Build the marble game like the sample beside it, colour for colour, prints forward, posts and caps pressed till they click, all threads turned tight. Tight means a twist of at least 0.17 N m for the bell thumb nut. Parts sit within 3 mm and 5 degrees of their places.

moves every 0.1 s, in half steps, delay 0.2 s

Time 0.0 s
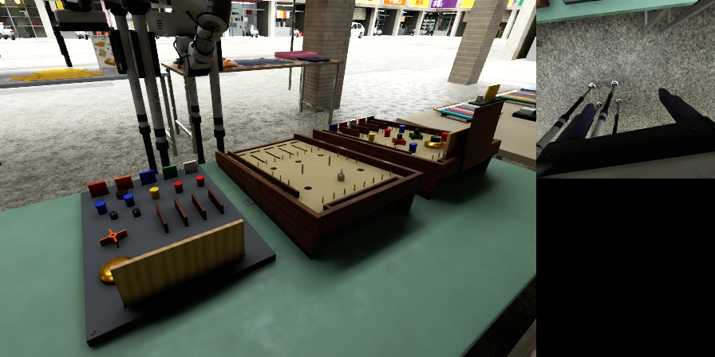C531 R376529456499600499422499437110e461496476

hold
B503498499
B511492495
B522483490
B533475485
B541469482
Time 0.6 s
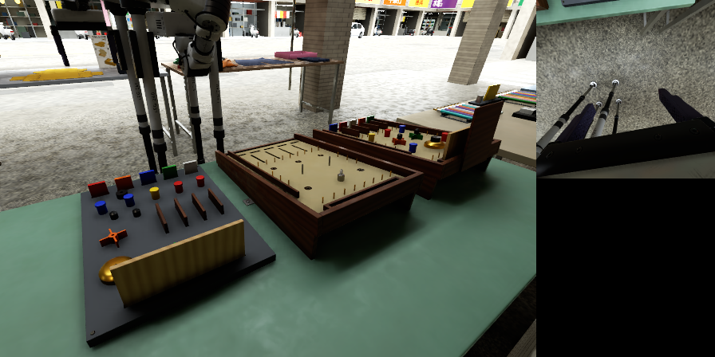C531 R374528451499600499421499438110e460495470

B546465480
B549463478
B549463478
B547465479
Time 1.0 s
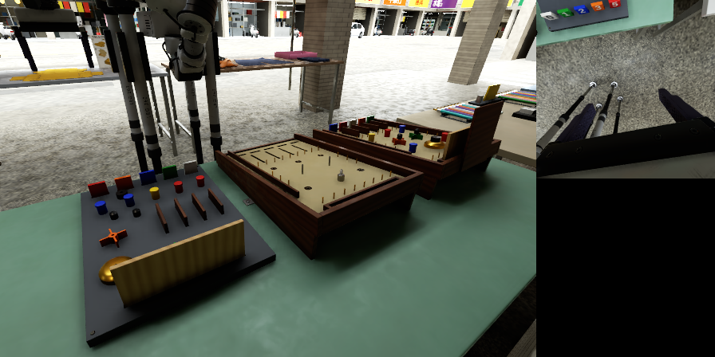C531 R366529428499600499418499443110e453495441

B542469481
B535474484
B525481488
B514489493
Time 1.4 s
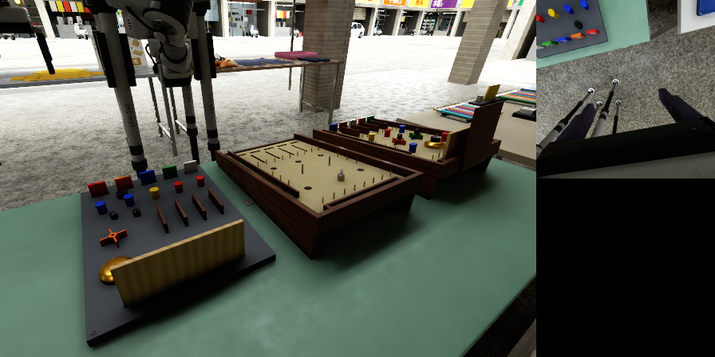C531 R358529406499600500415499448110e445496415

hold
hold
hold
hold
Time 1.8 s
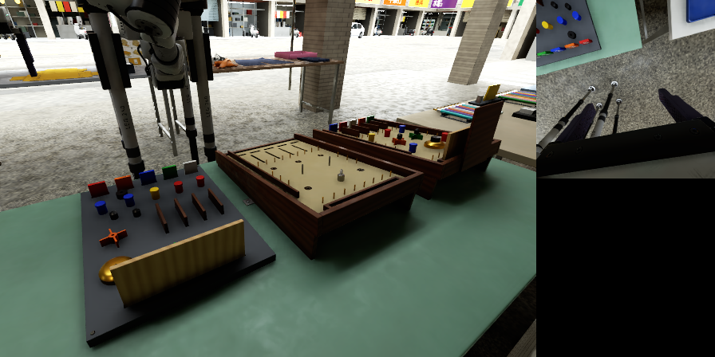C531 R355529402499600499414499449110e443496409

hold
hold
R522502503501500497500
R548508505504500494500
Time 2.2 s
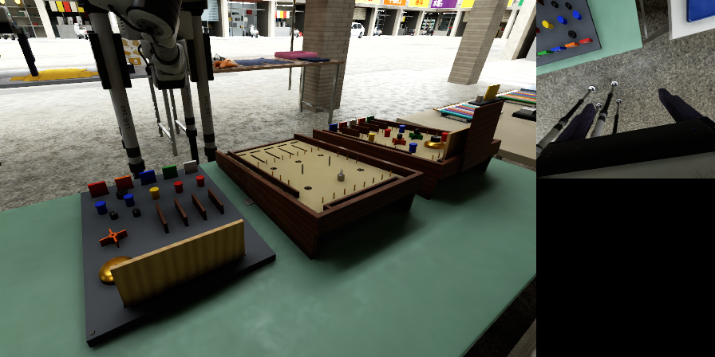C531 R355529402499600499414499449110e443496410

R576512506507500489500
R595514506508500487500
R604514507508500487500
R606514508508500487500
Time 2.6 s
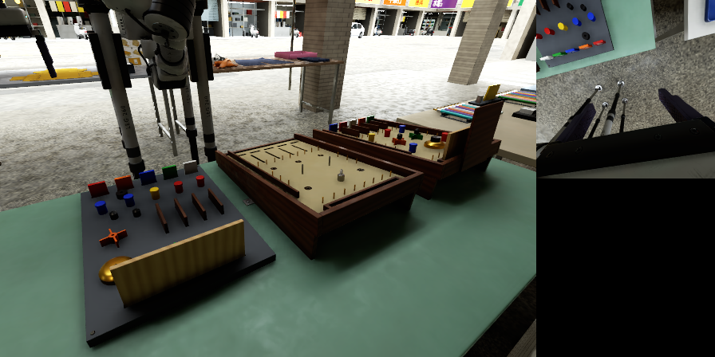C531 R373531403507600504414509449110e453498412

R607514510508500485500
R606514508509500484500e569500548
R606514508509500484500e567484562
R604514509508498485500e564494558
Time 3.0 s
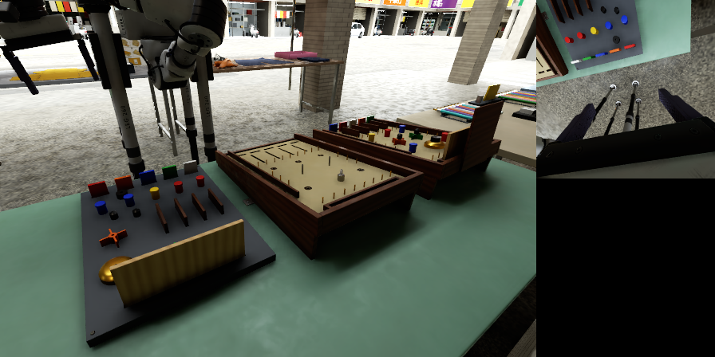C531 R396535405518598510416520450110e469501421

R604514509508498487500e560498560
R606514508510500486500e556486572
R606514508509500484500e546472579
R604514509508500485500e538470582
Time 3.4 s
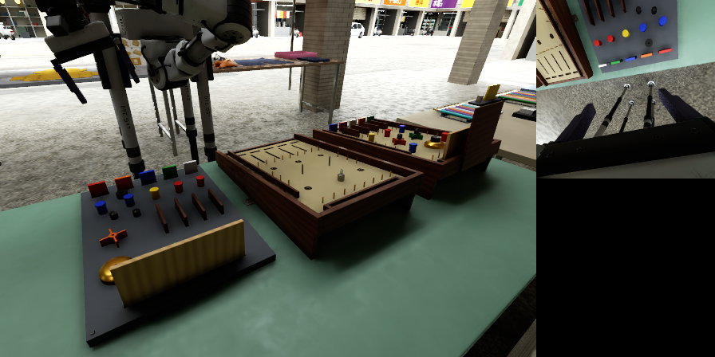C531 R416538407526595516419531451110e482499435

R603512510508500487500e531472580
R600512508508500487500e525476574
R587512506506500487500e516480560
R571510505505500490500e512486547
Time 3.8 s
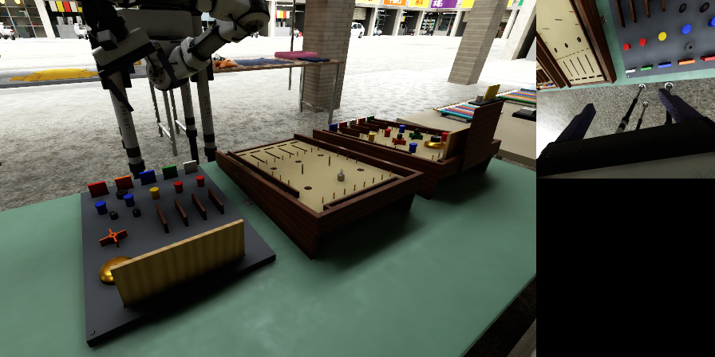C531 R439541410536591522422542453110e489493452

R550506504504500492500e506492530
R530504502503500495500e504494518
R515502501
R506500500
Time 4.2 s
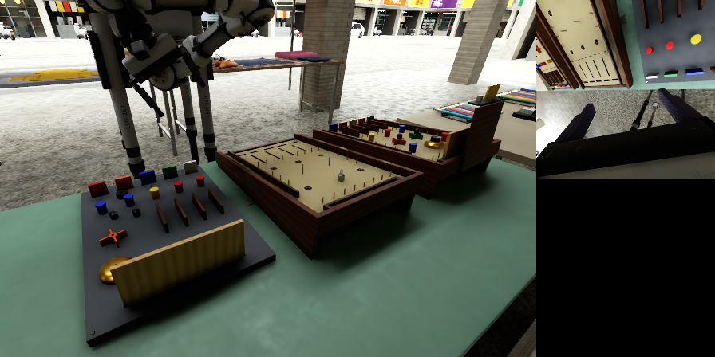C531 R451542411541588525425548454110e491491460

R502500499499500498500
hold
hold
hold
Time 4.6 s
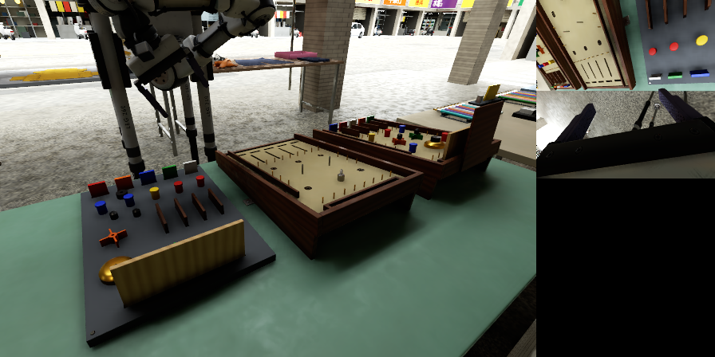C531 R451542411542587525425548454110e491491460

hold
R508516485497500505460
R515534470495500510460
R523548461492500513460
R523552456491500516500
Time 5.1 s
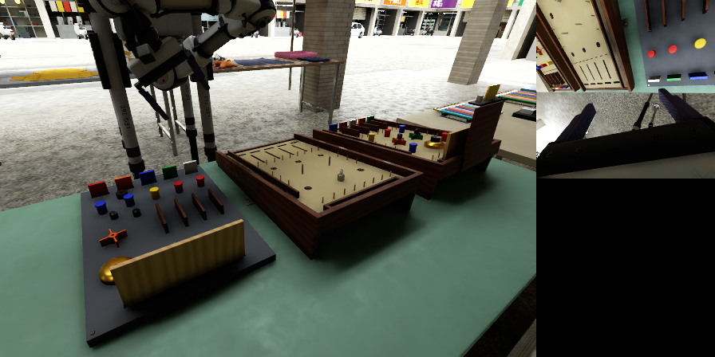C531 R454547406537590523423544453109e493494460

R523552454491500516460
R523552454491500516460
R524552454490500514460
R525552456490500514460
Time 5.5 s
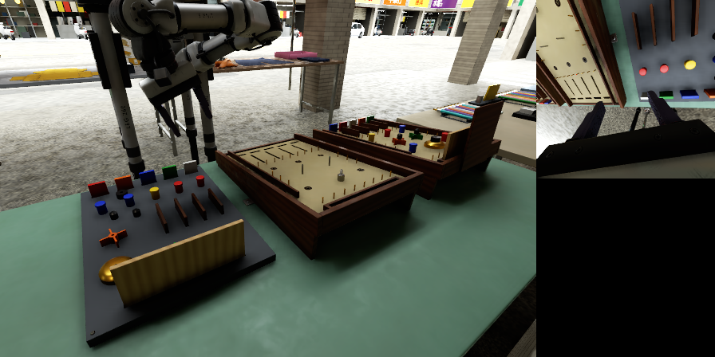C531 R459558397526595517419531450070e498505459

R523552454491500516460
R523552454489500517460
R523552454489500517470
R523552454490500514500
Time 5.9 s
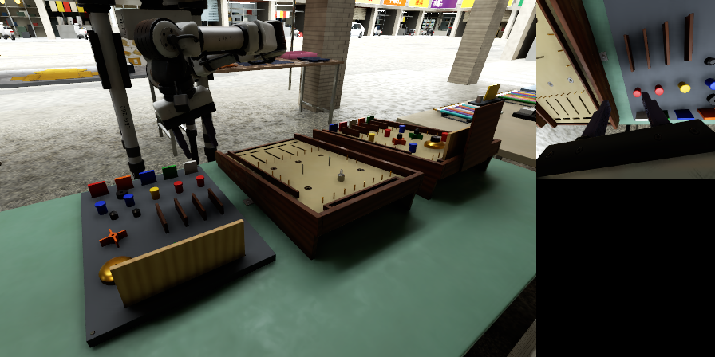C531 R465570387515598509416518448033e502515459

R523554454490500514500
R520554459490502514500
R515556470492500513500
R509556478493500511500
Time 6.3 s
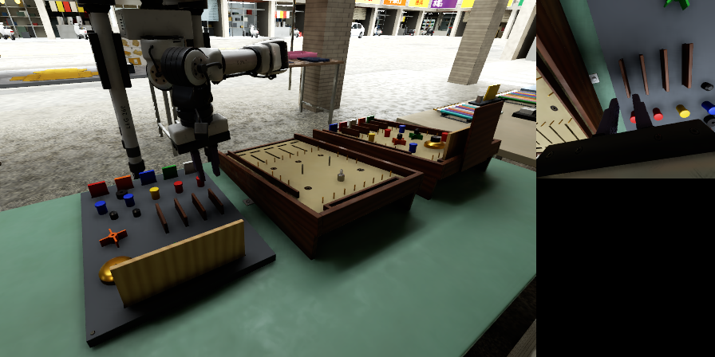C531 R469581377504600503415505448024e504526459

R504546488496500506500
R501532496
R500516500498500501500
R500508500
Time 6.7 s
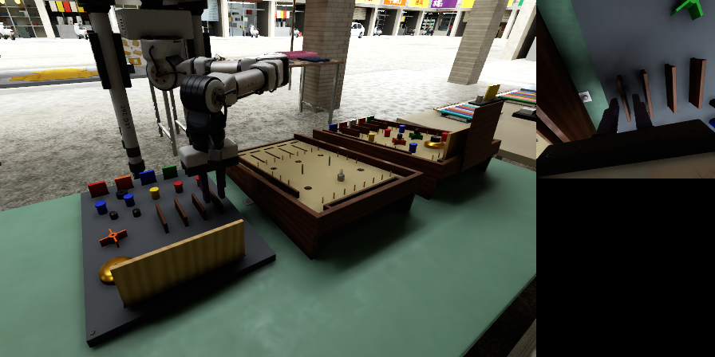C531 R470590375500600500415500448024e505533459

hold
hold
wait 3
R503498501500500500476
R504498501
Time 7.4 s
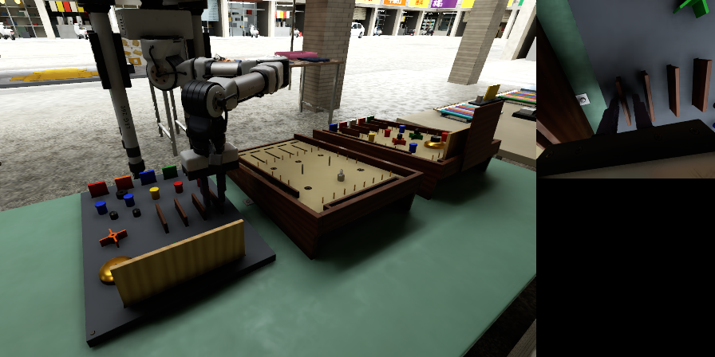C531 R470591375500600500415500448024e505533460

R504498501
hold
hold
hold
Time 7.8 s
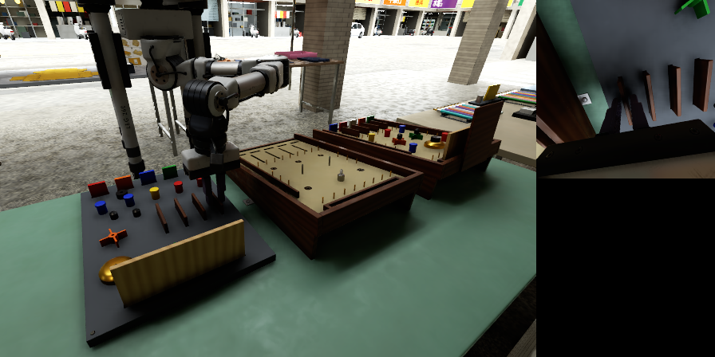C531 R471590375500600499415500448005e505533460

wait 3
R500496500
R500476500
R503454503
R513440514
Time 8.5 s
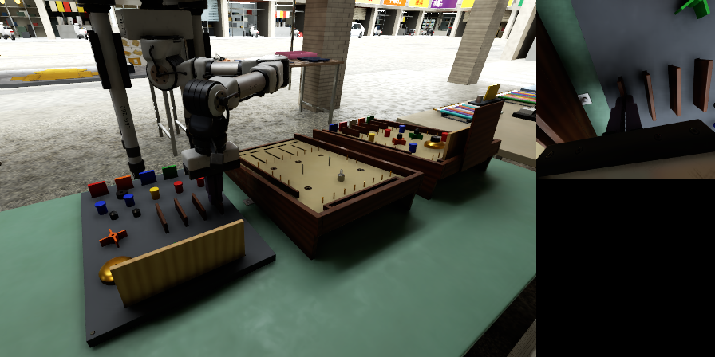C531 R471590375500600500415500448005e505532460

R524434528
R538440548
R553450569500500500500
R562464578
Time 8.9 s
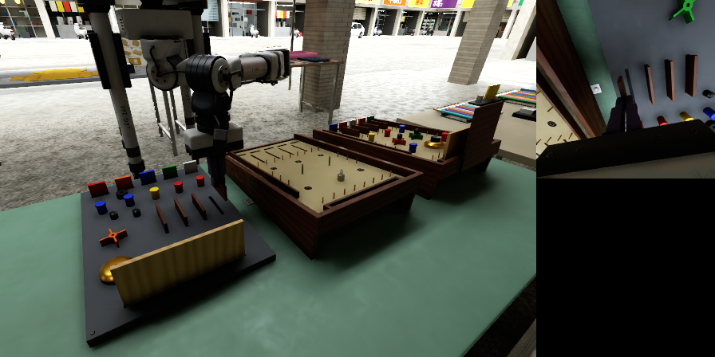C531 R476575382500600499415500448005e506525467

R566474583500500500500
R567482585
R567488585499500498500
R567492585
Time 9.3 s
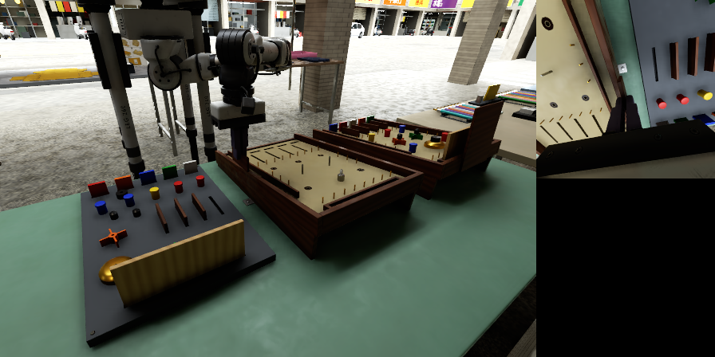C531 R488569397500600499415500448005e507524488

R568496587500500500500
R568498587
R567500585
R567502585499500498500
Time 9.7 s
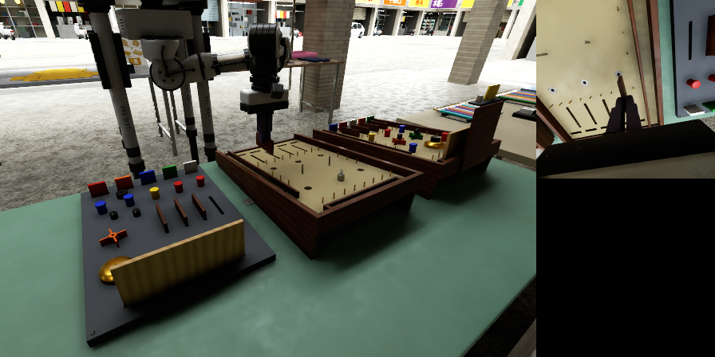C531 R502568416501600498415500448005e505526509

R569506584
R566514581
R559524575
R547534558499500498500
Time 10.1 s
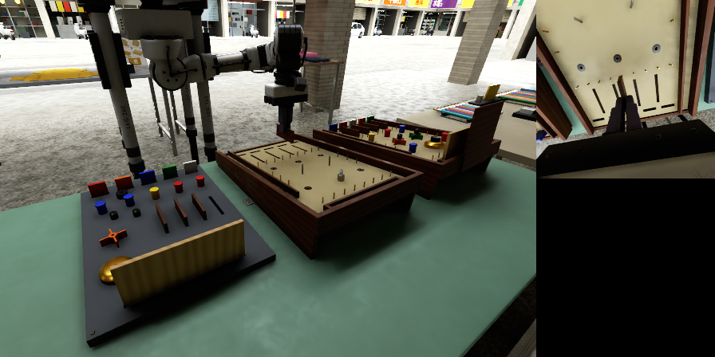C531 R517569435501600497415500448005e499530525

R532540538
R517536518
R506528506
R500516500
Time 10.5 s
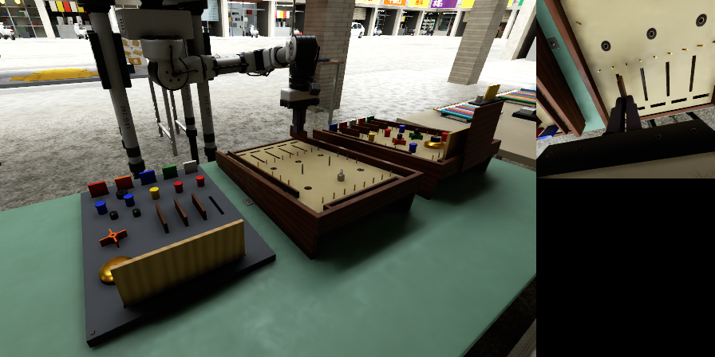C531 R526577446502600497415500448005e495535533

R499508498
hold
hold
R500500500
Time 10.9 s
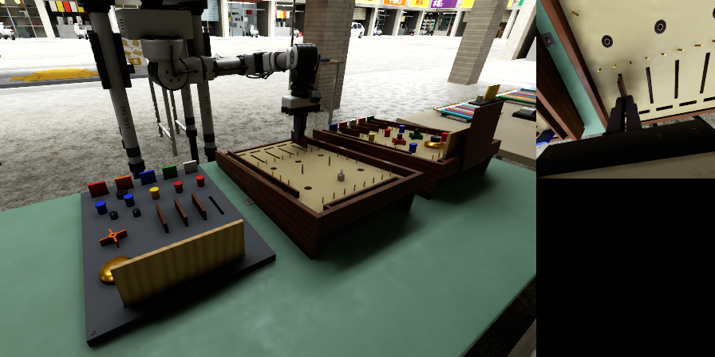C531 R526579446502600497415500448005e495536533

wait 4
R501504502
R499506504498498501500
R499506503
R500506500
R502508499
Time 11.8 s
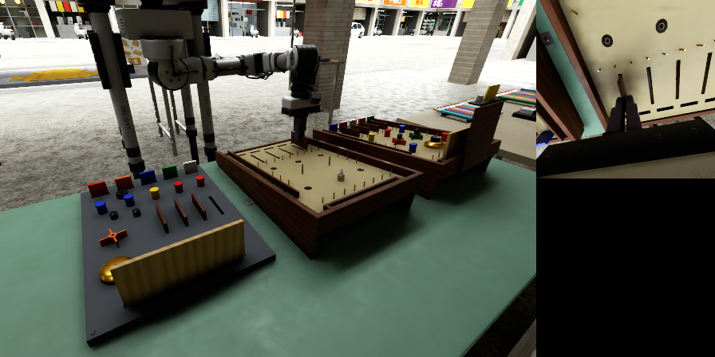C531 R526580447502600496415500447005e495537533

R502510499
R501508497
R503504495499500498500
R503506495494500496500
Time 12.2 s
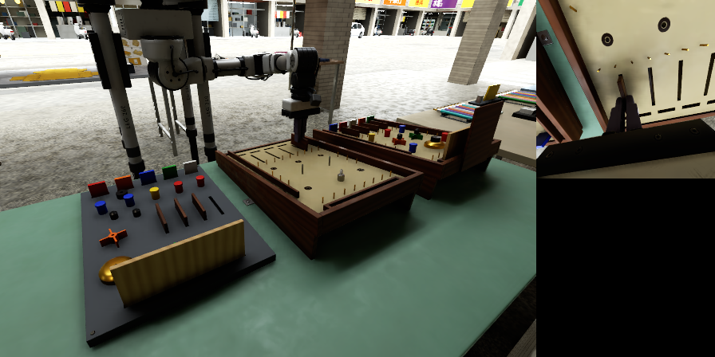C531 R526582447502600496415500447005e495538533

R499510498489500493500
R500514500489500493500
R500516500492500496500
R500510500
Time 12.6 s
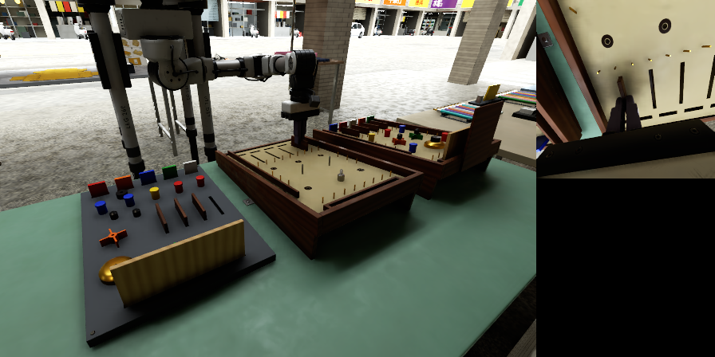C531 R527584446506599491415500447005e493541536

hold
hold
R500504500500500500519
hold
hold
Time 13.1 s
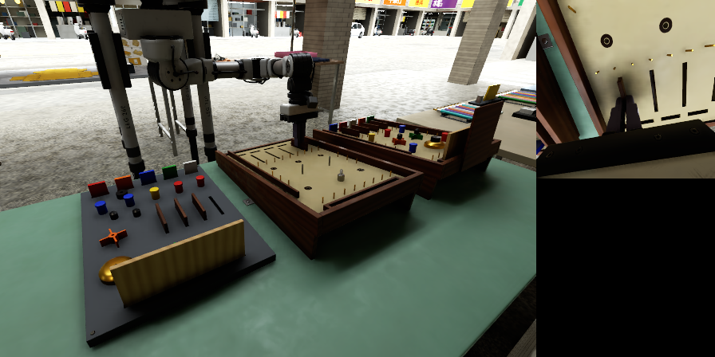C531 R527585446507599490415500447005e492542537

hold
hold
hold
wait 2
R498488501
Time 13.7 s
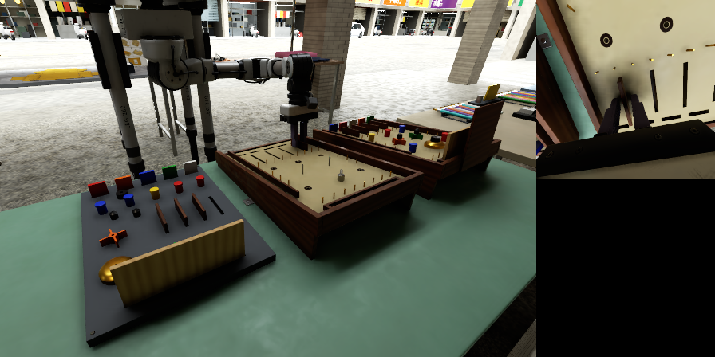C531 R527586446507599489415500447024e492542537

R499470503
R490462497
R480466484
R464476462503500501500
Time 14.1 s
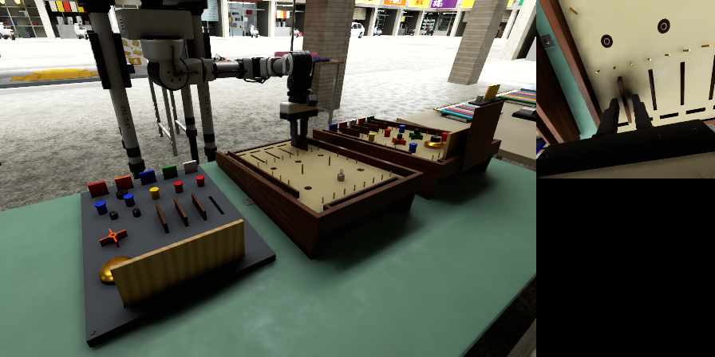C531 R526580446507599489415500447024e492539537

R447486438
R433492421503500503500
R429496416503500503500e538494424
R429498414503500503500e536492418
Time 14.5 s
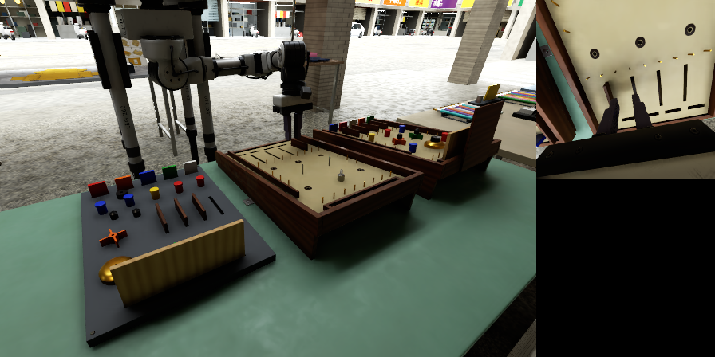C531 R517577436506599491415500447024e498535527

R429500414503500503500e532486413
R429498416e527486404
R429498416503502501500
R429500416503502503500
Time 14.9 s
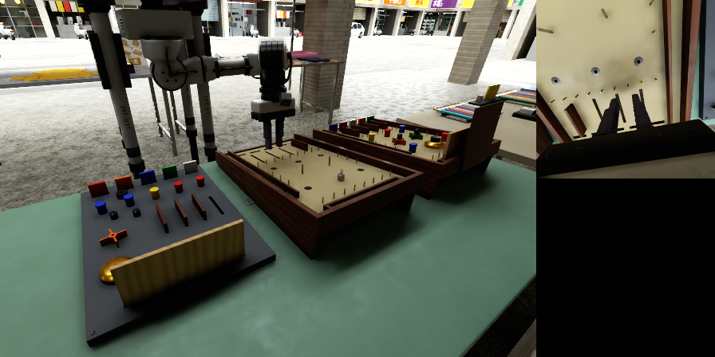C531 R502576417504600493415500447024e505532508

R429500416503500503500
R429498416503500503500
R429498414503500501500
R429504414503500501500
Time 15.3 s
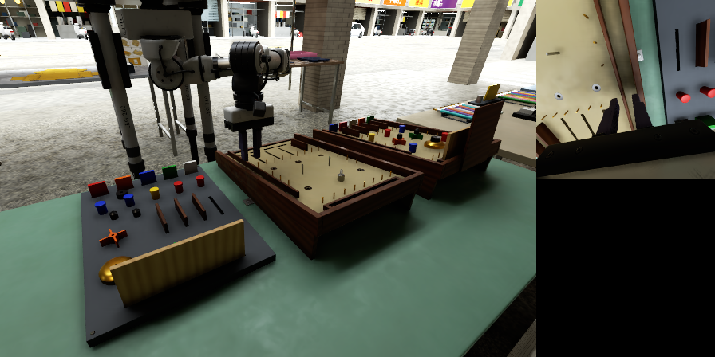C531 R484576397502600496415500447024e508530485

R429510416503500501500
R433518421503500503500
R440526430
R455538448501500502500
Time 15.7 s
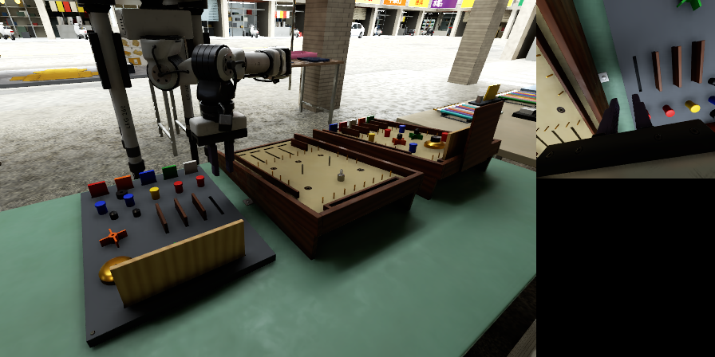C531 R471577380501600499415500447024e505528462

R473546469
R489546485
R496536495
R500524500
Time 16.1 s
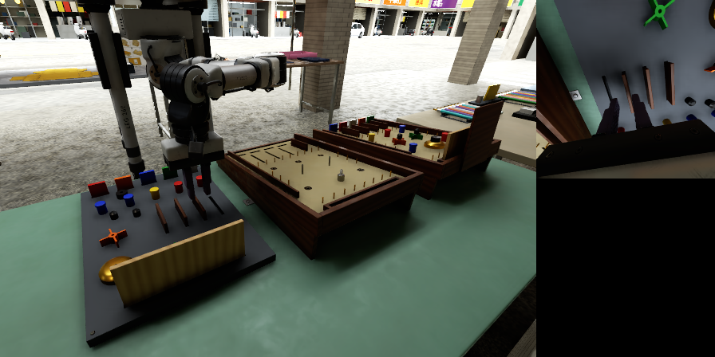C531 R463587370500600500415500447024e502532452

R500512500
R500504500
hold
hold
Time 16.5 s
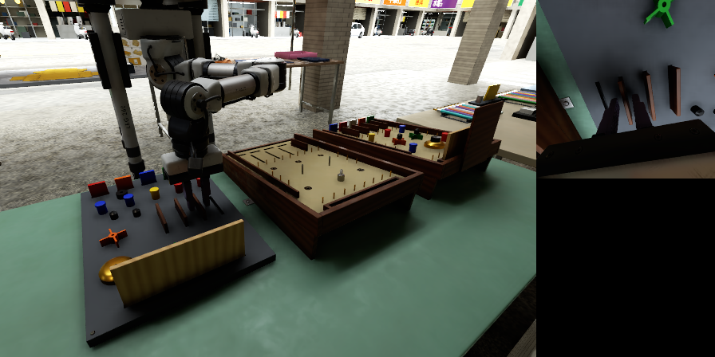C531 R463590370500600499415499447024e502534452

hold
hold
hold
R500500500500500500476
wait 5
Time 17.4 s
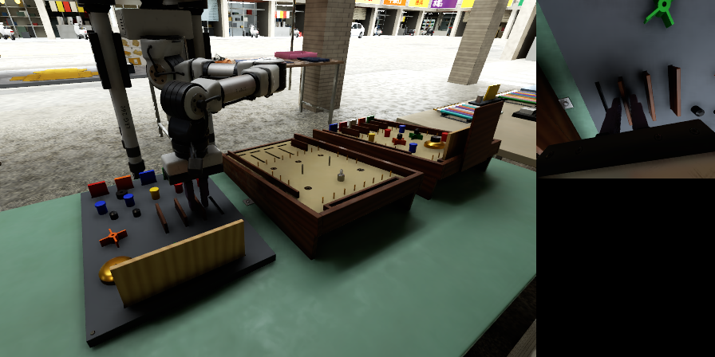C531 R463590370500600499415499447005e502534452

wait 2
R500488500
R501468502
R507450508
R518444521
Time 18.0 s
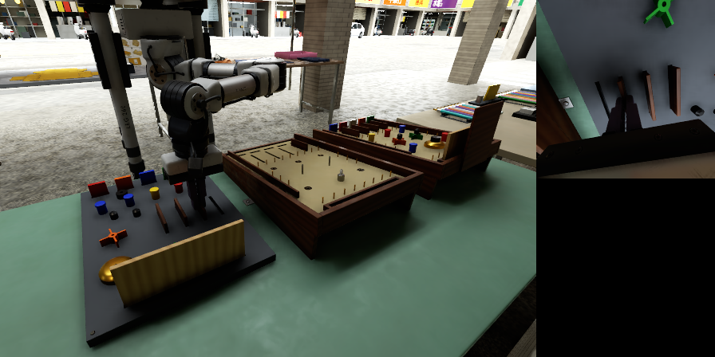C531 R462589370500600499415499447005e502532452

R532446540
R548452560
R557460574
R561470581499500498500
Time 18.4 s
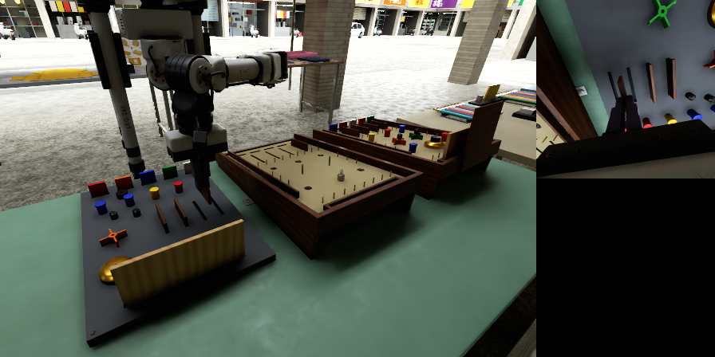C531 R468577376500600499415499447005e505527462

R564480584e515502600
R565486586e510512598
R565490586500500500500e504512598
R564490584e497506598
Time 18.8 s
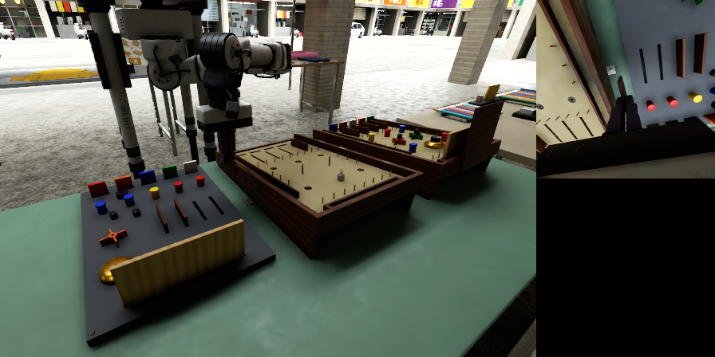C531 R481571394501600498415500448005e508527484

R562494584e490500603
R564494584500500500500e481478599
R565496586e475476599
R565498586499500498500
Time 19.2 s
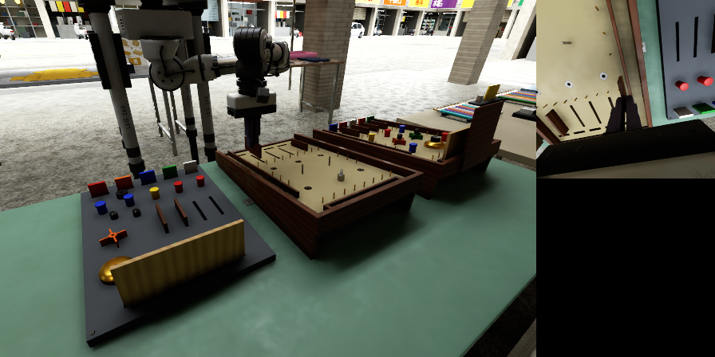C531 R495569413501600498415499448005e505526506

R564506582
R560516577
R551526563500500500500
R536536545
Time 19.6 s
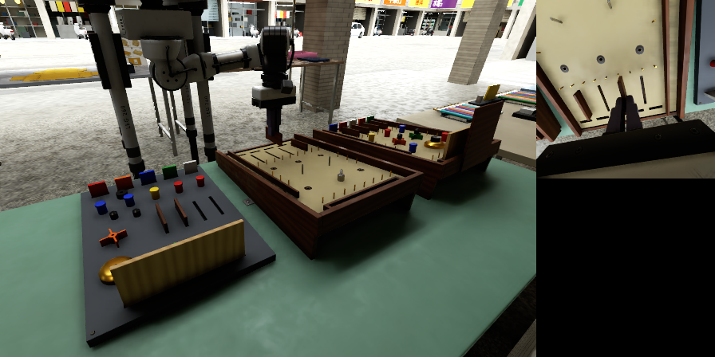C531 R508570431502600497415500448005e499528524

R522538526
R510532511
R503520501
R499510498
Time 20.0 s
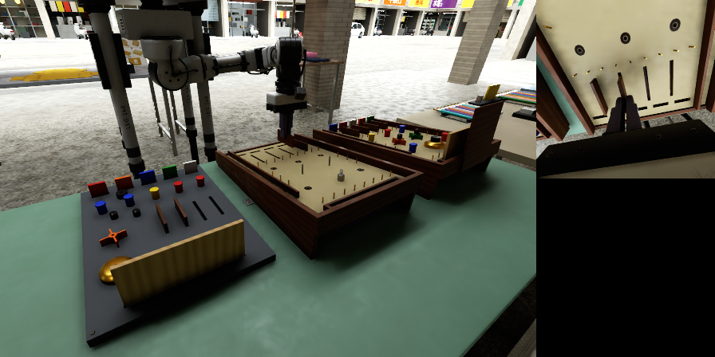C531 R515578440501600497415500448005e496533530

R499504498
R500502500
hold
hold
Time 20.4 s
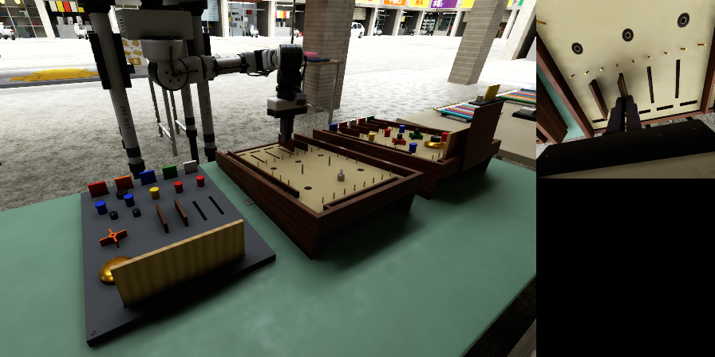C531 R516579440502600497415500448005e497533530

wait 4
R499504498497500499500
R499508498
R499512498
R499512498
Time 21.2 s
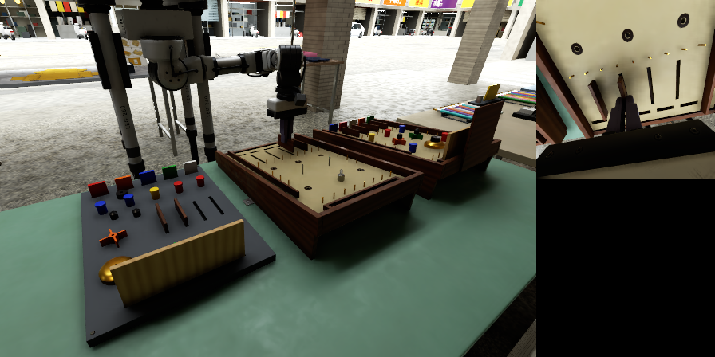C531 R515581440502600496415500448005e496534531

R501508496
R503504495497500499500
R503506495492500496500
R499510498490500495500
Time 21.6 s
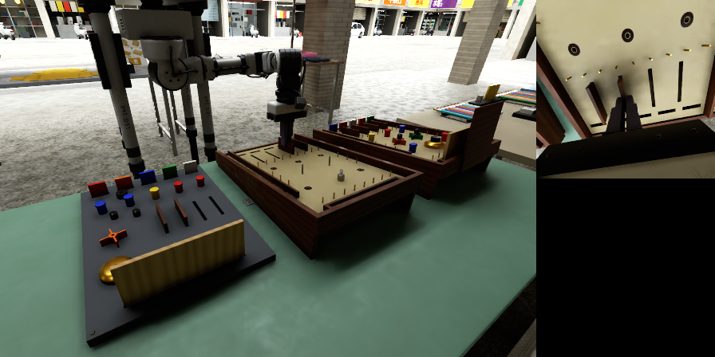C531 R516582439503600495415500447005e496535530

R499514498490500495500
R499516498492500496500
R499510498
hold
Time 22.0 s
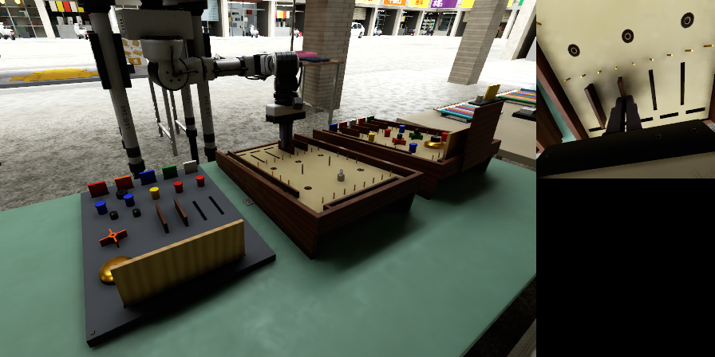C531 R516585439507599490415500447005e494538534

hold
R499502498498500501519
hold
hold
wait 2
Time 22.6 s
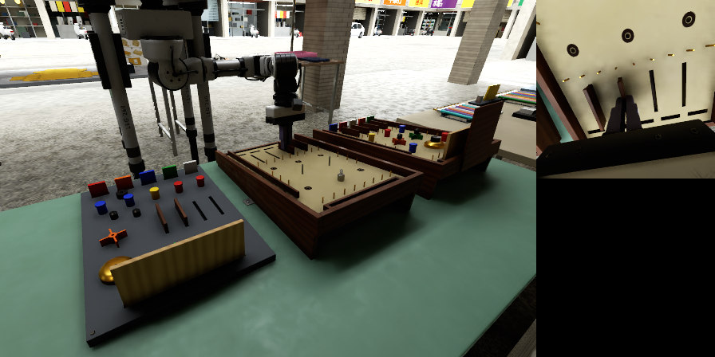C531 R516585439506599489415500448015e494539534

hold
R499488503
R497470505
R493460498
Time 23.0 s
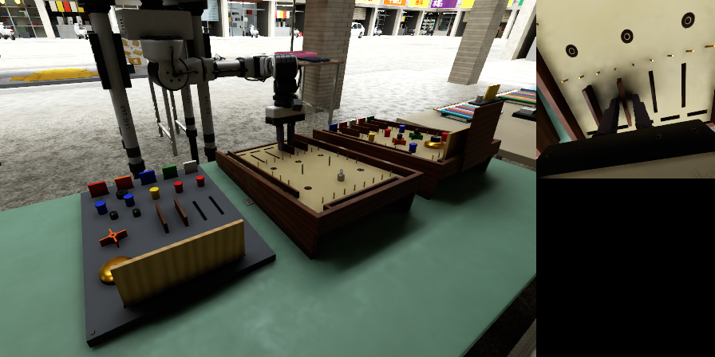C531 R515584439506599489415499448024e494538534

R483462487
R467472465503500501500
R448482441504500501500
R436490424503500501500
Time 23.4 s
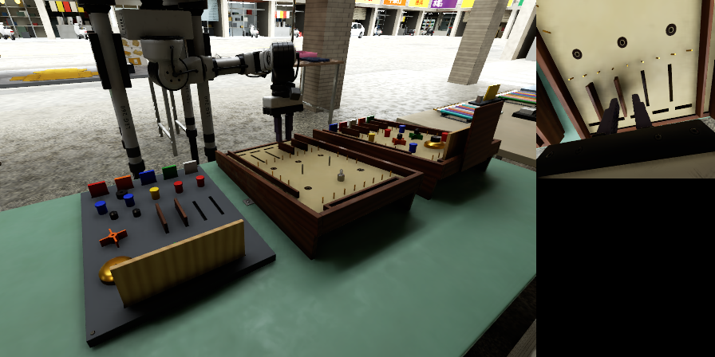C531 R510576434506599490415500447024e496534531

R432498418503500503500
R431504416503500503500
R431504416503500503500
R432504418503500503500
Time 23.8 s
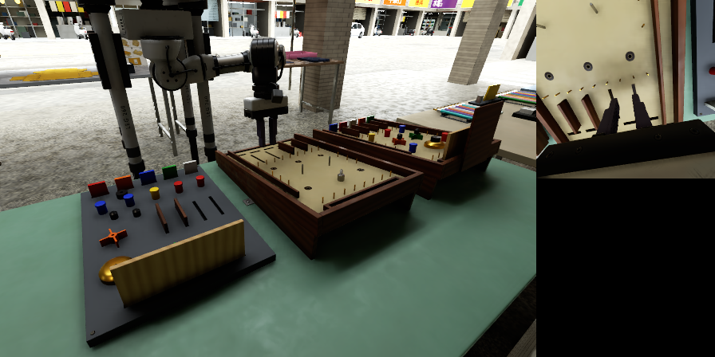C531 R497576418505600492415500447024e504529513

R432504418503500501500
R430504418503500501500
R431504416503500503500
R431504416503500503500
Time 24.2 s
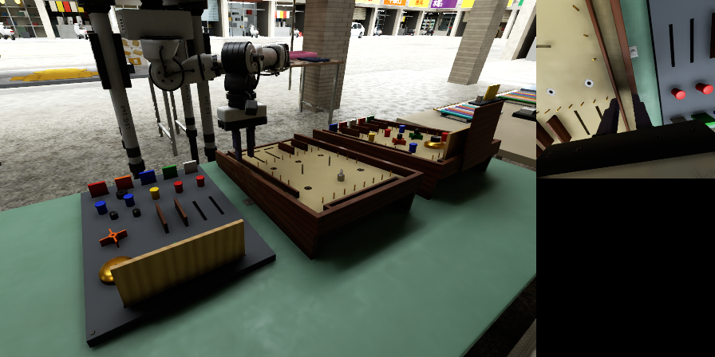C531 R482576400503600494415500447024e508526490

R432504418503502501500
R432506418503502501500
R432510418503500503500
R436516423
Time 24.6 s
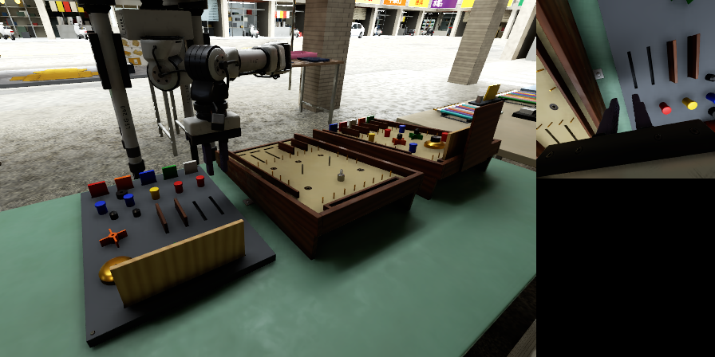C531 R466578379501600498415500448024e505525465

R443524431503500501500
R457534449
R473542469
R487542486
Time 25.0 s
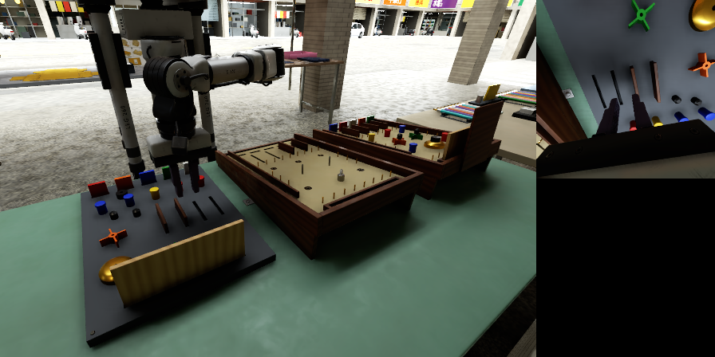C531 R455584366500600500415500448024e499527447

R496534495
R500522500
R500512500
hold
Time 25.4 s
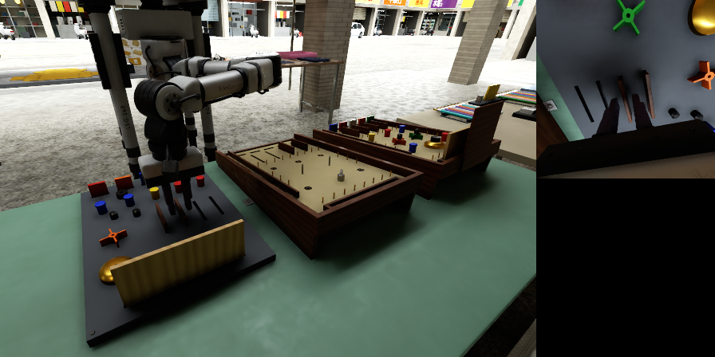C531 R454590365500600499415500448024e498530444

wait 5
R502500499500500500476
hold
hold
hold
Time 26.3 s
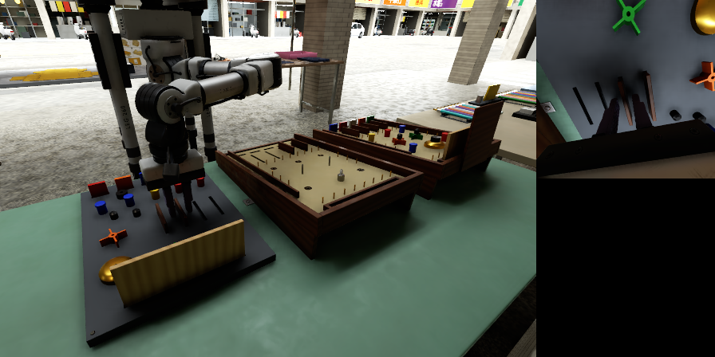C531 R454590365500600499415499448024e498531444

hold
hold
hold
hold
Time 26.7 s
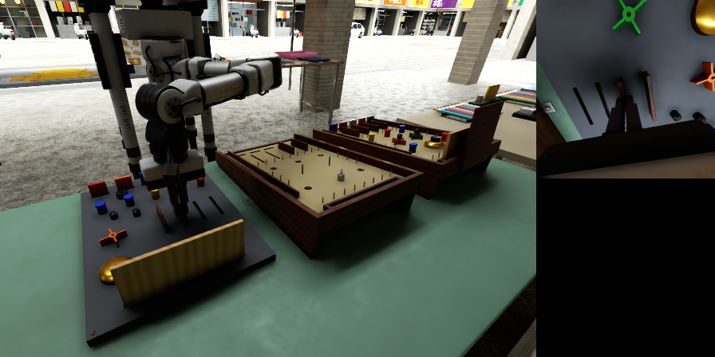C531 R454590365500600499415499448005e498531444

R501488502
R501468502
R507452508e503484509
R515446518
R527448537
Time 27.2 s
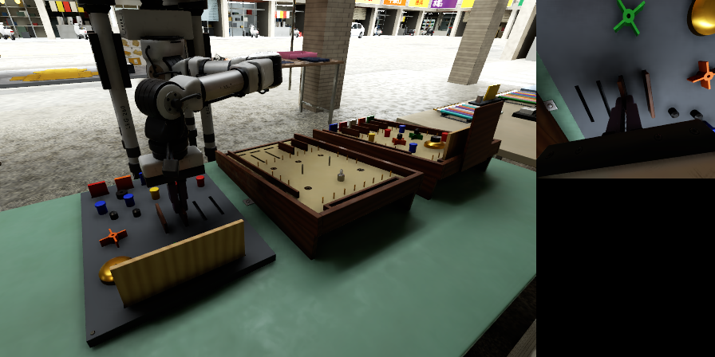C531 R454586365500600499415500448005e499528445

R543454557
R554462572
R559472579500500500500
R562482583
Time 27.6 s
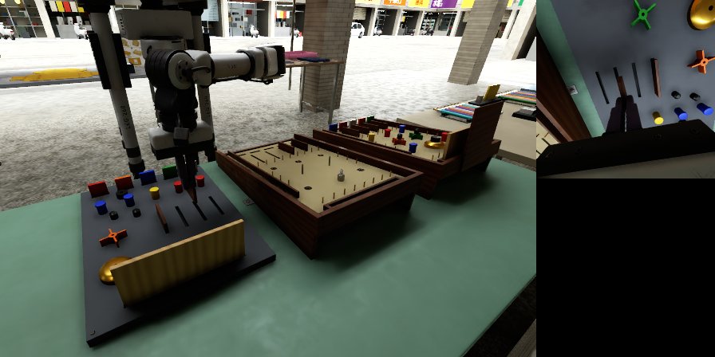C531 R463575377500600498415499448005e503524459

R562488583499500498500
R562492583
R562494584
R562496584500500500500
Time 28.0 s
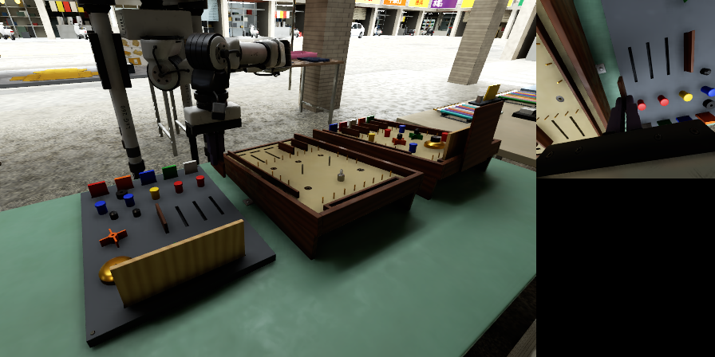C531 R474572393501600498415500448005e507524481

R562496583
R562498583
R562500583499500498500
R561504581
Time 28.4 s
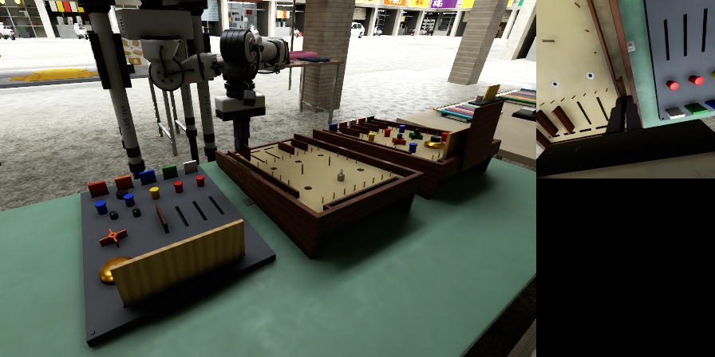C531 R488571411501600497415500448005e506526503

R558510577
R549520564500500500500
R534530545
R519532525
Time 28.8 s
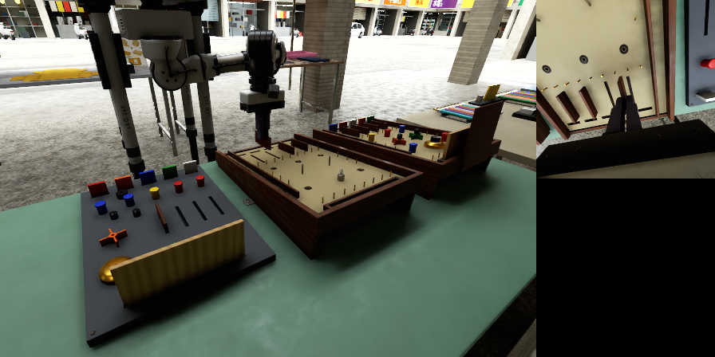C531 R502573430502600497415500448005e501531522

R510528509
R503520501
R500510500
R500504500
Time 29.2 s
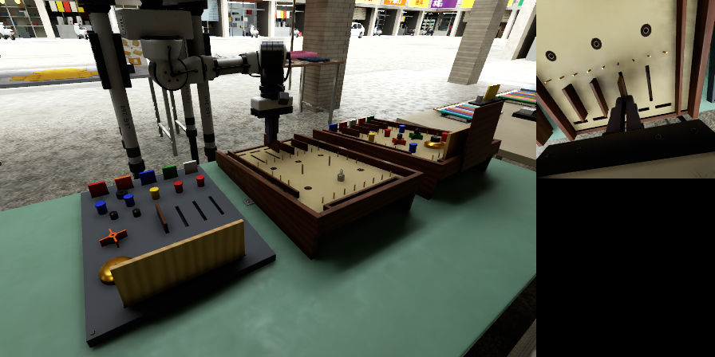C531 R504579434502600497415500448005e499534525

hold
R499502498
hold
hold
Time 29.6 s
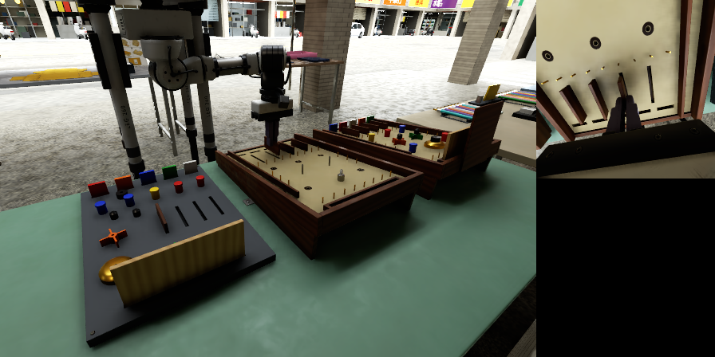C531 R504580434502600497415500448005e499534525

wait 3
R500502500
R501508497
R501510497
R501510497
R501506497497498499500
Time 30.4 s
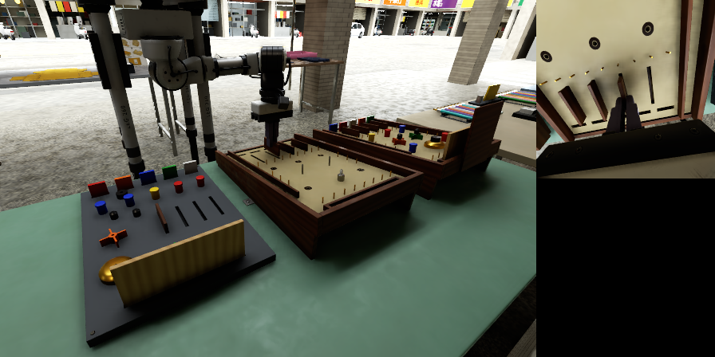C531 R504581433502600497415500448005e499535525

R503504495497498497500
R501506497494500496500
R500512500490502495500
R500516500490500495500
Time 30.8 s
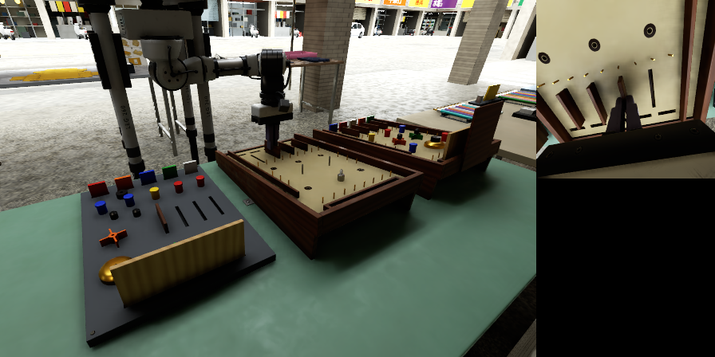C531 R505582433503600495415500447005e499536526

R500514500492500496500
R500508500
hold
hold
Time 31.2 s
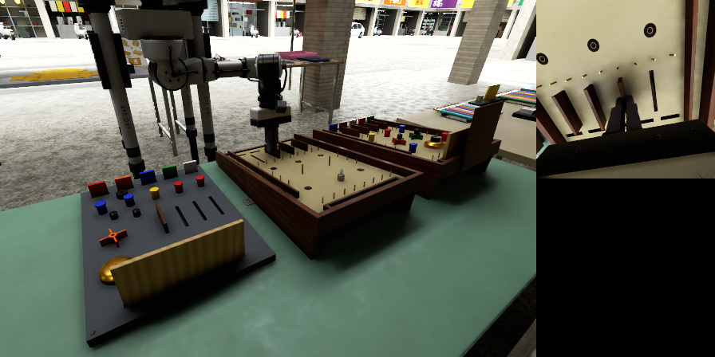C531 R505585433507599489415500448005e497539529

hold
hold
hold
R501502502
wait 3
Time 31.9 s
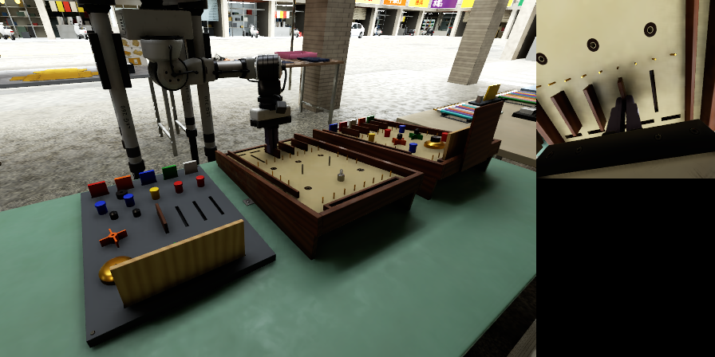C531 R505585433507599489415500448005e497539529

R500502500500500500519
hold
hold
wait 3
R498488501
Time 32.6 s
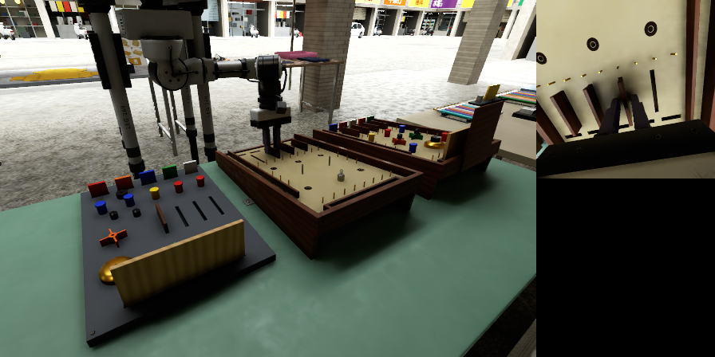C531 R505585433507599489415500448024e497539529

R497470503
R493462498
R483464489
R469472466503500501500
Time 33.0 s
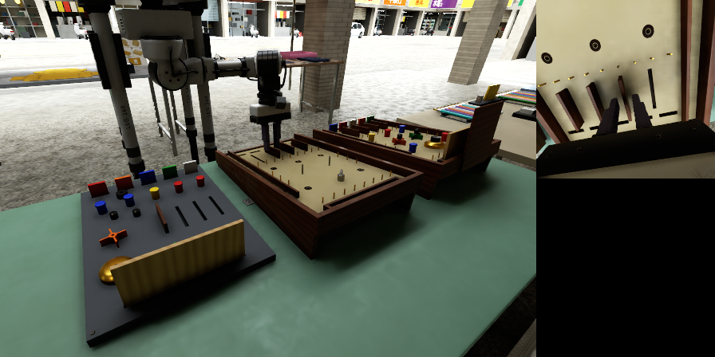C531 R504580433507599489415500448024e497537529

R451482443
R439492426504500501500e535482410
R434500419505500503500e534486400
R434506417503500503500e527490392
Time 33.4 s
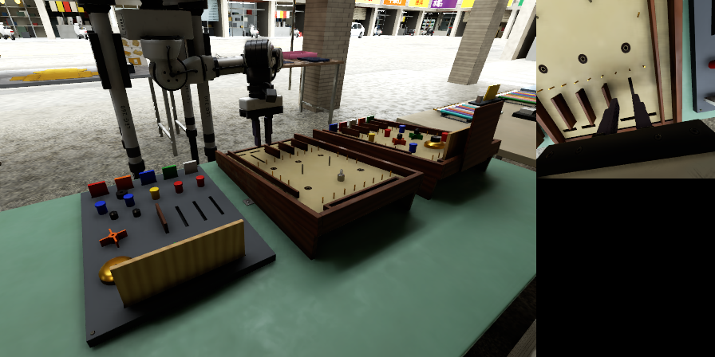C531 R494576422506599491415500448024e503532516

R432506418503500503500
R433506419
R434506419503500501500
R434506417503500503500
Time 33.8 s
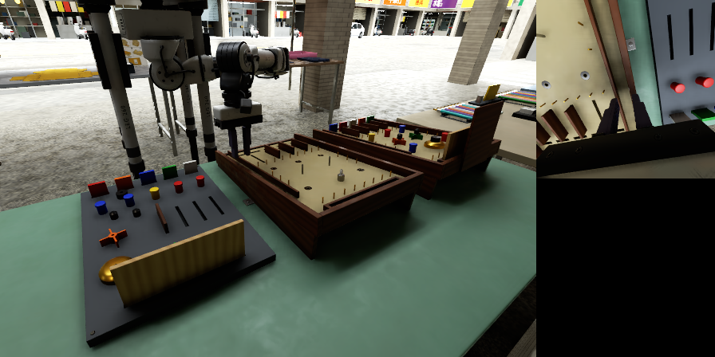C531 R478577401504600494415500448024e508529492

R434506417503500503500
R434508417503500503500
R434506417
R434506417503500501500
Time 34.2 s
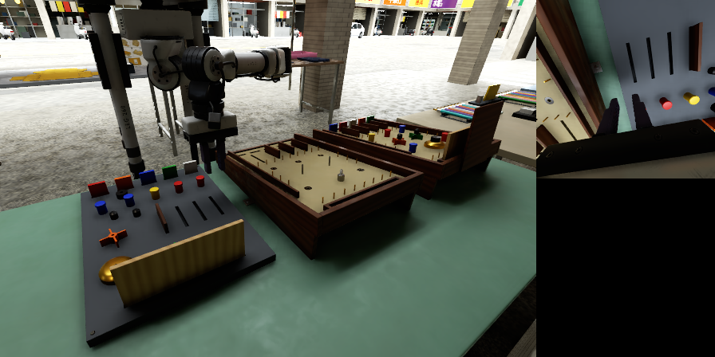C531 R466578385502600497415500447024e506528468

R434508419503500503500
R438512424
R446520434501500502500
R458530451
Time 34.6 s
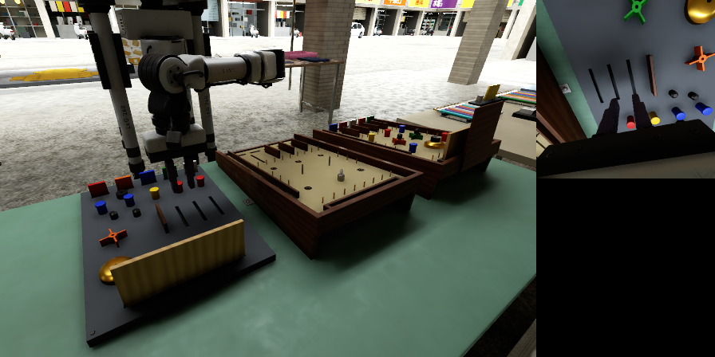C531 R452580367500600499415500447024e499528446

R475538470
R489538487500500500500
R496532495
R499522498
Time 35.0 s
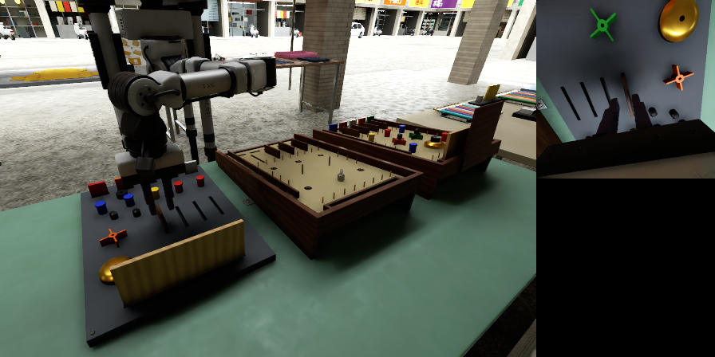C531 R446588360500600500415500447024e494531437

R500510500
hold
hold
hold
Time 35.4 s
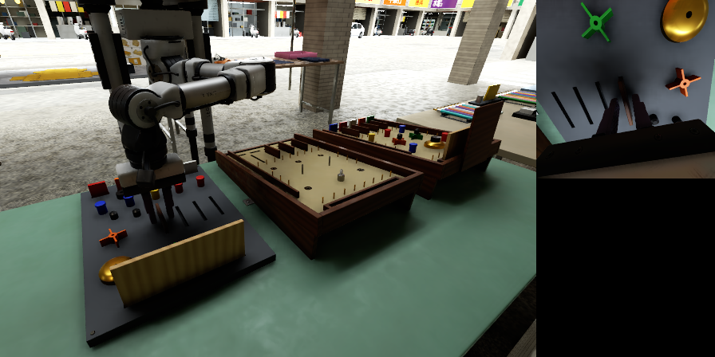C531 R445590360500600499415500447024e494532437

hold
hold
R500502500
hold
hold
hold
R500500500500500500476
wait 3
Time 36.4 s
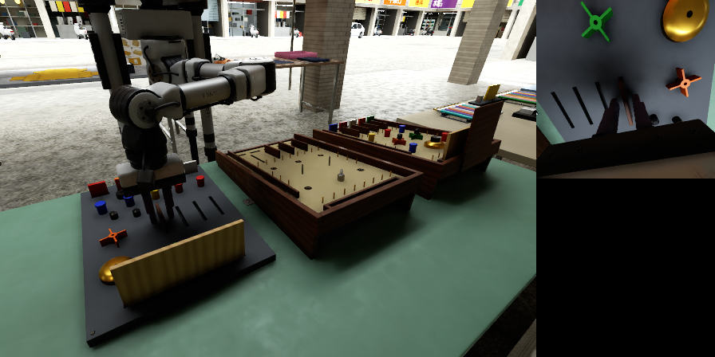C531 R445591360500600499415500447024e494533437

hold
hold
R503488501
R503468501
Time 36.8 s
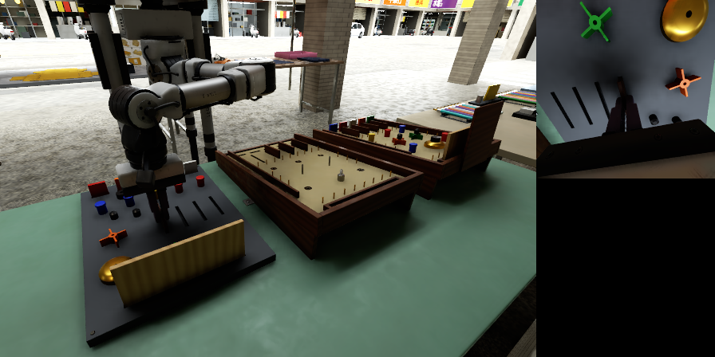C531 R445591360500600499415499447005e494533437

R507452508
R515446518
R527450535
R540456556
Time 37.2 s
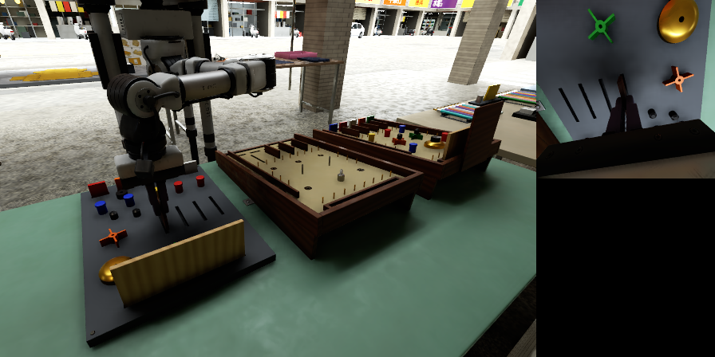C531 R446583361500600499415500447005e495528439

R551464569e536490574
R556474578500500500500e538498586
R557484580
R557488582500500500500
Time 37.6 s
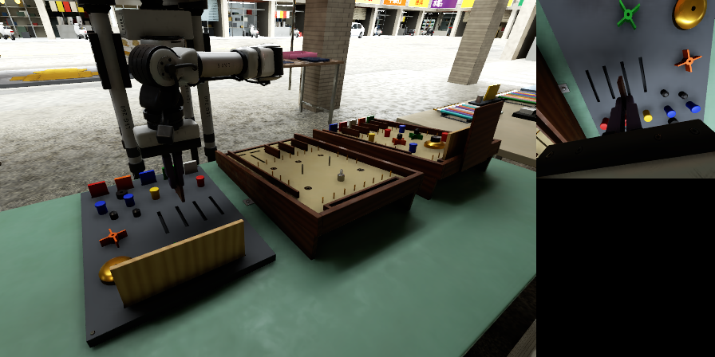C531 R456575374500600499415499447005e502525455

R560494583499500498500
R560496583
R559498581500500500500
R559498581500500500500
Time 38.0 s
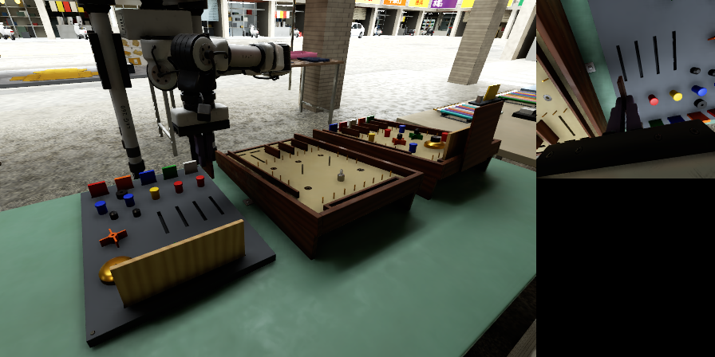C531 R470572394501600498415500447005e507526477

R559498581
R560498583499500498500
R559502579
R555508574
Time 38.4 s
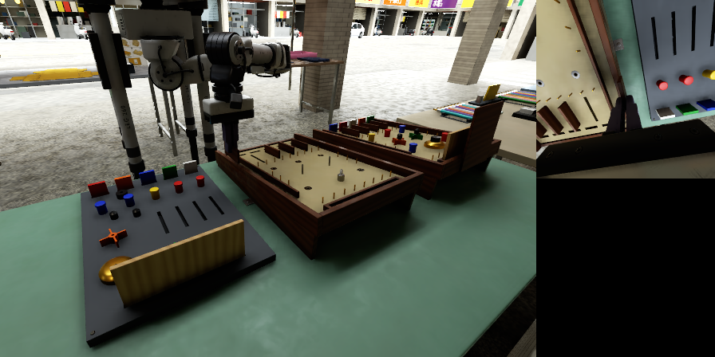C531 R483572412502600497415500447005e507529500

R546516560500500500500
R532524544
R520528527
R510526509
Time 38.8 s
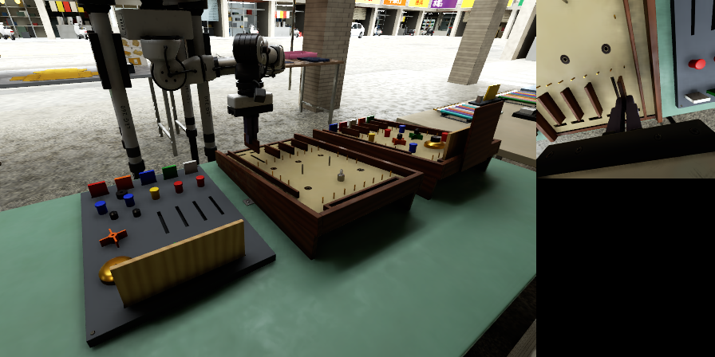C531 R492575426502600496415500448005e503533516

R503518501
R500510500
hold
hold
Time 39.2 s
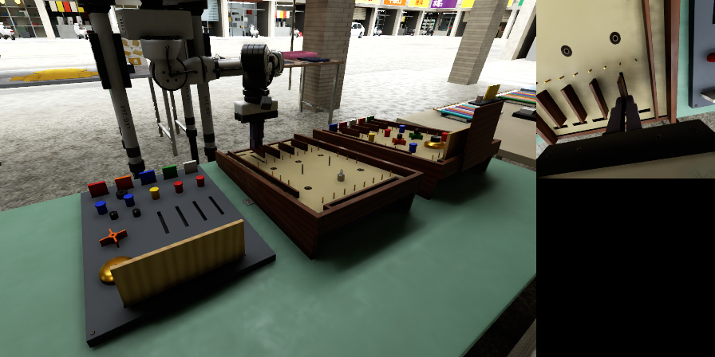C531 R494579427502600497415500447005e502535518

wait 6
R499506498
R499510498
R499512498
R501510497
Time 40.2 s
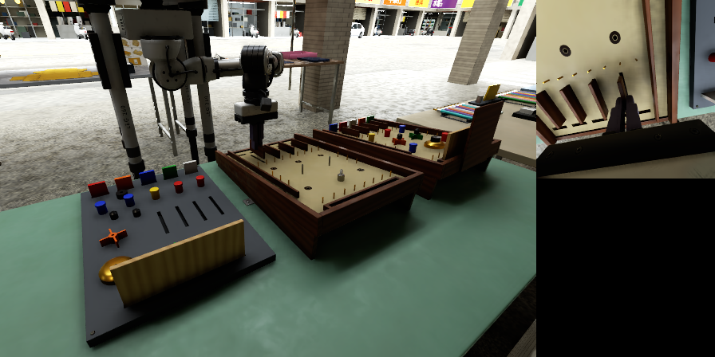C531 R493581427502600497415500447005e502536518

R503508495
R503504495497500499500
R501506497492500496500
R500510500489500493500
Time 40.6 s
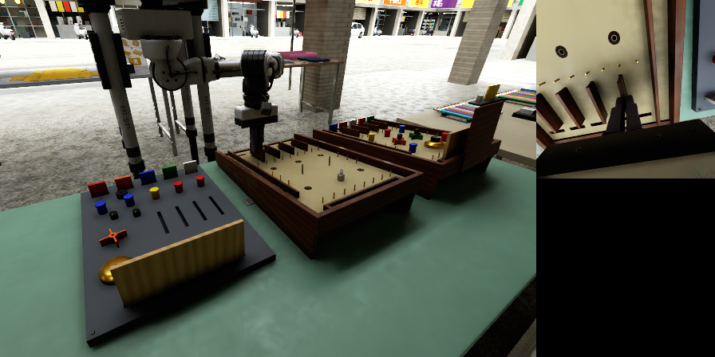C531 R494582426502600497415500447005e503537518

R500514500490500495500
R500514500492500496500
R500510500
hold
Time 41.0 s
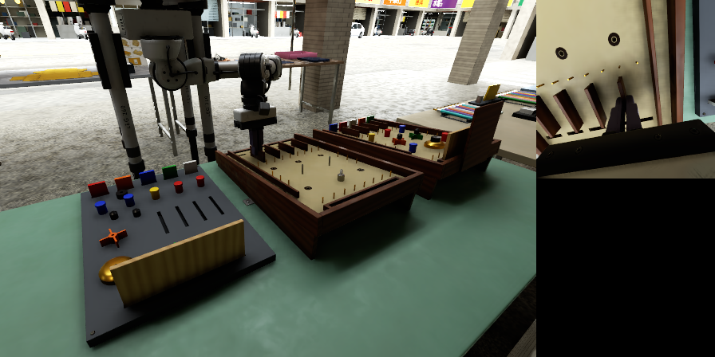C531 R494585426506599490415500448005e501540522

hold
hold
R498500501500500500533
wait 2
R500500500
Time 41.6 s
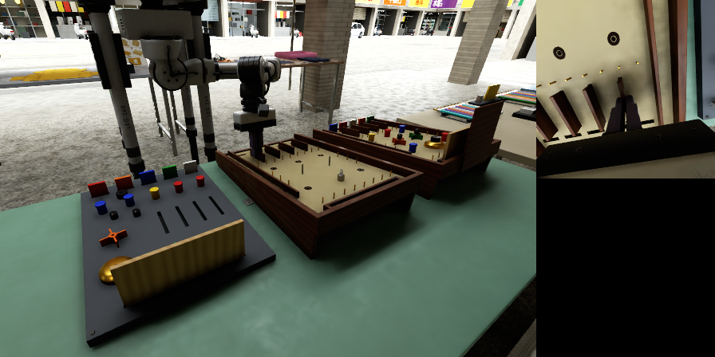C531 R494585426507599489415500447005e501540522

hold
hold
hold
hold
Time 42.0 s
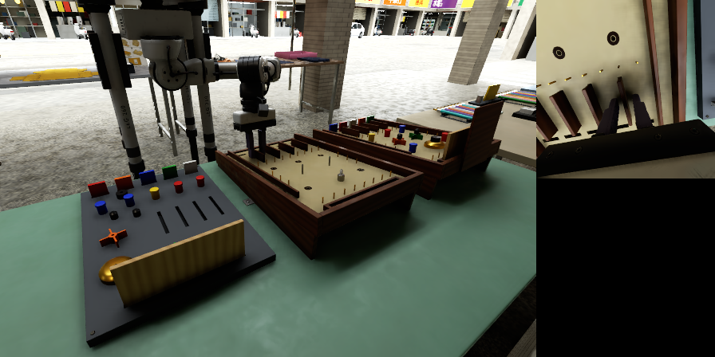C531 R494585426507599489415500447038e501540522

R501490502
R499472503
R489462499
R475468487503496501500e511484475
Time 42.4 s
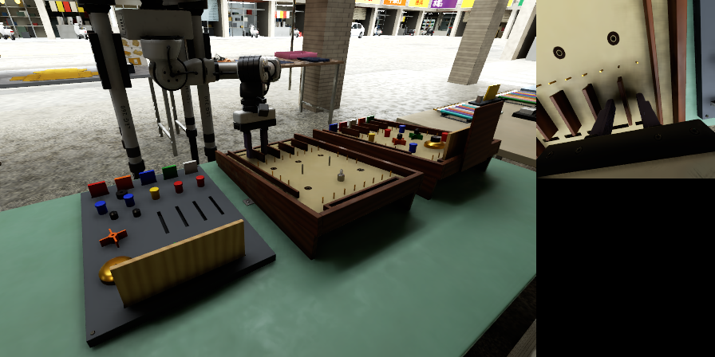C531 R494583426507599489415500447038e501539522

R456480471503490501500
R433492451503486503500
R417500442503482503500
R411506437503482503500
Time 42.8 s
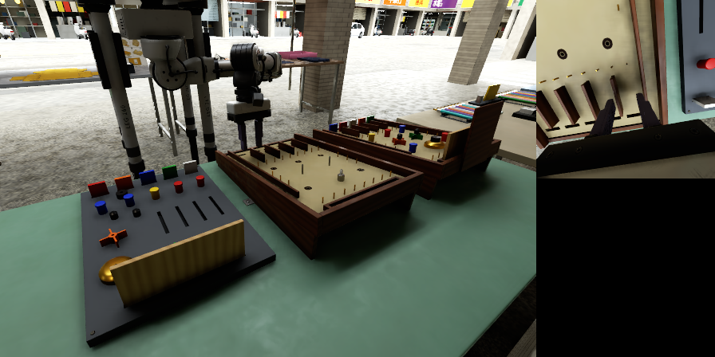C531 R486578422506599490418500443038e504535512

R410508435503482503500
R410506435503482503500
R410506435501480504500
R410506435502480506500
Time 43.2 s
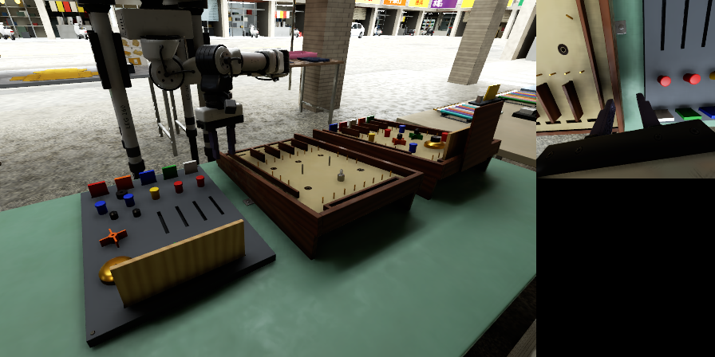C531 R467579408505600494426500433038e508530487

R410506435504482505500
R410506435503482503500
R410508435501480504500
R410506435501480504500
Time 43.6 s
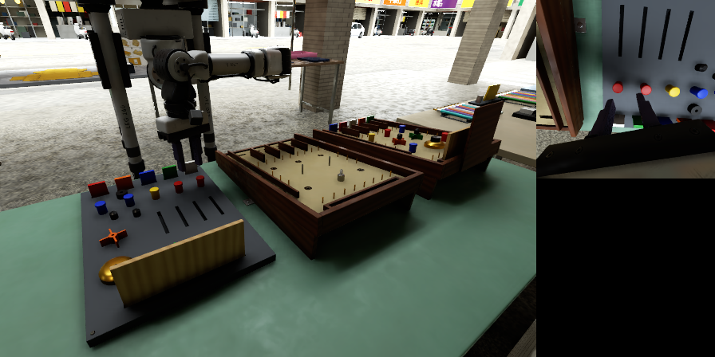C531 R448580393503600497436499423038e505527461

R416508440503482503500
R424512445503486503500
R442520459501488504500e464518438
R464530474499492503500
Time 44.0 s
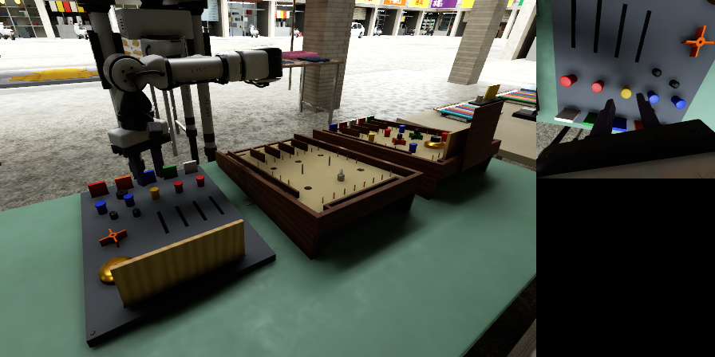C531 R429582380501600499448500415038e495526439

R483534487
R494532496
R498522501500500500500
R500512500
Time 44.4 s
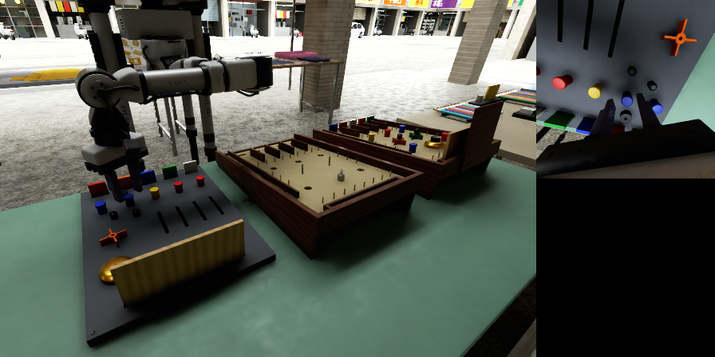C531 R422588374499600499452499412038e492531433

hold
hold
hold
hold
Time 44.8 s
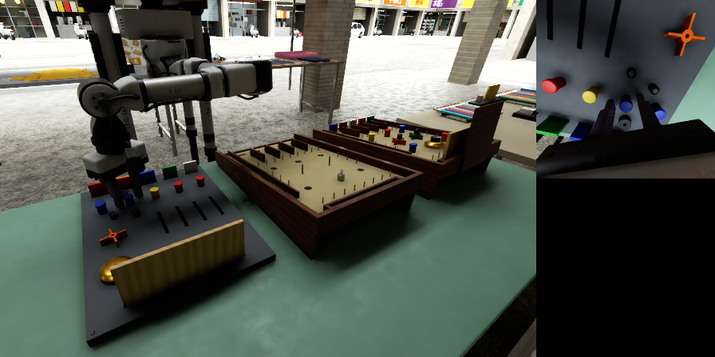C531 R422591374500600499452499412038e492531433

hold
hold
R500500500500500500462
hold
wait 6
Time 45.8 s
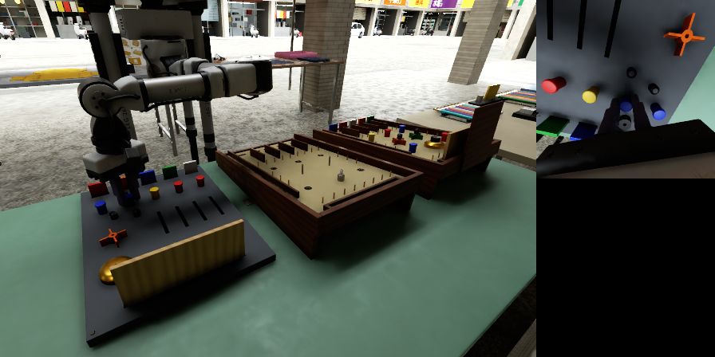C531 R422591374500600499452499412019e492531433

R500488500
R503468501
R513452506
R529446511
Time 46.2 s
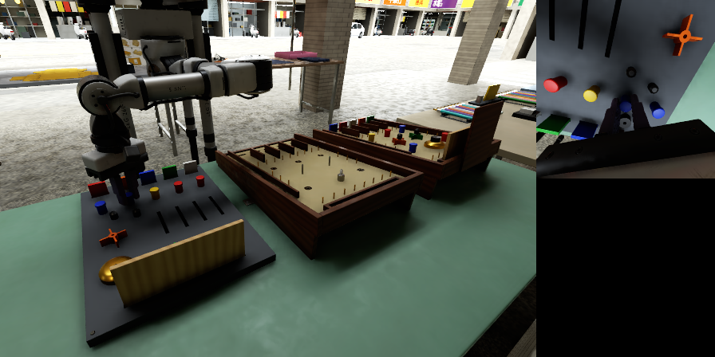C531 R422587375499600499452499412019e492530434

R552448522
R575456534497500499500
R592468541
R597478543497500499500
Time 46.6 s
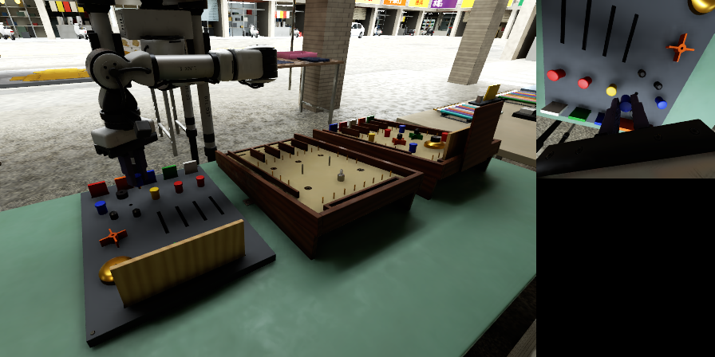C531 R433577379500600498452498412019e497525444

R599488542
R601492544499500496500
R600496544499500496500
R600498544
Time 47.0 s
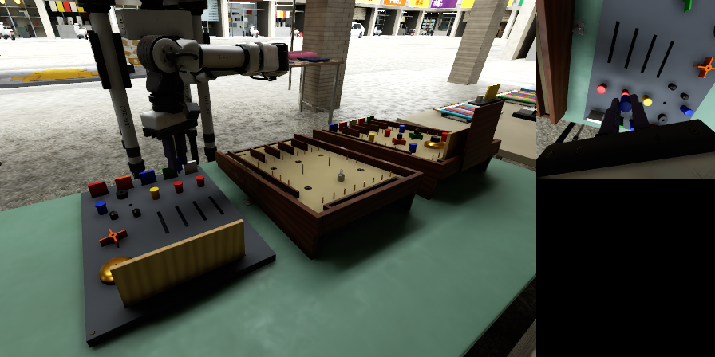C531 R457573390502600496452498412019e505525465

R600500544497500499500e513518593
R601500544e509524588
R601498544497498497500e502520582
R599500542e498508581
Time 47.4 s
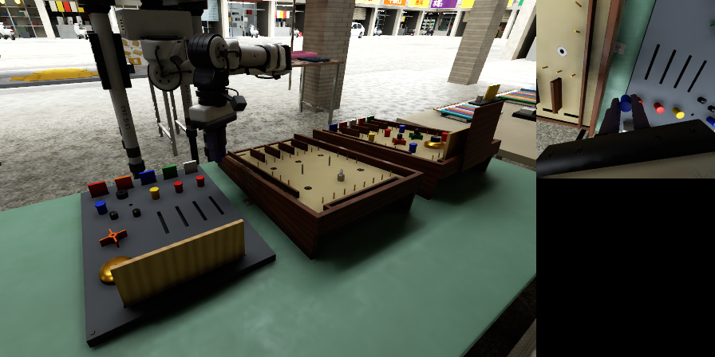C531 R479573400502600495452496412019e508529486

R600500544e495510571
R601498544497500499500
R600500544497500497500
R600500544
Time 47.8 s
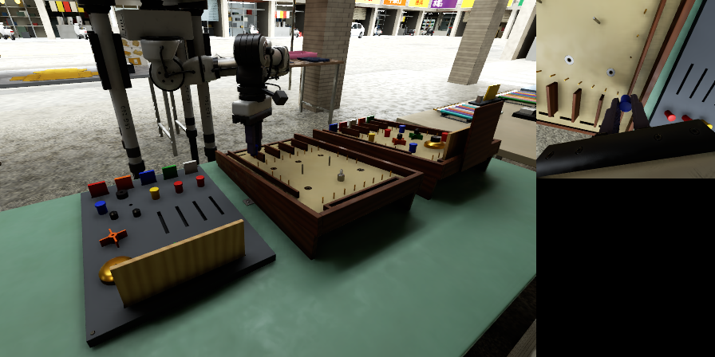C531 R498573409503600493453495412019e507532502

R601500544499500496500
R601500544
R597500543497500499500
R594502540497500499500
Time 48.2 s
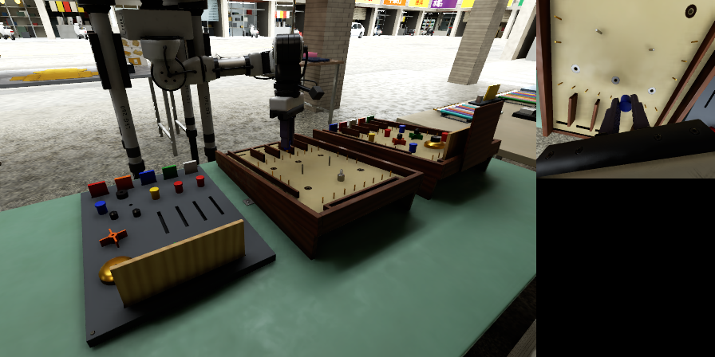C531 R520573419505600492452495412019e504533512

R581508534497500497500
R563514525
R541520516
R519522506
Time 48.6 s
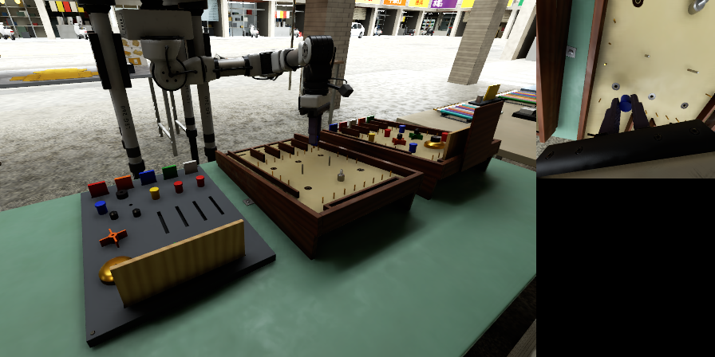C531 R537574427506599490452494412019e503535516

R506518500
R501510497
R499504498
hold
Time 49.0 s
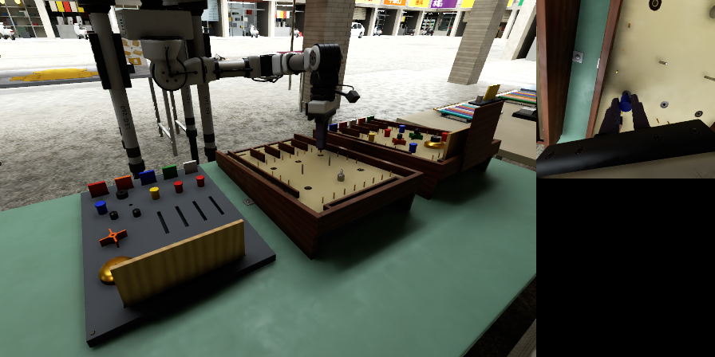C531 R540578427506599490452494412019e503536516

R500502500
hold
hold
hold
hold
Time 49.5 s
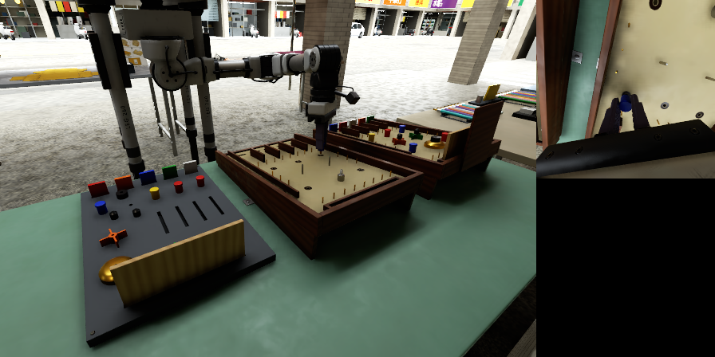C531 R540578427506599490452494412019e503537516

hold
R499502498
R499506498
R499512498
R499516498
R501522497
R501526497
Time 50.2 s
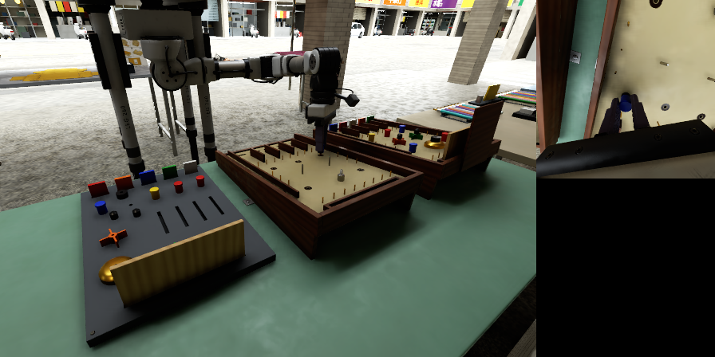C531 R540581427506599490452494412019e503538516

R501524497
R501528497
R501530497
R501528497
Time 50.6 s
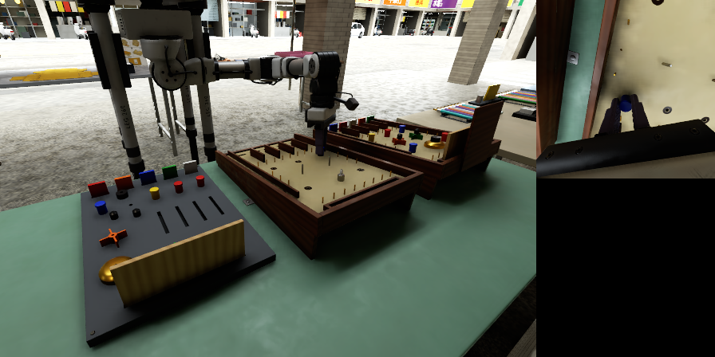C531 R540582427507599489452494412019e503539516

R500516500
R500506500
R500504500
R500502500
hold
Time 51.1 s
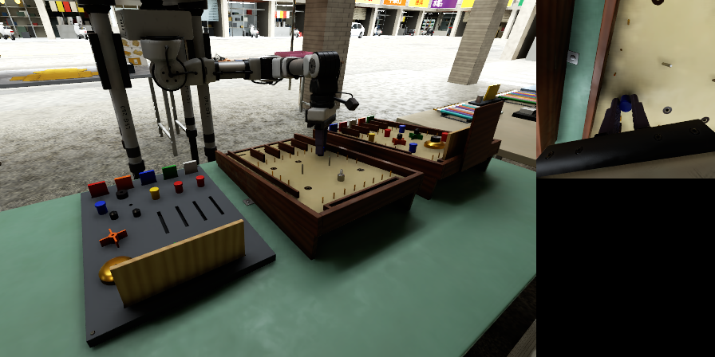C531 R540582427507599490452494412019e503538516

hold
R500502500500500500519
hold
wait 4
R498490501
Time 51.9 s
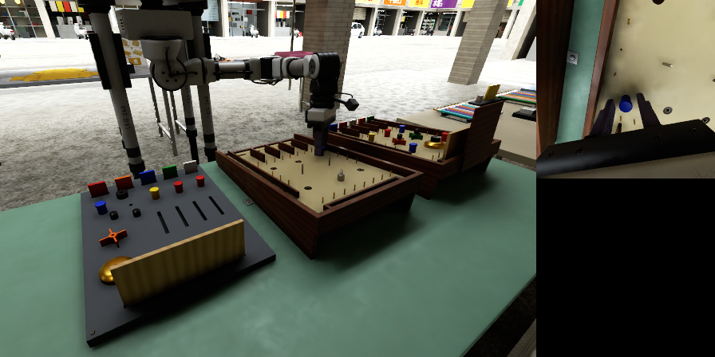C531 R540582427506599490452494412038e503539516

R497472503
R488462502
R473466494e504490499
R450480483503500501500
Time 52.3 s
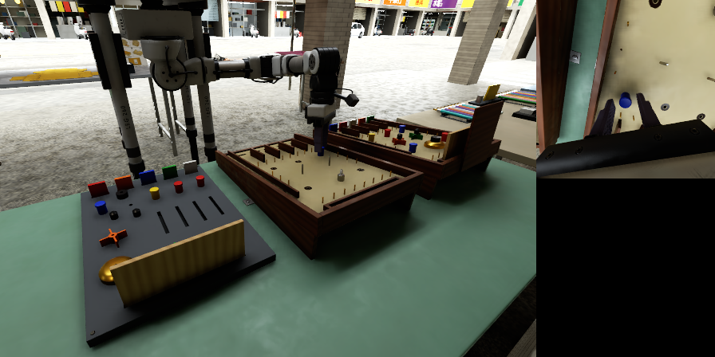C531 R539577427507599489452494412038e503536517

R423492471503500503500
R404500467503500503500
R399502463503500503500
R396504461505500503500
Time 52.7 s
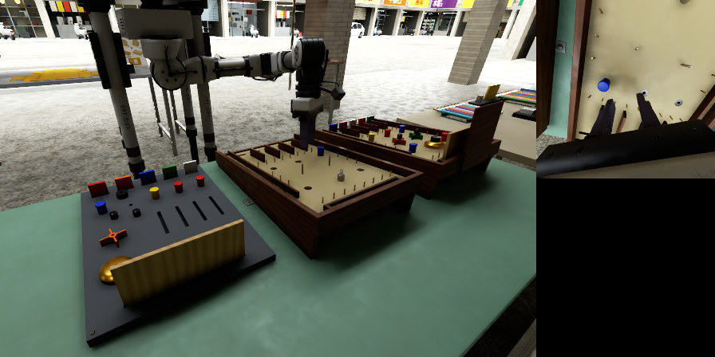C531 R524575422505599491452495412038e504535514

R396506461505500503500
R397506463503500503500
R397506463503500503500
R396506461503500503500
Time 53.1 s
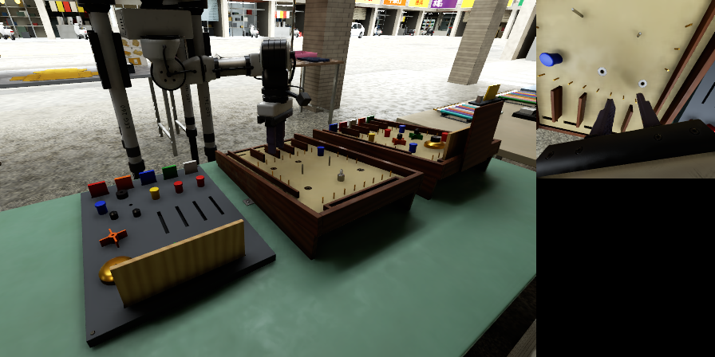C531 R501576413504600494453497412038e506533506

R396504461503500503500
R399506463503500503500e506502424
R399510463503500503500e502500419
R404518465503500503500e498498418
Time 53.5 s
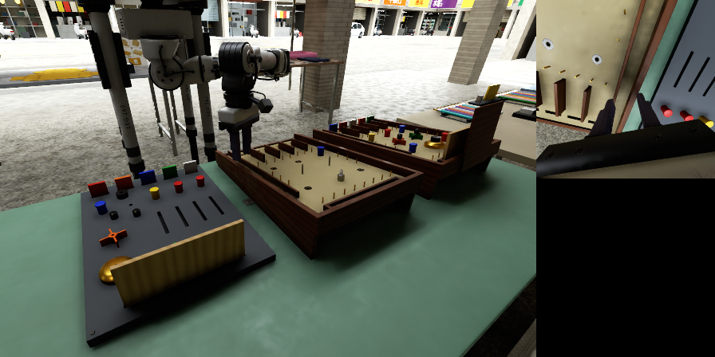C531 R479577404502600497453498412038e508531491

R413524468503502503500e495502423
R433534476e494512439
R459544486501500502500
R481544494
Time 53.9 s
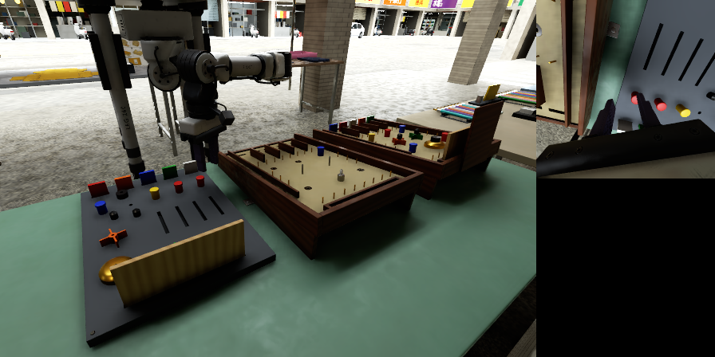C531 R460582397501600499452500412038e508532475

R495534497
R499522498
R500512500
hold
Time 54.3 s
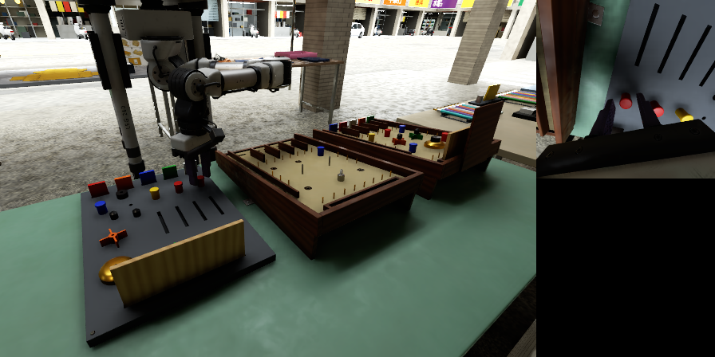C531 R458590396500600499453499412038e508536473

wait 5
R500500500500500500462
hold
hold
hold
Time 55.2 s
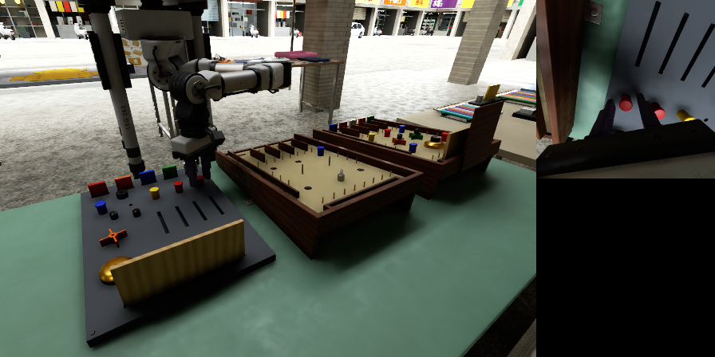C531 R458590397500600499452499412038e508536473

hold
hold
R500488500
R503468501
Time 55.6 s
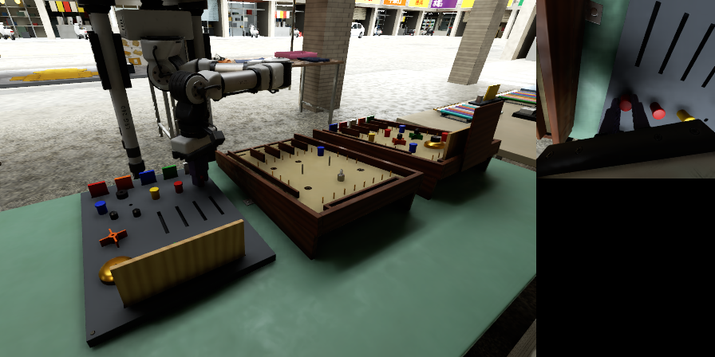C531 R458590397500600499452499412019e508536473

R511450502
R528442507
R552444516497500499500
R575452523495500497500
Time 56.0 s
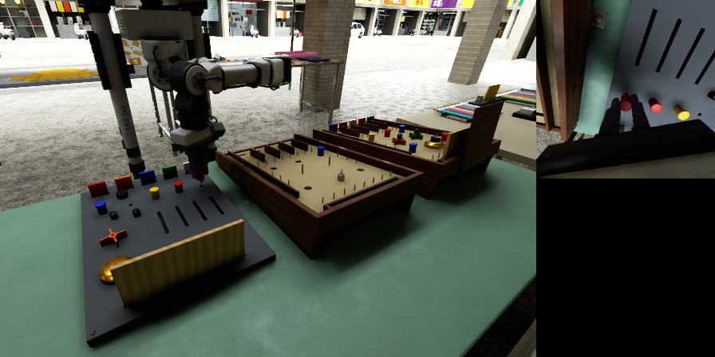C531 R461581397500600499452499412019e508531475

R592464528497500497500
R599476532497500497500
R602484533494500496500
R602490533494500496500
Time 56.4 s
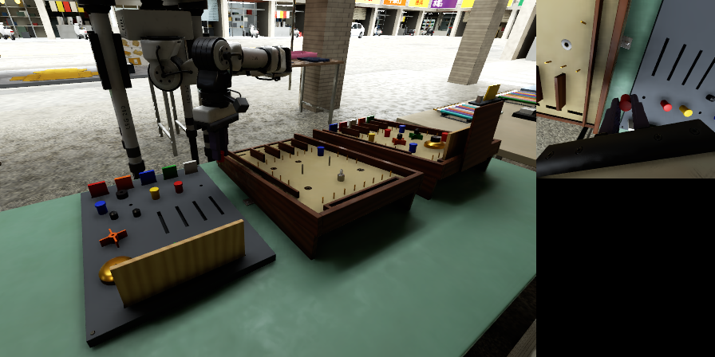C531 R479573403502600496452497412019e508529490

R604494532497500497500
R604496532497500497500e493514553
R601498531494498496500e492516545
R596502529494498496500e492514539
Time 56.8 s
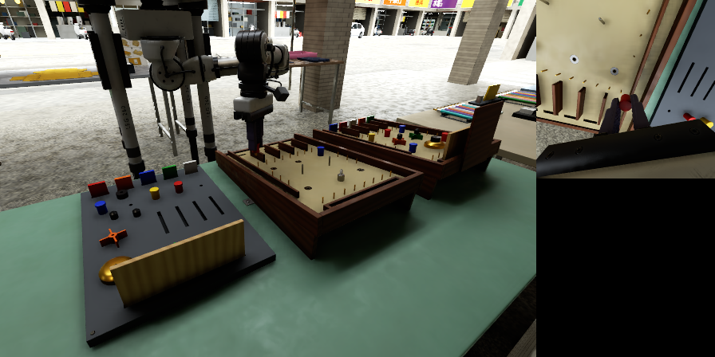C531 R499571410504600493452496412019e506531504

R584510524497500497500e494516527
R565522516e497516516
R541526507499500498500
R518526502
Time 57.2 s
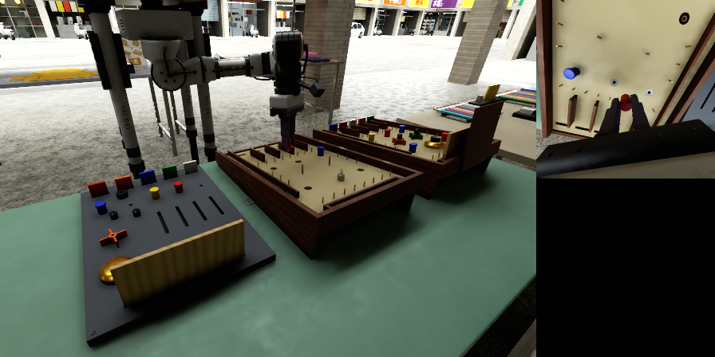C531 R518572416506599490452494412019e505535510

R504520501
R500512500
hold
R499500498
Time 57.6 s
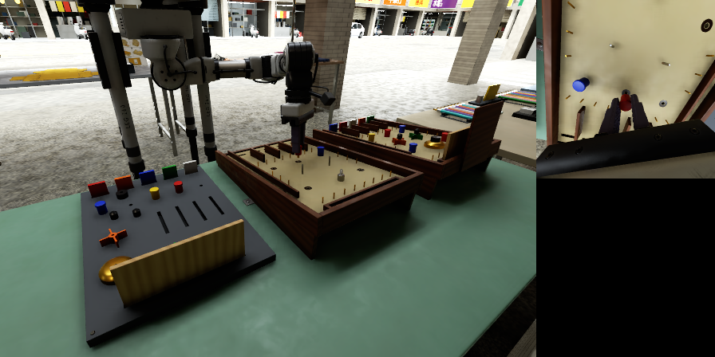C531 R522577417506599490452494412019e505537511

hold
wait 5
R502504499
R501510497498500501500
R501514497
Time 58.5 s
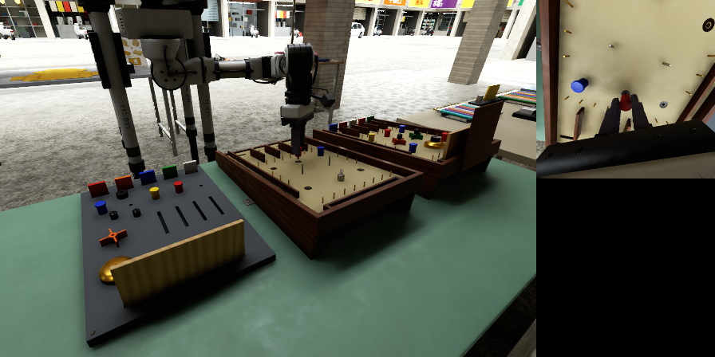C531 R522577417506599490452494412019e505537511

R499518498
R499522498
R501526497
R501524497
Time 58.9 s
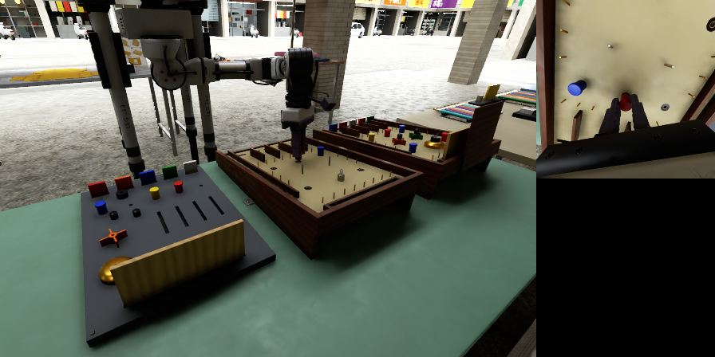C531 R522581416506599489452493412019e505539511

R503530497
R503532497
R501528497
R501516497
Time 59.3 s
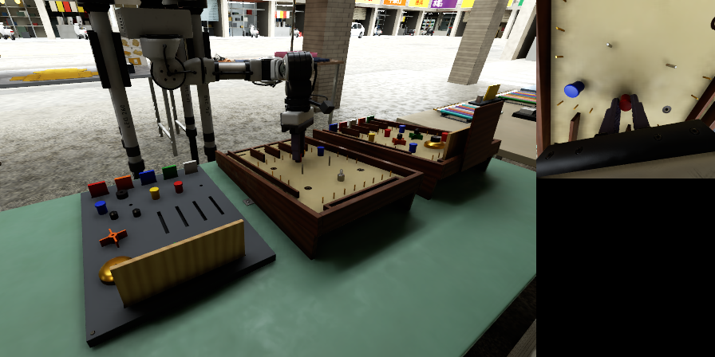C531 R523582416507599488452493412019e505540511

R500506500
R500502500
hold
hold
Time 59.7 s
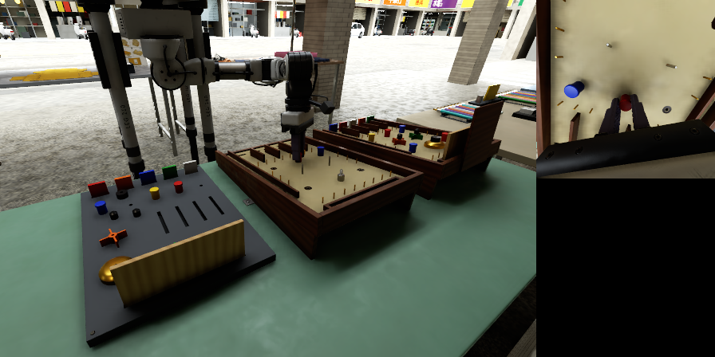C531 R523582416506599489452493412019e505539511

R500502500500500500519
hold
hold
hold
hold
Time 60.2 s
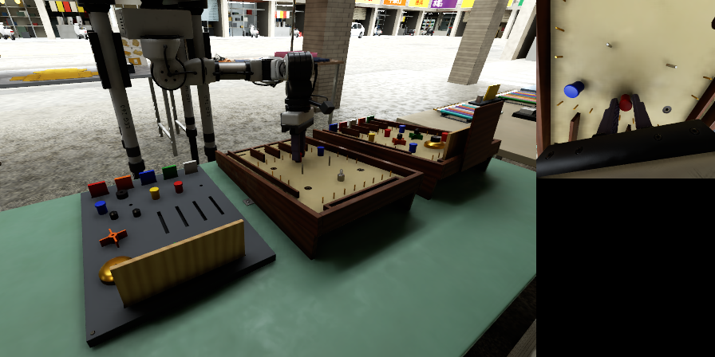C531 R523582416507599489452493412038e505539511

hold
R500490500
R499472503
R490464501
R476468498
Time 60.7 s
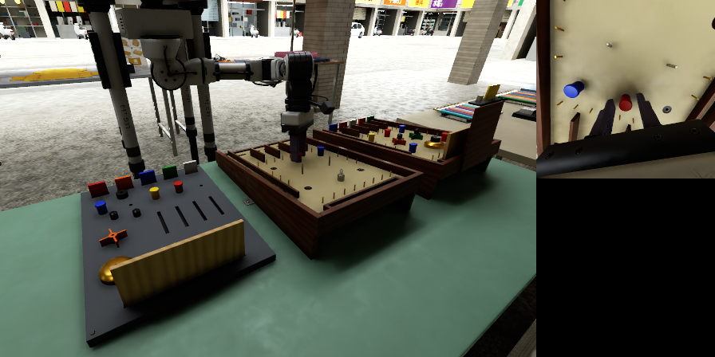C531 R523580416506599489452493412038e505538511

R452480484503500501500
R428492474
R410500465503500503500
R403504463505500503500
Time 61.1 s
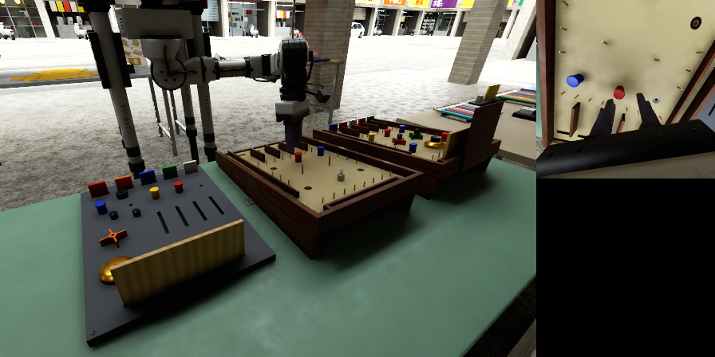C531 R515575414506599490452494412038e506535508

R400508462e510502442
R400508462503500503500e509504438
R400508462503500503500
R400508462503500503500
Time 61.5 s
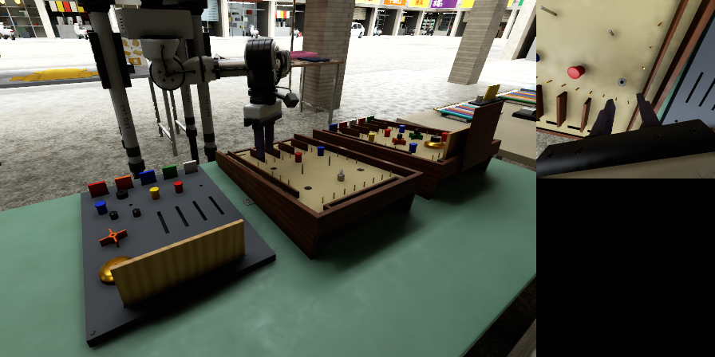C531 R494576406505600492453495412038e508534496

R400508462503500503500
R400506462503500503500
R400506462
R400508462503500503500
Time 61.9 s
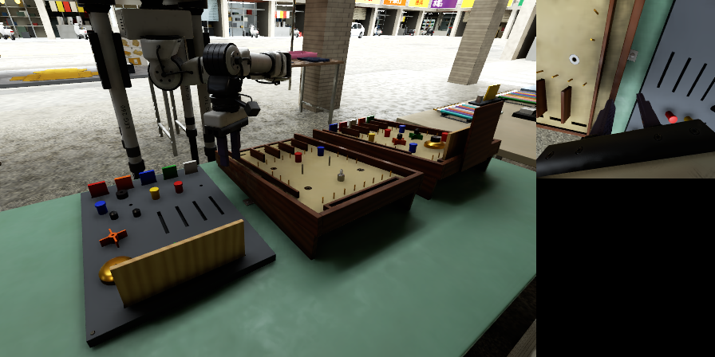C531 R472577397503600495453497412038e508532479

R400510462
R402510461503500503500
R408514466
R420520470503500501500
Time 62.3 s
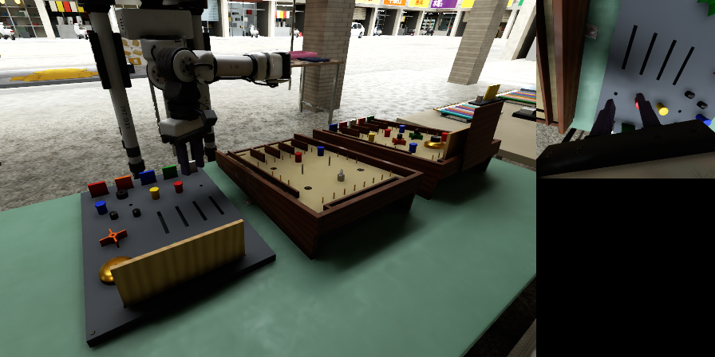C531 R451579388501600497453498412038e504530459

R441528476
R463538485501500502500
R481538494
R495532497
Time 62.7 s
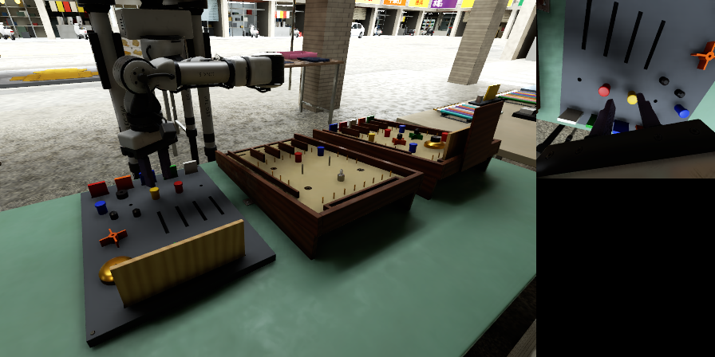C531 R435584382501600499453499412038e499532446

R500522500
R501512502
hold
R500500500
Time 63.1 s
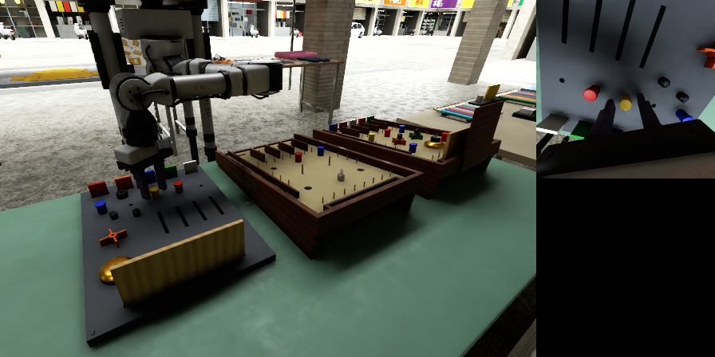C531 R434590382500600499453499412038e499534446

hold
hold
hold
hold
R500500500500500500462
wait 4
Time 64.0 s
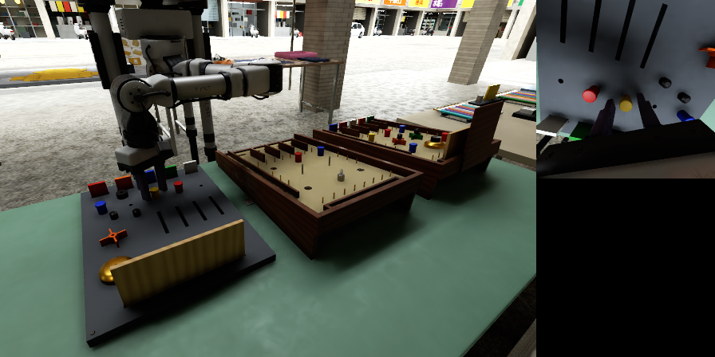C531 R434591382500600499453499412025e499534446

hold
R500488500
R500468500
R510454503e503484508
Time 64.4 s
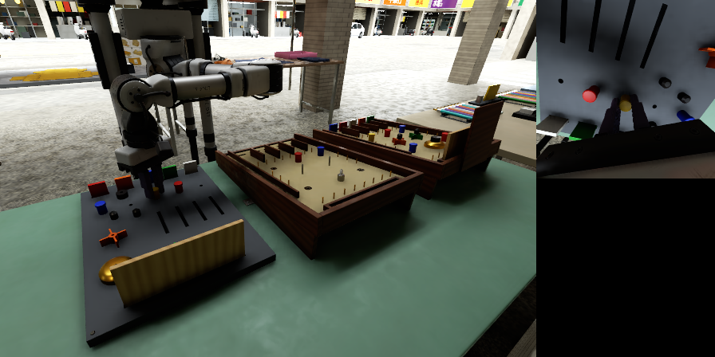C531 R434590382500600499453499412019e499534446

R526448508
R548450516497500499500
R569456523
R586464530497500497500
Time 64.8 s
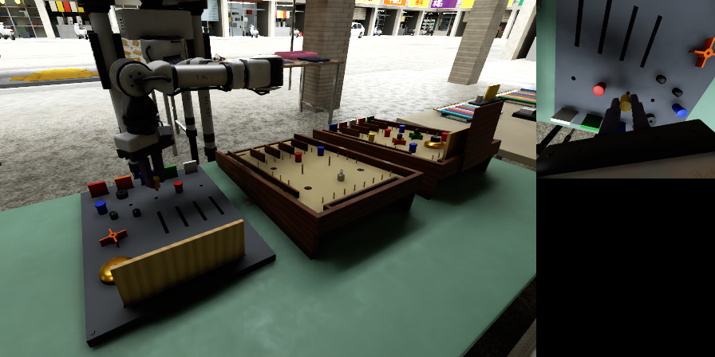C531 R438580383500600498453498412019e501530451

R595476531497500497500
R598486532497500497500
R598490532495500497500
R598494532495500497500
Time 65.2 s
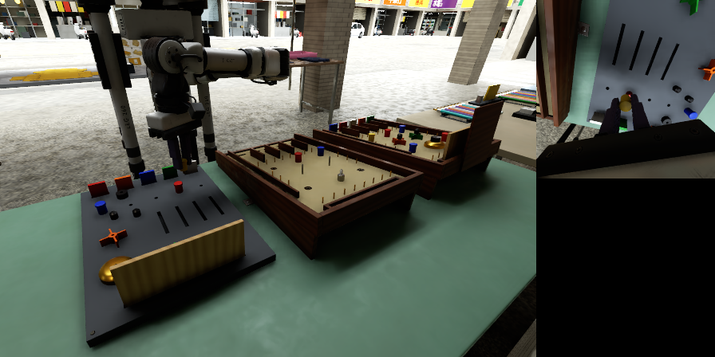C531 R456574390502600496453497412019e507528469

R598498532497500497500
R598498532496500495500e504514575
R598498532e502516573
R596500533497498497500e498518564
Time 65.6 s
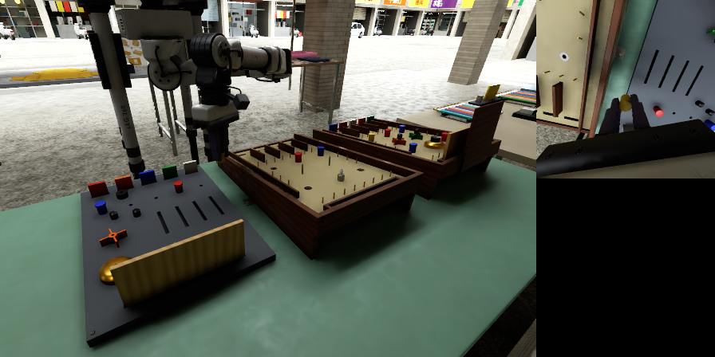C531 R478572397504600492453495412019e508531487

R593502530497498497500e497512558
R578506524497500497500e496512544
R558516516e497514528
R537520509497500499500
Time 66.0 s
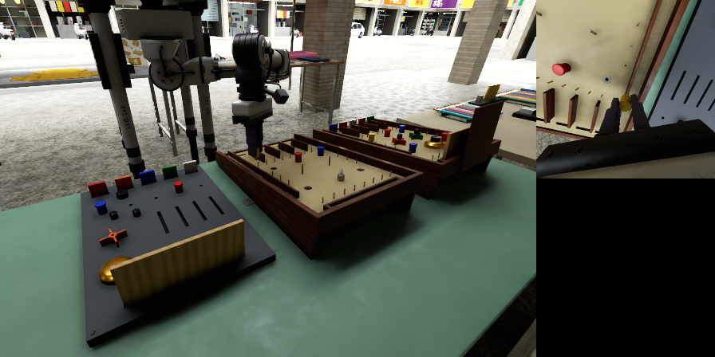C531 R500573405506599489453493412019e507534499

R516522503
R504518499
R502510499
hold
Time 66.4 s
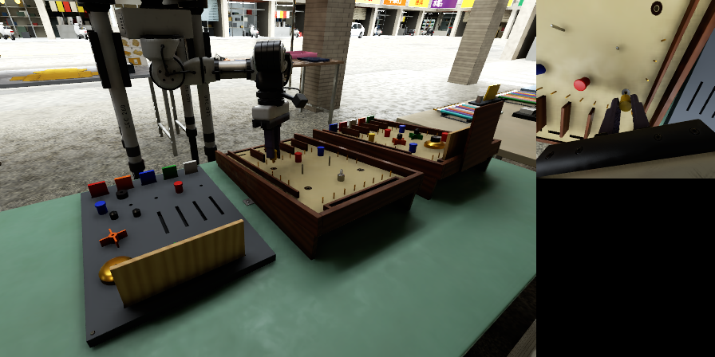C531 R505577406506599488453493412019e507537502

R500500500
hold
hold
hold
hold
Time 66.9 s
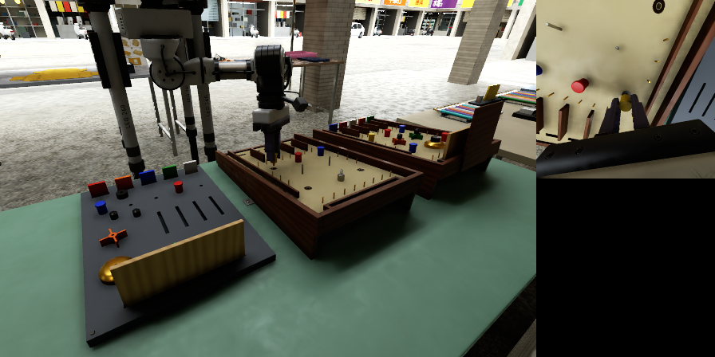C531 R505578406507599488453493412019e507537502

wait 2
R499506498
R499510498
R499514498
R499518498
R501522496
R501526496
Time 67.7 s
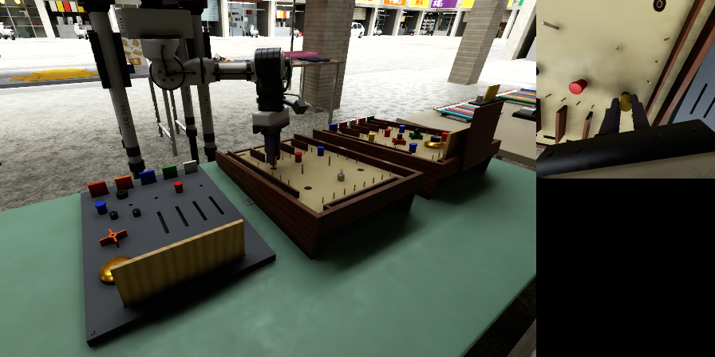C531 R505580406507599488453493412019e507539502

R501524497
R501530497
R501532497503500501500
R501528497
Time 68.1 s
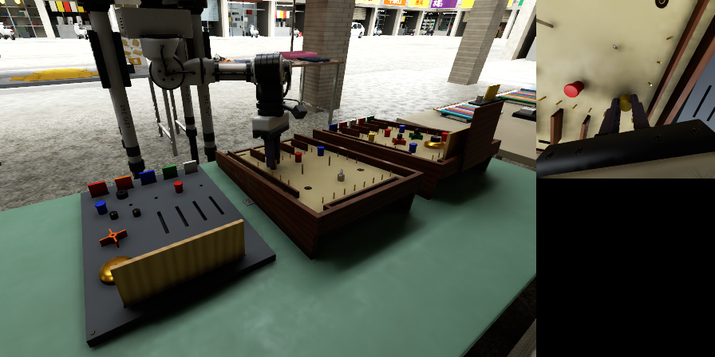C531 R505582405507599488453493412019e507539502

R501516497
R500506500
R500502500
hold
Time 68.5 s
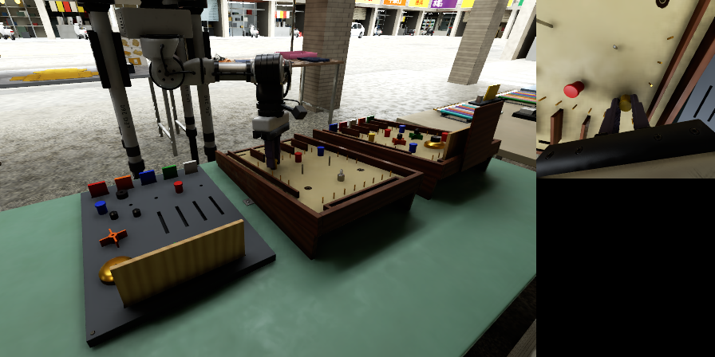C531 R505582405507599489453493412019e507539501

hold
R500502500500500500519
hold
hold
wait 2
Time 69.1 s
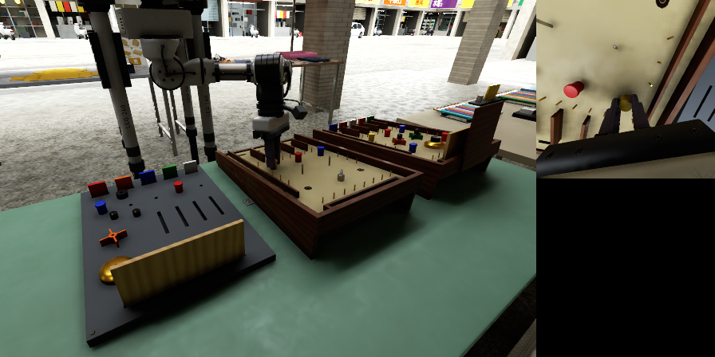C531 R505582405507599488453493412025e507539502

hold
R498490501
R497472503
R490464501
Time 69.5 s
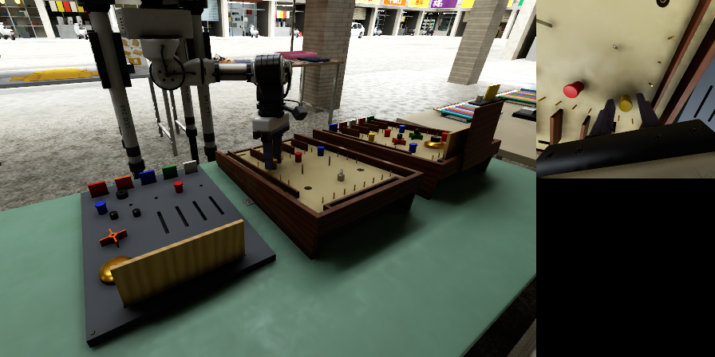C531 R505581405507599488453493412038e507539501

R476468498503500501500
R452482489
R423494480505500503500
R405504475505500503500
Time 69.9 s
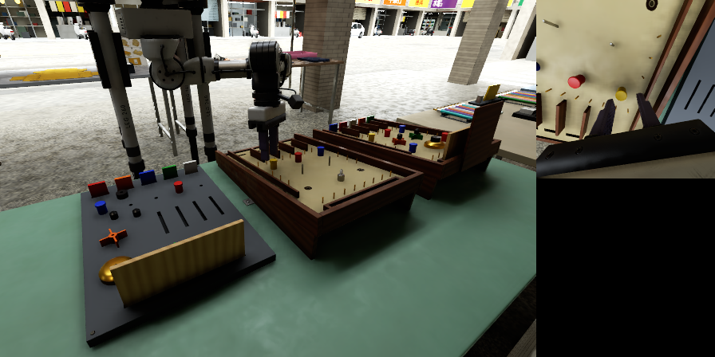C531 R497575404506599490453494412038e507535499

R398510473505500503500
R397512471506500504500e502500432
R397512471506502504500e500504424
R397512471506502504500
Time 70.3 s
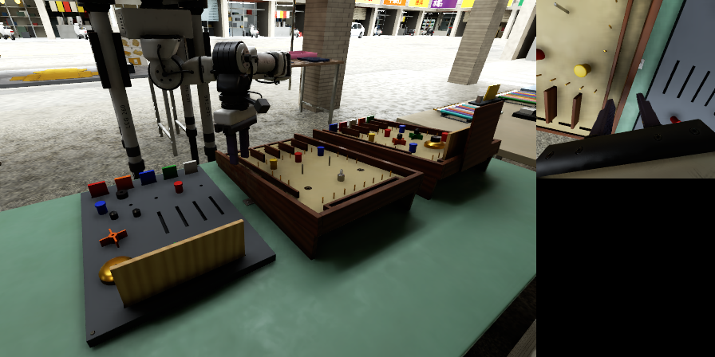C531 R475577398504600494453497412038e508533486

R395512472506500504500
R402518474506500504500
R416524476
R437532481503500503500
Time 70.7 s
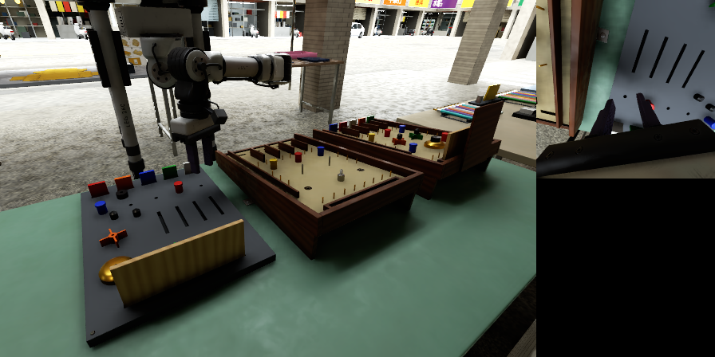C531 R456580392501600498453499412038e507533467

R460540488
R482540496
R493532498
R498520501
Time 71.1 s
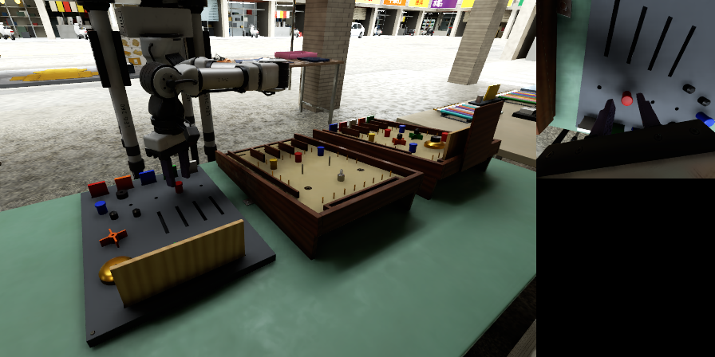C531 R446589389500600500453500412038e505536459

R500510500
hold
R500502500
hold
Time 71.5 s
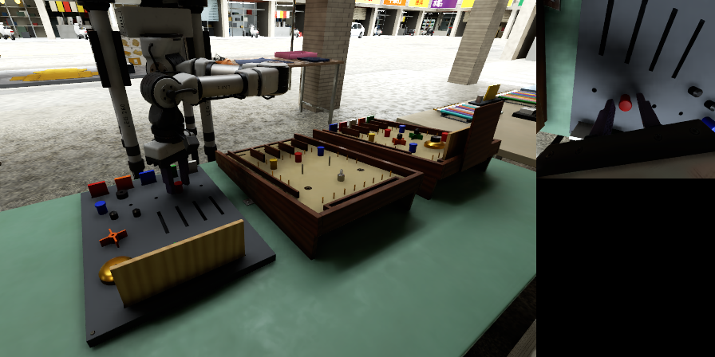C531 R446591389500600499453499412038e505537459

hold
hold
hold
R500500500500500500462
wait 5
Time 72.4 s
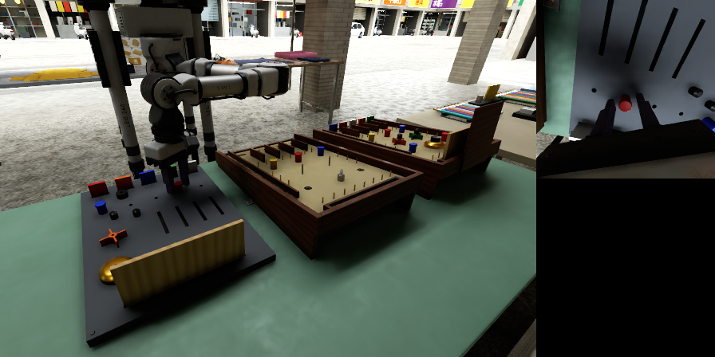C531 R446591389500600499453499412022e505537459

R500488500
R502466499
R513448500
R528440503
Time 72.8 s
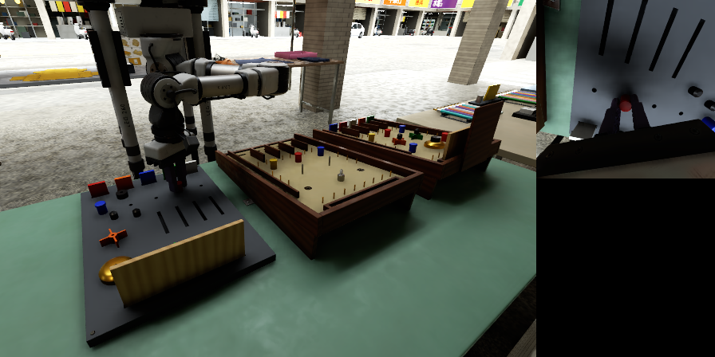C531 R446589389500600499453499412019e505536459

R552442504497500499500
R578448505
R593458506497500499500
R601470506497500499500
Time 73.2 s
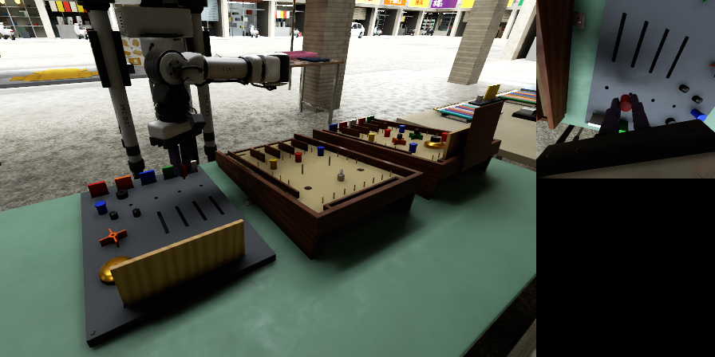C531 R457575390500600498452498412019e506530466

R606480506497500497500
R606486506e505484553
R606488506497500497500e502474548
R608492506e500478544
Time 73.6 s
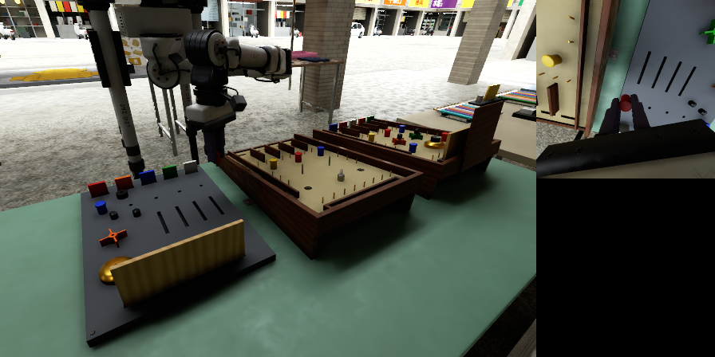C531 R479570392501600496452497412019e508528478

R608496508497500497500e501498534
R608498506e501506529
R608498506497500497500
R608498506
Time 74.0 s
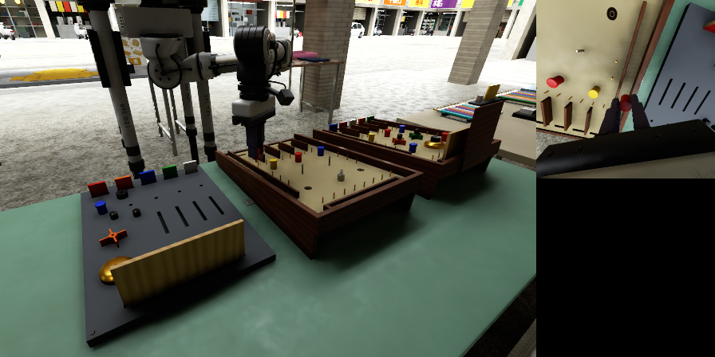C531 R500569393503600494452496412019e508526486

R606498506497500497500
R606498506
R608498508497498497500
R608500506
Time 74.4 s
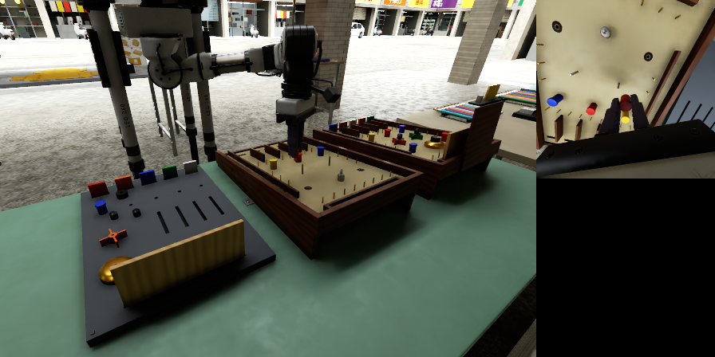C531 R523568395504600492452495412019e508526488

R605500504497500497500
R599500505
R586506505497500497500
R566514501
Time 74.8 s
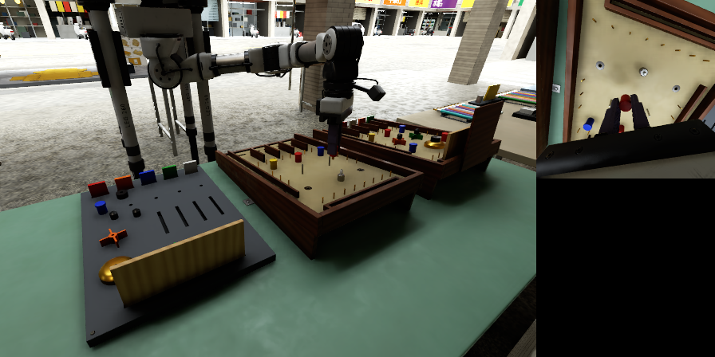C531 R549568397505599490452494412019e508527484

R542520500
R520522497
R505518496
R501510497
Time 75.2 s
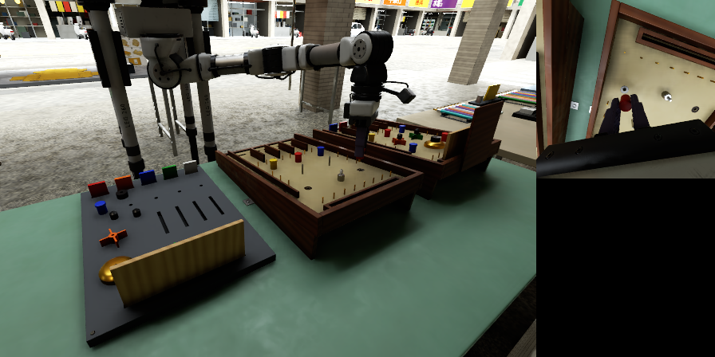C531 R559571398506599489452494412019e508528480

R499504498
hold
hold
R500500500
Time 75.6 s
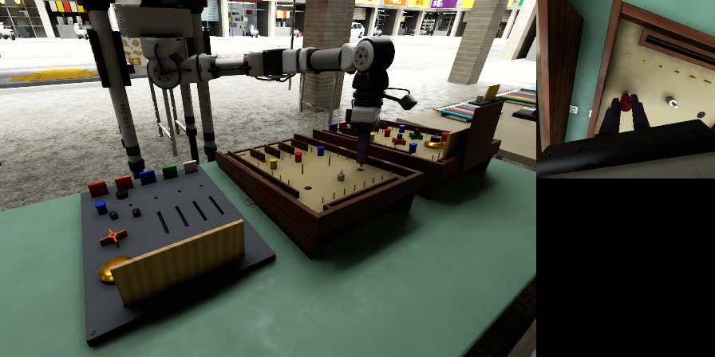C531 R559573397506599489452494412019e508529479

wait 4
R500504500
R500510500
R501514497
R501518497
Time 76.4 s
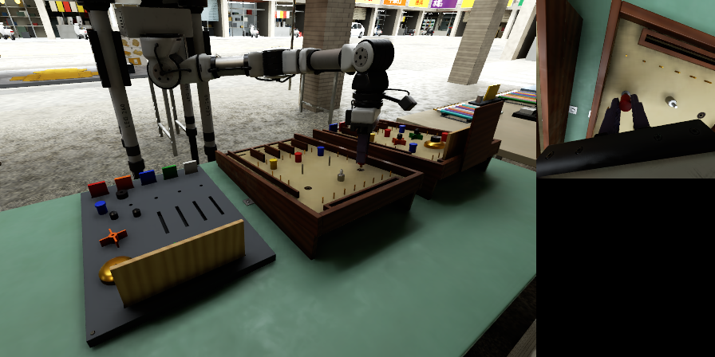C531 R559574397506599489452494412019e508529480

R501522497
R501526497497500499500
R501524497
R501528497
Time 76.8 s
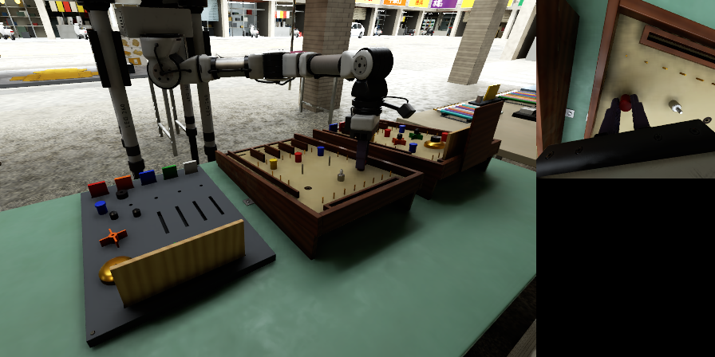C531 R559577396507599488452493412019e508531480

R501530497
R501528497
R500516500
R500504500
R500502500
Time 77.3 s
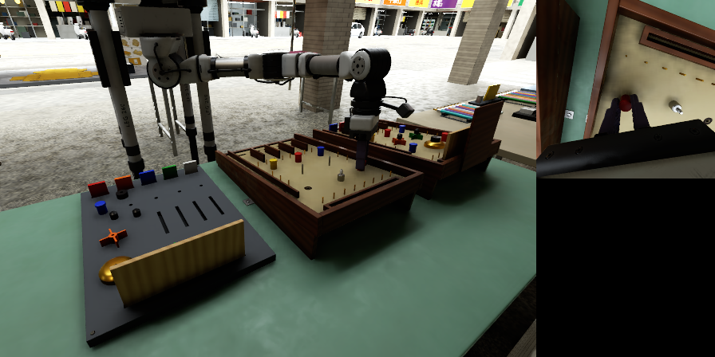C531 R559577396508599488452493412019e508531480

hold
hold
R500502500501500502519
hold
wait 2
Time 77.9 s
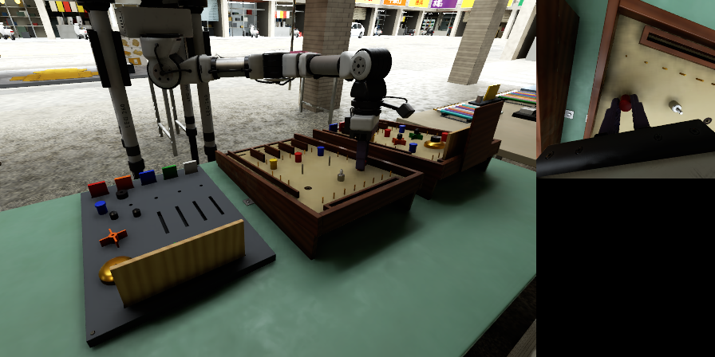C531 R559577396507599488452493412019e508531480

hold
hold
R499490503
R497472503
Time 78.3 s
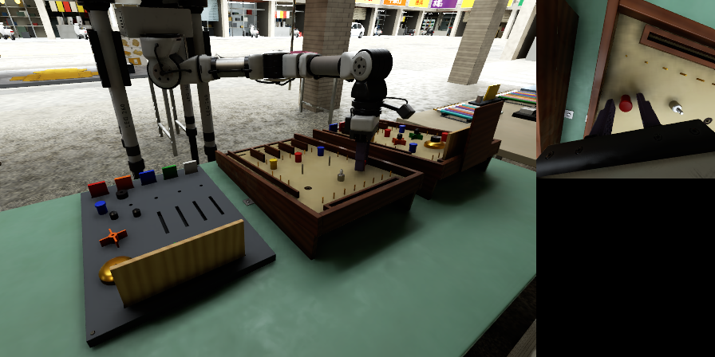C531 R559577396506599488452493412038e508531480

R491462503
R477468499
R451480493502500499500
R423490486503500501500
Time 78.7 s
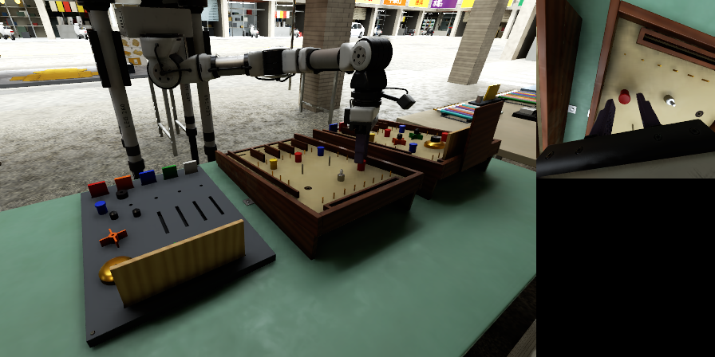C531 R557571397507599488452493412038e508528481

R405500482
R399506482503500501500e501510515
R396508480
R394508481503500503500
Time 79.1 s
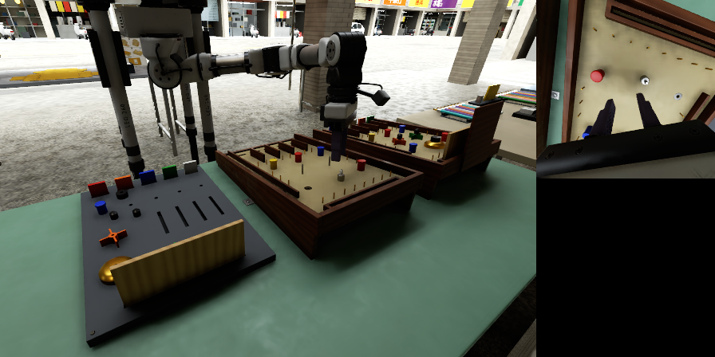C531 R535571393507599490452495412038e508528485

R394508481
R396508480
R396508478501500504500
R396506478503500503500
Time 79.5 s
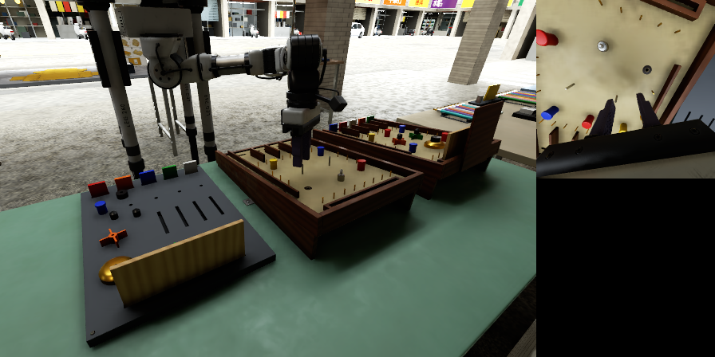C531 R512572388505599491453495412038e508528483

R396506480
R396508480503500501500
R396508480503500503500
R396508480
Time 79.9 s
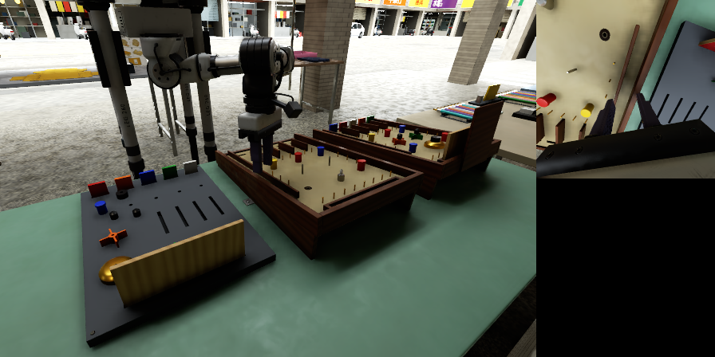C531 R490574383504600494453496412038e508527476

R396508480
R396506480501502502500
R396506480503502503500e485506437
R396508480503500503500
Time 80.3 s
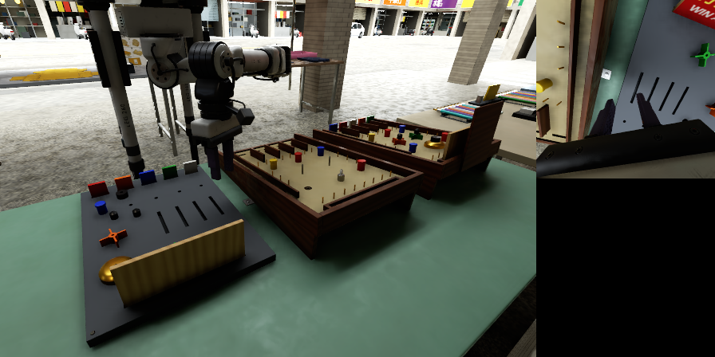C531 R470576379503600494453497412038e506526465

R396508480
R398508480503500501500
R398508480
R396508480
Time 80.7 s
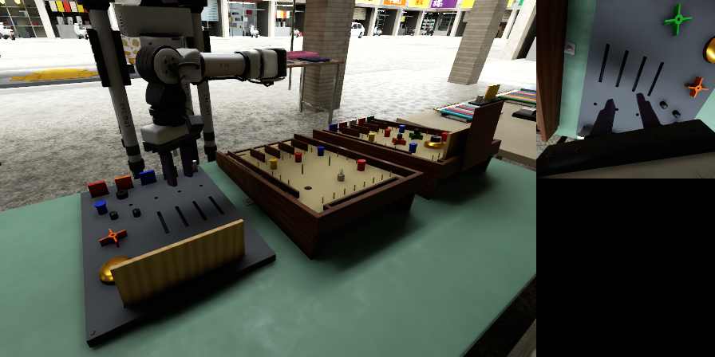C531 R447577375502600496453498412038e500527449

R396508480501500502500
R396508480503500503500
R403514482
R416522484501500502500
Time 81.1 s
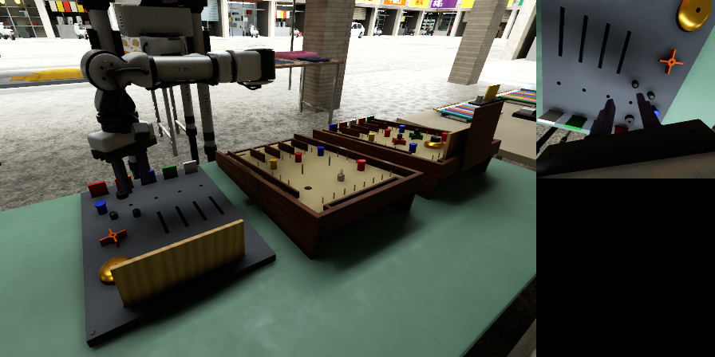C531 R425579370501600498453499412038e491526433

R439530489
R464536493
R482538498
R493532498
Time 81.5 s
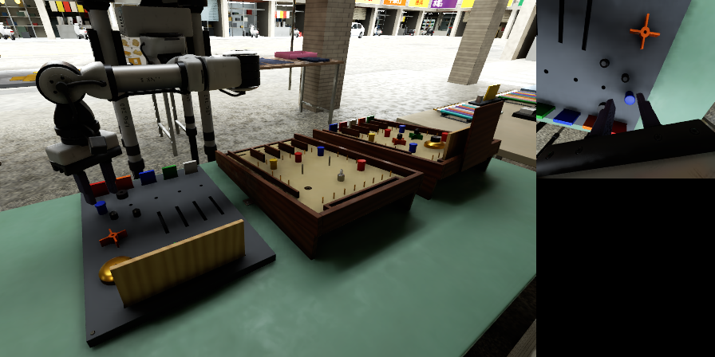C531 R410586367500600499453499412038e483528423

R500522500
R502510499
R500504500
hold
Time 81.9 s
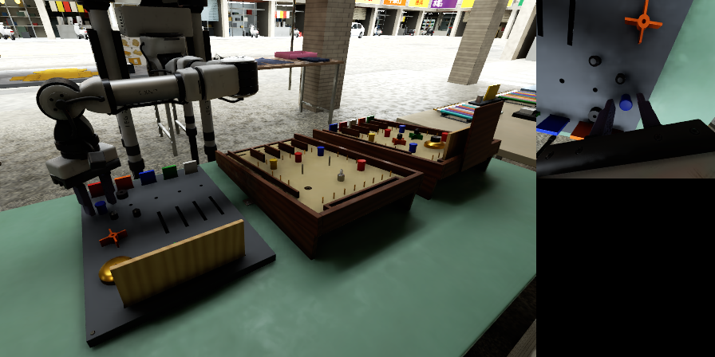C531 R410590367500600498453499412038e483531422

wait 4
R500500500500500500462
hold
hold
hold
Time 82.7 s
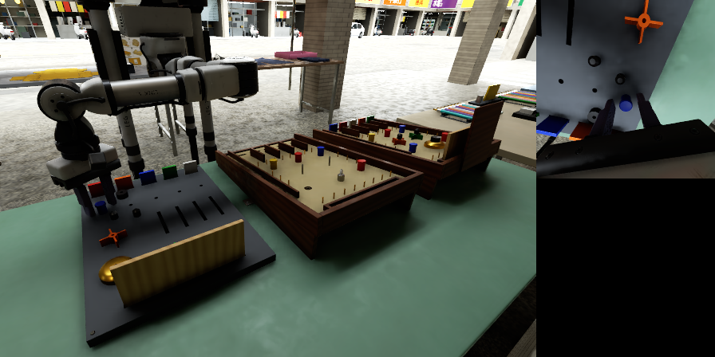C531 R410590367500600498453499412035e483531422

hold
hold
R500488500
R502468499
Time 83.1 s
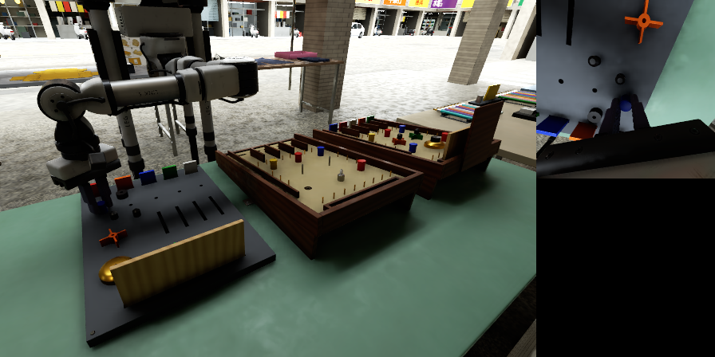C531 R410590367500600498453499412019e483531422

R513452500
R530446502
R554446503
R578454505499500498500e539488548
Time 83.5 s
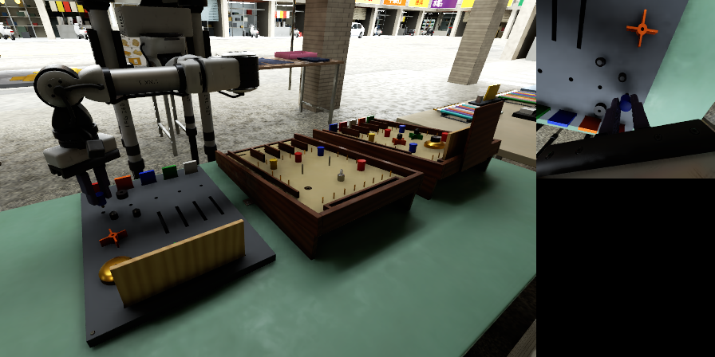C531 R413581367500600498453498412019e484526425

R595464506497500497500e545492559
R601474506
R606480506497500499500
R606486506497500499500
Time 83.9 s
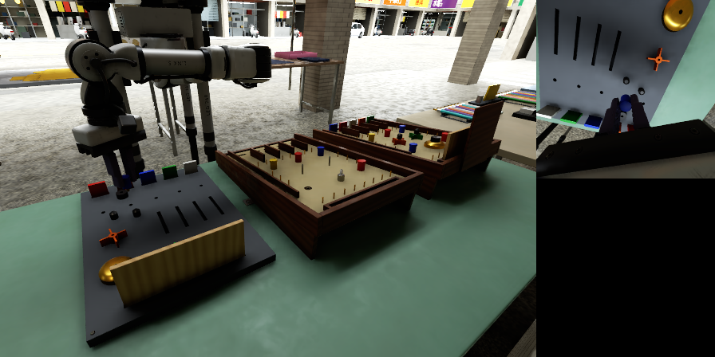C531 R432573369501600497453498412019e493524437

R606492506497500497500
R606494506
R606496506497500497500
R608496506
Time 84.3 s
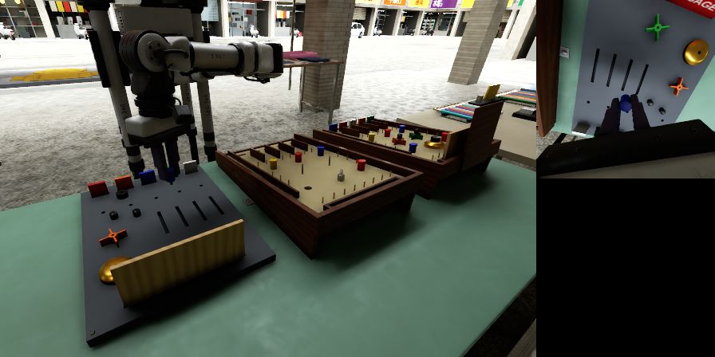C531 R458571371502600494452496412019e501524451

R608494506497498497500
R606494506
R606494506497500497500
R608496506
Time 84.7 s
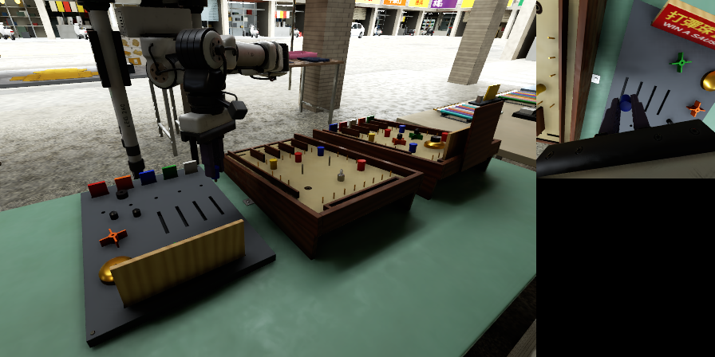C531 R479570372504600493453495412019e505525462

R608496506497500497500
R606494506
R603494505497500497500
R599498505497500497500
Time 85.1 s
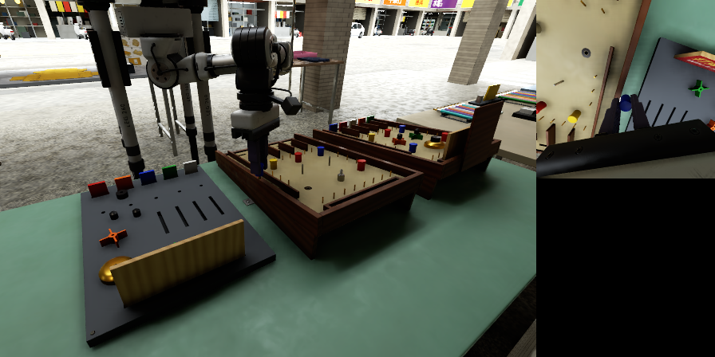C531 R502568374505599491453494412019e506525469

R586504505
R566512503497500499500e503516501
R540520501
R518522498
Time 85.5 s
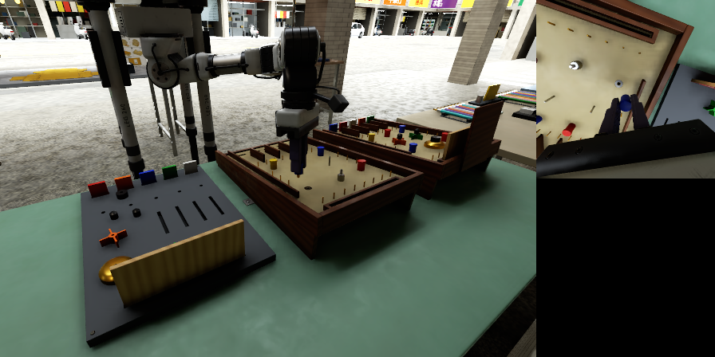C531 R520569375506599489452493412019e507527470

R506518498
R501510497
hold
hold
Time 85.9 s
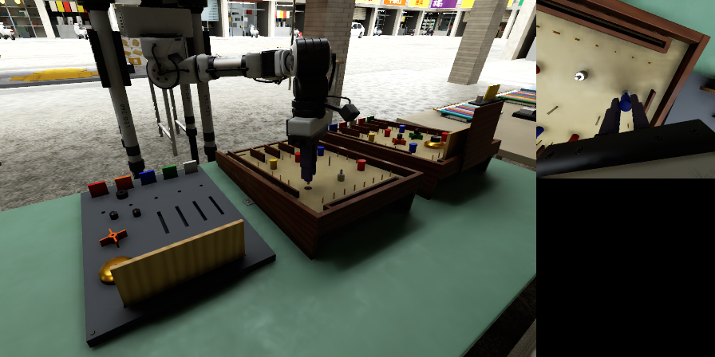C531 R523573375507599489452493412019e507529470

R498502501
hold
R500500500
hold
hold
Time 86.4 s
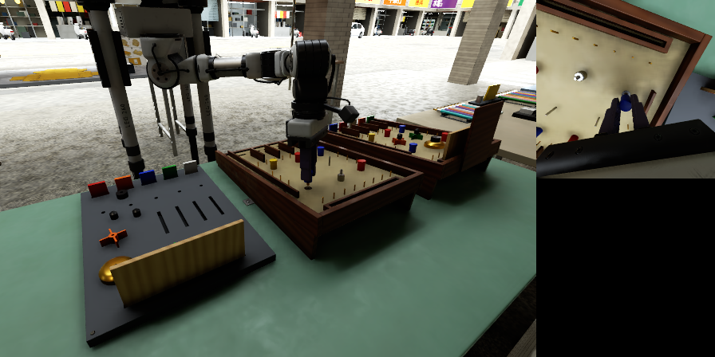C531 R523573375507599489452493412019e507529470

hold
R499504498
R501508497
R501512497
R501516497
R501522497
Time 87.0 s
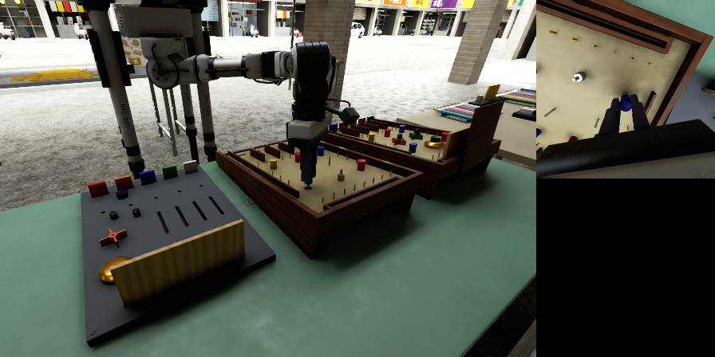C531 R523575374507599489452493412019e507530470

R501526497
R501524497
R501528496
hold
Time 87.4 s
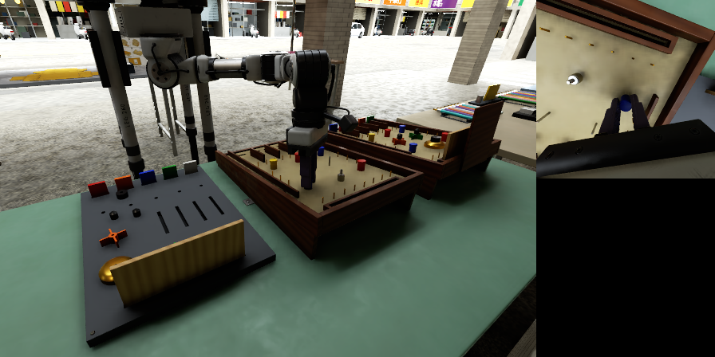C531 R523577374507599488452493412019e507531470

R501526497
R501516497
R500504500
R500502500
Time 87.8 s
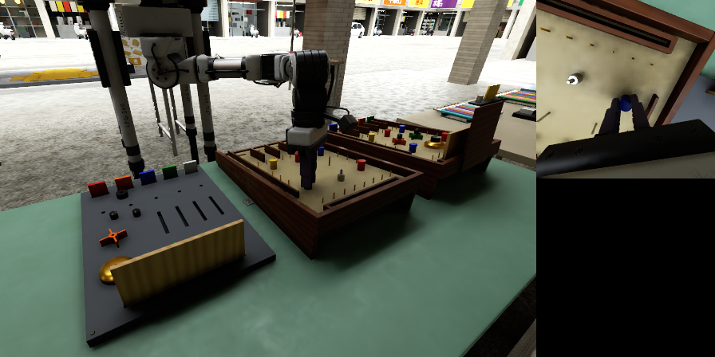C531 R523577374507599488452493412019e507531470

hold
hold
R500502500500500500515
hold
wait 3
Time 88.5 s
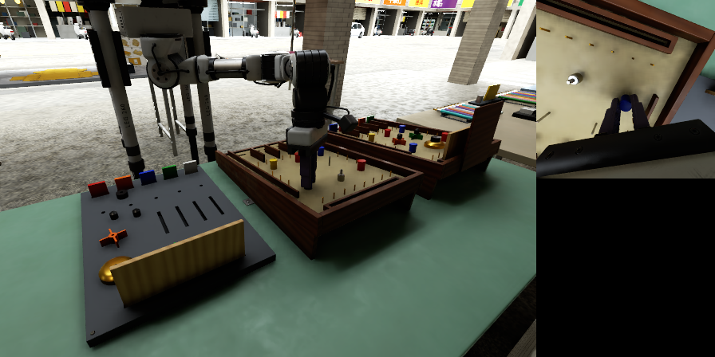C531 R523577374507599488452493412019e507531470

hold
R500488500
R499472503
R490464508500498500500
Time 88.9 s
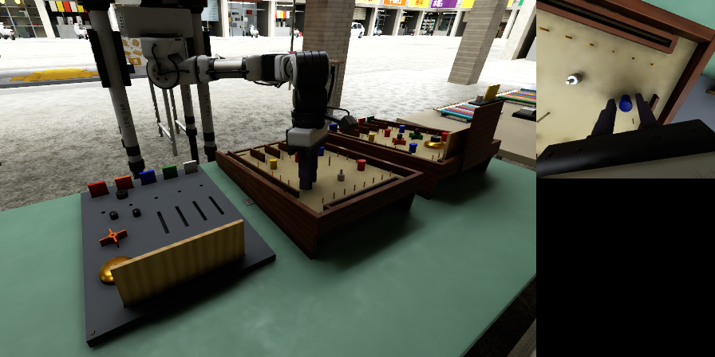C531 R523577374507599488452493412034e507531470

R477468512501492502500
R456480519501484502500
R429494528501476504500
R410506535501470504500
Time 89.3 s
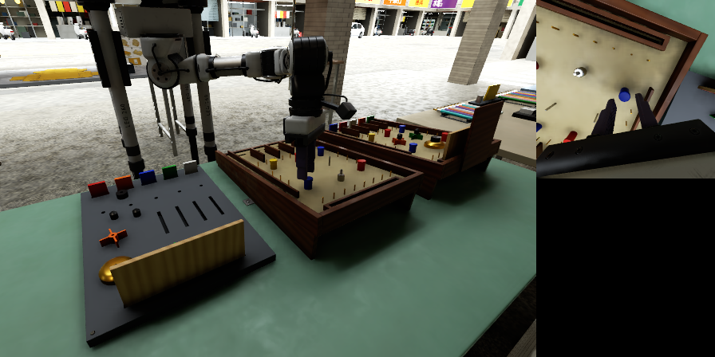C531 R518570377507599489458493410034e507527473

R405510537503468503500
R403512537504466505500
R401514538504466505500
R401514538502466506500e501510504
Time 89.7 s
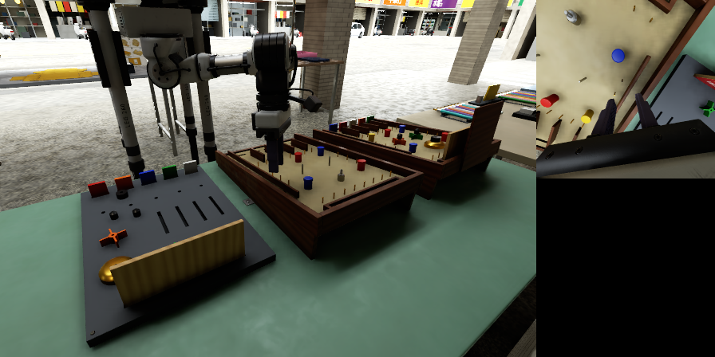C531 R498572384507599492481493402034e508527478

R400512536502466506500e501506502
R400512536502466506500e498498494
R400512536504466505500e497496486
R400512536504466505500e497496480
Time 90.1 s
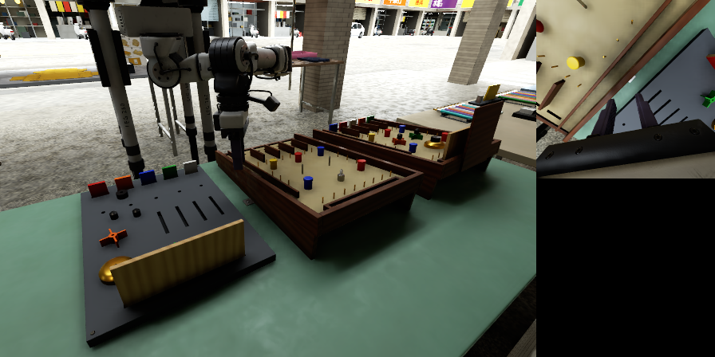C531 R476575392505600495506494400034e508527478

R401512538502466506500e497498478
R403512537502466506500
R402512535502466506500
R410516533504468505500
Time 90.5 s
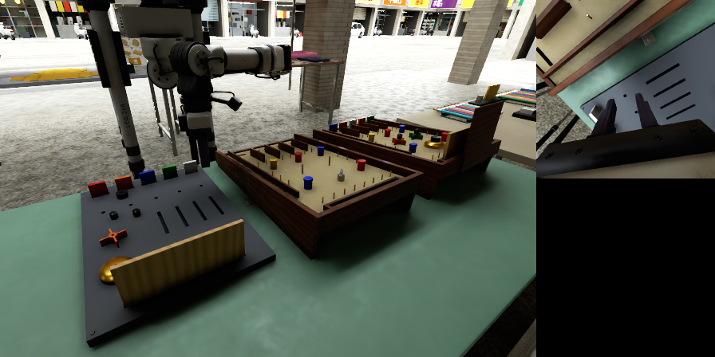C531 R457577399503600497528496404034e507526474

R421518529503472503500
R442524522501480504500
R464532512501488502500
R483536506501494502500
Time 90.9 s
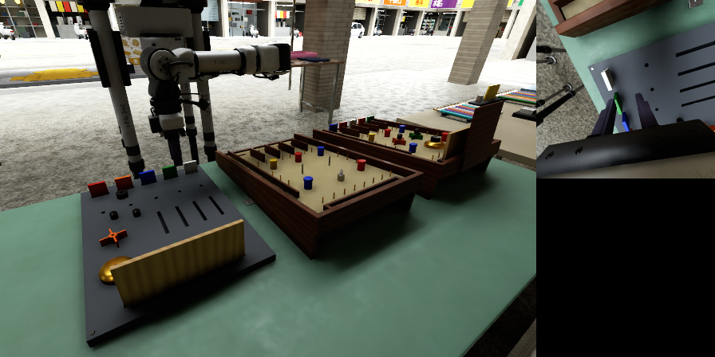C531 R438582405501600499550499413034e506525466

R494530502
R500520500
R502510499
hold
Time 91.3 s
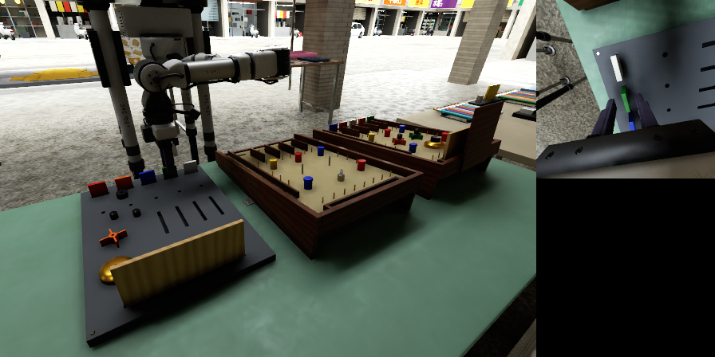C531 R435588406500600499552499415034e506528464

R500502500
hold
hold
hold
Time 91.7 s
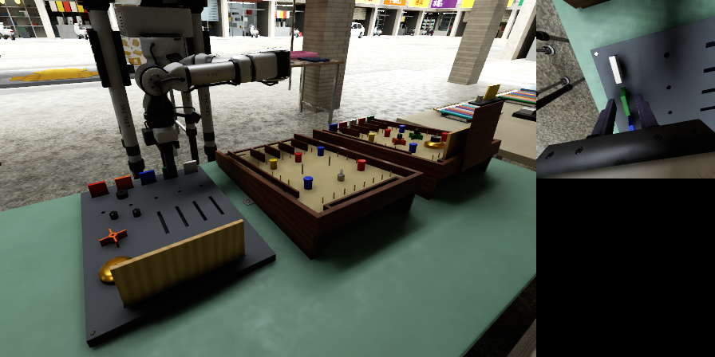C531 R435589406500600499552499415034e506528464

hold
R500500500500500500466
hold
hold
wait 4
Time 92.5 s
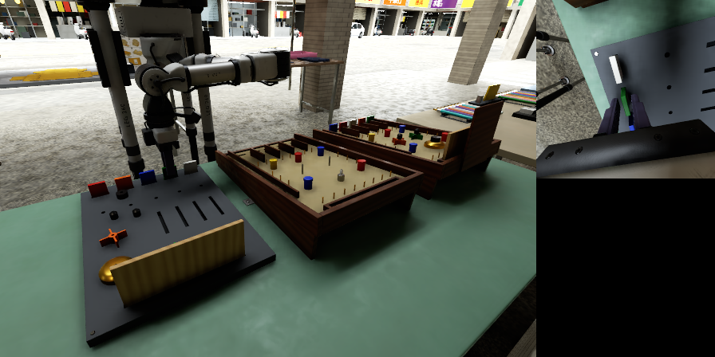C531 R435589406500600499552499415008e506528464

hold
R500488500
R500466500
R508446504
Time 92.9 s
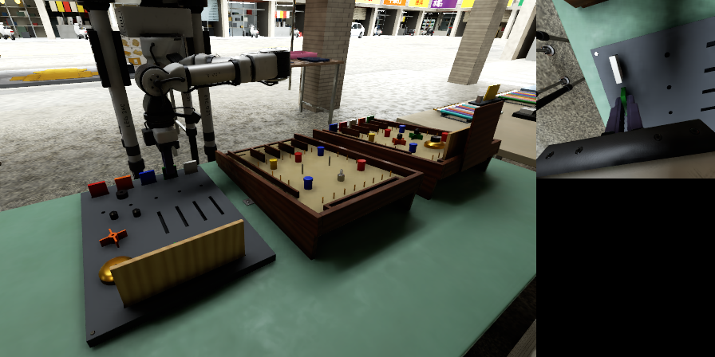C531 R435588406500600499552499415007e506528464

R518434511
R534436520499500498500
R551444531497498499500
R567456543497500499500e511504595
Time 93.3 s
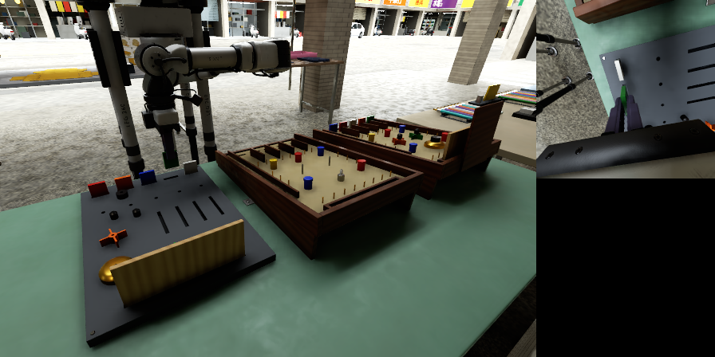C531 R439575409500600499552499415007e506522471

R579468551497500499500
R584482554
R584490556499500498500
R586498555497500497500e477494624
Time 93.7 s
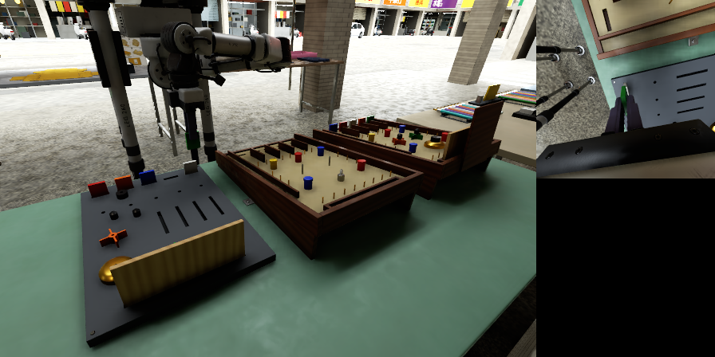C531 R458567421501600496552496415007e507524494

R586502555e469492620
R586506555499500496500e470518603
R586510553497500497500
R588512553e459514592
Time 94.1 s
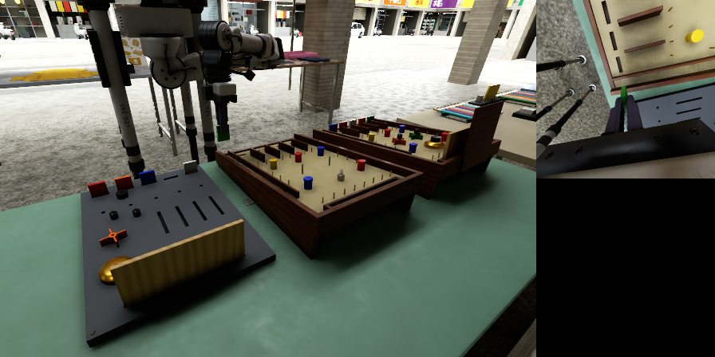C531 R476568433503600494552493415007e501527519

R586510555497500499500e452494584
R586510555497500497500e454502575
R586512553e461520560
R586514553499500496500
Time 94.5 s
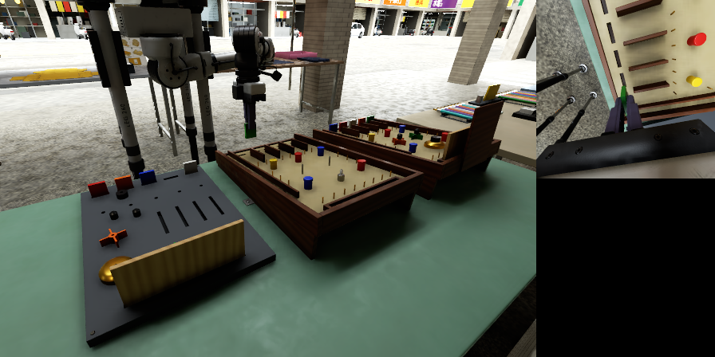C531 R493570444504600492552491415007e492529538

R586512555497500497500
R584512554
R580514549497498499500
R569518540
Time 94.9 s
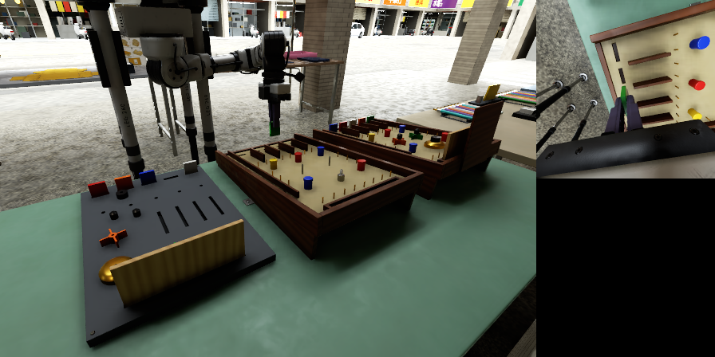C531 R513573457505599490552489415007e484535547

R553522531499500498500
R534524518
R515524506499500498500
R504518499
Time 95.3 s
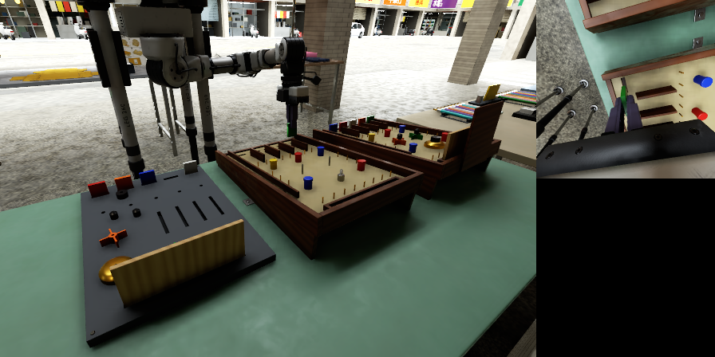C531 R524578463506599489552488416007e482538550

R501510497
hold
R500502500
hold
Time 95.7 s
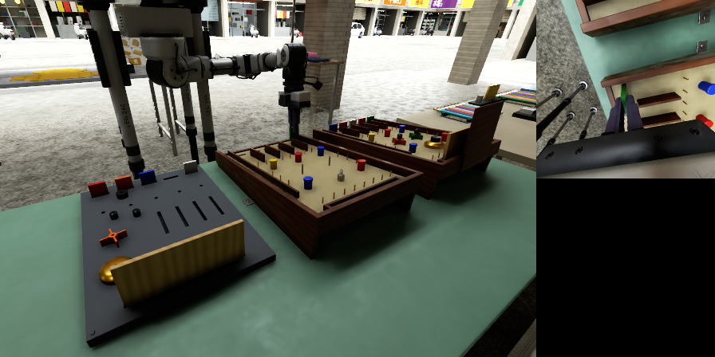C531 R524580463507599489552487416007e481540550

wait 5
R500502500
R500506500
R499510498
R499512498
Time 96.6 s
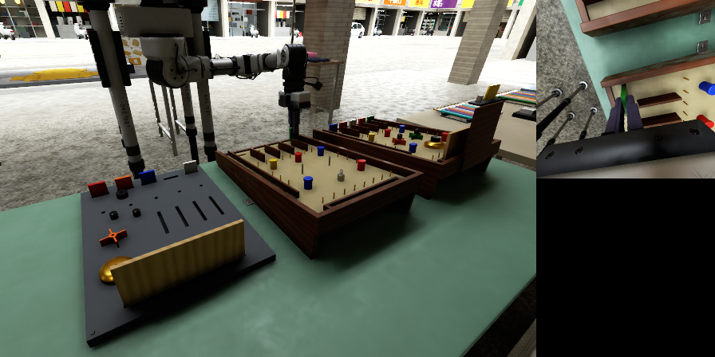C531 R524581463507599489552487416007e481540550

R499514498
R502514499
R499516498
R500510500
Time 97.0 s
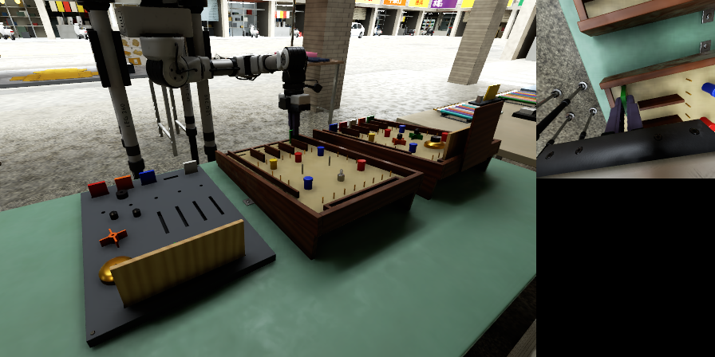C531 R524583463507599489552487416007e481541550

hold
R500502500
hold
hold
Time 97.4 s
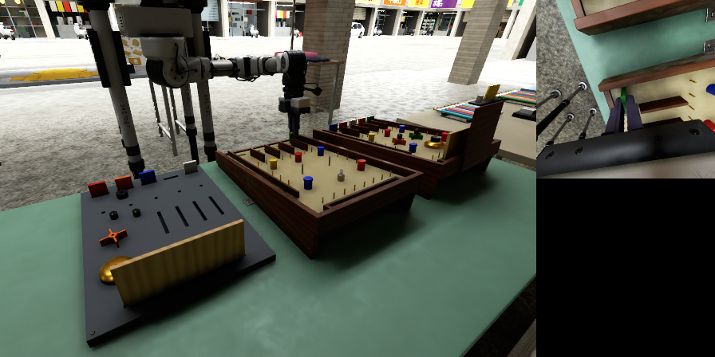C531 R524585463507599489552487416007e481542550

R498500501500500500515
hold
hold
R500500500
R500496500
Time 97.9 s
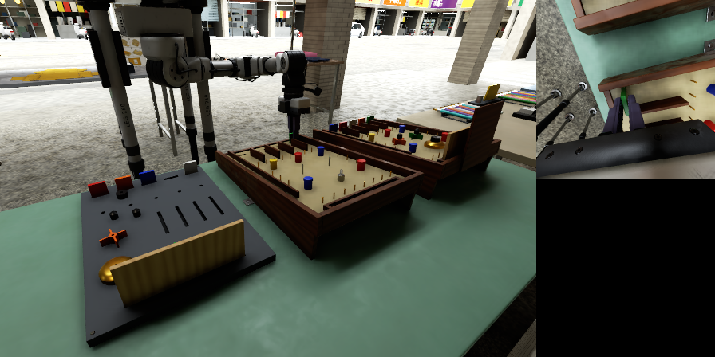C531 R524585463507599489552487416022e481542550

R499480503
R496464501
R484464495
R467472484503500501500
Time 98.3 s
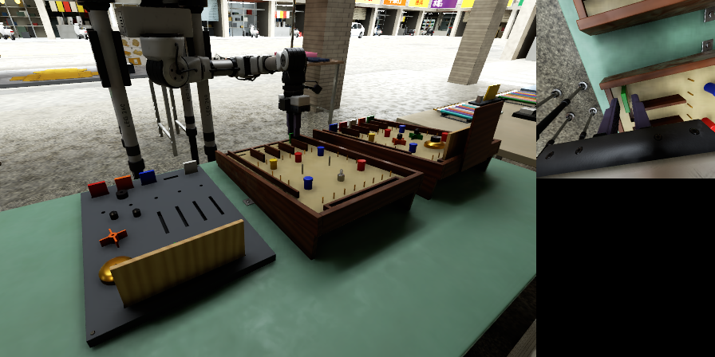C531 R523580463507599489552487416022e481540550

R442484467
R423494452
R412500445503500501500
R409500442e533490461
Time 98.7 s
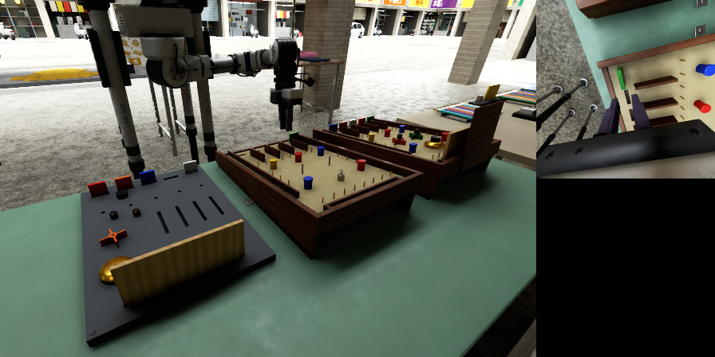C531 R512577456506599490552488416022e483537548

R407502443503500503500e539494453
R407504443
R409504442
R409502442501502502500
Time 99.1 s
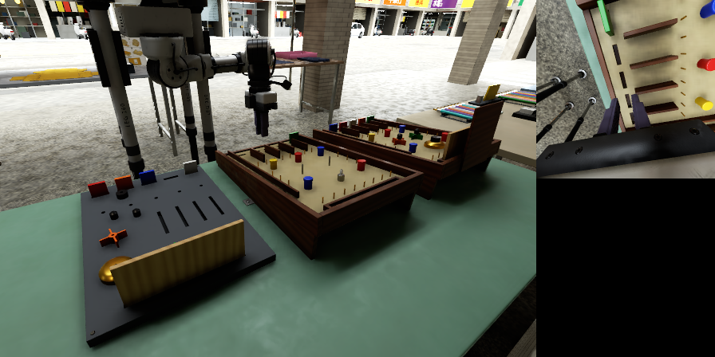C531 R492577444505600492552491415022e492534538

R407502443503502503500
R407504443503500503500
R409504442
R409502442501500502500
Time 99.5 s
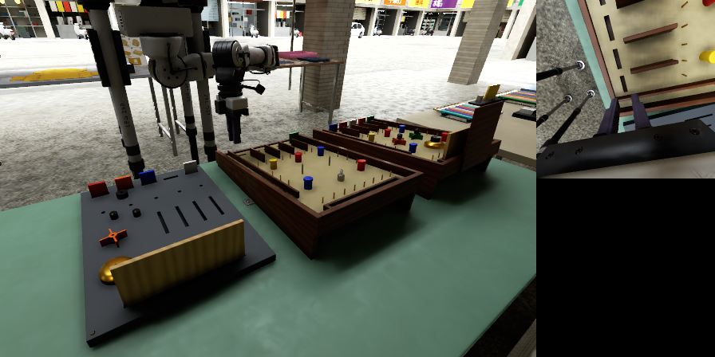C531 R469578429504600494552493415022e502529518

R409502442503500501500
R409504442503500501500
R409504442501500504500
R409504442501500504500
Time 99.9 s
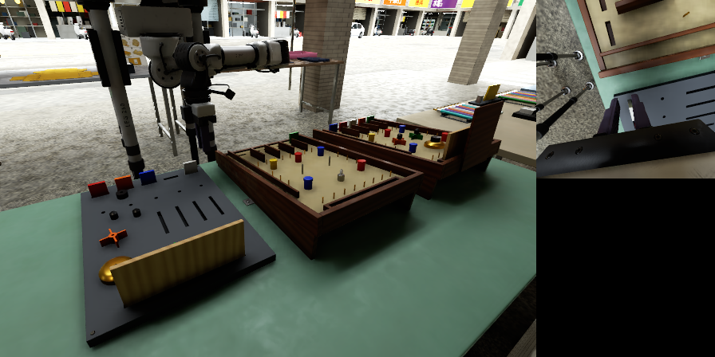C531 R452579418504600496552494415022e507523490

R409504442503500501500
R409502442503500501500
R409502442
R411504444501500502500
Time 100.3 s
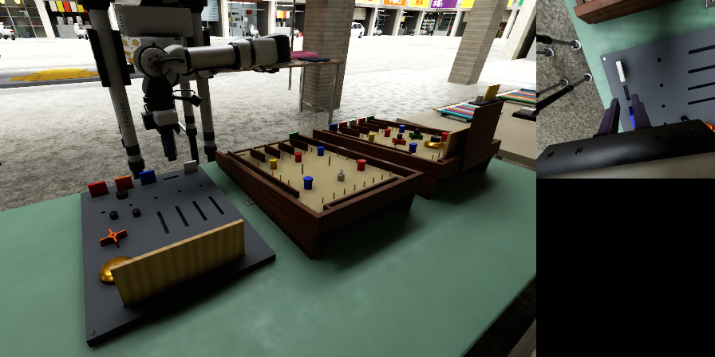C531 R432579405502600498552497415022e503519461

R420508451
R433514459501500502500
R456524471501500502500
R475532483
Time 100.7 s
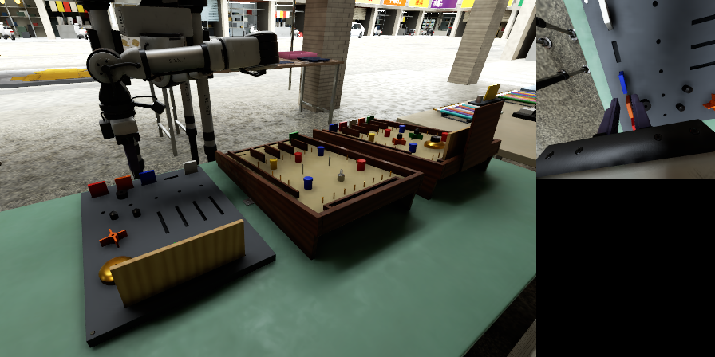C531 R413582393501600499552499415022e493518439

R490532495
R497526499
R500516500
R502508499
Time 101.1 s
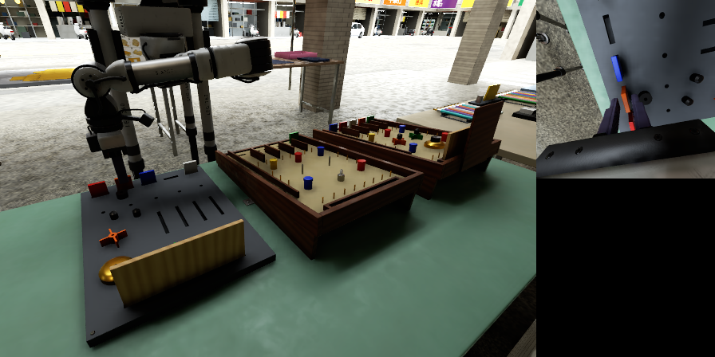C531 R411588392501600499553499415022e491521434

hold
hold
hold
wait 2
R500500500500500500478
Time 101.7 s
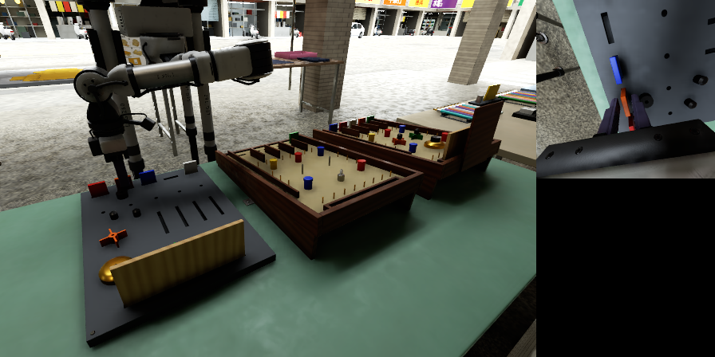C531 R412589392500600499552499415022e491522434

hold
hold
hold
hold
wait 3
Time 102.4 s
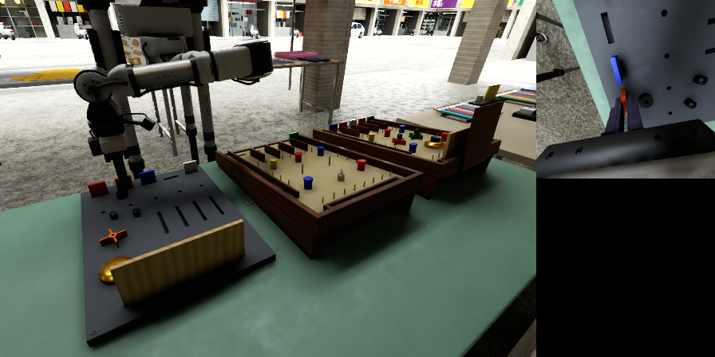C531 R412589392500600499552499415007e491522434

R500488500
R500466500
R508444504e505482513
R519432513
R538434525
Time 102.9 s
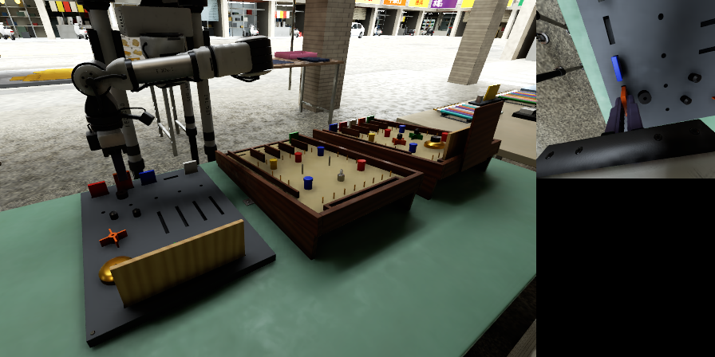C531 R413580392500600499552499415007e492519436

R557440538499500498500
R573452547497500499500
R583466552497500499500
R588476555
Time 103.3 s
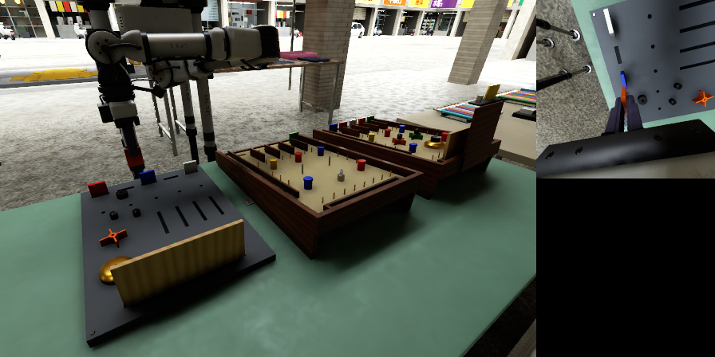C531 R424569400501600497552497415007e499515451

R588484555499500498500
R589490556499500496500
R589494556497500497500
R589498556e510542623
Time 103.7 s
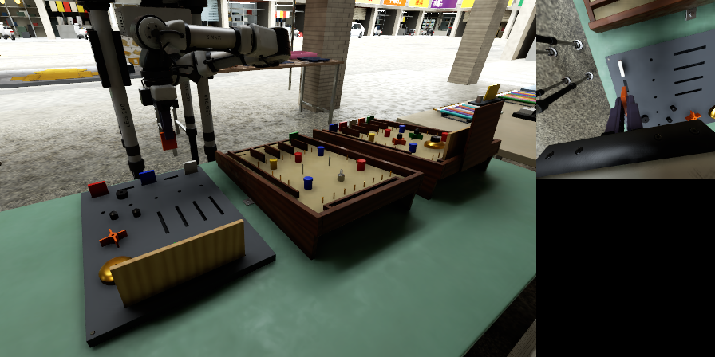C531 R445565413503600495552495415007e506518477

R589502556499500498500e497522628
R589504556499500498500e484506632
R590502558497500497500e473512625
R590504558e468526612
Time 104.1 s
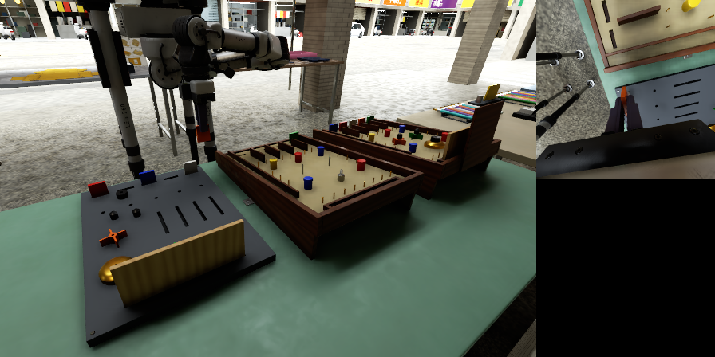C531 R462565425503600494552493415007e505523505

R591506556e460506606
R589506556499500498500e455502598
R590504558497500497500e454520589
R589508556497500497500e459532571
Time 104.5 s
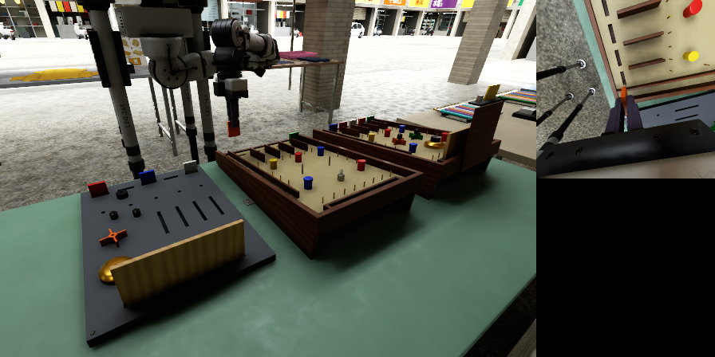C531 R484566439505600492552491415007e496526529

R591512556
R586518553499500498500
R583526550497500497500
R571534541
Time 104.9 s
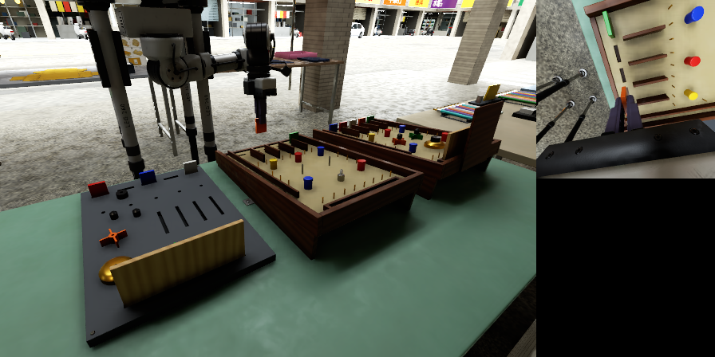C531 R503569451506599490552489415007e488533543

R551542527
R532542512
R514532504
R504520499
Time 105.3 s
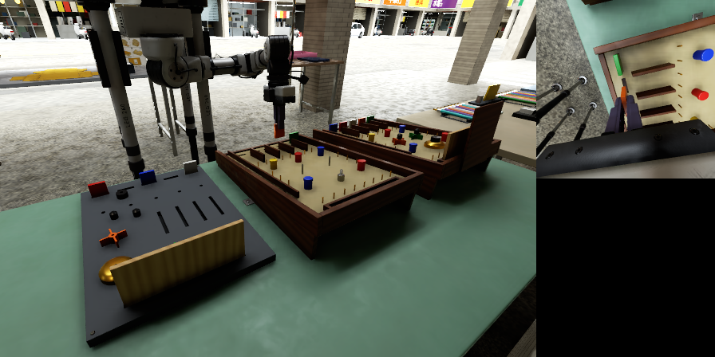C531 R513577457507599490552488415007e483540548

R499510498
R499504498
R500502500
hold
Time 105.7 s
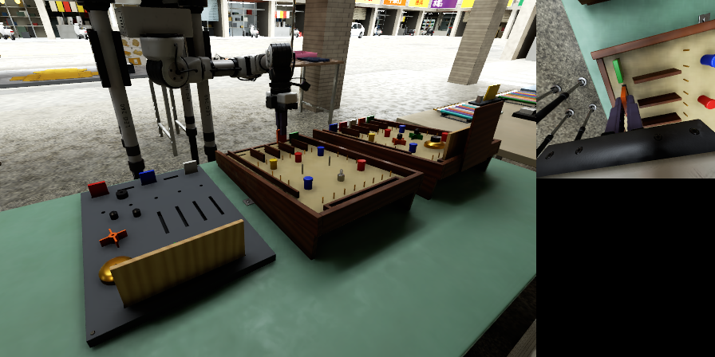C531 R513580457507599490552488415007e483541548

R500500500
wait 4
R500504500
R501508497
R501512497
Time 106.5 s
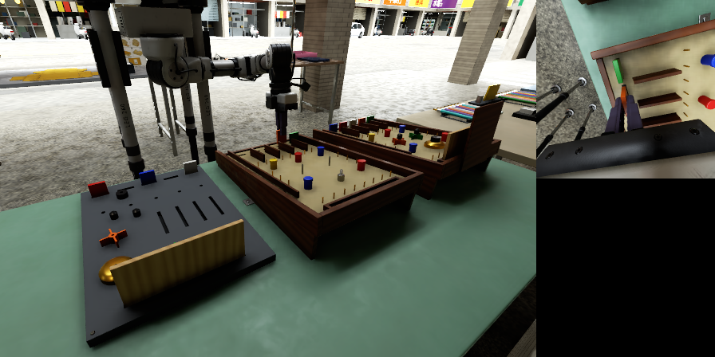C531 R513581457507599490552488415007e483541548

R501512497
R499514498
R499514498
R500512500497500499500
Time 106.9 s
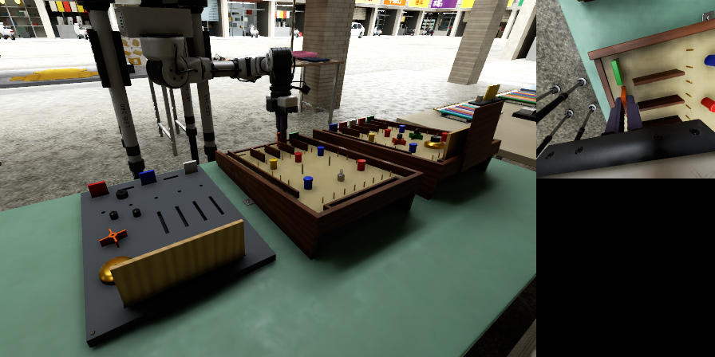C531 R513583456507599490552488415007e484543547

R500508500498500501500
R500504500
hold
hold
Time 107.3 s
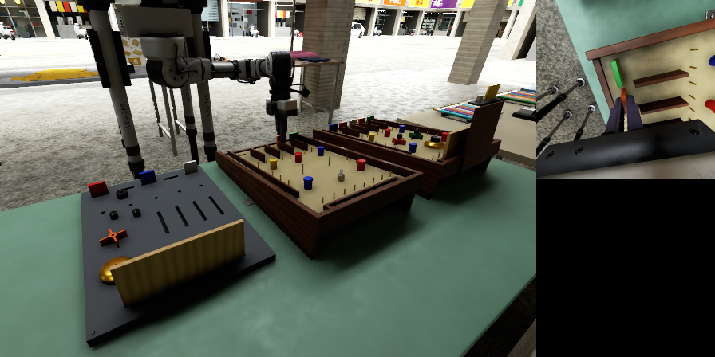C531 R513585456507599489552487415007e483544548

R500500500500500500515
hold
hold
hold
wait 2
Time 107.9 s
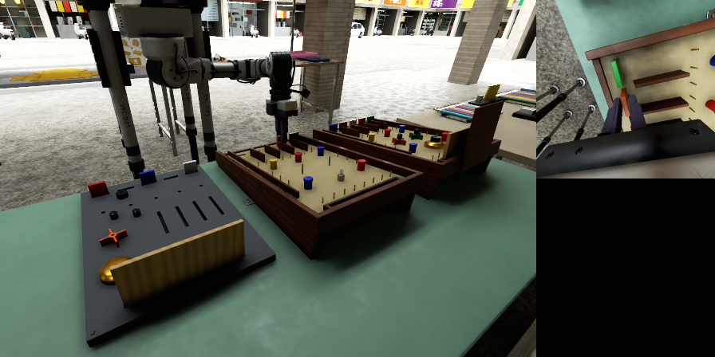C531 R513585456507599489552487415022e483544548

R500498500
R499482503
R495466504
R486464496
R472472486
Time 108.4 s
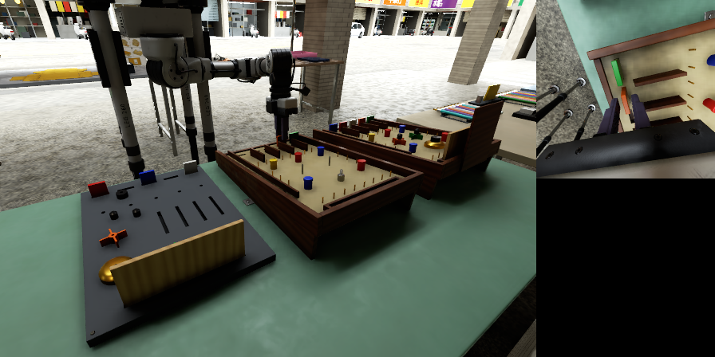C531 R513581457507599489552487416022e483542548

R452484472503500501500
R431494458503500503500
R419500447505500503500
R414502445
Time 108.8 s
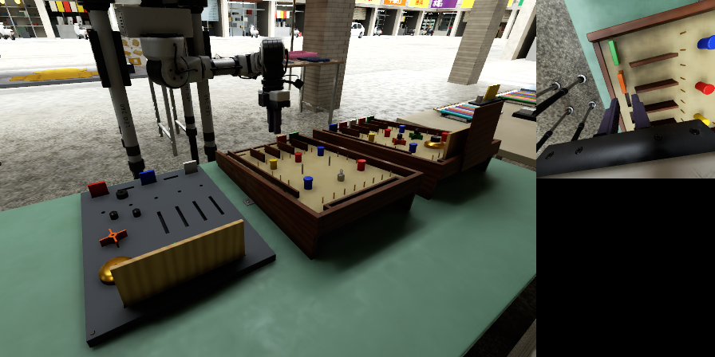C531 R501577449506599491552489415022e487538544

R414504445503500503500
R414506445503500503500e545490428
R414506445503500503500
R414504445503500503500
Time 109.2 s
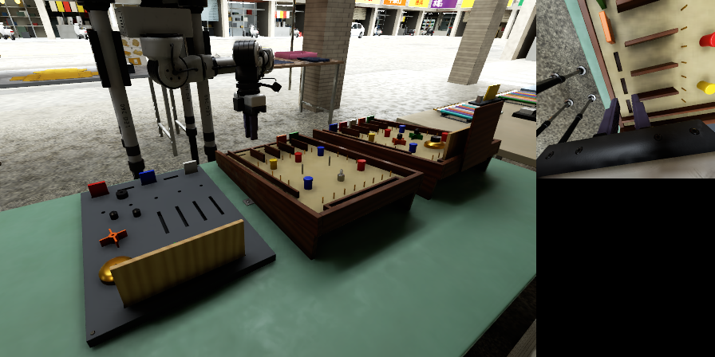C531 R482578437504600494552492415022e496534530

R414504445503500503500
R414506445503500503500
R414506445504500505500
R416506446503500503500
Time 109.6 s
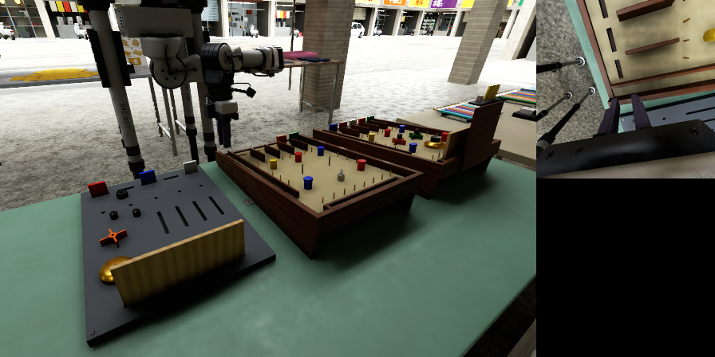C531 R466579426503600496552495415022e505530508

R427510453503500503500
R443516462
R464526476501500502500
R481532487
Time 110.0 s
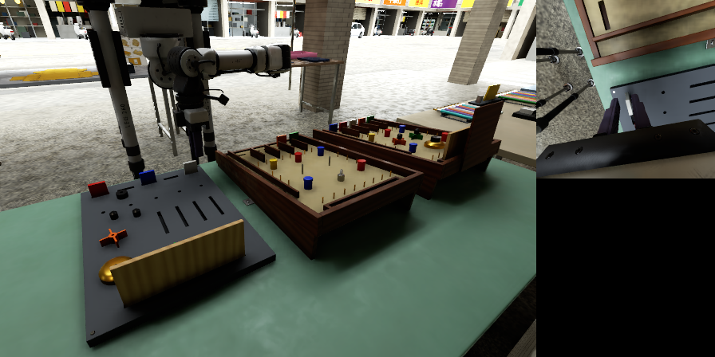C531 R450582415501600499553498415022e508527485

R492530494
R497524499
R500516500
R500508500
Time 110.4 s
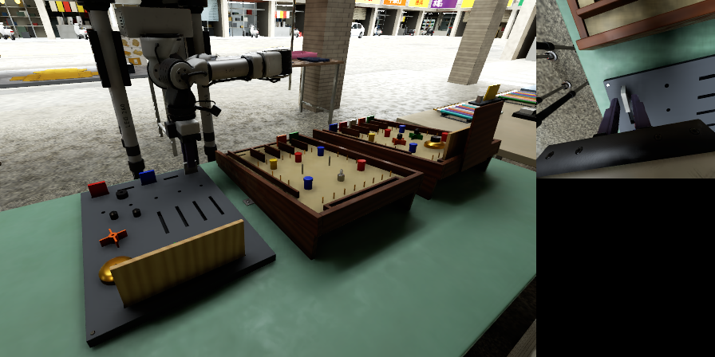C531 R447588414500600499553499415022e508530481

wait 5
R500500500500500500478
hold
hold
hold
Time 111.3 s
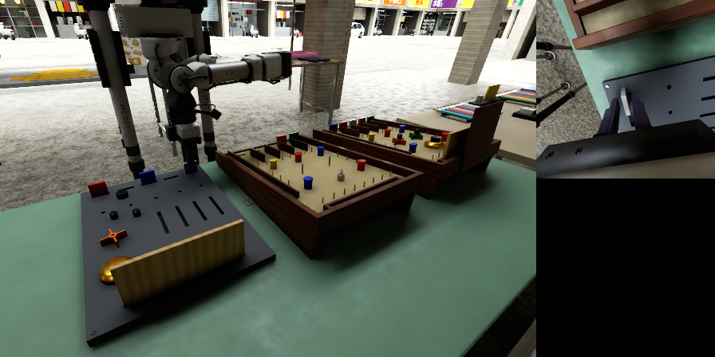C531 R447589414500600499553499415022e508530481

hold
hold
R500486500
R501464502
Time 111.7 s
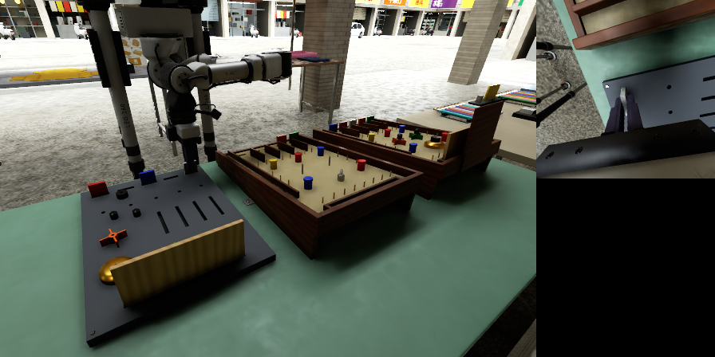C531 R447589414500600499553499415007e508530481

R508446506e498478511
R519436513e498480526
R537440523497500499500
R557452538
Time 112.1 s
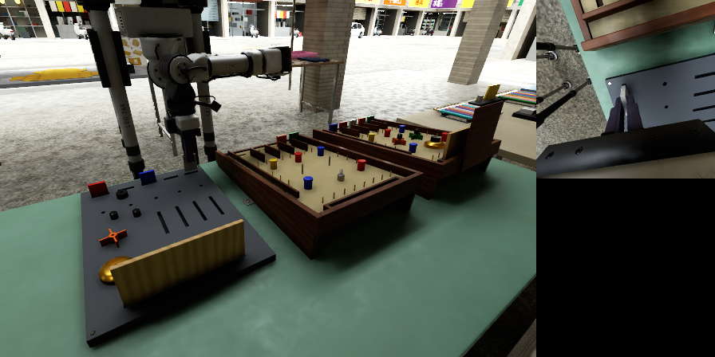C531 R449578415500600498553498415007e508526485

R574466549497500497500
R584482554497500497500
R590496558497500497500
R590504558494500496500e463516622
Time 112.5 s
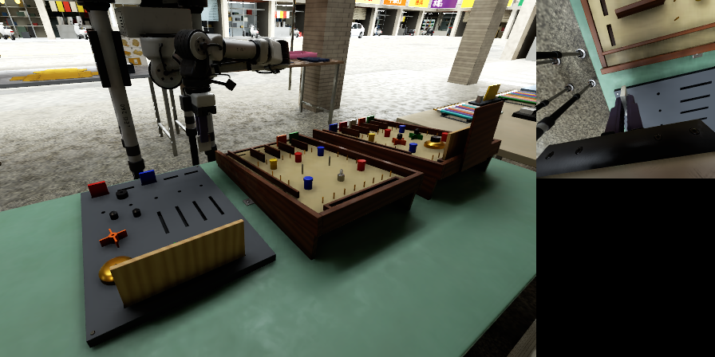C531 R461571423502600496552495415007e506527506

R590508558494500496500e453500617
R590510558496500495500e453512603
R589512556497500497500e455530585
R586514555497500497500e456532574
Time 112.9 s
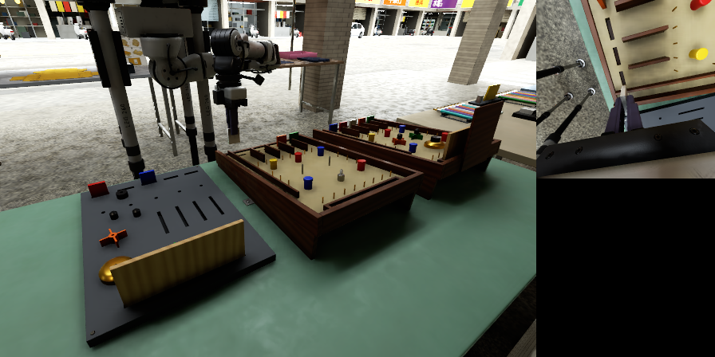C531 R481572436504600492552491415007e496531531

R574518549497500497500
R556522536497500497500
R538526519
R519526506
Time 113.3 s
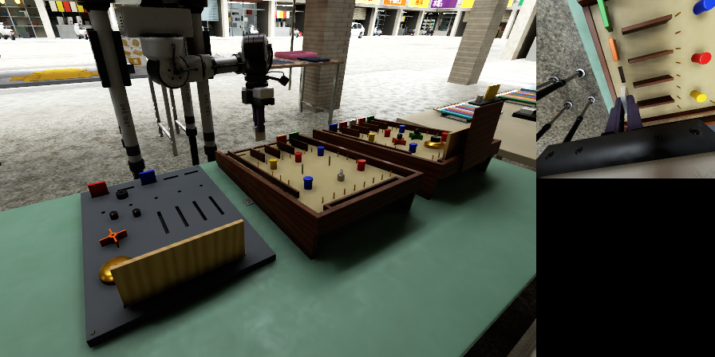C531 R498575448506599489552488415007e487537543

R504520501
hold
R500502500
R500502500
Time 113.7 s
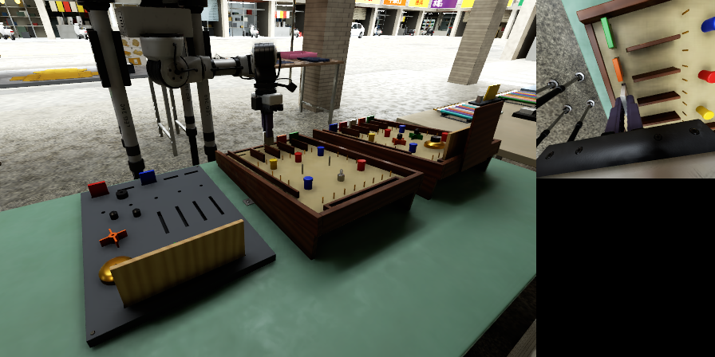C531 R502580450507599489552487415007e486540544

hold
hold
hold
hold
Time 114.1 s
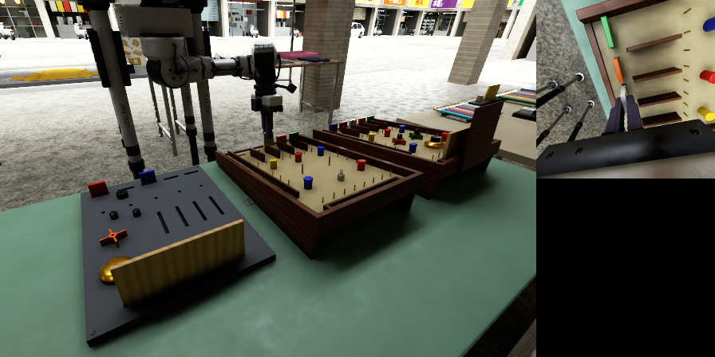C531 R502580450507599489552487415007e486540545

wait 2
R501504497
R501508497
R501512497
R502512499
R502514499
R500514500
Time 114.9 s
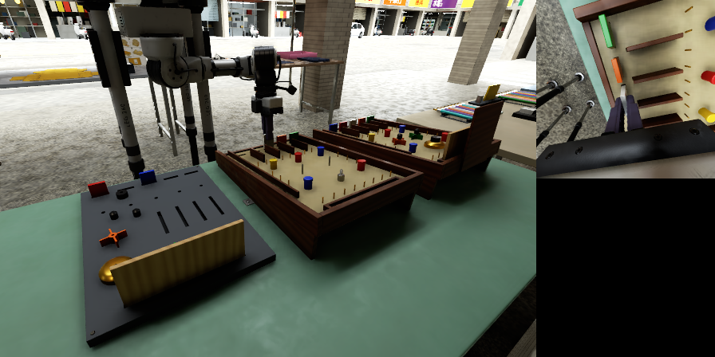C531 R502582449507599489552487415007e487541544

R499512498
R500508500
hold
R500502500
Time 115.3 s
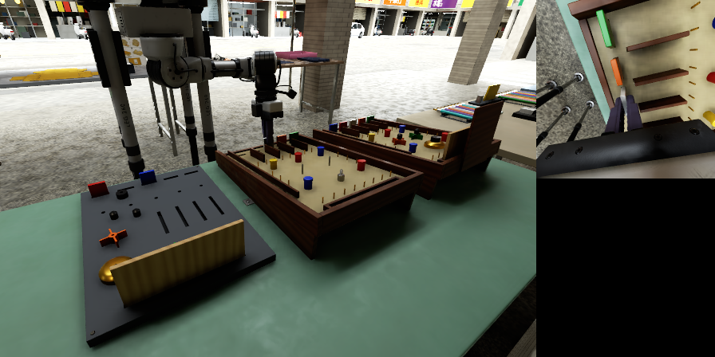C531 R502585449507599489552487415007e486542544

hold
hold
R500500500500500500515
hold
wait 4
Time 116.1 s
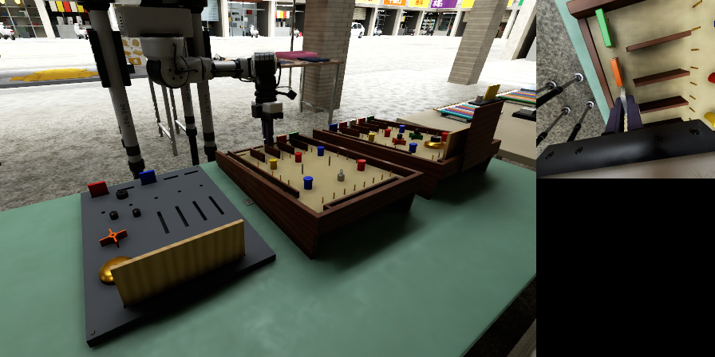C531 R502585449507599489552487415018e486542544

R498490501
R497472503
R491462499
R478466491
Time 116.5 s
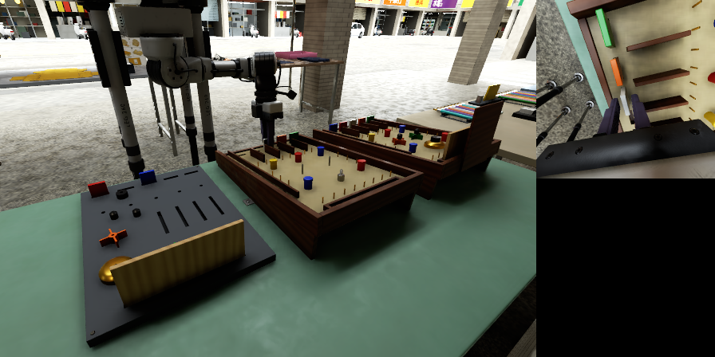C531 R502583449507599489552487415022e486541544

R456478475503500501500
R433490457
R417496444503500501500
R410500440503500501500
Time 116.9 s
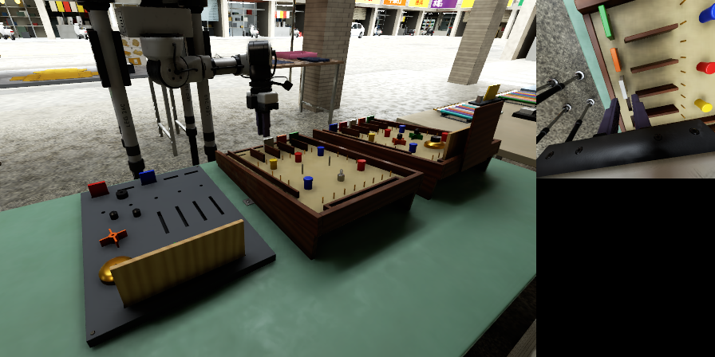C531 R493577444506599490552488415022e491536539

R408502440503500503500
R409504442
R410504442503500501500
R408502440503500503500e536484376
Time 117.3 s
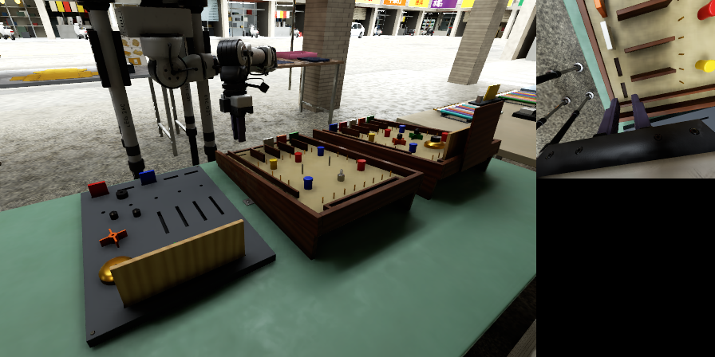C531 R476577432505600492552490415022e502530520

R408502440e526486373
R409504442501500502500
R409504442503500501500
R409502442503500503500
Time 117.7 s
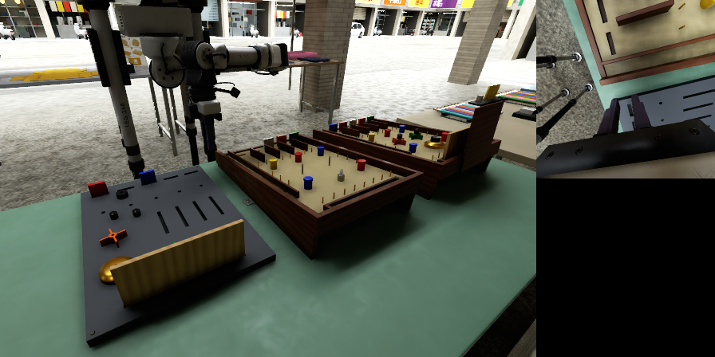C531 R453578418504600494552493415022e508525492

R409502442
R407504443501500502500
R407504445503500501500
R407504445503500503500
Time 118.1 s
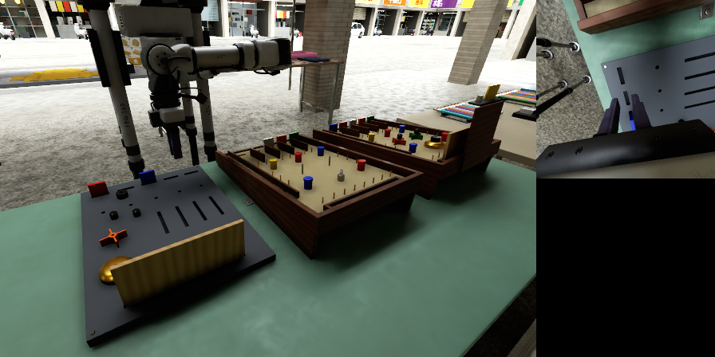C531 R436579406503600496552495415022e504521462

R407502445
R407502445501500502500
R413506449501500502500
R423512454501500502500
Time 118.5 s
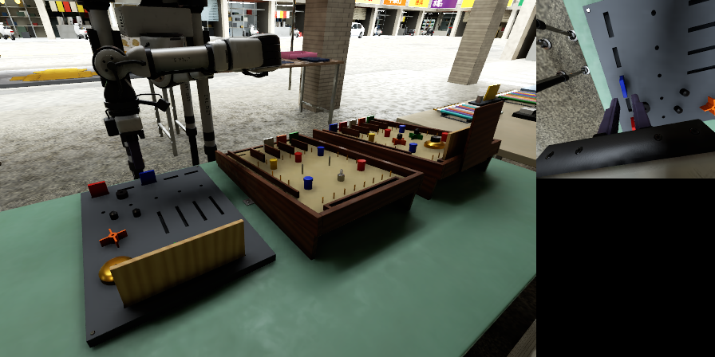C531 R413579392501600498552498415022e492519436

R442520467501500502500
R466528480
R484532491
R494530496
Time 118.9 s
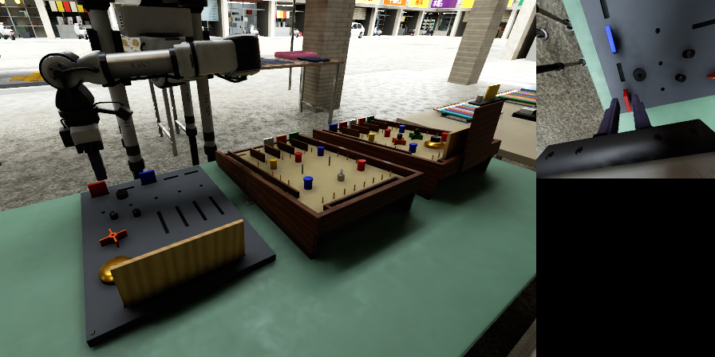C531 R400583385501600499552499415022e482520423

R497522499
R500512500
hold
hold
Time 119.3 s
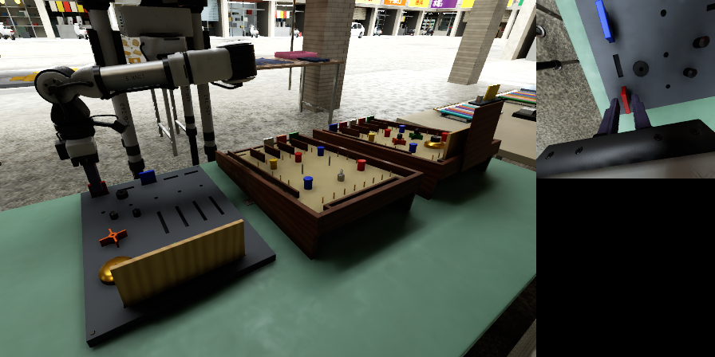C531 R399588384500600499553499415022e481523422

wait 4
R500500500500500500478
hold
hold
hold
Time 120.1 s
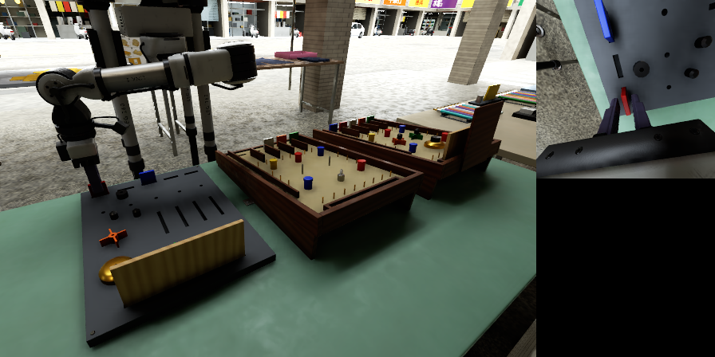C531 R399588384500600499552499415019e482523422

hold
hold
R500488500
R503468501e501494504
R510452505e509482514
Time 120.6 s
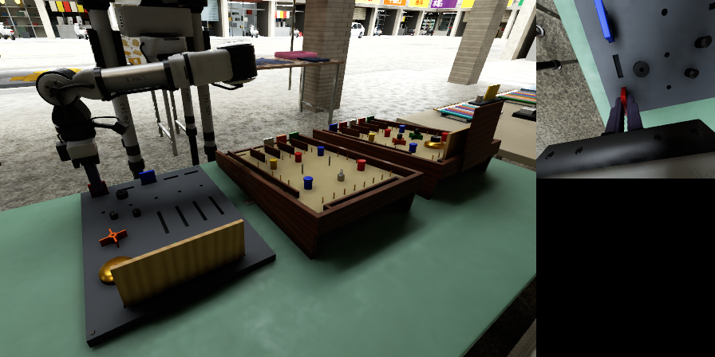C531 R399588384500600499552499415007e482522422

R520444510e517474524
R539444521e531474540
R560452534499500498500e545482559
R578464543497500499500
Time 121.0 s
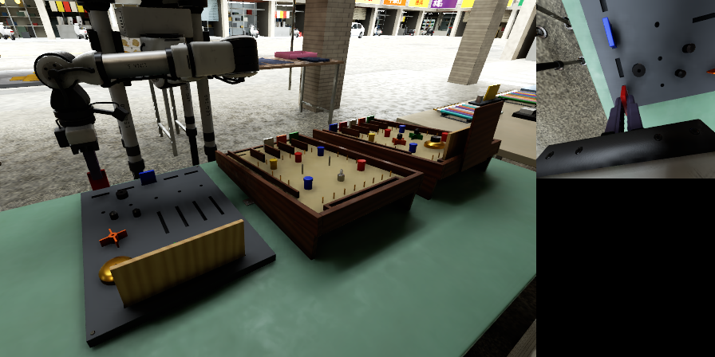C531 R404576387500600498552498415007e485518428

R586476547497500499500
R589486550
R589492552499500496500
R590496554497500497500
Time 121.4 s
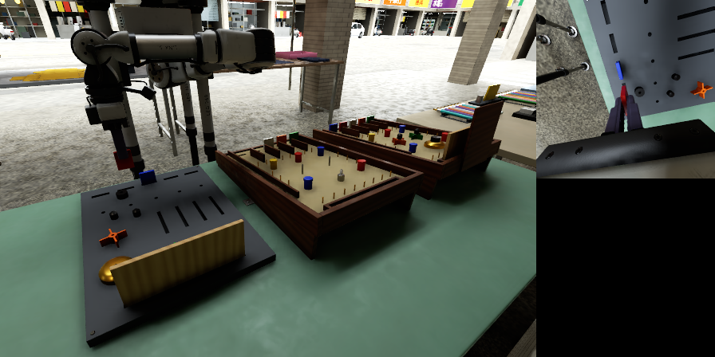C531 R419571396501600496552496415007e498517448

R590500554
R590504554497500499500
R588506555
R588506555499500496500
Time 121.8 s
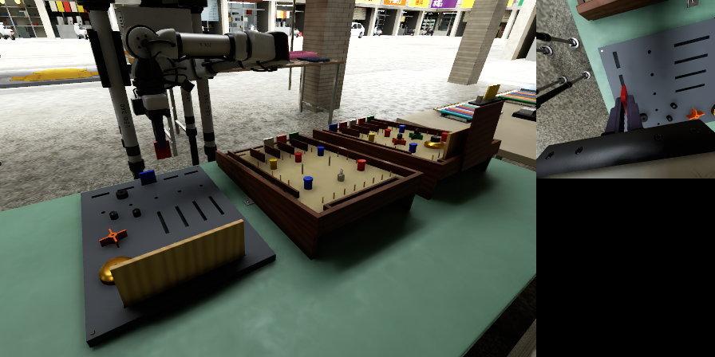C531 R441570409502600494552494415007e506521474

R586506555499500496500e503534621
R585508558497500497500e491538623
R587508557e484538626
R586506560497500499500e472540617
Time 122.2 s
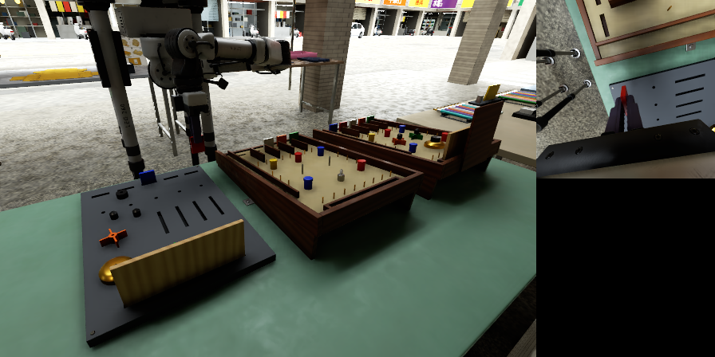C531 R458572420504600492552491415007e507529501

R586506560497500497500e461516615
R583508558e453490611
R578510556499500498500
R569514546497498499500
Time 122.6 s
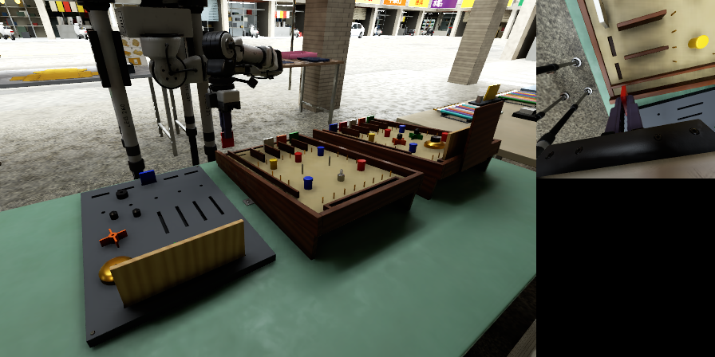C531 R479573435506599490552489415007e498533527

R551520533
R532524521499500498500
R515522508
R504518501
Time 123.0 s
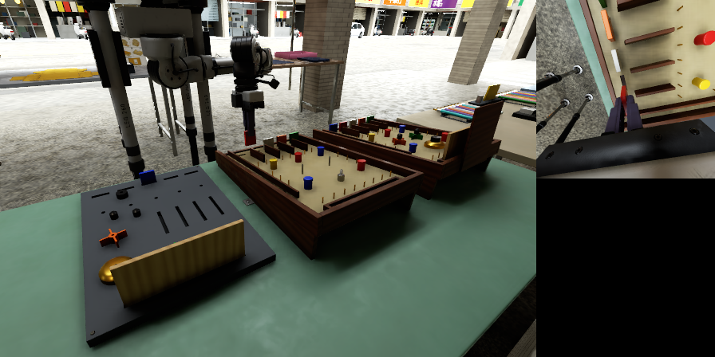C531 R490577443506599489552487416007e491537538

R501510497
hold
hold
R500500500
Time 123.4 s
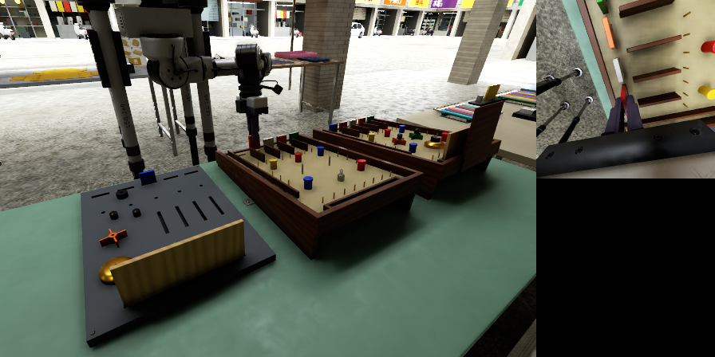C531 R491580443507599489552487416007e491539539

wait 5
R500504500
R499510498502500499500
R499512498
R499512498
R502512499
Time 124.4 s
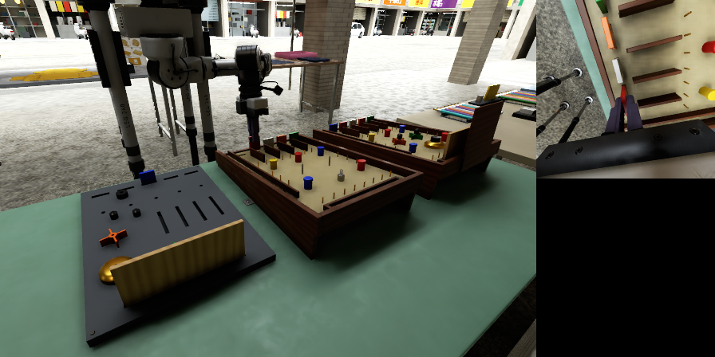C531 R491582443507599490552488416007e492539538

R502514499
R500514500
R498510501
hold
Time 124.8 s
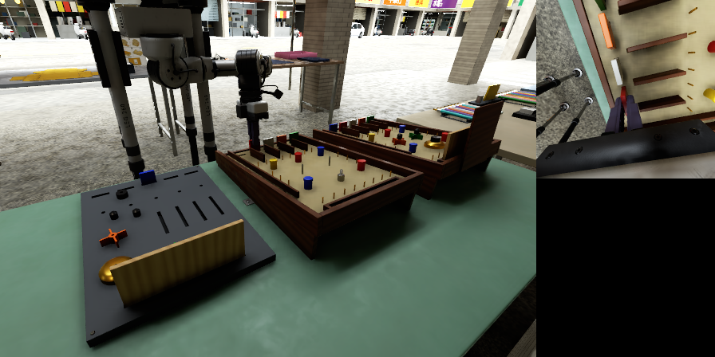C531 R491584443507599490552488415007e491540538

hold
R500502500500500500515
hold
hold
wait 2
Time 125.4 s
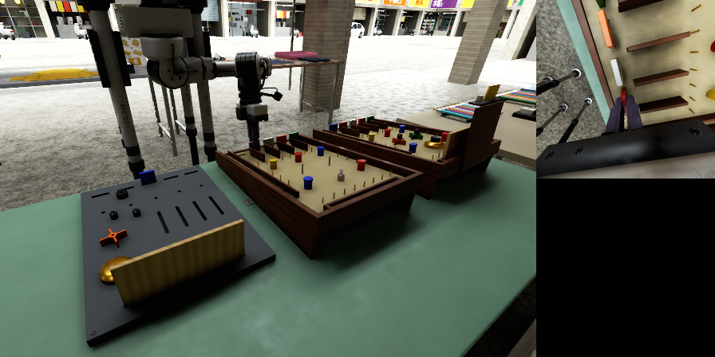C531 R491585443508599489552487416007e491541538

hold
R500496500
R499480503
R497466503
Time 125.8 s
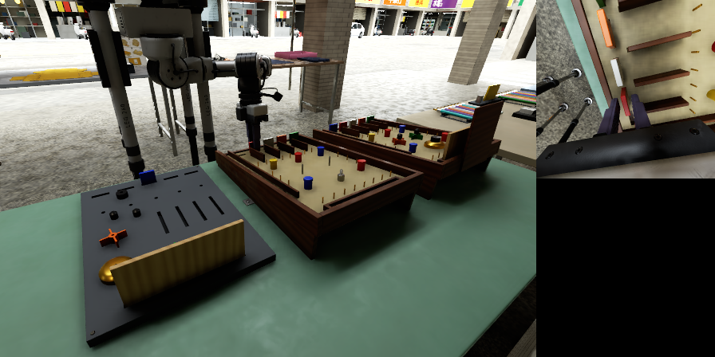C531 R491585443507599489552487416022e491541538

R486464496
R472472486503500501500
R449484469
R429494452503500503500
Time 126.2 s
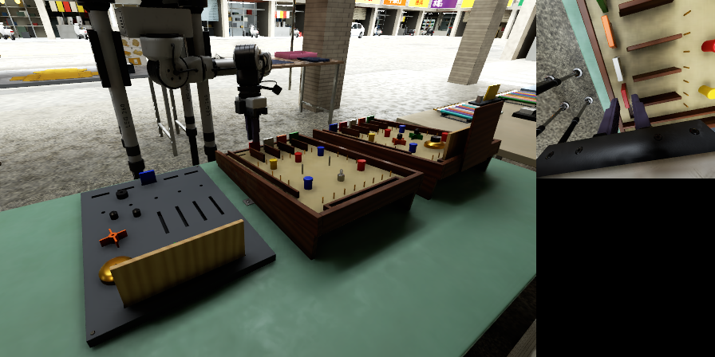C531 R488578442507599490552488416022e493536536

R417500444503500503500
R414504440503500503500
R412506441503500503500
R413506443503500503500
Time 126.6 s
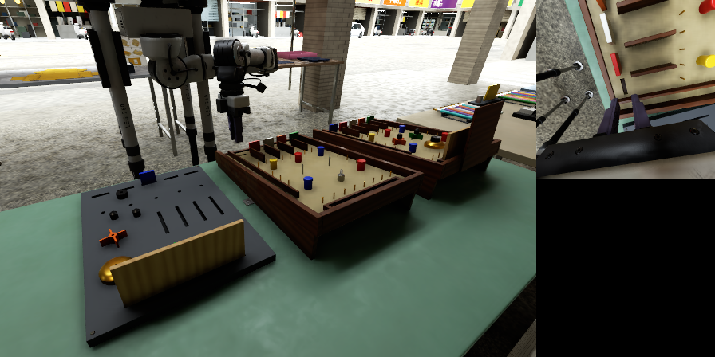C531 R474577431506600492552490415022e502530518

R413504443503500503500
R413504443503500503500e513486369
R412504445503502503500
R412504445503502503500
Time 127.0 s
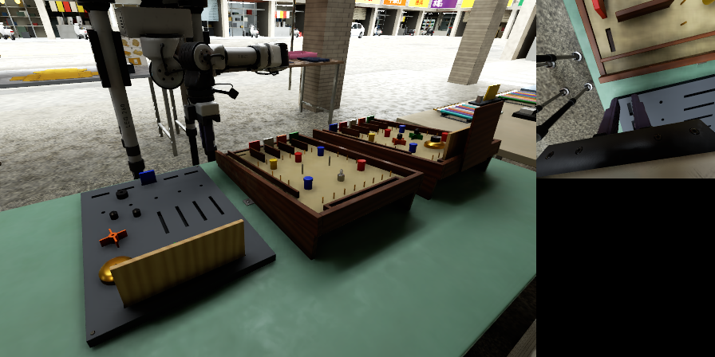C531 R455578418504600495553493415022e508526490

R412504445503500503500
R413508449503500503500
R423510454503500503500
R439516464
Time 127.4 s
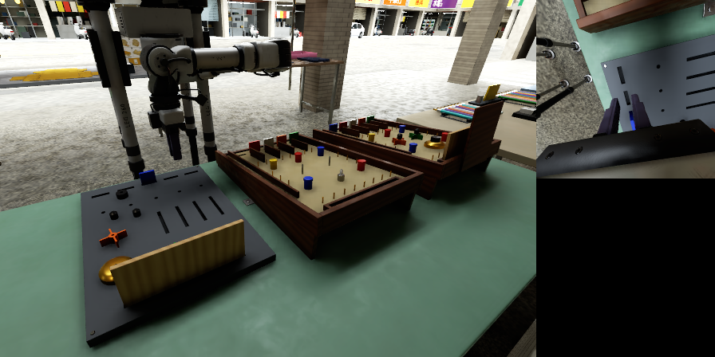C531 R435579406502600498552497415022e504522462

R460526476
R479532488
R492530494501500502500
R497526499
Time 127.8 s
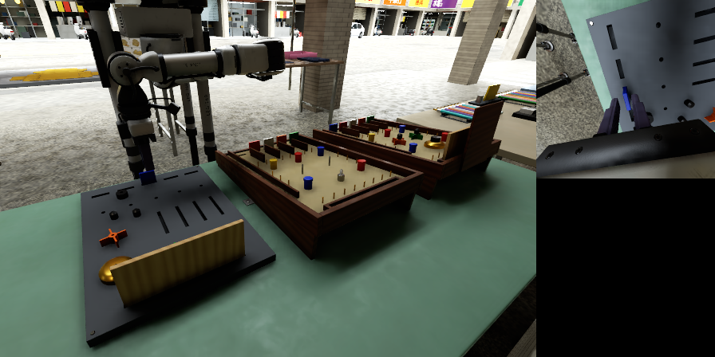C531 R424584399501600499552499415022e500524449

R500516500
R500506500
R500502500
hold
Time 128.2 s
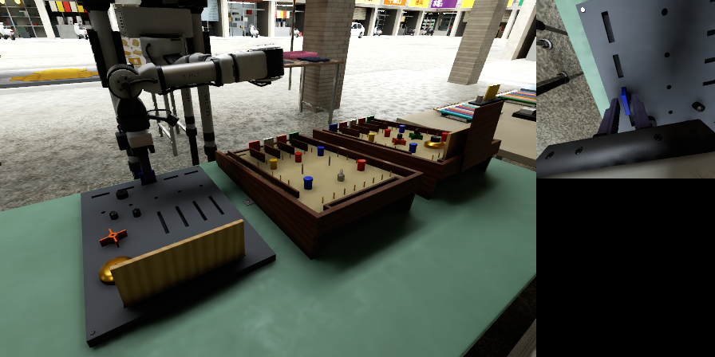C531 R423589399500600499552499415022e500526448

hold
hold
hold
R500500500500500500478
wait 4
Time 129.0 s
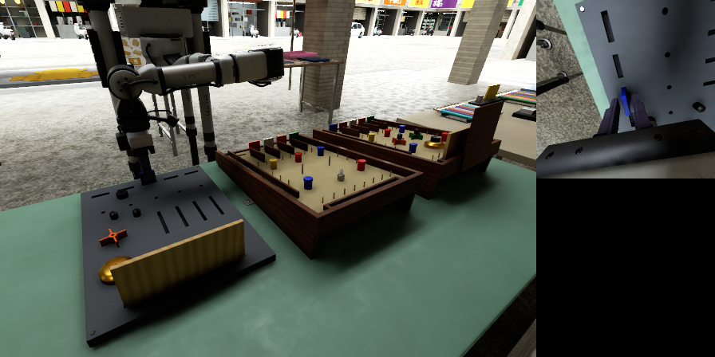C531 R423589399500600499552499415020e500526448

hold
R500486500
R503462501
R510444505
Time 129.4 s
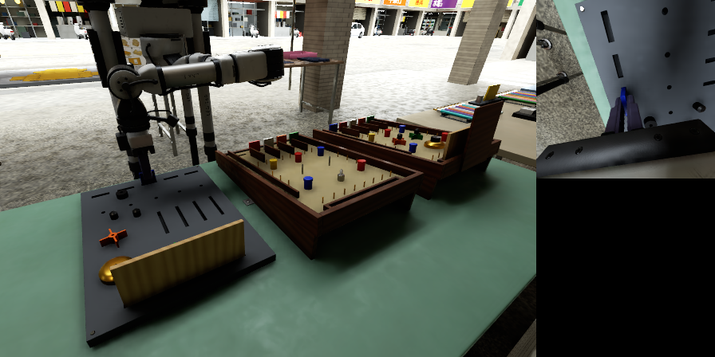C531 R423588399500600499552499415007e500525448

R523436511497500499500e511478532
R543440521
R564452533497500499500
R582468542497500497500
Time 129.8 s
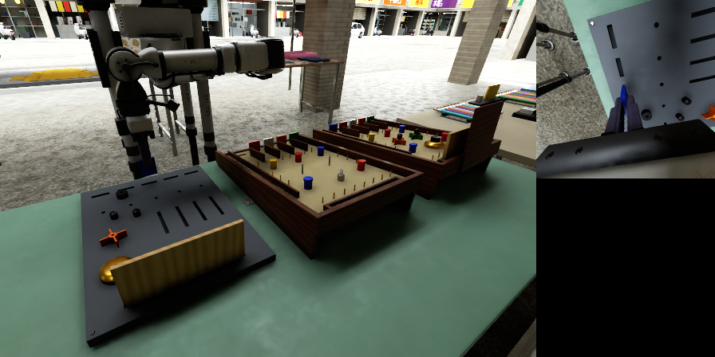C531 R428575402501600498552498415007e502520456

R591484551496500495500
R595496554497500497500
R593504557497500497500
R592510560494500496500
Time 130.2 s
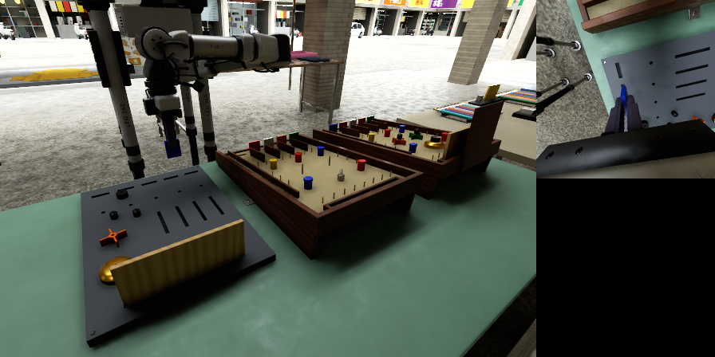C531 R445570411503600495552494415007e507522481

R589512563494500496500
R588512565497500497500e479548630
R583514565497500497500e468544623
R572518556497500497500e465538601
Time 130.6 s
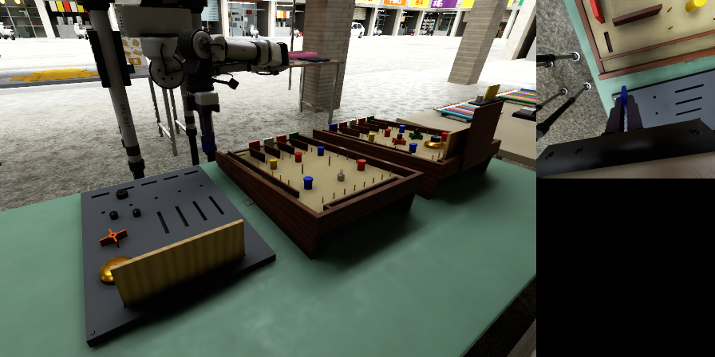C531 R464572424505600491552490415007e505531511

R555522545497500497500
R536526526
R516526509
R504518501
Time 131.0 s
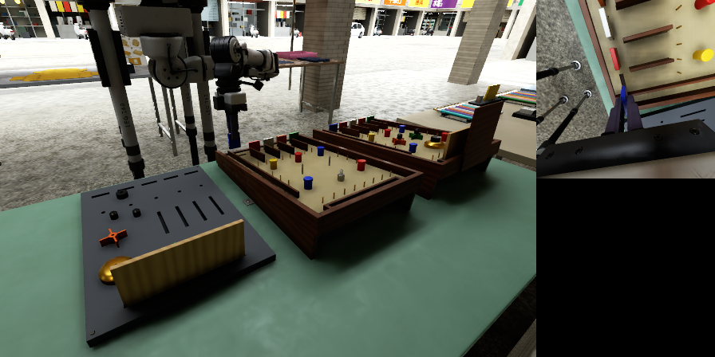C531 R479577436507599489552487415007e497539529

R502510499
hold
hold
hold
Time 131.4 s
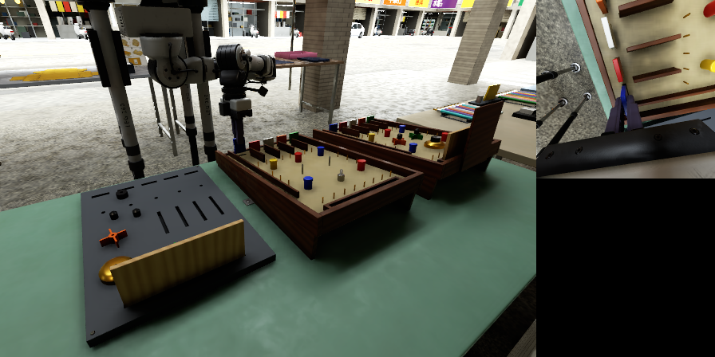C531 R480580436507599489552487415007e497540529

R500500500
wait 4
R499504498
R501508497
R501512497502498499500
R501514497
R499514498
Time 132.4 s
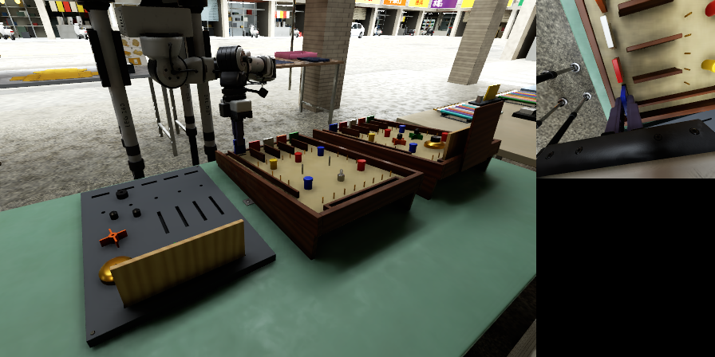C531 R480581436507599489552487415007e497541529

R500512500
R500510500
R500508500
R500506500
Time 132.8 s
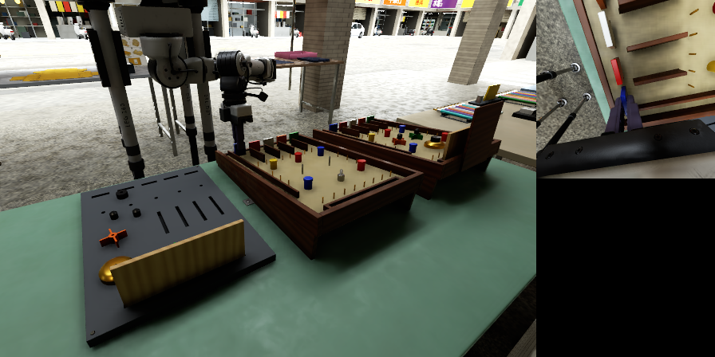C531 R480584436507599490552488416007e497542529

hold
hold
R500502500500500500517
hold
hold
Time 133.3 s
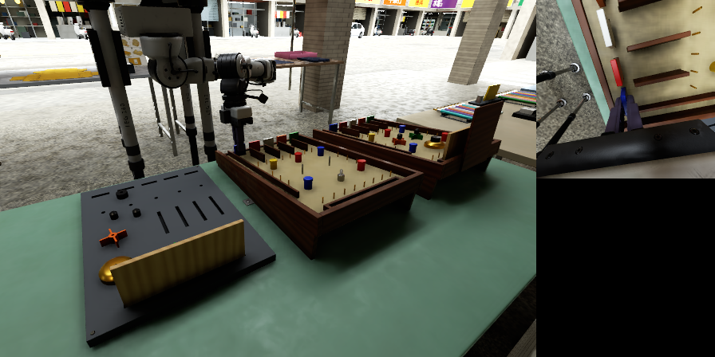C531 R480585436507599490552487416007e497542529

R500500500
hold
hold
R499490503
R497472503
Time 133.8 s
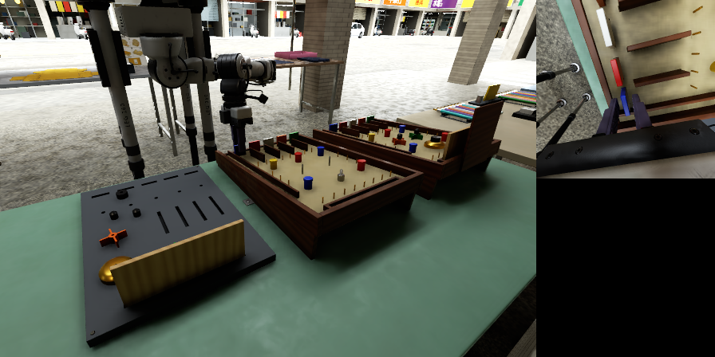C531 R480585436507599490552487416024e497542529

R496462495
R495464480
R495474453501500502500
R493482424503500501500
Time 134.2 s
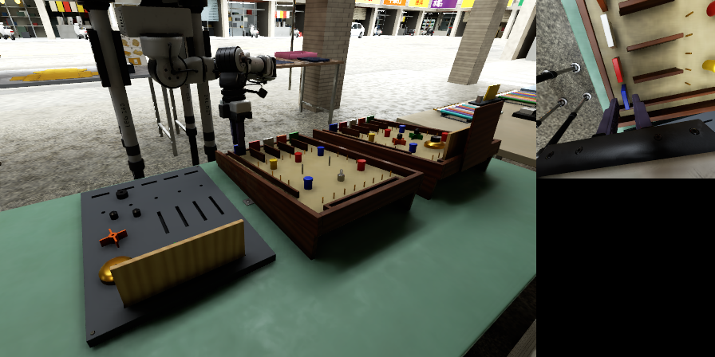C531 R480579435507599490552487416024e499538526

R489488405503500501500
R488490396503500501500
R489492394503500503500
R489494392
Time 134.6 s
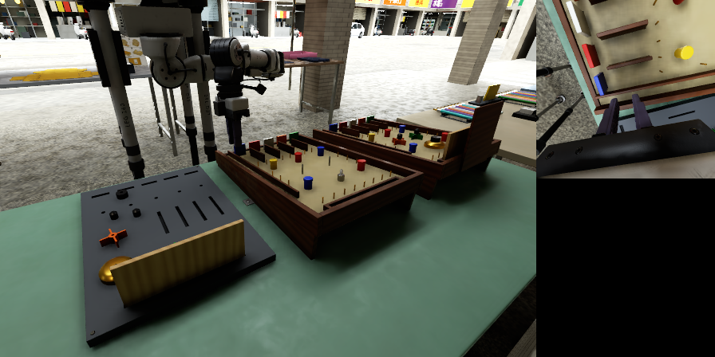C531 R478575418506599491552489416024e507532503

R489494392503500501500
R489494394e496496387
R489492394501502502500e487494394
R489494394501502502500e480490397
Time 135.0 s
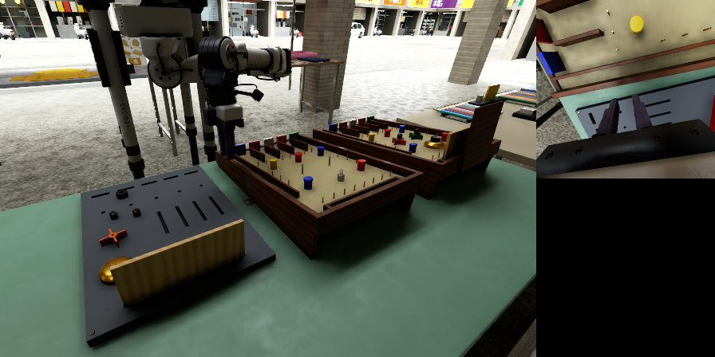C531 R476573395504600494553493415024e508529478

R489492394503500501500e473490395
R489492394
R489494394501500502500
R491494393501500502500
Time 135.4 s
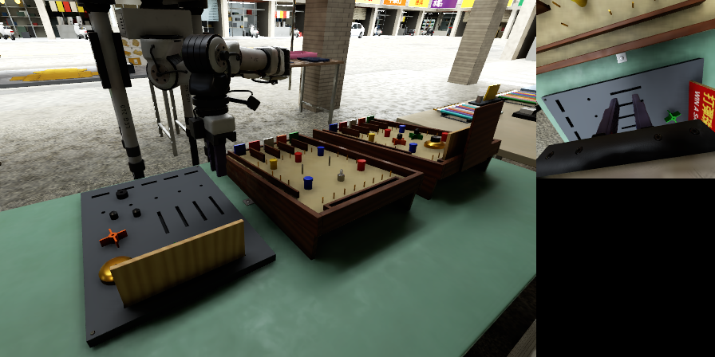C531 R473571368502600496552495415024e503527455

R491494393503500501500
R491494393
R492494395500500500500
R492496401501500502500
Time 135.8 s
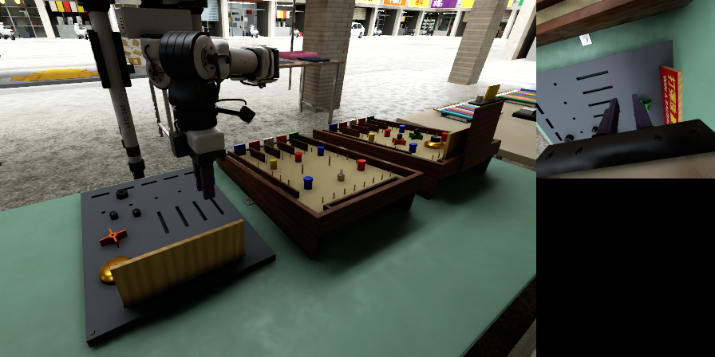C531 R471570348501600498553498415024e491525434

R492504414
R496512432500500500500
R500526456
R502542480
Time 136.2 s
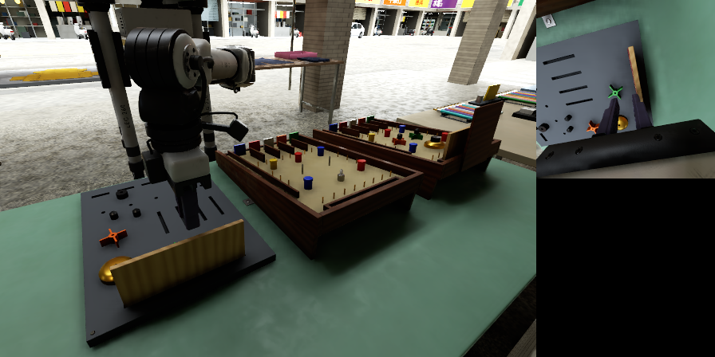C531 R468570327499600499553500415024e476525416

R503546495
R502536499
R502522499
R500512500
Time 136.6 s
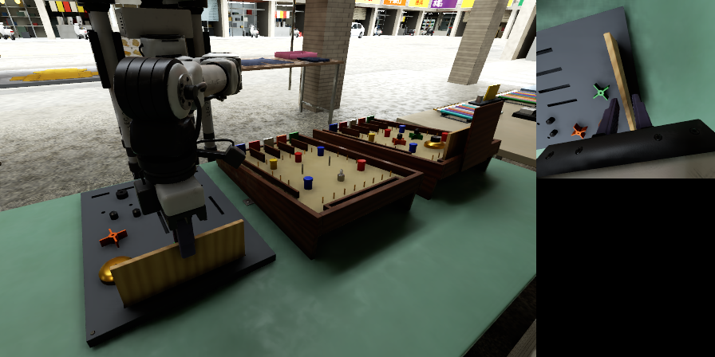C531 R469578324499600499553499415024e474529415

hold
hold
hold
hold
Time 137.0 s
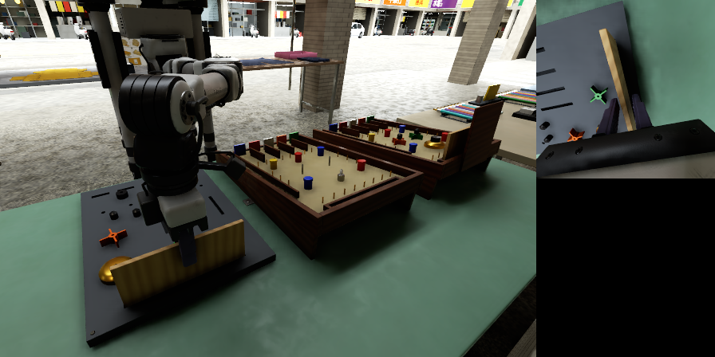C531 R469580324499600499553499415024e474530415

hold
hold
R501498502500500500476
hold
R500498500
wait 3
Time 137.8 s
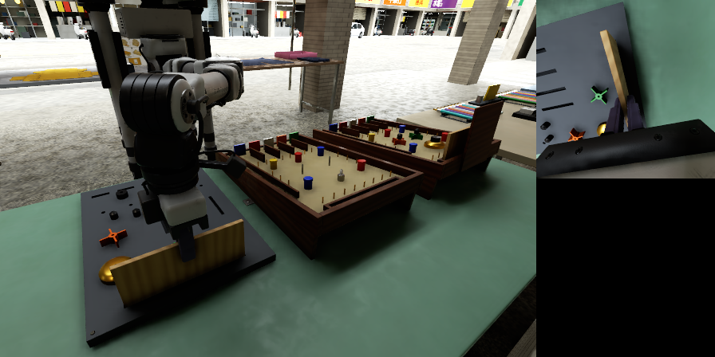C531 R469580324499600499553499415007e474530415

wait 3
R500494500
R501474502
R503450503
R515430508499500498500
R530420513
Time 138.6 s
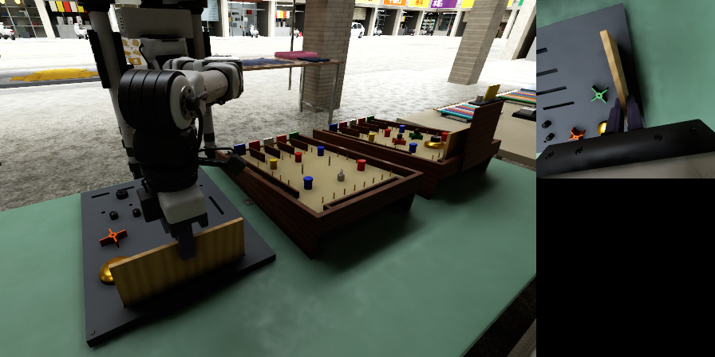C531 R469574324500600499553499415007e474527415

R553422526499500498500
R571434535497500497500
R586450543497500497500
R594462546499500496500
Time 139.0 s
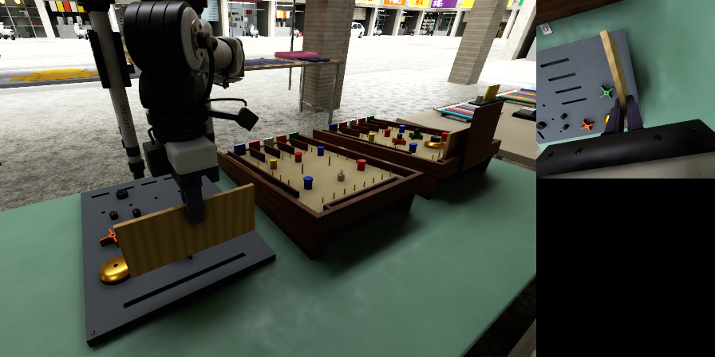C531 R477560329501600498552498415007e478519420

R596474548499500496500
R596482548497500497500
R598488547497500497500
R599492549499500496500
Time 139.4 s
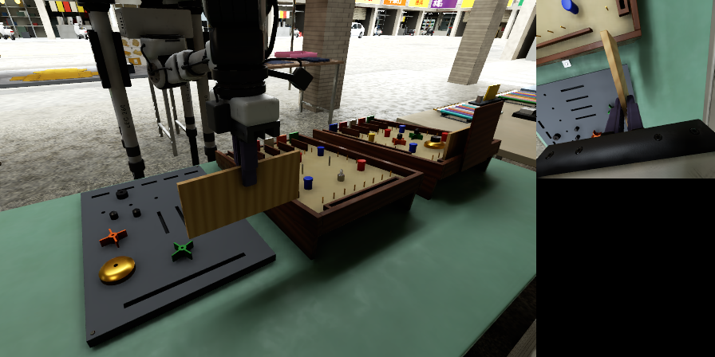C531 R500552340504600495552494415007e486516430

R599494549499500496500
R599494549497500497500
R601494548496498495500
R598494547
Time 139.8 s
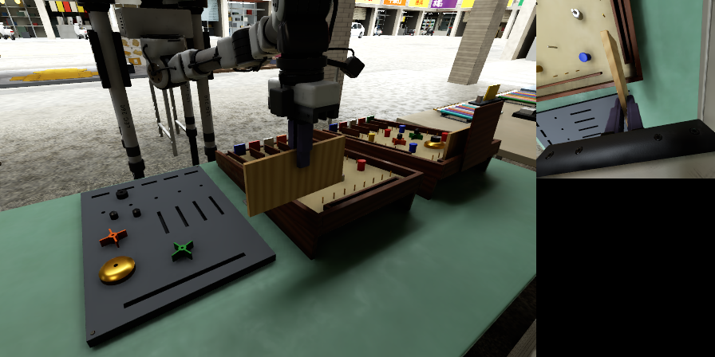C531 R521550351506600494552491415007e492515439

R596496546499500496500
R589500544497500497500
R573508534497500497500
R555516524
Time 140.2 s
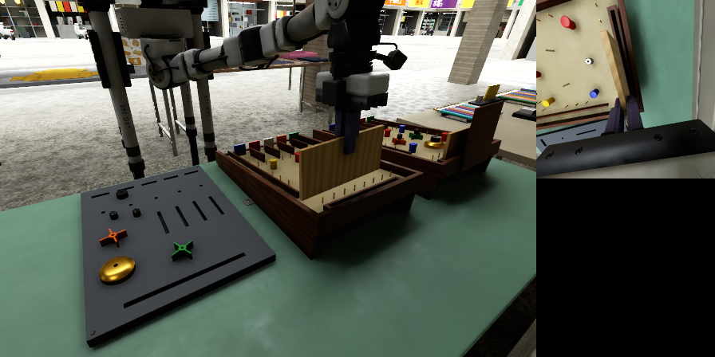C531 R540550360509599492552489415007e495515443

R529520509
R511520502
R504514499
R502508499
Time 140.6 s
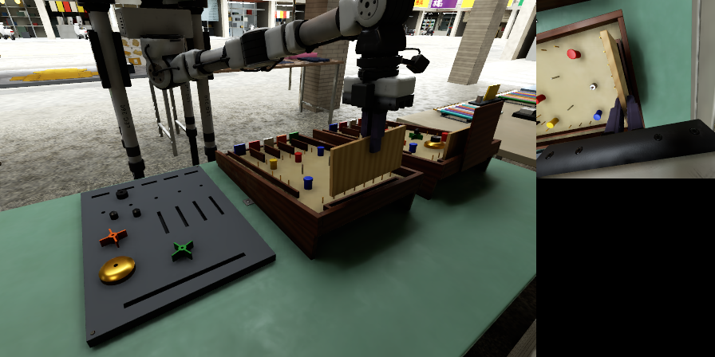C531 R549553364510599491552487416007e496517443

hold
hold
hold
hold
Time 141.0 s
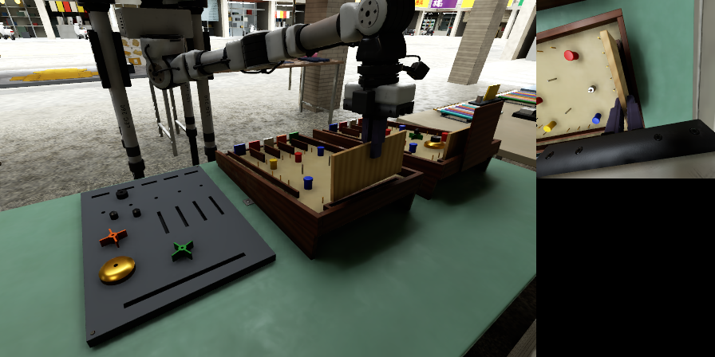C531 R550555364510599491552487416007e496518443

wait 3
R497502499
hold
R497506499
R500508500
R500510500
R499508498
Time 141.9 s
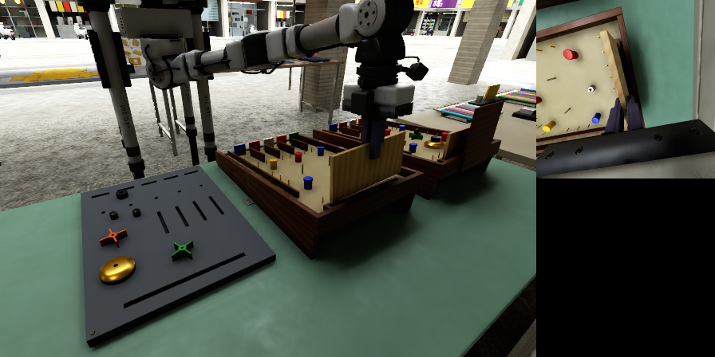C531 R549556364510599491552487416007e496518444

R497506497
R494504496
R497506499499500503500
R499510498496502506500
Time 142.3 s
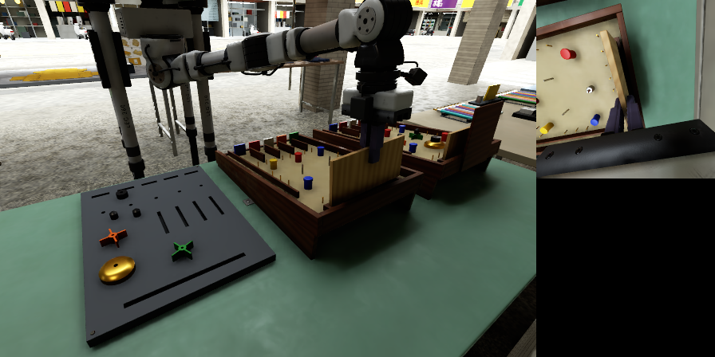C531 R549557364510599491552487416007e496519444

R502516499496502506500
R501518497497500505500
R501518497
R499516498
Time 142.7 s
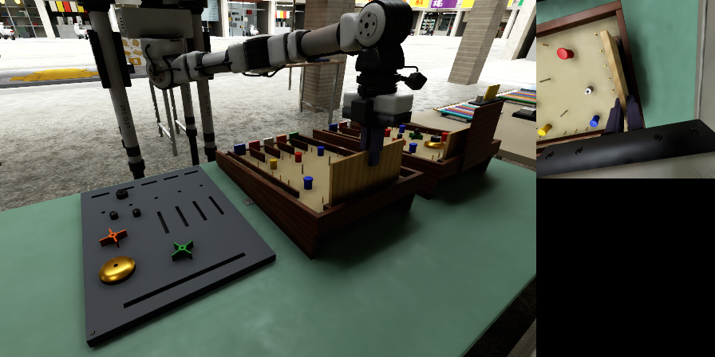C531 R550560364508599489552487416007e497521444

R499514498
R498512501
R498508501
hold
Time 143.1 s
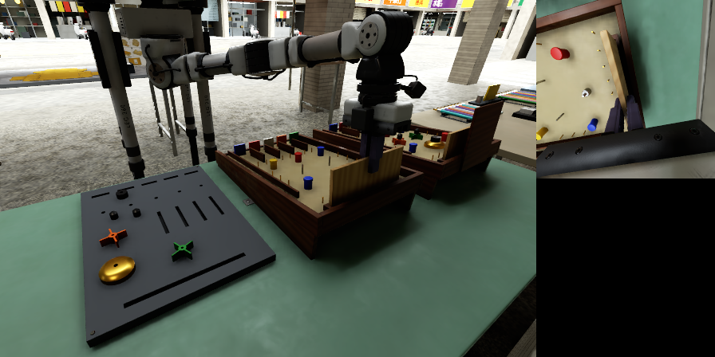C531 R550563363507599489552487416007e498522445

hold
R498502501501500502535
hold
hold
hold
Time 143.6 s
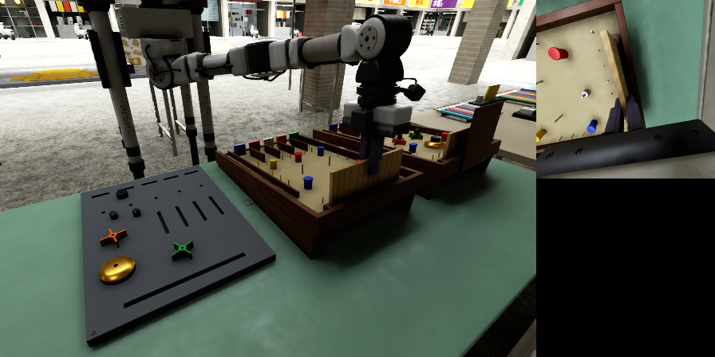C531 R550563363507599489552487416010e498522445

R500500500
hold
R500496500
R499478503
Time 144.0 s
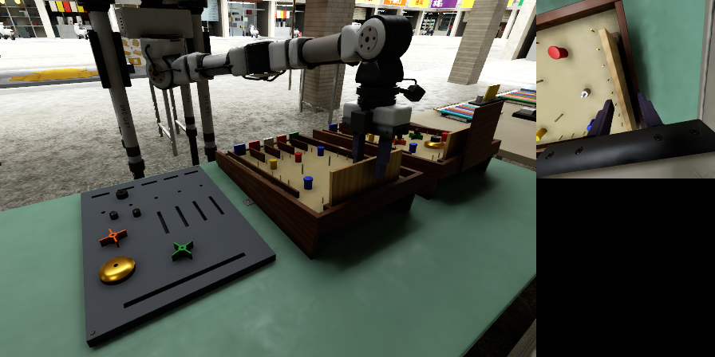C531 R550563363507599489552487416042e498522445

R497456505
R491444505
R482446502
R462462494500504500500
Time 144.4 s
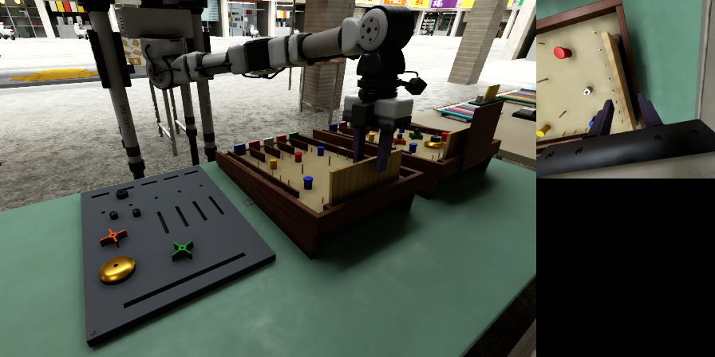C531 R549557364507599489552487416042e497518444

R440478486503506501500
R420498481504510501500
R406512473503512501500e510512509
R401524470503512503500
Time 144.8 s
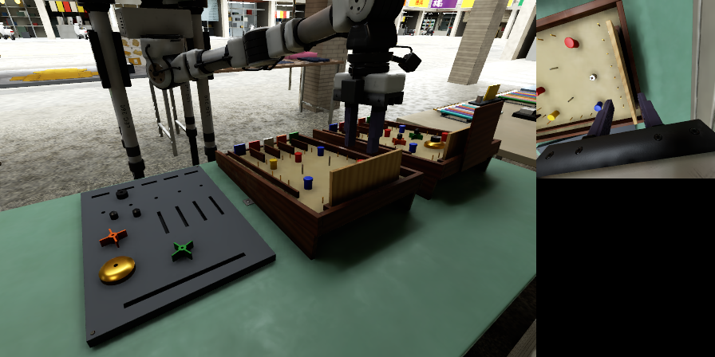C531 R539550362506599490550488414042e497516447

R401530470503512503500
R401536470505512503500
R403538470504512501500
R405540469503514501500
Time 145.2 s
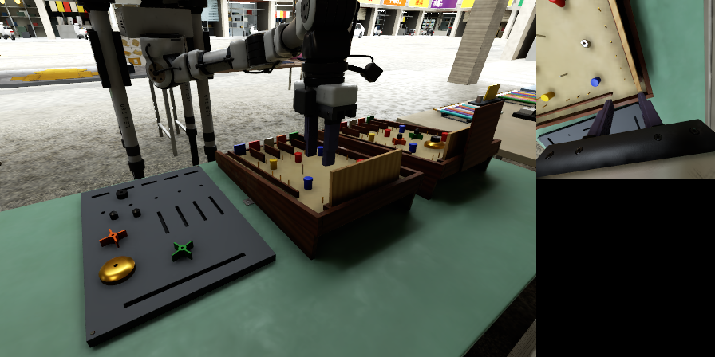C531 R518555356504600492541491409042e498519446

R405540469503514503500
R405540469503512503500
R405540469503512503500
R406540471504512501500
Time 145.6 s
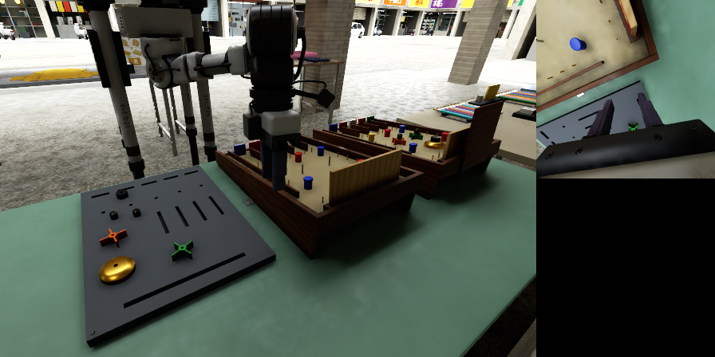C531 R497564349502600494532494406042e495523440

R406542471504512501500
R407544470503512503500
R414546472503512503500
R429548478503510501500
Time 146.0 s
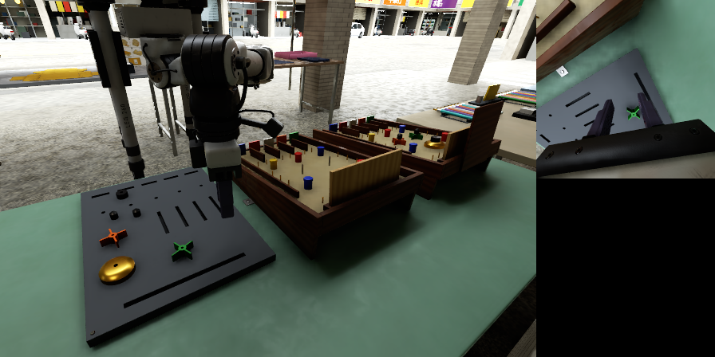C531 R474574341501600497523497403042e490527431

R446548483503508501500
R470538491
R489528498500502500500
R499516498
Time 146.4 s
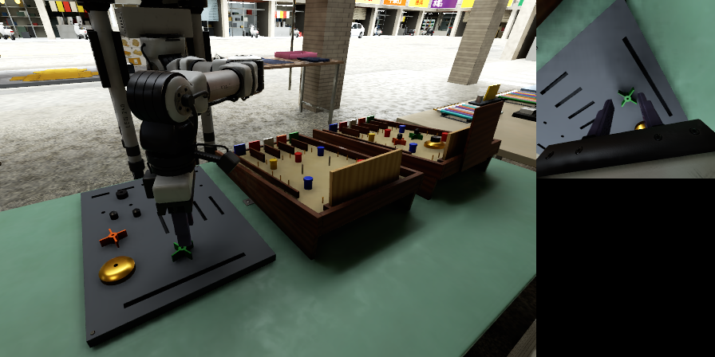C531 R462584337500600499517499401042e485532425

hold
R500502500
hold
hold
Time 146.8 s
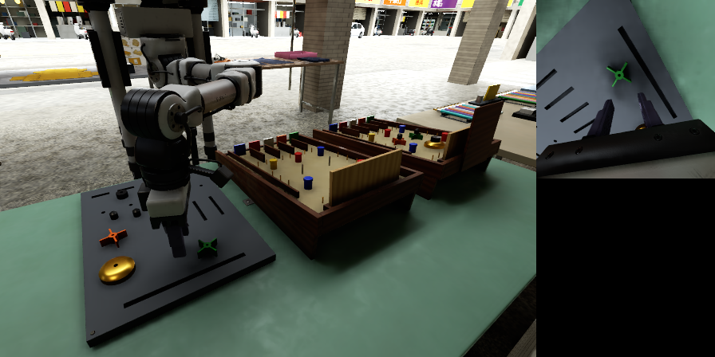C531 R462586337500600499517499401042e485533425

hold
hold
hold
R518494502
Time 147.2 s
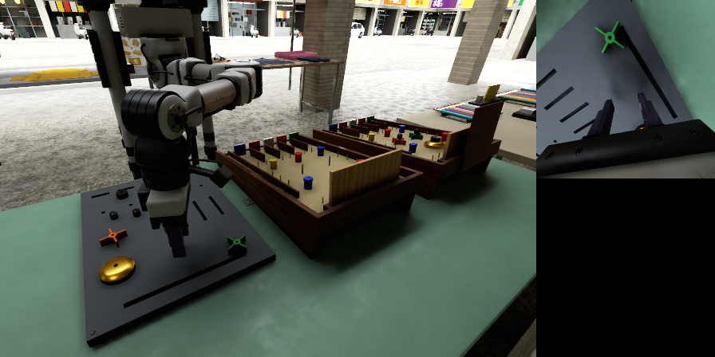C531 R462587337500600499517499401042e485533425

R538486506
R554482509
R558484510
R551494506
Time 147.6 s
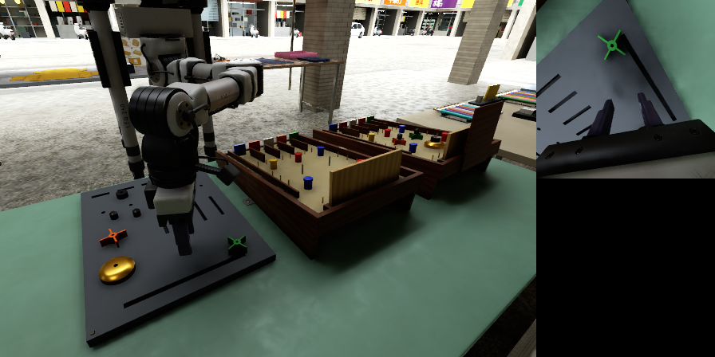C531 R468585338500600499517499401042e487532427

R537506504
R518514504
R507516502
R502512499498502501500
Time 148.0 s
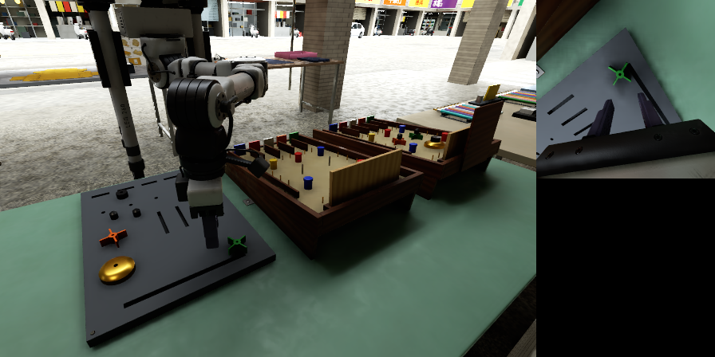C531 R477584339500600499517499401042e489532430

R500508500
R500502500500500500500
R500500500
hold
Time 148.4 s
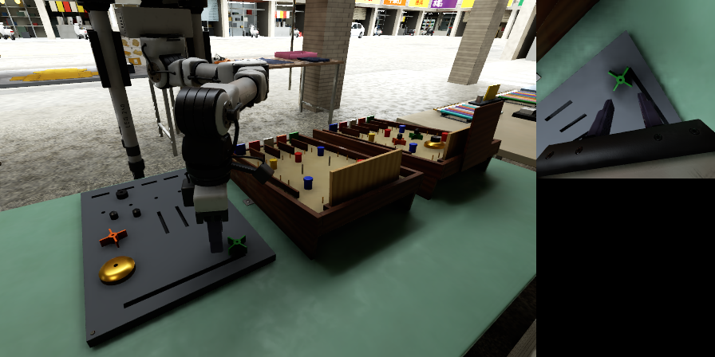C531 R478586339500600498516498401042e490533430

hold
hold
R518490502
R535480505
R542482507
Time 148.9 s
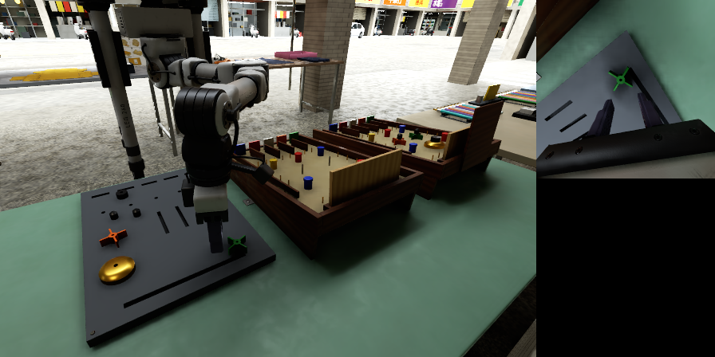C531 R478586339500600499516499401042e490532430

R535494505500502500500
R522510503
R509518501
R502516499
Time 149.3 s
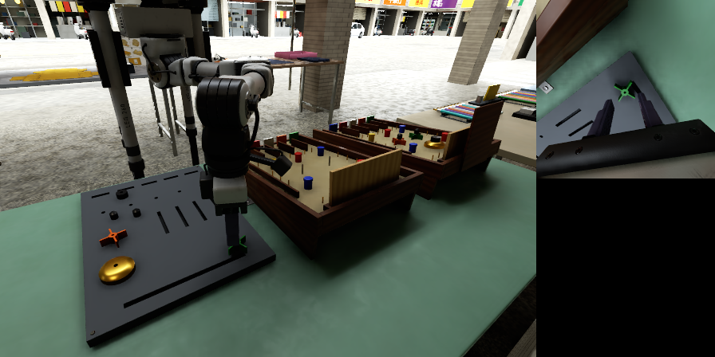C531 R486584341500600499515499401042e491532432

hold
R500502500
hold
hold
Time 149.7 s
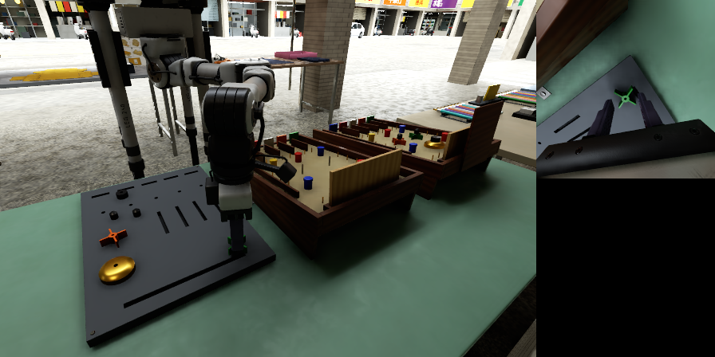C531 R487586341500600499515499401042e491533432

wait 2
R500514500
R500526500
R501528502
R501520502
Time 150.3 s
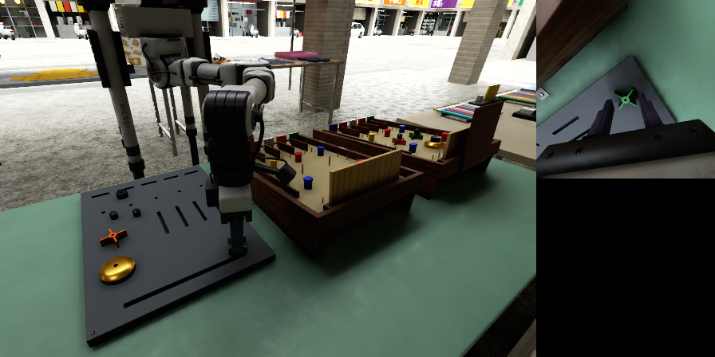C531 R487590341500600499515499401042e491534432

R500510500
hold
hold
hold
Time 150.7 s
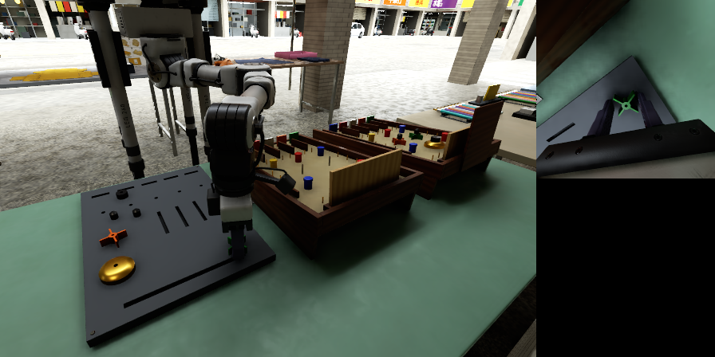C531 R487592341500600499515499401042e491535432

hold
R500500500500500500460
R500500500500500500460
R500500500500500500460
R500500500500500500460
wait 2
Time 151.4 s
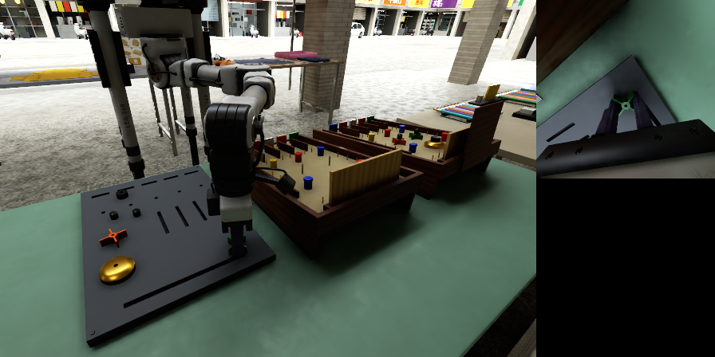C531 R487592341500600499515499401023e491535432

R500488500e500502500
R503466503500502500500
R510446511500504500500
R520430523499506498500
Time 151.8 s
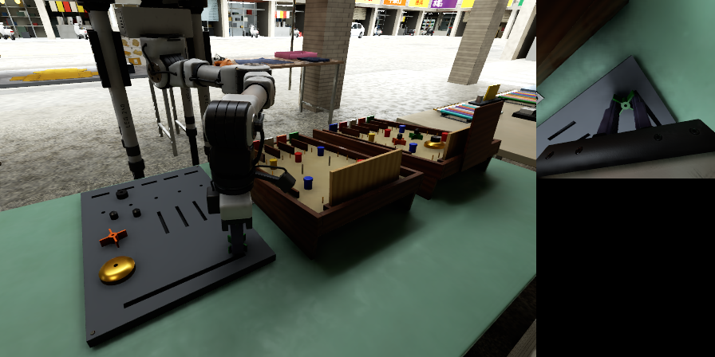C531 R487587341500600499514499401022e491535432

R532430538499508498500
R546438556497510499500
R557452567497512499500
R561464574497512497500
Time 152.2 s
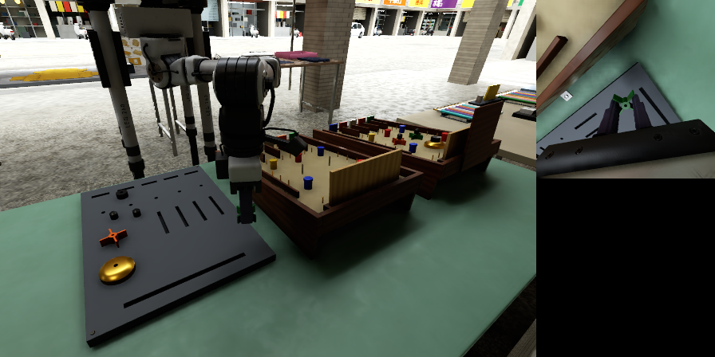C531 R493574349501600497509497400022e496528441

R564476576497512497500
R567484579499514496500
R567490579499514498500
R567494579497512499500
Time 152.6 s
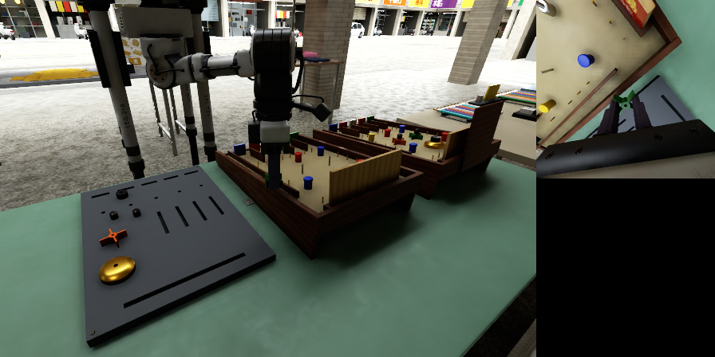C531 R507568366504600495499495400022e504525459

R567498579497512497500
R567498579497512497500
R565498579497512499500e510514579
R565498579497512499500
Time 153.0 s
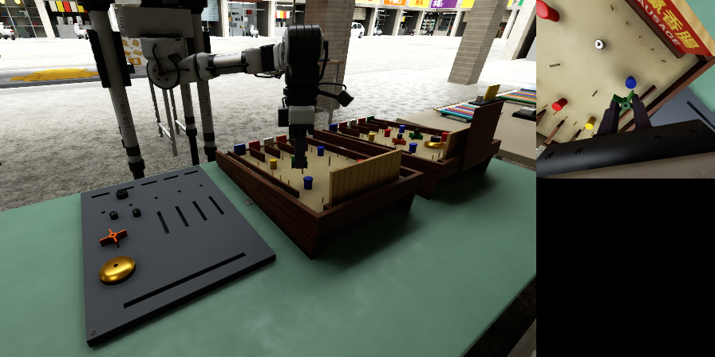C531 R522567383505600492489492401022e507526477

R564500577499512496500
R560502572499512496500
R552506560497510499500
R540514543499506498500
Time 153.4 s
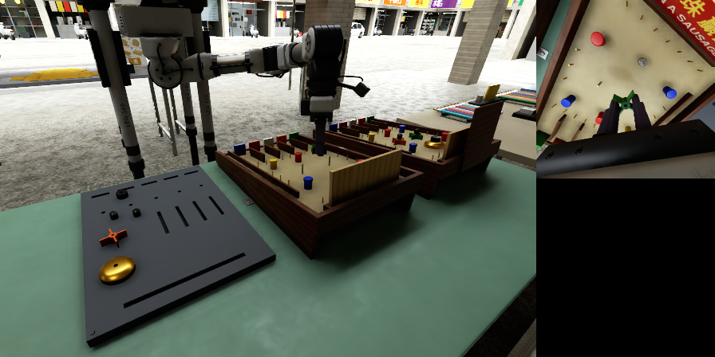C531 R535567400506599490480491402022e508528492

R525520525499504498500
R511524509
R505518503
R502510499
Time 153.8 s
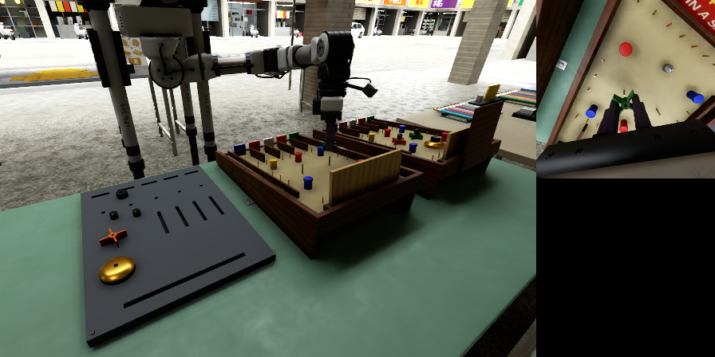C531 R541571407507599488476490403022e507530498

hold
R499502498
hold
hold
hold
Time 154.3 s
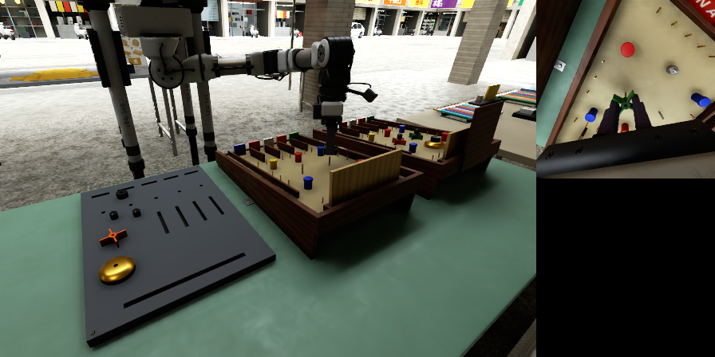C531 R541573407507599489477490403022e508531498

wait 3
R500504500
R500510500
R500512500
R501514497
R501518497
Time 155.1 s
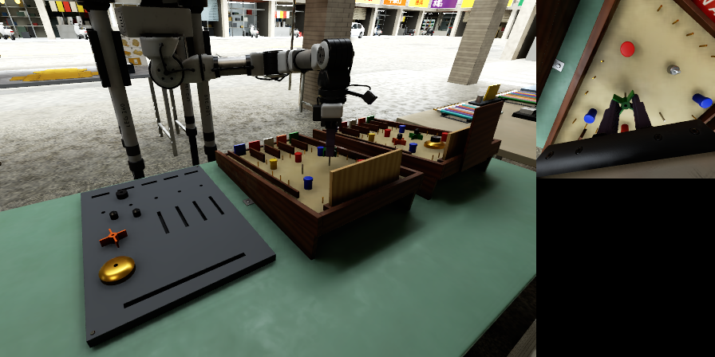C531 R541574407507599489477490403022e508532498

R501522497
R501522497
R501520497
R499514498
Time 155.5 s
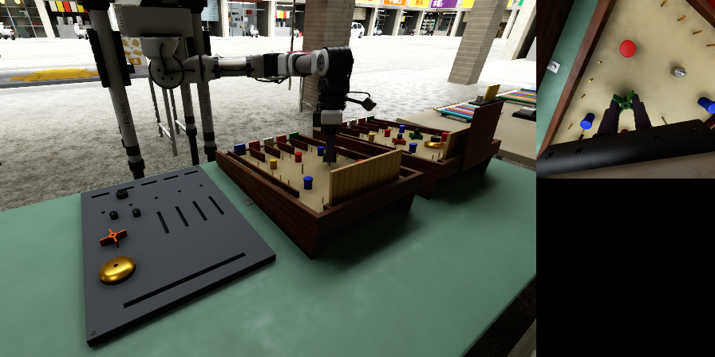C531 R542579406507599489477490403022e508534497

R500510500
hold
hold
hold
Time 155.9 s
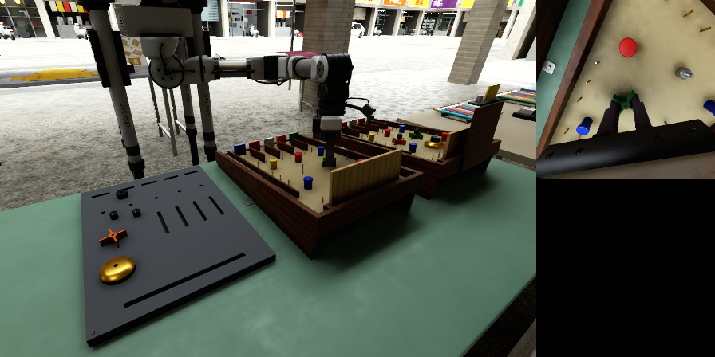C531 R542581406507599489477490403022e508535497

R500500500500500500520
hold
hold
hold
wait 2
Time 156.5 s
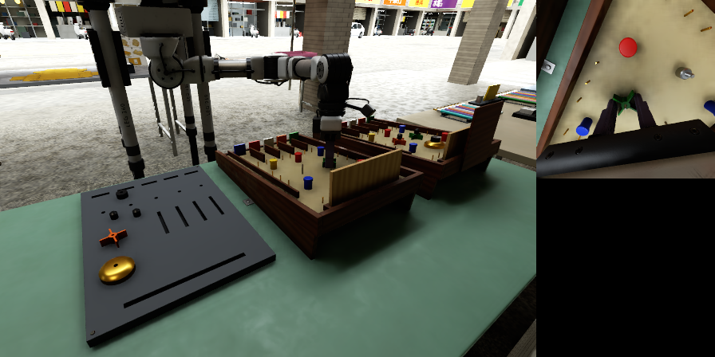C531 R542581406507599489477490403042e508535497

R500488500
R497468503
R487456500
R472456493
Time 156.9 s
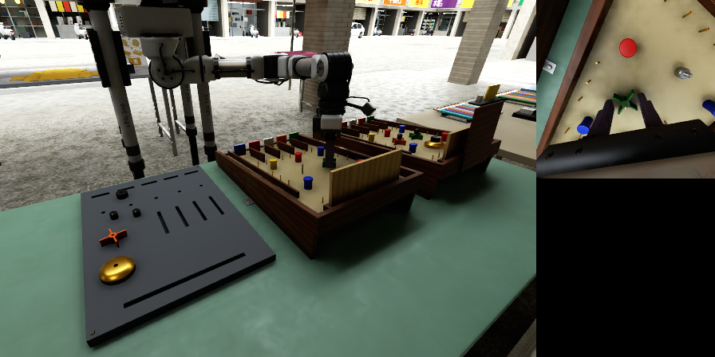C531 R542578406507599489477490403042e508534498

R451464479503498501500
R426474464503496501500
R411486454503496501500e502492463
R404498452503496501500e502498457
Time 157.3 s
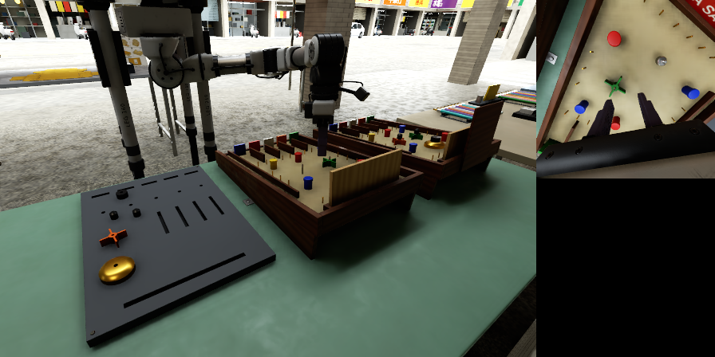C531 R531570402507599490478491403042e508529495

R403506451503496503500e502502455
R404510448503496503500
R404512448501496504500
R402512449501496502500
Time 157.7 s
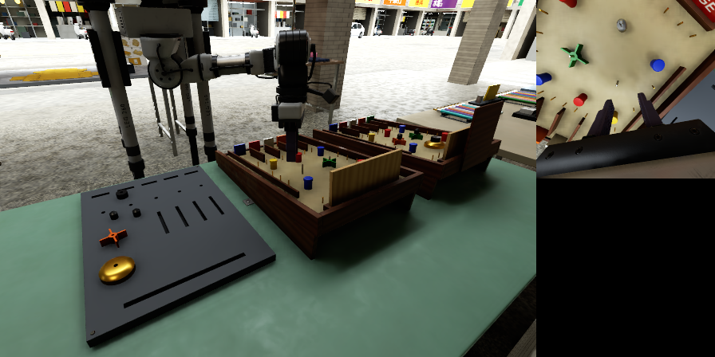C531 R510571390505600492481493402042e508528485

R403510451503496501500
R404510448503496503500
R404512448501496504500
R405514450501496502500
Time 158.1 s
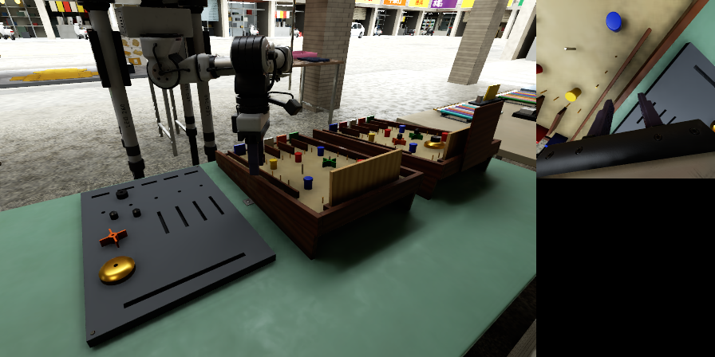C531 R487573377504600494485495401042e507528470

R405512450503496501500
R404512448503496501500
R404512448501496504500
R404512448501496504500
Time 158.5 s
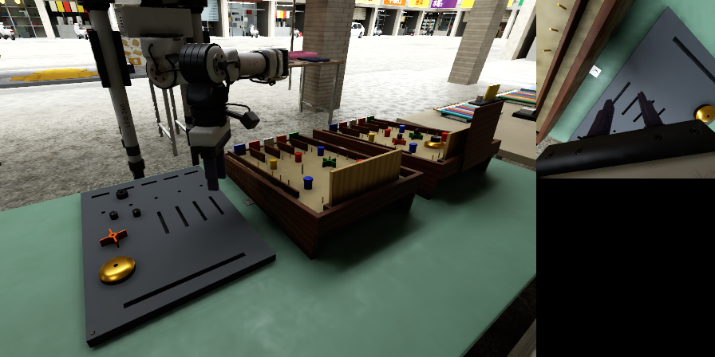C531 R469576368503600496488496401042e502527453

R404512448503496501500e458510419
R404512448503496501500
R405514450501496502500
R407514451501496502500
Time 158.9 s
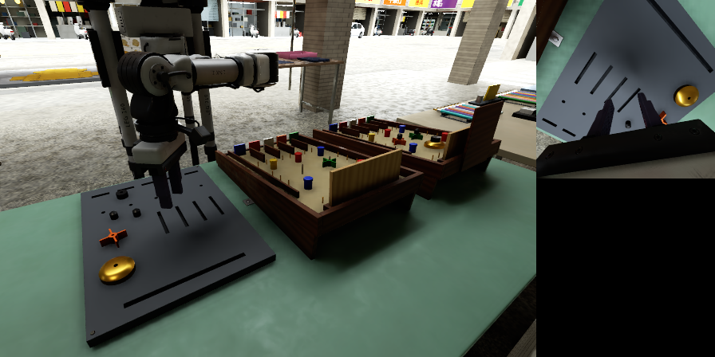C531 R448579356501600498491498400042e493528435

R419516456
R435520463501498502500
R456524477501498502500
R479526488
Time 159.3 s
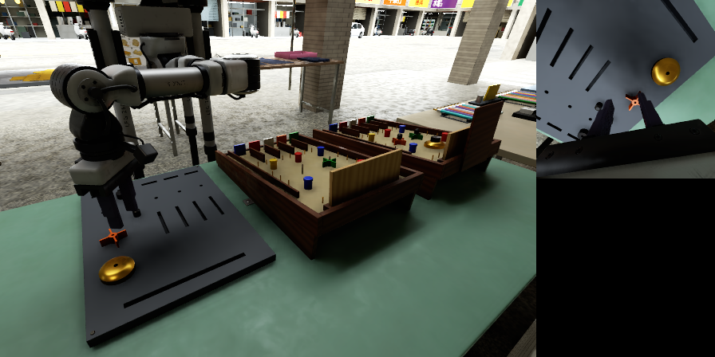C531 R430582346500600499493499400042e482530421

R492520496
R500510500
R500502500
hold
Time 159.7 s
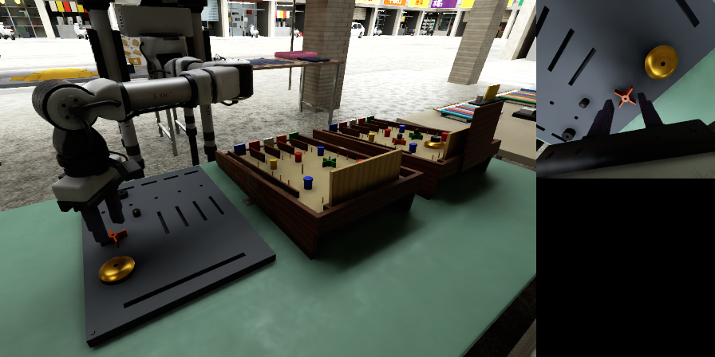C531 R427586345500600499494499400042e480532419

R500500500
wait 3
R500514500e500516500
R501526502
R500526500
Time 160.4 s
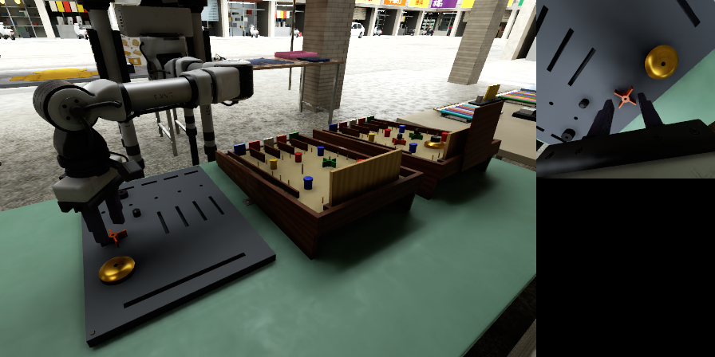C531 R427587345500600498494498400042e480533419

R500518500
R500512500
hold
R500500500
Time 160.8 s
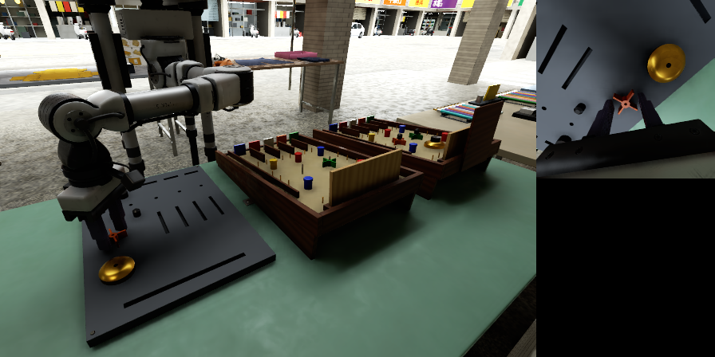C531 R427592345500600499494499400042e480536420

hold
R500500500500498500460
R500500500500498500460
R500500500500500500460
hold
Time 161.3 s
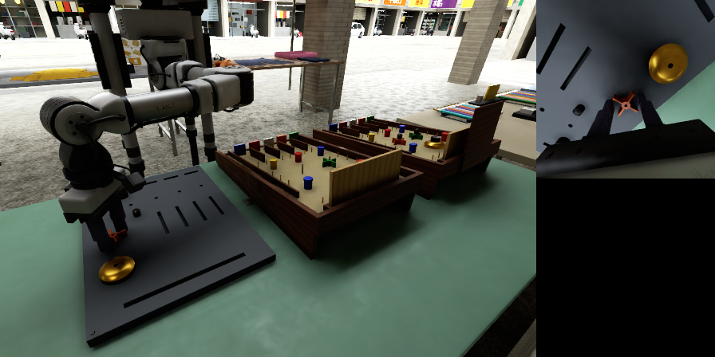C531 R427592345500600499495499400042e480536420

hold
R500500500500500500472
hold
hold
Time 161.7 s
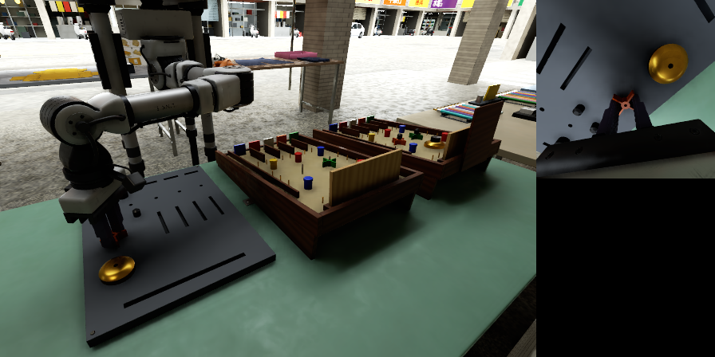C531 R427592345500600499494499400023e480536420

R500496500
R505480503
R513460506
R533446516499502498500
R554442528499504498500
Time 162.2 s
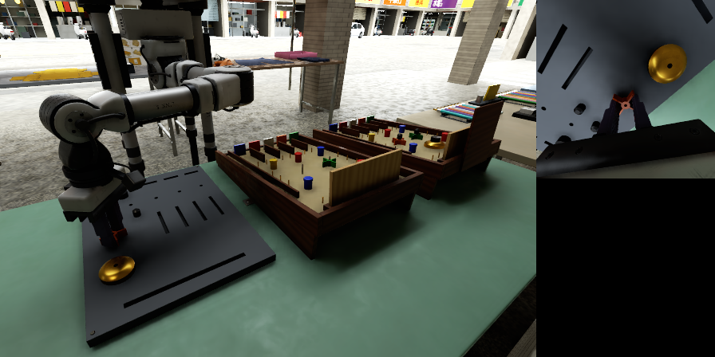C531 R428589345500600498494498400022e481533421

R575450540497504499500
R588460546497504499500
R593470549499506498500
R593476549499506498500
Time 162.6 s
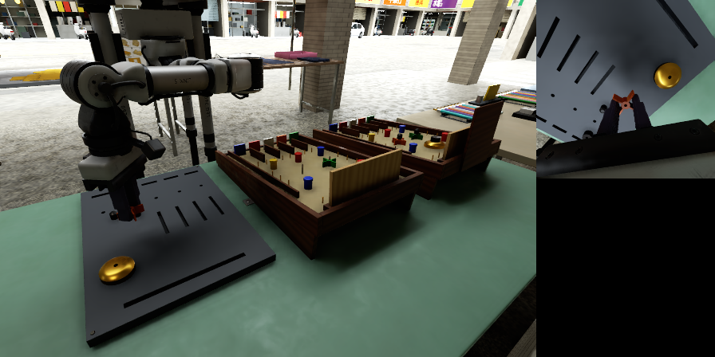C531 R441578352501600497492497400022e491528432

R595482550497504497500
R598486551497504497500
R598486551499506498500
R595486550499506498500e530506576
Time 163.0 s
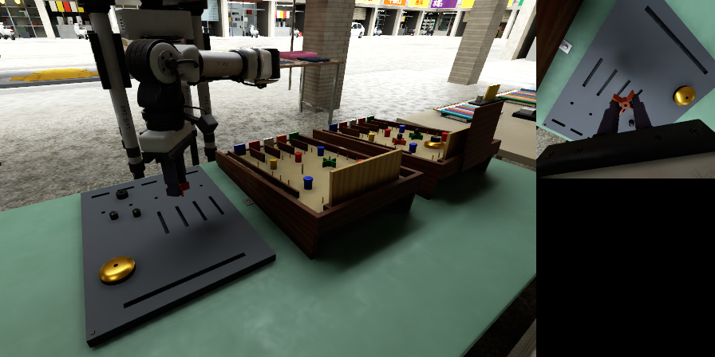C531 R462573363503600495488495401022e500526450

R595488550497504497500
R597488549497504497500
R597488549497504499500
R595488550499506498500
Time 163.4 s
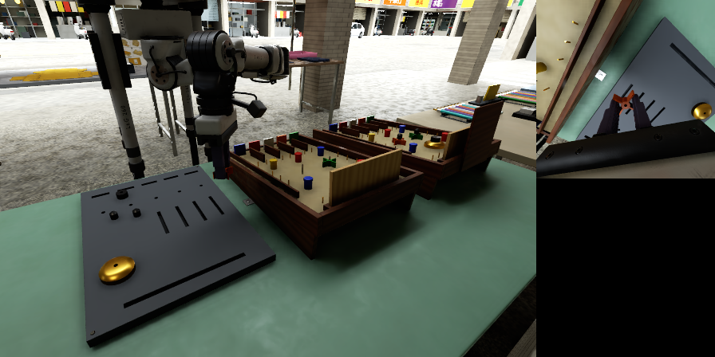C531 R482570375504600492484493402022e506527467

R595488550499506496500
R595488550497504497500
R593494549497504497500
R586500543497504499500
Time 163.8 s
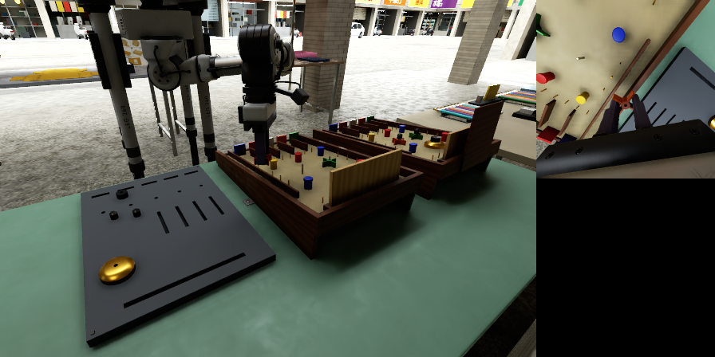C531 R506567387506599490479492403022e508527482

R570512531499504498500
R549522521499502498500
R527524512
R510522503
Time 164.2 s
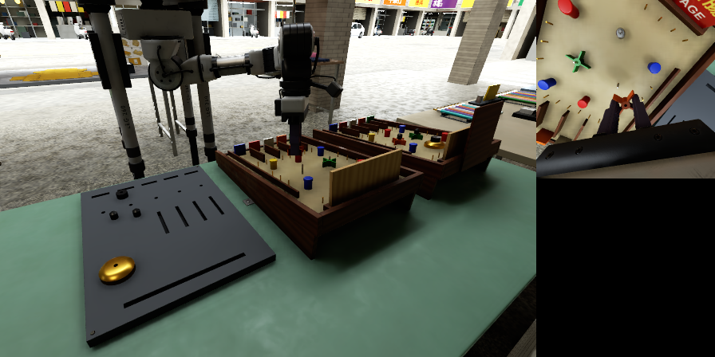C531 R520568394506599489477491403022e508529490

R501516497
hold
R500502500
hold
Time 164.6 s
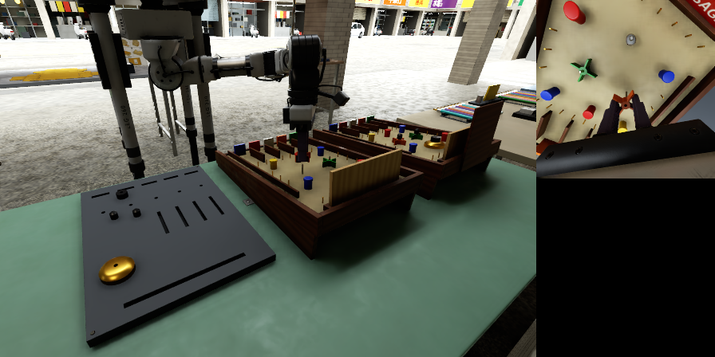C531 R523572395507599489477491403022e508531490

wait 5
R499506498
R499510498
R499512498
R501514497
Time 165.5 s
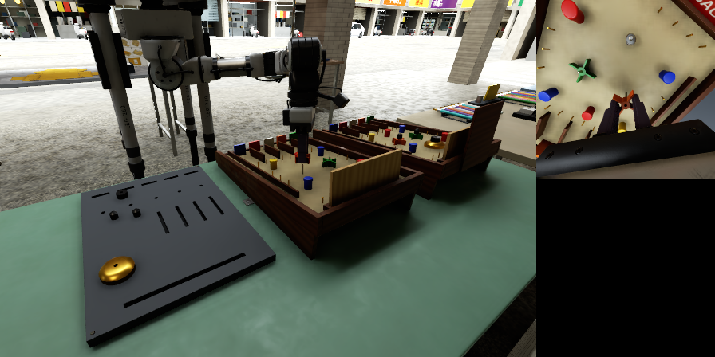C531 R522574395507599489477491403022e508532490

R501518497e501518497
R501520497
R501520497
R501520497
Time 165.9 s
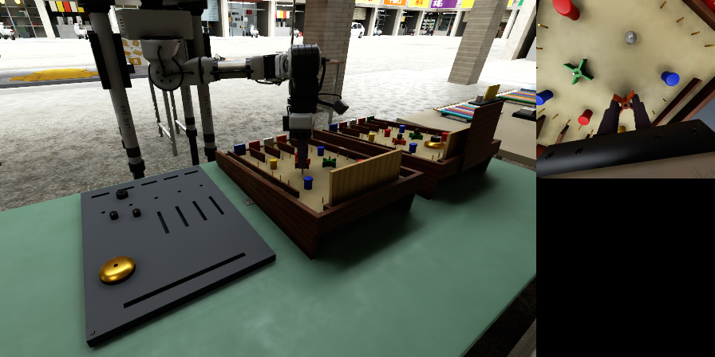C531 R523577394507599489477491403022e508535490

R501516497
R501510497
R500506500
hold
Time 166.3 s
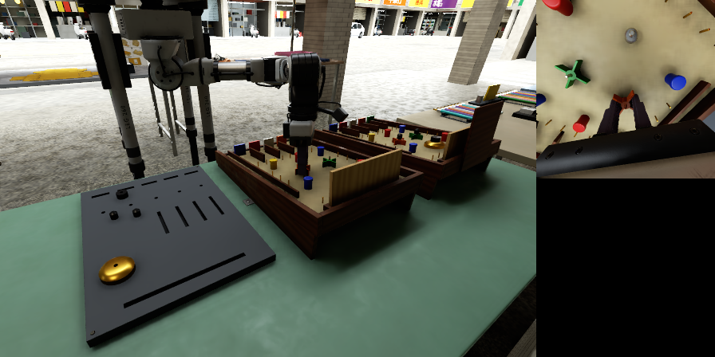C531 R523581394507599489477491403022e508536490

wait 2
R500498500500500500516
hold
R500500500
hold
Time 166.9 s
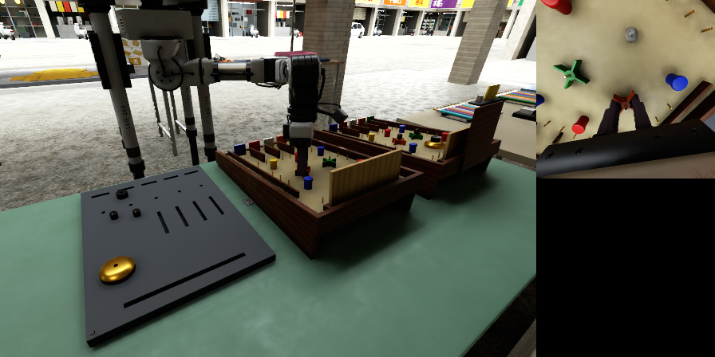C531 R523581394507599489477491403022e508536490

hold
hold
R500490500
R499472503
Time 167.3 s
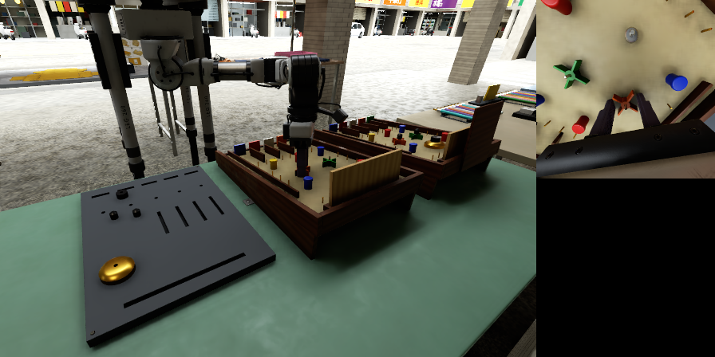C531 R523581394507599489477491403038e508536490

R488460502
R476462498
R454470490
R428482482503500501500
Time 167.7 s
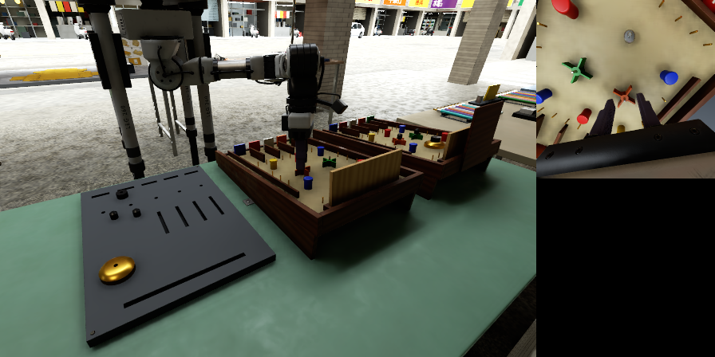C531 R520574394507599489477491403038e508533490

R411492475503500503500
R404502471503500503500
R403508470503500503500
R403512470505500503500
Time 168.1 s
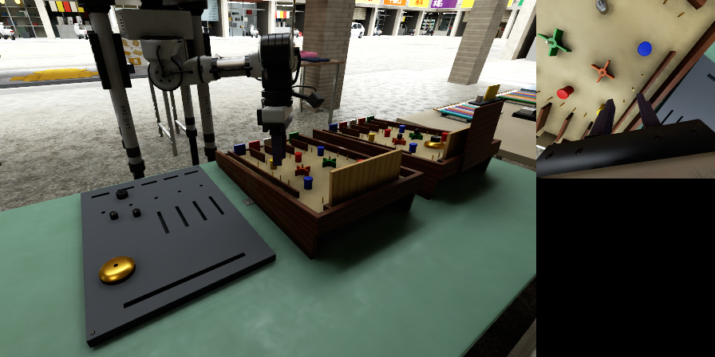C531 R503572389506599491477492403038e508530483

R403514470
R401514470503500501500
R403512470503500503500e489506436
R403512470
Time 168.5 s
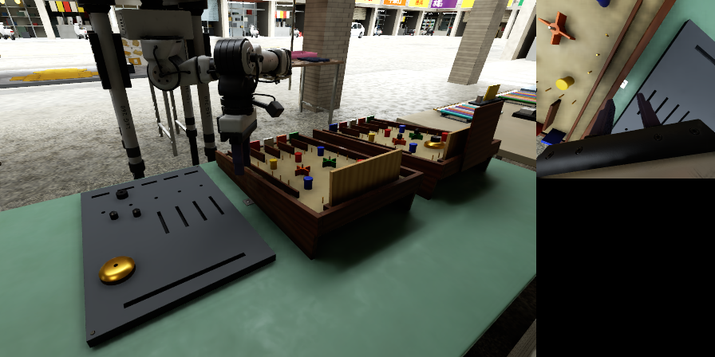C531 R481575382504600493477495403038e507529471

R403514470503502503500
R403512470
R403512470503500503500
R403514470
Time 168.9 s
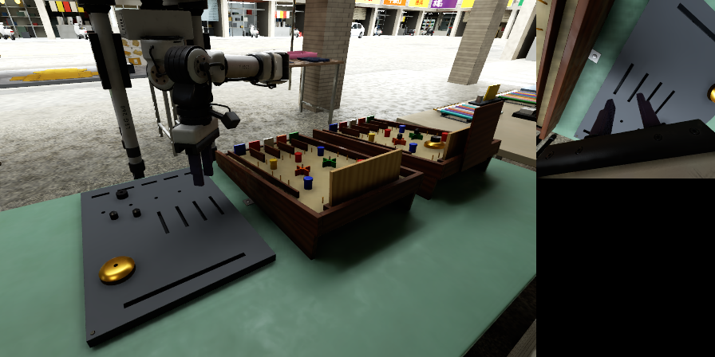C531 R457578374502600496477496403038e503530456

R405514469503500503500
R407514470
R420518475503500501500
R439522481
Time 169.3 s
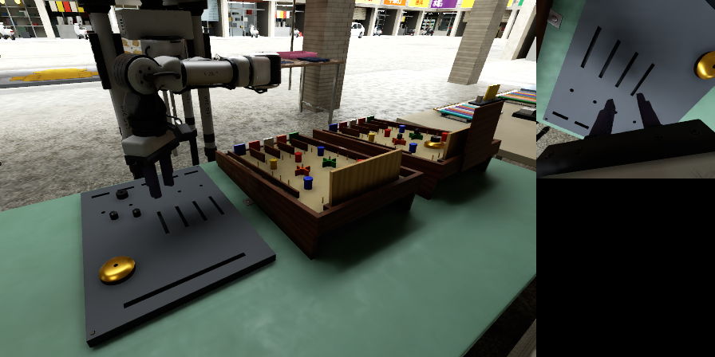C531 R439581368501600498477498403038e496530440

R460524488501500502500
R481524494
R493518498
hold
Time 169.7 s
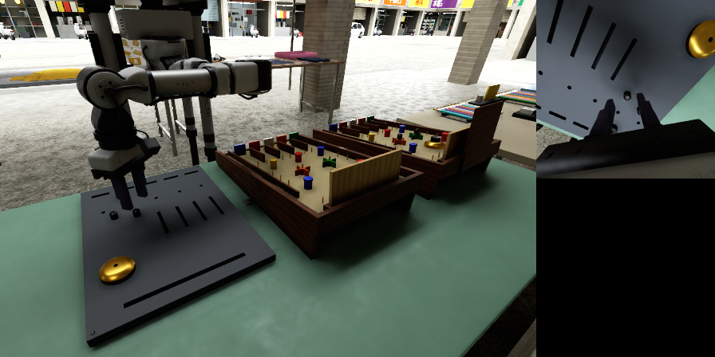C531 R430585365500600499477499403038e491532432

R500504500
hold
hold
hold
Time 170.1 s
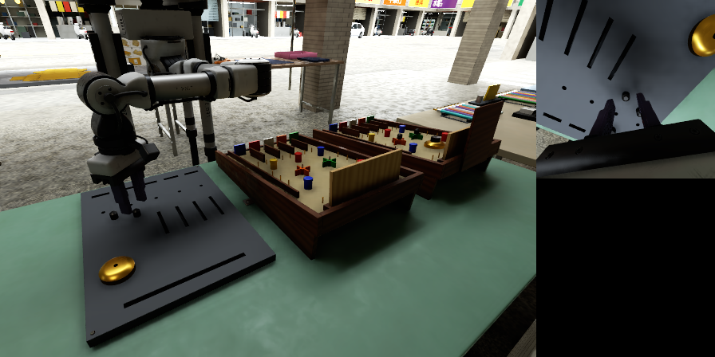C531 R430587365500600499477499403038e491533432

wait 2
R502512499500500500494
R502522499
R500524500
R498518501
R500512500
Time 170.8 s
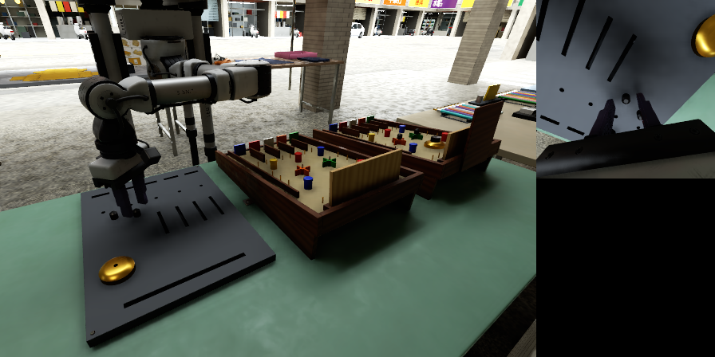C531 R430590365500600499477499403032e491534432

R500504500
hold
hold
hold
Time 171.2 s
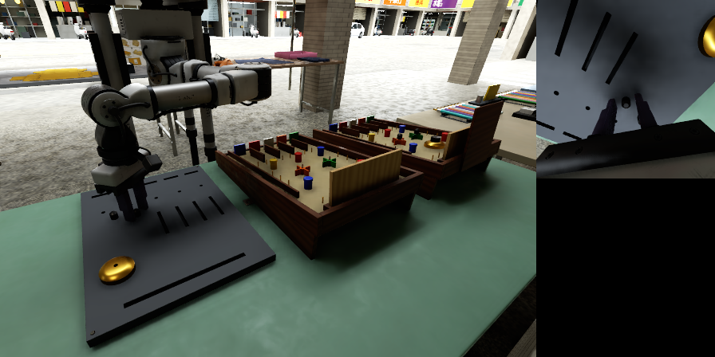C531 R430592365500600499477499403032e491535432

hold
R500500500500500500468
hold
hold
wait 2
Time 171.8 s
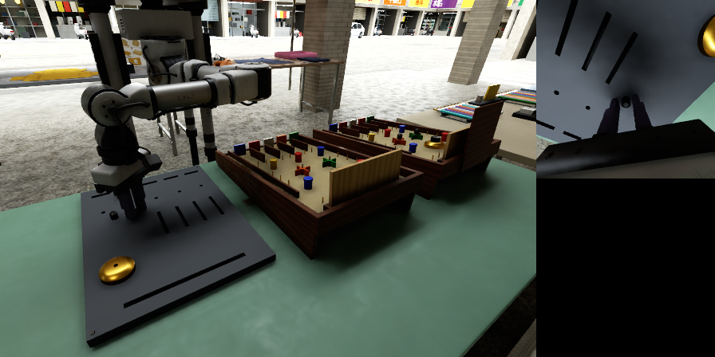C531 R430592365500600499477499403014e491535432

hold
R503488501e500504500
R507468502e501492502
R522450507
R543440515
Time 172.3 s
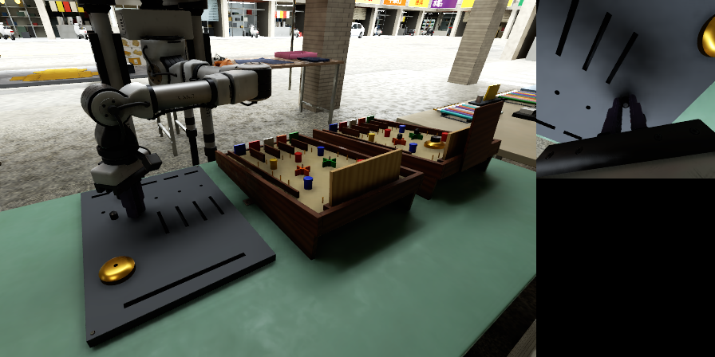C531 R430590365500600499477499403014e492535433

R565442524497500499500
R582452531
R594462534497500499500
R599472536497500499500
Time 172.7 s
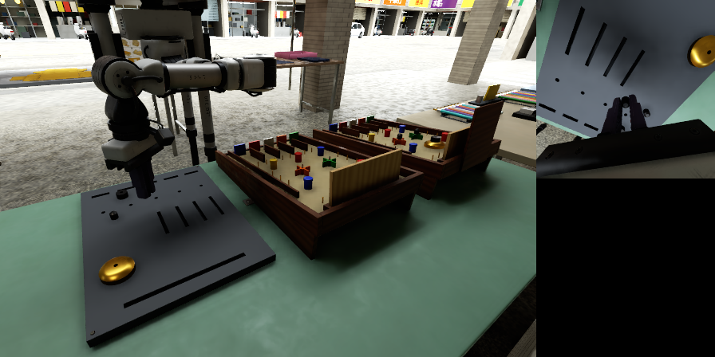C531 R443577370501600497477497403014e498529444

R601480537499500496500
R601484537499500496500
R601488537497500499500
R601492537497500499500e519512576
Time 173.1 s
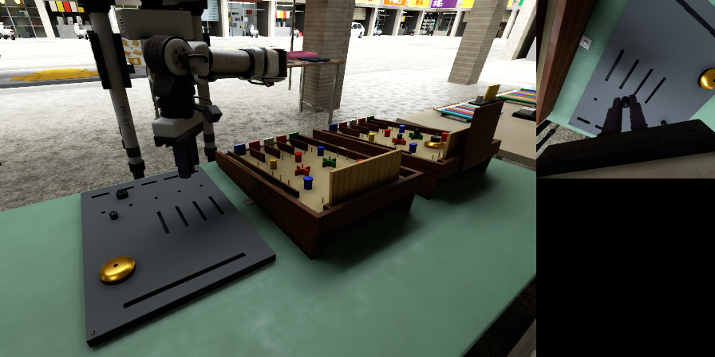C531 R462572377502600496477496403014e505527461

R601492537497500497500
R601494537
R603494537497500499500
R603494537497500499500
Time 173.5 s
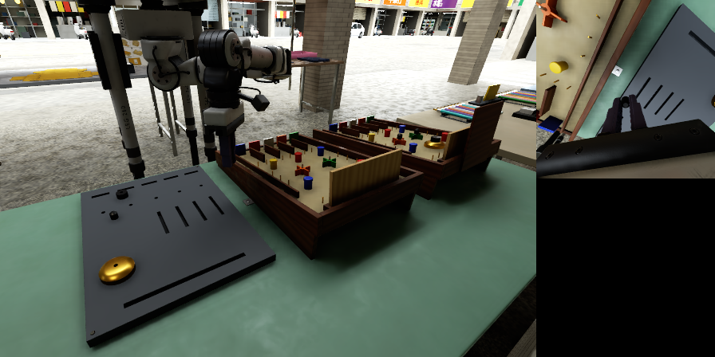C531 R484570386503600493477494403014e508529477

R601494537497500497500
R601494537
R603494537497498497500
R604496539
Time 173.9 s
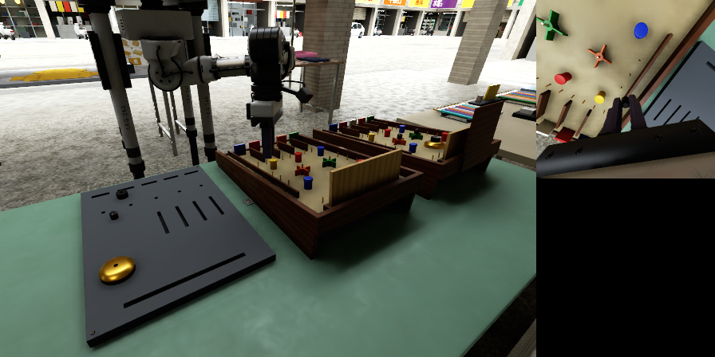C531 R507569394504600491476493403014e508530489

R601496537
R596498535497500499500
R582504529497500497500
R562512521
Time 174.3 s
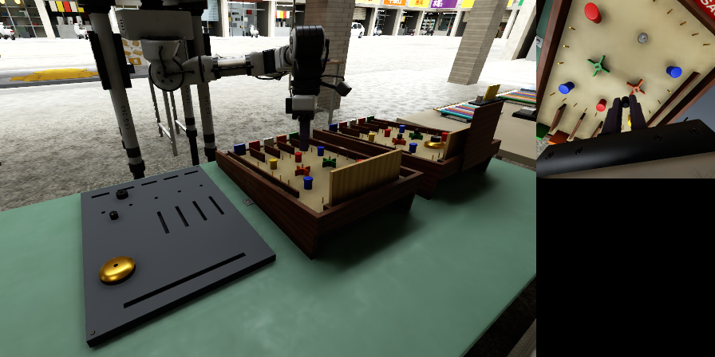C531 R531568404505599490477491403014e508531496

R542518511
R520522504
R506518500e501514497
R500510500e501512497
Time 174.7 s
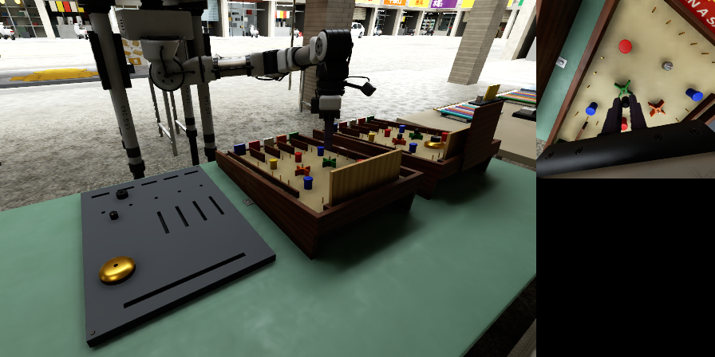C531 R541570407506599489477491403014e508532497

hold
hold
R500502500
hold
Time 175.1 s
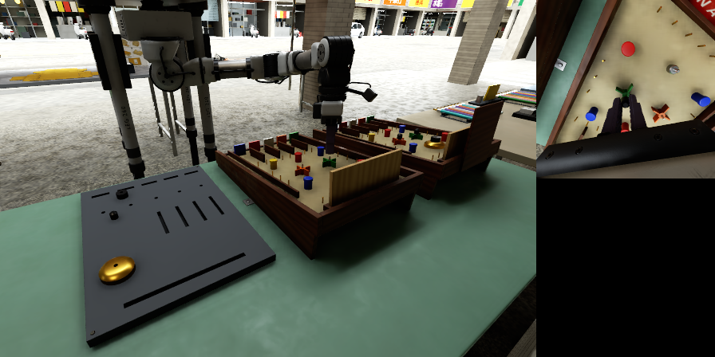C531 R541572407507599489477491403014e508534497

hold
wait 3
R499504498
R501508497
R501514497
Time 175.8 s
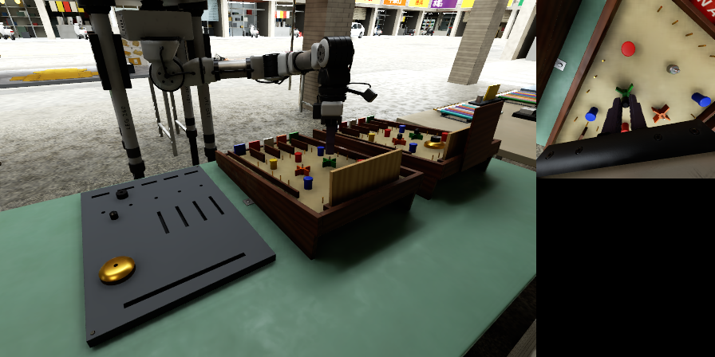C531 R541573407507599489477491403014e508534497

R501516497
R501520497
R501524497
R501524497
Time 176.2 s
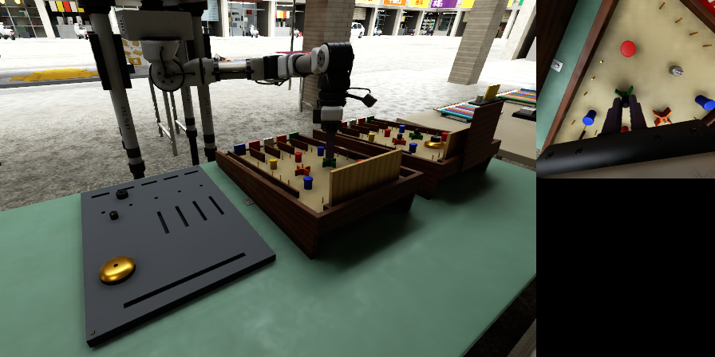C531 R542576406507599489477491403014e508536497

R501528497
R501530497
R501528497
R499516498
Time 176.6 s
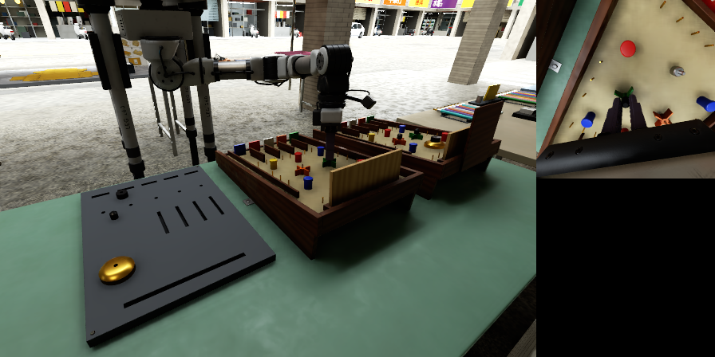C531 R542576406507599488477490403014e508536497

R500506500
R500502500
hold
hold
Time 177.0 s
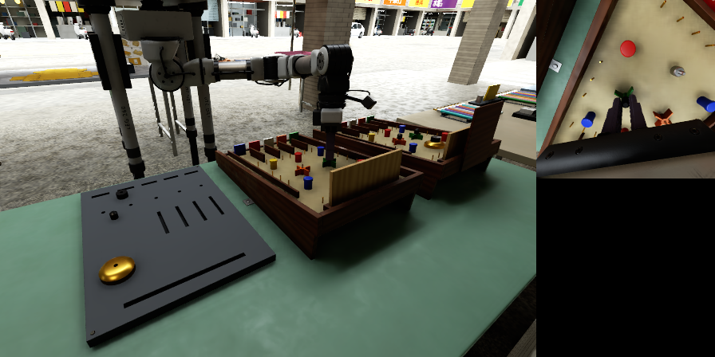C531 R542576406507599489477491403014e508536497

R500502500500500500518
hold
hold
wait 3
R498490501
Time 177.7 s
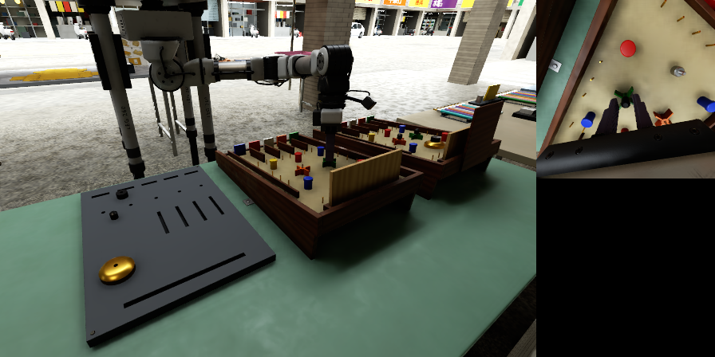C531 R542577406507599489477491403032e508536497

R497474503
R487466500
R468470494
R444484483501500502500
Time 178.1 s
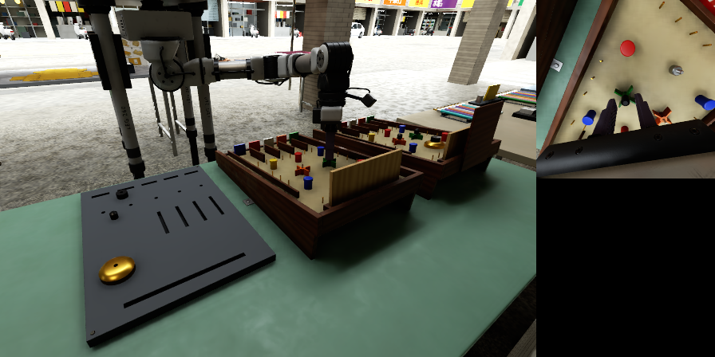C531 R540572407507599489477491403032e508533497

R419496473503500501500
R404504465503500501500
R397510463503500501500
R397512463503500503500e503506465
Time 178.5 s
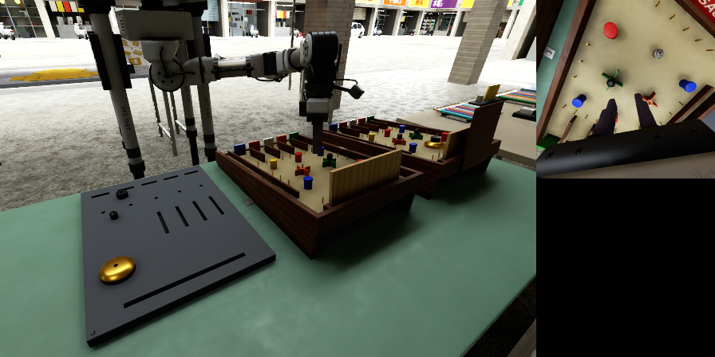C531 R527570402506599490477492403032e508532495

R397510463e503508459
R397510463503500503500
R397510465
R397510465
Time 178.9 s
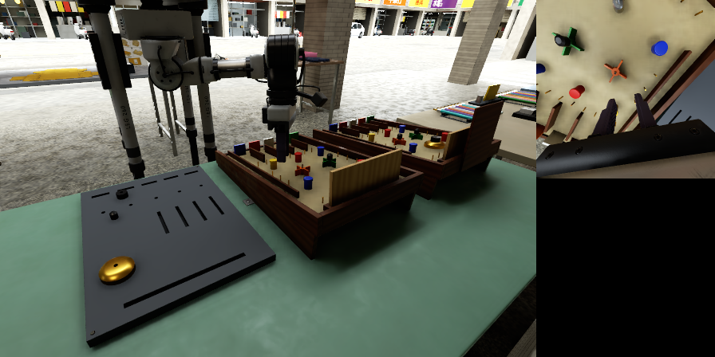C531 R505573394505600492477493403032e508532486

R397510465503502501500
R397510463503502503500
R399510463503500503500
R399510465
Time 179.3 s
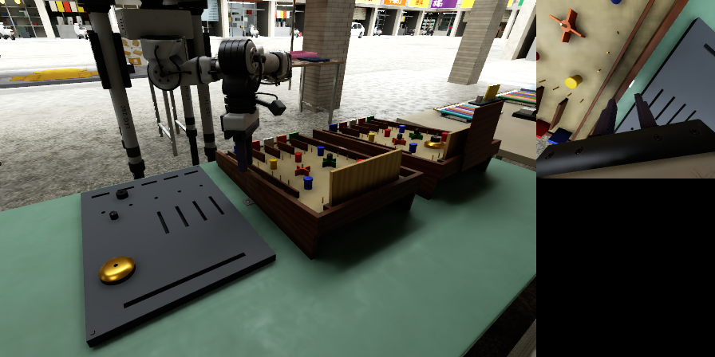C531 R482575386504600494477495403032e507531473

R397510465501500502500
R397510463503500503500
R397510463e470504417
R399510465503500501500e463506415
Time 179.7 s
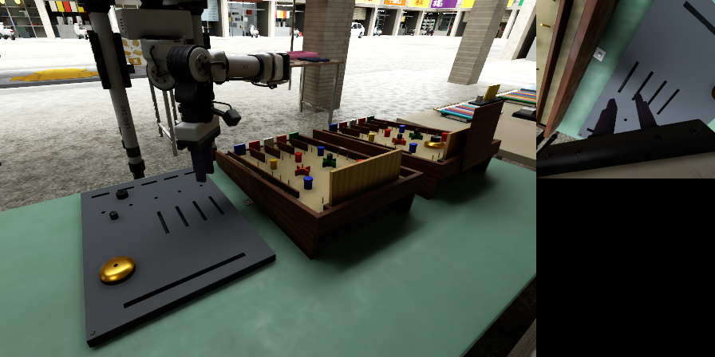C531 R460577378503600495477496403032e503530456

R399510465
R399510465501500504500
R401512464501500504500
R411516469503500501500
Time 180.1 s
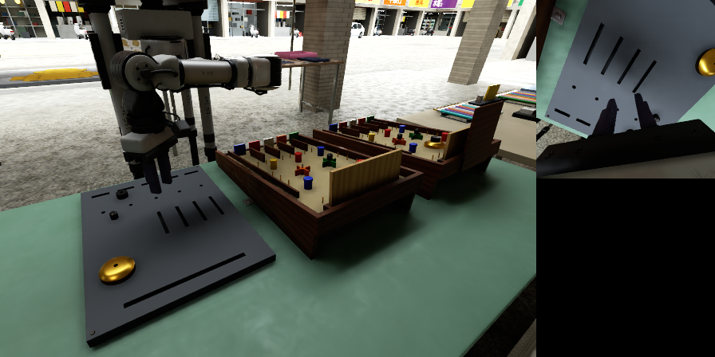C531 R438579369502600497477498403032e494531437

R430520475
R454522484
R478524493
R493520498501500502500
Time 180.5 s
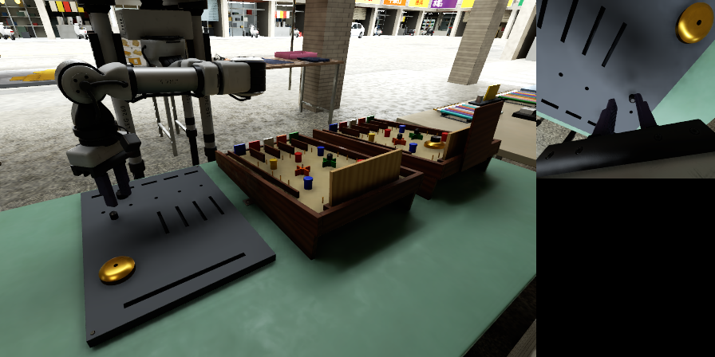C531 R420584363501600499477499403032e485532425

R497510499
hold
R500500500
hold
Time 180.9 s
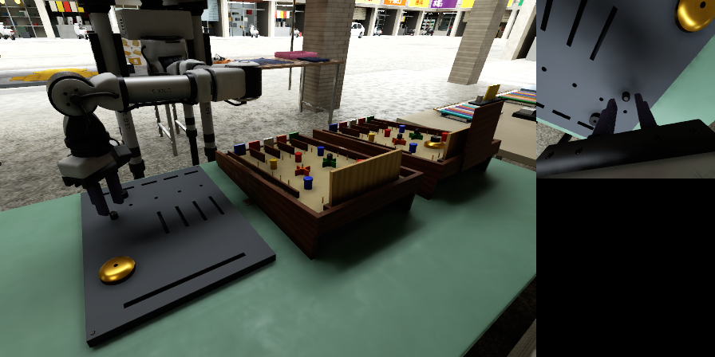C531 R419586362500600499477499403032e485533425

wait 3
R500514500
R500526500
R500526500
R500520500
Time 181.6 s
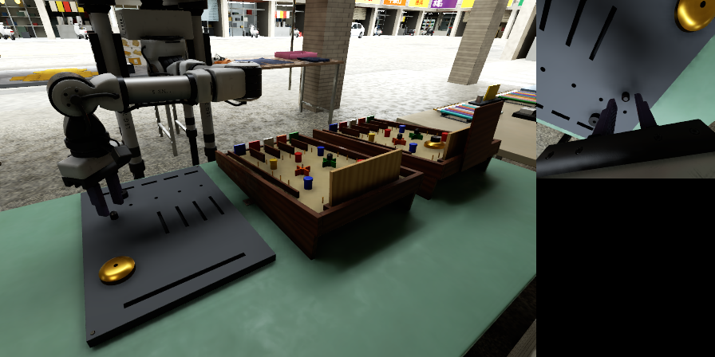C531 R419589362500600499477499403032e485535425

R500512500
hold
hold
hold
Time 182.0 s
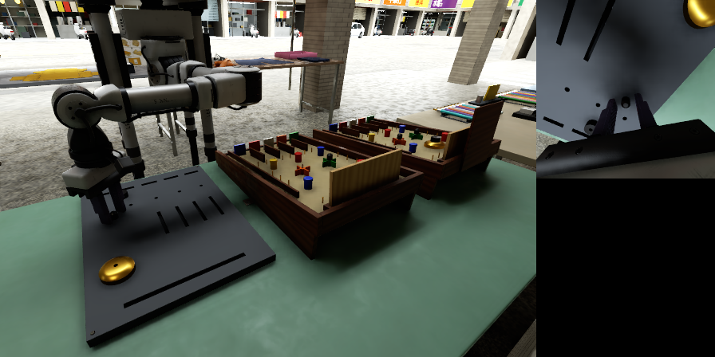C531 R419592362500600499477499403032e485536425

R500500500498502501468
hold
R500500500500500500500
hold
hold
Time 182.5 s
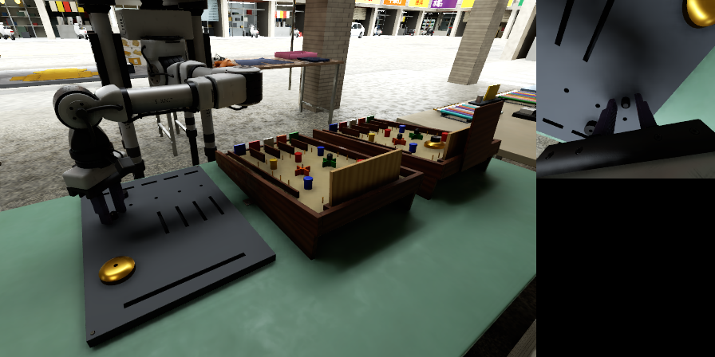C531 R419592362500600499477498403022e485536425

hold
R503488501
R508468504
R524452509
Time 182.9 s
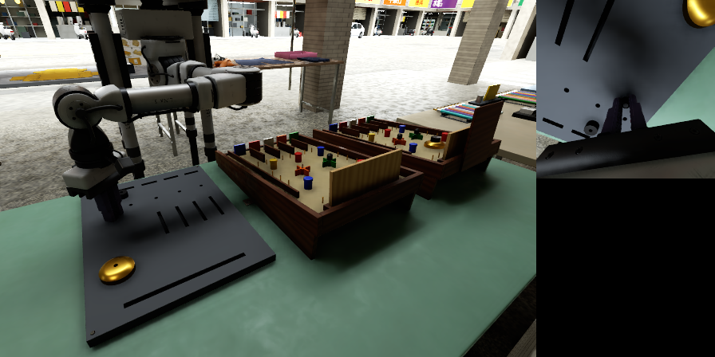C531 R419591362500600499477499403014e485536425

R548444516497500499500
R570448520e538478550
R587458527499500498500e544490561
R599468530499500498500
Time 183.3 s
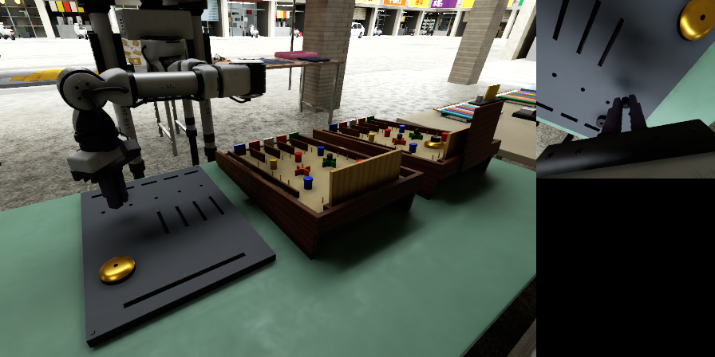C531 R426581365500600497477497403014e491530432

R603474530497500497500
R604480532497500497500
R604486532497500497500
R603488530
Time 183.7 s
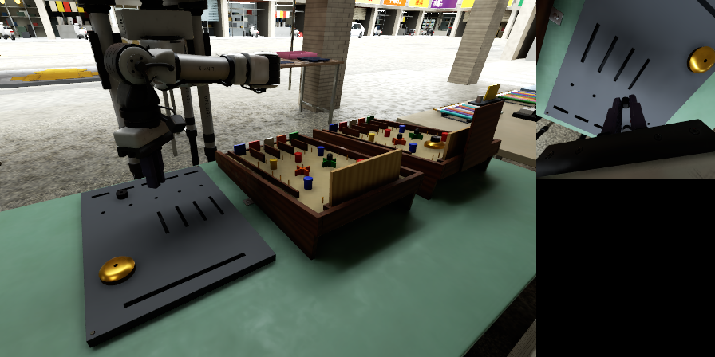C531 R450574373502600495476496403014e501529449

R603490530497500499500
R604490532
R604490532497500497500
R604490532
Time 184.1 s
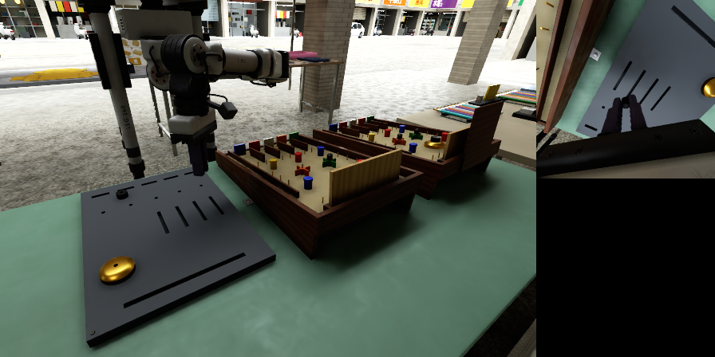C531 R473572380503600493476494403014e506529466

R604490532497498497500
R606490532e507510559
R604490532497500497500
R601492531
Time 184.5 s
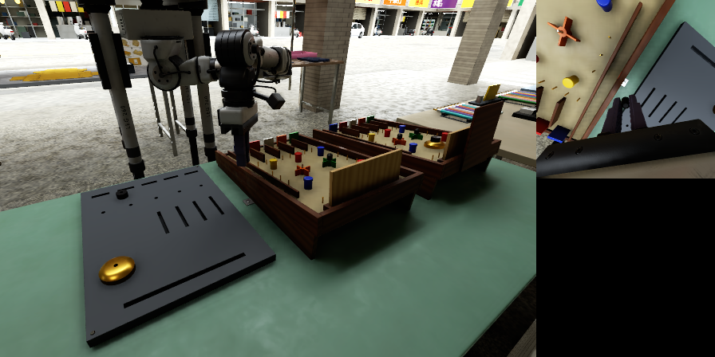C531 R493570386505600491477492403014e508530480

R598494528497500497500
R584500524
R565510518
R542516511499500498500
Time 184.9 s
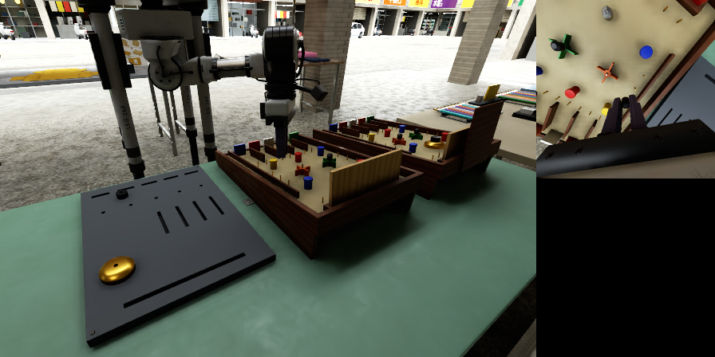C531 R514568393506599489477491403014e508531489

R520520502
R506518498
R501512497
hold
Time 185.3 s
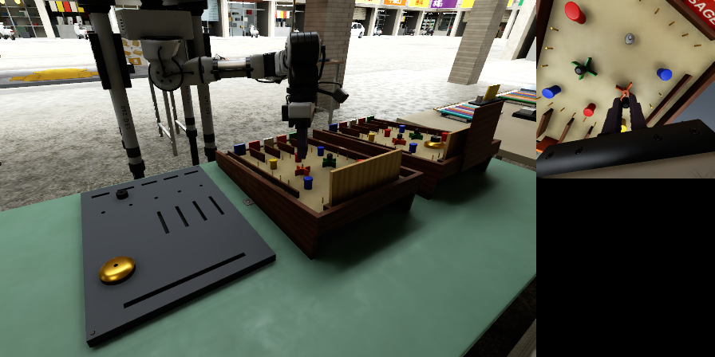C531 R522572395507599489476491403014e508533490

hold
hold
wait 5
R500506500
R500510500
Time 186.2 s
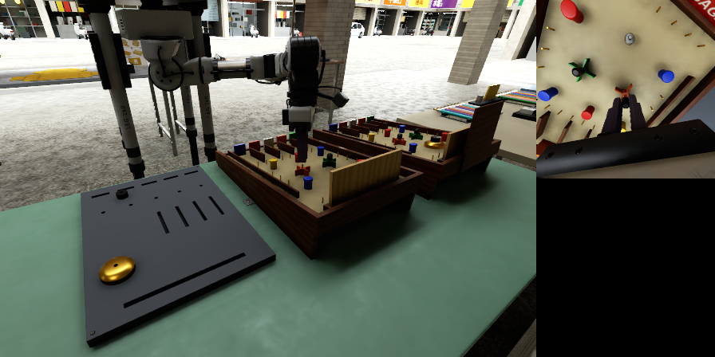C531 R522573395507599489476491403014e508533490

R501514497
R501516497
R501520497
R501524497
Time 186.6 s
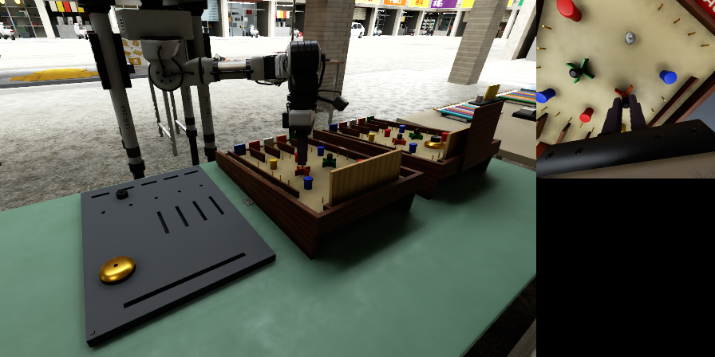C531 R522576395507599489476491403014e508535490

R501522497
R501528497
hold
R499526498
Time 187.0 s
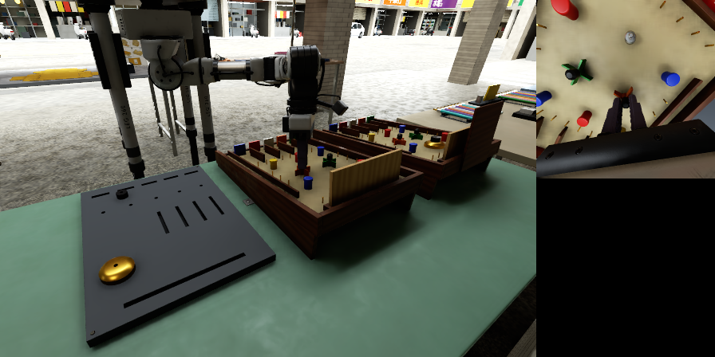C531 R523577394507599488476490403014e508536490

R499516498
R498504501
R498502501501500502500
hold
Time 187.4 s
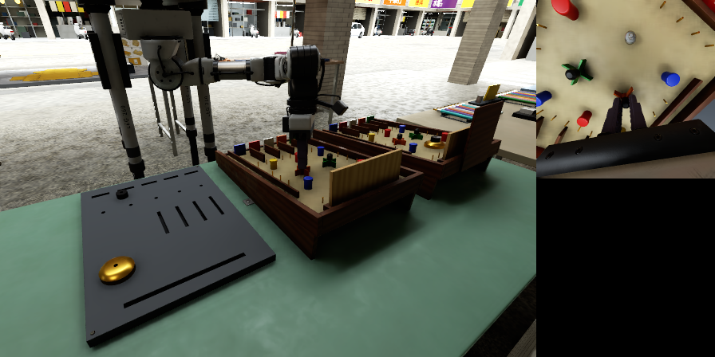C531 R523577394507599488477490403014e508535490

hold
R498502501500500500540
R498502501500500500540
R498502501501500502540
R498502501503500501540
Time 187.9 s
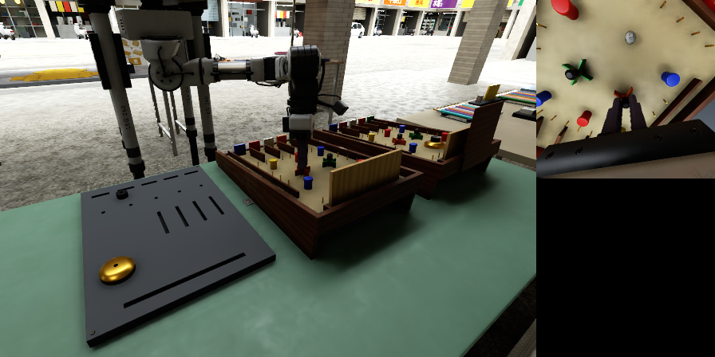C531 R523577394507599488477490403014e508535490

R500500500502500499540
R500498500500500500538
R500500500
hold
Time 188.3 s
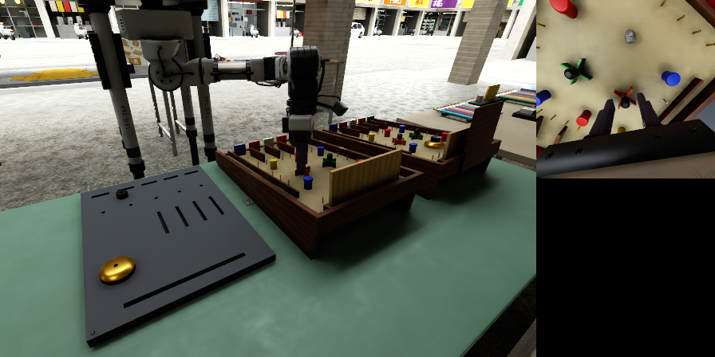C531 R522577394507599489477491403054e508535490

hold
hold
R498490501
R497472503
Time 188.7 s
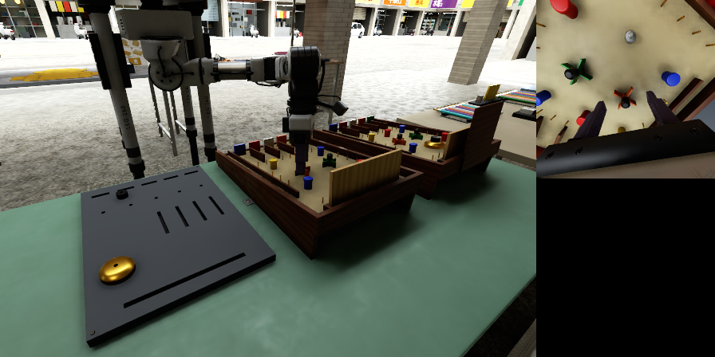C531 R522577394507599489477490403070e508535490

R488466496
R473472482
R452484464503500501500e500494462
R431496447
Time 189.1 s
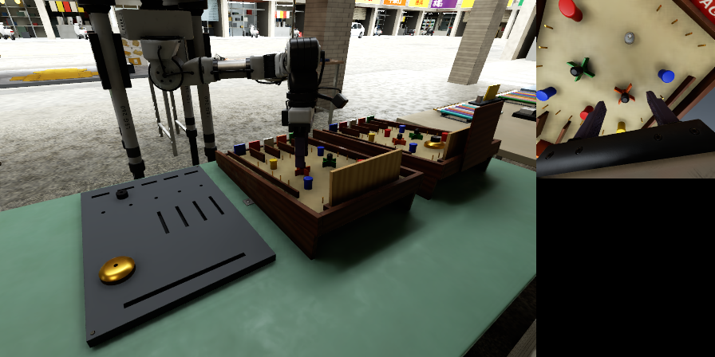C531 R519571393507599488477490403070e508532488

R417506435503500501500
R413510430503500503500
R413510430503500503500
R413510430503500501500
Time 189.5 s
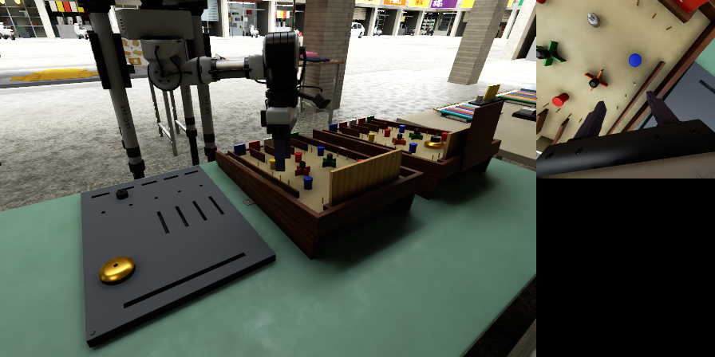C531 R505571382506599490477492403070e508531474

R414510432503500501500
R414510432503500503500
R415510430
R415510430503500501500e463508415
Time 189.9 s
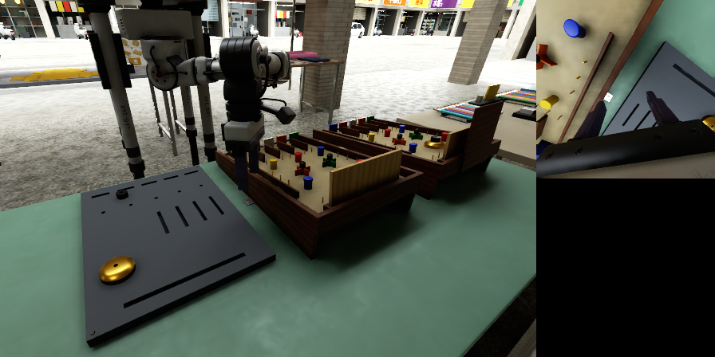C531 R484574365504600493477494403070e503530455

R414510432503500501500
R413512430503500501500
R413512430503500501500
R413510430503502503500
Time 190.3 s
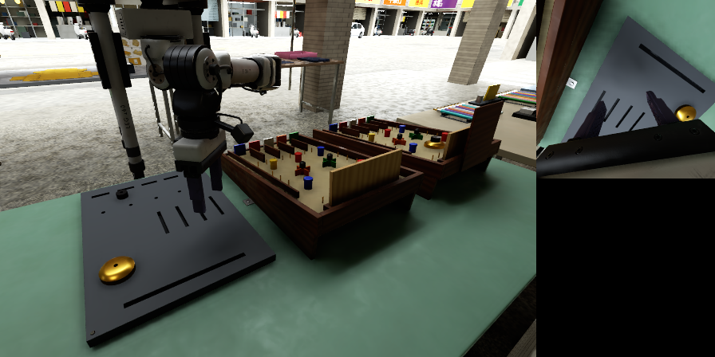C531 R468575351502600495477496403070e494531436

R414510432
R416514433501500502500
R427522440501500502500
R442530452501500502500
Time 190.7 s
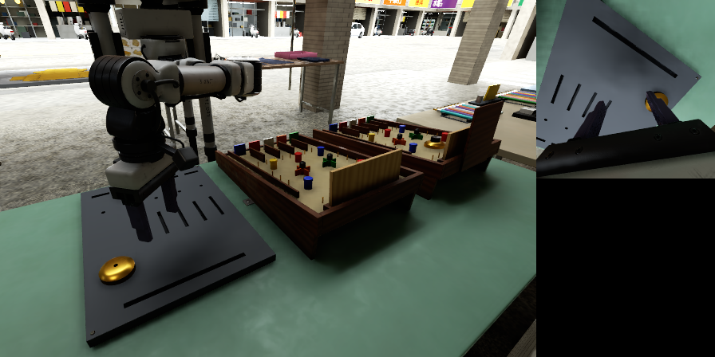C531 R449578336501600498477498403070e479531419

R462532469
R482528485500500500500
R494520496
R497512499
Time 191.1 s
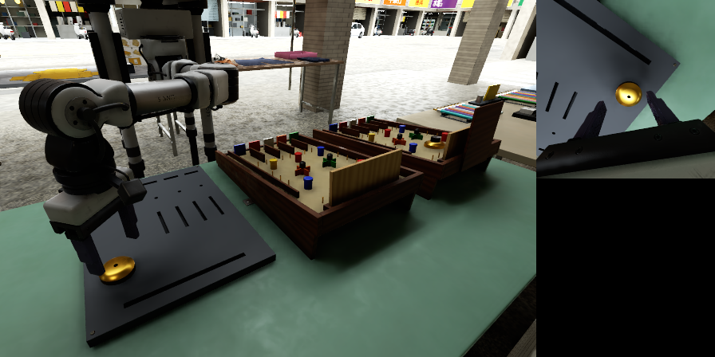C531 R438584327500600499477499403070e470534412

hold
hold
hold
hold
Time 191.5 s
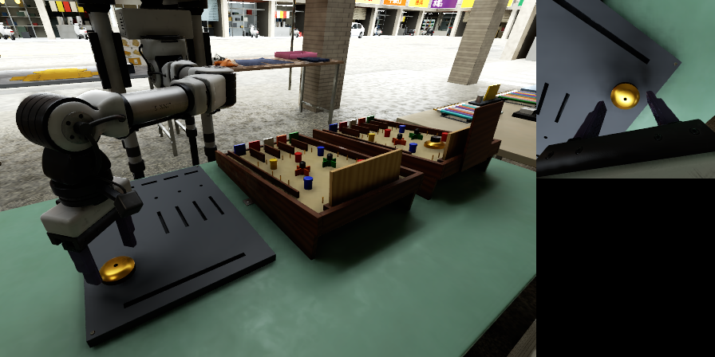C531 R438586326500600499477499403070e470535411

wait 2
R501514502
R501526502
R500528500
R500522500
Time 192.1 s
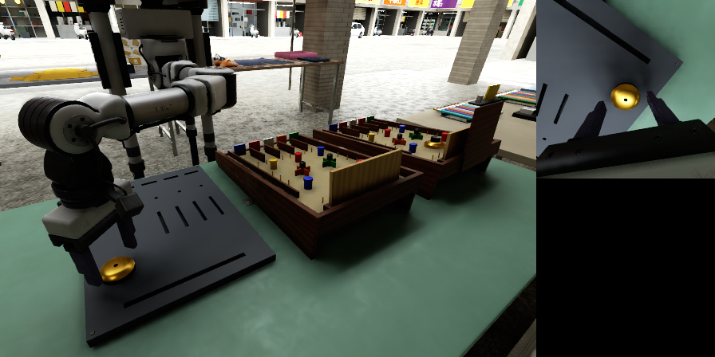C531 R438589326500600499477499403070e471536412

R500512500
hold
hold
hold
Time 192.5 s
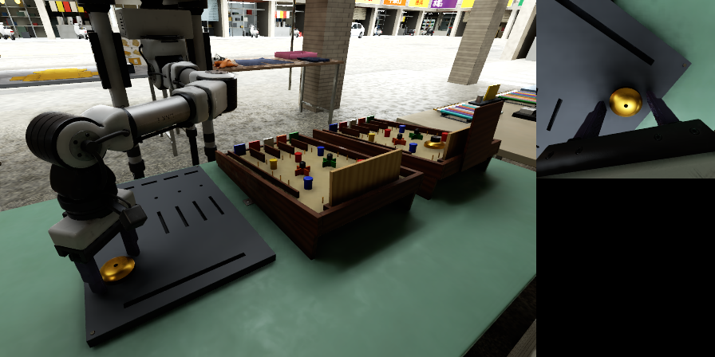C531 R438592326500600499477499403070e471537412

R500500500500500500460
R500500500500500500460
R500500500500500500460
hold
R500500500500500500460
R500500500500500500490
R503488501500500500490
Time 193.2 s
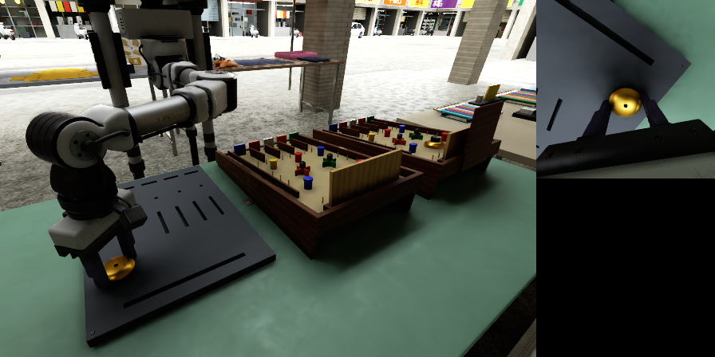C531 R438592326500600499477499403052e471537412

R508468504500500500490
R521452512
R544444523
R567446534497500499500
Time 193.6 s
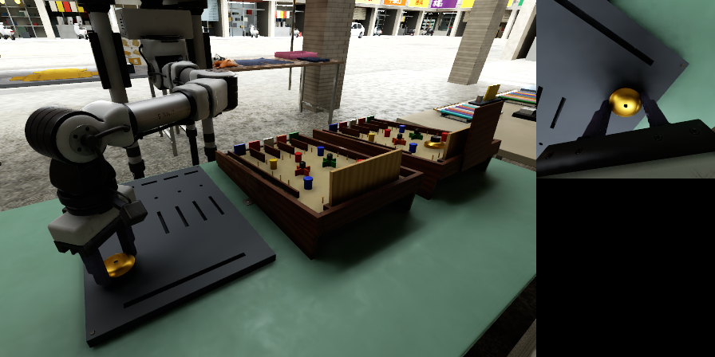C531 R440586328500600498477498403052e472535413

R582456542
R590466548497500499500e560492558
R593474549
R595480550497500499500
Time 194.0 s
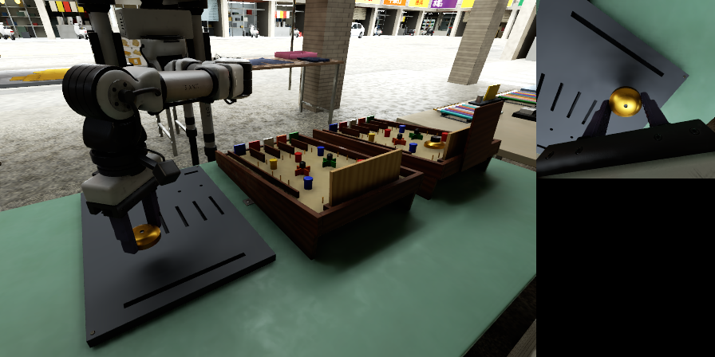C531 R454577335500600497477497403052e484530424

R595484550497500497500
R596488552
R595488550499500498500
R595488550497500499500
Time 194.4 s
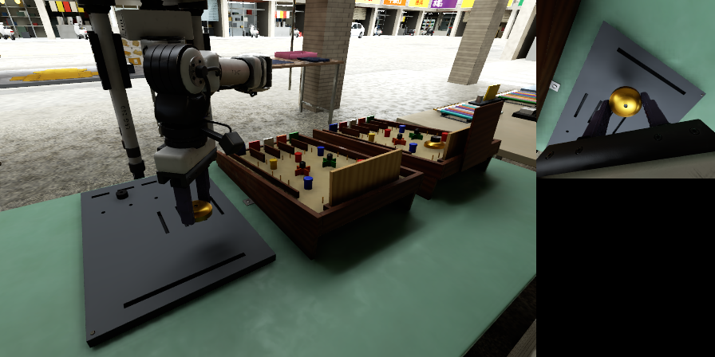C531 R474573346502600494477495403052e495529439

R597490549
R598490551497500499500
R595490550497500497500
R595488550
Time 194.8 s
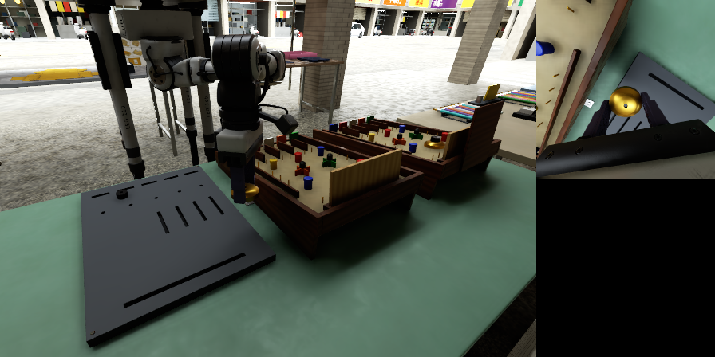C531 R495571358503600493477494403052e502529453

R595488550499500498500e516504554
R598490551497498499500
R596492552497498497500
R593490549
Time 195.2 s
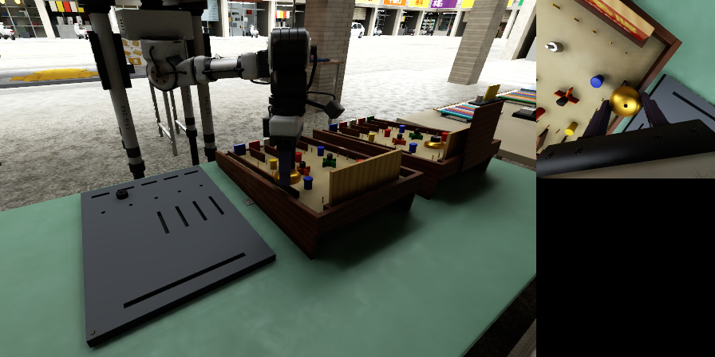C531 R516568369504599491477492403052e506529464

R589490546
R579498539497500499500
R559510531
R538516519499500498500
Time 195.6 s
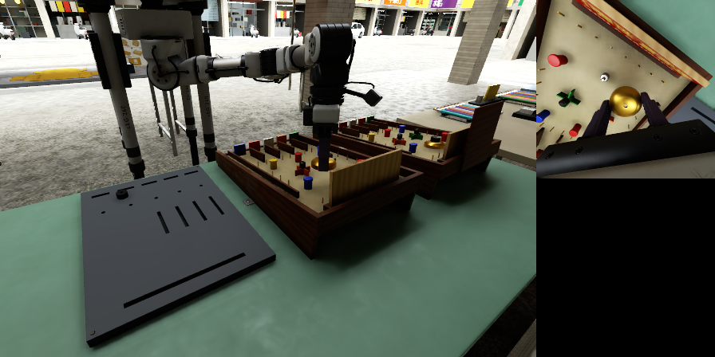C531 R537567381506599489477491403052e507528472

R519520506
R506518498
R499510498
R499504498
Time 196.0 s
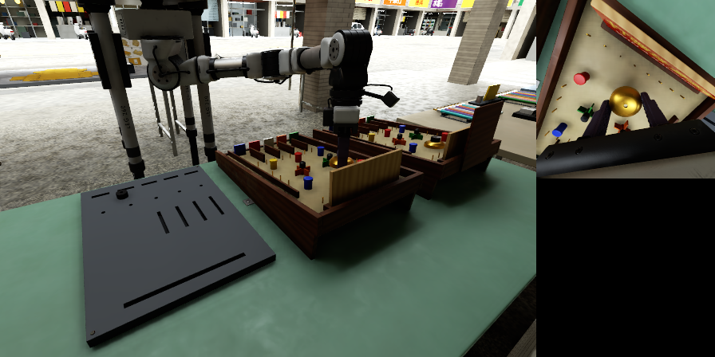C531 R543570383506599489477491403052e507530473

hold
hold
hold
hold
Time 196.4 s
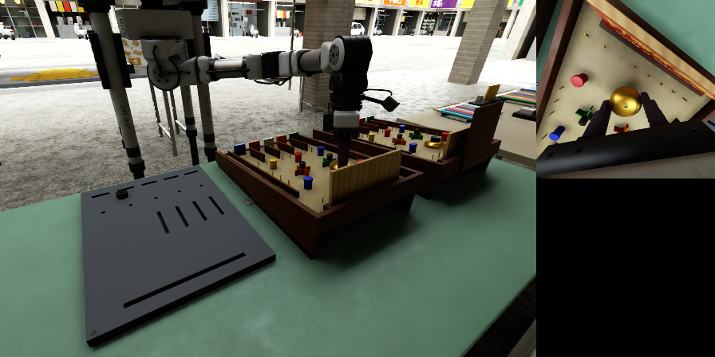C531 R543571383507599489477491403052e507530473

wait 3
R500504500
R500508500
R501512497
R501514497
R501514497
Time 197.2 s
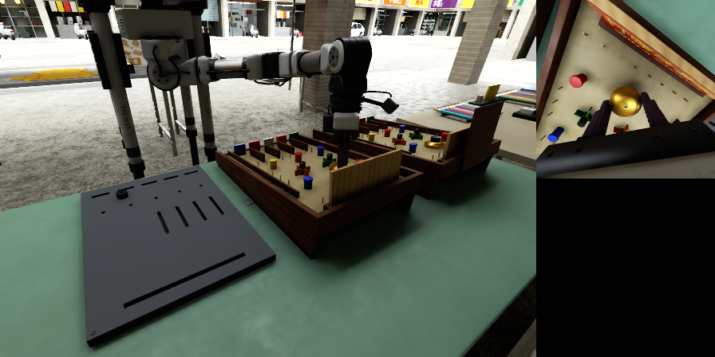C531 R543573383507599489477491403052e507531473

R502514499
R500512500
R499512498
R501512497
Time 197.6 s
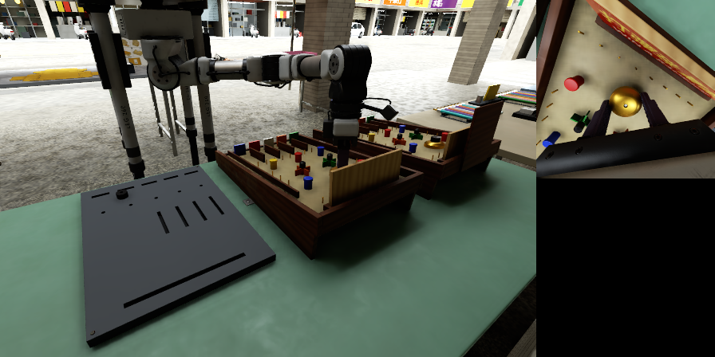C531 R543576382506599489477491403052e508533473

R501512497
R500506500
hold
hold
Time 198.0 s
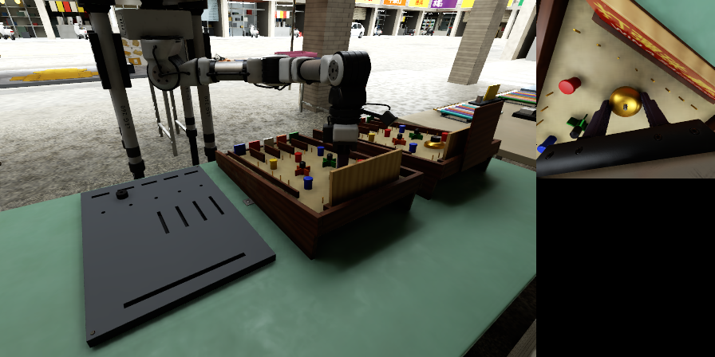C531 R543578382507599489477491403052e508534472

R500502500500500500514
hold
hold
hold
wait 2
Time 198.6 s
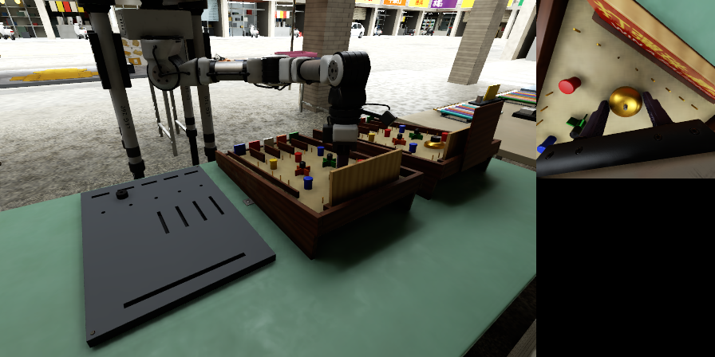C531 R543578382507599489477491403066e508534473

R500496500
R499480503
R493462504
R479456505500496500500
R460462505500492500500
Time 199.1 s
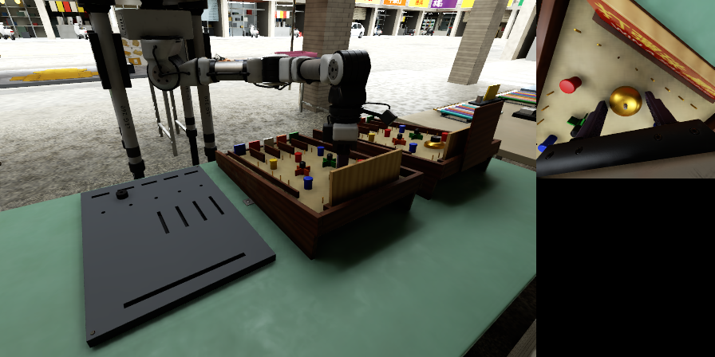C531 R543575382507599489477491403066e507532473

R432476504501486502500
R408488504501482502500e503504520
R395500502501480504500e502506512
R391508503501480504500e501504504
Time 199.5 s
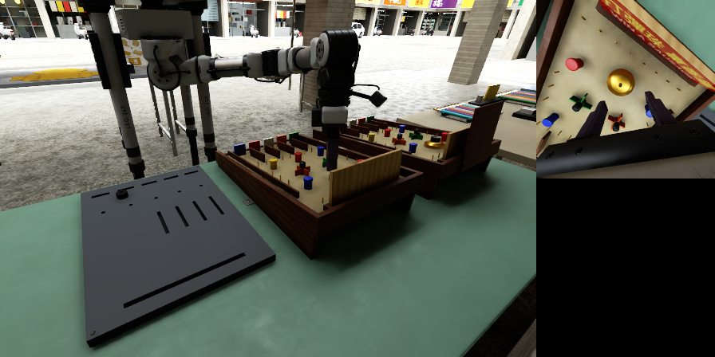C531 R529568383507599489486490401066e508530477

R391512501503480503500
R391512501503478503500
R391514501502478506500
R391512501501480504500
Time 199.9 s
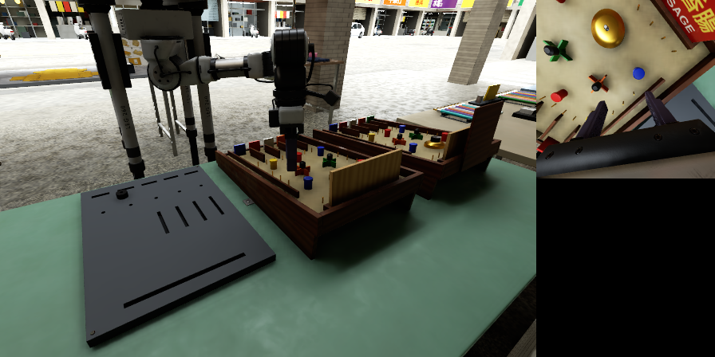C531 R508570383507599492500492400066e508530477

R390512499501480504500
R390512499501478504500
R392514501503478503500
R392514501503480503500
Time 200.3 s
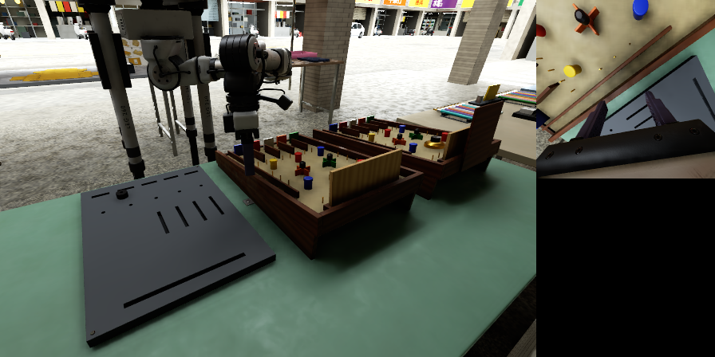C531 R481573383505600494518493402066e507530472

R391512501501480504500e490506453
R391512501501478504500
R392514501501478504500
R392514501501480504500
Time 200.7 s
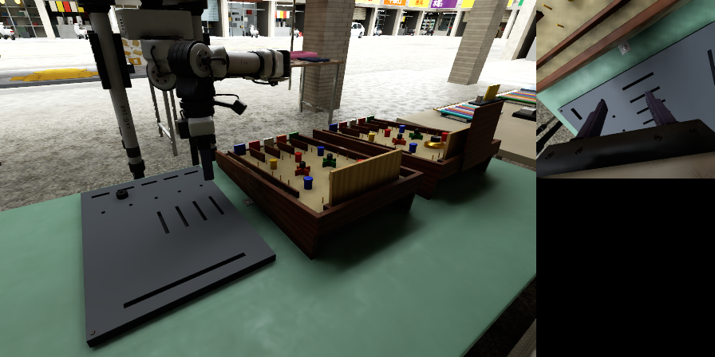C531 R460576383504600495531494405066e505530461

R392512501501480504500
R392512501501478504500
R392514501501478504500
R399514501501480504500
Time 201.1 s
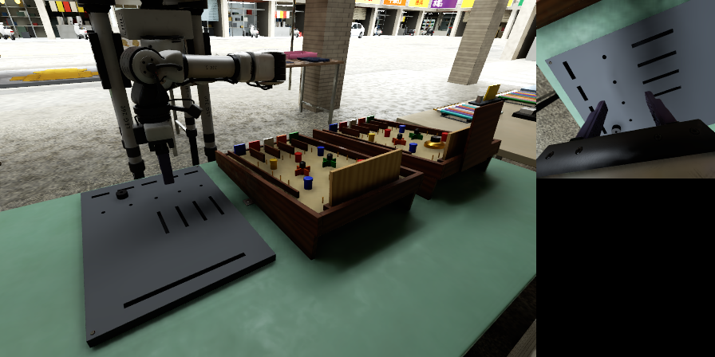C531 R437579383503600497546496411066e499529446

R415518499501484504500
R437524500501488504500
R464526500
R485524501500498500500
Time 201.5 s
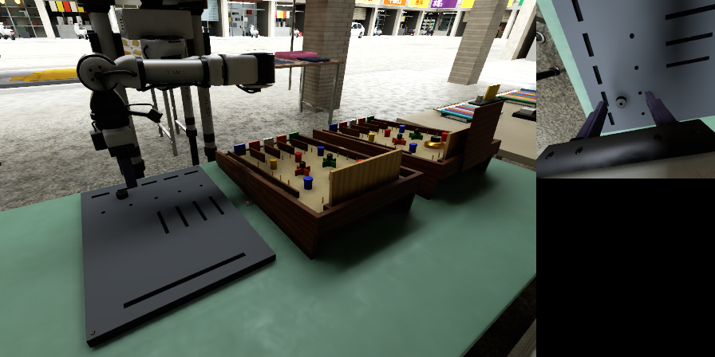C531 R417582383501600498558498418066e491529433

R498514501
R499506498
hold
hold
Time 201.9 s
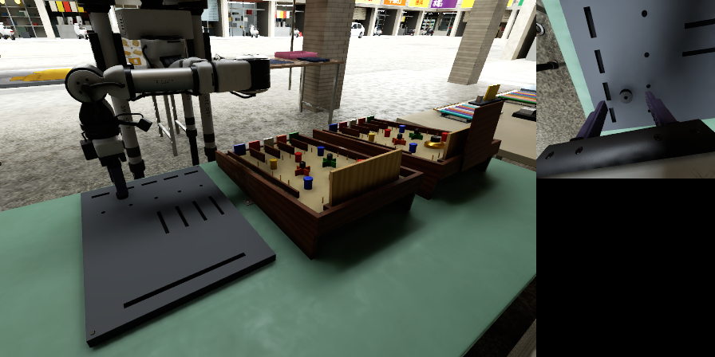C531 R414587382500600498559499420066e490530431

hold
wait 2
R501514502501500502476
R501526502
R501526502
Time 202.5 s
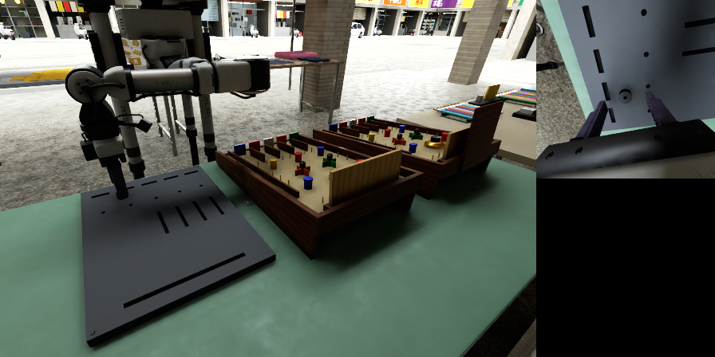C531 R413588382500600499559499420066e491531432

R500520500
R500512500
hold
hold
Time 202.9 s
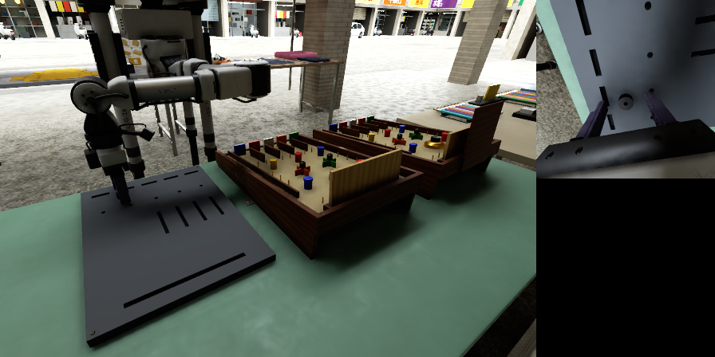C531 R414592383499600499559499420059e491533432

hold
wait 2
R500500500500498500460
R500500500500498500460
R500500500500500500460
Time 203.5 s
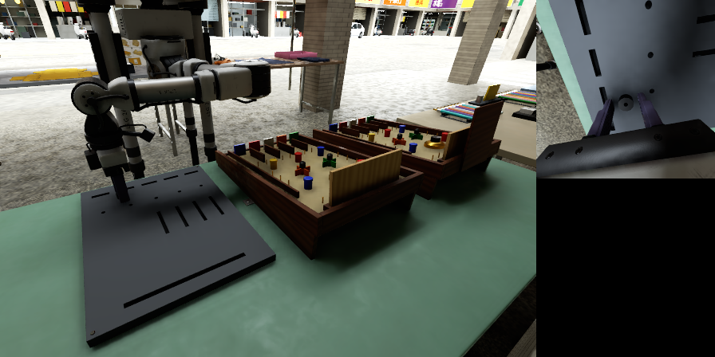C531 R414592383499600499560499420042e491533432

R500500500502500499461
hold
R500500500500500500500
R502488499
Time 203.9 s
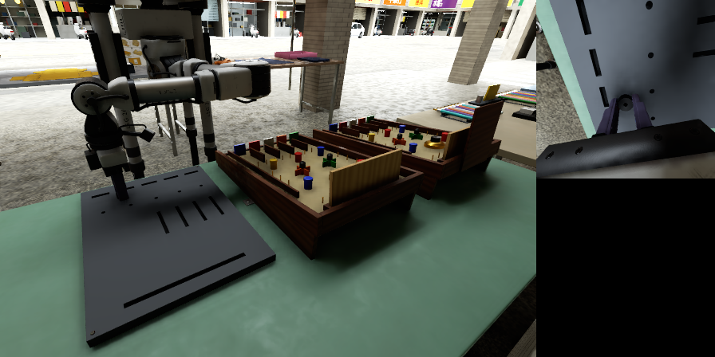C531 R414592383500600499560500420023e491533431

R506468500500498500500
R521450499497490499500e510480516
R544440500498482501500
R568442500498476501500
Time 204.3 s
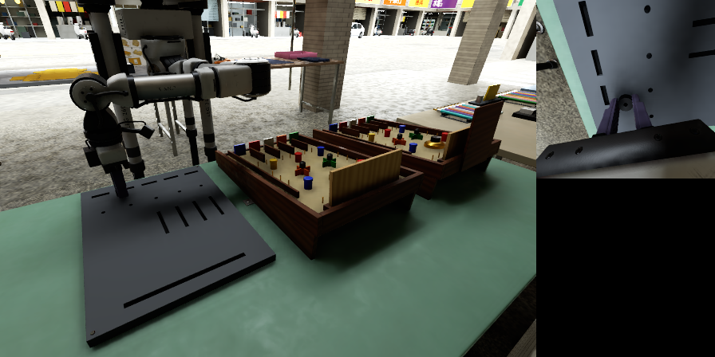C531 R416586383500600498563499422023e492531433

R587450500498470501500
R597462499498466501500
R603470499498464501500
R606476500497464499500
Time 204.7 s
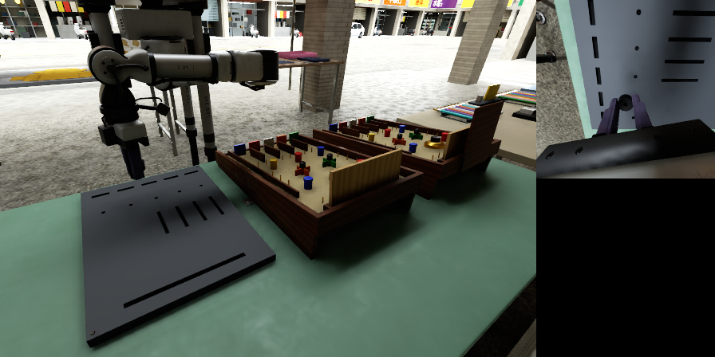C531 R430576383499600497576498435023e499526447

R608482499497466499500
R607486497496466501500e522506564
R607490497496466501500e518508559
R608492499496464499500e515506556
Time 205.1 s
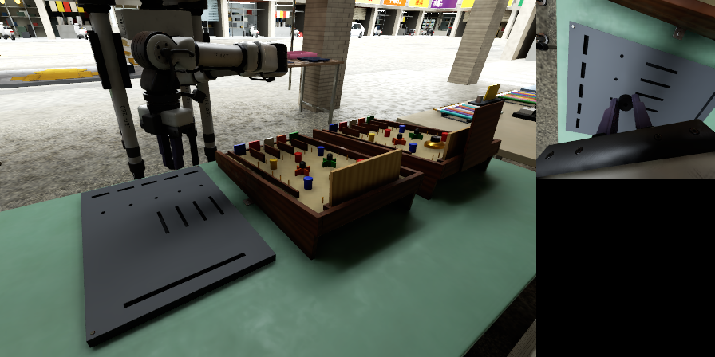C531 R453571383500600495590498457023e505525462

R608492499497464499500
R608492499498466501500
R608492499498466501500
R608492499496466499500
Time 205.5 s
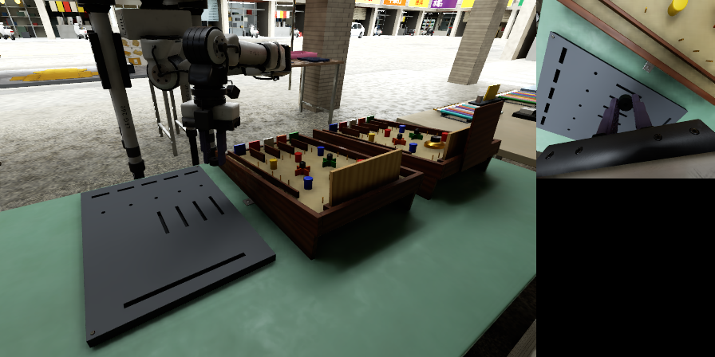C531 R477569383501600493598498482023e507526473

R608492499496466499500
R608492499497464499500
R608492499497464499500
R608492499496466499500
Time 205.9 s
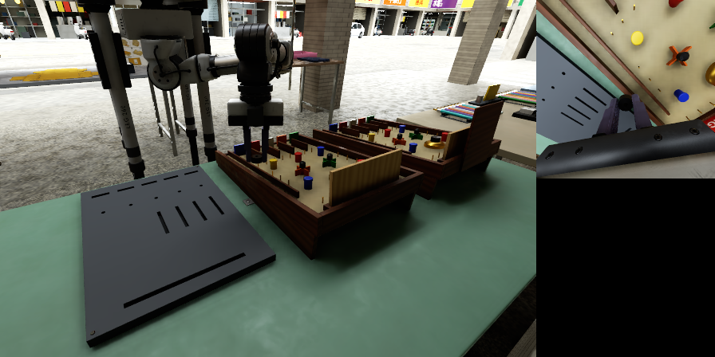C531 R500567383502600490600499508023e507526478

R608494499496466501500
R605494498498466501500
R601496498497468499500
R588502498497472499500
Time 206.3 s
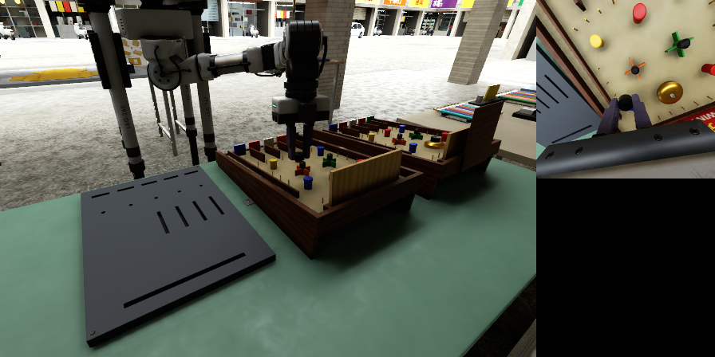C531 R524565384504599489594500534023e507525477

R567510498497478499500
R541518497499488498500
R520522495499496498500
R507518496
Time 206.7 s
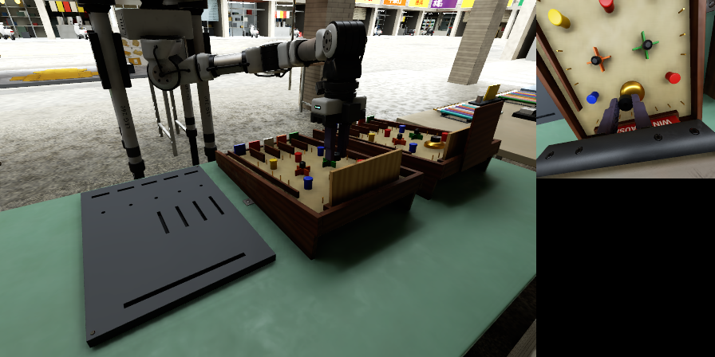C531 R542567384506599489586500551023e507525474

R501510497
hold
hold
hold
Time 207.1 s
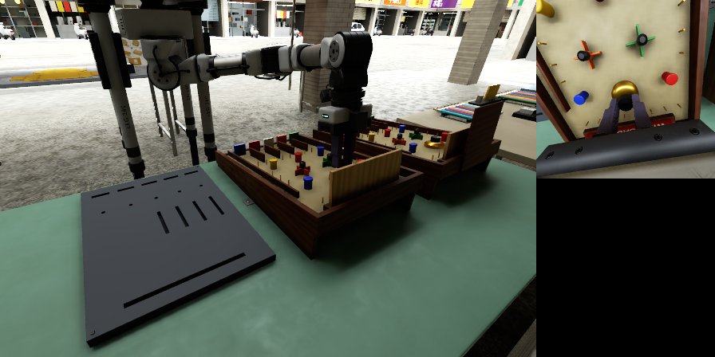C531 R543570383507599488586500552023e507527474

hold
R500502500
hold
R500500500
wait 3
R500504500
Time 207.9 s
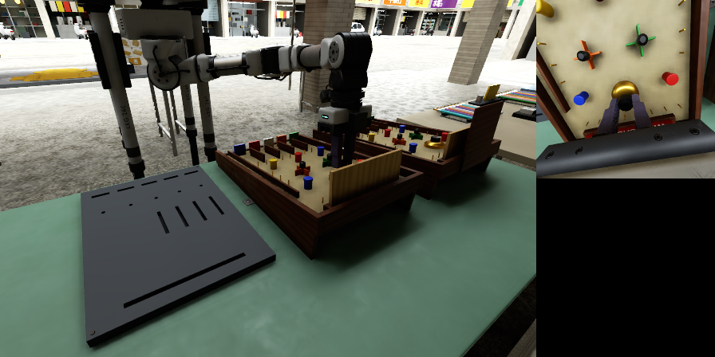C531 R543570383507599488586500552023e507527474

R500508500
R499510498
R501508497
R502508499
R500508500
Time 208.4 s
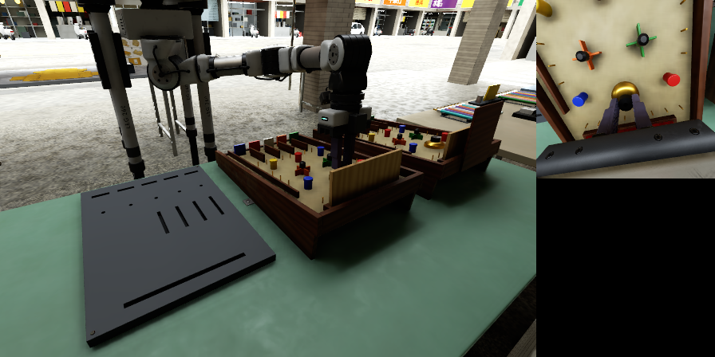C531 R543571383507599488586500552023e507528473

R500508500
R500506500502502499500
R500502500501516497500
R500502500503534497500
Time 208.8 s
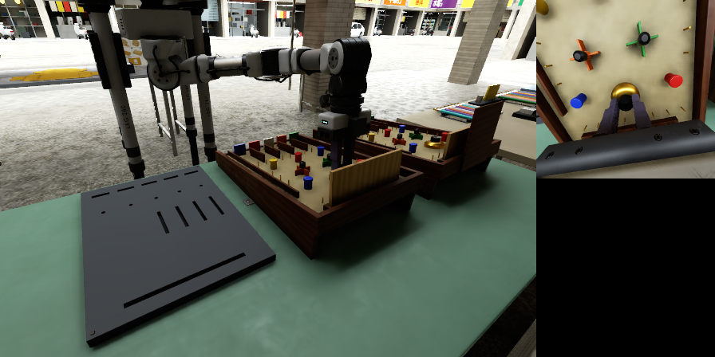C531 R543573383507599488586500552023e507528473

R500502500506564492500
R500502500507592489500
R500502500507604489500
R500502500507606489500e500508500
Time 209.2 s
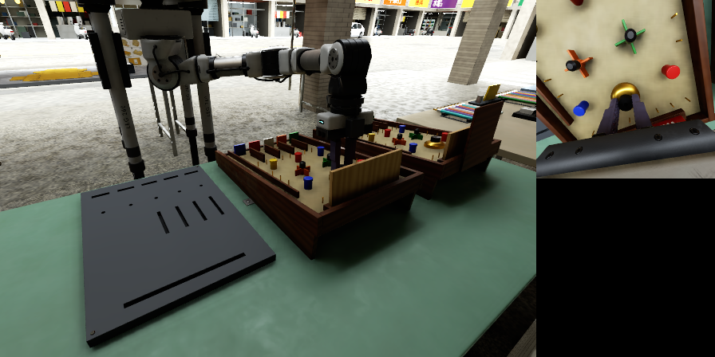C531 R543573383507599488598495518023e507528473

R500502500506608487500
R500502500506608487500
R500502500506606487500
R500502500506606487500
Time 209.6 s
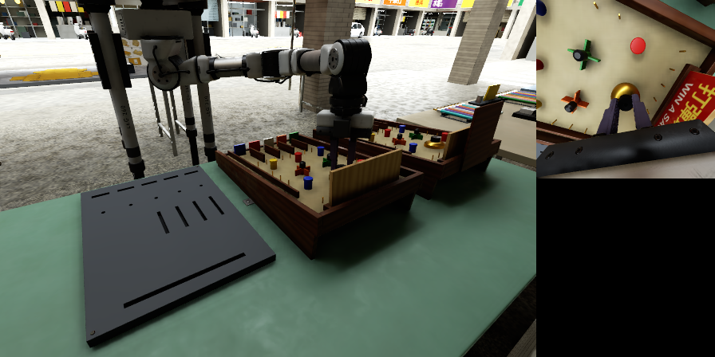C531 R543573383507599488581488442023e507529473

R500502500506608487500
R500502500506608487500
R500502500506606487500
R500502500506606487500
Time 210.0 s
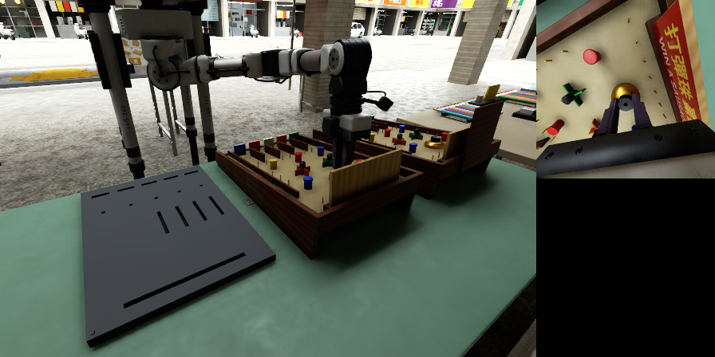C531 R543573383507599489513488402023e507529473

R500502500506608487500
R500502500507602489500
R500502500506578492500
R500502500503550495500
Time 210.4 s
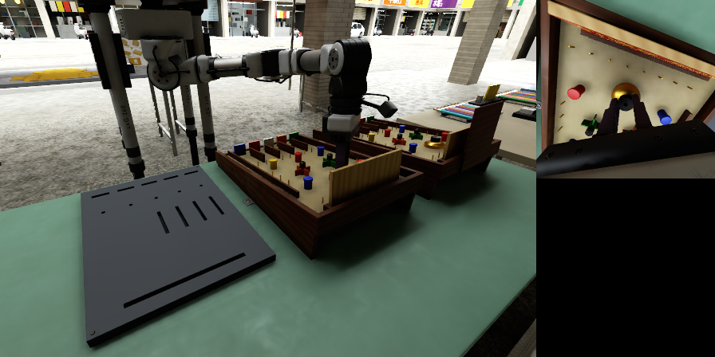C531 R543573382507599489432496427023e507529473

R500502500501524497500
hold
hold
R500502500500500500511
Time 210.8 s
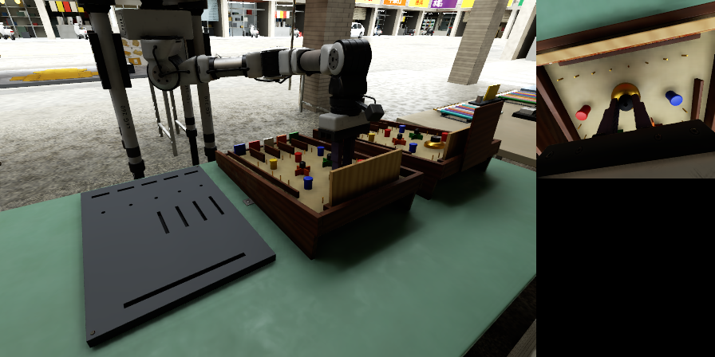C531 R543573382507599489416500445023e507529473

hold
hold
hold
R500500500500496500500
R500498500498484501500
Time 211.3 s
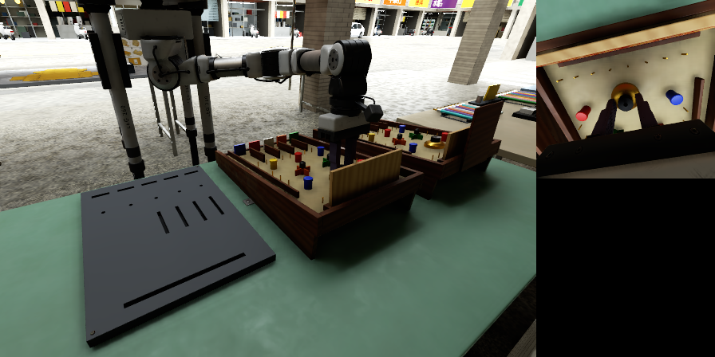C531 R543573383507599489416500445034e507529473

R500498500497466503500
R500500500496434508500e500508500
R500500500495406510500
R500502500493394511500
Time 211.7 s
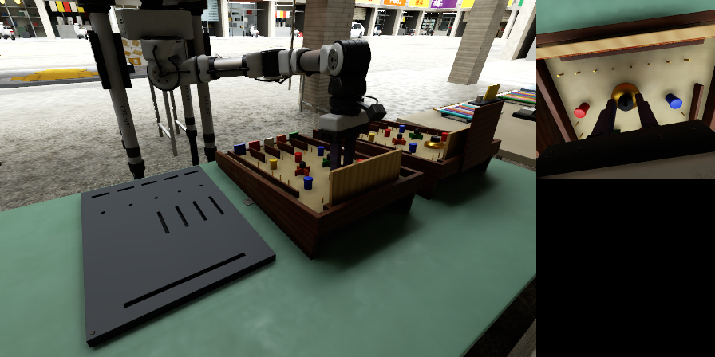C531 R543573383507599489428497430034e507529473

R500500500493392511500
R500498500494392513500
R500498500494392513500
R500500500493390511500
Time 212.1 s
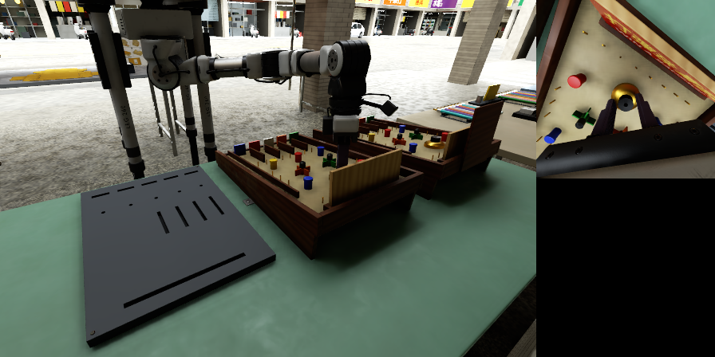C531 R543573383507599489499489401034e507529473

R500502500493390511500
R500500500493392511500
R500500500491392511500
R500500500491390511500
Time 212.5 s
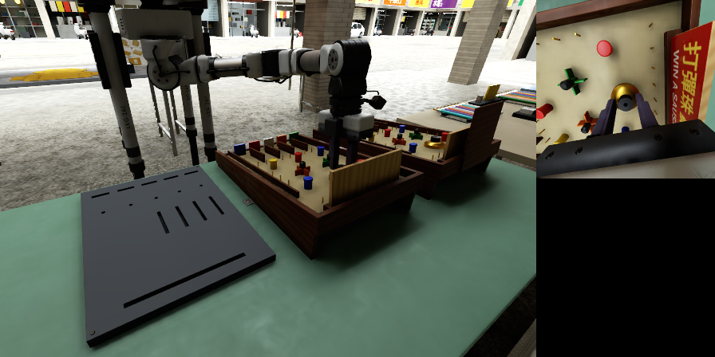C531 R543573383507599489579488440034e507529473

R500500500494390513500
R500500500494392513500e501506496
R500500500493392511500
R500502500493392511500
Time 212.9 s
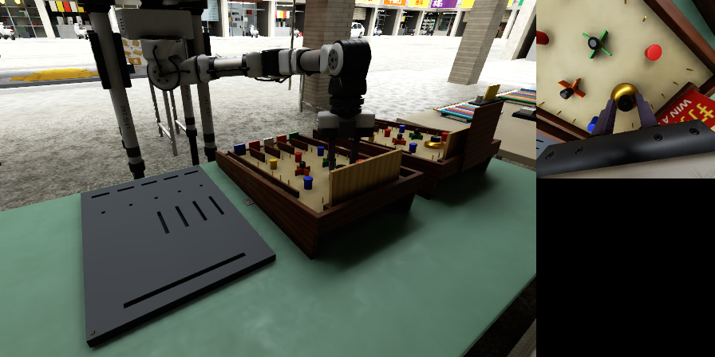C531 R543573383507599489600494507034e507529473

R500500500493390511500
R500500500493390511500
R500500500493392511500
R500500500493392511500
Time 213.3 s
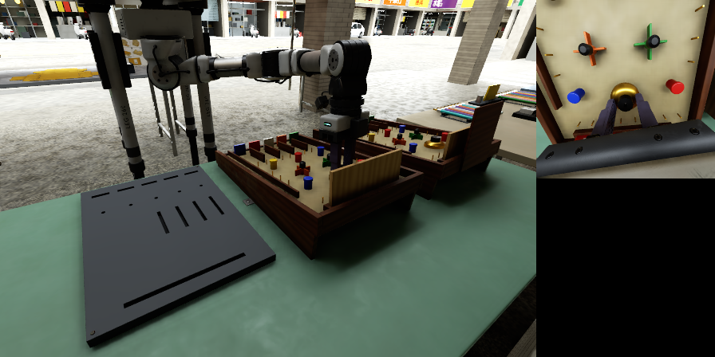C531 R543573383507599489555505583034e507529473

R500500500491390511500
R498500501492390513500
R500500500494392513500
R500500500493392511500
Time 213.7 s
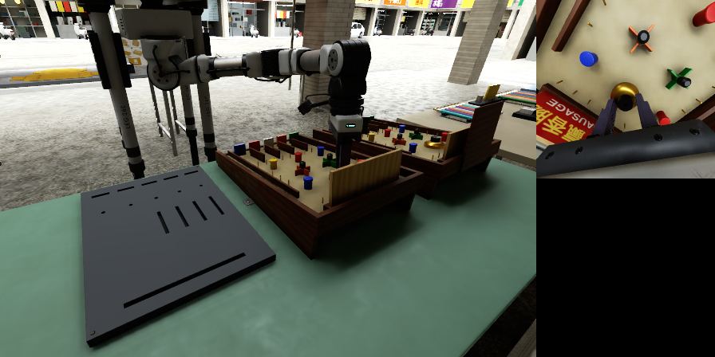C531 R543573383507599488486513598034e507528474

R500500500493392511500
R500500500494390513500e499504498
R500500500494396513500
R500500500494422508500
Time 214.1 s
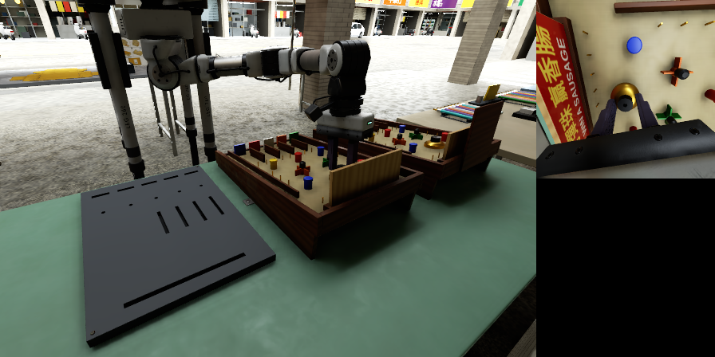C531 R543573383507599489419512557034e507528473

R500498500497450505500
R500500500499476503500
hold
hold
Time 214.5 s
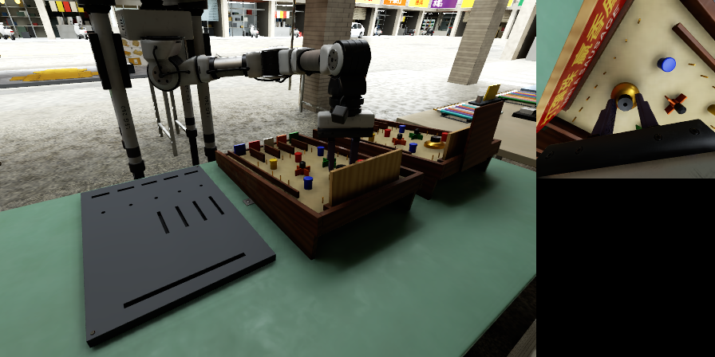C531 R543573383507599489401508509034e507528473

R500498500500500500500
R500500500500500500482
R500500500
hold
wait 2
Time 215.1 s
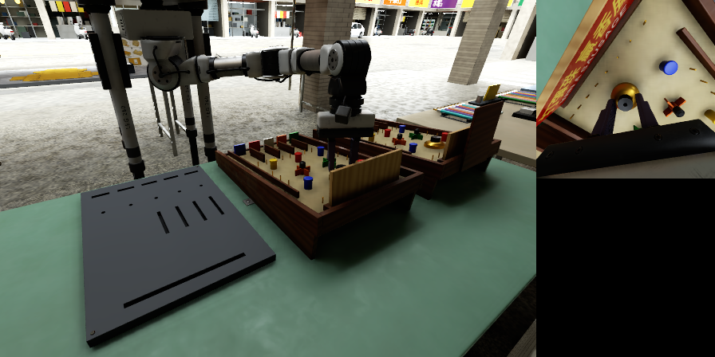C531 R543573383507599489401508508030e507528473

hold
R500500500500502500500
R500500500501516497500
R500500500503534495490
R500500500504566492500
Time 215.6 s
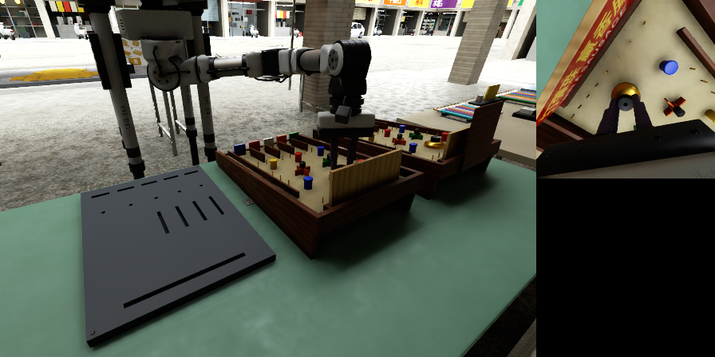C531 R543573383507599489401508513024e507528473

R500500500507594489500
R500500500506608487500
R500500500506610487500
R500500500506610487500
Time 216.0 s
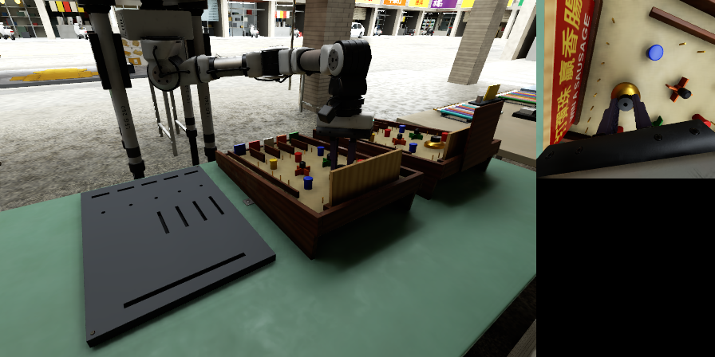C531 R543573383507599489421512561024e507528473

R498500501506610487500
R498500501506610487500
R498500501506610487500
R498500501506612487500
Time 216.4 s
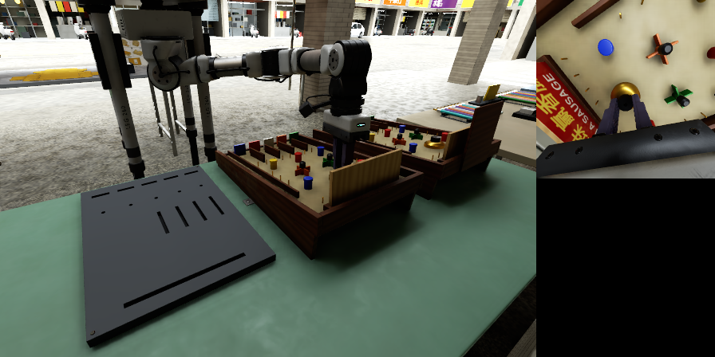C531 R543573382507599489503511599024e507528473

R498500501506612487500
R498500501507610489500
R498500501507610489500e501508497
R499500503506610487500
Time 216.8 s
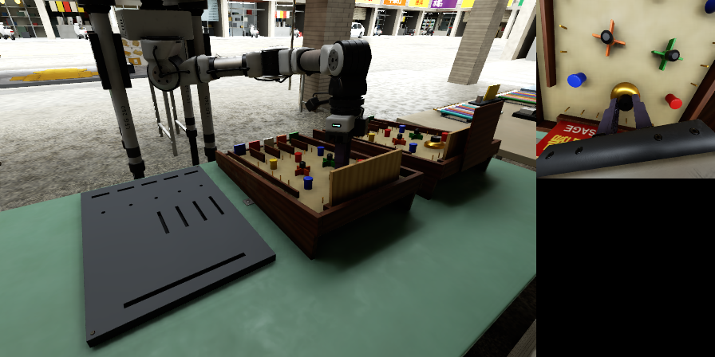C531 R543573382507599489576502565024e507528473

R499500503507610489500
R499500503509610489500
R499500503508610487500
R501500502507612489500
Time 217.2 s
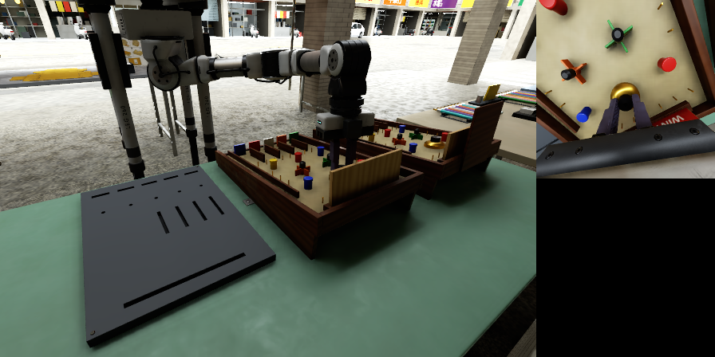C531 R543573382507599488600493499024e507529473

R501500502509610489500
R501500502508610487500
R501500502506610487500
R501500502506610487500
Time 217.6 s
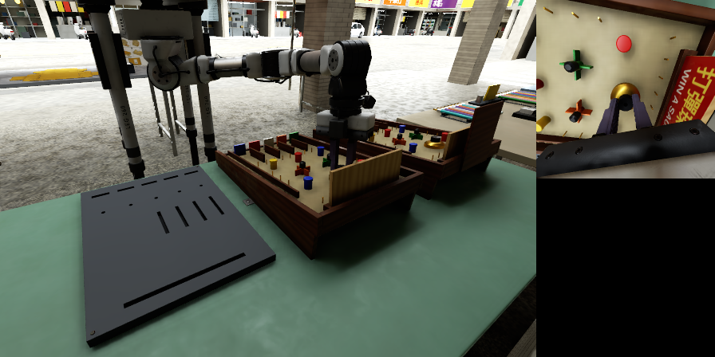C531 R543573382507599489558487419024e507529473

R501500502508610487500
R500500500506610487500
R500500500506610487500
R500500500506610487500
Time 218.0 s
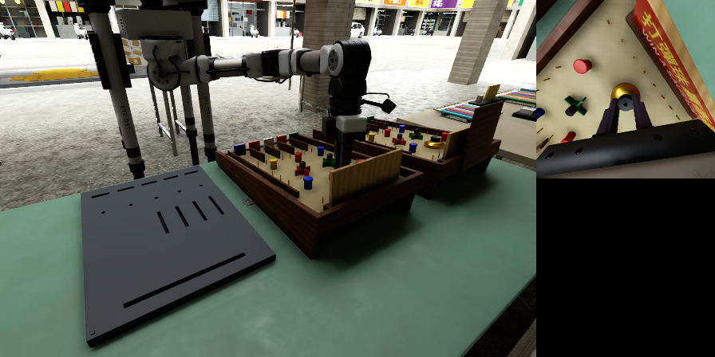C531 R543573382507599489479490403024e507529473

R500500500507606489500
R500500500506582492500
R500500500503550495500
R500500500501524497500
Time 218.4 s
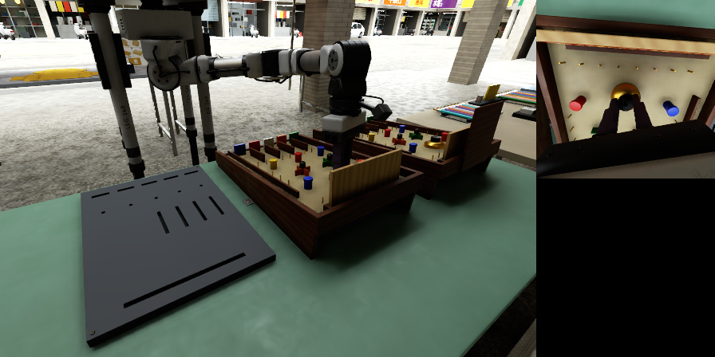C531 R543573383507599489422498438024e507529473

hold
hold
R500500500500500500510
hold
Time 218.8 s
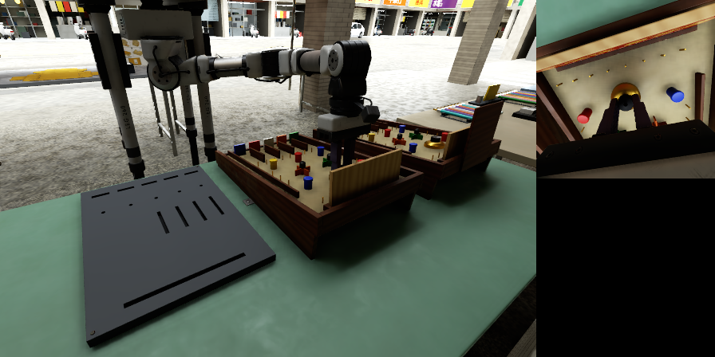C531 R543573383507599489413500451024e507529473

hold
hold
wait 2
R500500500500496500500
R500500500498484501500e502510499
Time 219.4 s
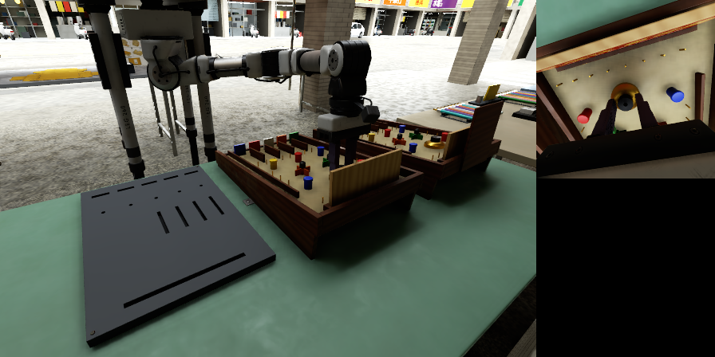C531 R543573383507599489413500451034e507529473

R500500500497466503500
R500500500496436508500
R500498500495408510500
R500500500493394511500
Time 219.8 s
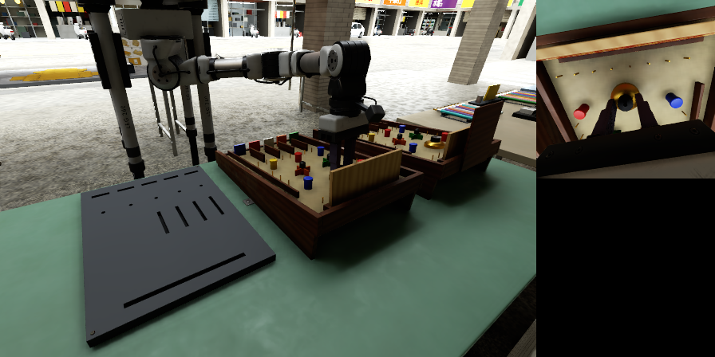C531 R543573383507599489429497429034e507530473

R500500500493392511500
R500500500494392513500
R500500500494392513500
R500500500493392511500
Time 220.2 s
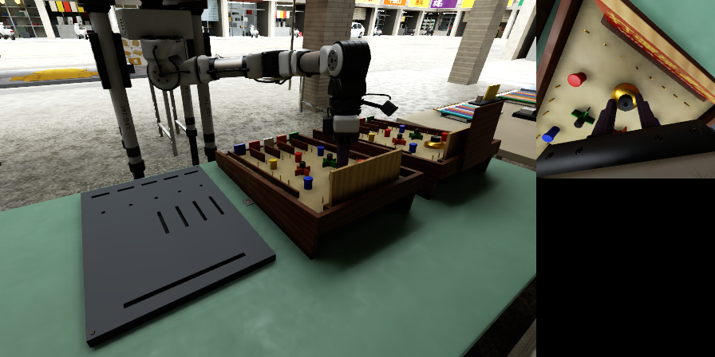C531 R543573383507599489512488401034e507529473

R500500500493390511500
R500500500493390511500
R500500500491392511500
R500500500491392511500
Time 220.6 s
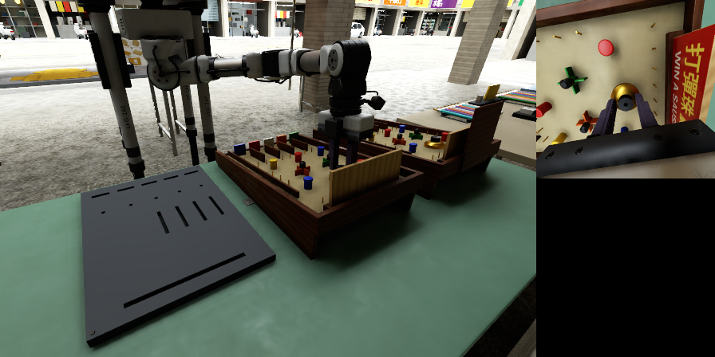C531 R543573383507599489574487434034e507529473

R500500500494392513500
R500500500494392513500
R500500500493392511500e501506497
R500500500493392511500
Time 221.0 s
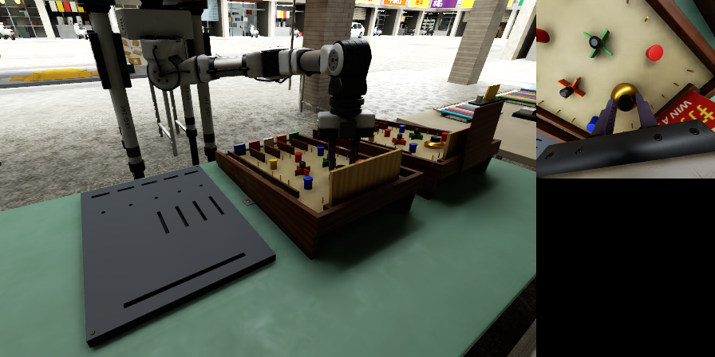C531 R543573383507599489598495519034e507528473

R500502500493392511500
R500500500493392511500
R500500500493392511500
R500500500493390511500
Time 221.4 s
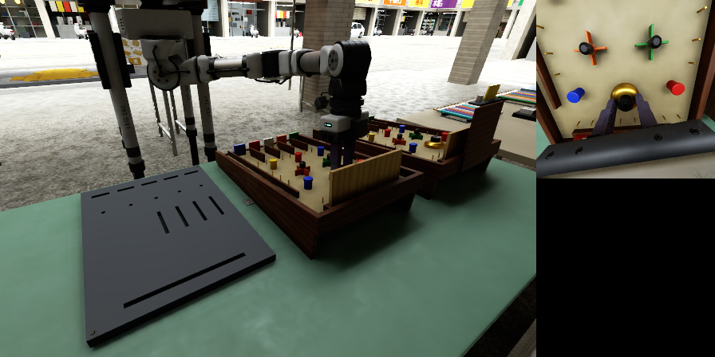C531 R543573383507599489562504578034e507529473

R500500500493390511500
R500500500491392511500
R500500500492392513500
R500500500494392513500
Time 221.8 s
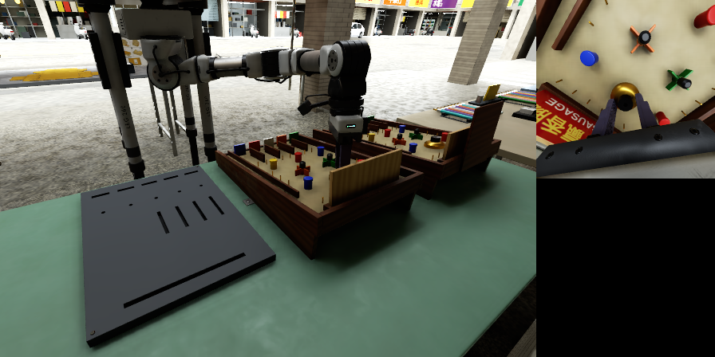C531 R543573383507599489485512598034e507529473

R500500500493392511500
R500500500493392511500
R500500500493396511500
R500500500494420508500
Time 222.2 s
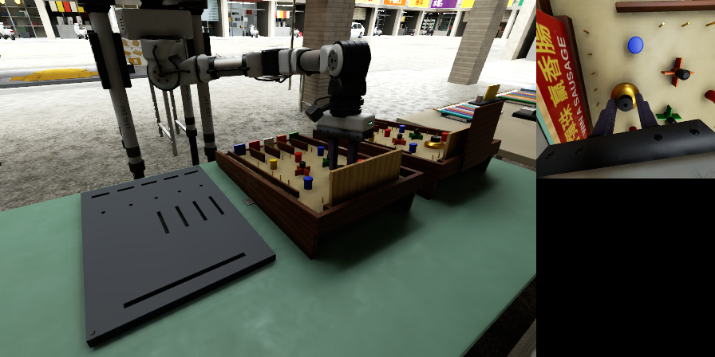C531 R543573383507599489418512556034e507528473

R500500500497450505500e500508500
R501500502499476503500
R500500500
hold
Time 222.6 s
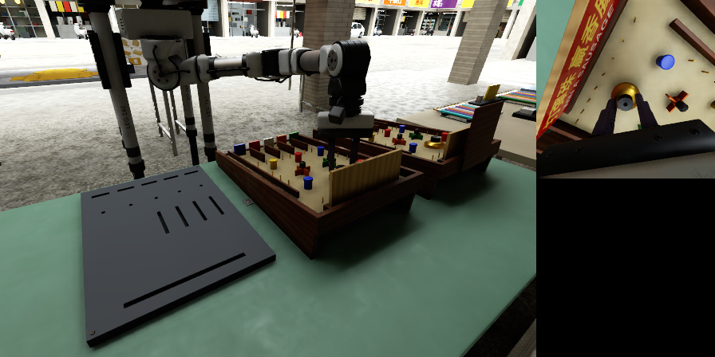C531 R543573383507599489402509517034e507529473

hold
R500500500501500502483
hold
hold
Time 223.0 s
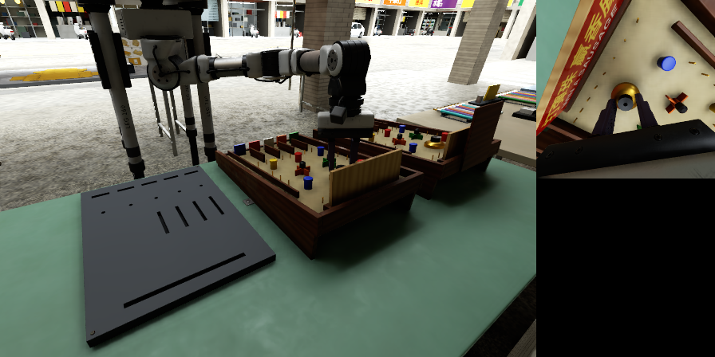C531 R543573383507599489402509517034e507529473

hold
hold
hold
R500500500499510498500
R500502500501524497490
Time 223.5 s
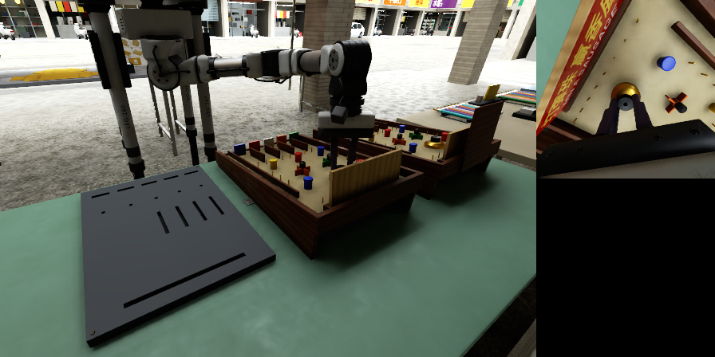C531 R543573383507599489402508517024e507529473

R500502500504550494500
R500502500505580490500
R500502500507600489500
R500502500506608487500
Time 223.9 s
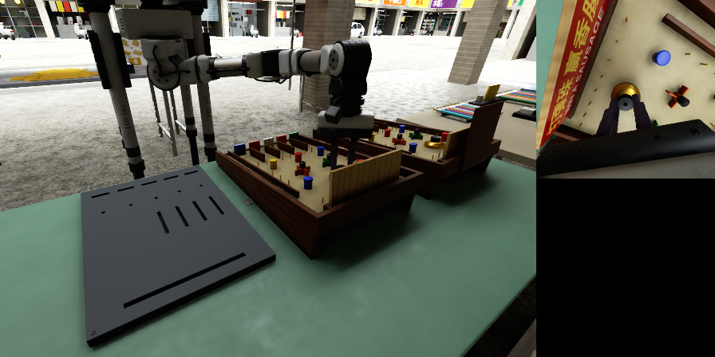C531 R543573383507599489410511543024e507529473

R500502500506610487500
R498502501506608487500
R498502501506608487500
R498502501507610489500
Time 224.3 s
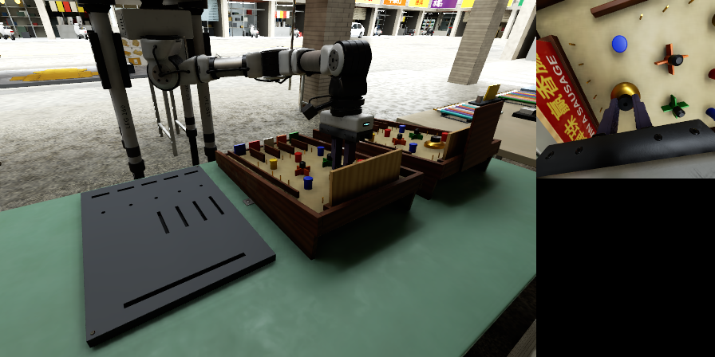C531 R543573383507599489470513594024e507529473

R498502501507610489500
R498502501507608489500
R498502501507608489500
R498502501507610489500
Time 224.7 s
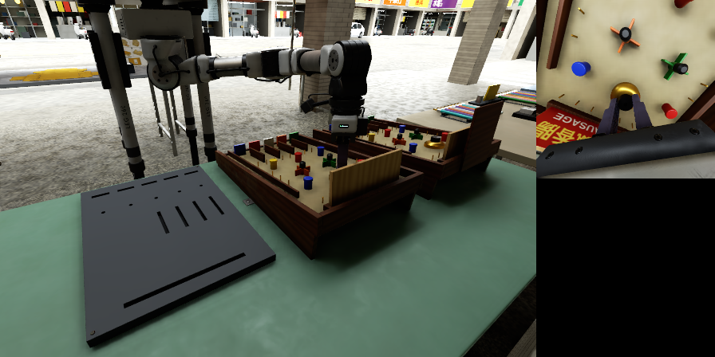C531 R543573382507599489549506587024e507528473

R499500503507610489500
R499500503507608489500
R499500503507608489500
R499500503507610489500e501508497
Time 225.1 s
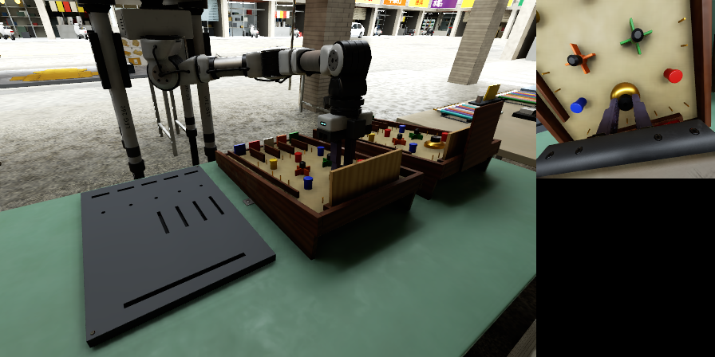C531 R543573382507599489599495515024e507528473

R501500502507610489500
R501500502507608489500
R501500502506608487500
R501500502506608487500
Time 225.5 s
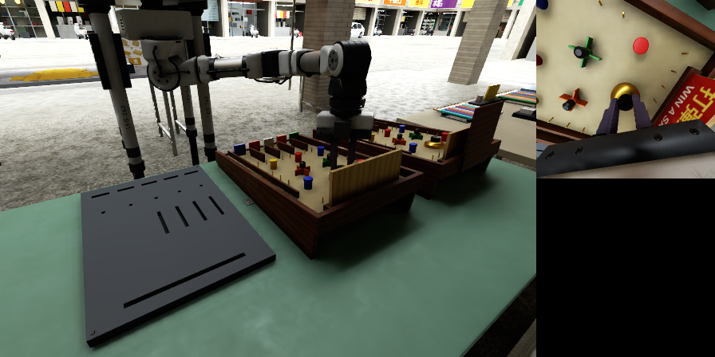C531 R543573382507599489577488438024e507529473

R501500502506608487500
R501500502506608487500
R501500502506608487500
R501500502506610487500
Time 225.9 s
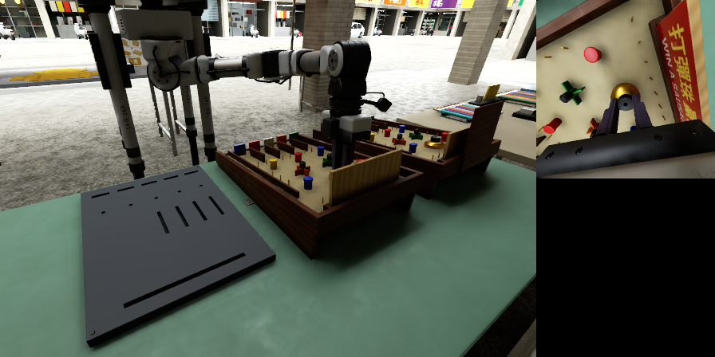C531 R543573382507599489507488401024e507529473

R500500500506610487500
R500500500506608487500
R500500500505592490500
R500500500504564492500
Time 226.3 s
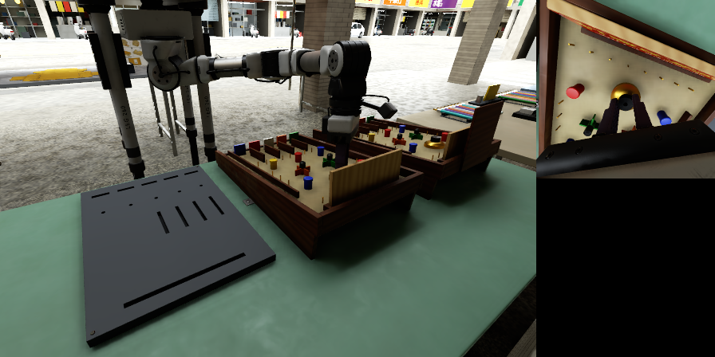C531 R543573383507599489440495420024e507529473

R500500500503536495500
R500500500499516498500
R500500500500504500500
hold
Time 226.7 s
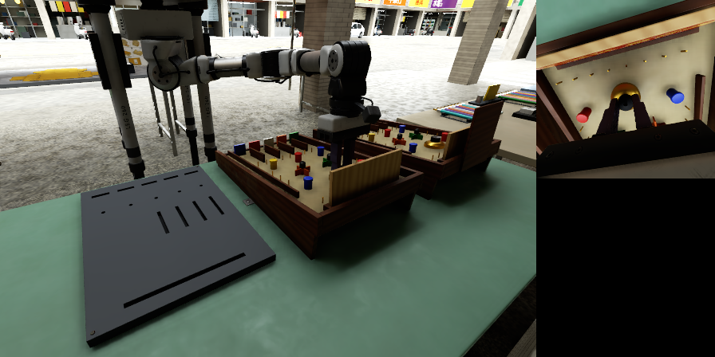C531 R543573383507599489412501452024e507529473

hold
R500500500500500500510
hold
hold
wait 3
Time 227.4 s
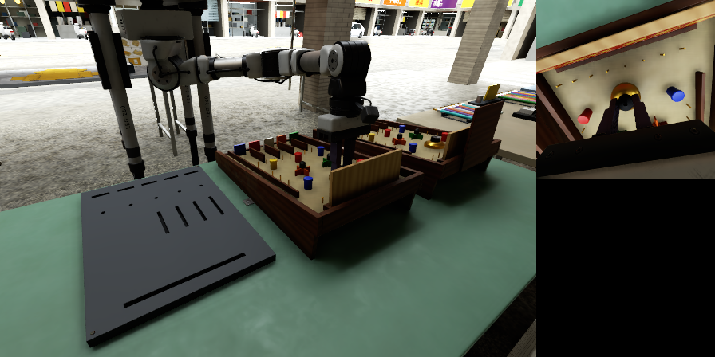C531 R543573383507599489412501452034e507529473

R500500500498490501500
R500500500499476503500
R500500500497452505500
R500500500494420508500e501504497
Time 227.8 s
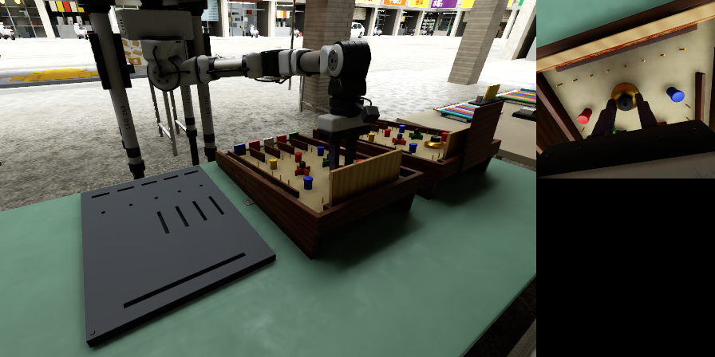C531 R543573383507599489415500448034e507529473

R500500500493398511500
R500500500494392513500
R500500500493392511500
R500500500493392511500
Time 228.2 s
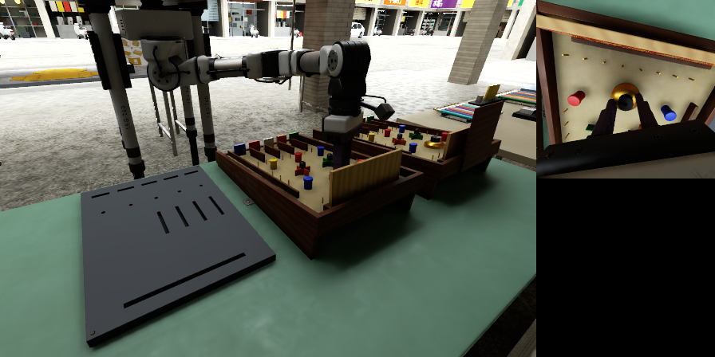C531 R543573383507599489461492408034e507529473

R500500500493392511500
R500500500494392513500
R500500500491392511500e502504499
R500500500491392511500
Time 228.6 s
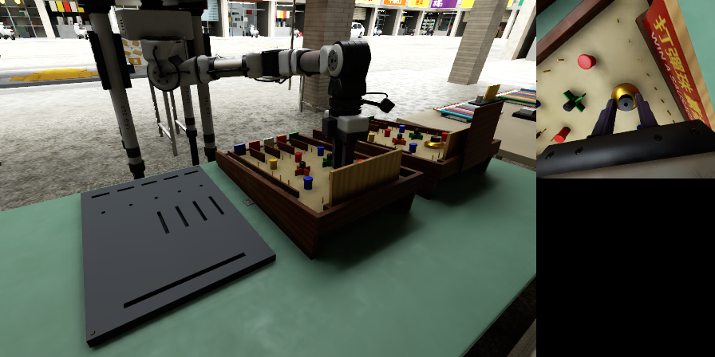C531 R543573383507599489540487409034e507529473

R500500500493392511500
R500500500494392513500
R500500500494392513500
R500500500493390511500
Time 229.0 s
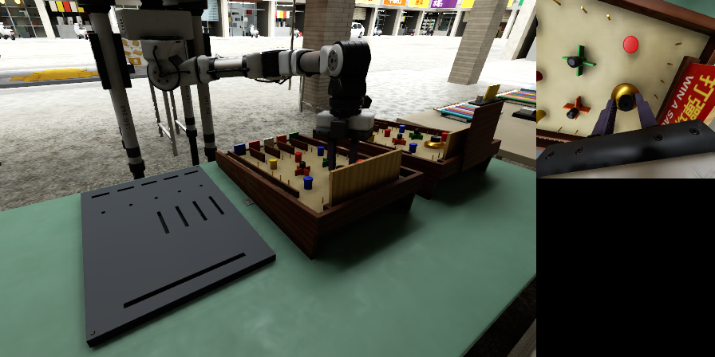C531 R543573382507599489597491477034e507529473

R500500500493390511500
R500500500493392511500e499506504
R500500500493392511500
R500500500493392511500
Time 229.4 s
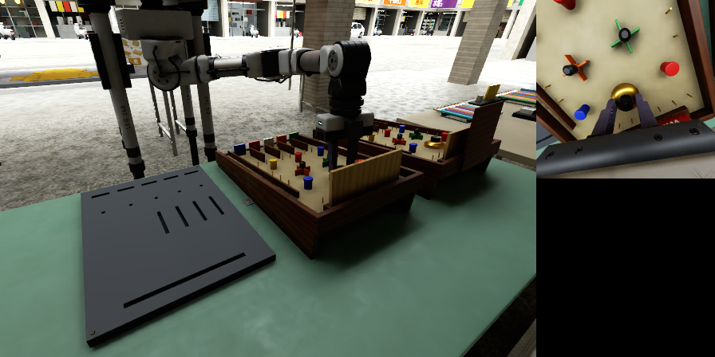C531 R543573383507599489588499547034e507529473

R500500500493392511500
R500500500493392511500
R500500500492392513500
R500500500492392513500
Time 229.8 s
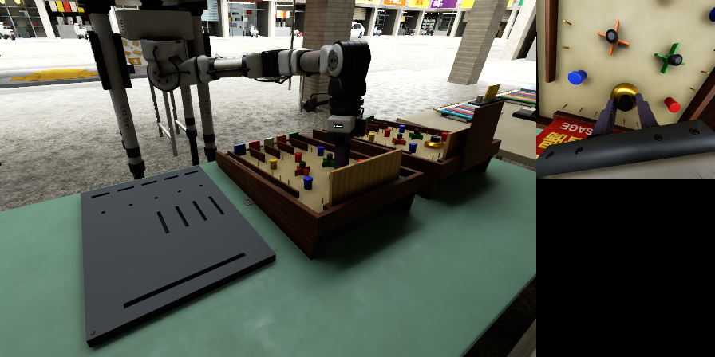C531 R543573383507599489527509596034e507529473

R500500500493392511500
R500500500495392510500
R500500500493392511500e501502497
R500500500493392511500
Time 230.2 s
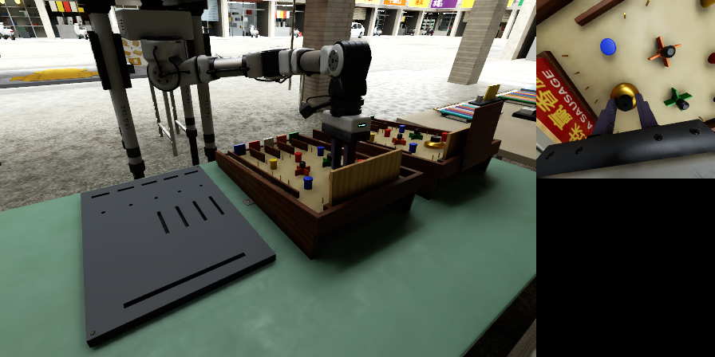C531 R543573383507599489440513579034e507528473

R500500500493406511500
R500500500496436508500
R500500500497464505500
hold
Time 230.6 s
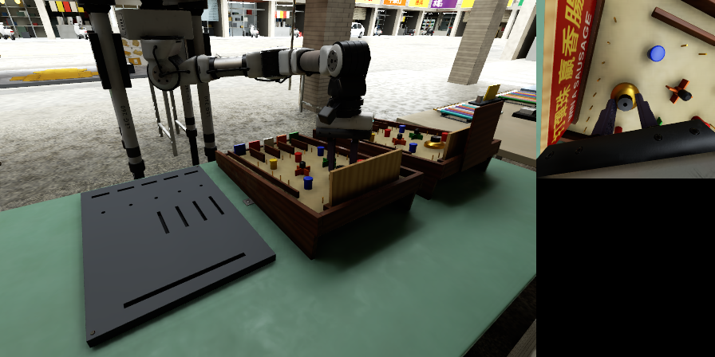C531 R543573383507599489404510525034e507528473

hold
hold
R500500500500500500483
hold
hold
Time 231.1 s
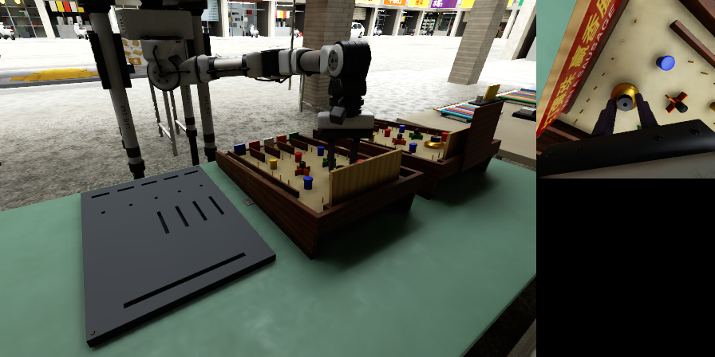C531 R543573383507599488402509519034e507528473

hold
hold
hold
R500500500502508499500
R500500500503524497500
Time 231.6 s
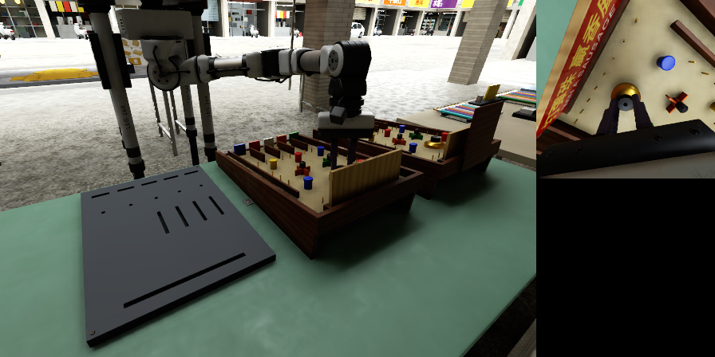C531 R543573382507599488402509519024e507528473

R500500500503550495490
R500500500506580492500
R500500500507600489500
R500500500506608487500
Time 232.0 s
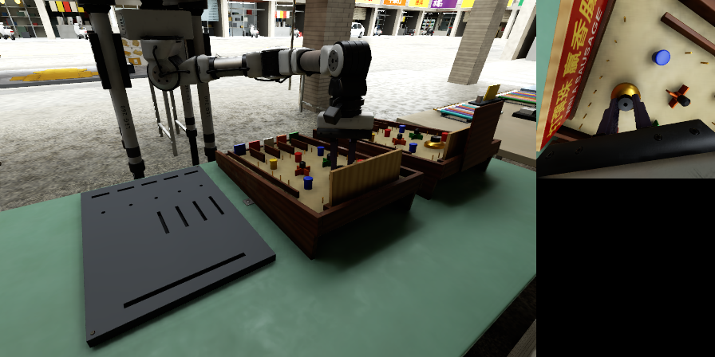C531 R543573382507599489416512553024e507528473

R500500500506608487500
R500500500506608487500
R500500500506608487500
R500500500506608487500
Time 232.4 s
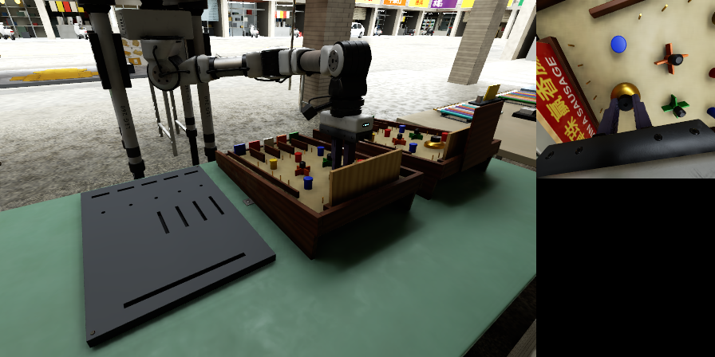C531 R543573382507599489471513595023e507528473

R500500500507608489500e500508500
R498500501507608489500
R498500501507608489500
R498500501507608489500
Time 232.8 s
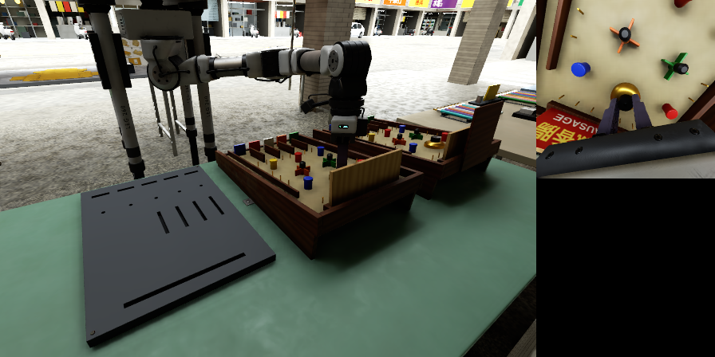C531 R543573382507599489549506587023e507529473

R500500500507608489500
R500500500507608489500
R500500500506608487500
R501500502506610487500
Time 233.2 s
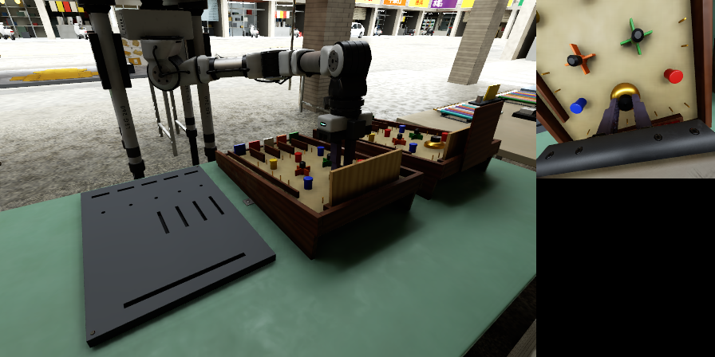C531 R543574382507599489599495515023e507529473

R501500502507610489500
R500500500506608487500
R500500500506608487500
R500500500507608489500
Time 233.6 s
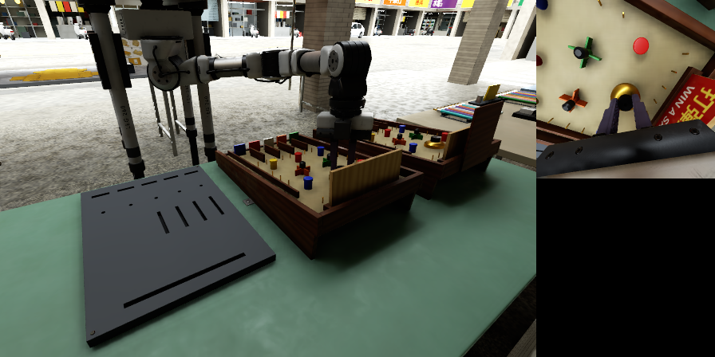C531 R543574382507599489583488446023e507529473

R500500500506608487500
R501500502506608487500
R501500502507608489500
R500500500507608489500
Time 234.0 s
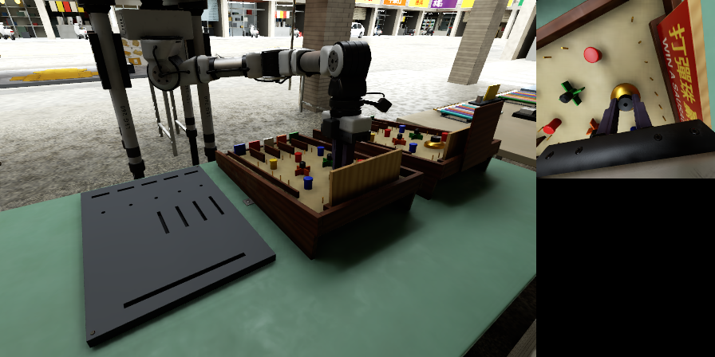C531 R543574382507599489517488402023e507529473

R500500500507608489500
R500500500507608489500e500508500
R500500500505592490500
R500500500504564492500
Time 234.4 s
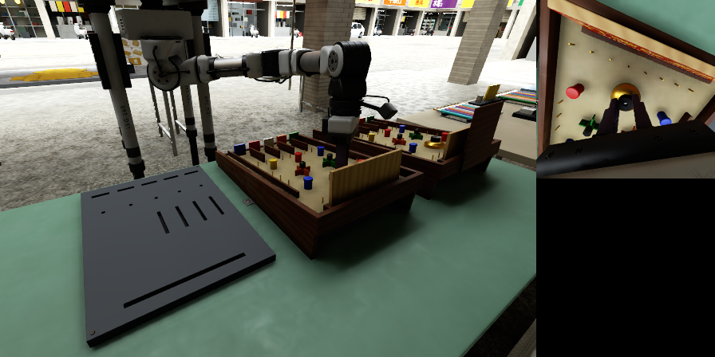C531 R543574382507599489441495420023e507529473

R500500500503536495500
R500500500501516497500
R500500500500504500500
hold
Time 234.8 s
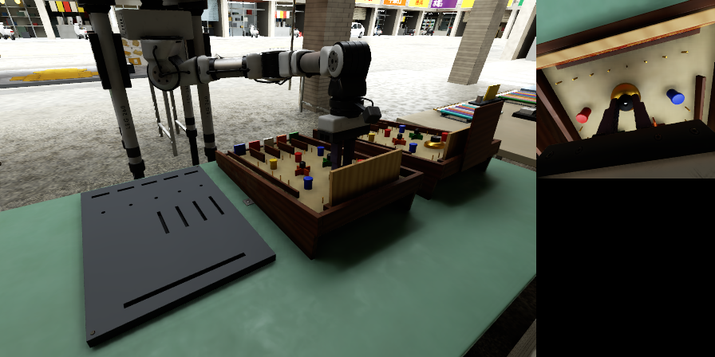C531 R543574382507599489413501451023e507530473

hold
R500500500500500500511
hold
hold
hold
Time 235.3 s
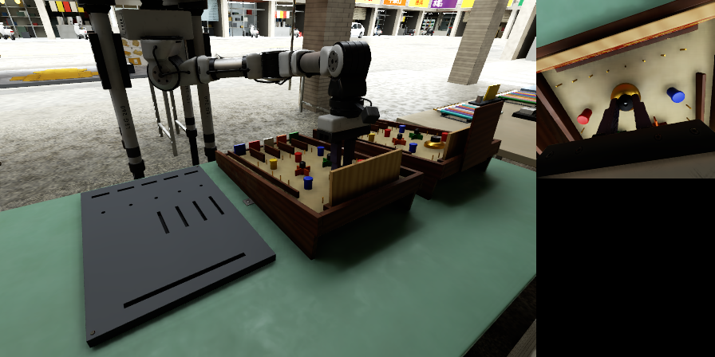C531 R543574382507599489413501451033e507530473

hold
hold
R500500500500490500500
R500500500499476503500
R500500500496452506500
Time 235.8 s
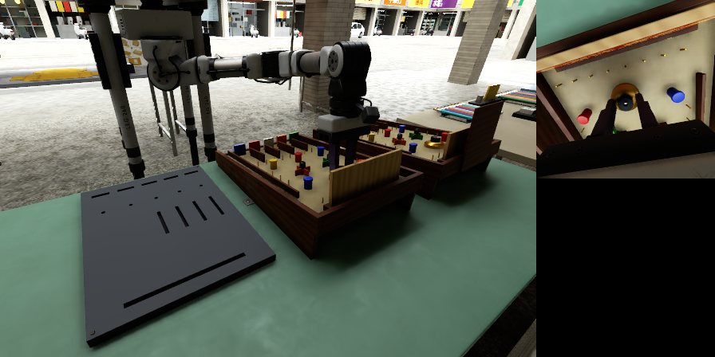C531 R543574382507599489415500447034e507530473

R500500500494420508500
R500500500493398511500
R500500500493392511500
R500500500494392513500
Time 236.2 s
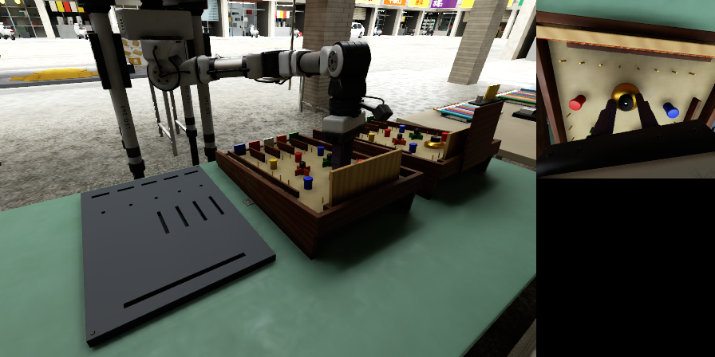C531 R543574382507599489453493412034e507529473

R500500500494392513500
R500500500493392511500
R500500500493392511500e499506504
R500500500491392511500
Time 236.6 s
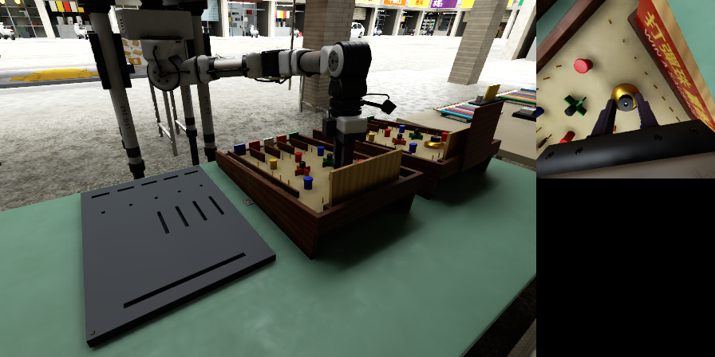C531 R543574383507599489541487410034e507529473

R500500500491390511500
R500500500494390513500
R500500500494392513500
R500500500493392511500
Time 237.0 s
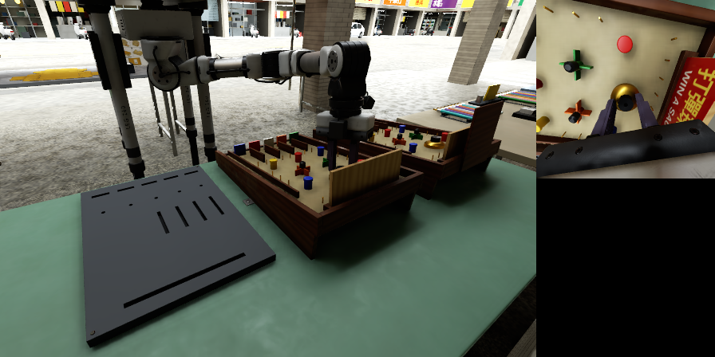C531 R543574383507599489595490469034e507529473

R500500500493392511500
R500500500493392511500
R500500500493392511500
R500500500493392511500e501506497
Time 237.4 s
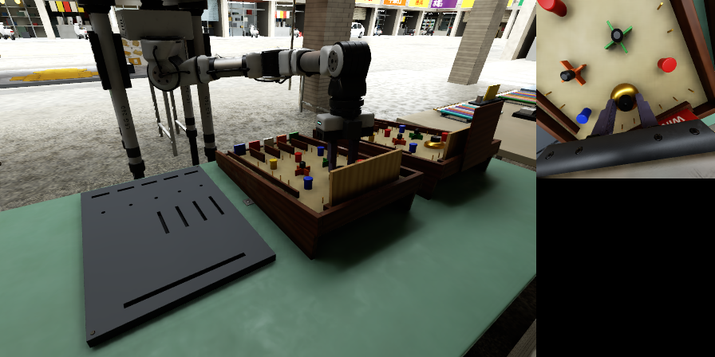C531 R543574383507599489592498538034e507529473

R500500500491390511500
R500500500492390513500
R500500500494392513500
R500500500493392511500
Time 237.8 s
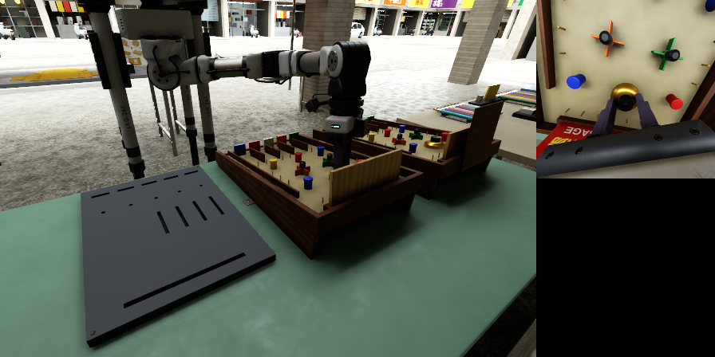C531 R543574383507599488535508593034e507529473

R500500500493392511500
R500500500493392511500
R500500500494392513500
R500500500494392513500
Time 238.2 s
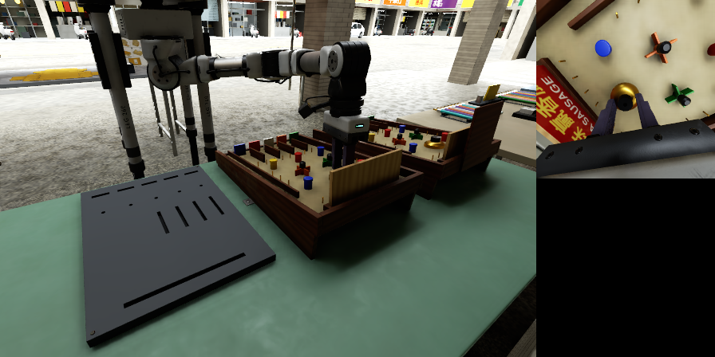C531 R543574383507599489447514584034e507529473

R500500500493392511500
R500500500494406508500
R500500500496436508500
R500500500497464505500
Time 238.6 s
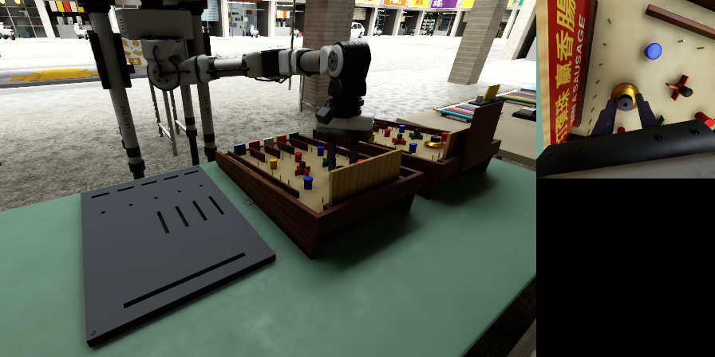C531 R543574383507599489404510527034e507528473

hold
hold
R500500500500500500500
hold
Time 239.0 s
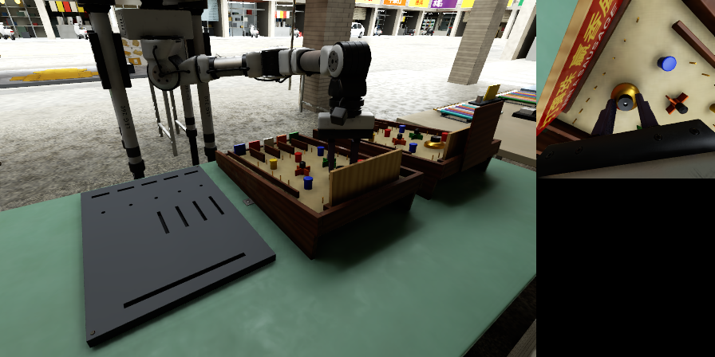C531 R543574383507599489402509517034e507528473

hold
R500500500500500500482
hold
hold
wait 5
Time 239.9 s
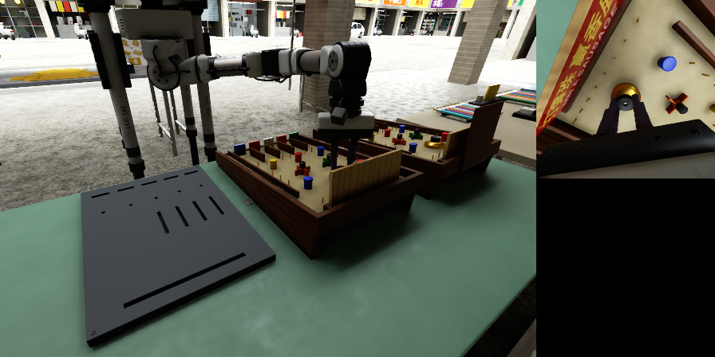C531 R543574383507599489402509517023e507528473

R500500500500508500490
R500500500501524497500
R500500500503550495500
R500500500506580492500
R500500500507602489500
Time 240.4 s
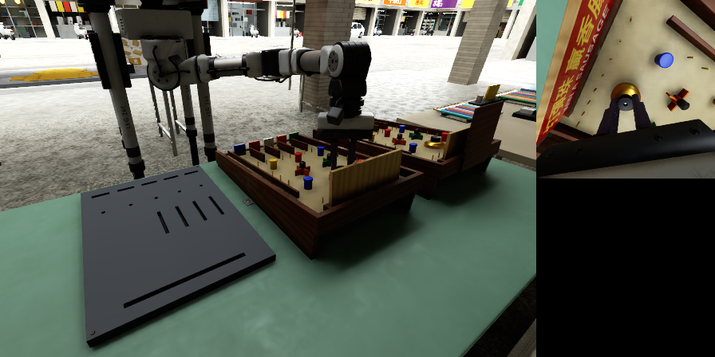C531 R543574383507599489407510535023e507528473

R500500500506608487500e501506502
R500500500506608487500
R498500501507608489500
R498500501507608489500
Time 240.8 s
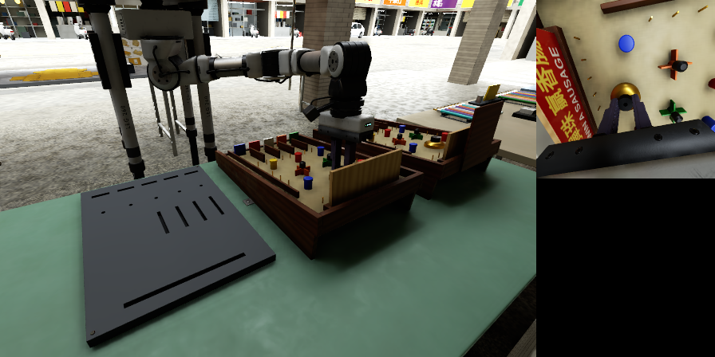C531 R543574382507599489469513594023e507529473

R498500501506610487500
R498500501506610487500
R498500501507608489500
R498500501507608489500
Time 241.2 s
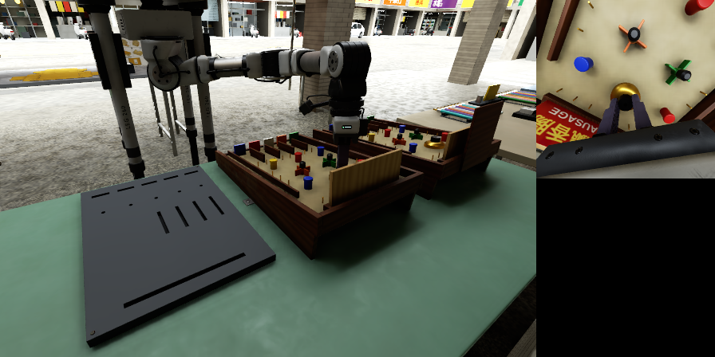C531 R543574382507599488539508592023e507529473

R498500501507608489500
R499500503509608489500
R499500503509610489500
R499500503509610489500
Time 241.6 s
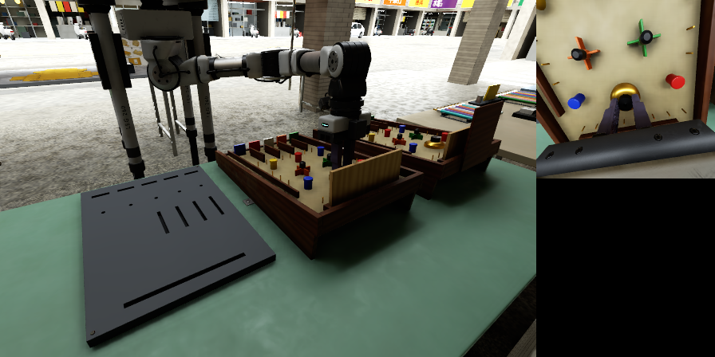C531 R543574382507599488597496525023e507529473

R499500503507608489500
R501500502507608489500
R501500502508608487500
R501500502508608487500e501508497
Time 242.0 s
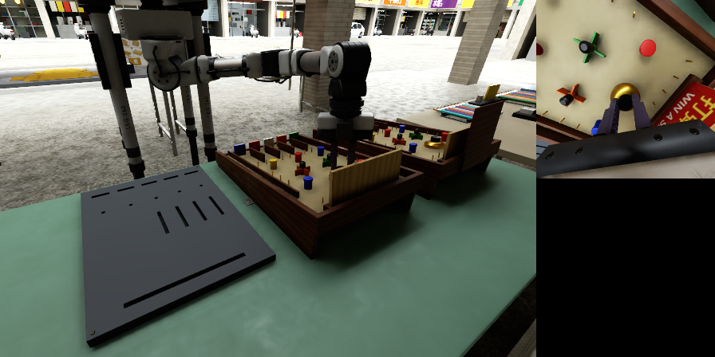C531 R543574382507599488589489456023e507529473

R501500502507608489500
R501500502507608489500
R501500502507610489500
R501500502507592489500
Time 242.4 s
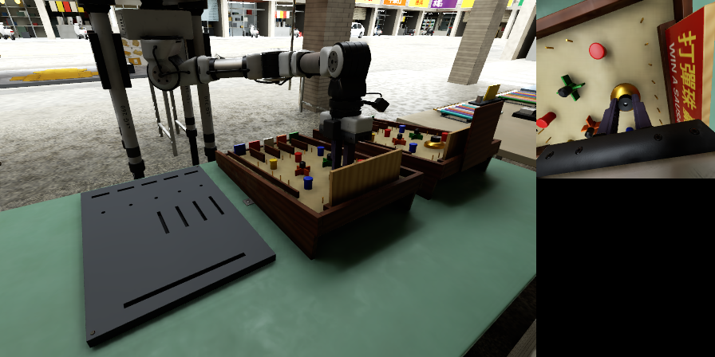C531 R543574382507599489528487405023e507530473

R500500500504560492500
R500500500503538495500
R500500500503532497500
R500500500503530497500
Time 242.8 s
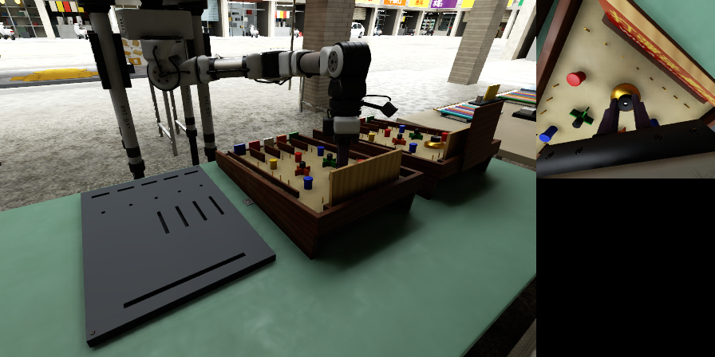C531 R543574382507599489477490403023e507530473

R500500500503530497500
R500500500503532495500
R500500500503532495500
R500500500500494500500
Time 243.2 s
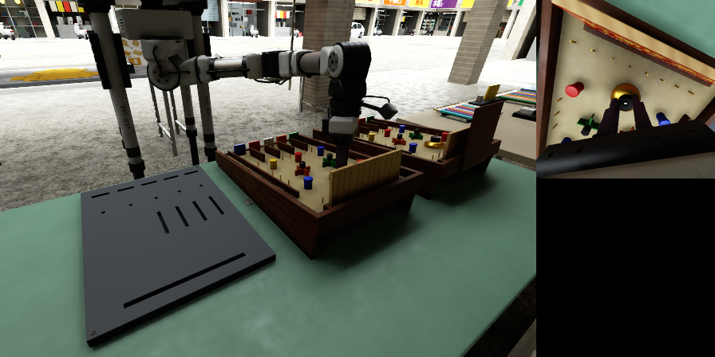C531 R543574382507599489456493410023e507530473

R500500500499480503500
hold
hold
hold
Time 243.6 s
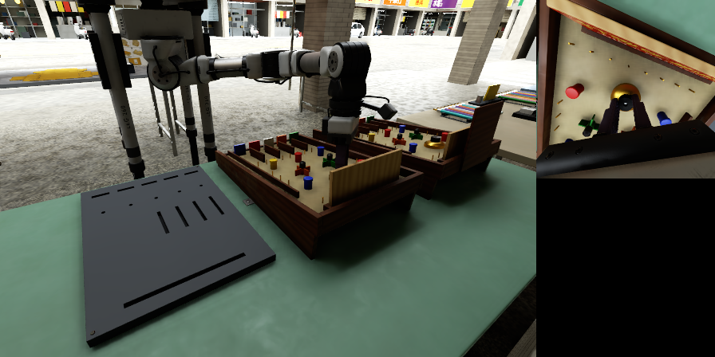C531 R543574382507599489459493409022e507529473

R500500500500508500500
R500500500501518497500
R500500500501524497500
R500500500501522497500
hold
R500500500500508500500
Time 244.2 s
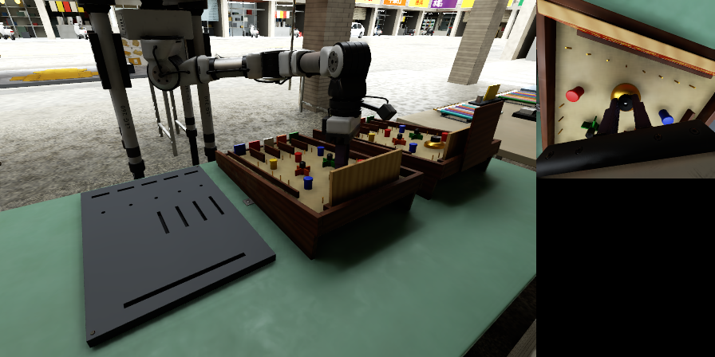C531 R543574382507599489448494415022e507529473

hold
hold
hold
hold
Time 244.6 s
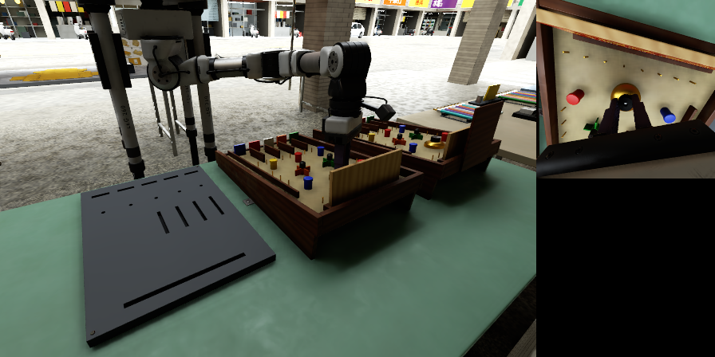C531 R543574382507599489447494416022e507529473

R500500500500504500538
hold
hold
hold
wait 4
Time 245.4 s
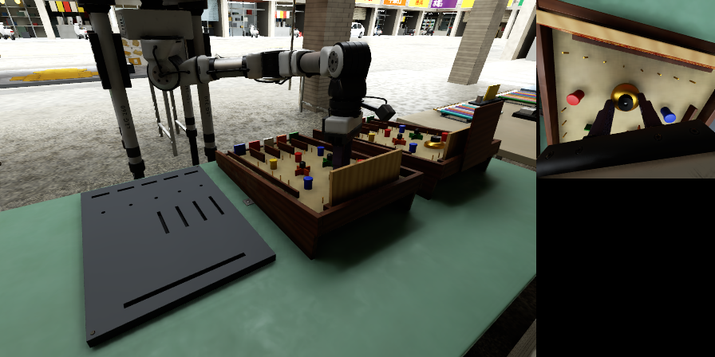C531 R543574382507599489445494416060e507529473

hold
Re501516497
Re501528497
R499500498e501530491
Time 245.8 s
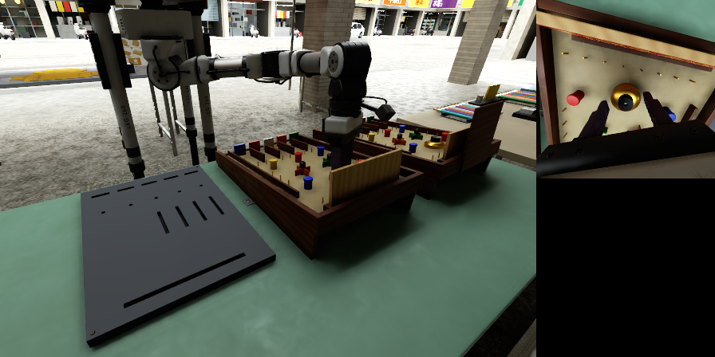C531 R543574383507599489445494417060e507531473

R499486503e501506496
R496470508500498500500e500480506
R493462530500494500500e502478531
R488466551500492500500e504488556
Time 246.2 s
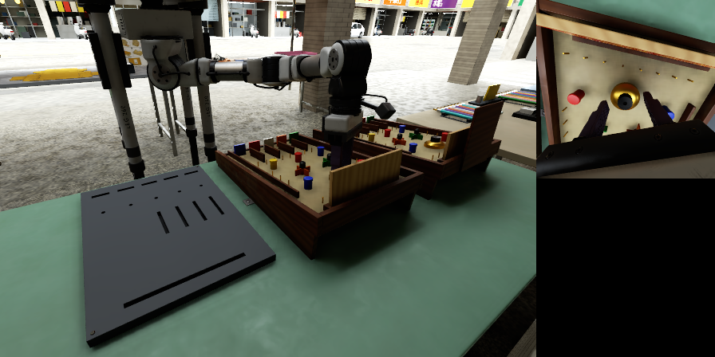C531 R542570384507599489446494416060e508532473

R484476577499488503500e507498576
R478482596499486503500e502504601
R475488606499484503500e497506604
R475488606499484503500e492510600
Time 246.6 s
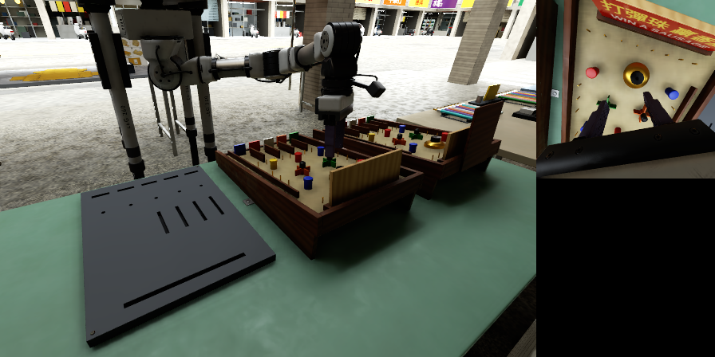C531 R539565399507599489453493412060e508531489

R477488607499484504500e487522593
R475488608499484504500e480520596
R475490608501482502500e473516596
R475488608501482502500
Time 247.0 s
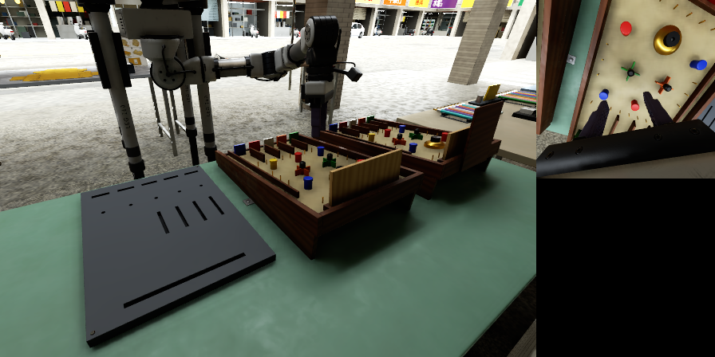C531 R533563422507599488464492407060e505535511

R475488608499484504500
R475490608499484504500
R477490607499484503500
R477490607499484503500
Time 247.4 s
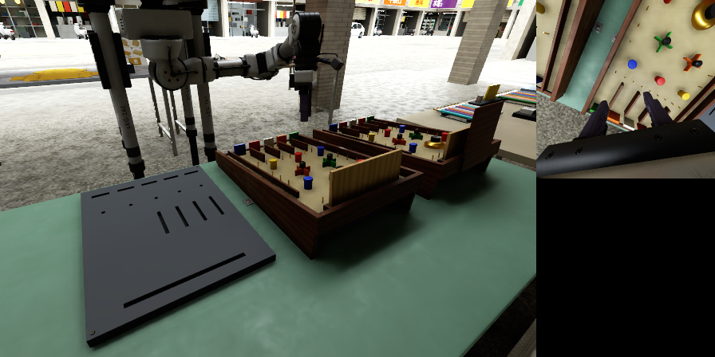C531 R528560445507599489476491403060e496537531

R477488607499484504500
R477488605501484504500
R478490596501484502500
R481492580501486502500
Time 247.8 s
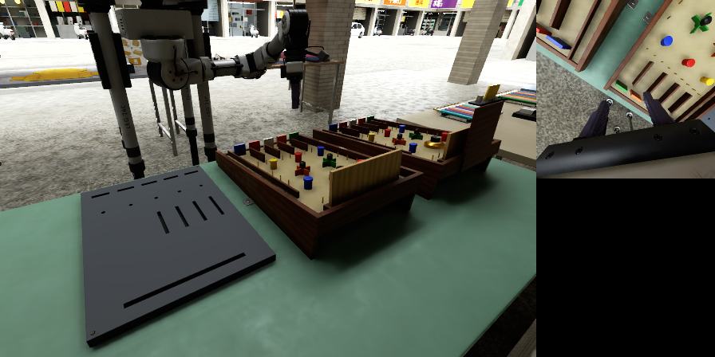C531 R521557470507599489490490401060e483540548

R488494557501492502500
R491496537501496502500
R496498520
R499500509500498500500
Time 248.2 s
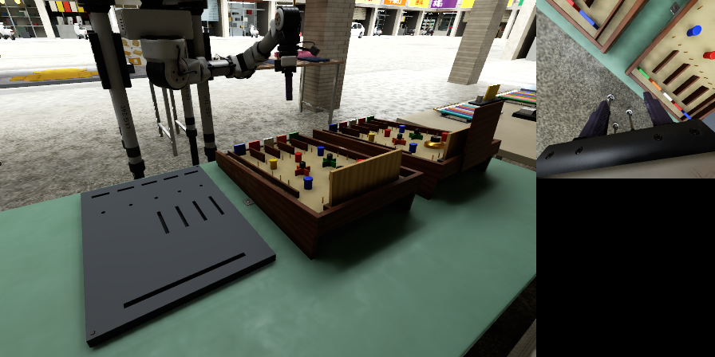C531 R519556481507599489495489401060e474541557

hold
hold
R500500500
hold
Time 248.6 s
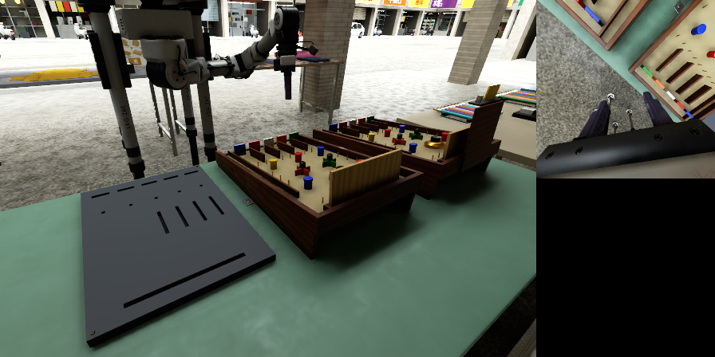C531 R519556482507599489496489401060e473542557

hold
hold
hold
hold
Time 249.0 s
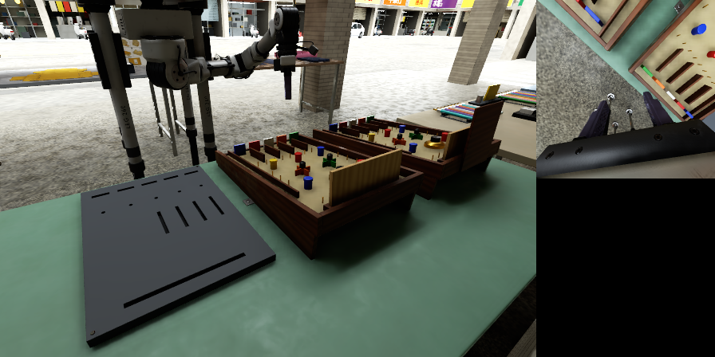C531 R519556482507599489496489401060e473542557

hold
hold
hold
hold
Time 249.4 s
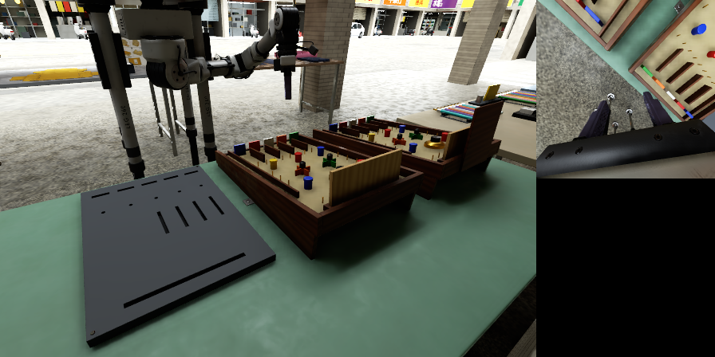C531 R519556482507599489496489401060e473542557

done
